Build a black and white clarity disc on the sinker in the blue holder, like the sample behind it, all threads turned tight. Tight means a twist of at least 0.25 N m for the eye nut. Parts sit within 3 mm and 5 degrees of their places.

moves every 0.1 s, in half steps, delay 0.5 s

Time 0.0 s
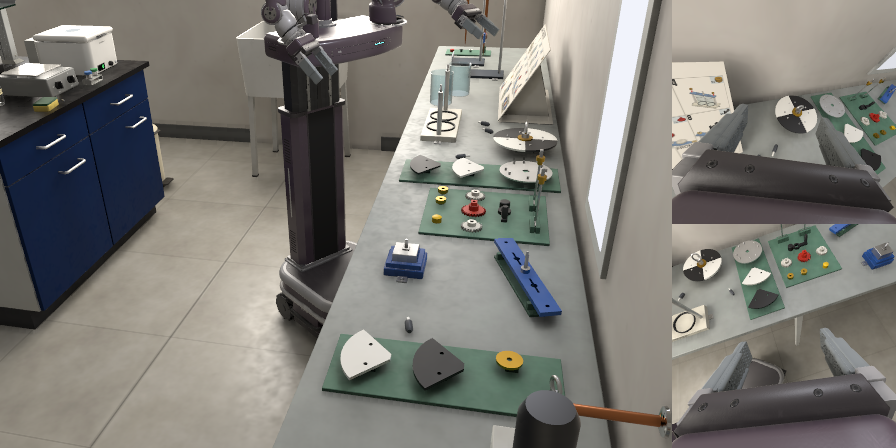C528 R490633721561573470459496409094e461524754 L627626809562550439434491425094e570531839

hold
B501497499
B505489498
B510479496
R495502491 B515468494
B519459492
B523451490
B525445489
B527441489
B528439488
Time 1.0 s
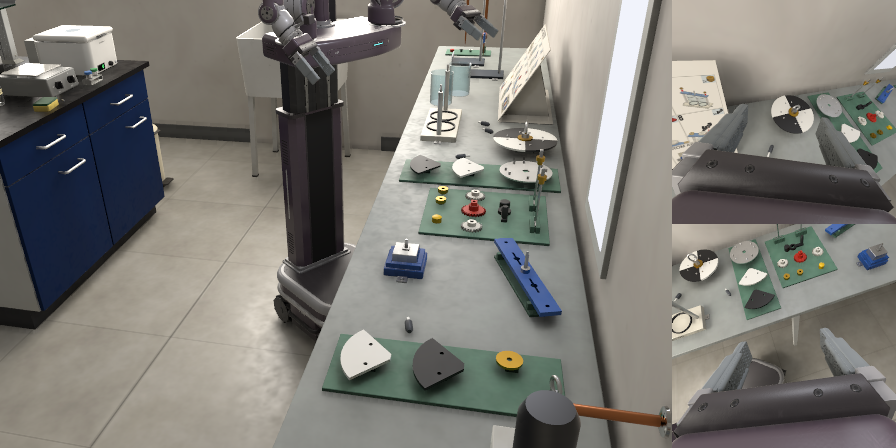C528 R485633714560573468458496409094e456524746 L623626801561549438433491426094e566531831

B528439488
B527441488
B525445489
B522451490
B519459492
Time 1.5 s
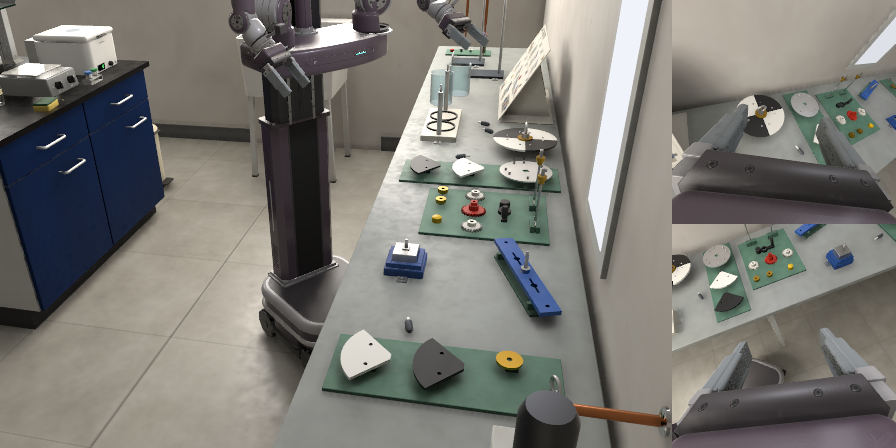C528 R465633685559573466454496411094e438524720 L607626767559550436430491429094e552531800

B515468494
B511478496
L504500507 B505488498
B504495498
B509493498
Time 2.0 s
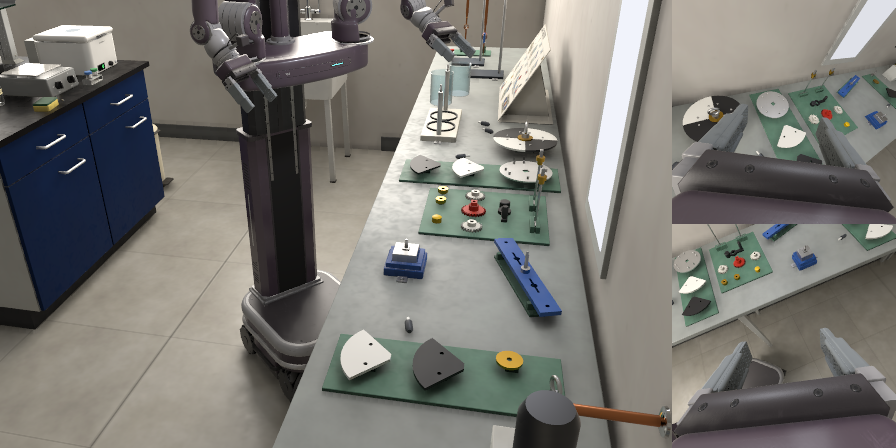C528 R445634659558573464451497413094e420524696 L590626735557550434428492431094e536531771

B518485496
B527477494
B535470491
B542464490
B546460489
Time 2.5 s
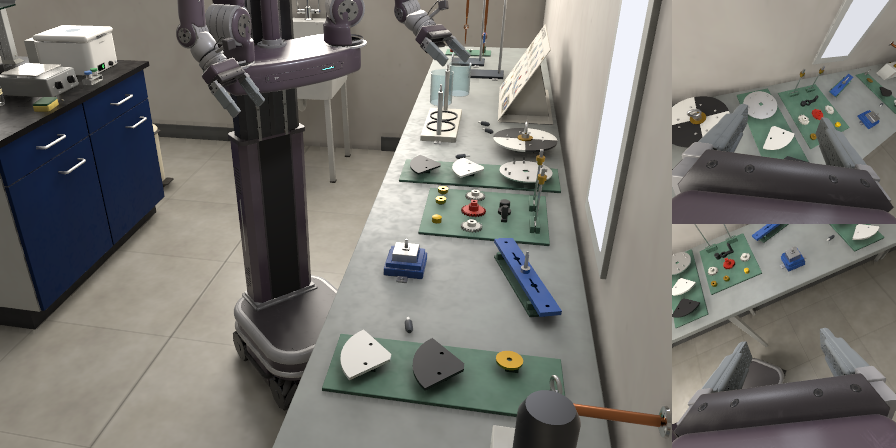C528 R441633653557573463450496414094e415524689 L586626728556549433427491432094e533531763

B549457489
B551456488
B550457488
B548459488
B544462489
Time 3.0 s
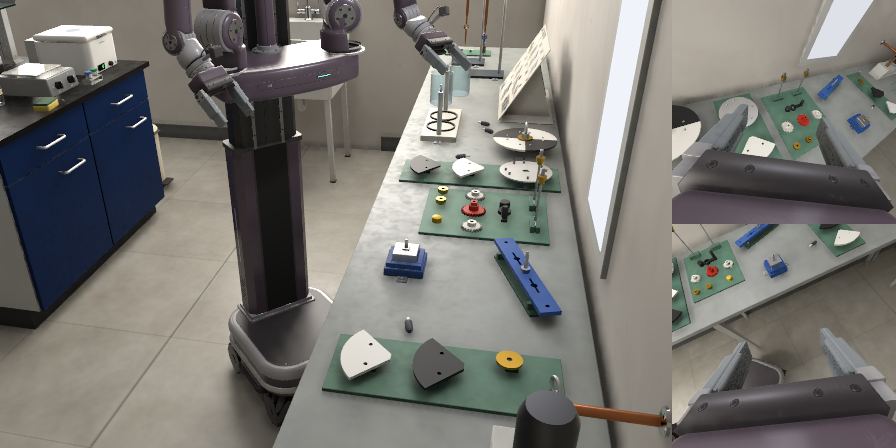C528 R434633628556573462447496415094e409524665 L581626697554550432425491435094e529531735

B540466491
B533472493
B525479494
B515487496
B506495498
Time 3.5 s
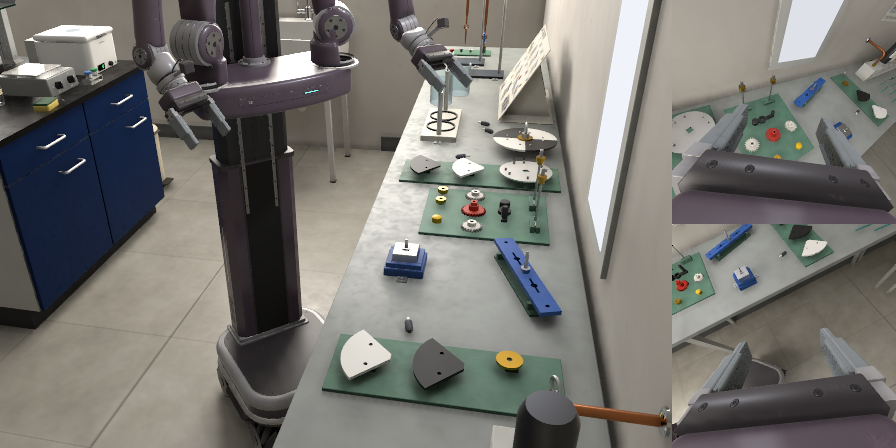C528 R423633595555573460444497418094e400524634 L573626658551550430422491438094e523531699

hold
hold
hold
hold
hold
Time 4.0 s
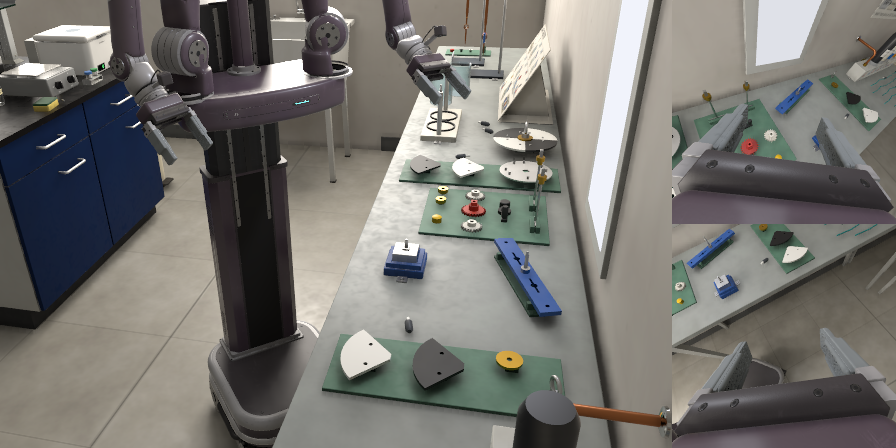C528 R417633580554573459442497419094e396524620 L569626641549550429421492439094e519531683

hold
hold
hold
L509502507501498502500
L521506511504494502500
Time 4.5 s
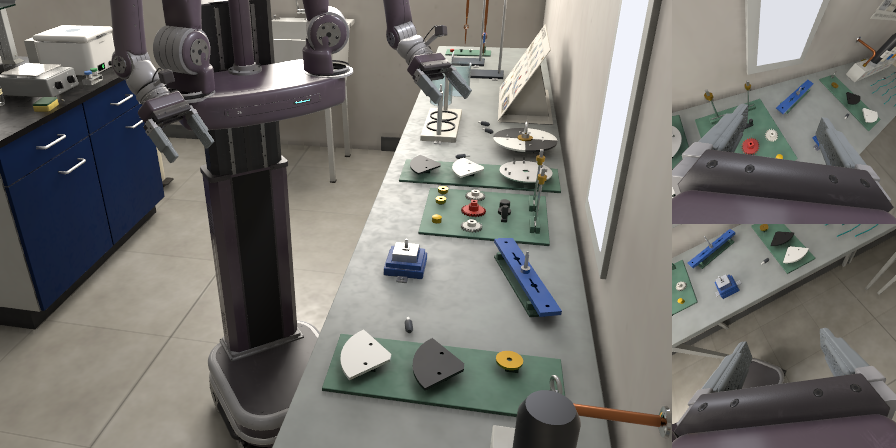C528 R418633582554573458442496419094e396524620 L570626642549550429421491439094e520531683

L540516520508486505500e521502499
L561524532511480510500
L581532547513472513500
L597538559516464516493
L603542564516460519500
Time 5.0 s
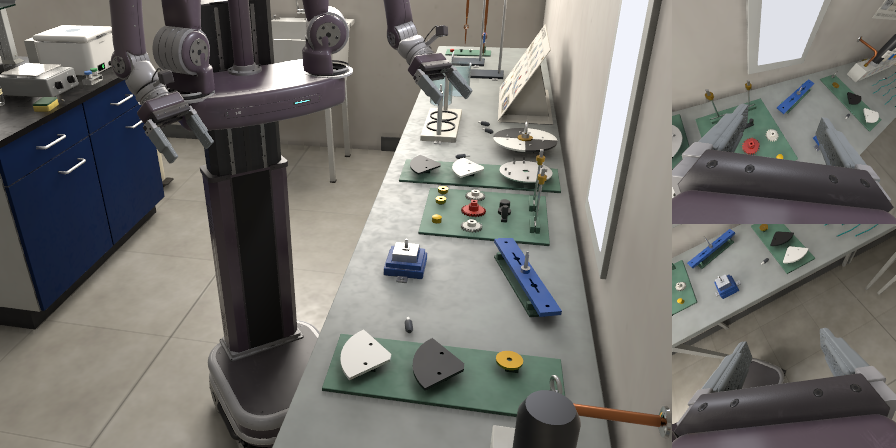C528 R418633582554573458442496419094e396524620 L571627643550551430422491438094e520532683

L602542567516456519490
L597544570514454520500
L593546571512450521494
L588550574510446522500
L583554574508442525500
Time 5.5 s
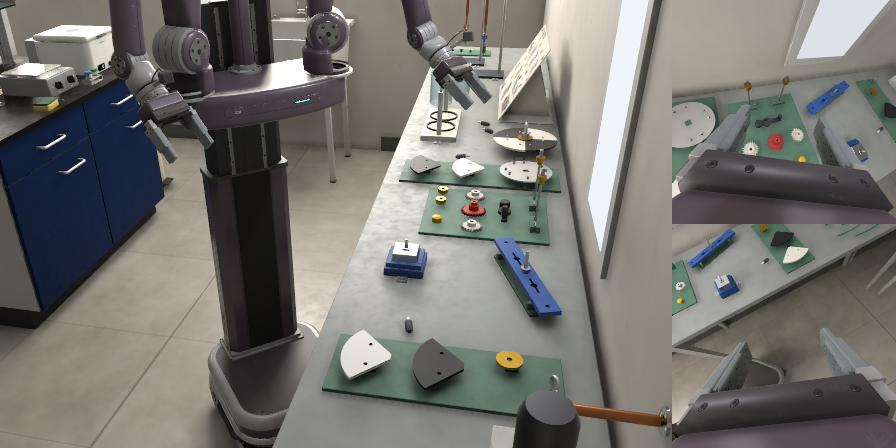C528 R418633582554573458442496419094e395524620 L593636655558565450442490419087e531535683

L576560569505436527500
L568564564503430528500
L555570554500426532500
L541574541497426534500
L522578522491428536500
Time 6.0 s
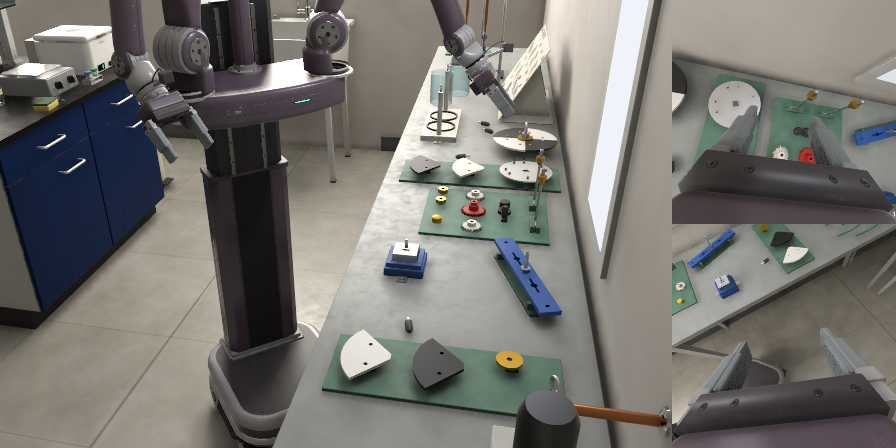C528 R418633582554573458442496419094e395524620 L615648672559578480480490403071e542542683

L506578503488432535500
L495578491490442529500
L489576486491454524500
L488566488493472516500
L490554492495486508500
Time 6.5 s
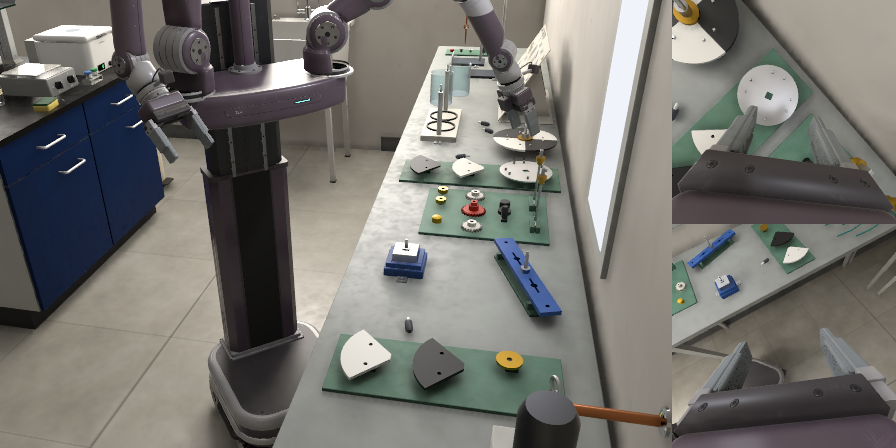C528 R418633582554573458442496419094e395524620 L630667685535593509544493410071e563557681

L495536496498494501500
L499522498
L498510501
hold
hold
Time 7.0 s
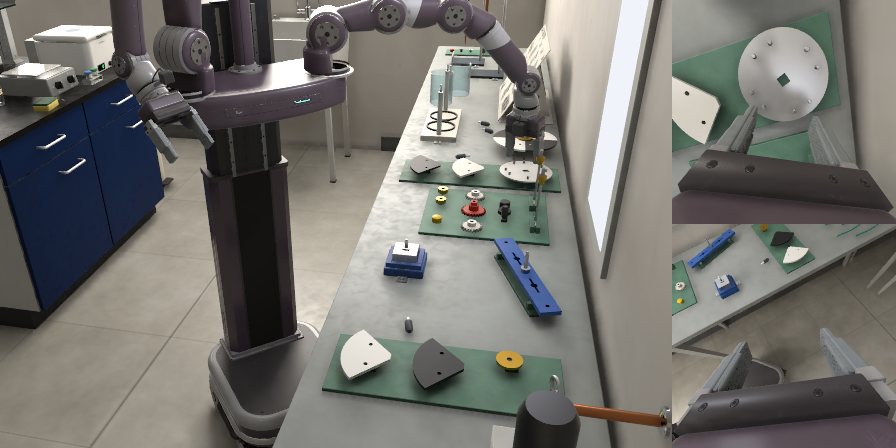C528 R418633582554573458442496419094e395524620 L628687683508599510577500436071e571582679

hold
hold
hold
L497494499
hold
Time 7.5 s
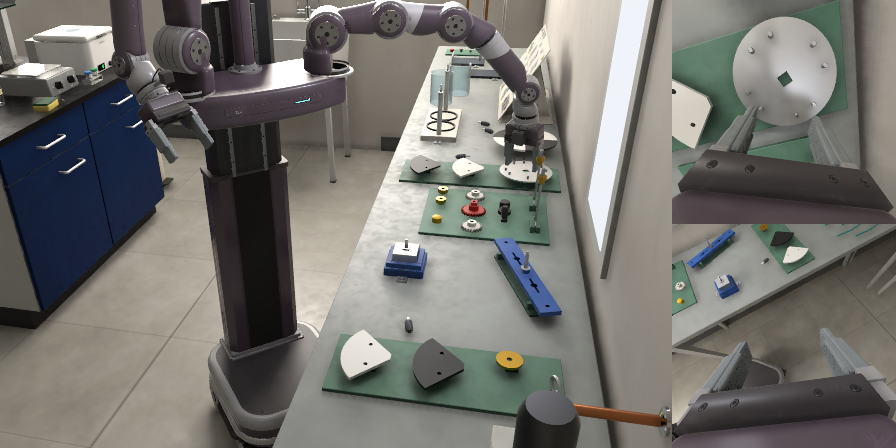C528 R418633582554573458442496419094e395524620 L628692683508599509578500438071e572588679

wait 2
L495502503
L493510504
L491520505498500501500
L491526505
L493526504
L496524500
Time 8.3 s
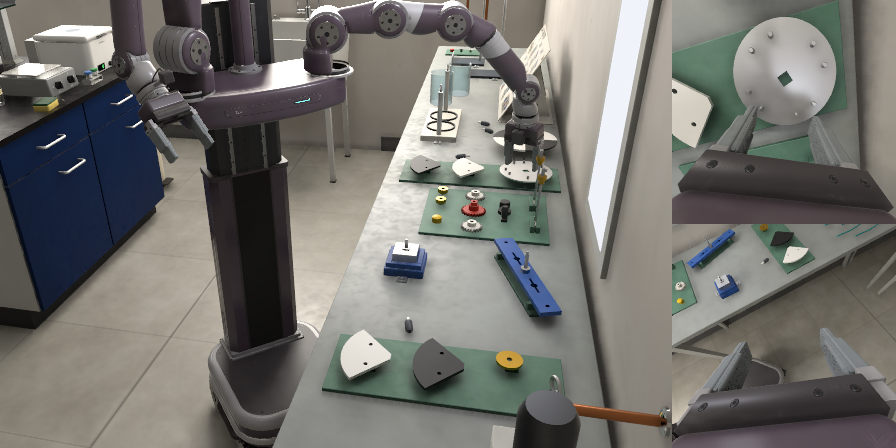C528 R418633582554573458442496419094e395524620 L628691683508599509578500438071e572588679

L499514498
L497506499
hold
L498498501
hold
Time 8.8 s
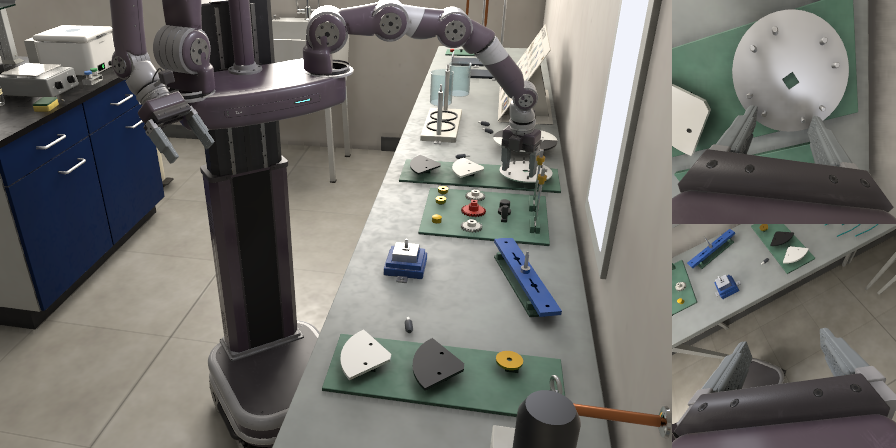C528 R418633582554573458442496419094e395524620 L627698684507599509578500438071e572593680

L498498501500500500481
hold
hold
hold
hold
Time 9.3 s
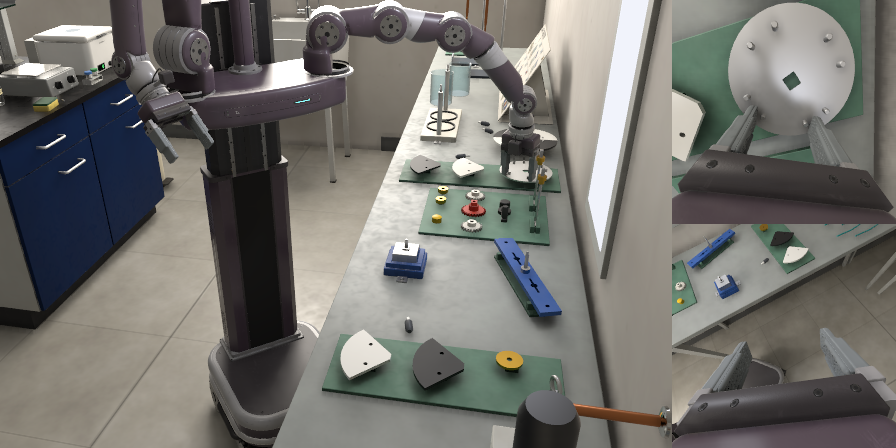C528 R418633582554573458442496419094e395524620 L627699684507599508578500438071e572595680

hold
L497490499
L497480499
L500464500
L496450500
L492432498502502499500
L482422492500506500500
L464422486499512503500
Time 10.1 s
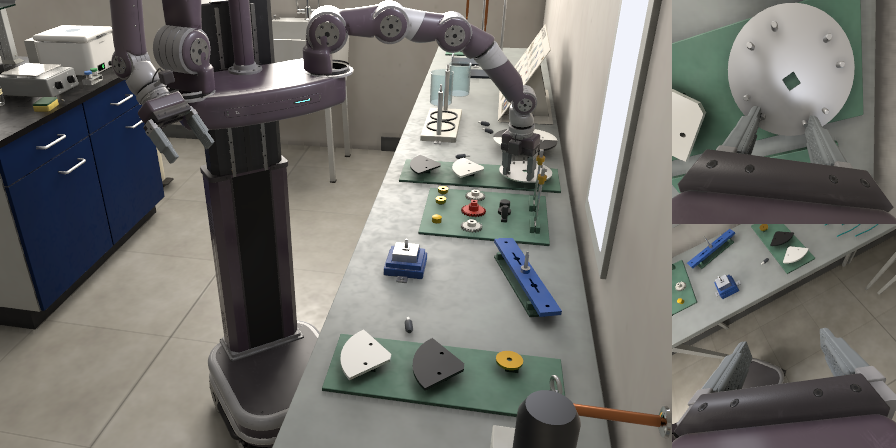C528 R418633582554573458442496419094e395524620 L627698684507599508578500438062e572593680

L447426480499518503500
L426434469499524503500
L411440460499530503500
L401450454500536504500
L397460452500538504500
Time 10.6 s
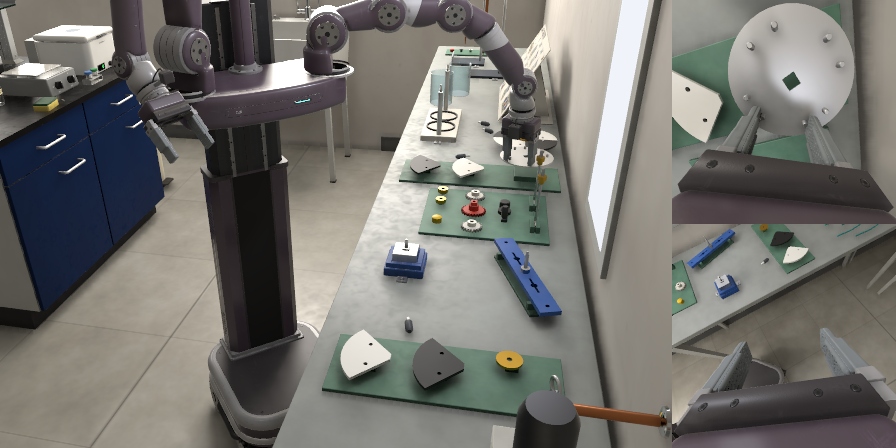C528 R418633582554573458442496419094e395524620 L624683683508599508576499435062e570575679

L395468448499540505500
L396474443498542504500
L395478437499544503500
L396480434499544503500
L400484429498544504500
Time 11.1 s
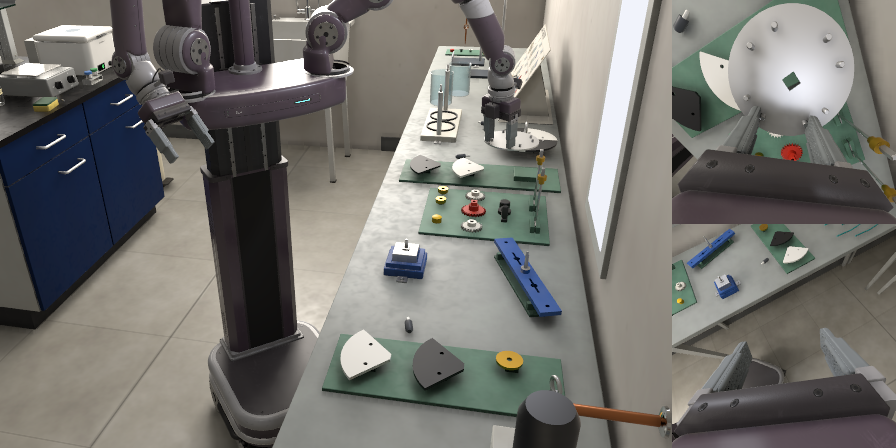C528 R418633582554573458442496419094e395524620 L604668673508600506557500418062e559551673

L403490427498546504500
L407494425499546503500
L412496422498548501500
L415500415498548501500
L418506412498548501500
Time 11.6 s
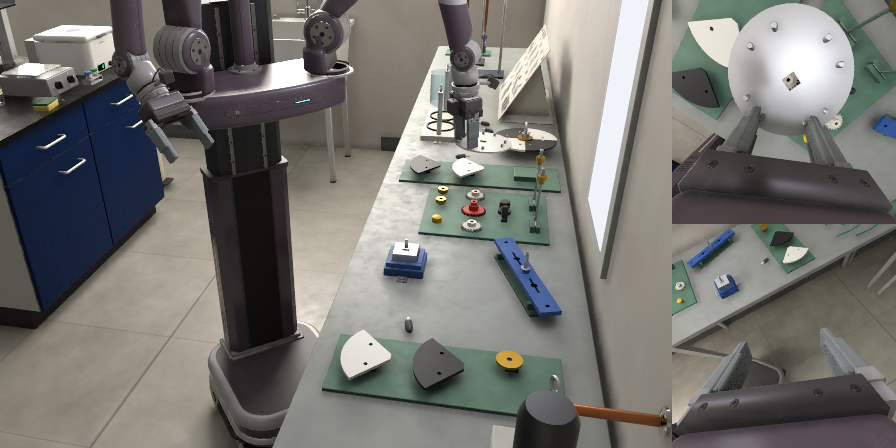C528 R418633582554573458442496419094e395524620 L577663657508600502521501402062e546540663

L423512406497550499500
L427516404496552500500
L432520401496552500500
L437526398496550498500
L446536397496548498500
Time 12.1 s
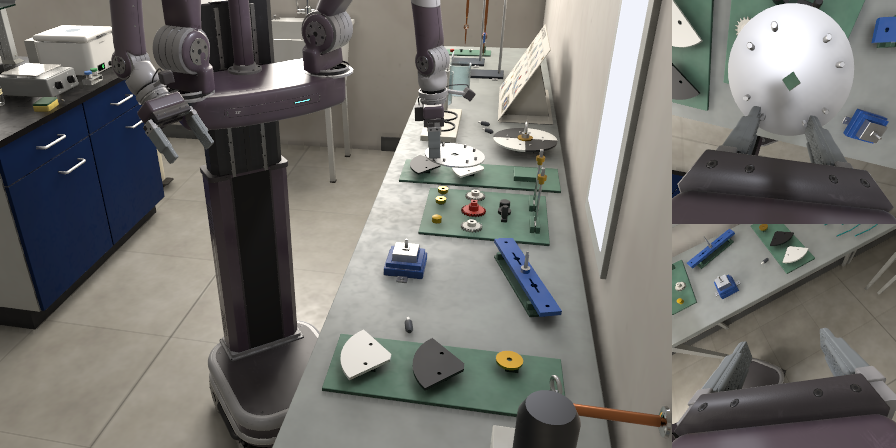C528 R418633582554573458442496419094e395524620 L555662636507600499479501402062e533537647

L451542401496546498500
L461550411496542498500
L469554421496536498500
L479552441496526498500
L487542459496518498500
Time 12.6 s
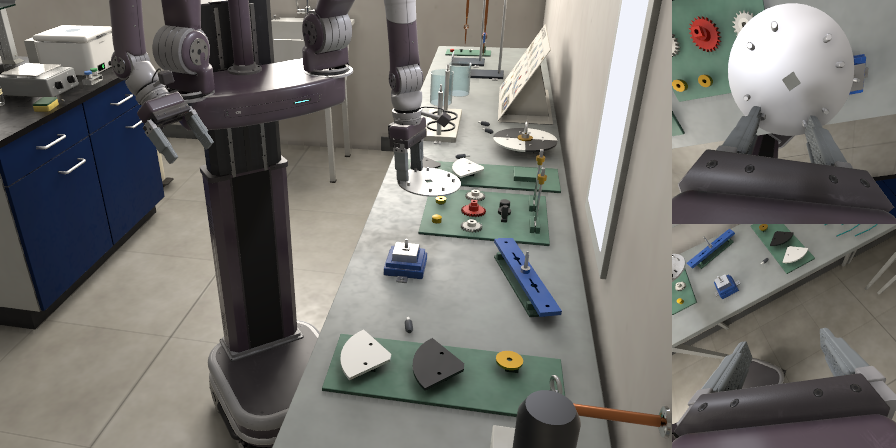C528 R418633581554573458442496419094e395524620 L537667610507600495437500422062e522544628

L494528478497510499500
L497514490
L499506498
hold
hold
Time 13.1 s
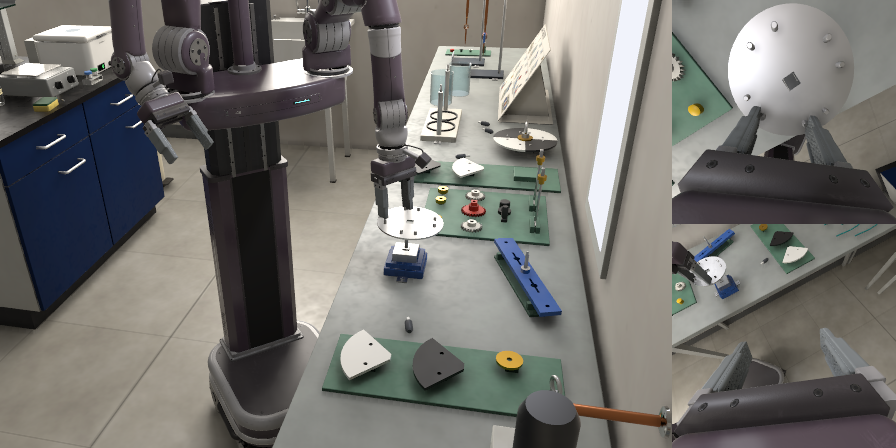C528 R418633581554573458442496419094e395524620 L529681589506599492416501445062e517558615

L501496502499502498500
hold
hold
L498502504
L497510506498498501500
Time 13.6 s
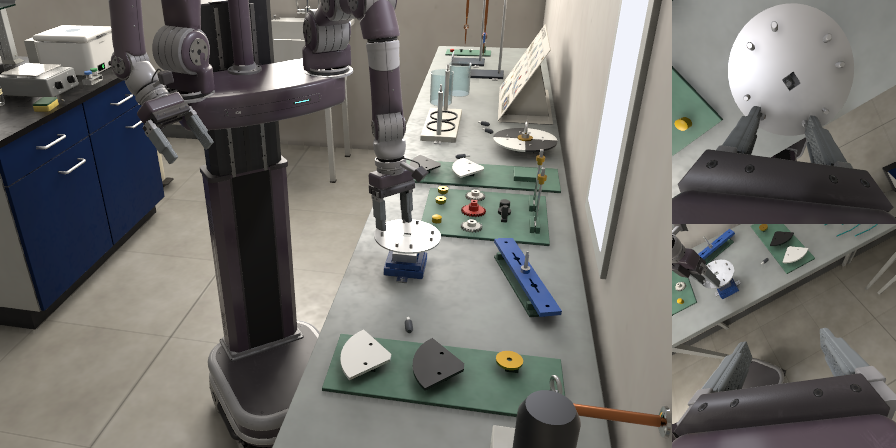C528 R418633581554573458442496419094e395524620 L528684587506599491415500448062e517560614

L497518506496498500500
L499522505
L499524503
L501524502
L500518500
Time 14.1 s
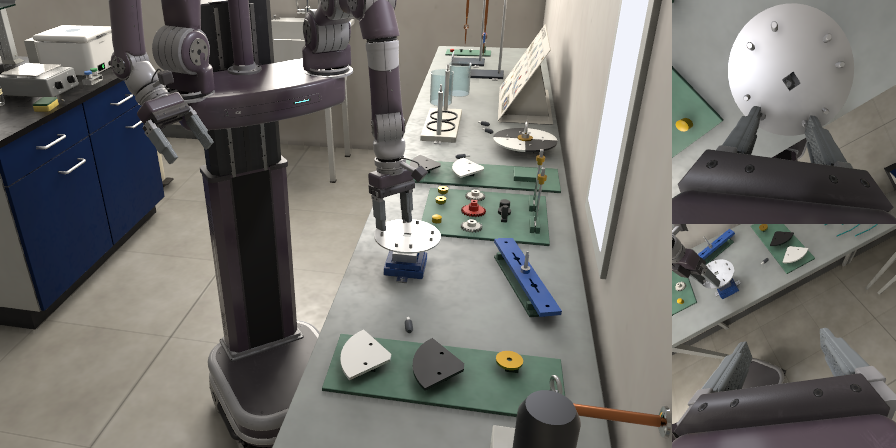C528 R418633581554573458442496419094e395524620 L528684587506599491414501449062e517561614

L501510502
L500504500
hold
L500500500
hold
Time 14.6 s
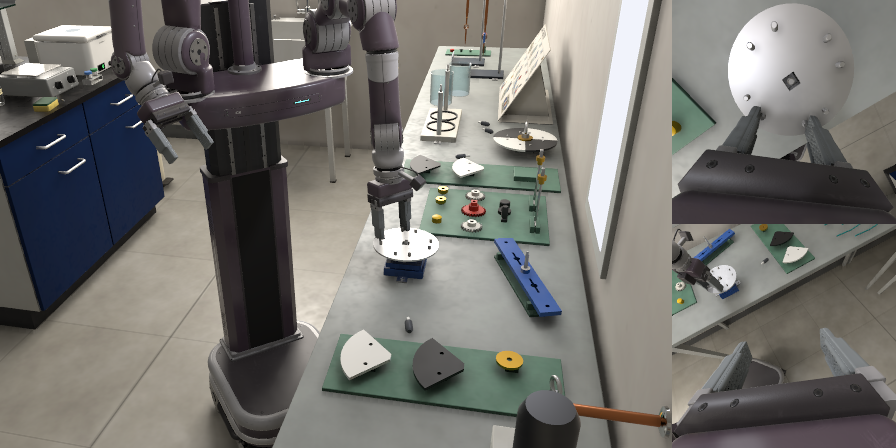C528 R418633581554573458442496419094e395524620 L527692588506599489415500448062e517568614

hold
hold
hold
L501498502500500500510
L501498502500500500509
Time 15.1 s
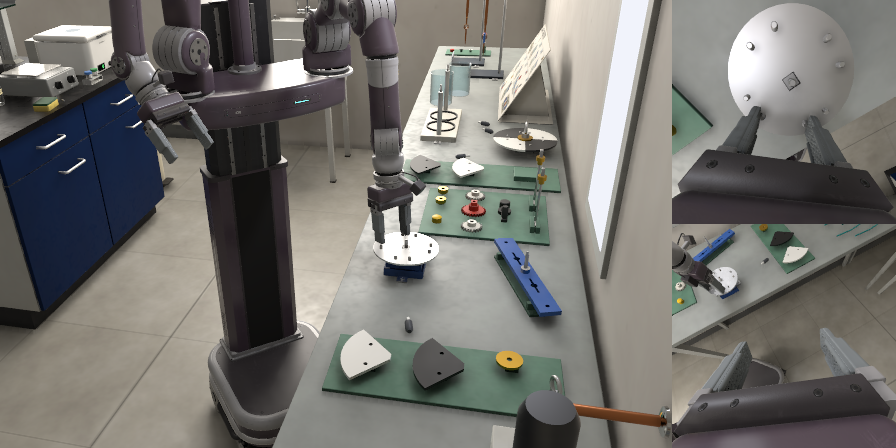C528 R418633581554573458442496419094e395524620 L527693588506599489415500448062e517569614

L501496502
L500488500
L500480504
L505466509500498500500
L514456512499492498500
L534454522499480494500
L555458537500466488500
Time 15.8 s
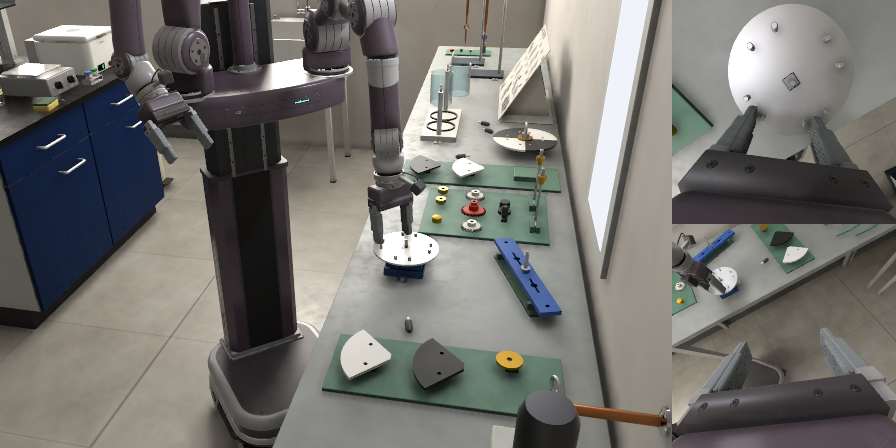C528 R418633581554573458442496419094e395524620 L528692588506599489415500448071e517568614

L576468555499452482500
L591478567497440479504
L599484576496434477500
L600488583497430479512
L594490588498430480500
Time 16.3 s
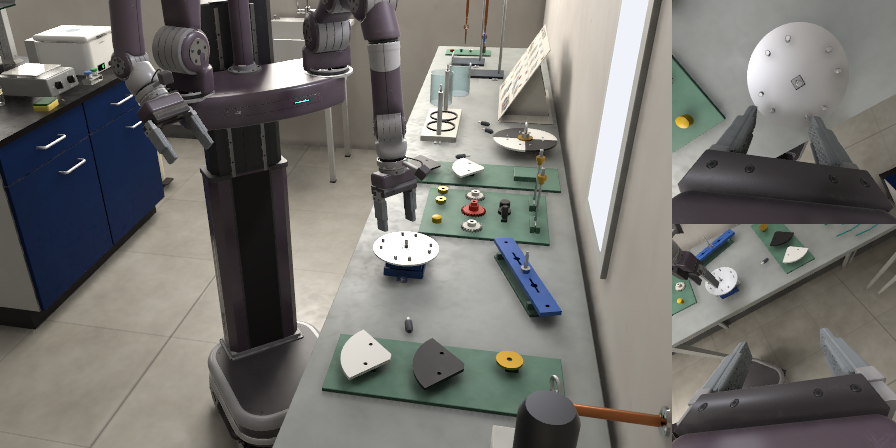C528 R418633581554573458442496419094e395524620 L531684590509599489419501442071e518561618

L587490592495430484508
L581490594493430488500
L575492600492430491500
L569494605490428492500
L562498609489426493500
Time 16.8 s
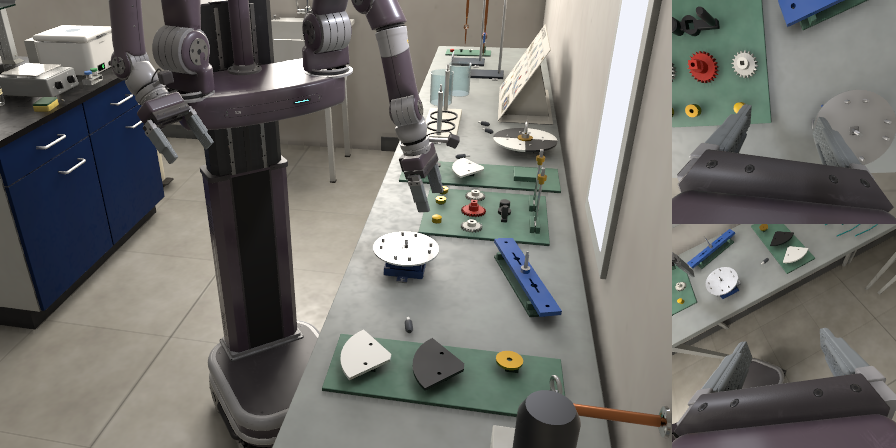C528 R418633581554573458442496419094e395524620 L557678610531595498467509406086e521562640

L558500614489424493500
L551500618489424493500
L543502621487426494500
L534504620485426495500
L526506619484428500500
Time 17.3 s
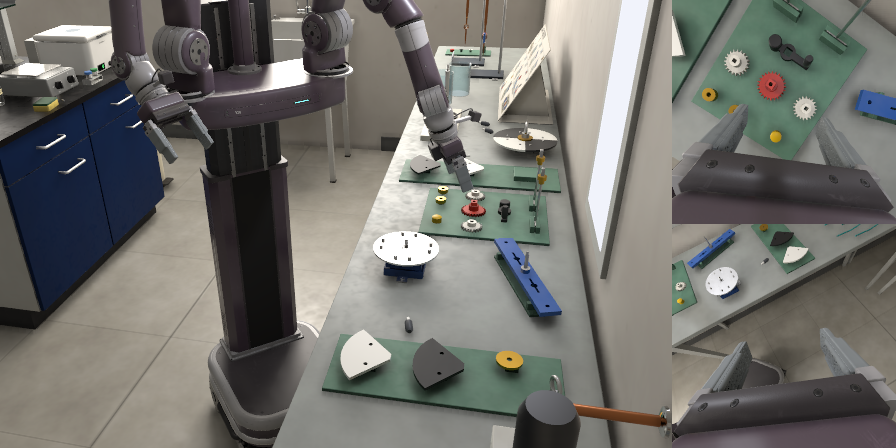C528 R418633581554573458442496419094e395524620 L577676636535593513531501405094e529564653

L520508616481430504500
L513510616477430509500
L505512615473430514500
L501516611473434514500
L498522599475442513500
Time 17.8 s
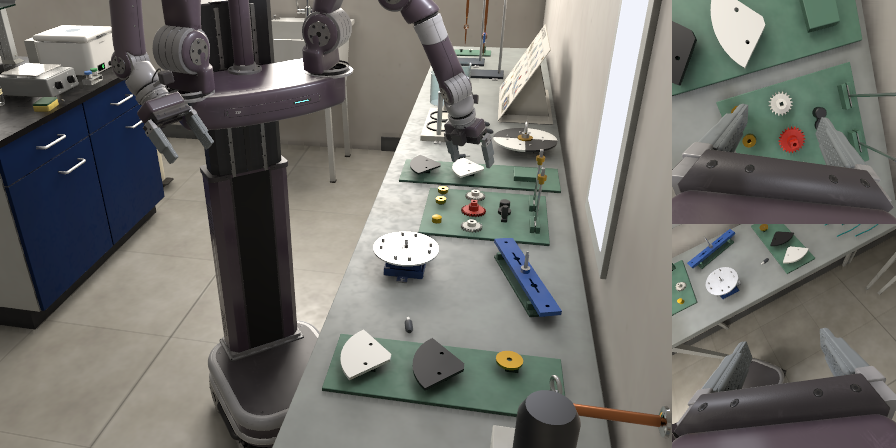C528 R418633582554573458442496419094e395524620 L589677666527594521583489446094e538565668

L496534576479454512500
L495544554486468508500
L497550530493482504500
L498548513498492501500
L498536501
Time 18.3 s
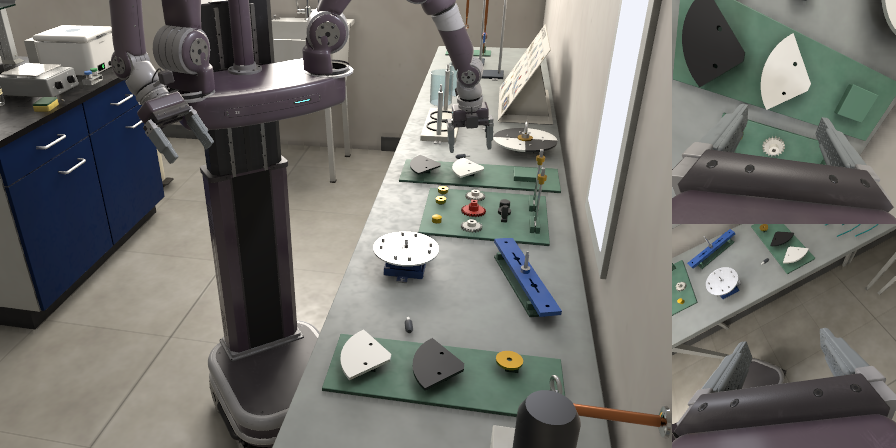C528 R418633582554573458442496419094e395524620 L592681696506599509600493507094e551566689

L499522498
hold
hold
hold
hold
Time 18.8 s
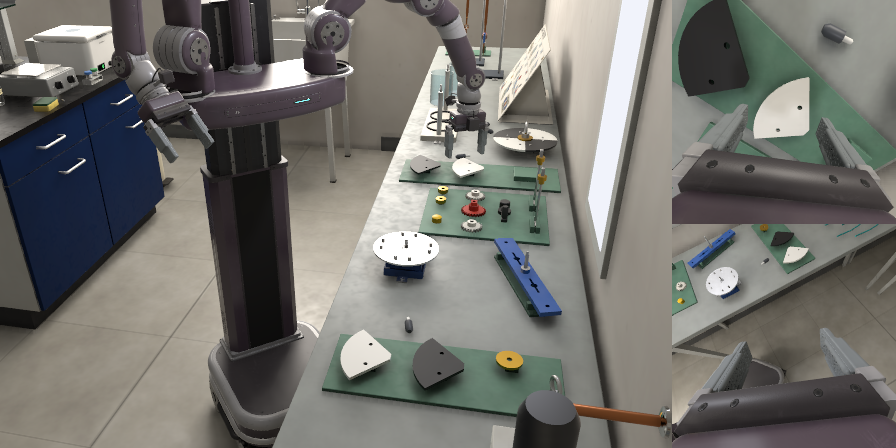C528 R418633582554573458442496419094e395524620 L591692706499600499596501528094e555576697

L500506500
L502514499499498498500
L501520497
L500522496
L501516495
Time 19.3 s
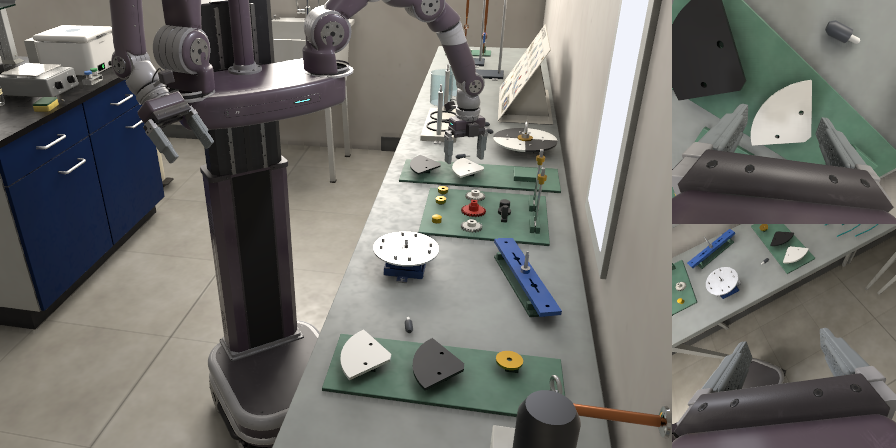C528 R418633582554573458442496419094e395524620 L591695706500600500596500528094e556579697

L501508495
hold
hold
L497498499500500500489
hold
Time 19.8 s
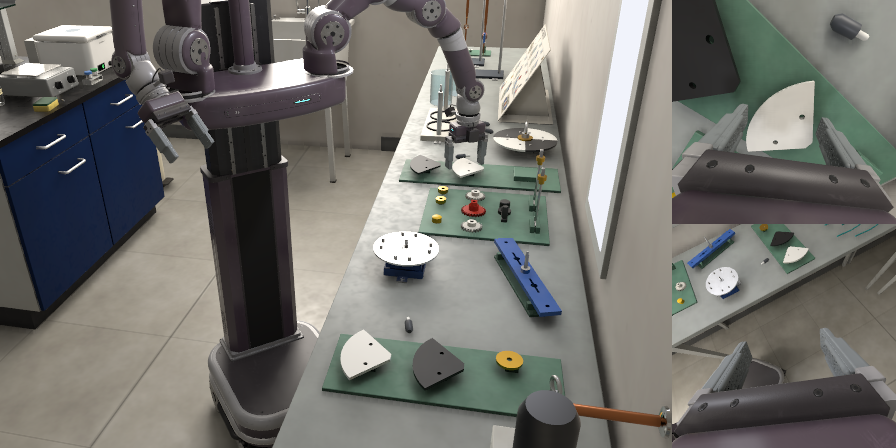C528 R418633582554573458442496419094e395524620 L592700706500600500596500529094e557583697

hold
hold
L497498499500500500492
hold
hold
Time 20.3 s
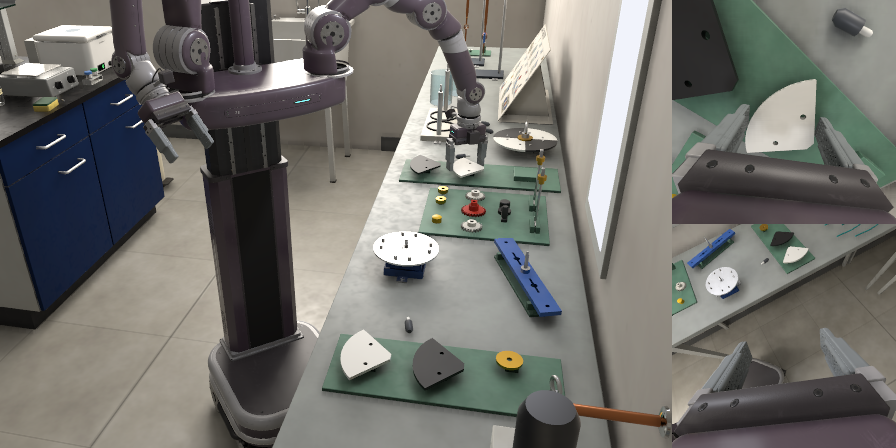C528 R418633582554573458442496419094e395524620 L592701705500600500596500529089e557584697

L499498498
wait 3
L497490499
L497480499
L497462499
L498448497500502500500
L496442486500508500500
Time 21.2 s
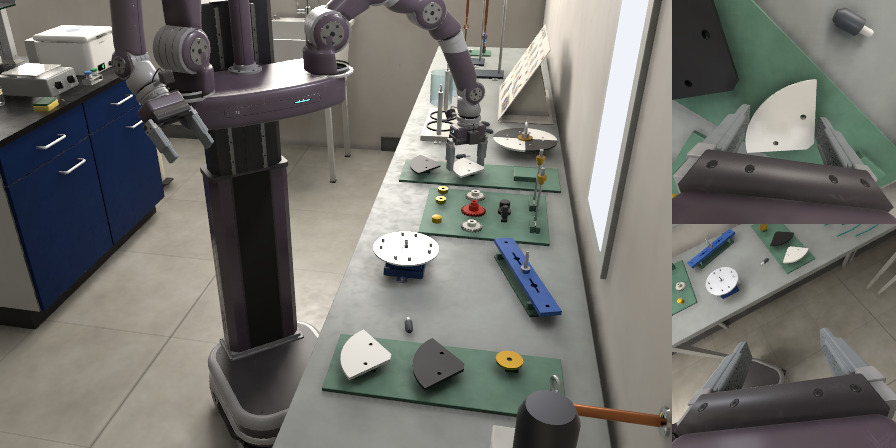C528 R418633582554573458442496419094e395524620 L592701705500600500596500529089e557584697

L496444470500514500500
L493456446500526500500
L488470421500540500500
L484484398500552500500
L482494383498560501500
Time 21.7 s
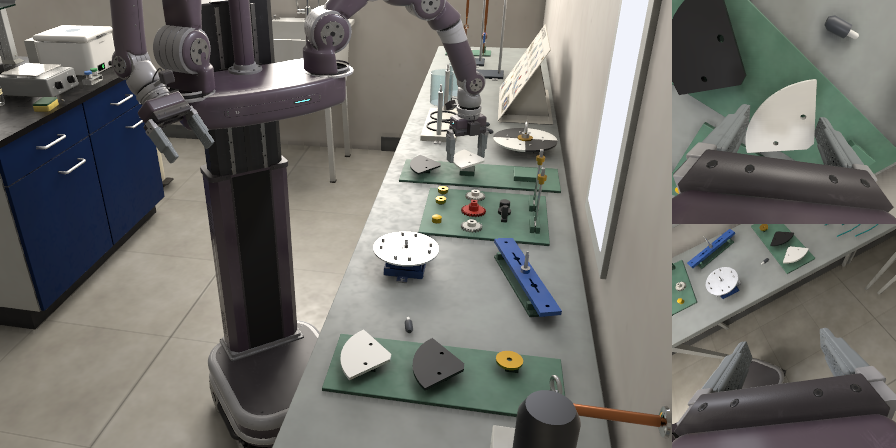C528 R418633582554573458442496419094e395524620 L592692705500600500596500527089e555577697

L478500376498564501500
L476498373498566501500
L470498374498566501500
L467498378498566501500
L464500380498566501500e473504427
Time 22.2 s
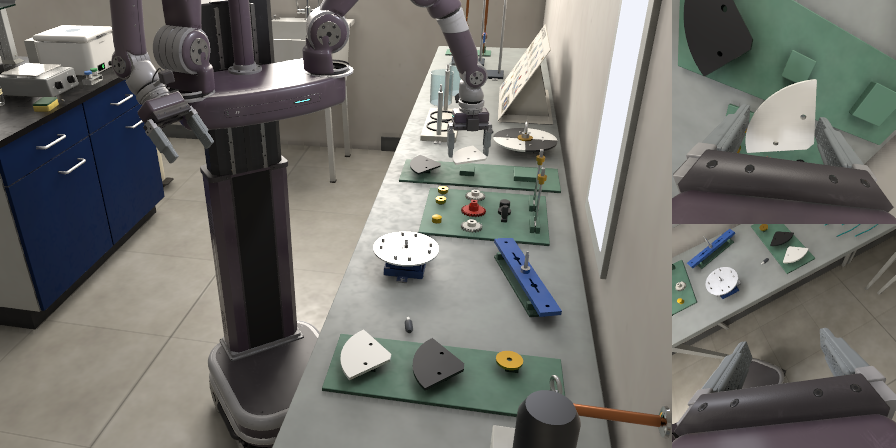C528 R418633582554573458442496419094e395524620 L589684682500600500599500488089e553567682

L460500382498566501500
L458498381498566501500
L454498383497566499500
L451500385497568499500
L449498386498566501500
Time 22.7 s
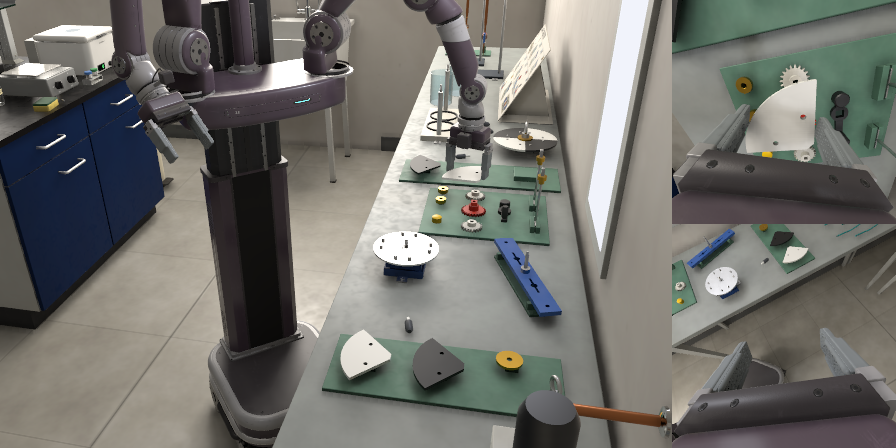C528 R418633582554573458442496419094e396524620 L581684650500600501575501434089e548566661

L445498388498566501500
L442500390498566501500
L439500392498566501500
L438500395498564501500
L443506411498556501500
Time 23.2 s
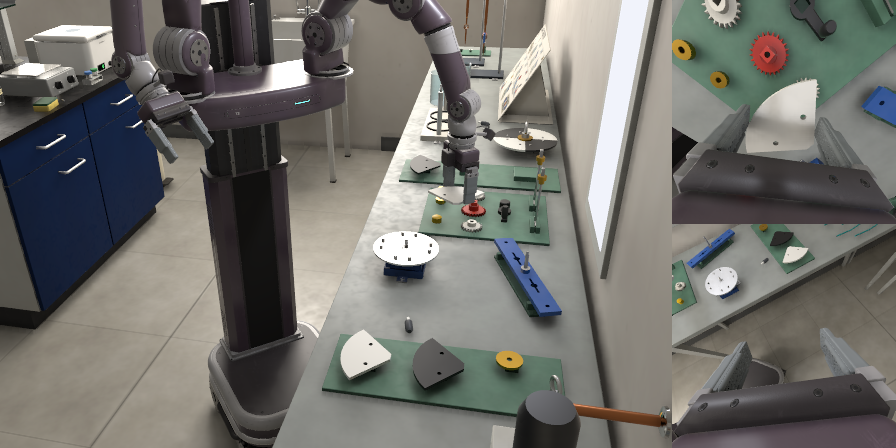C528 R418633581554573458442496419094e396524620 L569684619501600501524501403089e540568643

L453512428498546501500
L469516451498532501500
L481518472498518501500
L491516489498508501500
L496512498
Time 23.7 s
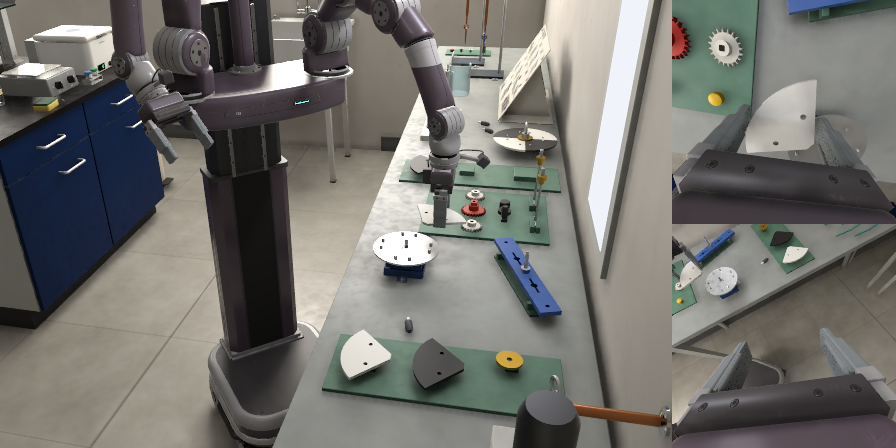C528 R418633581554573458442496419094e396524620 L555684594501600501471501404089e531571630

L500506500
hold
hold
hold
hold
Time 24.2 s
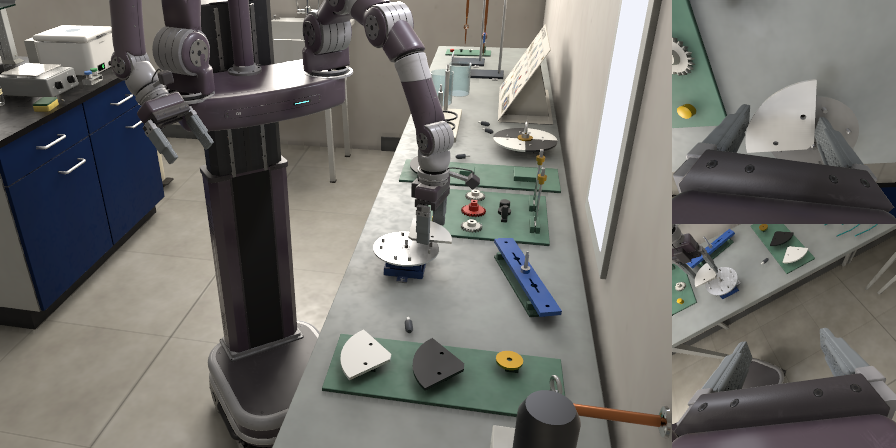C528 R418633581554573458442496419094e396524620 L549689585500600500452500412089e527577623

L499498503
L500498504
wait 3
L498498501
L495500499498500501500
L493502500
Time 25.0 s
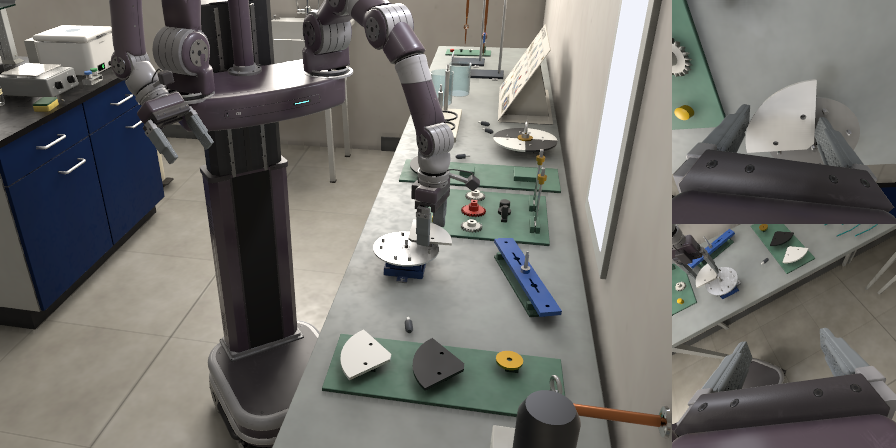C528 R418633581554573458442496419094e396524620 L549689585500600500452500412089e527578623

L496506500
L498508501
L498510501
L500508500
L501508502
L499506503
hold
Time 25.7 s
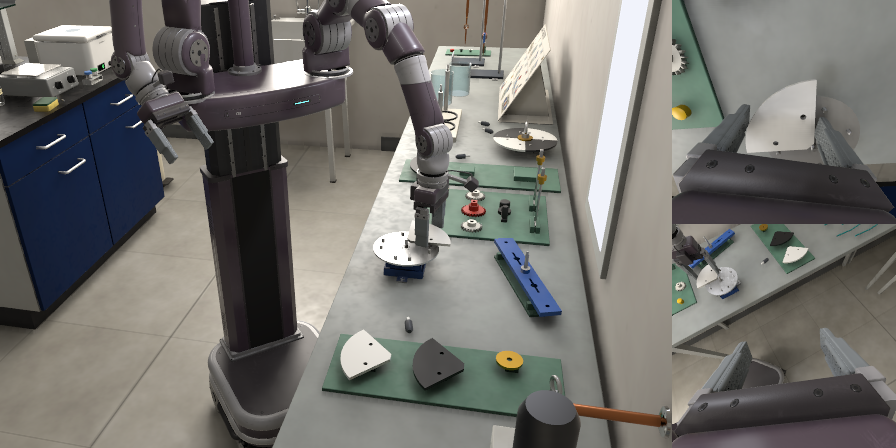C528 R418633581554573458442496419094e396524620 L548691584500600500452500412089e527579622

L499498503
hold
hold
L500498500
hold
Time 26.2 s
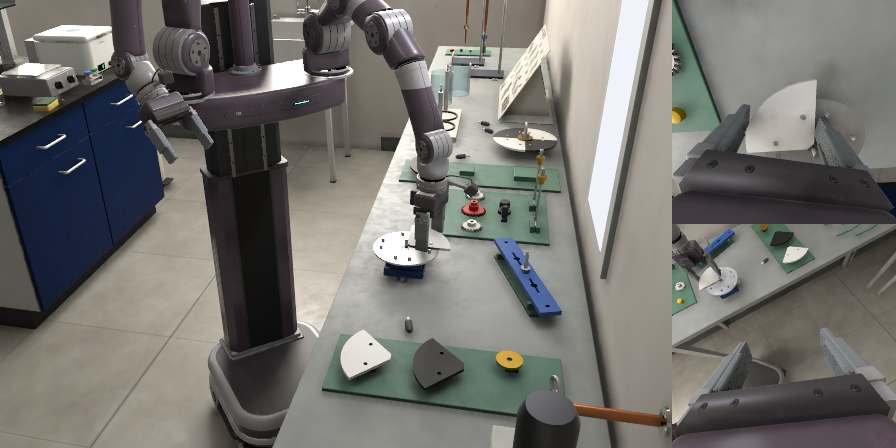C528 R418633581554573458442496419094e396524620 L548693584500600500452500412089e527581622

hold
L499498503500500500510
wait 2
L500498500
hold
L498490501
L499482503
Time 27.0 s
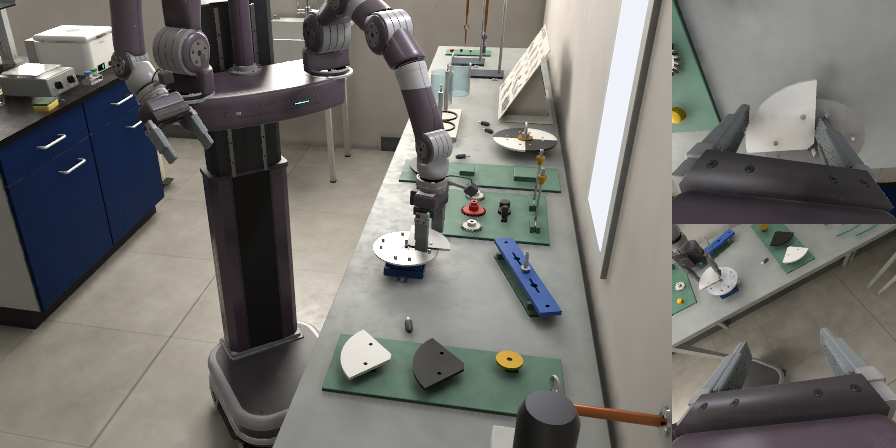C528 R418633581554573458442496419094e396524620 L548693584500600500452500412094e527581622

L504468507498498497500
L512456512500496493500
L526450524501490483500
L542454540503484473500
L561464559502476464500
L574474577504468460500
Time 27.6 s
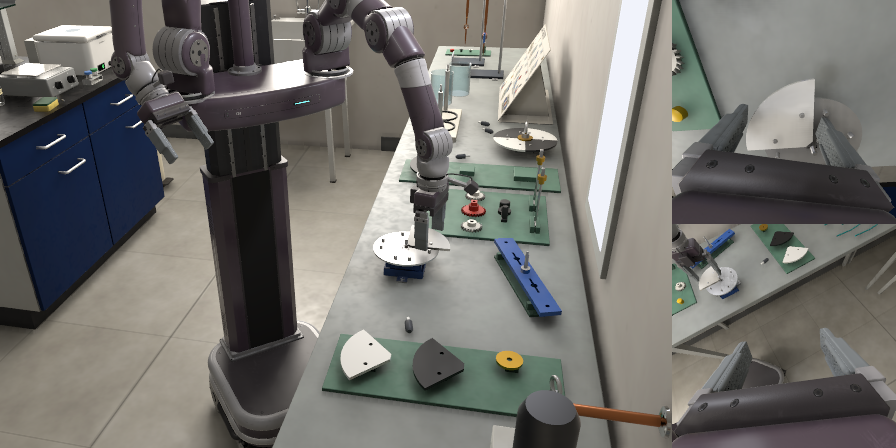C528 R418633581554573458442496419094e396524620 L548691584500600500452500412094e526578623

L574480593505462465500
L567484602503460473500
L558488610501460483500
L548490616499458491500
L535494621497458499500e521488559
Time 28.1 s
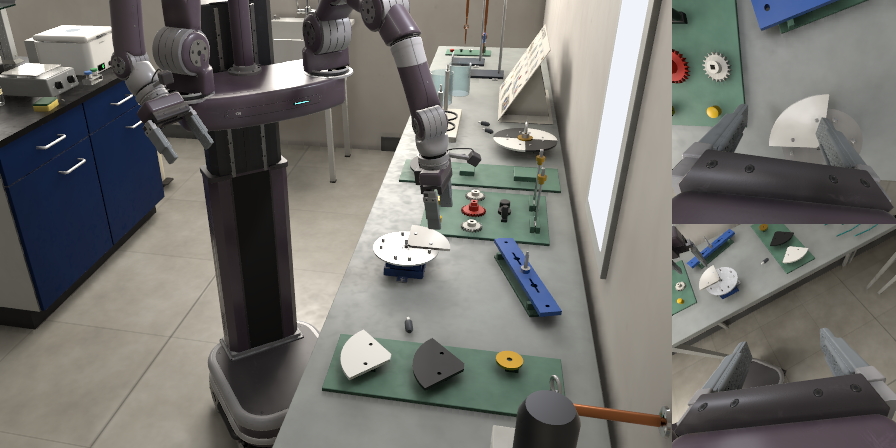C528 R418633581554573458442496419094e396524620 L557680592519598501464508407094e525569628

L521496622495460508500e523484563
L508500620490462515500
L499502619485462523500
L490504617481464527500
L485504616480466528500
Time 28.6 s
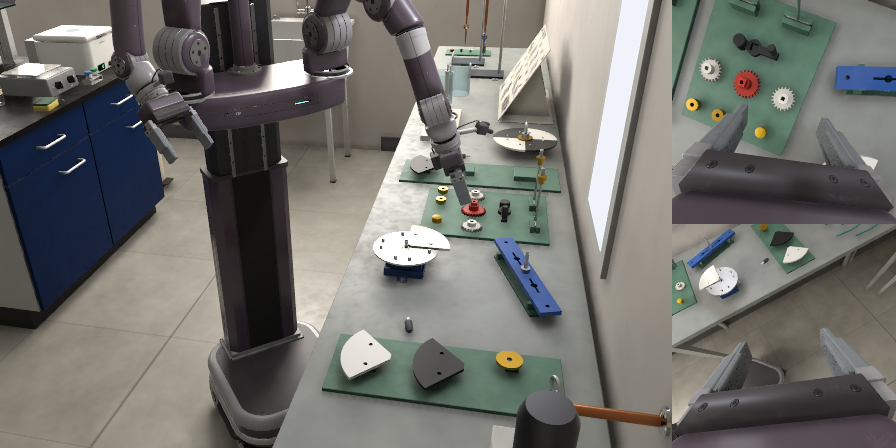C528 R418633581554573458442496419094e396524620 L574677619535593513501513401094e527566641

L479506614481466523500
L475506615485468518500e533492587
L470506615490468511500e511498586
L466506615494470506500
L462508613499470503500
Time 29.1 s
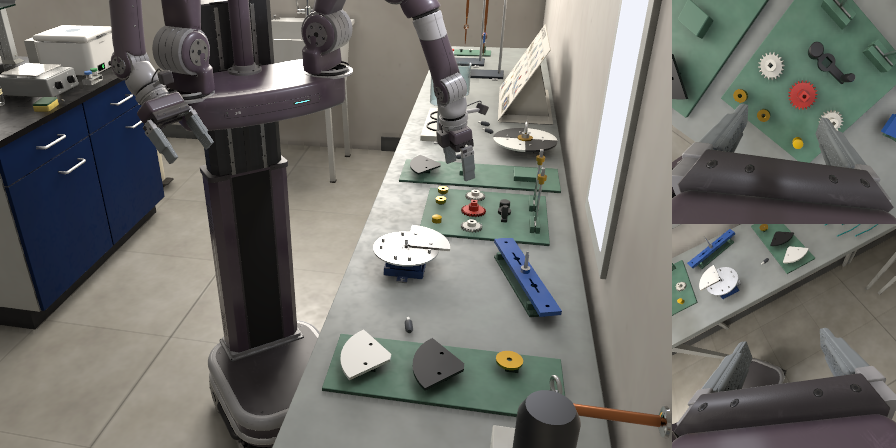C528 R418633581554573458442496419094e395524620 L576677652513599509536504407094e541557662

L461510611501472502500
L462514604501474502500
L463520594503478501500
L469532574503482501500
L478542553503488501500
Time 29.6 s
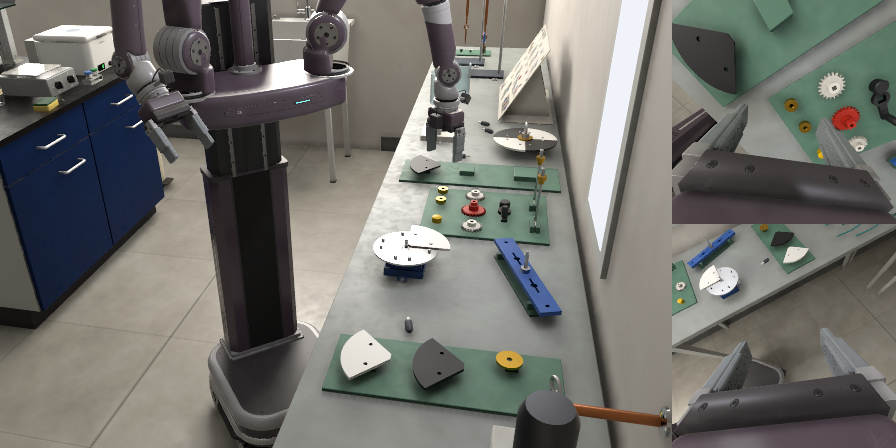C528 R418633582554573458442496419094e395524620 L569679683500600499561499420094e545556685

L488548530503492501500
L494548513
L497538502
L500524500
L500510500
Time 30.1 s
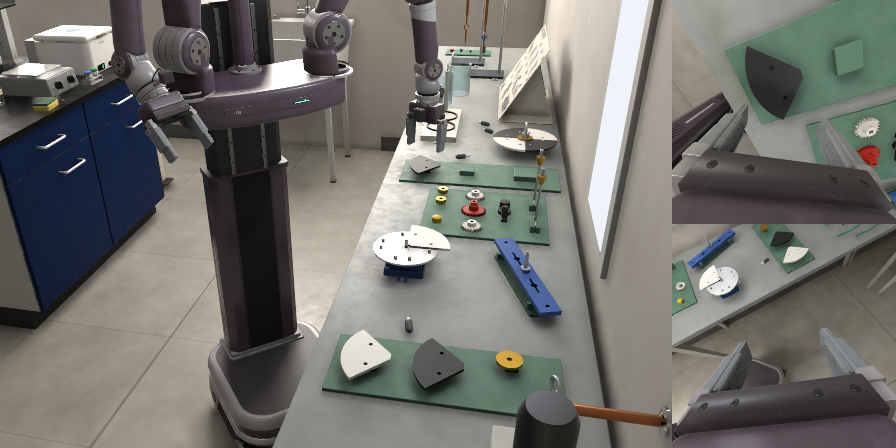C528 R418633582554573458442496419094e395524620 L561684705500600499575499433094e543559699

hold
hold
L499500498
hold
L500506500
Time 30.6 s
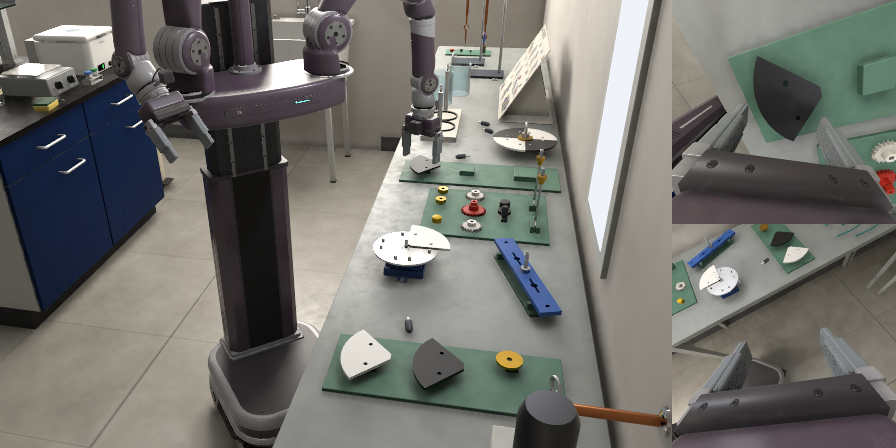C528 R418633582554573458442496419094e395524620 L560695709499600500577500436094e546569704

L501512502499498498500
L502520503
L503526505
L505518504
L505508504
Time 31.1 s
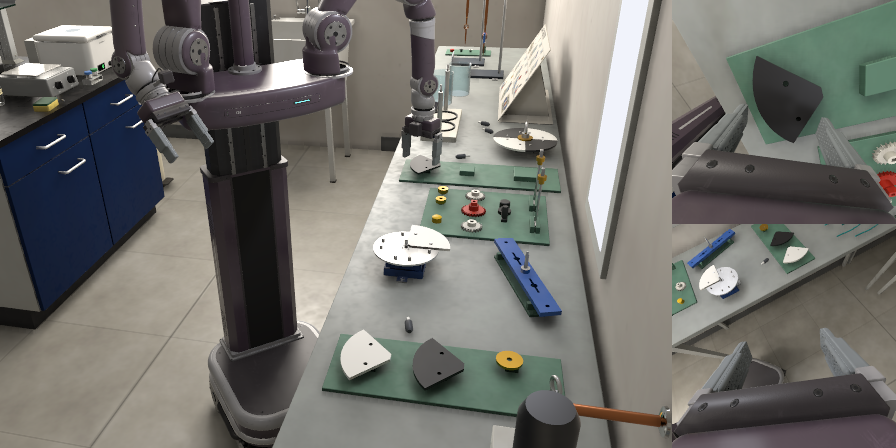C528 R418633582554573458442496419094e396524620 L560696709500600500577500436094e547570704

hold
L498500501
L497498499500500500489
hold
L500498500
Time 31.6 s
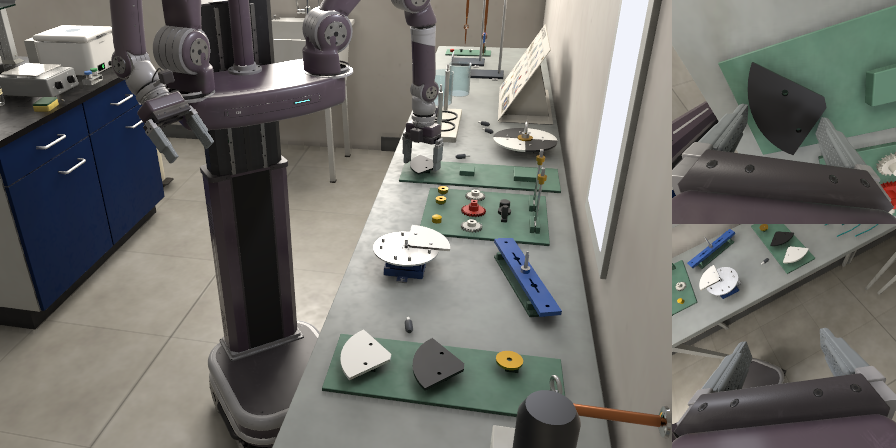C528 R418633582554573458442496419094e395524620 L561701710500600499577500437094e548575705

hold
hold
L499498498500500500492
hold
hold
hold
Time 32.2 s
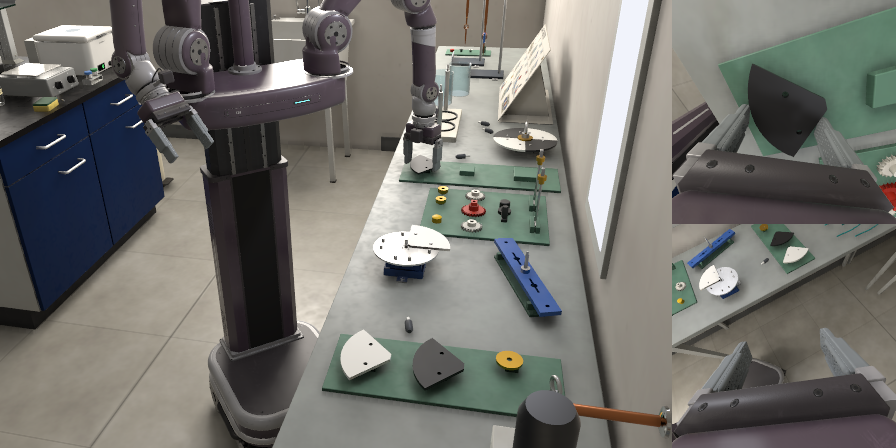C528 R418633582554573458442496419094e396524620 L561701711500600499577500437089e548575705

hold
L499498498
L498498497
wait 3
L499490498
L499480498
L497464499
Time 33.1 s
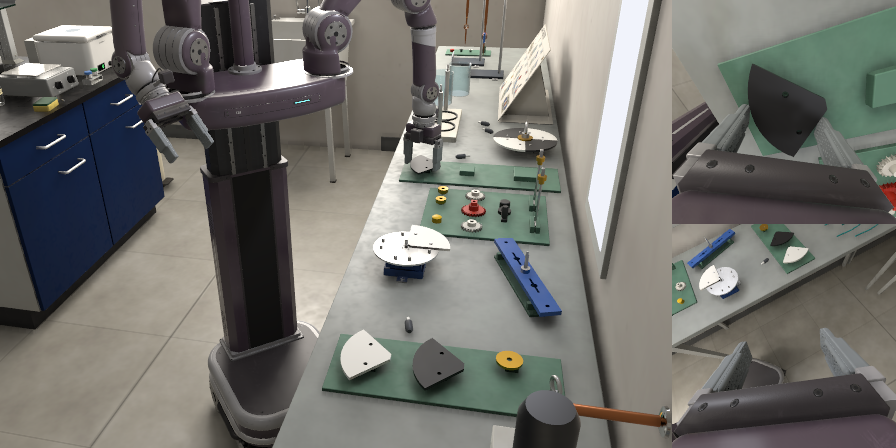C528 R418633582554573458442496419094e396524620 L561701710500600499577500437089e548575705

L499450498
L502444487500502500500
L509444472500504500500
L519456449500506500500
L527470428500508500500
L534484408498512501500
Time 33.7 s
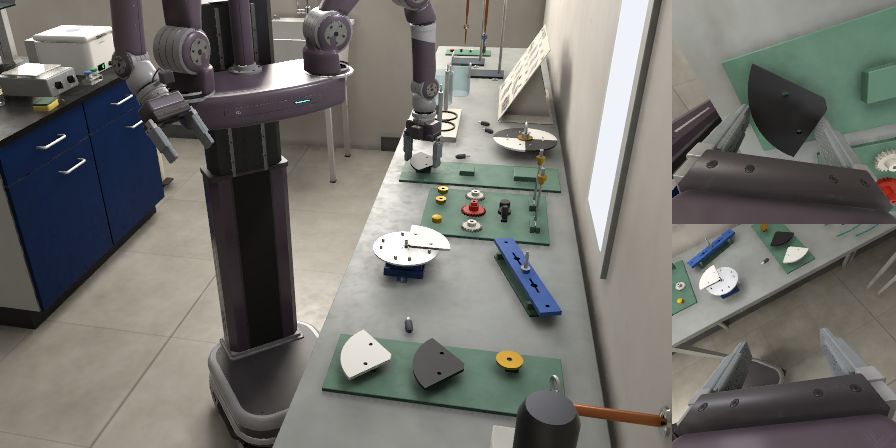C528 R418633582554573458442496419094e396524620 L561697710500600499577499437089e547571705

L537494394498516501500
L535500386498516501500
L532500386499516498500
L525500385497516499500
L522500385497518499500
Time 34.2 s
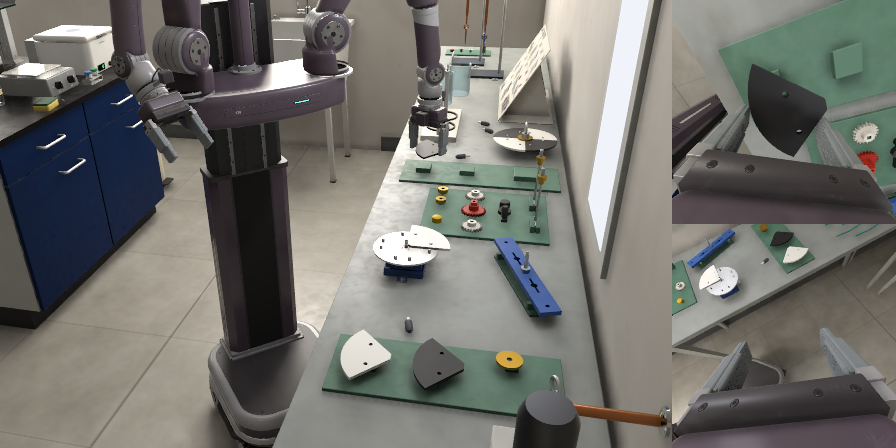C528 R418633582554573458442496419094e396524620 L565684698501600500574500433089e547559692

L514500382498520501500
L509498381497520499500
L500498382497520499500
L491500382497522499500
L478500385498522501500
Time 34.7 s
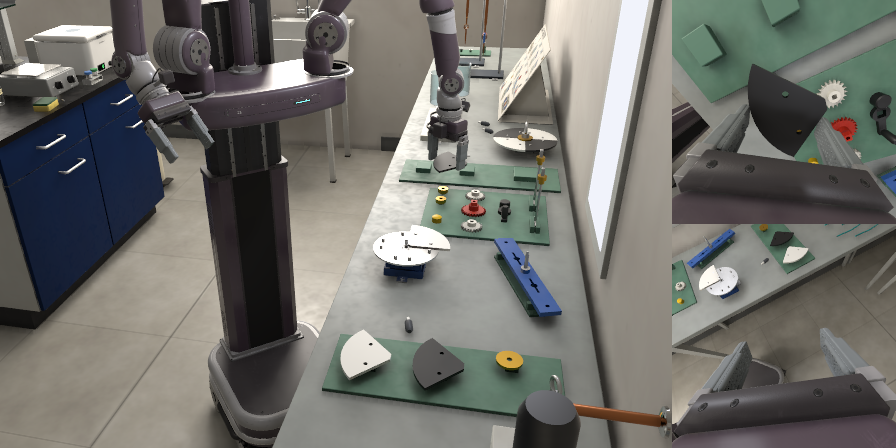C528 R418633582554573458442496419094e396524620 L573684672500600500565500424089e550561674

L468500387498522501500
L455500392497524499500
L443498396497524499500
L430498405498524501500
L420500412498524501500
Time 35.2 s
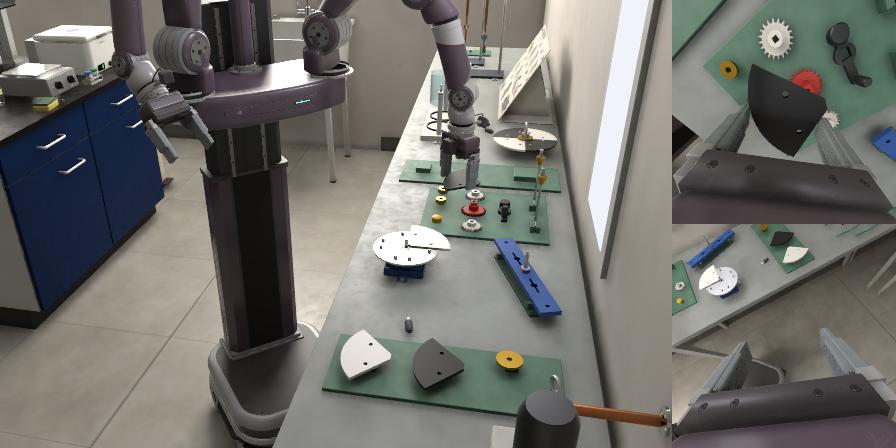C528 R418633581554573458442496419094e396524620 L575684641500600500549500413089e547563654

L409500421498524501500
L401500431497522502500
L394500439497522502500
L395500448498522501500
L405506461498518501500
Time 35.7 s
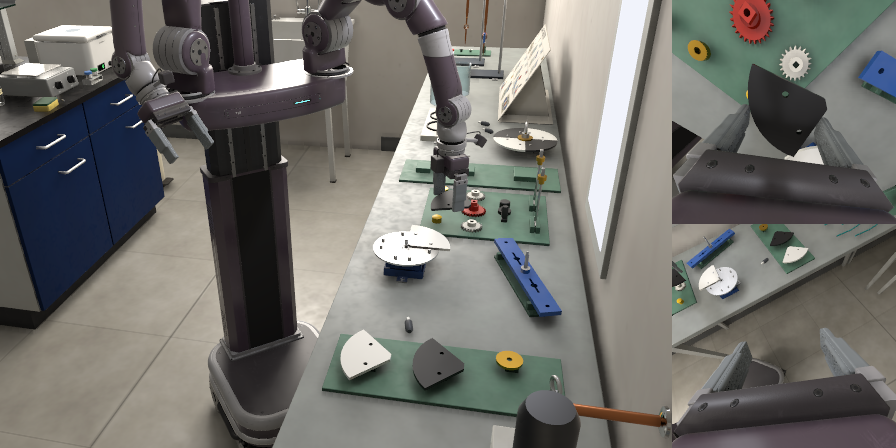C528 R418633581554573458442496419094e396524620 L562684613500600500530500405089e538565637

L423512471499512503500
L446518483499508503500
L469520491498506501500
L486518496
L496510500
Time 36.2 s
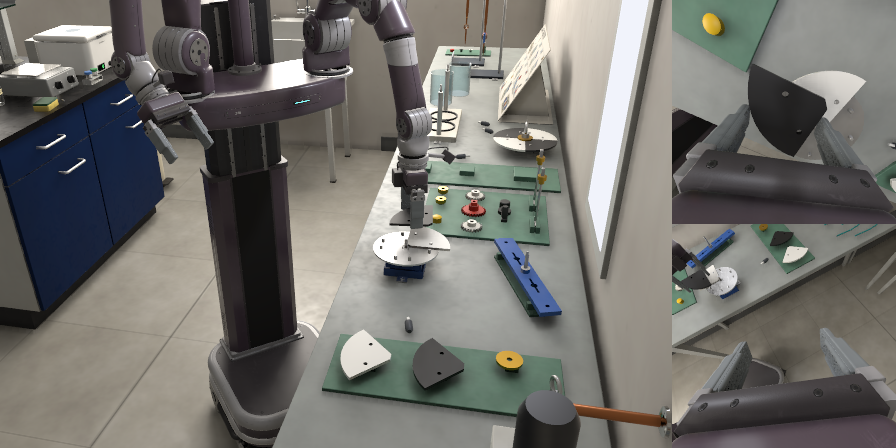C528 R418633581554573458442496419094e396524620 L534684594501600499508499400089e518565623

L499504503
hold
hold
hold
hold
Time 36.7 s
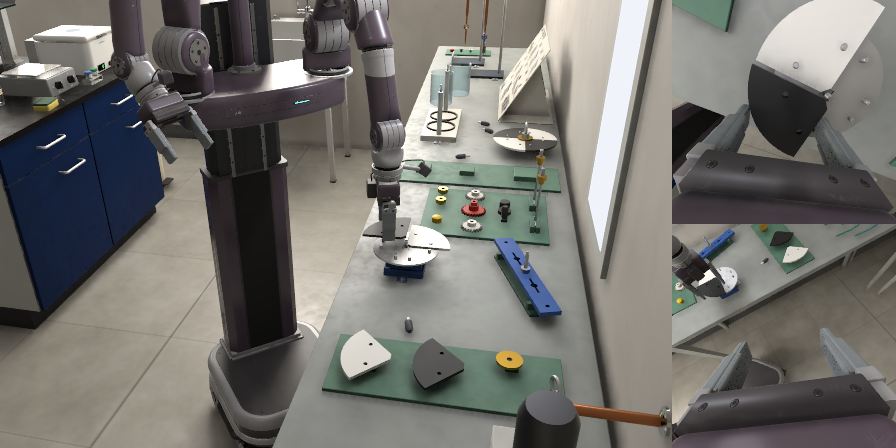C528 R418633581554573458442496419094e396524620 L524689590500600499503499400089e514569620

hold
L500500504
hold
L500498504
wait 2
L501498502
L504498502501500502500
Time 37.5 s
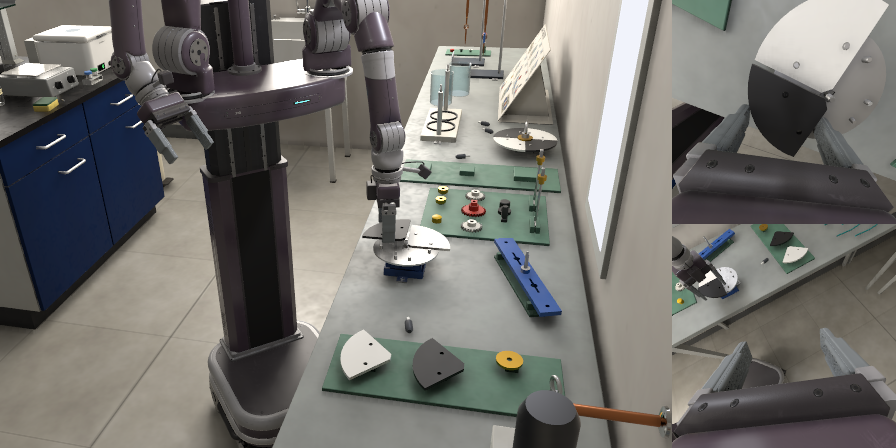C528 R418633581554573458442496419094e395524620 L524690590500600499503499400089e514569620

L504502502
L501506502
L501508502
L499508503
L499508503
L499510503
L501508502
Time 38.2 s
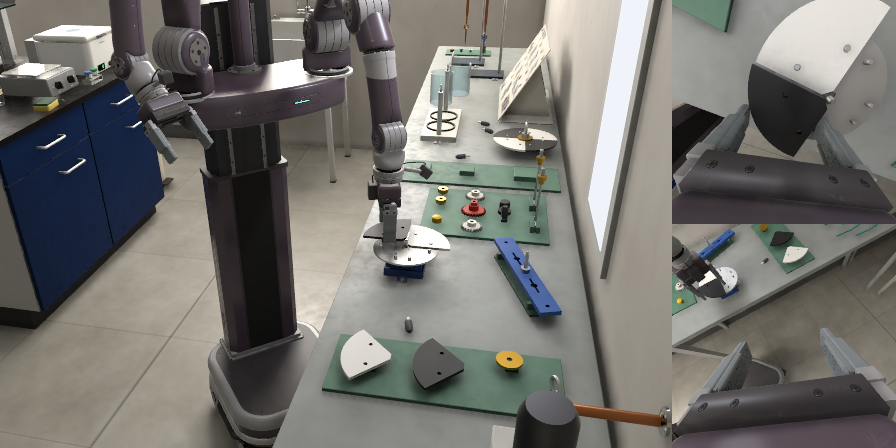C528 R418633581554573458442496419094e395524620 L524690590499600499503499400089e515570620

hold
hold
L499498503
hold
L499498503500500500510
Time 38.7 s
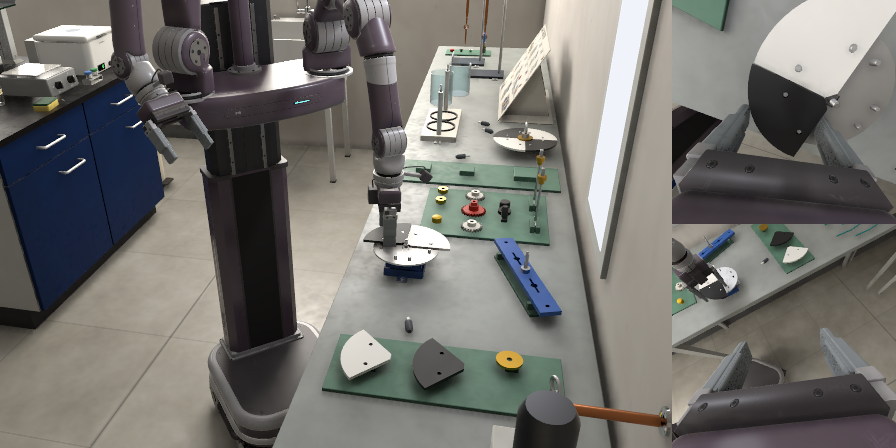C528 R418633581554573458442496419094e396524620 L524693590499600499503499400089e515572619

hold
hold
hold
L499494503
L499486503
L502474503
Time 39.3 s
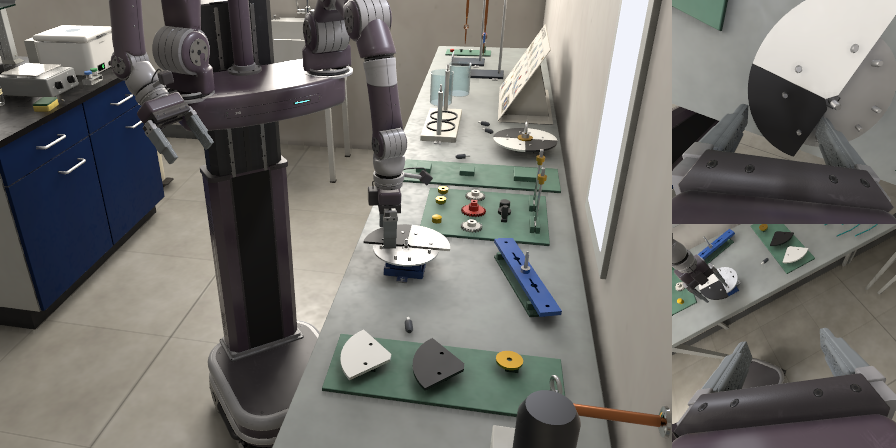C528 R418633581554573458442496419094e396524620 L524693590499600499503499400094e515573619

L505462504500498500500
L513452513499494498500
L523446523499490494500
L537446536499486487500e502454538
L550454549499480482500
L560460558498476480500
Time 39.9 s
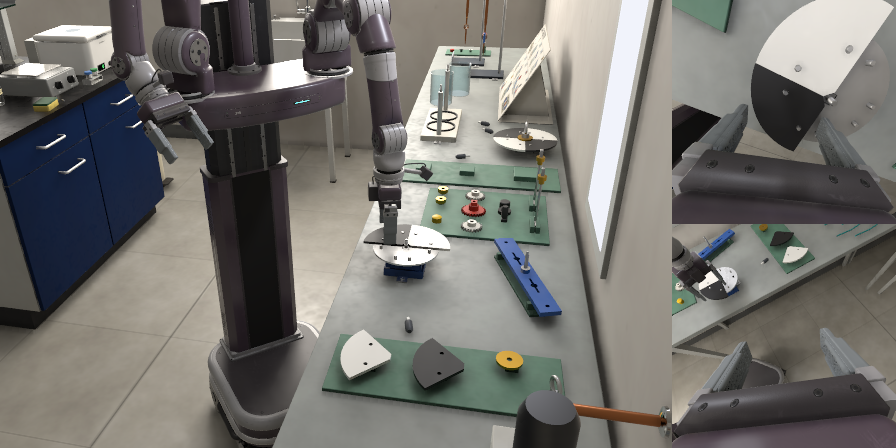C528 R418633581554573458442496419094e396524620 L525688591499600499503499400094e515568621

L565462564498474480500
L570464563495472480500
L570464563494472478500
L568464564494472478500
L567464563494474478500
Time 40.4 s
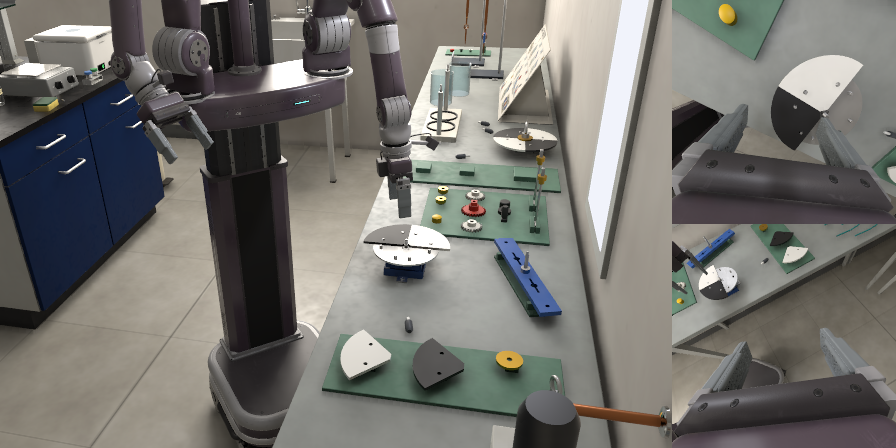C528 R418633581554573458442496419094e396524620 L535676601511599498518496402094e516556631

L562468558492476479500
L555472549494478482500
L541478538496484486500e494496529
L527486526497490490500e497496515
L515492514499494494500e498498508
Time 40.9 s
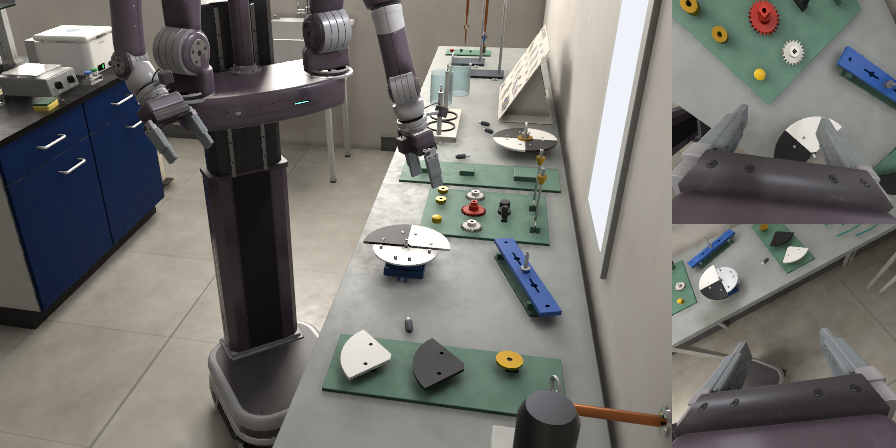C528 R418633581554573458442496419094e396524620 L554666617529596497540485409094e516552648

Le499502503
hold
hold
hold
hold
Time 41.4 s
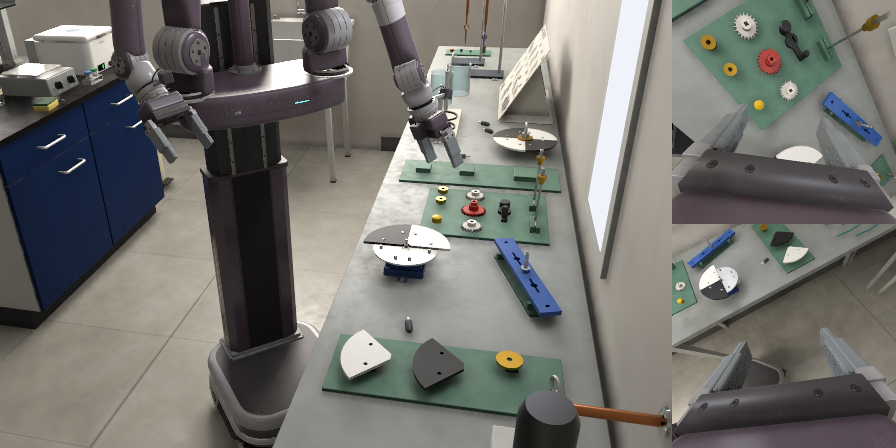C528 R418633582554573458442496419094e396524620 L563662626540592497549476416094e515551656

B503496506
B508488518
B515479531
B521471542
B527465553
B532459562
B536454569
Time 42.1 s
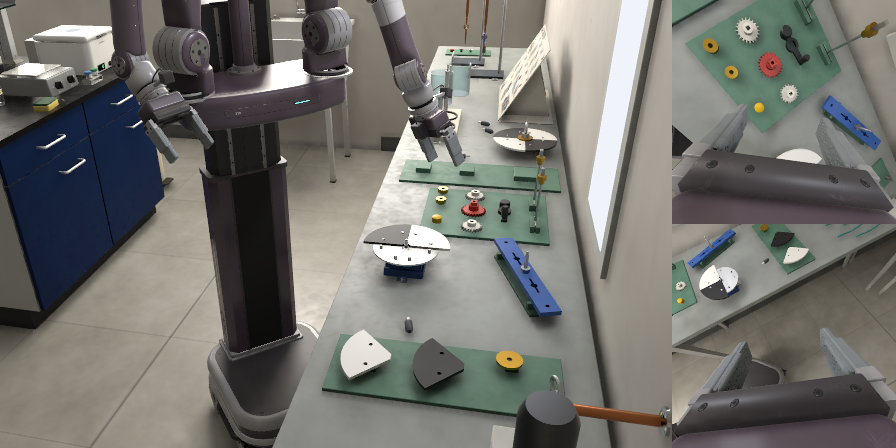C528 R419633580555573459444496417094e396524617 L564662627540592498551476417094e514551656

B539451575
B540450578
B541449579
B540449578
B538452574
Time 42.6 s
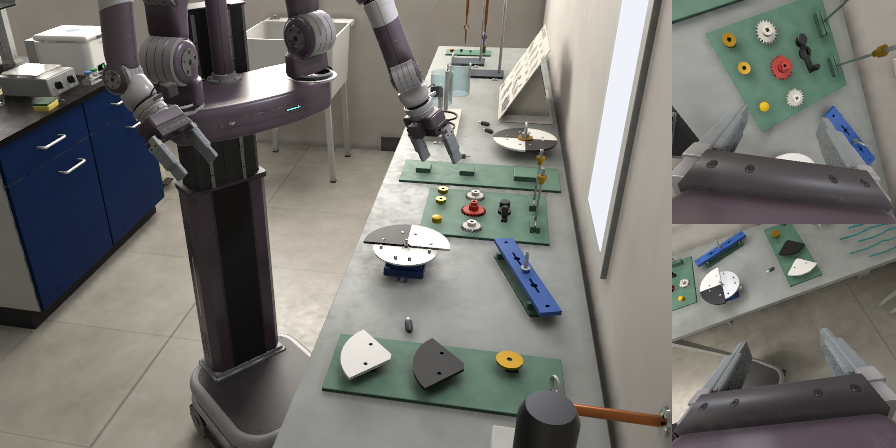C528 R427633557561573470459496409094e397524594 L561661629540592505564476427094e508551650

B535456568
B531460561
B526466552
B521473541
B515481529
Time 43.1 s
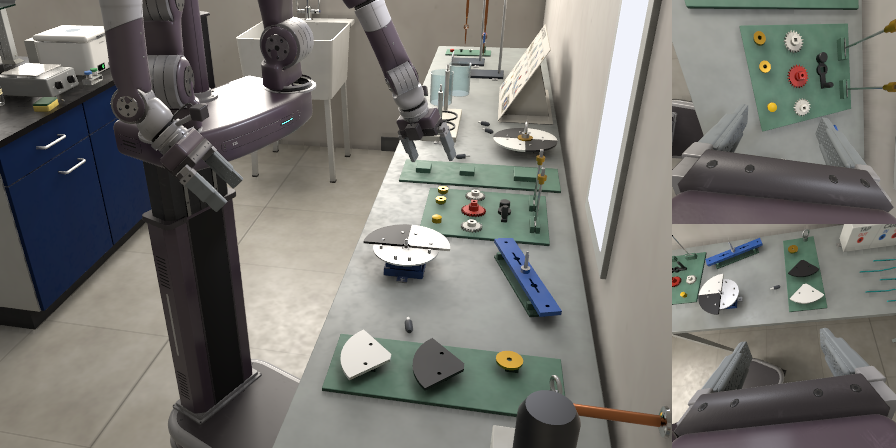C528 R450633522567573490489497401094e412524546 L556661632536592517584476451094e498551635

B508489516
hold
hold
hold
hold
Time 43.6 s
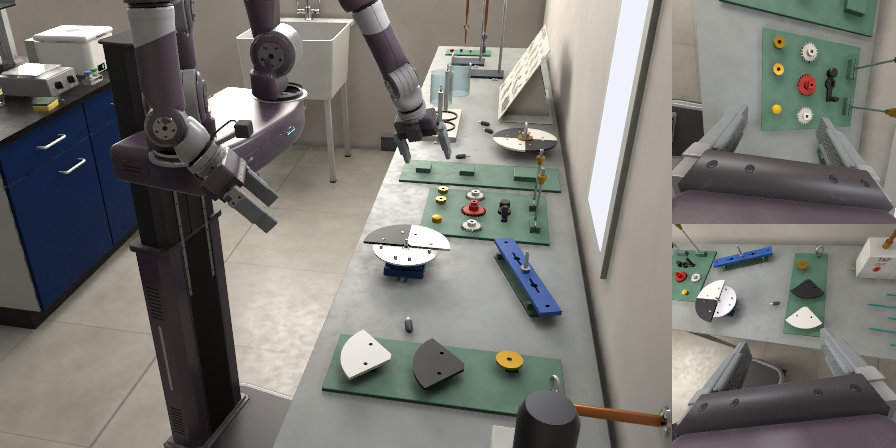C528 R468633507568573502506497400094e425524525 L554662633533592523591476465094e496551627

hold
hold
hold
hold
hold
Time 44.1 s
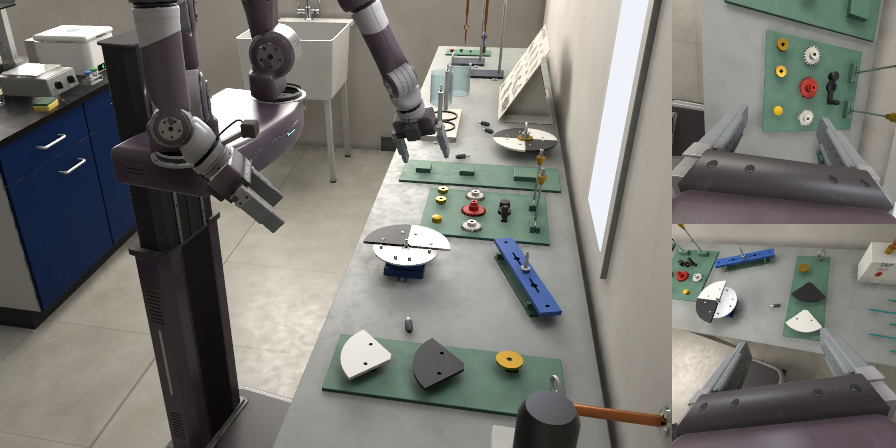C528 R470633507568573503508496400094e428524522 L553662634533592523591476467094e496551626

R503504501501496502500
R508512498505490504500
R515528494508480509500
R522544490510470517500
R529562483510460524500
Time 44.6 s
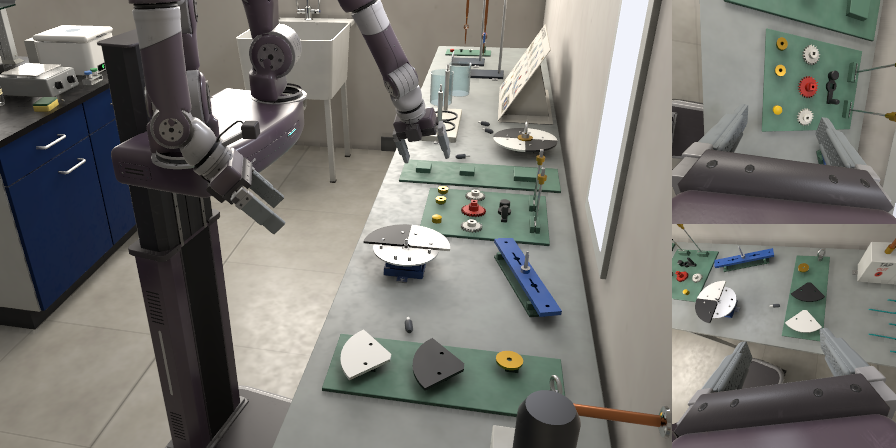C528 R470633506568573503508496400094e428524522 L553662634533592524591476467094e496551626

R534576480507456531500
R539588475501456537500
R541590471490458538500
R544586469482462536500
R548580467475466533500
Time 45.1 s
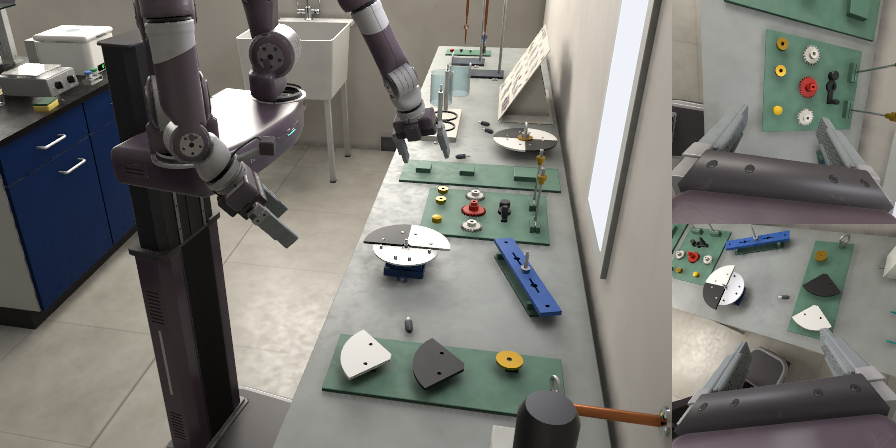C528 R475643504556580522530506405094e437529508 L553662634533592523591476467094e496551626

R553574468470470527500
R556566469466474520500
R555558475466480513500
R553556480469484507500
R543556486476488503500
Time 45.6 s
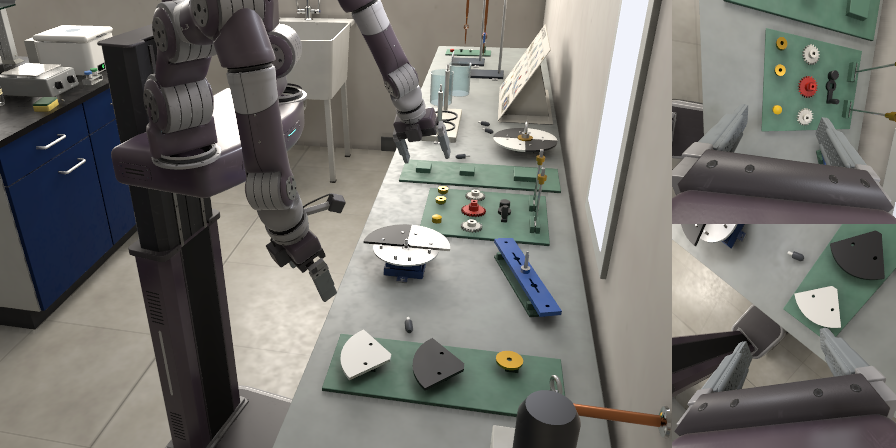C528 R485664497519593531557515419094e459542497 L553662633533592524591476467094e496551626

R530558492482492501500
R516554495488496500500
R504546500
R497532499
R497518499
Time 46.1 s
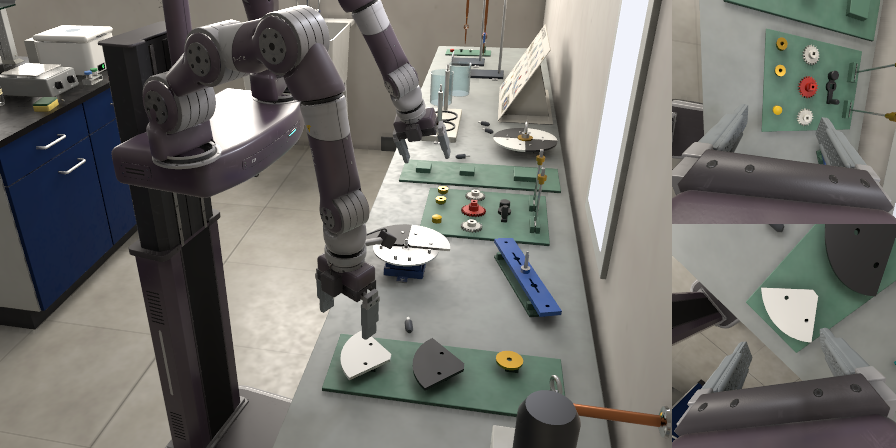C528 R500683490500600505572504430094e483560502 L553662634533592524591476467094e496551626

R497508499499500498500
hold
hold
hold
hold
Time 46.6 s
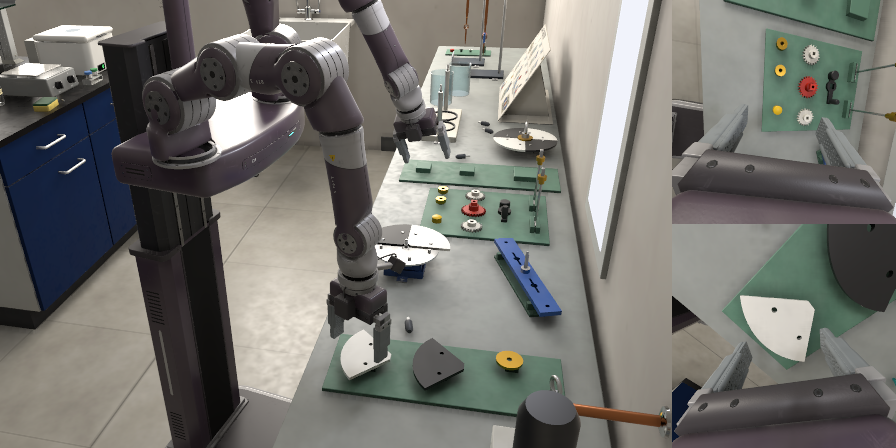C528 R503695490499600500573500431094e487570502 L553662634533592524591476467094e496551626

hold
R497496502
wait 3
R500506500
R500516500
R499524503
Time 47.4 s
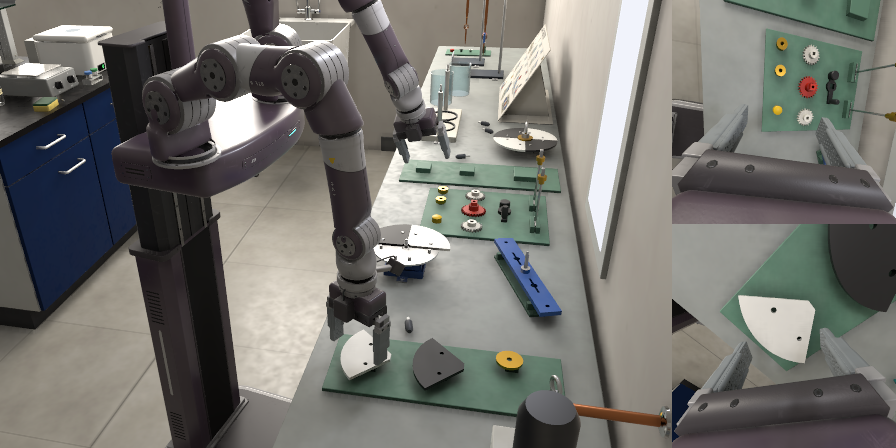C528 R503695490500600500573500432094e487570502 L553662634533592524591476467094e496551626

R503526505
R503518505
R503506505
R500500504
hold
hold
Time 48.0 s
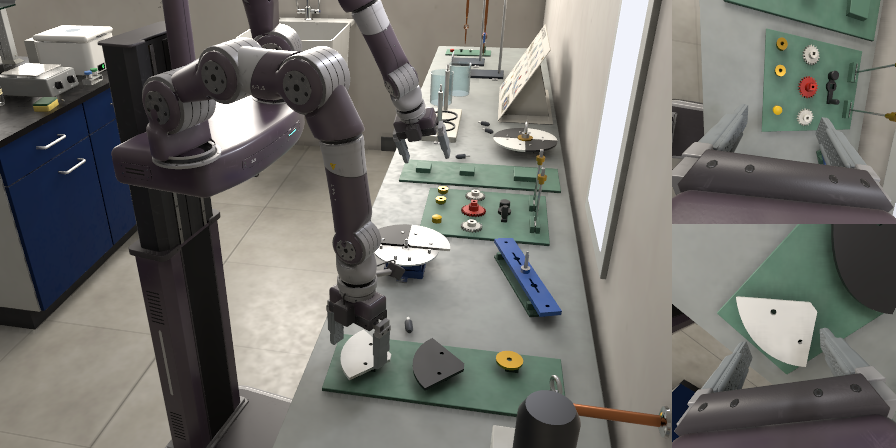C528 R503698490500600500573500432094e488573501 L553662634533592524591476467094e496551626

R498498501500500500489
hold
hold
hold
hold
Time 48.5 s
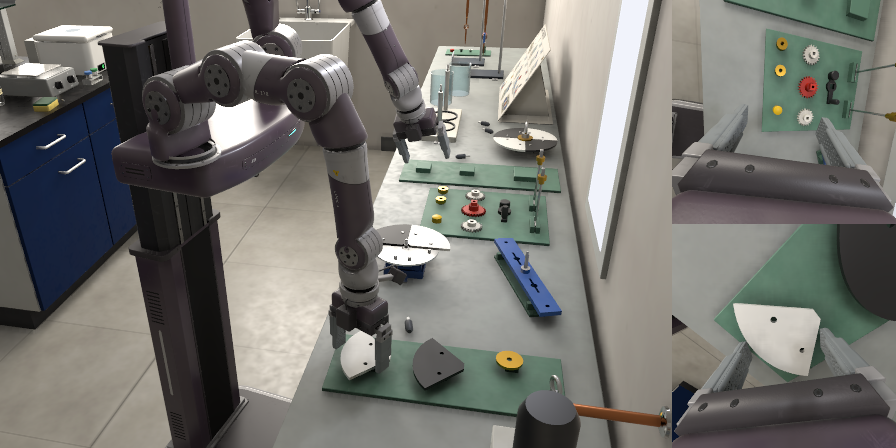C528 R504701491500600500573500432094e489575502 L553662634533592524591476467094e496551626

R498498501500500500492
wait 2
R498492501
R498482501
R498464501
R499450503
R503444512500496500500
R510444524500492500500
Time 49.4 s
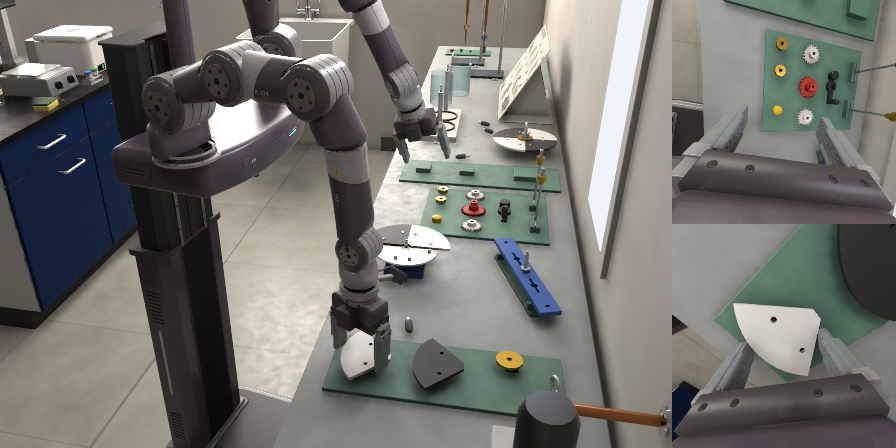C528 R504700491500600500573500431089e489575502 L553662634533592524591476467094e496551626

R522454545500486500500
R532468567500480500500
R539484589500474500500
R542494603502470499500
R539498609502468499500
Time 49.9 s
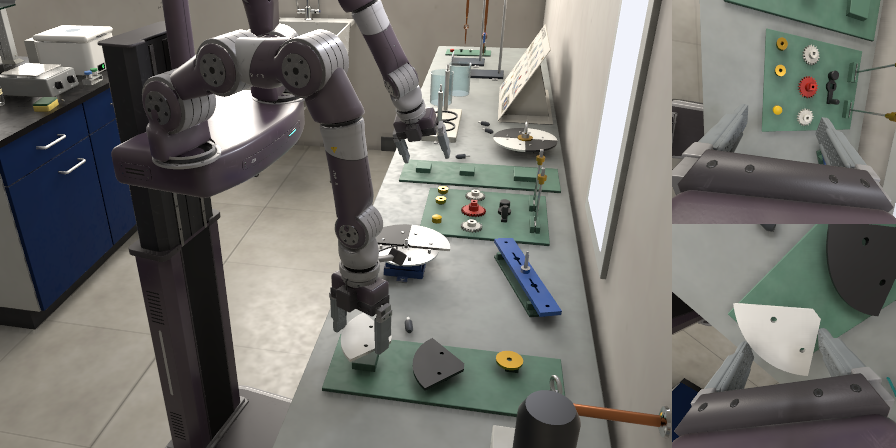C528 R504690492500600499574499433089e487566504 L553662634533592524591476467094e496551626

R534498612502466499500
R526500615502466499500
R519500614502466499500
R511500617502466499500
R506500617502468499500
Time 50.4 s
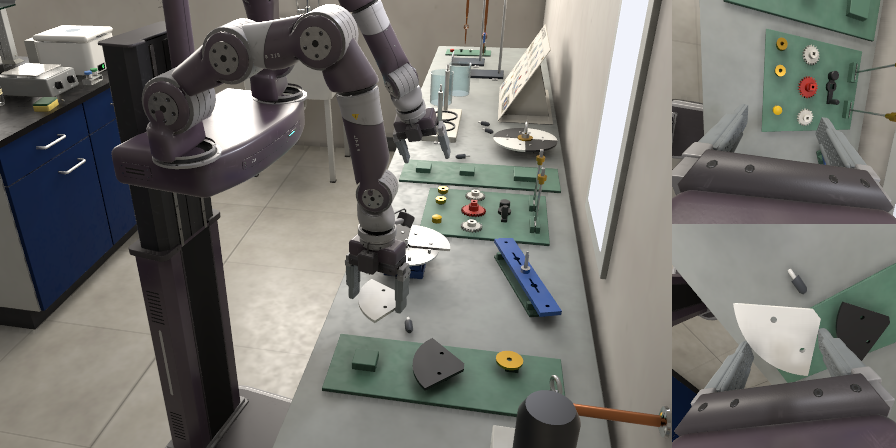C528 R514684513500600499587499450089e492560520 L553662634532592524591476467094e496551626

R499502612502468499500
R496504603502470499500
R493506583502476499500
R493508560501484502500
R494508534501490502500
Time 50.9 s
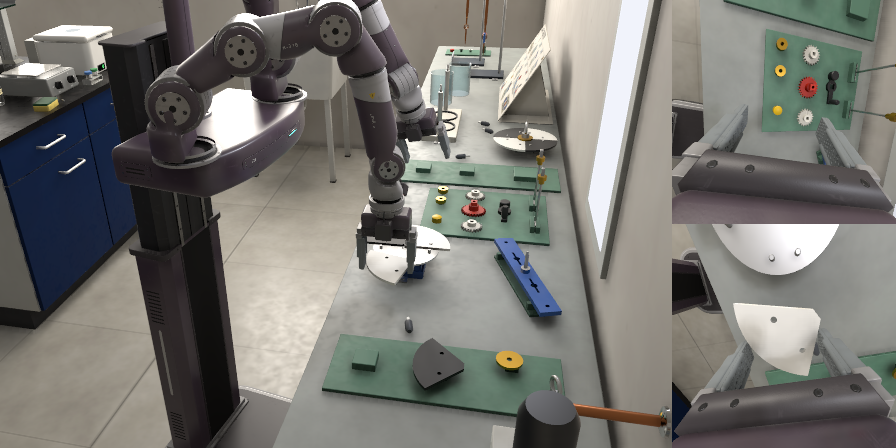C528 R520684543501600499598499479089e497560542 L553662634532592524591476467094e496551626

R497506515
hold
hold
R497498499
hold
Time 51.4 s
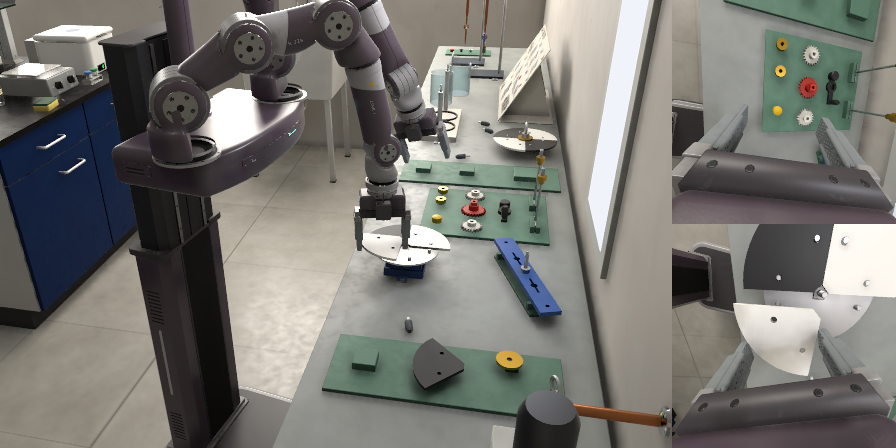C528 R520686566500600499600500501089e496563561 L553662634532592524591476467094e496551626

hold
hold
hold
R496498498
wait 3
R500500500
R503504501502500499500
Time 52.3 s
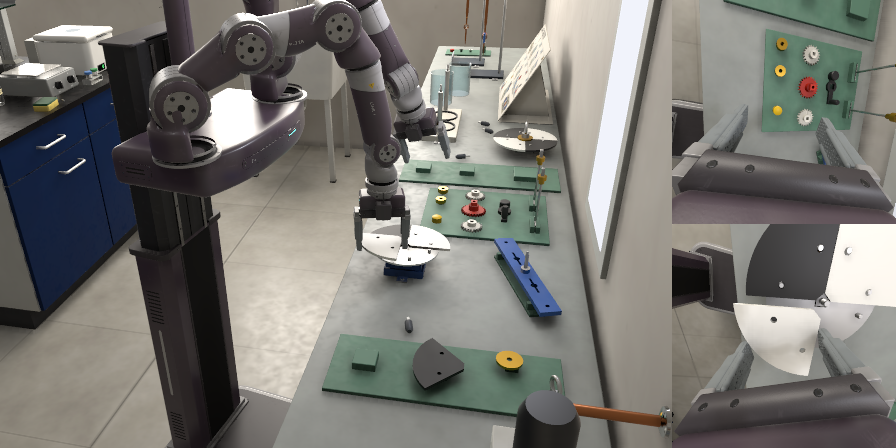C528 R520687566500600499600500502089e496563562 L553662634532592524591476467094e496551626

R504506502
R504508502
R504508502
R504508502
R503506501
R500508500
R497510499
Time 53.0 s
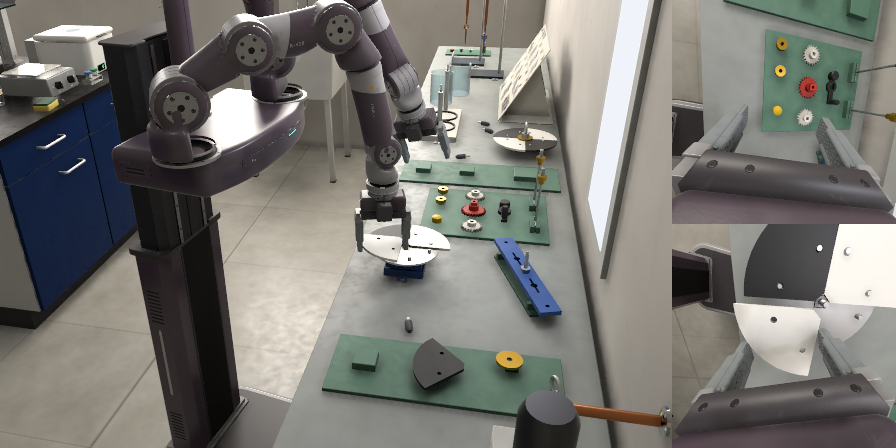C528 R521688567501600500600499502089e496565562 L553662634532592524591476467094e496551626

R497510499
R497508499
R497508499
R497506499
hold
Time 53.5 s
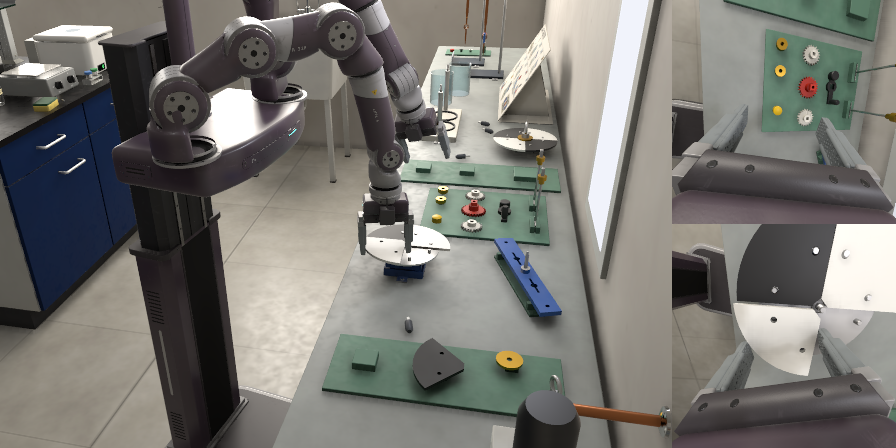C528 R522690567501600500600499502089e497567562 L553662634532592524591476467094e496551626

hold
hold
hold
hold
hold
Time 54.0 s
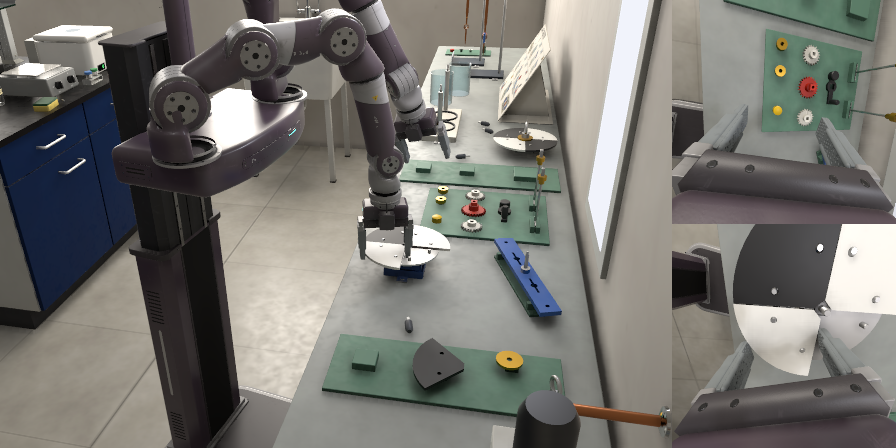C528 R522693567501600500600499502089e498570562 L553662634532592524591476467094e496551626

hold
hold
R497498499499500498510
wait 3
R499496498
R499486498
R498474497
R499460487495498499500
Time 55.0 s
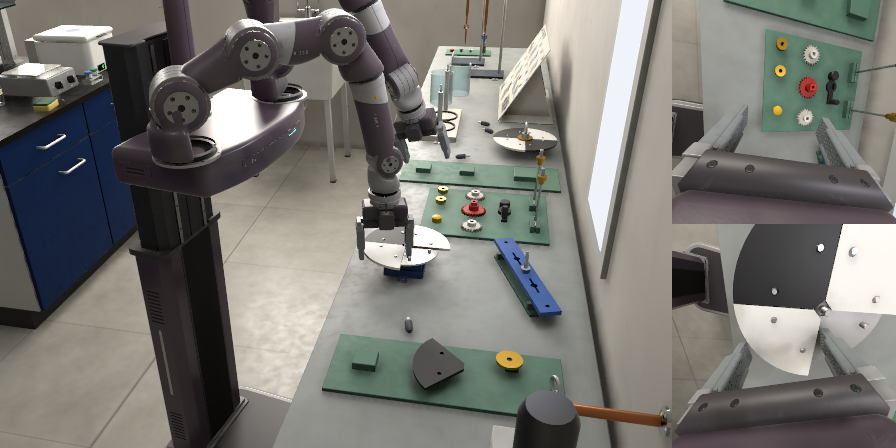C528 R522693567501600500600499502094e498570563 L553662634532592524591476467094e496551626

R502452468486496496500
R509448444475494494500
R513454416465494495500
R520464388459492497500
R522474373459490501500
R522482368466490506500
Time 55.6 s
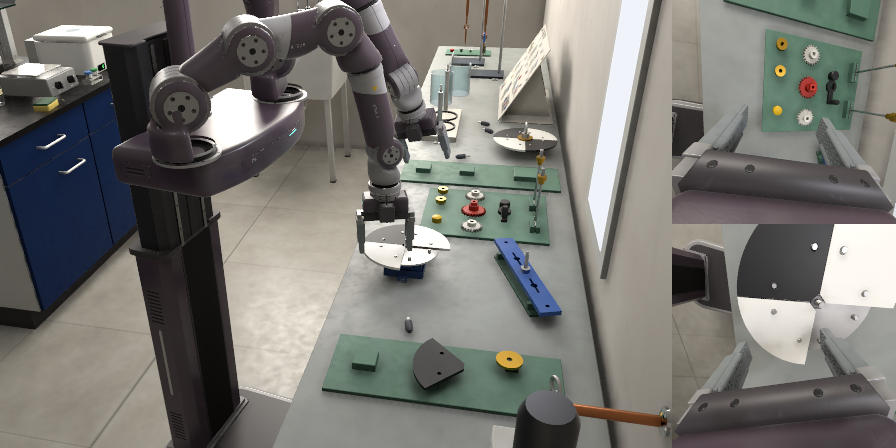C528 R522685564503600495600498503094e495563562 L553662634532592524591476467094e496551626

R522488368478490510500
R519494370488490514500
R518500373499490514500
R519508375513490513500
R519514379524490509500
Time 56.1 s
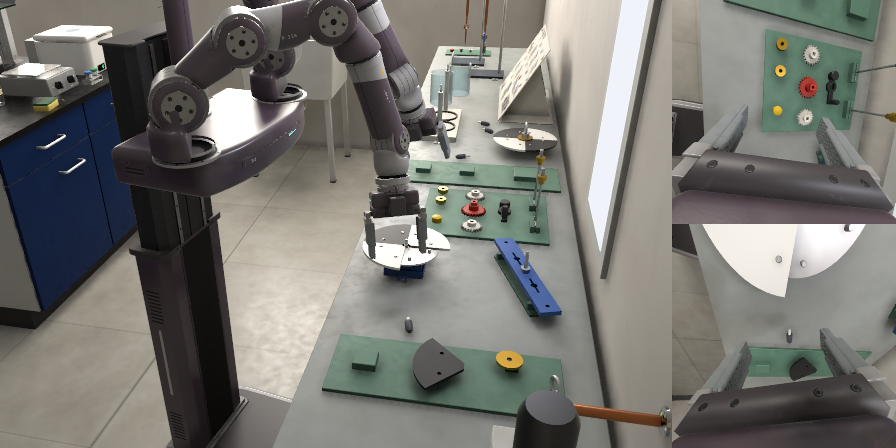C528 R527677536504594465599500512094e495560553 L553662634532592523591476467094e496551626

R519520391537490504500
R518530408543490498500
R517540430538492494500
R512548453528494493500
R506552478516496495500
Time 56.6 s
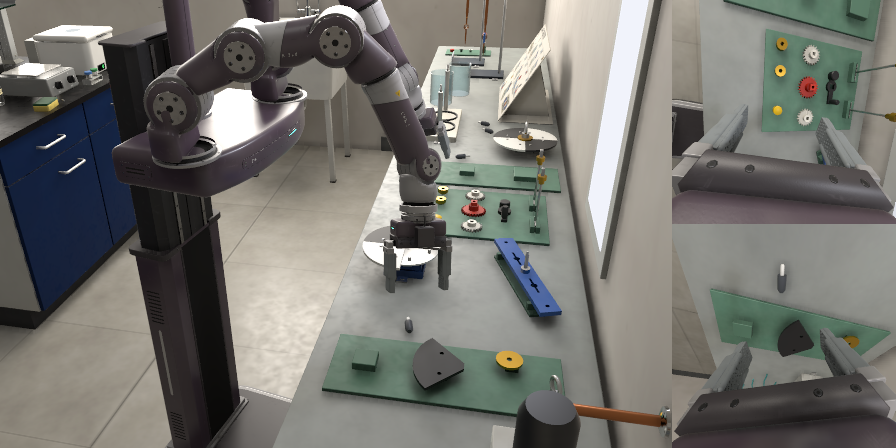C528 R532678506496595468597511520094e497564535 L553662634533592523591476467094e496551626

R500548493
R498534501501500497500
R498520501
hold
R498500501500500500500
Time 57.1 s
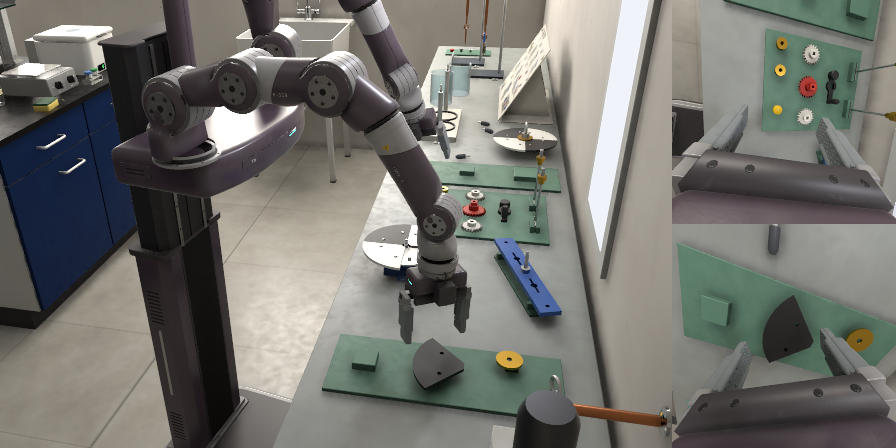C528 R536689486500600499596501529094e495580509 L553662633533592524591476467094e496551626

hold
hold
hold
hold
R497498502
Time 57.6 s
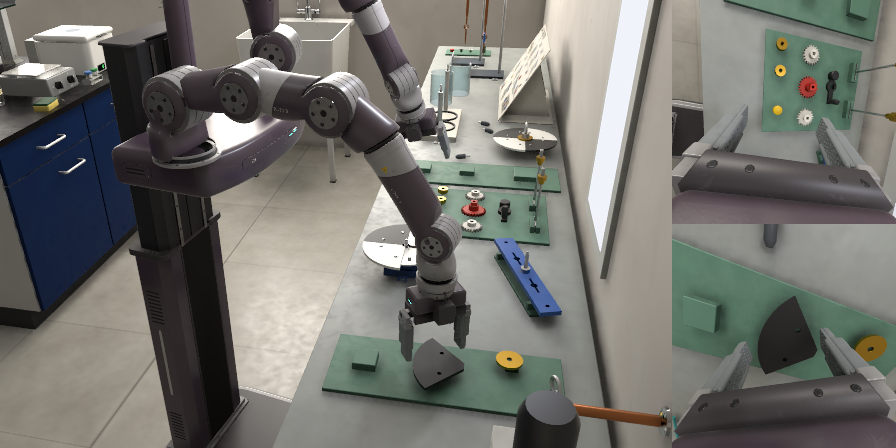C528 R537695486500600500596500529094e496584508 L553662634533592524591476467094e496551626

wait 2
R498506501
R498514501
R499522498
R498524497
R499518494
R499508494
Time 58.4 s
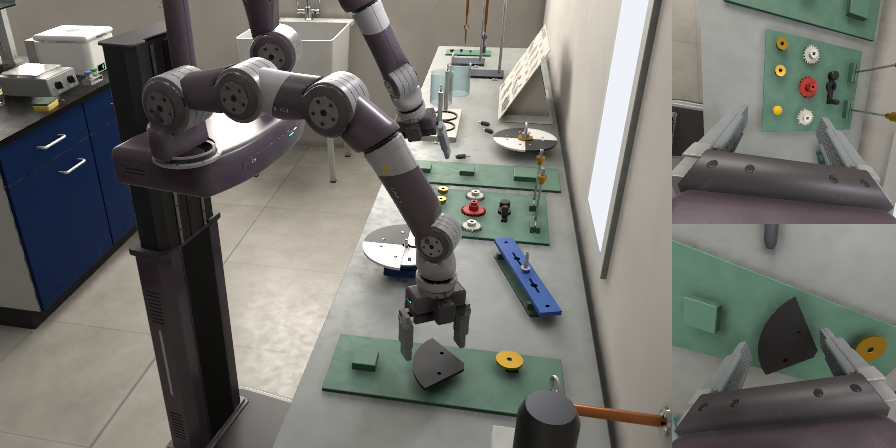C528 R536695487500600500596500529094e496585508 L553662634533592524591476467094e496551626

hold
hold
R498498501500500500489
hold
hold
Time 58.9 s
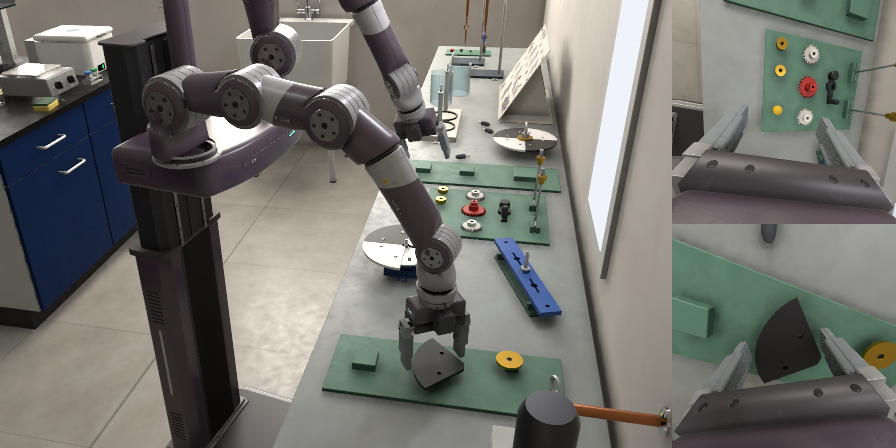C528 R536700486500600500596500529094e496590508 L553662634532592524591476467094e496551626

hold
R498498501500500500492
hold
hold
R498490501
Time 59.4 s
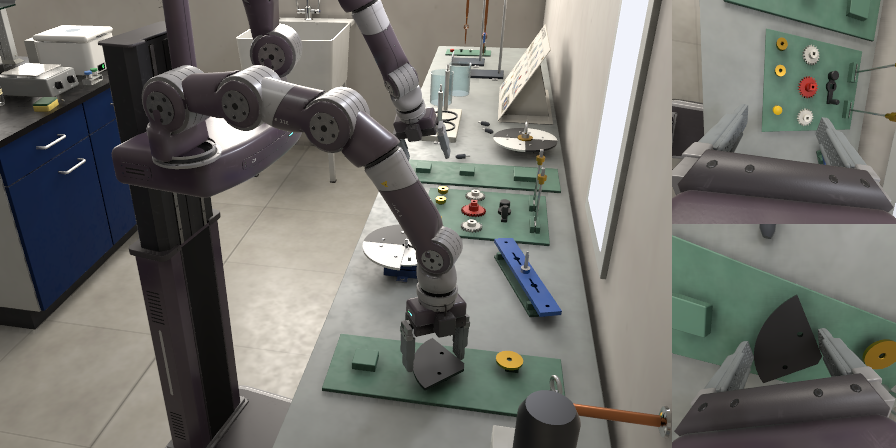C528 R537700485500600500596500529089e496590508 L553662634533592524591476467094e496551626

R498480501
R498464501
R498448501
R498440508500492500500
R498442520500484500500
R500456535501472502500
R501470548501458502500
R502484562501446502500
R502492571500440500500
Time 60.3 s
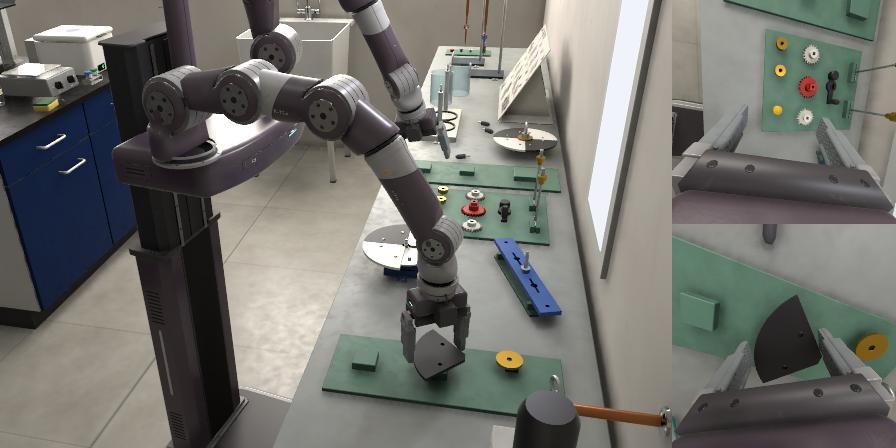C528 R537694485500600500596500529089e496584508 L553662634532592524591476467094e496551626

R502498573500438500500
R502498573500436500500
R502498573500436500500
R502498573502436499500
R502498573503436501500
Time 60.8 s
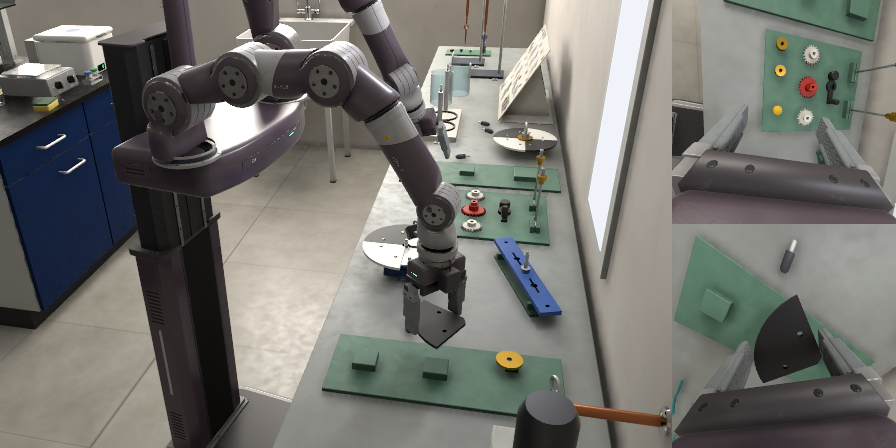C528 R538684497500600500579500561089e497572517 L553662634532592524591476467094e496551626

R502500573501436502500
R501498572500436500500
R501498572502436499500
R502498573502436499500
R502498573502436499500
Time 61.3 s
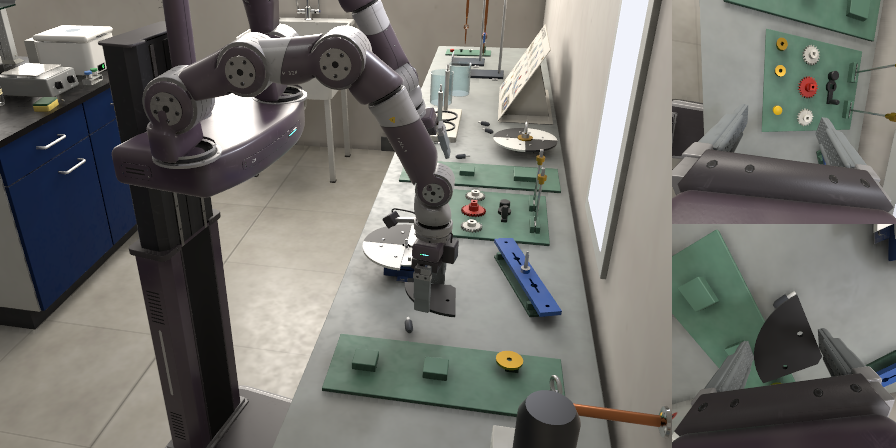C528 R539684517500600500531500595089e499569529 L553662634532592524591476467094e496551626

R503498572502436499500
R503498572500436500500
R501498572500436500500
R501498569502438499500
R501504560503446501500
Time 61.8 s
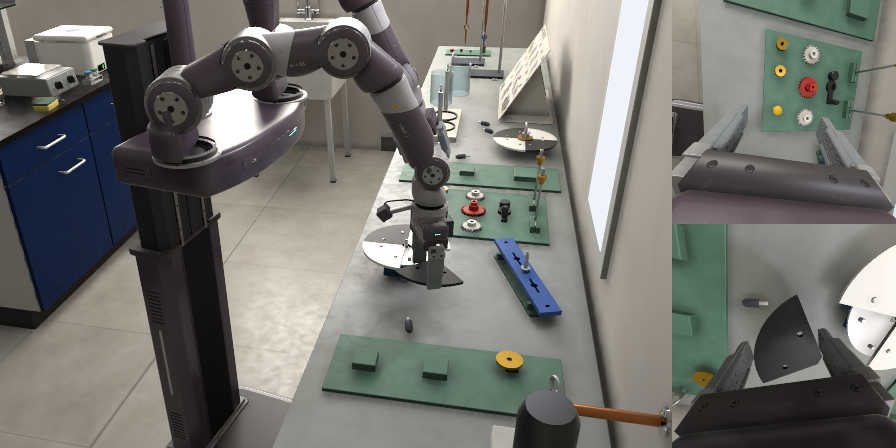C528 R540684537500600500472500596089e500569541 L553662634532592524591476467094e496551626

R501510548502458499500
R499516533502472499500
R500518519500482500500
R500516507
R498510501
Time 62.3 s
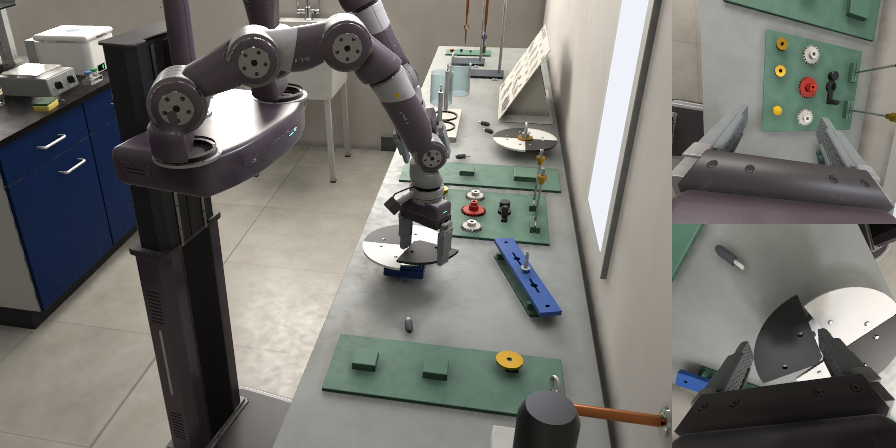C528 R541684556500600500423500564089e500570553 L553662634532592524591476467094e496551626

R497504499
hold
R496498498
hold
hold
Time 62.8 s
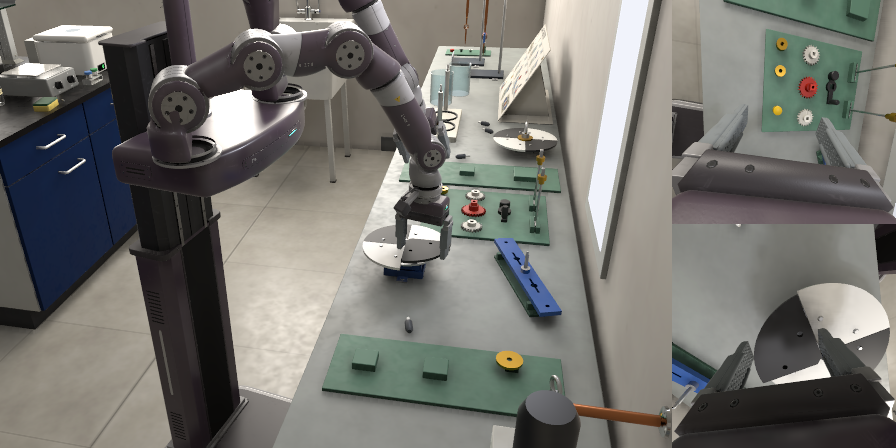C528 R542689562499600500412499548089e501575557 L553662634532592524591476467094e496551626

hold
hold
R496498498
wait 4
R497498499501500497500
R496500500
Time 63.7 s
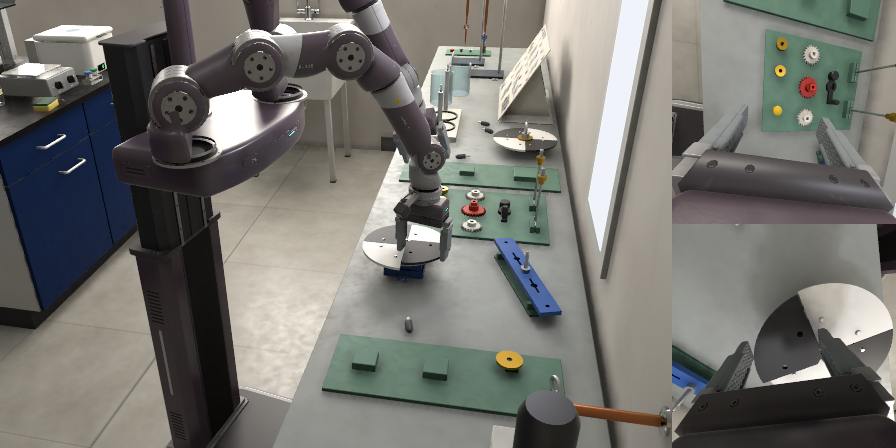C528 R542689562499600500413499549089e501575557 L553662634532592524591476467094e496551626

R496504500
R497506499
R497506499
R497506499
R497506499
R497504499
hold
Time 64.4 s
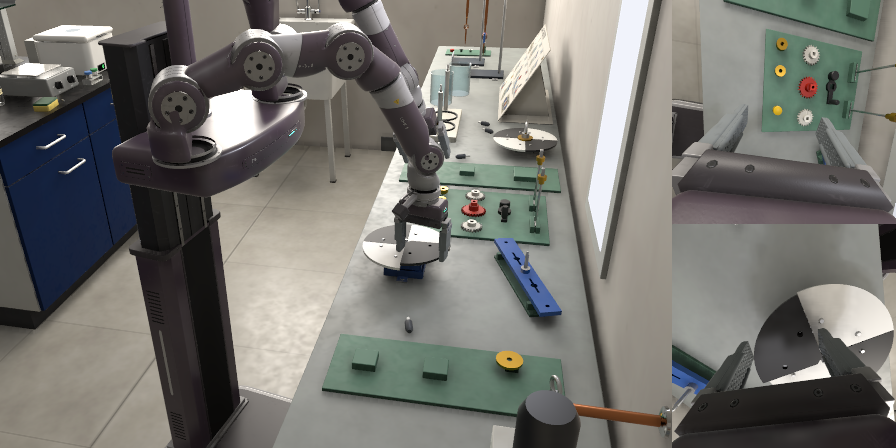C528 R541690562500600500413500549089e501576557 L553662634532592524591476467094e496551626

hold
hold
R499498498500500500510
hold
R497498499
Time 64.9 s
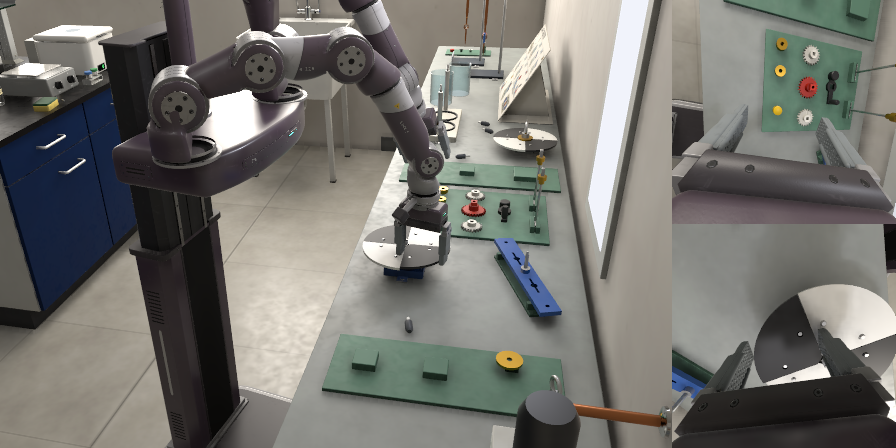C528 R542692562500600500413500549089e501577557 L553662634532592524591476467094e496551626

hold
R497494499
R497488499
R497476499503500498500
R500460500504500495500
R504446502512500488500
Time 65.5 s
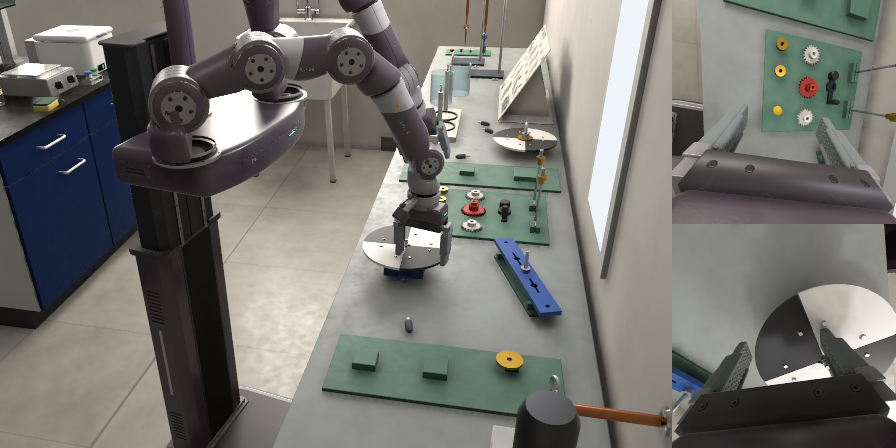C528 R542692562500600500413500549094e501577557 L553662634532592524591476467094e496551626

R507434508521498481500
R512432509527498475500
R514438508529500471500e475446466
R512450505526500473500e479462468
R508466502520500479500
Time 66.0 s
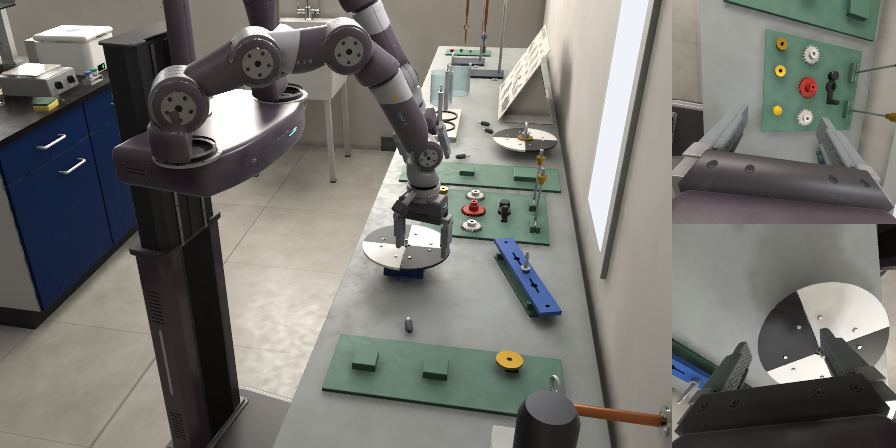C528 R542684563505600505413502549094e500569555 L553662634532592523591476467094e496551626

R505480504513500487500
R503490501
hold
hold
hold
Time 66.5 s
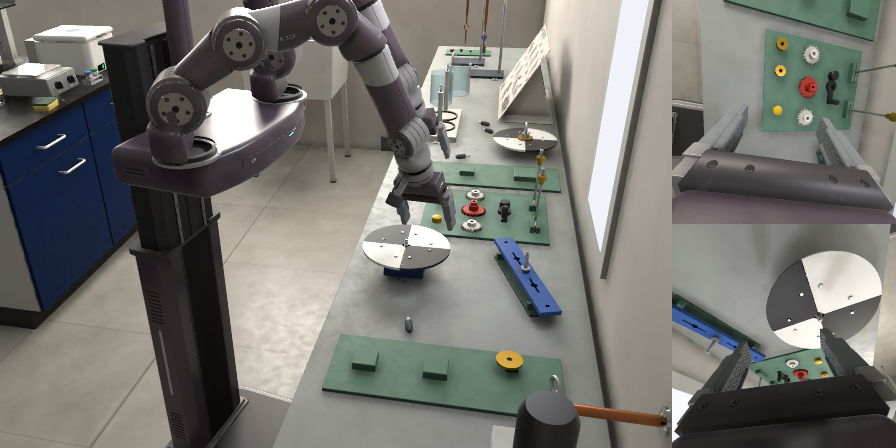C528 R545671564526594525414511549094e494558549 L553662634532592523591476467094e496551626

B502497503
B508490511
B516479522
B524469534
B531461543
B536455549
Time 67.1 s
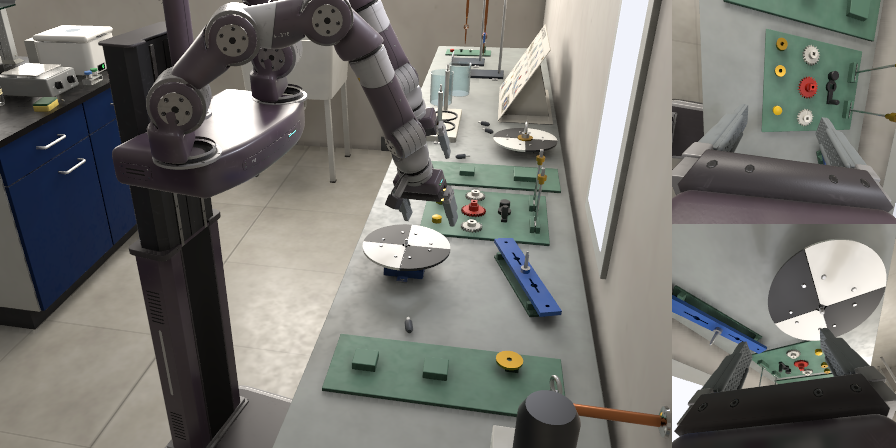C528 R546669564529591528414512550094e493557547 L553662634532592524591476467094e496551625

B539451553
R499500503 B540451555
B538454552
B534458546
B528465538
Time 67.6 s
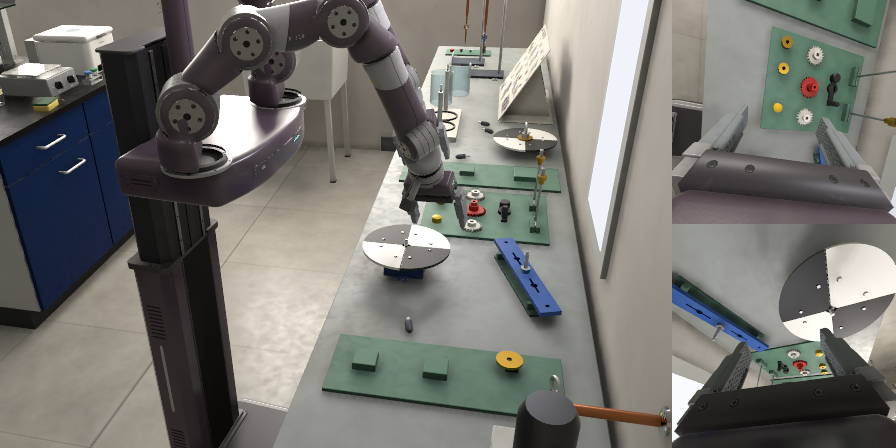C528 R553669560526591531409512540094e504557534 L553661629530592527594476477094e497551613

B520474529
B512485517
hold
hold
hold
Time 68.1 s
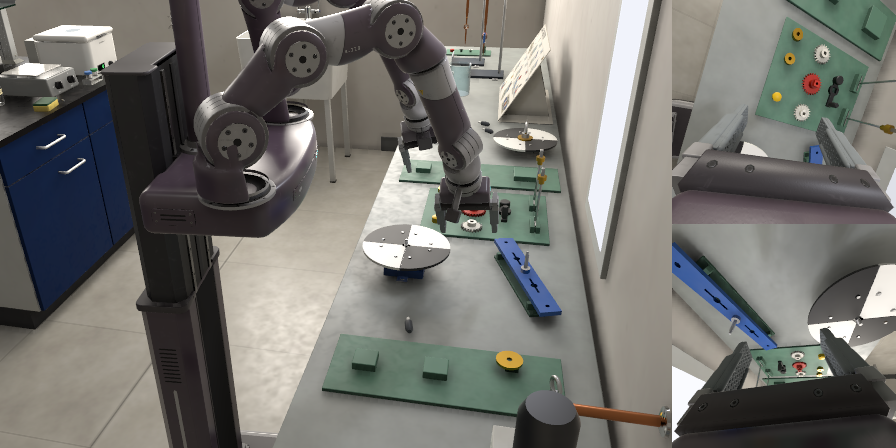C528 R568669553519591536403512522094e522557520 L554662621524592532597476495094e501551596

hold
hold
hold
hold
hold
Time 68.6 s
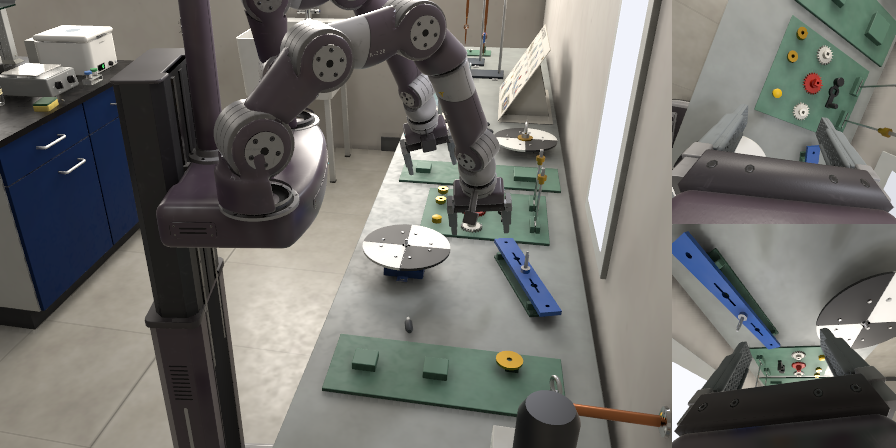C528 R571669553518591537402512518094e526557519 L554662620523592533597476499094e502551593

hold
hold
R499500491492498498500 L495494503500498500500
R499502482485496497500 L491492508500494500500
R499502475477496497500e500494504 L484492516499490498500e501490509
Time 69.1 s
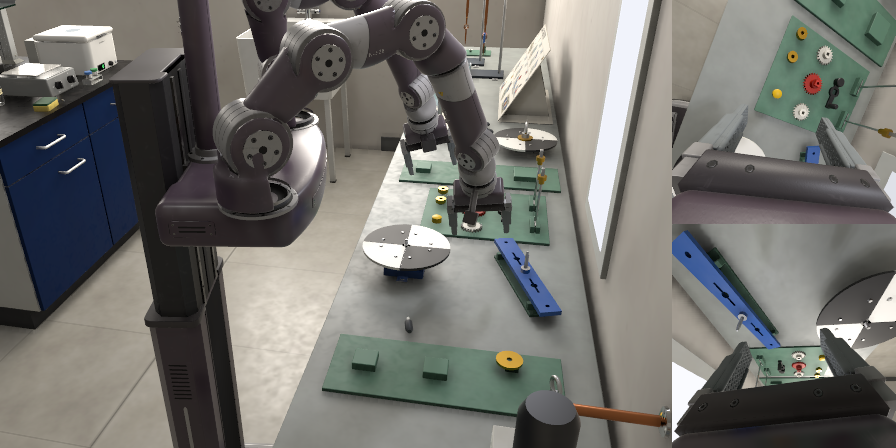C528 R571669552518591537402512518094e526557519 L554662620523592533597476499094e503551593

R499504470472496496500e496498505 L479494524499488498500e503488512
R499504470469494495500e493500509 L477494528499486498500e503490512
R498504469470492497491e494502510 L475494529500484500500e501492513
R500504461466490497500e497504506 L471496533500480500500e500492516
R501504451461490497500 L468498540499478498500e498494520
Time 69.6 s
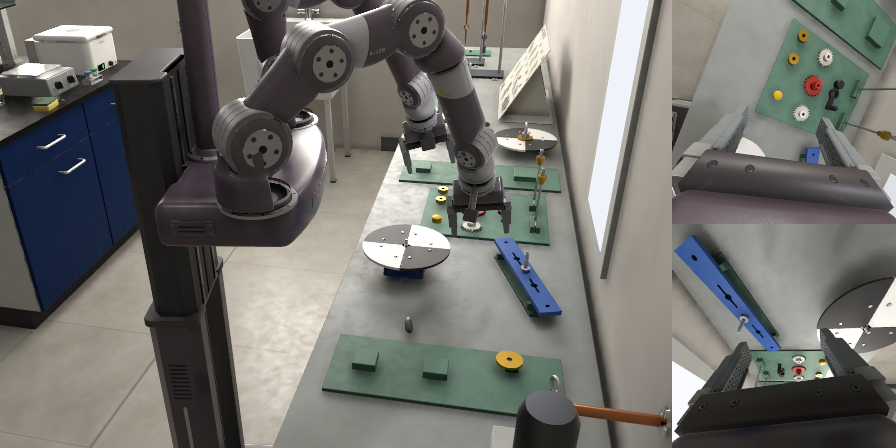C528 R571670551518594530402514515094e526556520 L553661622522592533597476502094e502549594

R501506446457488498500 L463500543499476498500
R501504443457486498486 L461498548499474498500
R502506420454476504500 L448500566501464497500
R501512392450466513491 L435504583501456497500e489504541
R501516376457460518500 L434504581502456496500e489504541
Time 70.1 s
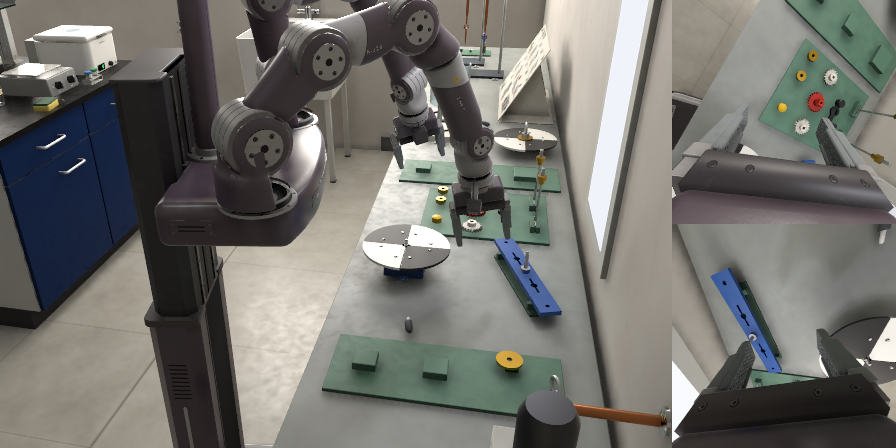C528 R571671542519598504402519503085e524557524 L547660630518592535595475517094e502547599

R503518371473454521500 L446502569502462496500e490506534
R502520369485450518500 L461500548503472498500
R505520371493450511500 L473496530503482498500
R505526383497452502500 L487496513
R505532402499458494500
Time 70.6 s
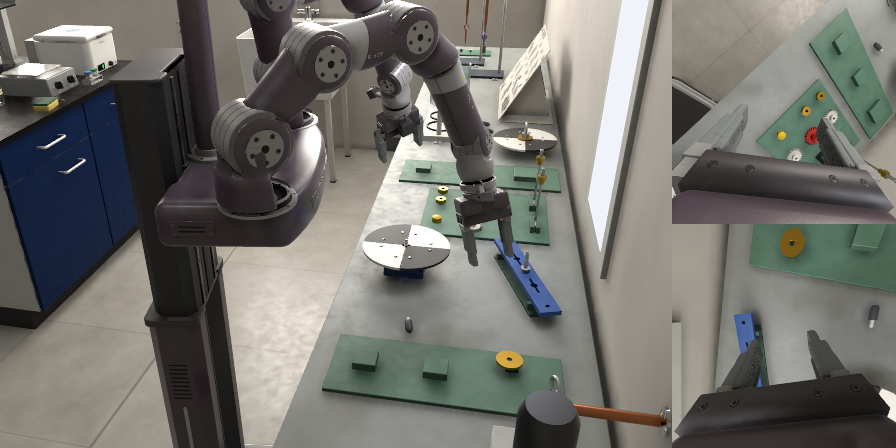C528 R572674521517594469404510475062e527562522 L534661648509592538585473546094e499548608

R501534432499468491500 L497498499
R501534458498480492500
R499528479497490495500
R498522492
hold
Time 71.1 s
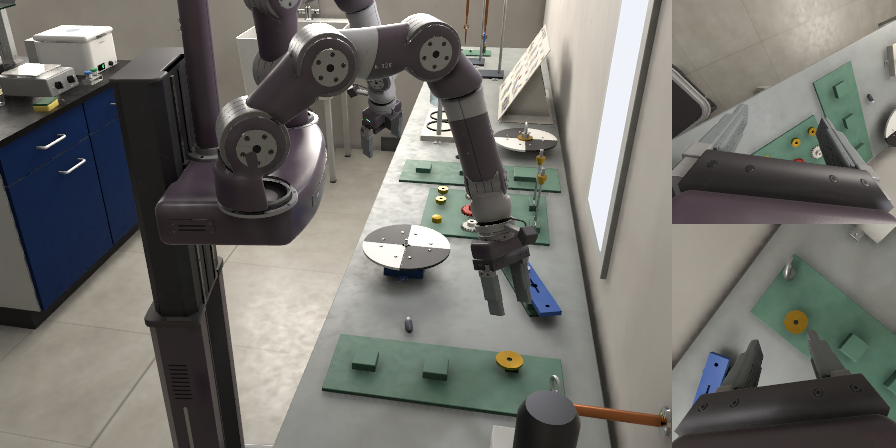C528 R573679492521592468421497439062e531563506 L526662658504591540574470560094e497549611

hold
R499498498
hold
hold
hold
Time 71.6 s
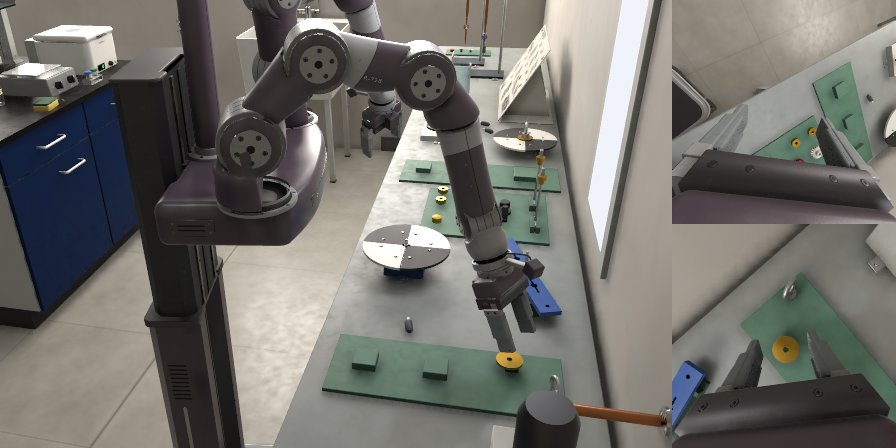C528 R574688482531591471432500427062e529571498 L526661658503591541574470560094e497549611

hold
L498498497
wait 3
R497508499
R497516502
R496528505502500499500
R497536506
R498540504
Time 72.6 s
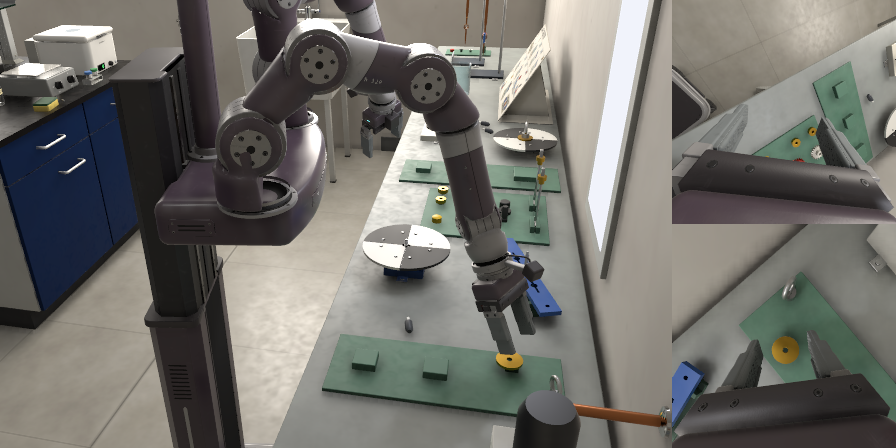C528 R574688482531591471432500427062e529572498 L526661658503591541574470560094e497549611

R498534501
R498522501
R497510499
R497502499
R497500499
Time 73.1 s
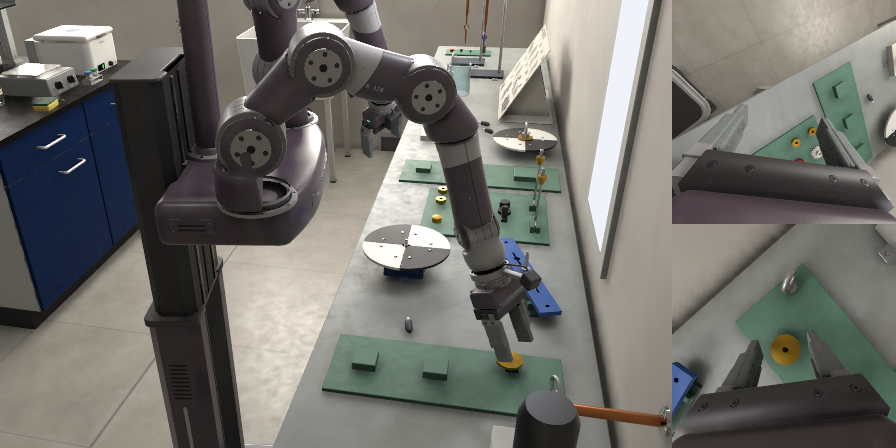C528 R573695483531591471432500427062e529579499 L526661658503591541574470560094e497549611

hold
R499498498500498500477
hold
hold
hold
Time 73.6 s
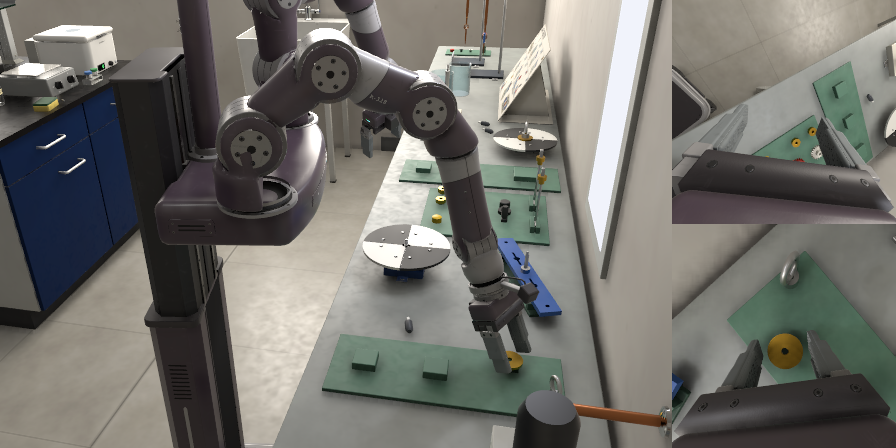C528 R573700483531591471432500427062e530583499 L526662658503591541574470560094e497549611

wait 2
R497490499
R497480499
R497464499
R496450500
R494438510501498502500
R488436523501494502500
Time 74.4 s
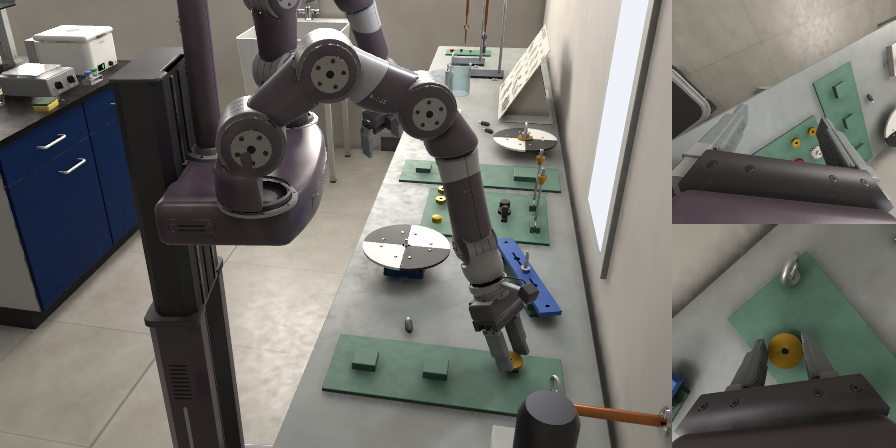C528 R573700483531591472432500426047e530583499 L526662658503591541574470560094e497549611

R477444548501486502500
R468458572504478502500
R459472596504472502500
R455480613504468502500
R450486620504464502500
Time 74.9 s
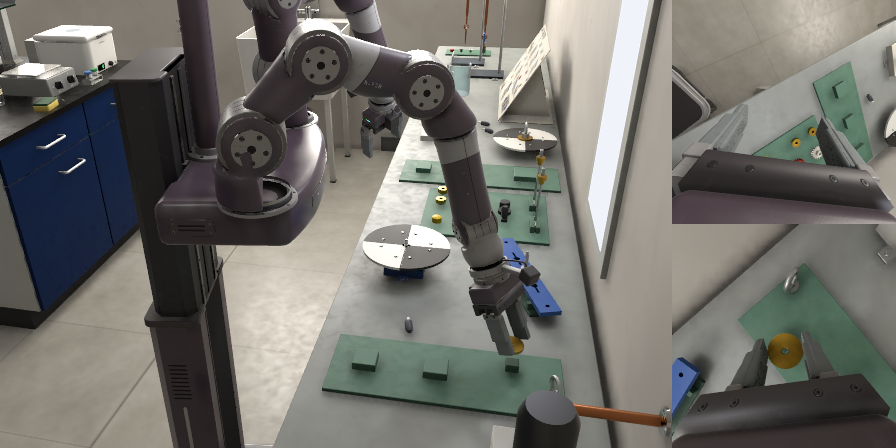C528 R573690484531591472433500426047e528573499 L526661658503591541574470560094e497549611

R448492621504464502500
R450494620504464502500
R450496620503464501500
R448500621503464501500
R448504621503464501500
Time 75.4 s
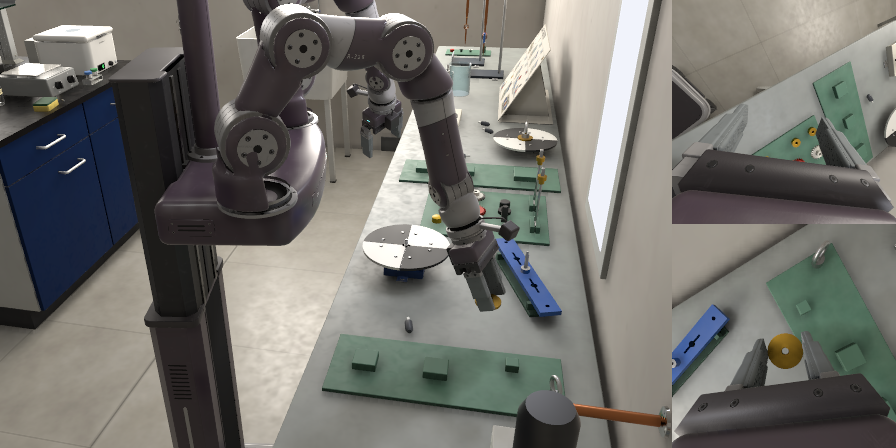C528 R564679508536592482452501412047e517561513 L526661658503591541574470560094e497549611

R448508621502464499500
R450510620501464497500
R453512616501466497500
R455514608500470496500
R461516588500476496500
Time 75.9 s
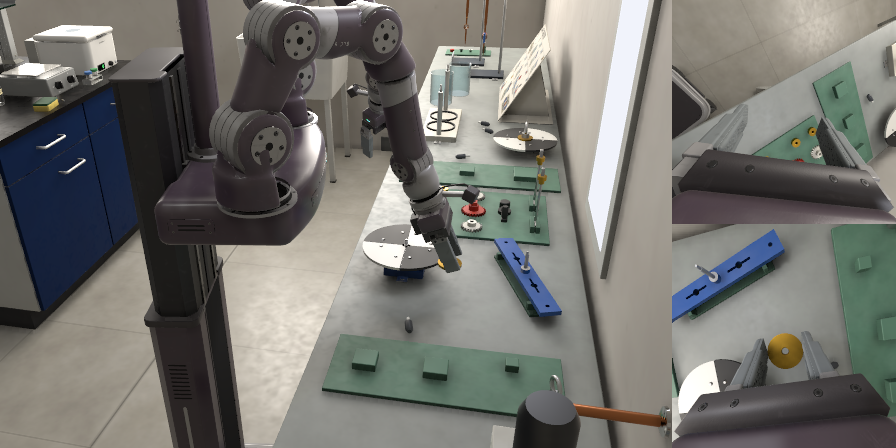C528 R552678540539592495482502402047e507560530 L526662658503591541574470560094e497549611

R470514564499480498500
R485512537500488500500
R493508516502494499500
R496504505
hold
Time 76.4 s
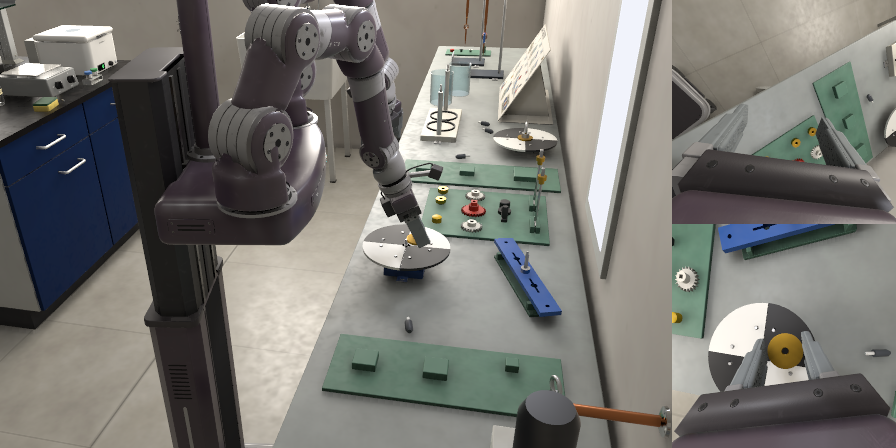C528 R540682570541591505511501401047e499566546 L526662658503591541574470560094e497549611

hold
R499498498
hold
R499502498
R499506498499500498500
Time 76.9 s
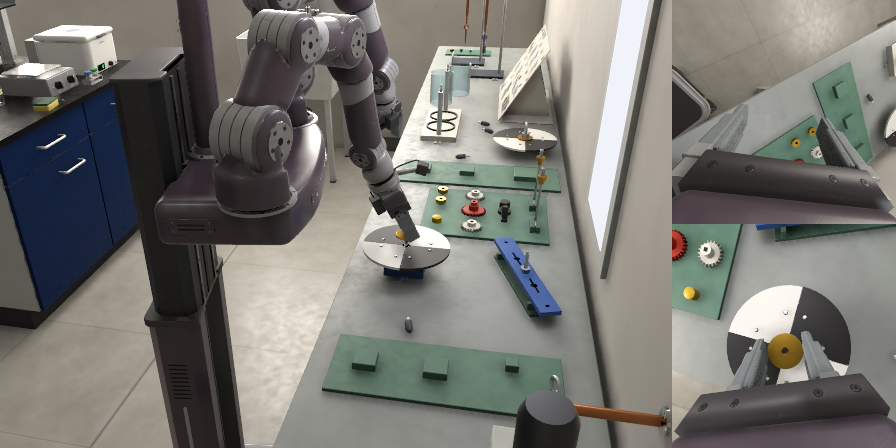C528 R538684578542591509519501402047e497568548 L526662658503591541574470560094e497549610

R499508498
R497508499
R497508499
R499508498
R498508497
R498510497
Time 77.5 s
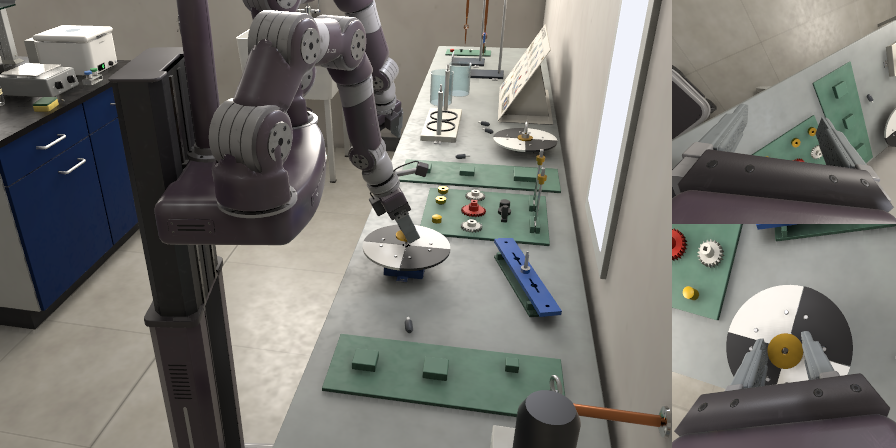C528 R538686578542590508519500402047e497570549 L526662658503591541574470560094e497549611

R499510498
R499508498
R499506498
R499506498
hold
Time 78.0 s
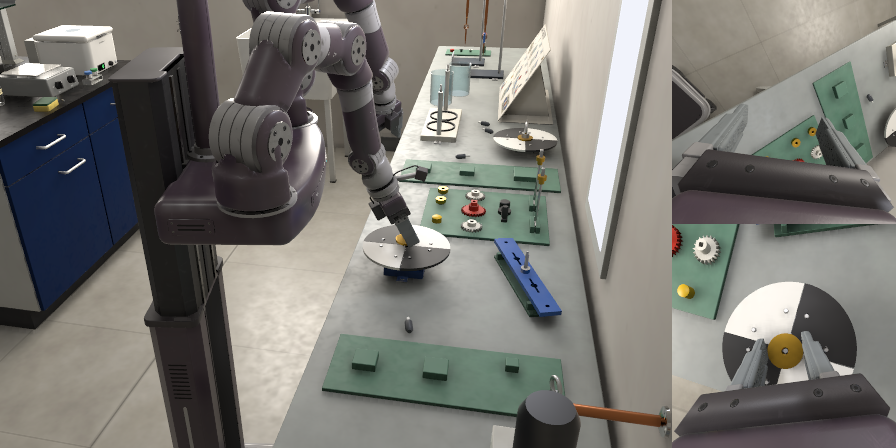C528 R538688578542590508519500402047e497572549 L526662658503591541574470560094e497549611

hold
hold
hold
hold
hold
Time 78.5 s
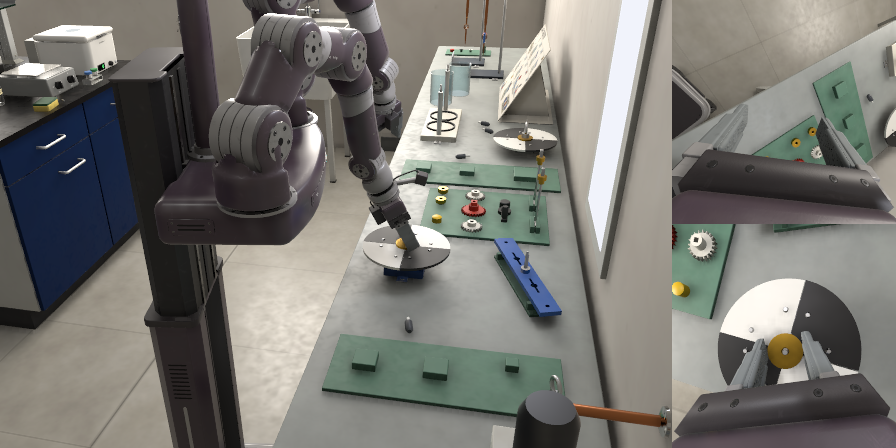C528 R538690578542590508519500402047e497574550 L526662658503591541574470560094e497549611

hold
hold
R499498498500500500511
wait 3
R497494499
R497486499
R500476493
R506464483499504503500
R512458465500512504500
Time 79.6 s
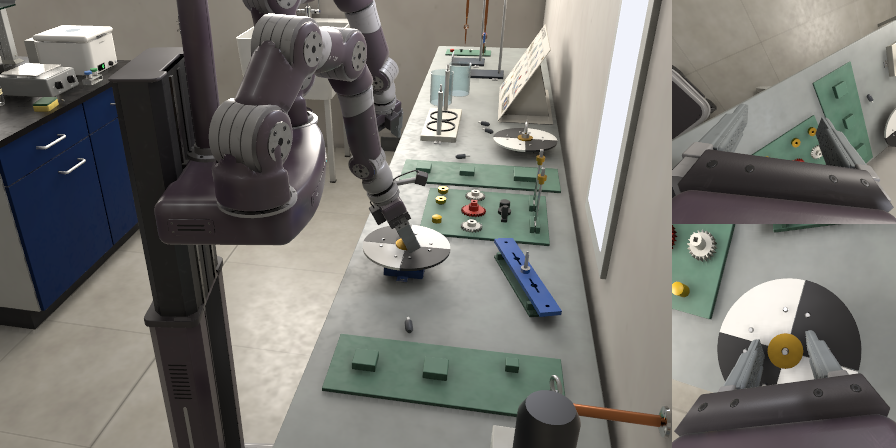C528 R538690578542590508519500402058e498574550 L526662658503591541574470560094e497549611

R522460443500522504500
R532468421499532505500
R541476401499540505500
R546484389498544504492
R547488384497546502500
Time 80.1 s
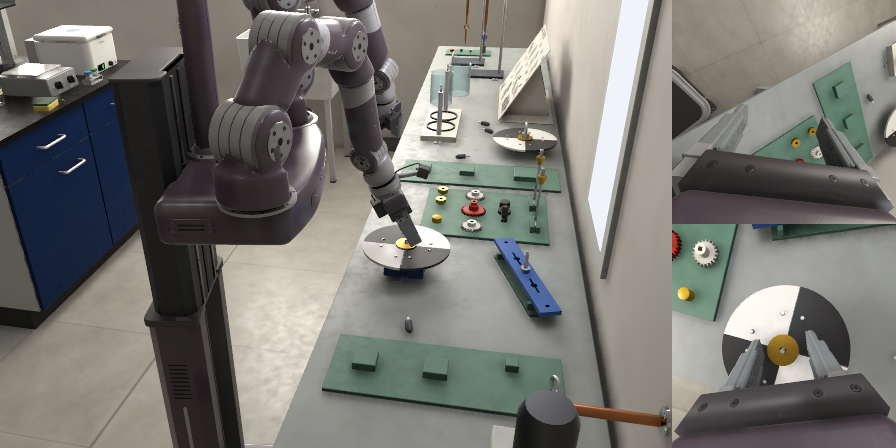C528 R539685576541591507517500401058e498570549 L526662658503591541574470560094e497549611

R547490384496546500489
R547492384497546499500
R547494384499546498500
R546496385500546496500
R546498385501546495500
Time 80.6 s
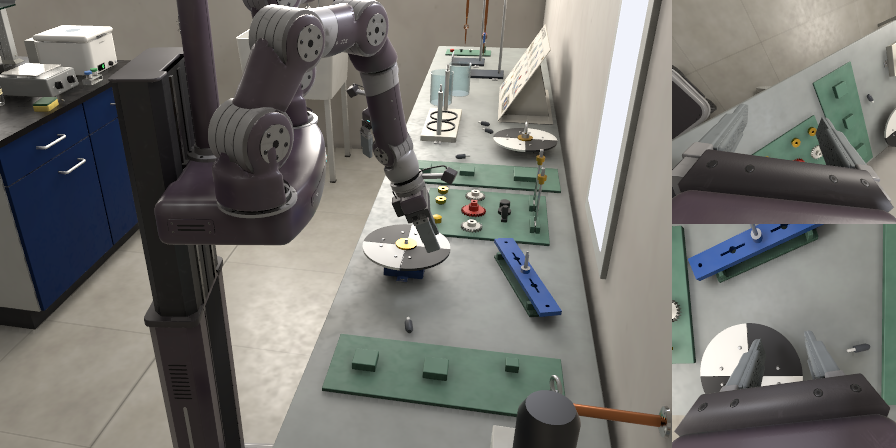C528 R550678550537593493481500402050e508560536 L526662658503591541574470560094e497549611

R546498385502546496500
R547500386502544496500
R547502386502544496500
R545506387508544498500
R546508389513546502500
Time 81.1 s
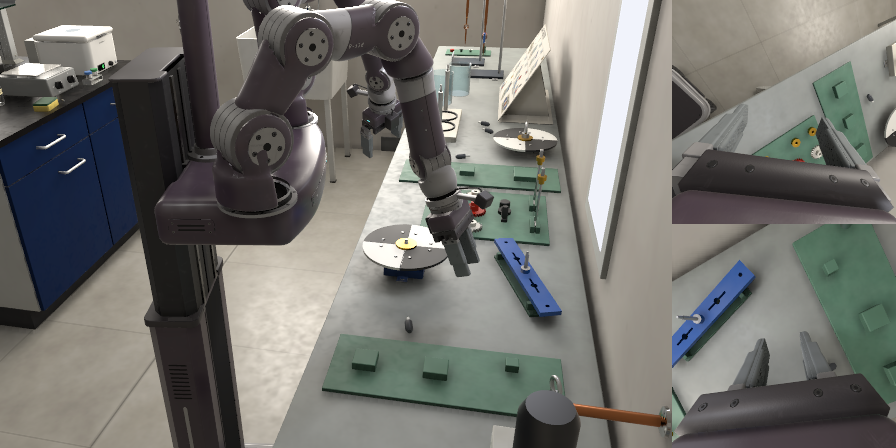C528 R562677520532592479443501418044e519559521 L526662658504591541574470560094e497549611

R544510393520544507500
R540510399526542513500
R536512404527540514500
R533520415528536516500
R529528432527530514500
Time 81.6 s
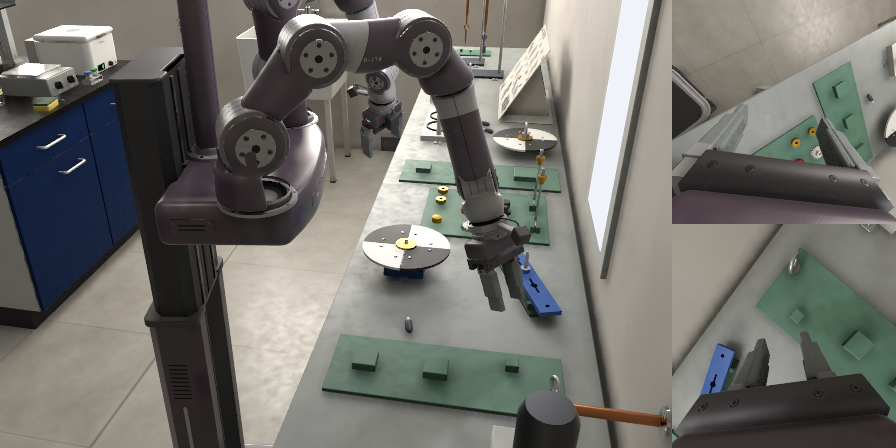C528 R573678493524593474418505444044e527561507 L526662658504591541574470560094e497549611

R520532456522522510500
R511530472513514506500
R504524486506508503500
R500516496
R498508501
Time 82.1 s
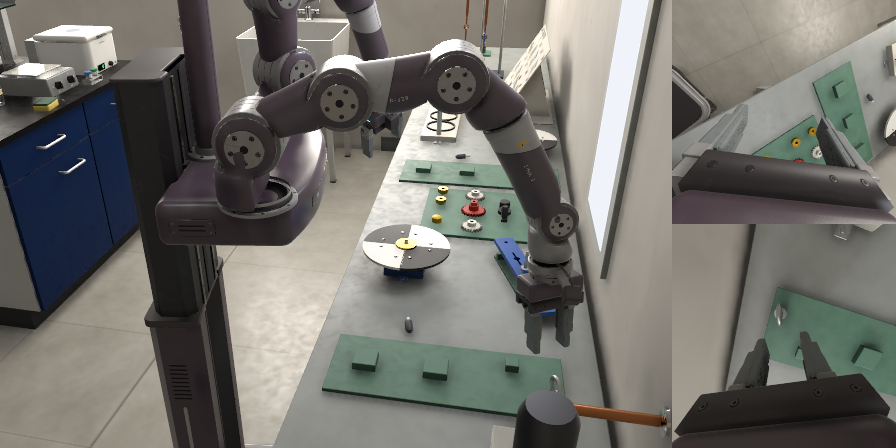C528 R584683467503600493402502480044e539571480 L526661658504591541574470560094e497549611

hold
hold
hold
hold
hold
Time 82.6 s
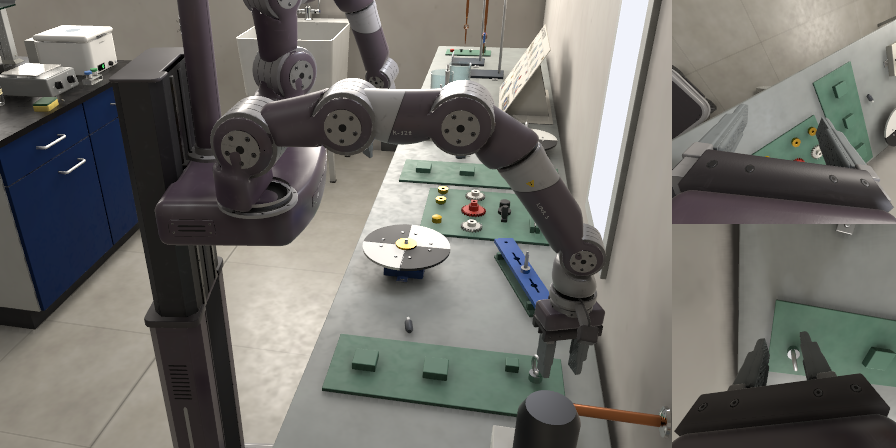C528 R586689463499600500401499488044e540580475 L526661658503591541574470560094e497549611

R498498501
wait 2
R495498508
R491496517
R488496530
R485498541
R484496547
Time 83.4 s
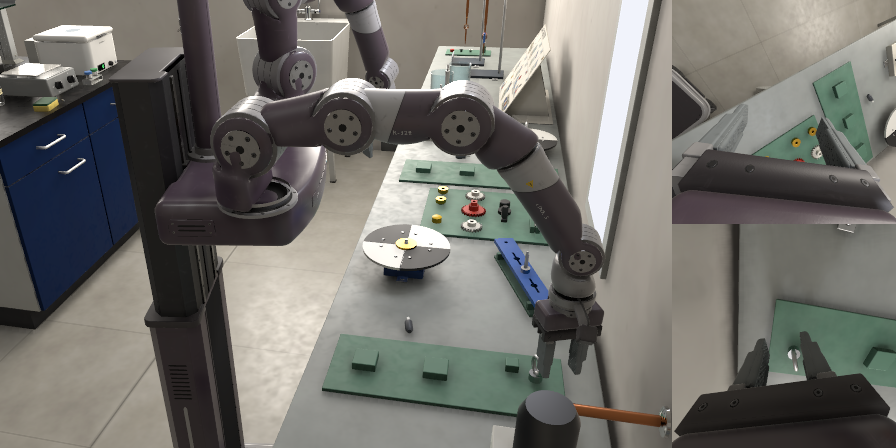C528 R586689464500600500401500487044e540580475 L526661658503591541574470560094e497549611

R483496542
R488496530
R492498518500500500500
hold
hold
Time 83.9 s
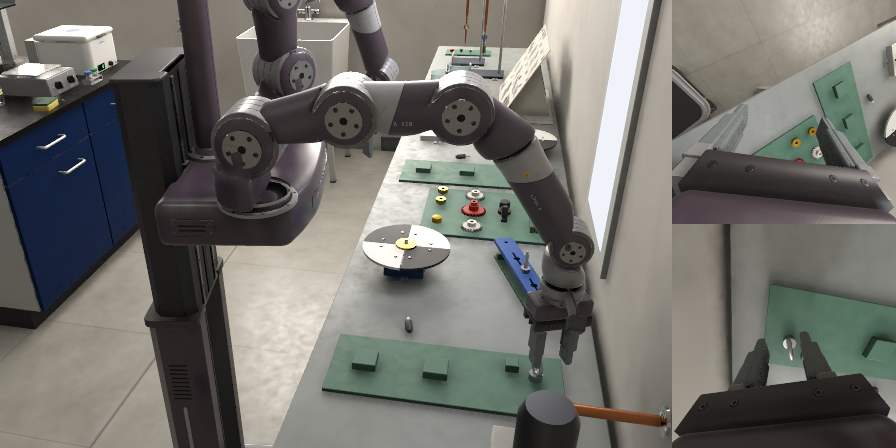C528 R584689471500600500401500487044e540577479 L526661658503591541574470560094e497549611

R497500499
hold
hold
hold
R499502498
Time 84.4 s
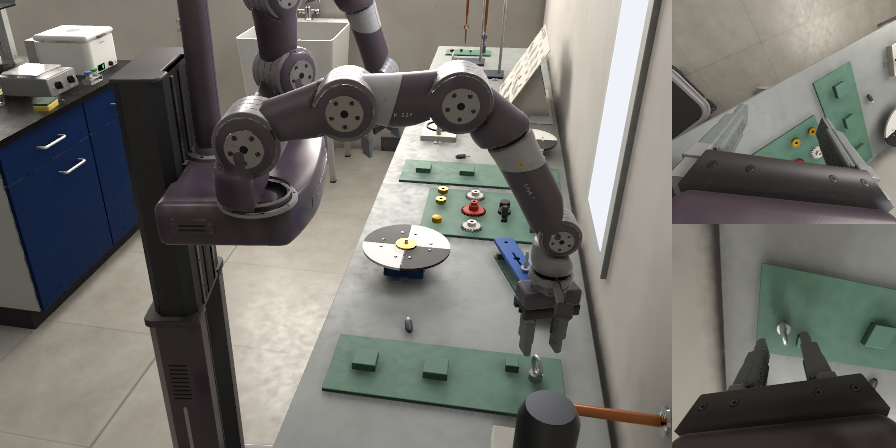C528 R582688477500600499401500488044e540575483 L526661658503591541574470560094e497549611

R500510500500500500489
R498522501
R498532501502502499482
R499536498
R499532498
R499520498
R497510499
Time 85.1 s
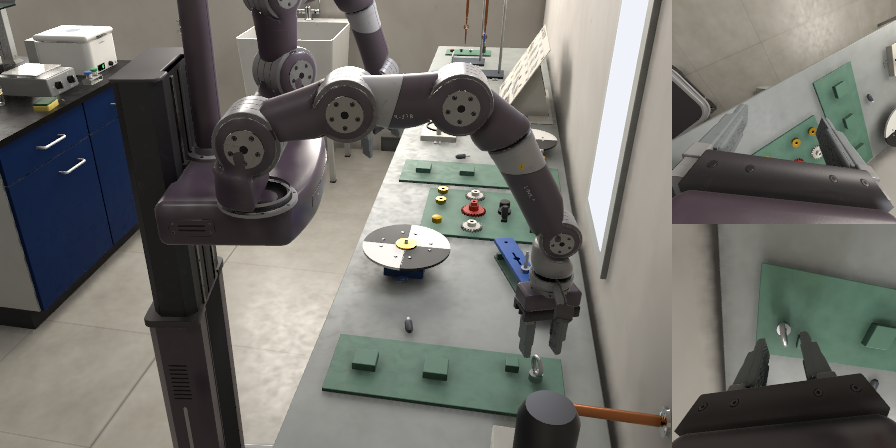C528 R582690477500600499401500488043e541576483 L526661658503591541574470560094e497549611

hold
R497500499
hold
R497498499500500500476
hold
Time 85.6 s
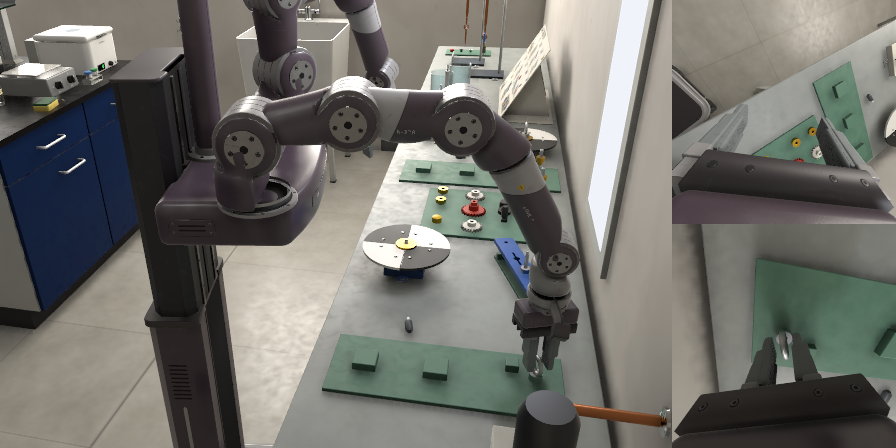C528 R582698477500600500401500488025e542584483 L526661658503591541574470560094e497549611

hold
hold
hold
R500500500
hold
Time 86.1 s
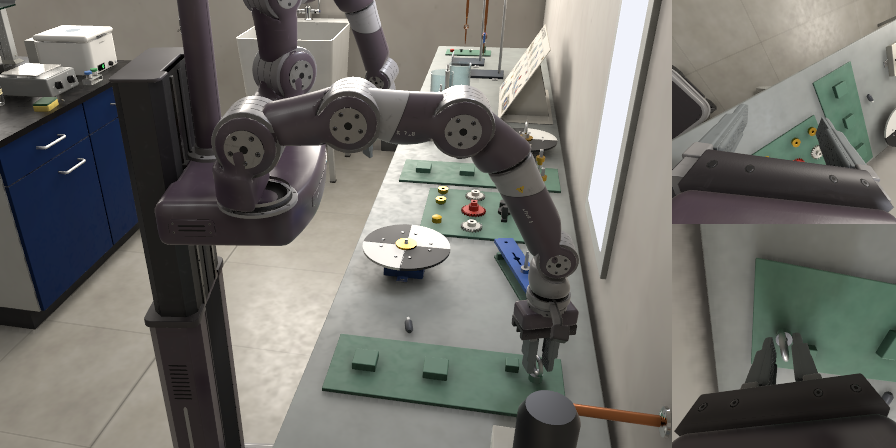C528 R582698477500600500401500488011e542584483 L526661658503591541574470560094e497549611

hold
hold
R499500498500500500518
hold
hold
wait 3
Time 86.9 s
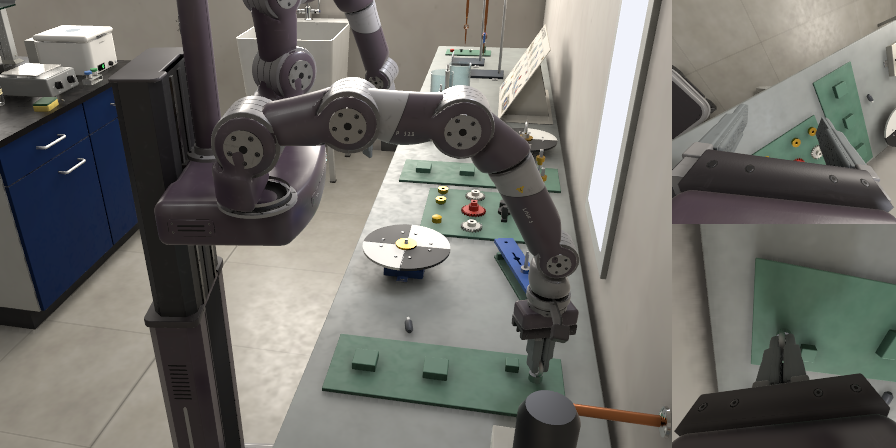C528 R582698477500600500401500488008e542584483 L526661658503591541574470560094e497549611

R498498501
hold
R497498499500500500474
hold
hold
hold
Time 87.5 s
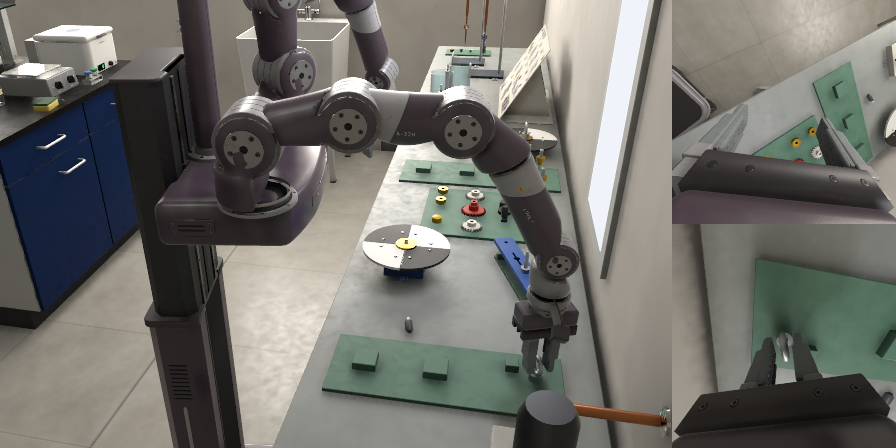C528 R582699477500600500401500488026e542584483 L526661658503591541574470560094e497549611

hold
hold
hold
hold
R497498499500500500518
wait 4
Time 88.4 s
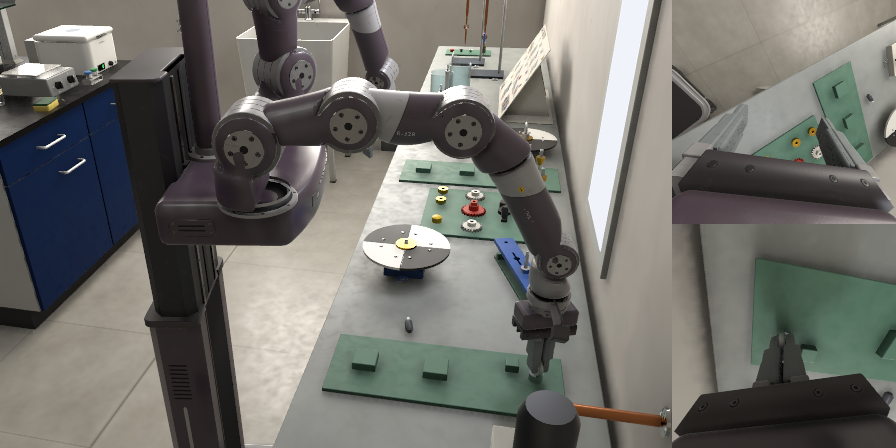C528 R582699477500600500401500488008e542584483 L526661658503591541574470560094e497549611

hold
hold
hold
R500498500499500498474
hold
hold
R497500499
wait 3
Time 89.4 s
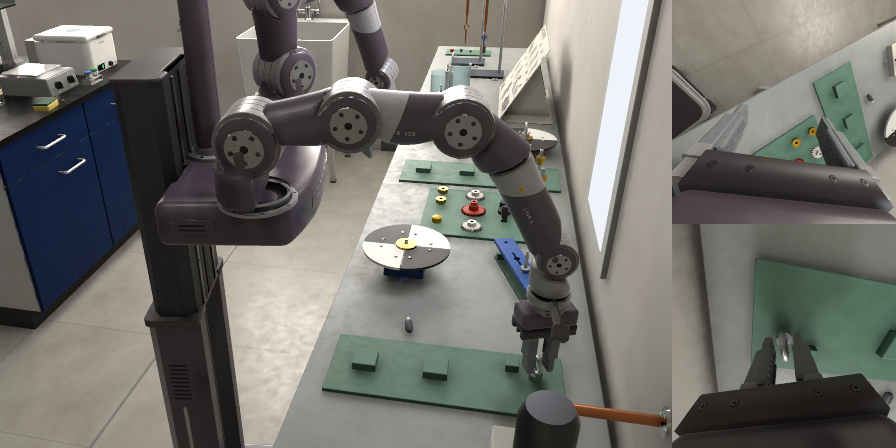C528 R582699477500600500401500488022e542584483 L526661658503591541574470560094e497549611

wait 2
R497490499
R497480499
R499464498
R497450499
R497436502501498502500
R494430506501496502500
R489436521500488500500
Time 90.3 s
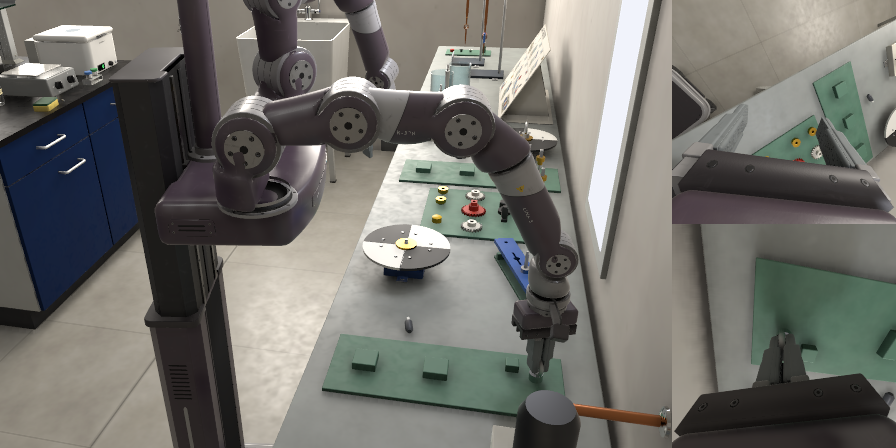C528 R582698477500600499401500488008e542584483 L526662658503591541574470560094e497549611

R480448540500476500500
R468466563501462502500
R458480583501450502500
R450492597500442500500
R448496605502438499500
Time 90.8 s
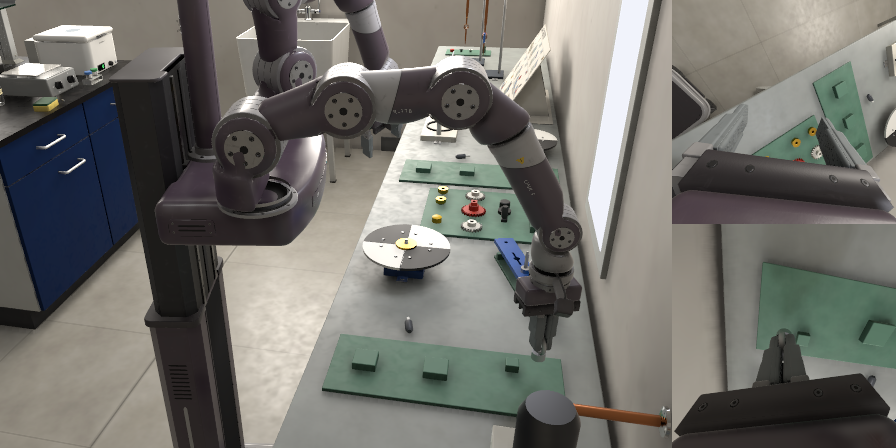C528 R582685478500600500401500487008e539572484 L526661658503591541574470560094e497549611

R446498609503436501500
R445498607501436502500
R446500606501436502500
R446500606503436501500
R448498608503436501500
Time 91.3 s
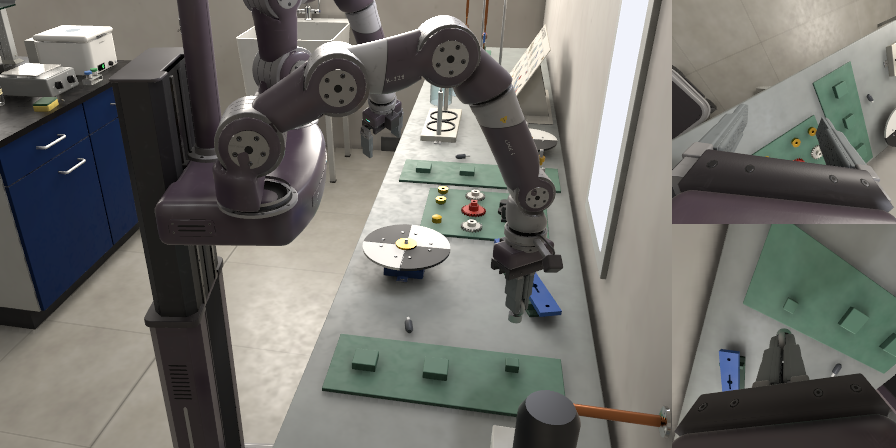C528 R572677498500600499415500447008e535559500 L526661658503591541574470560094e497549611

R446498609503436501500
R445500607501436502500
R445500607503436501500
R448500608503436501500
R446500606503436501500
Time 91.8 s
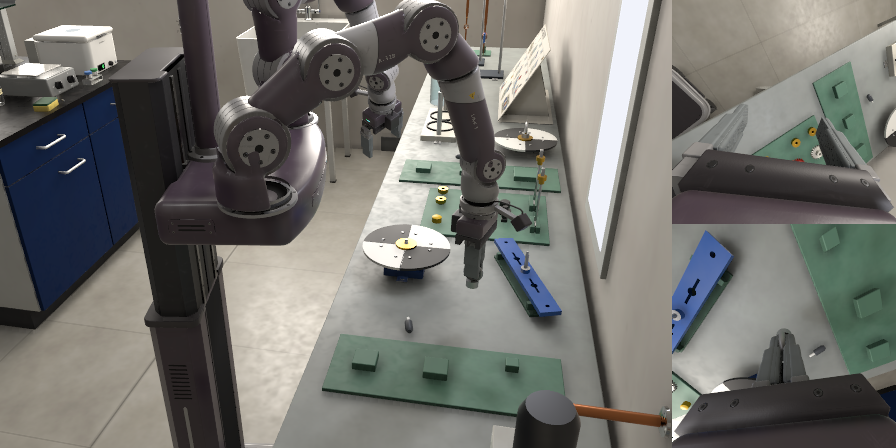C528 R559677527500600499458500409008e528556520 L526662658503591541574470560094e497549611

R449500602503438501500
R454500595503444501500
R461504576503456501500
R471506557502466499500
R482506532502480499500
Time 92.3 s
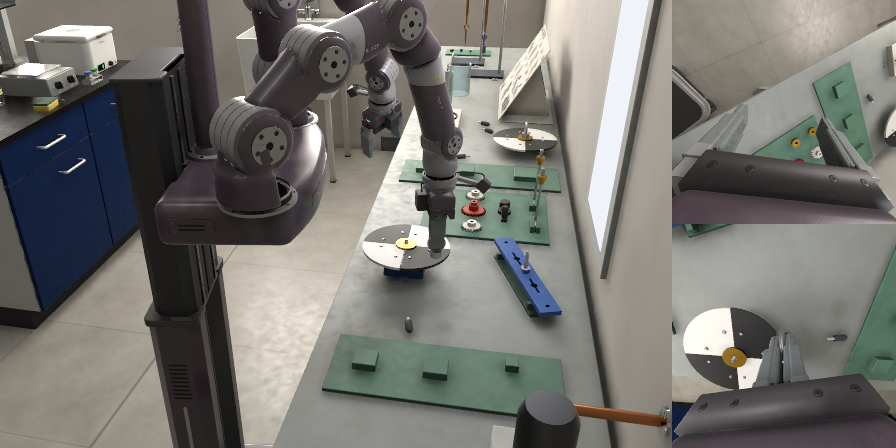C528 R546677553500600499510499400008e520557535 L526662658503591541574470560094e497549611

R492504514502492499500
R498502504501498502500
hold
R499500498500500500500
hold
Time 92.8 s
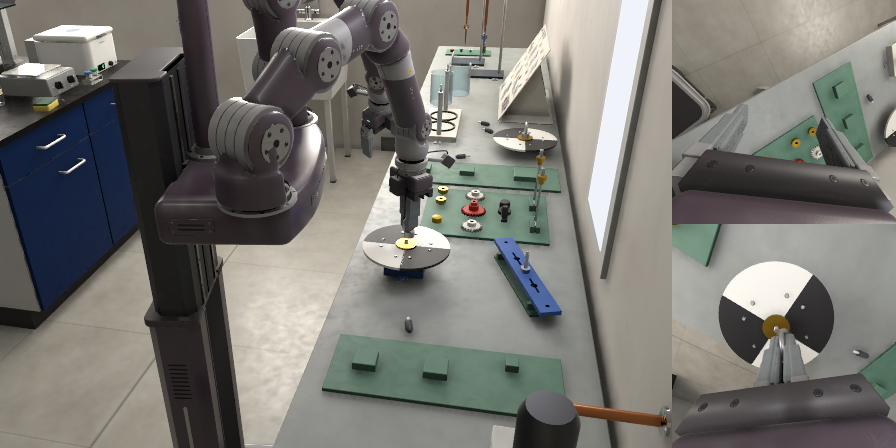C528 R536678575500600500553500415008e511561548 L526662658503591541574470560094e497549610

hold
hold
hold
hold
R500496496
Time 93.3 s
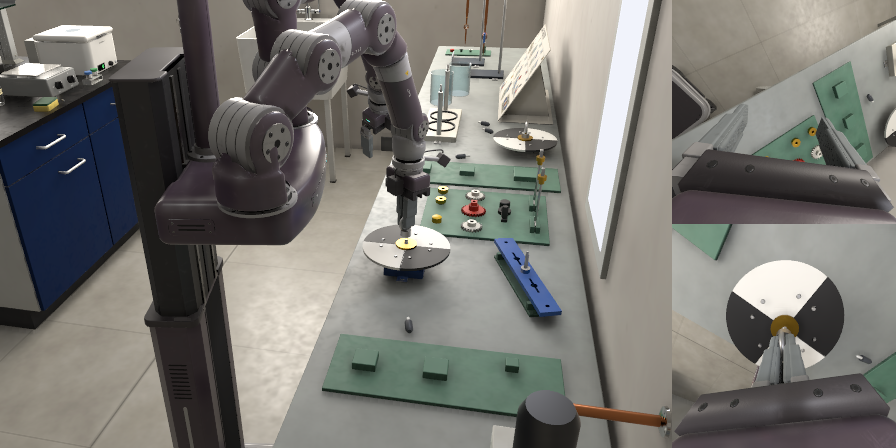C528 R535679578499600500556500417008e510563549 L526662658503591541574470560094e497549611

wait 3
R497500499
R497502499
R497504499
R499506498
R499508498
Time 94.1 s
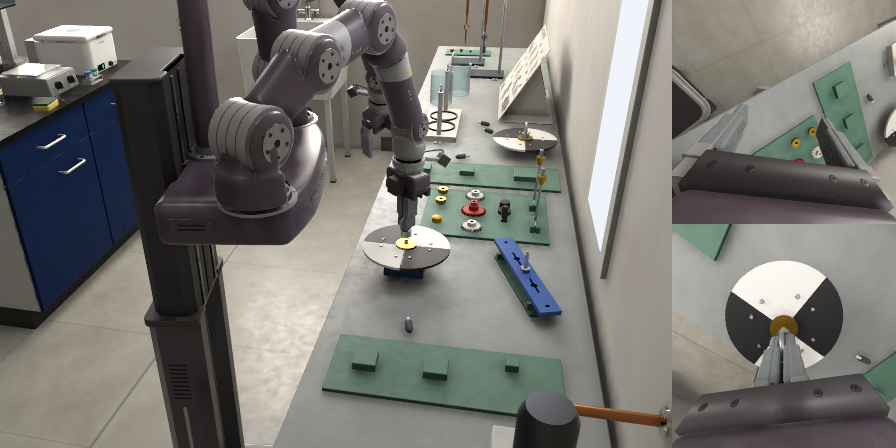C528 R535679577499600500556500417008e510563549 L526662658503591541574470560094e497549611

R499508498
R497508499
R496508498
R498508497
R497498499
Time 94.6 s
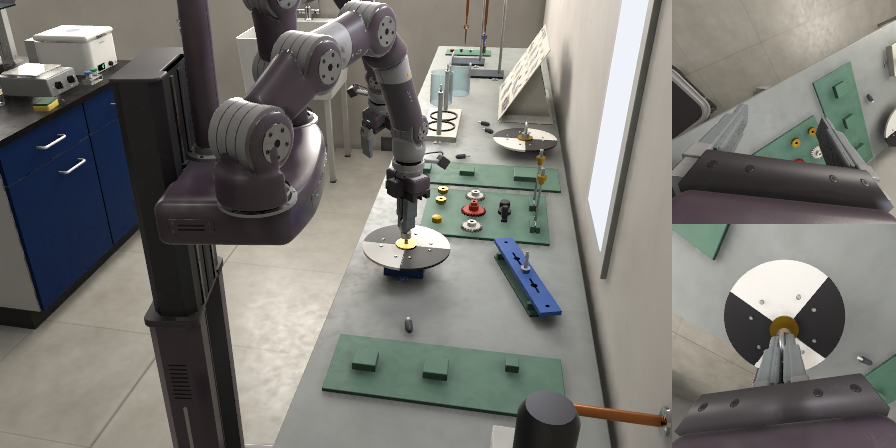C528 R535681577499600500556500417008e510564549 L526662658503591541574470560094e497549611

R497492499
hold
hold
hold
hold
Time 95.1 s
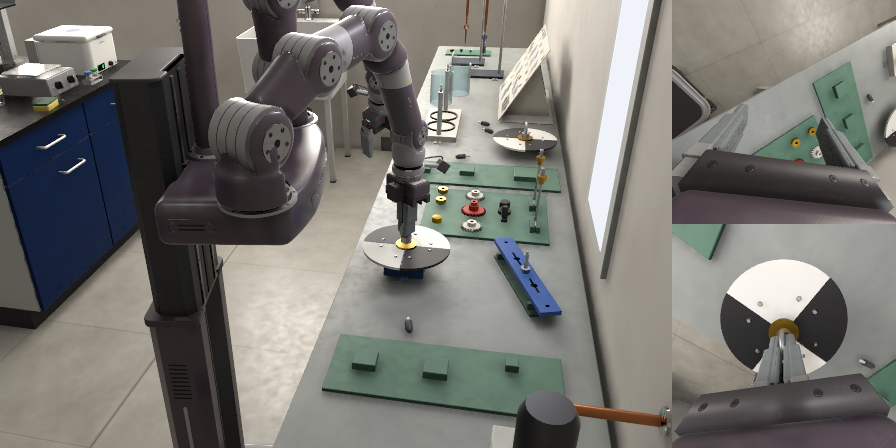C528 R535683577500600500556500417008e511566550 L526662658503591541574470560094e497549611

hold
R499500498499500498500
hold
R496502498
R496504498
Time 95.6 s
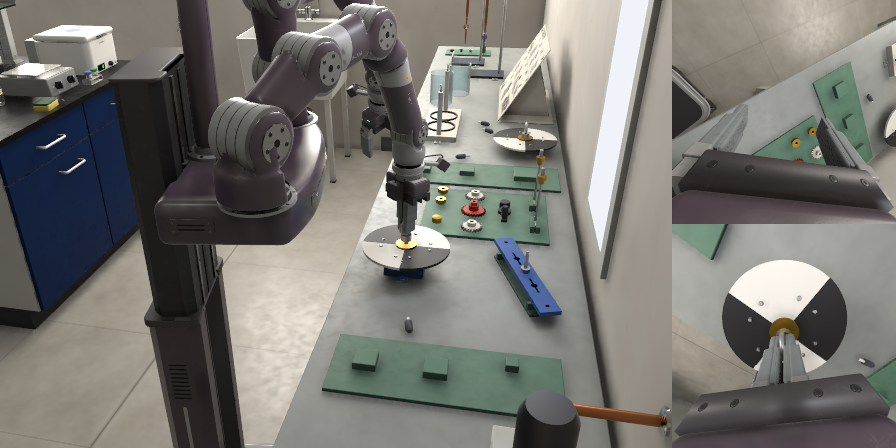C528 R535682577500600500556500417008e511565550 L526662658503591541574470560094e497549611

R499506498
R499504498
R499498498
hold
hold
hold
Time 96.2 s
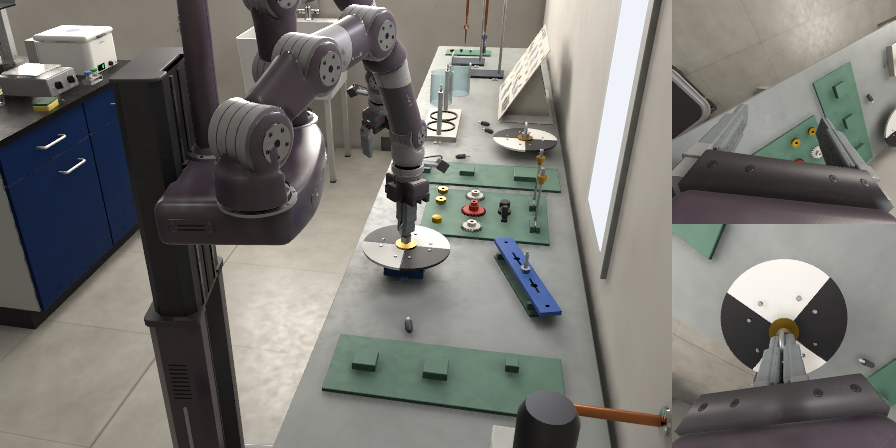C528 R535683577500600500556499417008e510566550 L526662658503591541574470560094e497549611

hold
hold
R497498499502508499500
R497498499502546499500
R499500498502586499500
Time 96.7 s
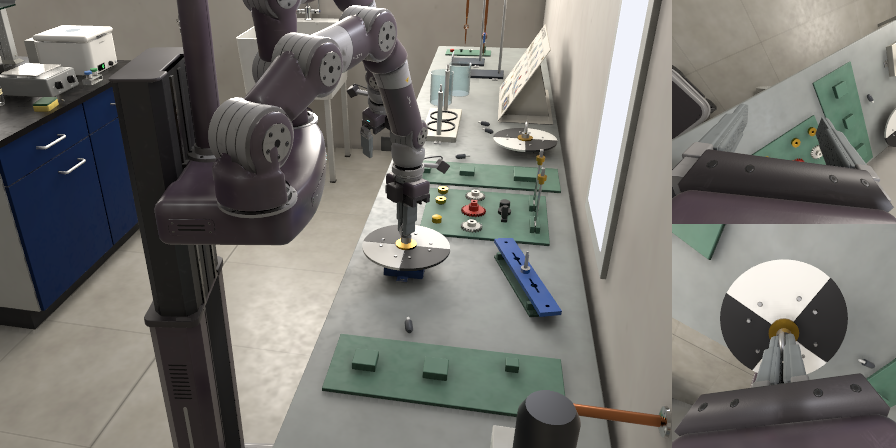C528 R535683577500600499556500417008e511566550 L526662658503591541574470560094e497549611

R499500498502606499500
R499500498500610500500
R499500498500610500500
R499500498502610499500
R499500498502610499500
R499500498500610500500
R499500498501610502500
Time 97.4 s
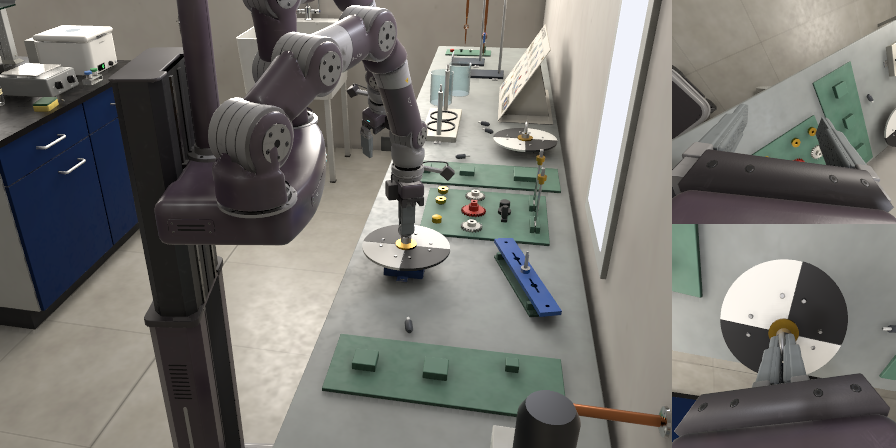C528 R535683577500600500507500400008e511566550 L526661658503591541574470560094e497549611

R499500498503610501500
R499500498500610500500
R497500499500610500500
R497500499502610499500
R497500499502610499500
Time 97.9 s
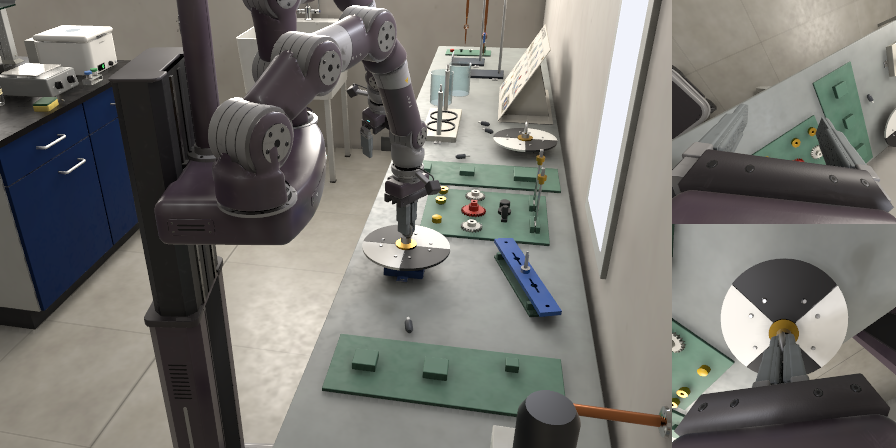C528 R535683577500600500414500449008e511566550 L526662658503591541574470560094e497549611

R497500499503610501500
R496500498503610501500
R496500498502610499500
R497500499500610500500
R497500499500610500500
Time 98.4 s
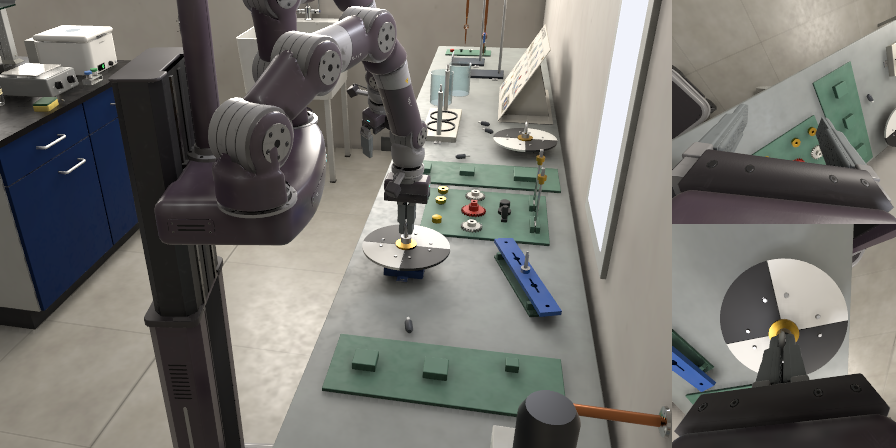C528 R535683577501600500411501546008e510566550 L526662658503591541574470560094e497549611

R497500499502610499500
R497500499502610499500
R497500499502610499500
R497500499500610500500
R497500499500610500500
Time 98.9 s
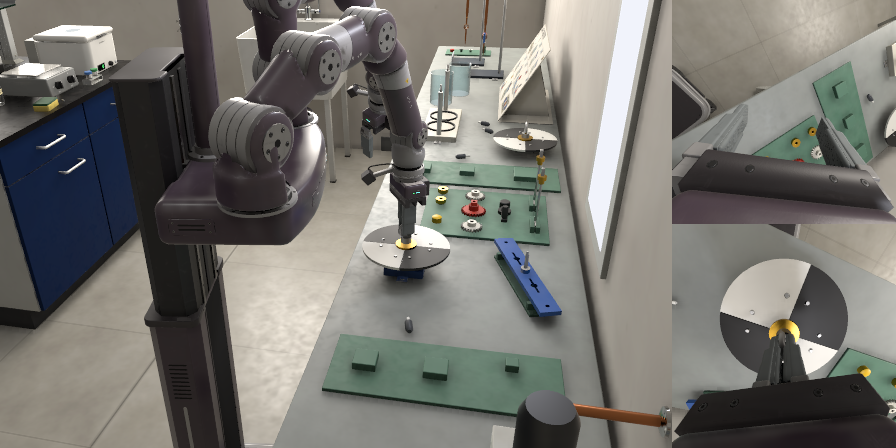C528 R535683577500600500491500600008e510566550 L526662658503591541574470560094e497549611

R497500499502610499500
R497500499502610499500
R497500499502610499500
R497500499502600499540
R497500499500550500540
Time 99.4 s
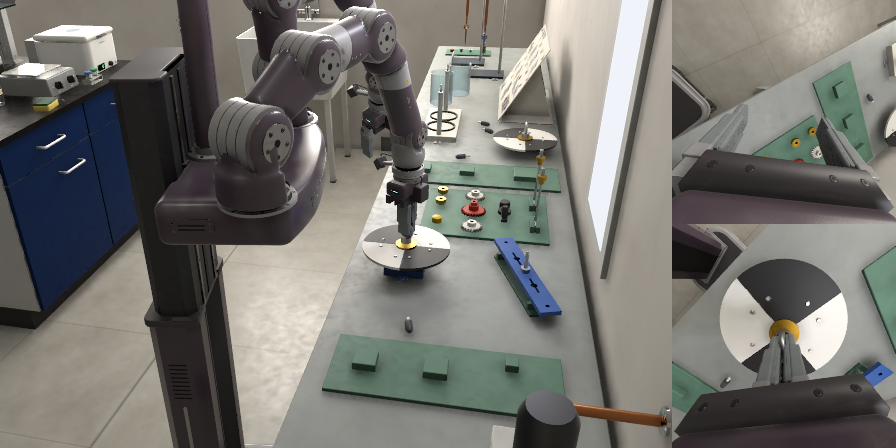C528 R535683577500600500580500560008e510567550 L526662658503591541574470560094e497549611

R497500499500492500535
R499498498502438499500
R499498498502404499500
R498498497500390500500
R499500498500386500500
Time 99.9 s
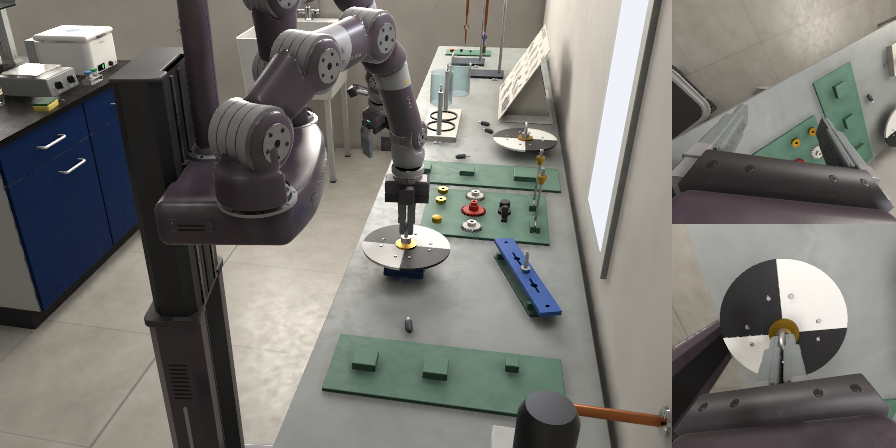C528 R535684577500600500596500472031e510567550 L526662658503591541574470560094e497549611

R499500498500386500500
R497498499500386500500
R497498499500386500500
R499498498500386500500
R498498497499386498500
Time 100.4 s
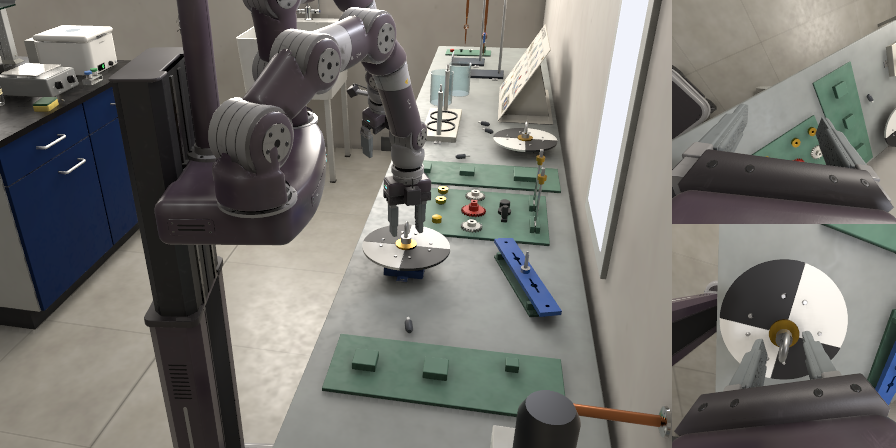C528 R535684577501600500595499531050e510567549 L526662658503591541574470560094e497549611

R499498498499386498500
R497498499500386500500
R499498498500386500500
R498498497500386500500
R498498497500388500500
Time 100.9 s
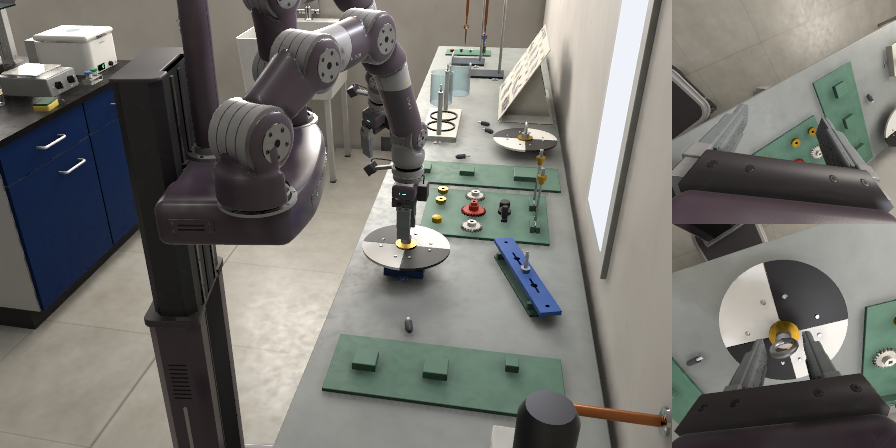C528 R535684577500600500521500598050e510567549 L526662658503591541574470560094e497549611

R497498499500388500500
R497498499499386498500
R499498498499386498500
R499498498500386500500
R499498498500386500500
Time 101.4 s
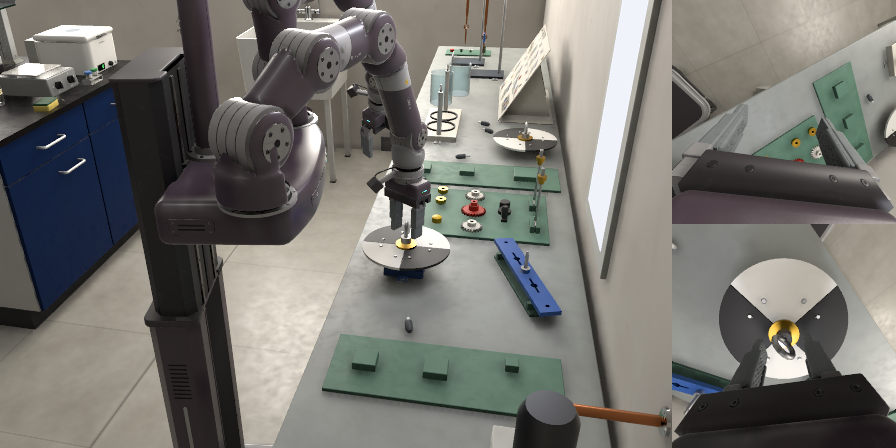C528 R535684577500600501426500567050e510567549 L526662658503591541574470560094e497549611

R498500497500386500500
R498498497500386500500
R497498499500386500500
R497498499501386497500
R499498498502388499500
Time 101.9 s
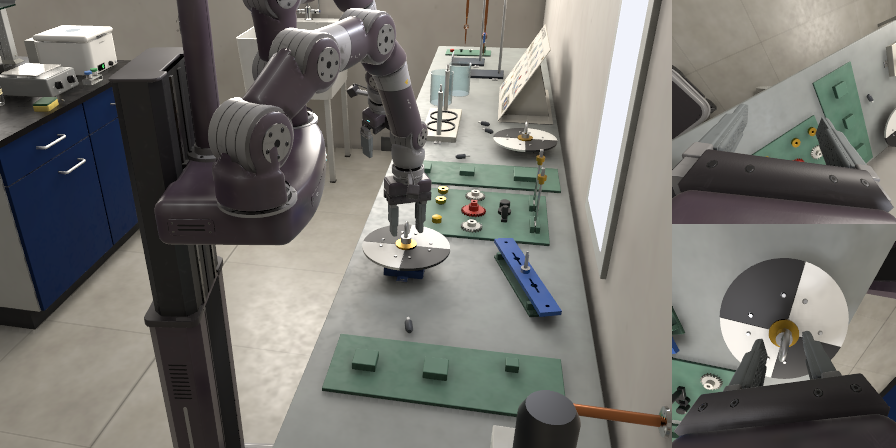C528 R535684578500600500405500470050e510567549 L526662658503591541574470560094e497549611

R499498498500388500500
R499498498500394500500
R497498499500432500500
R499498498502474499500
hold
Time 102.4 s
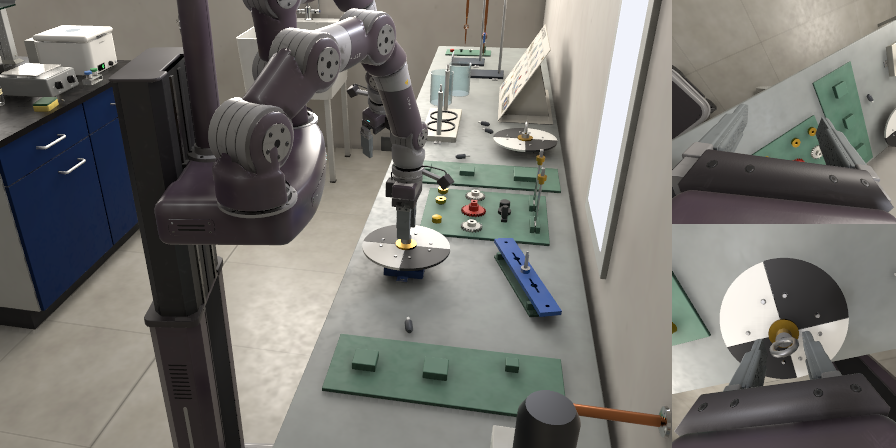C528 R535684577500600500479500402050e510567549 L526662658503591541574470560094e497549611

hold
R496498498498508501460
R496498498498516501460
R499500498498530501467
R499500498500546500500
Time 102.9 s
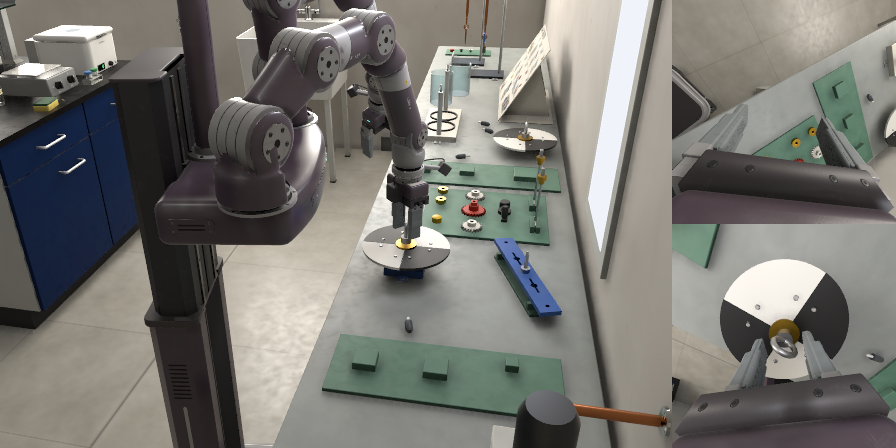C528 R535684577500600500548500412050e510567549 L526662658503591541574470560094e497549611

R499498498499574498500
R499498498499598498500
R499500498499608498500
R499500498499610498500
R499500498499612498500
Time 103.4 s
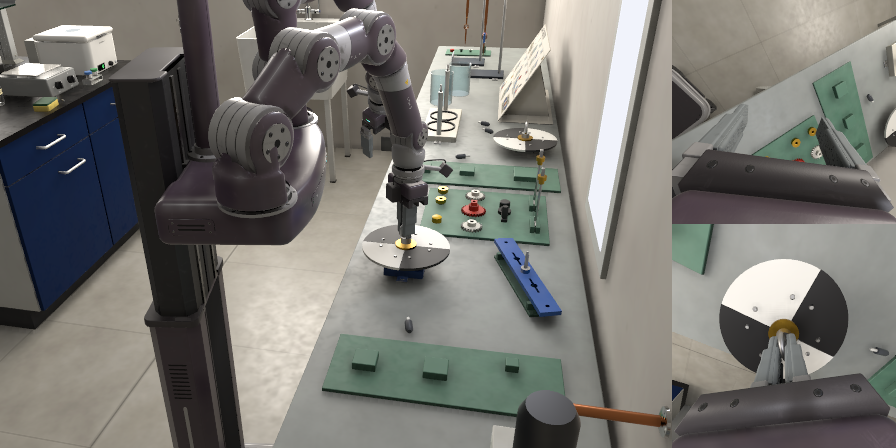C528 R535684577500600499538500407008e510567549 L526662658503591541574470560094e497549611

R499500498499612498500
R499500498499612498500
R499500498499610498500
R499500498499610498500
R498500497499612498500
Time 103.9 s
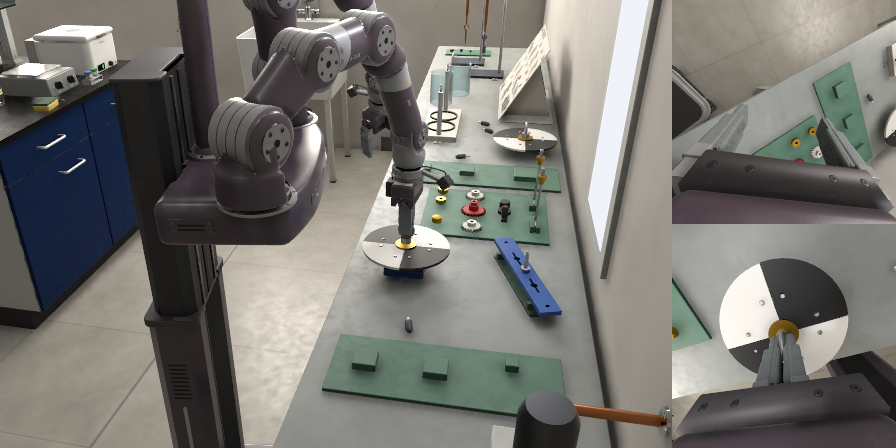C528 R535684577499600500455499411008e510567549 L526661658503591541574470560094e497549611

R498500497500612500500
R496500498498612501500
R496498498498612501500
R496500498500612500500
R496500498500612500500
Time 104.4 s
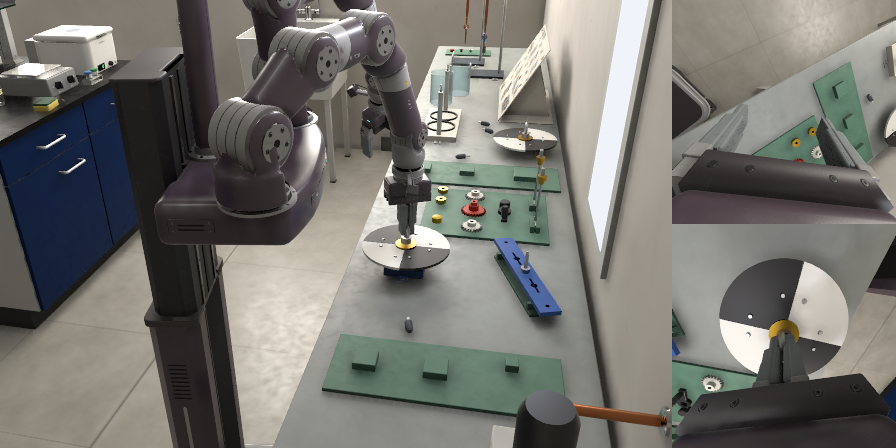C528 R535684577500600500400500502008e510567549 L526662658503591541574470560094e497549611

R497500499500612500500
R497500499500612500500
R497500499500612500500
R497500499500612500500
R497500499500612500500
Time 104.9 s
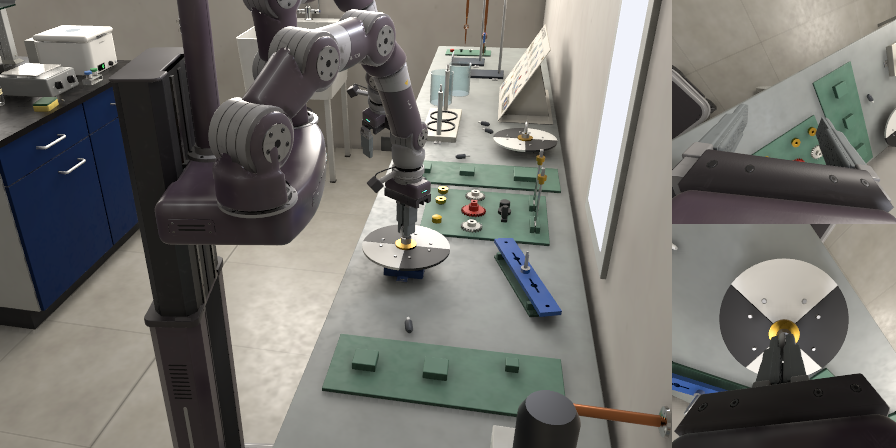C528 R535684577500600500450500586008e510568549 L527662658503591541574470560094e497549611

R497500499499612498500
R497498499499612498500
R497498499500612500500
R497498499500610500500
R497498499499610498500
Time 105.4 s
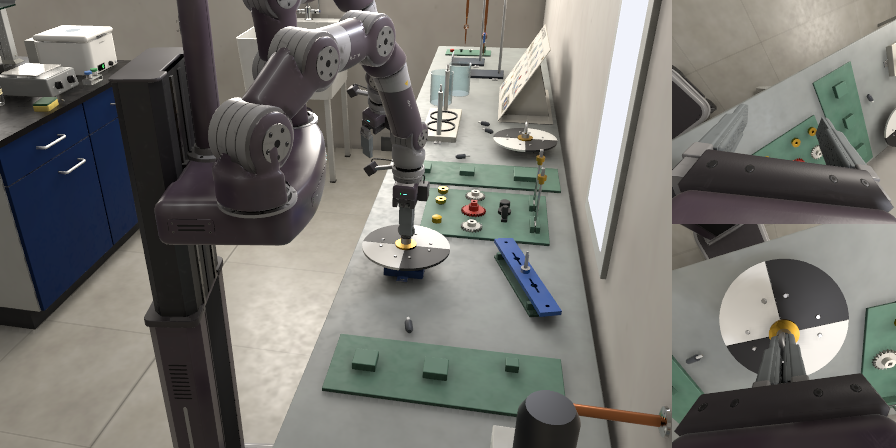C528 R535684577500600500548500588008e510568549 L526662658503591541574470560094e497549611

R497500499499602498540
R497498499500552500540
R497498499500492500535
R499498498500438500500
R499498498500404500500
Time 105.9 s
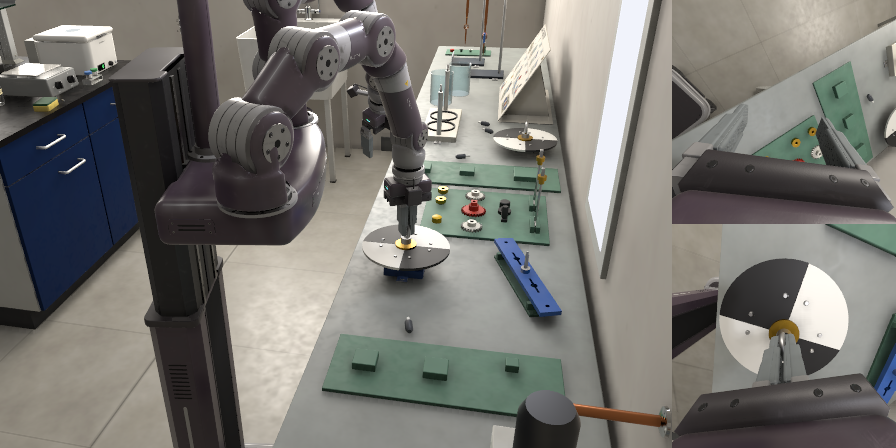C528 R535684577500600500599500515008e510568549 L526662658503591541574470560094e497549611

R498498497500390500500
R498498497500388500500
R499498498500386500500
R499498498500386500500
R499498498501386502500
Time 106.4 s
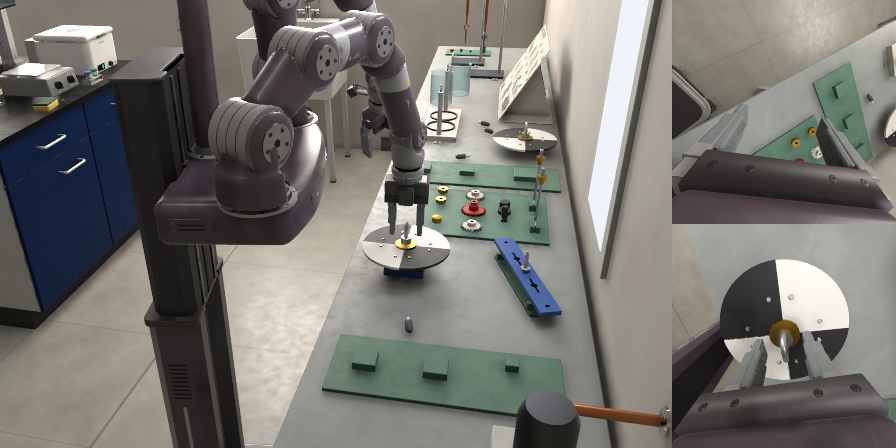C528 R535684578500600500600500501050e510568549 L526662658503591541574470560094e497549611

R499498498501386502500
R499498498500386500500
R496500498500388500500
R496500498500388500500
R499498498500386500500
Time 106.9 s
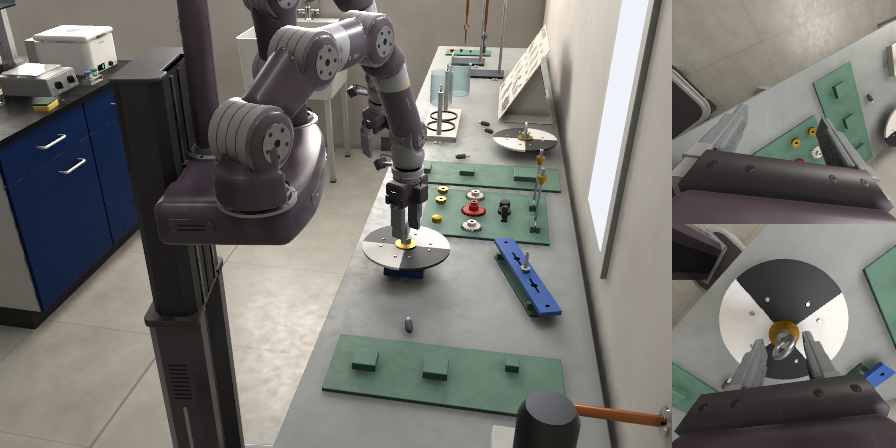C528 R535684577500600500550500587050e510568549 L526662658503591541574470560094e497549611

R499498498500386500500
R499498498500386500500
R496498498500386500500
R497498499500386500500
R499498498500386500500
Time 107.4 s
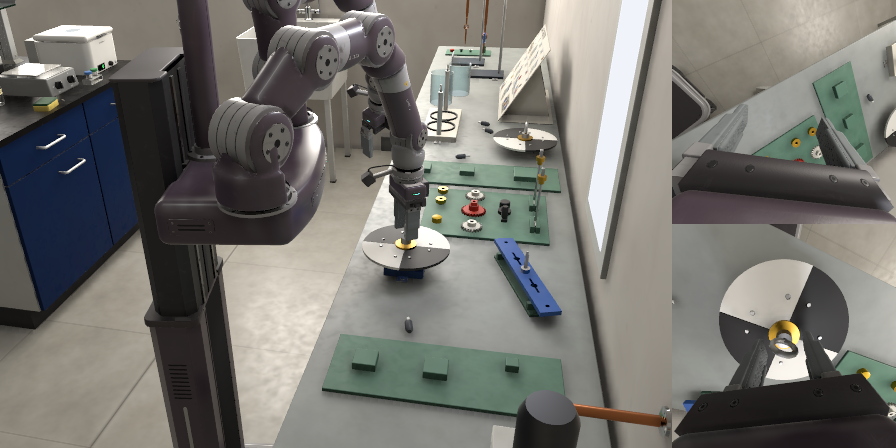C528 R535684577500600500460500592050e510568549 L526662658503591541574470560094e497549611

R499498498500386500500
R498498497500388500500
R498498497500388500500
R499498498500386500500
R497498499500386500500
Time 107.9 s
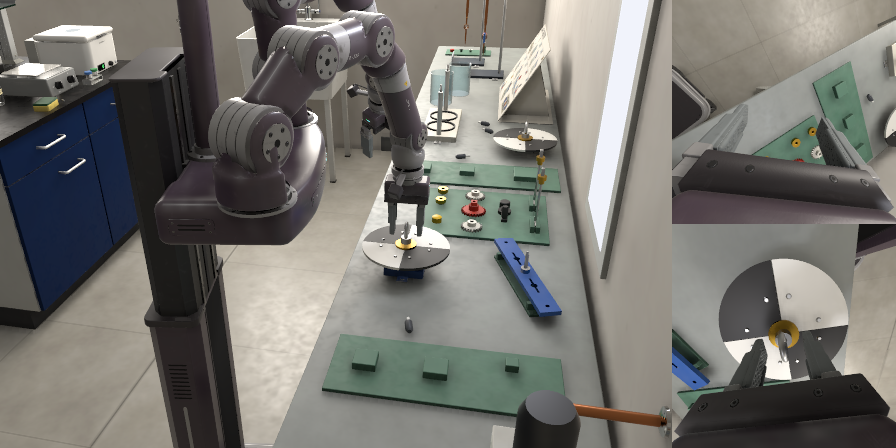C528 R535684578500600500400500500050e510568549 L526662658503591541574470560094e497549611

R497500499500386500500
R499498498500386500500
R499498498500386500500
R499498498500394500500
R498498497500434500500
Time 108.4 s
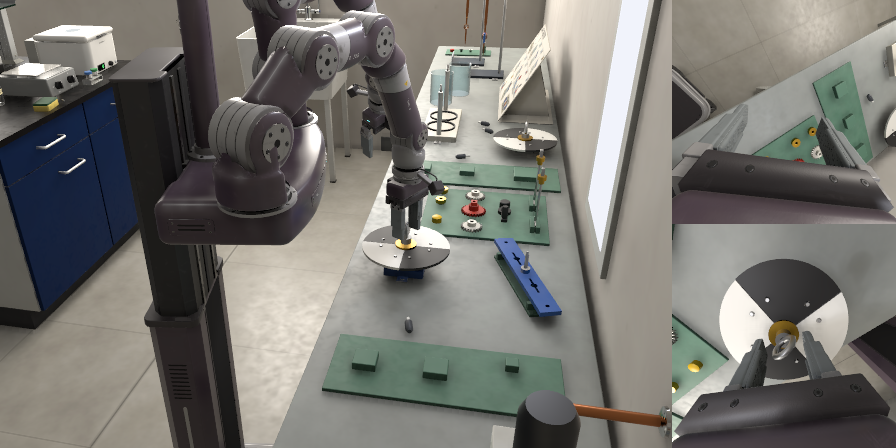C528 R535684577500600500441500420050e510568549 L526662658503591541574470560094e497549611

R498498497500476500500
hold
hold
R498498501503508501460
R498498501503516501460
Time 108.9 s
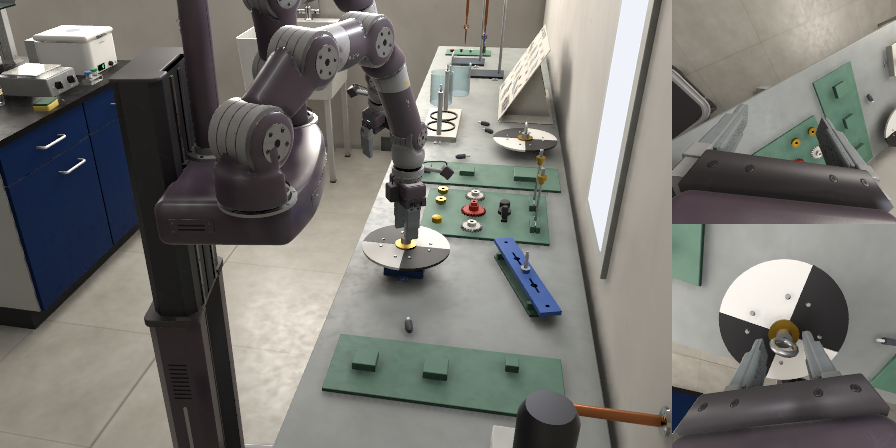C528 R535684577500600499544499410050e509568549 L526662658503591541574470560094e497549611

R499498498502530499460
R497498499500546500490
R496500498500572500490
R499500498500596500500
R499498498500610500500
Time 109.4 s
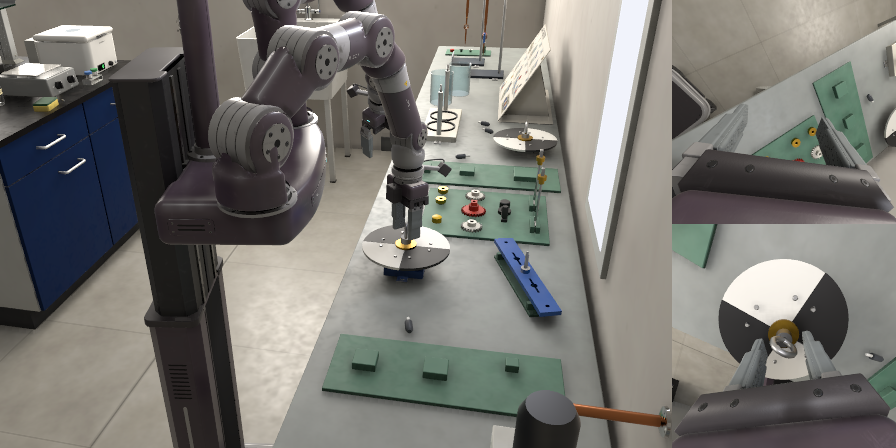C528 R535684578500600500545500411036e510568548 L526662658503591541574470560094e497549611

R499498498500612500500
R499498498500612500500
R499498498500612500500
R498498497500612500500
R498498497500612500500
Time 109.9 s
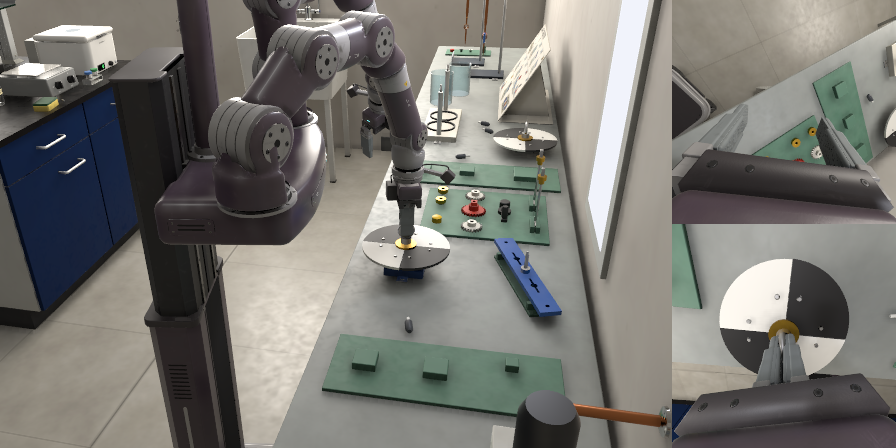C528 R535684577500600500494500400008e510568548 L526662658503591541574470560094e497549611

R498498497500610500500
R498498497500612500500
R498498497501612502500
R496498498501612502500
R496498498500612500500
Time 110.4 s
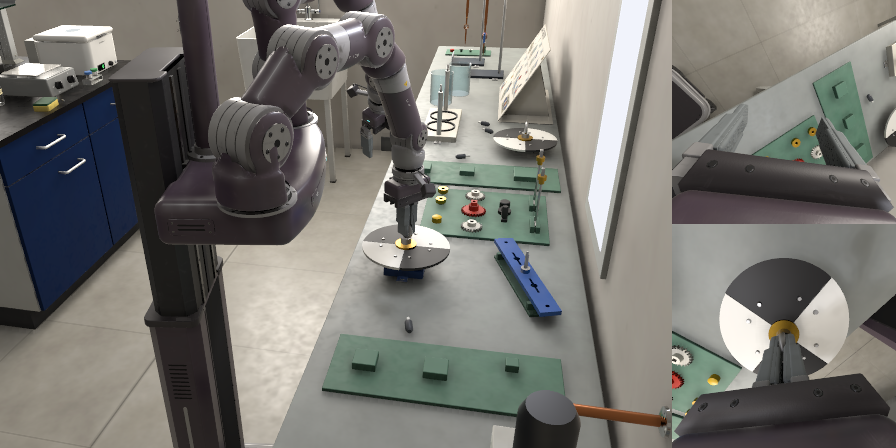C528 R535684578500600500407500462008e509568548 L526662658503591541574470560094e497549610

R496498498500612500500
R496498498500612500500
R496498498500610500500
R496498498501610502500
R496498498501612502500
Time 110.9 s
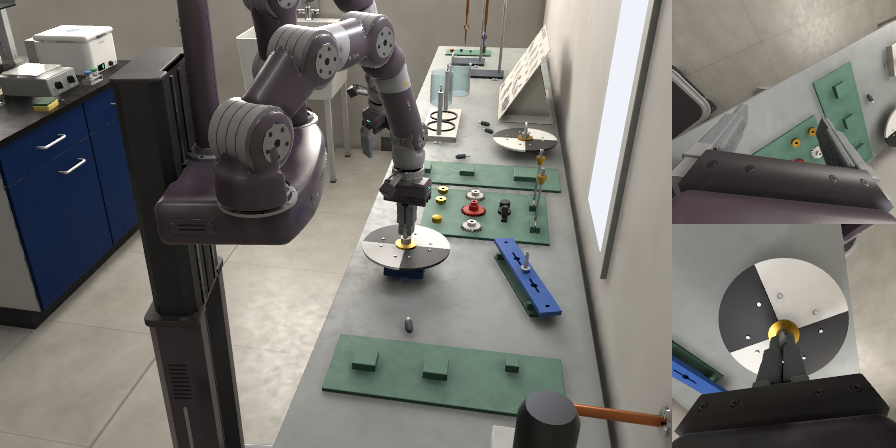C528 R535684578500600500414500551008e510568548 L526662658503591541574470560094e497549610

R496498498501612502500
R496498498501612502500
R496498498501612502500
R497498499501612502500
R497498499501612502500
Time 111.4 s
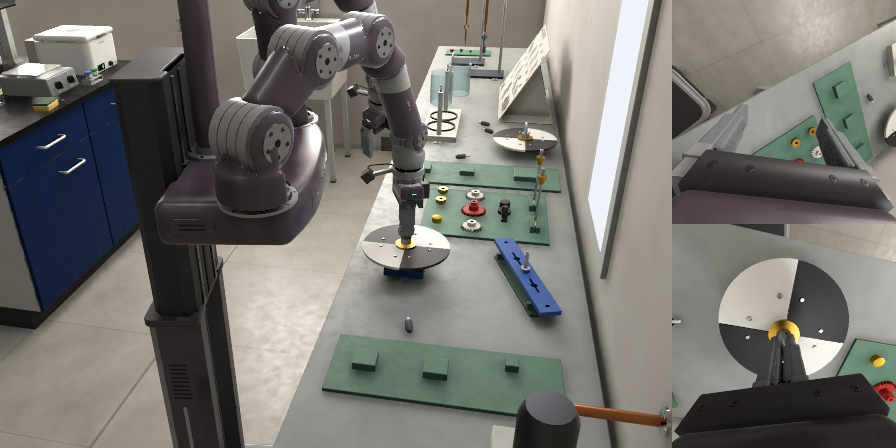C528 R535684577500600500498500600008e509568548 L526662658503591541574470560094e497549610

R497498499500612500500
R497498499500612500500
R497498499500600500540
R497498499500552500540
R497498499500492500535
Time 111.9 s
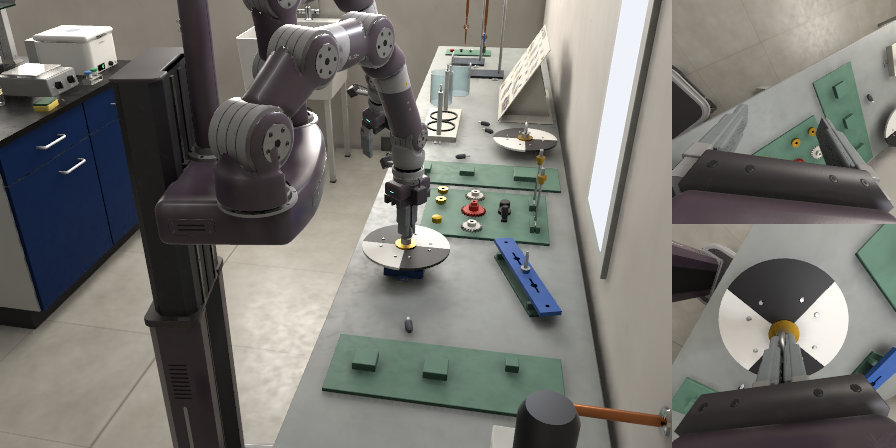C528 R535684577500600500585500553008e509568548 L526662658503591541574470560094e497549610

R498500497500438500500
R498500497500404500500
R498498497500388500500
R499498498502386499500
R499498498502386499500
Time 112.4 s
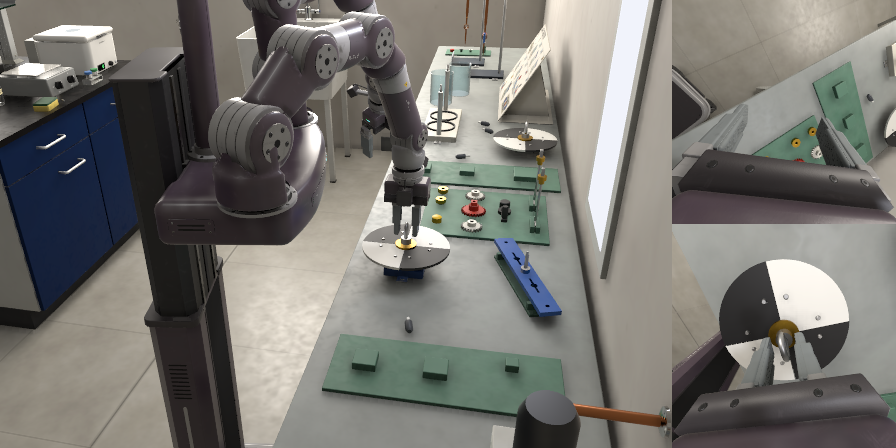C528 R535684578500600500596500473048e509568548 L526662658503591541574470560094e497549611

R497498499500386500500
R497498499500386500500
R499498498500386500500
R498498497500388500500
R499498498500386500500
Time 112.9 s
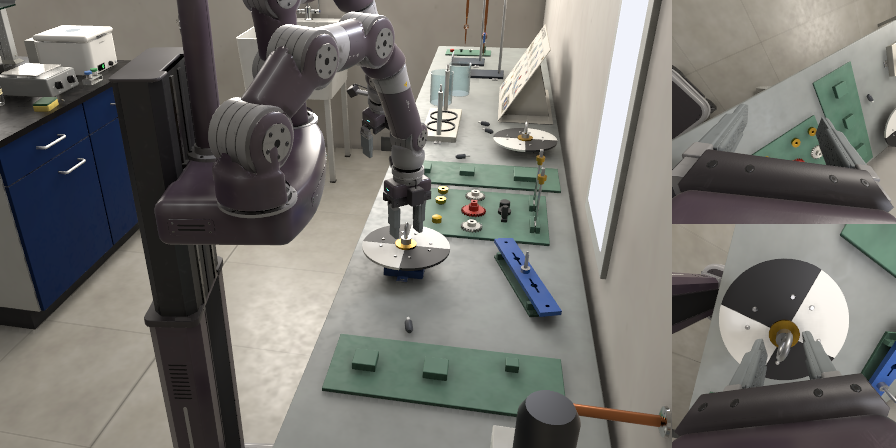C528 R535684577500600501581500559050e509568548 L526662658503591541574470560094e497549611

R499498498500386500500
R499498498500386500500
R496498498502386499500
R497498499502386499500
R499498498500386500500
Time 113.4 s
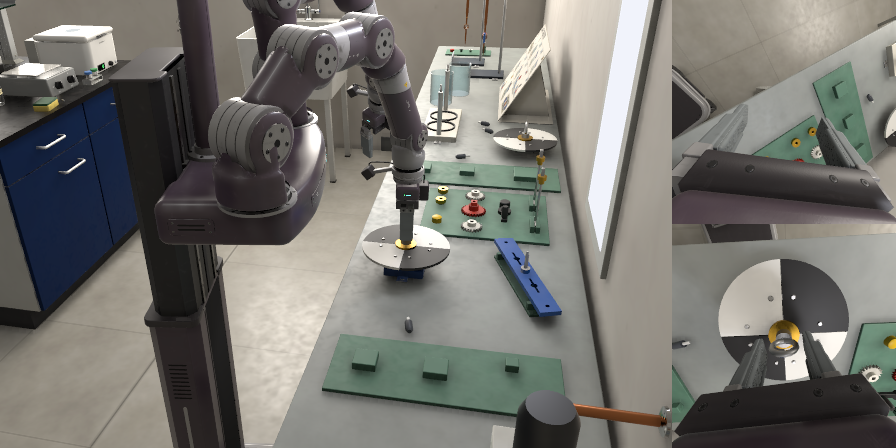C528 R535684577500600500490500599050e509568548 L526662658503591541574470560094e497549611

R499498498499386498500
R499498498501386497500
R499498498502388499500
R498498497500388500500
R498500497500386500500
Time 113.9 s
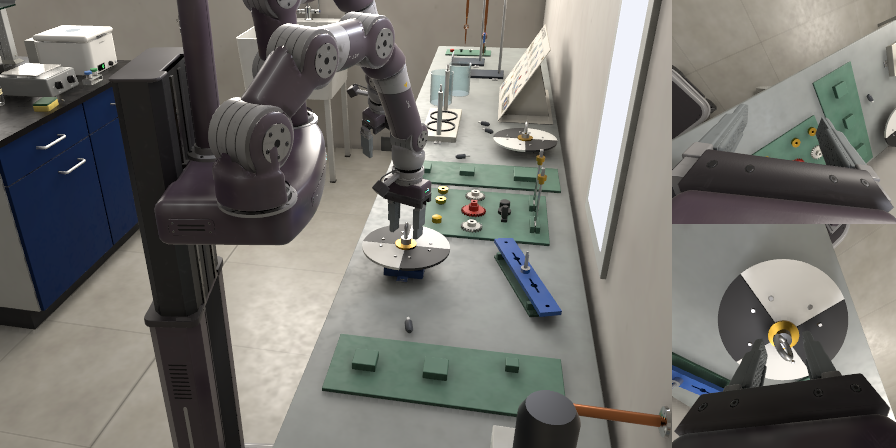C528 R535684578500600501409499541050e509569548 L526662658503591541574470560094e497549611

R497500499500386500500
R497498499500386500500
R497498499502386499500
R499498498502388499500
R498498497502386499500
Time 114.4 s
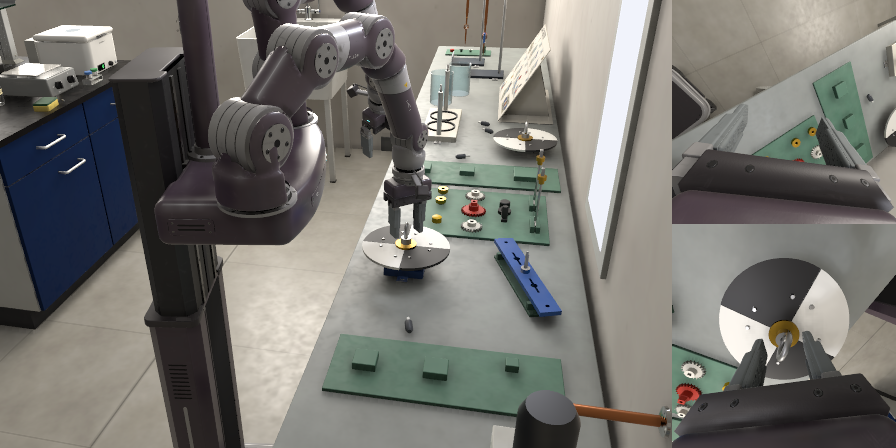C528 R535684577500600501413500451050e509568548 L526662658503591541574470560094e497549611

R499498498502394499500
R499498498500432500500
hold
hold
hold
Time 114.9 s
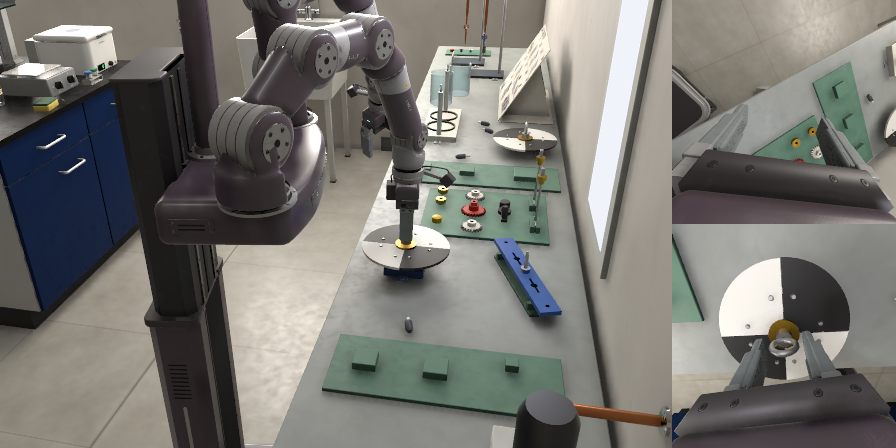C528 R535684578499600500499500400050e509569548 L526662658503591541574470560094e497549611

R498498497501508497460
R498498497501516497460
R497498499499530498460
R497498499500546500500
R499498498500572500500
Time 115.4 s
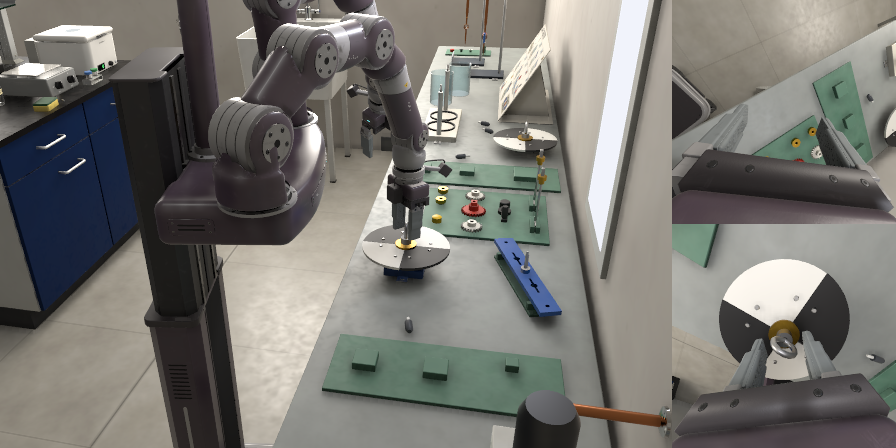C528 R535684578499600500548500412050e509569548 L526662658503591541574470560094e497549611

R499498498500596500490
R499500498500608500495
R498500497502610499478
R498498497502610499500
R498498497500610500500
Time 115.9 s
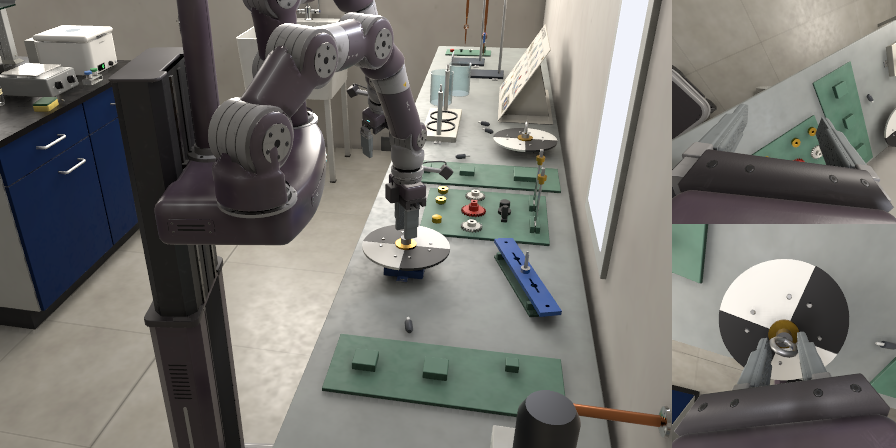C528 R535684577501600500522500402022e509569548 L526662658503591541574470560094e497549611

R498498497500612500500
R496498498503612501500
R496498498503612501500
R496498498500612500500
R497498499500610500500
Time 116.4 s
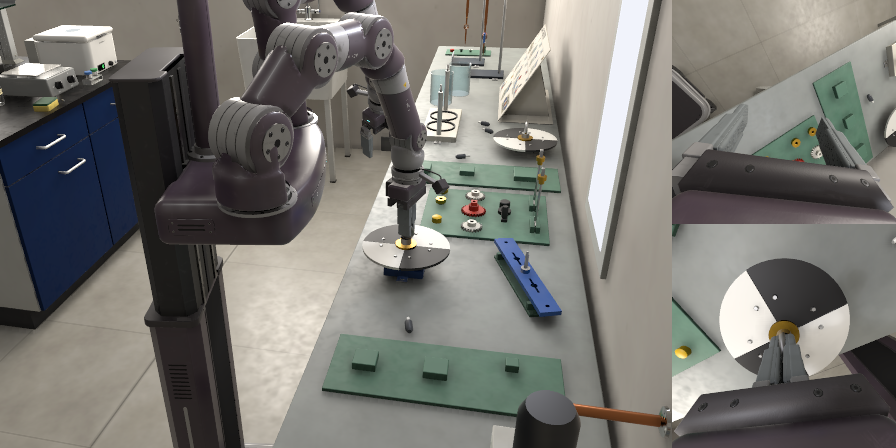C528 R535684577501600500431501428008e509569548 L526662658503591541574470560094e497549611

R497498499502610499500
R497498499502612499500
R497498499502612499500
R497498499502610499500
R497498499502600499540
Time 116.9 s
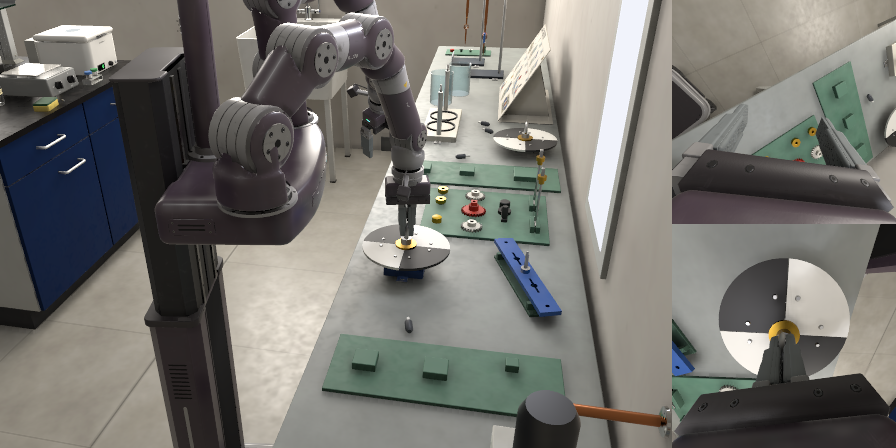C528 R535684577501600500401501512008e509569548 L527662658503591541574470560094e497549610

R497498499502552499540
R497498499502494499528
R499498498502442499500
R499498498500410500500
R499498498500398500500
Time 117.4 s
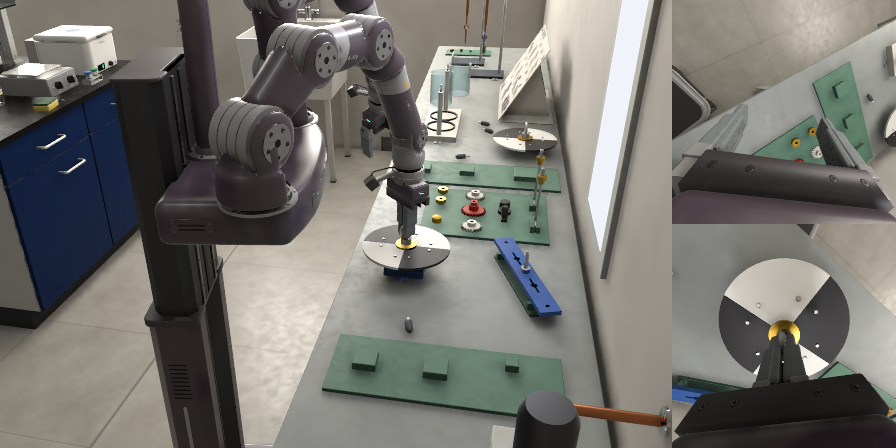C528 R535685577500600499466501594008e509569548 L527662658503591541574470560094e497549610

R497498499500396500500
R496498498500396500500
R498498497499396498500
R499498498499398498500
R499498498500396500500
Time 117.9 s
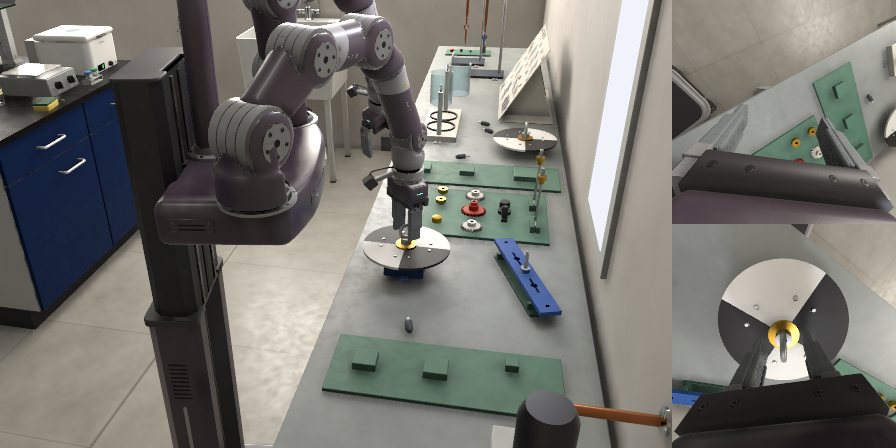C528 R535684577500600500446500584050e509569548 L526662658503591541574470560094e497549611

R499500498500396500500
R499500498500396500500
R497498499500396500500
R497498499500406500460
R498498497500446500460
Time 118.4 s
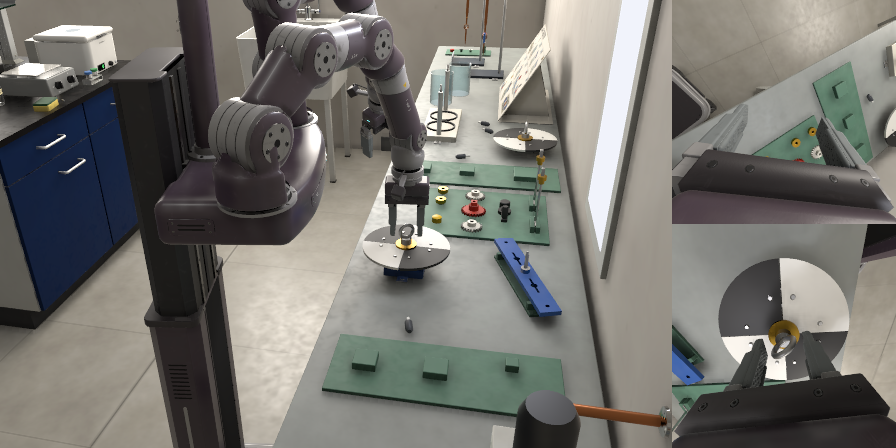C528 R535684577501600500400501495050e509569548 L526662658503591541574470560094e497549611

R499498498502492499466
R499498498502526499500
R499498498500546500500
R499498498500572500500
R498498497500592500500
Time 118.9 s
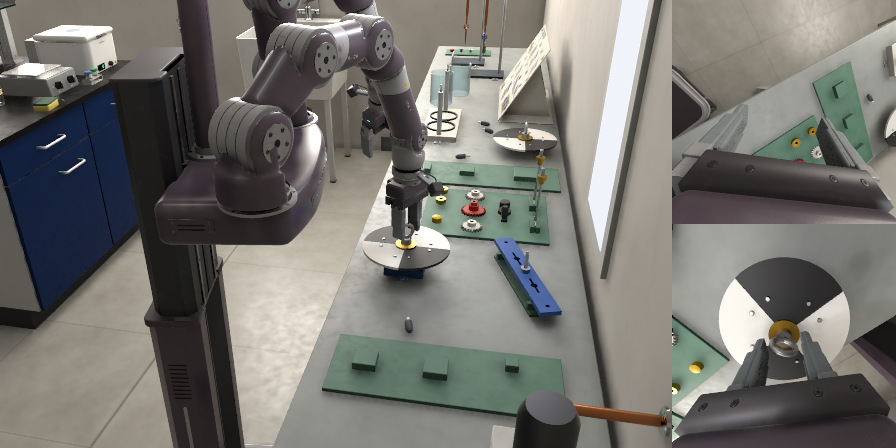C528 R535685577500600500437500422034e509569548 L526662658503591541574470560094e497549611

R496500498500602500500
R496500498500604500500
R496498498500606500500
R496498498500602500500
R496498498500578500500
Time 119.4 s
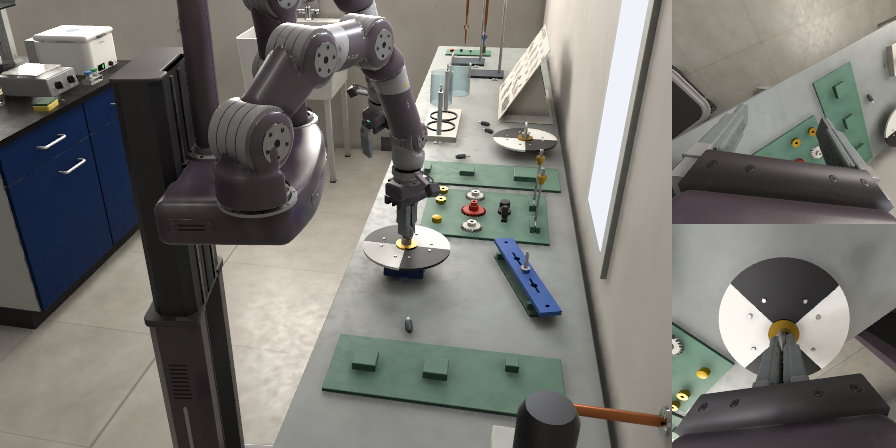C528 R535684577500600500414500448008e509569548 L526662658503591541574470560094e497549611

R496498498500554500500
R496498498502542499500
R496498498502540499500
R496498498500540500500
R496498498500540500500
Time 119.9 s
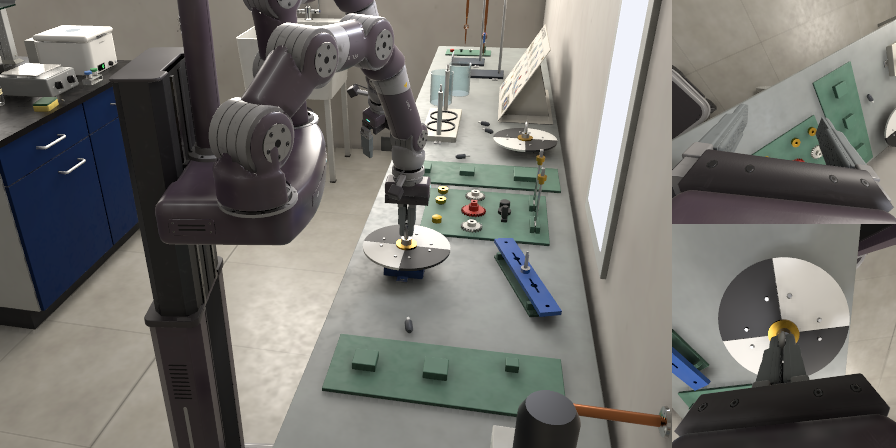C528 R536685578500600500405500530008e509569548 L527662658503591541574470560094e497549610

R496498498502540499500
R495498499500540500500
R495500499500538500500
R496500498500538500500
R496500498500540500500
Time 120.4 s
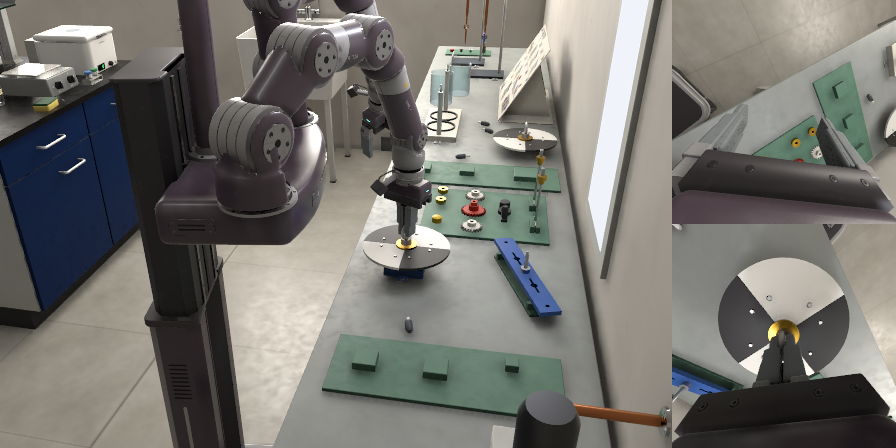C528 R536685577500600500429500570008e509569548 L527662658503591541574470560094e497549610

R495498499500540500500
R495498499502540499500
R495498499502540499500
R495500499500540500500
R495500499500538500500
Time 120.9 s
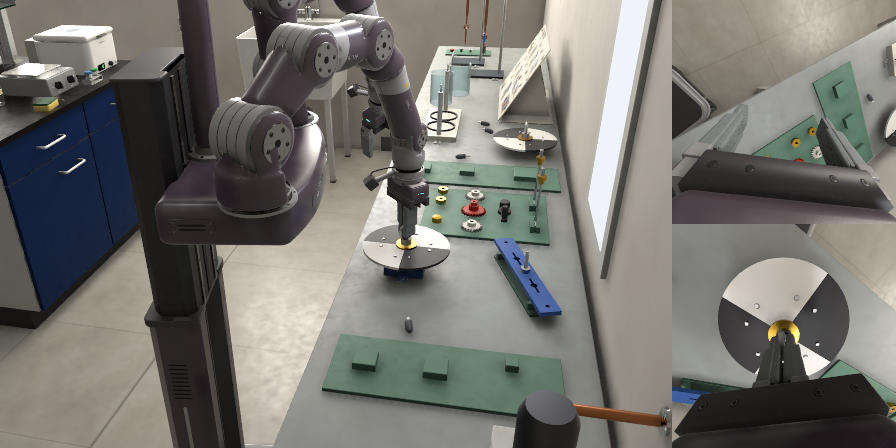C528 R536685577500600500455500589008e509569548 L527662658503591541574470560094e497549611

R495500499500530500500
R495500499501522502500
R497498499500500500500
hold
hold
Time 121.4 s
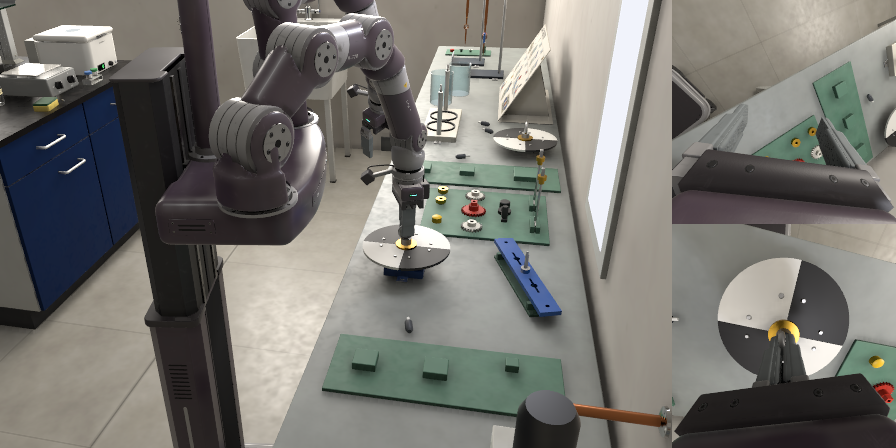C528 R536684577501600500493500600014e509569548 L527662658503591541574470560094e497549611

hold
hold
R499498498500498500528
hold
hold
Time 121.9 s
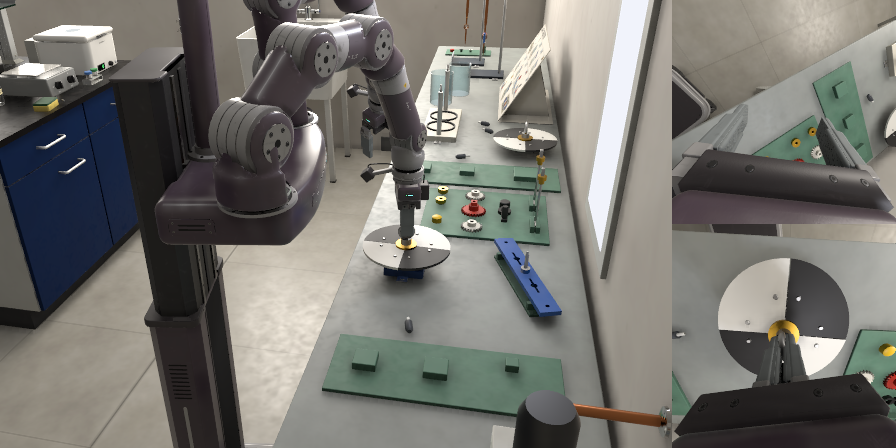C528 R536685577501600500501500600008e509569548 L526662658503591541574470560094e497549611

hold
R496498498502500499504
R496494498
R499486498500500500510
R499472498
R496458498502500499510
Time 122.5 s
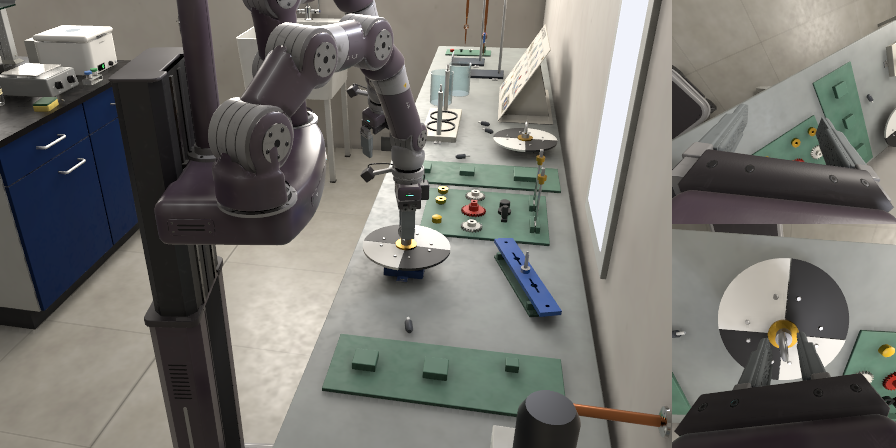C528 R536685577501600500500500600036e509569548 L526662658503591541574470560094e497549611

R492446495507500500500
R489438490514500501500
R483438487524500502500
R476440484532500502500
R477448481534500503500
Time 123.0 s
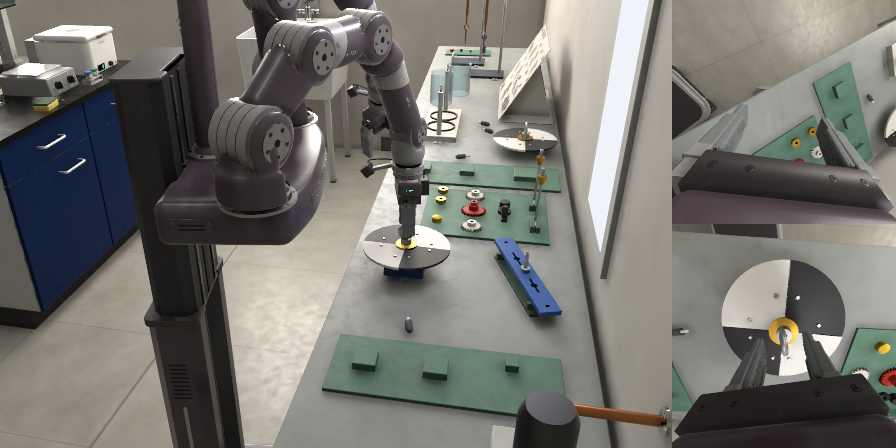C528 R536681577501600500501500600059e508567547 L526662658503591541574470560094e497549611

R480456482533500501500
R484468489526500501500
R489478493519500500500
R492488495
R498494497504500500500
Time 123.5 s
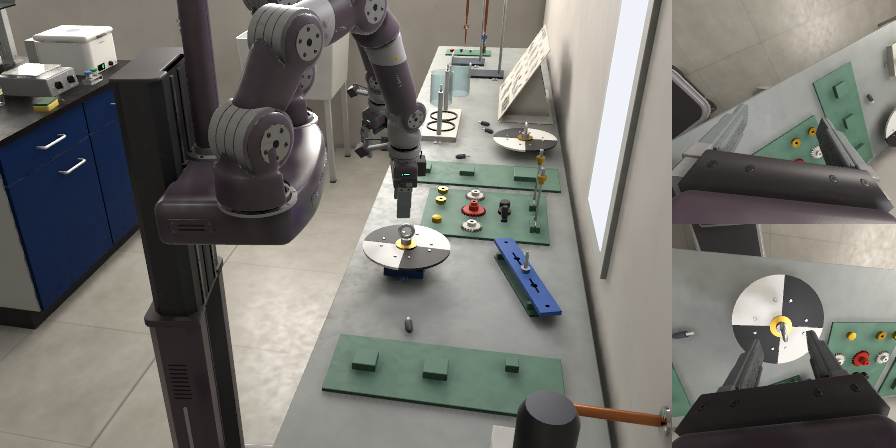C528 R531664574500597523501477597060e504549534 L526662658503591541574470560094e497549611

hold
R499500498
hold
hold
hold
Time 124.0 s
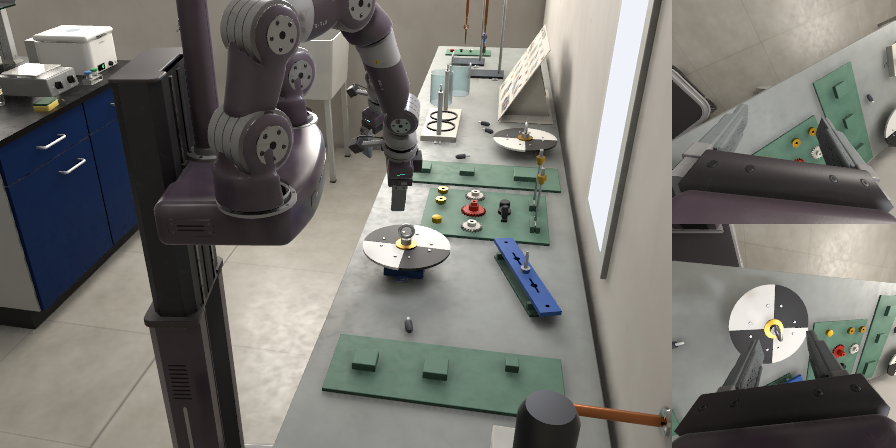C528 R529659573501593538501462593060e499547525 L526662658503591541574470560094e497549611

hold
hold
hold
hold
hold
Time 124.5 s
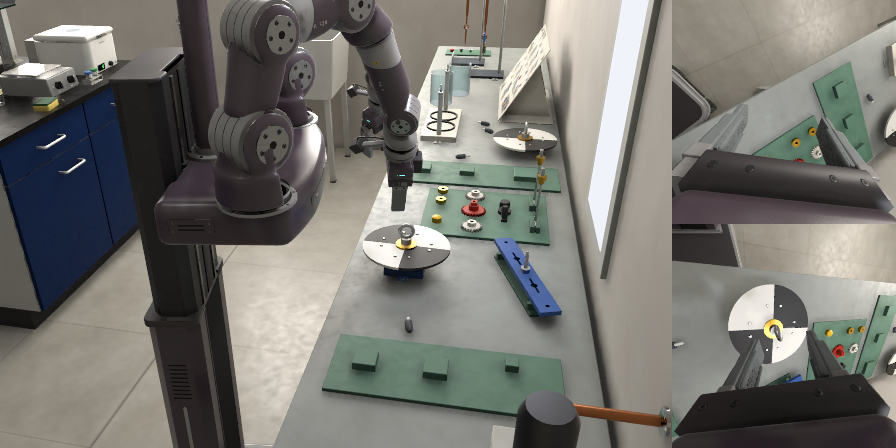C528 R529659573501593538501462593060e499548525 L526661658503591541574470560094e497549611

hold
hold
hold
hold
hold
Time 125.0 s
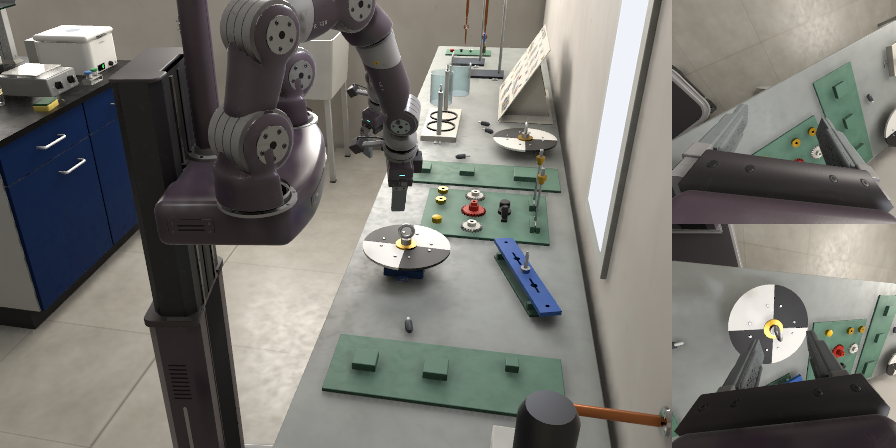C528 R529659573501593538501462593060e499548525 L526662658503591541574470560094e497549611

done
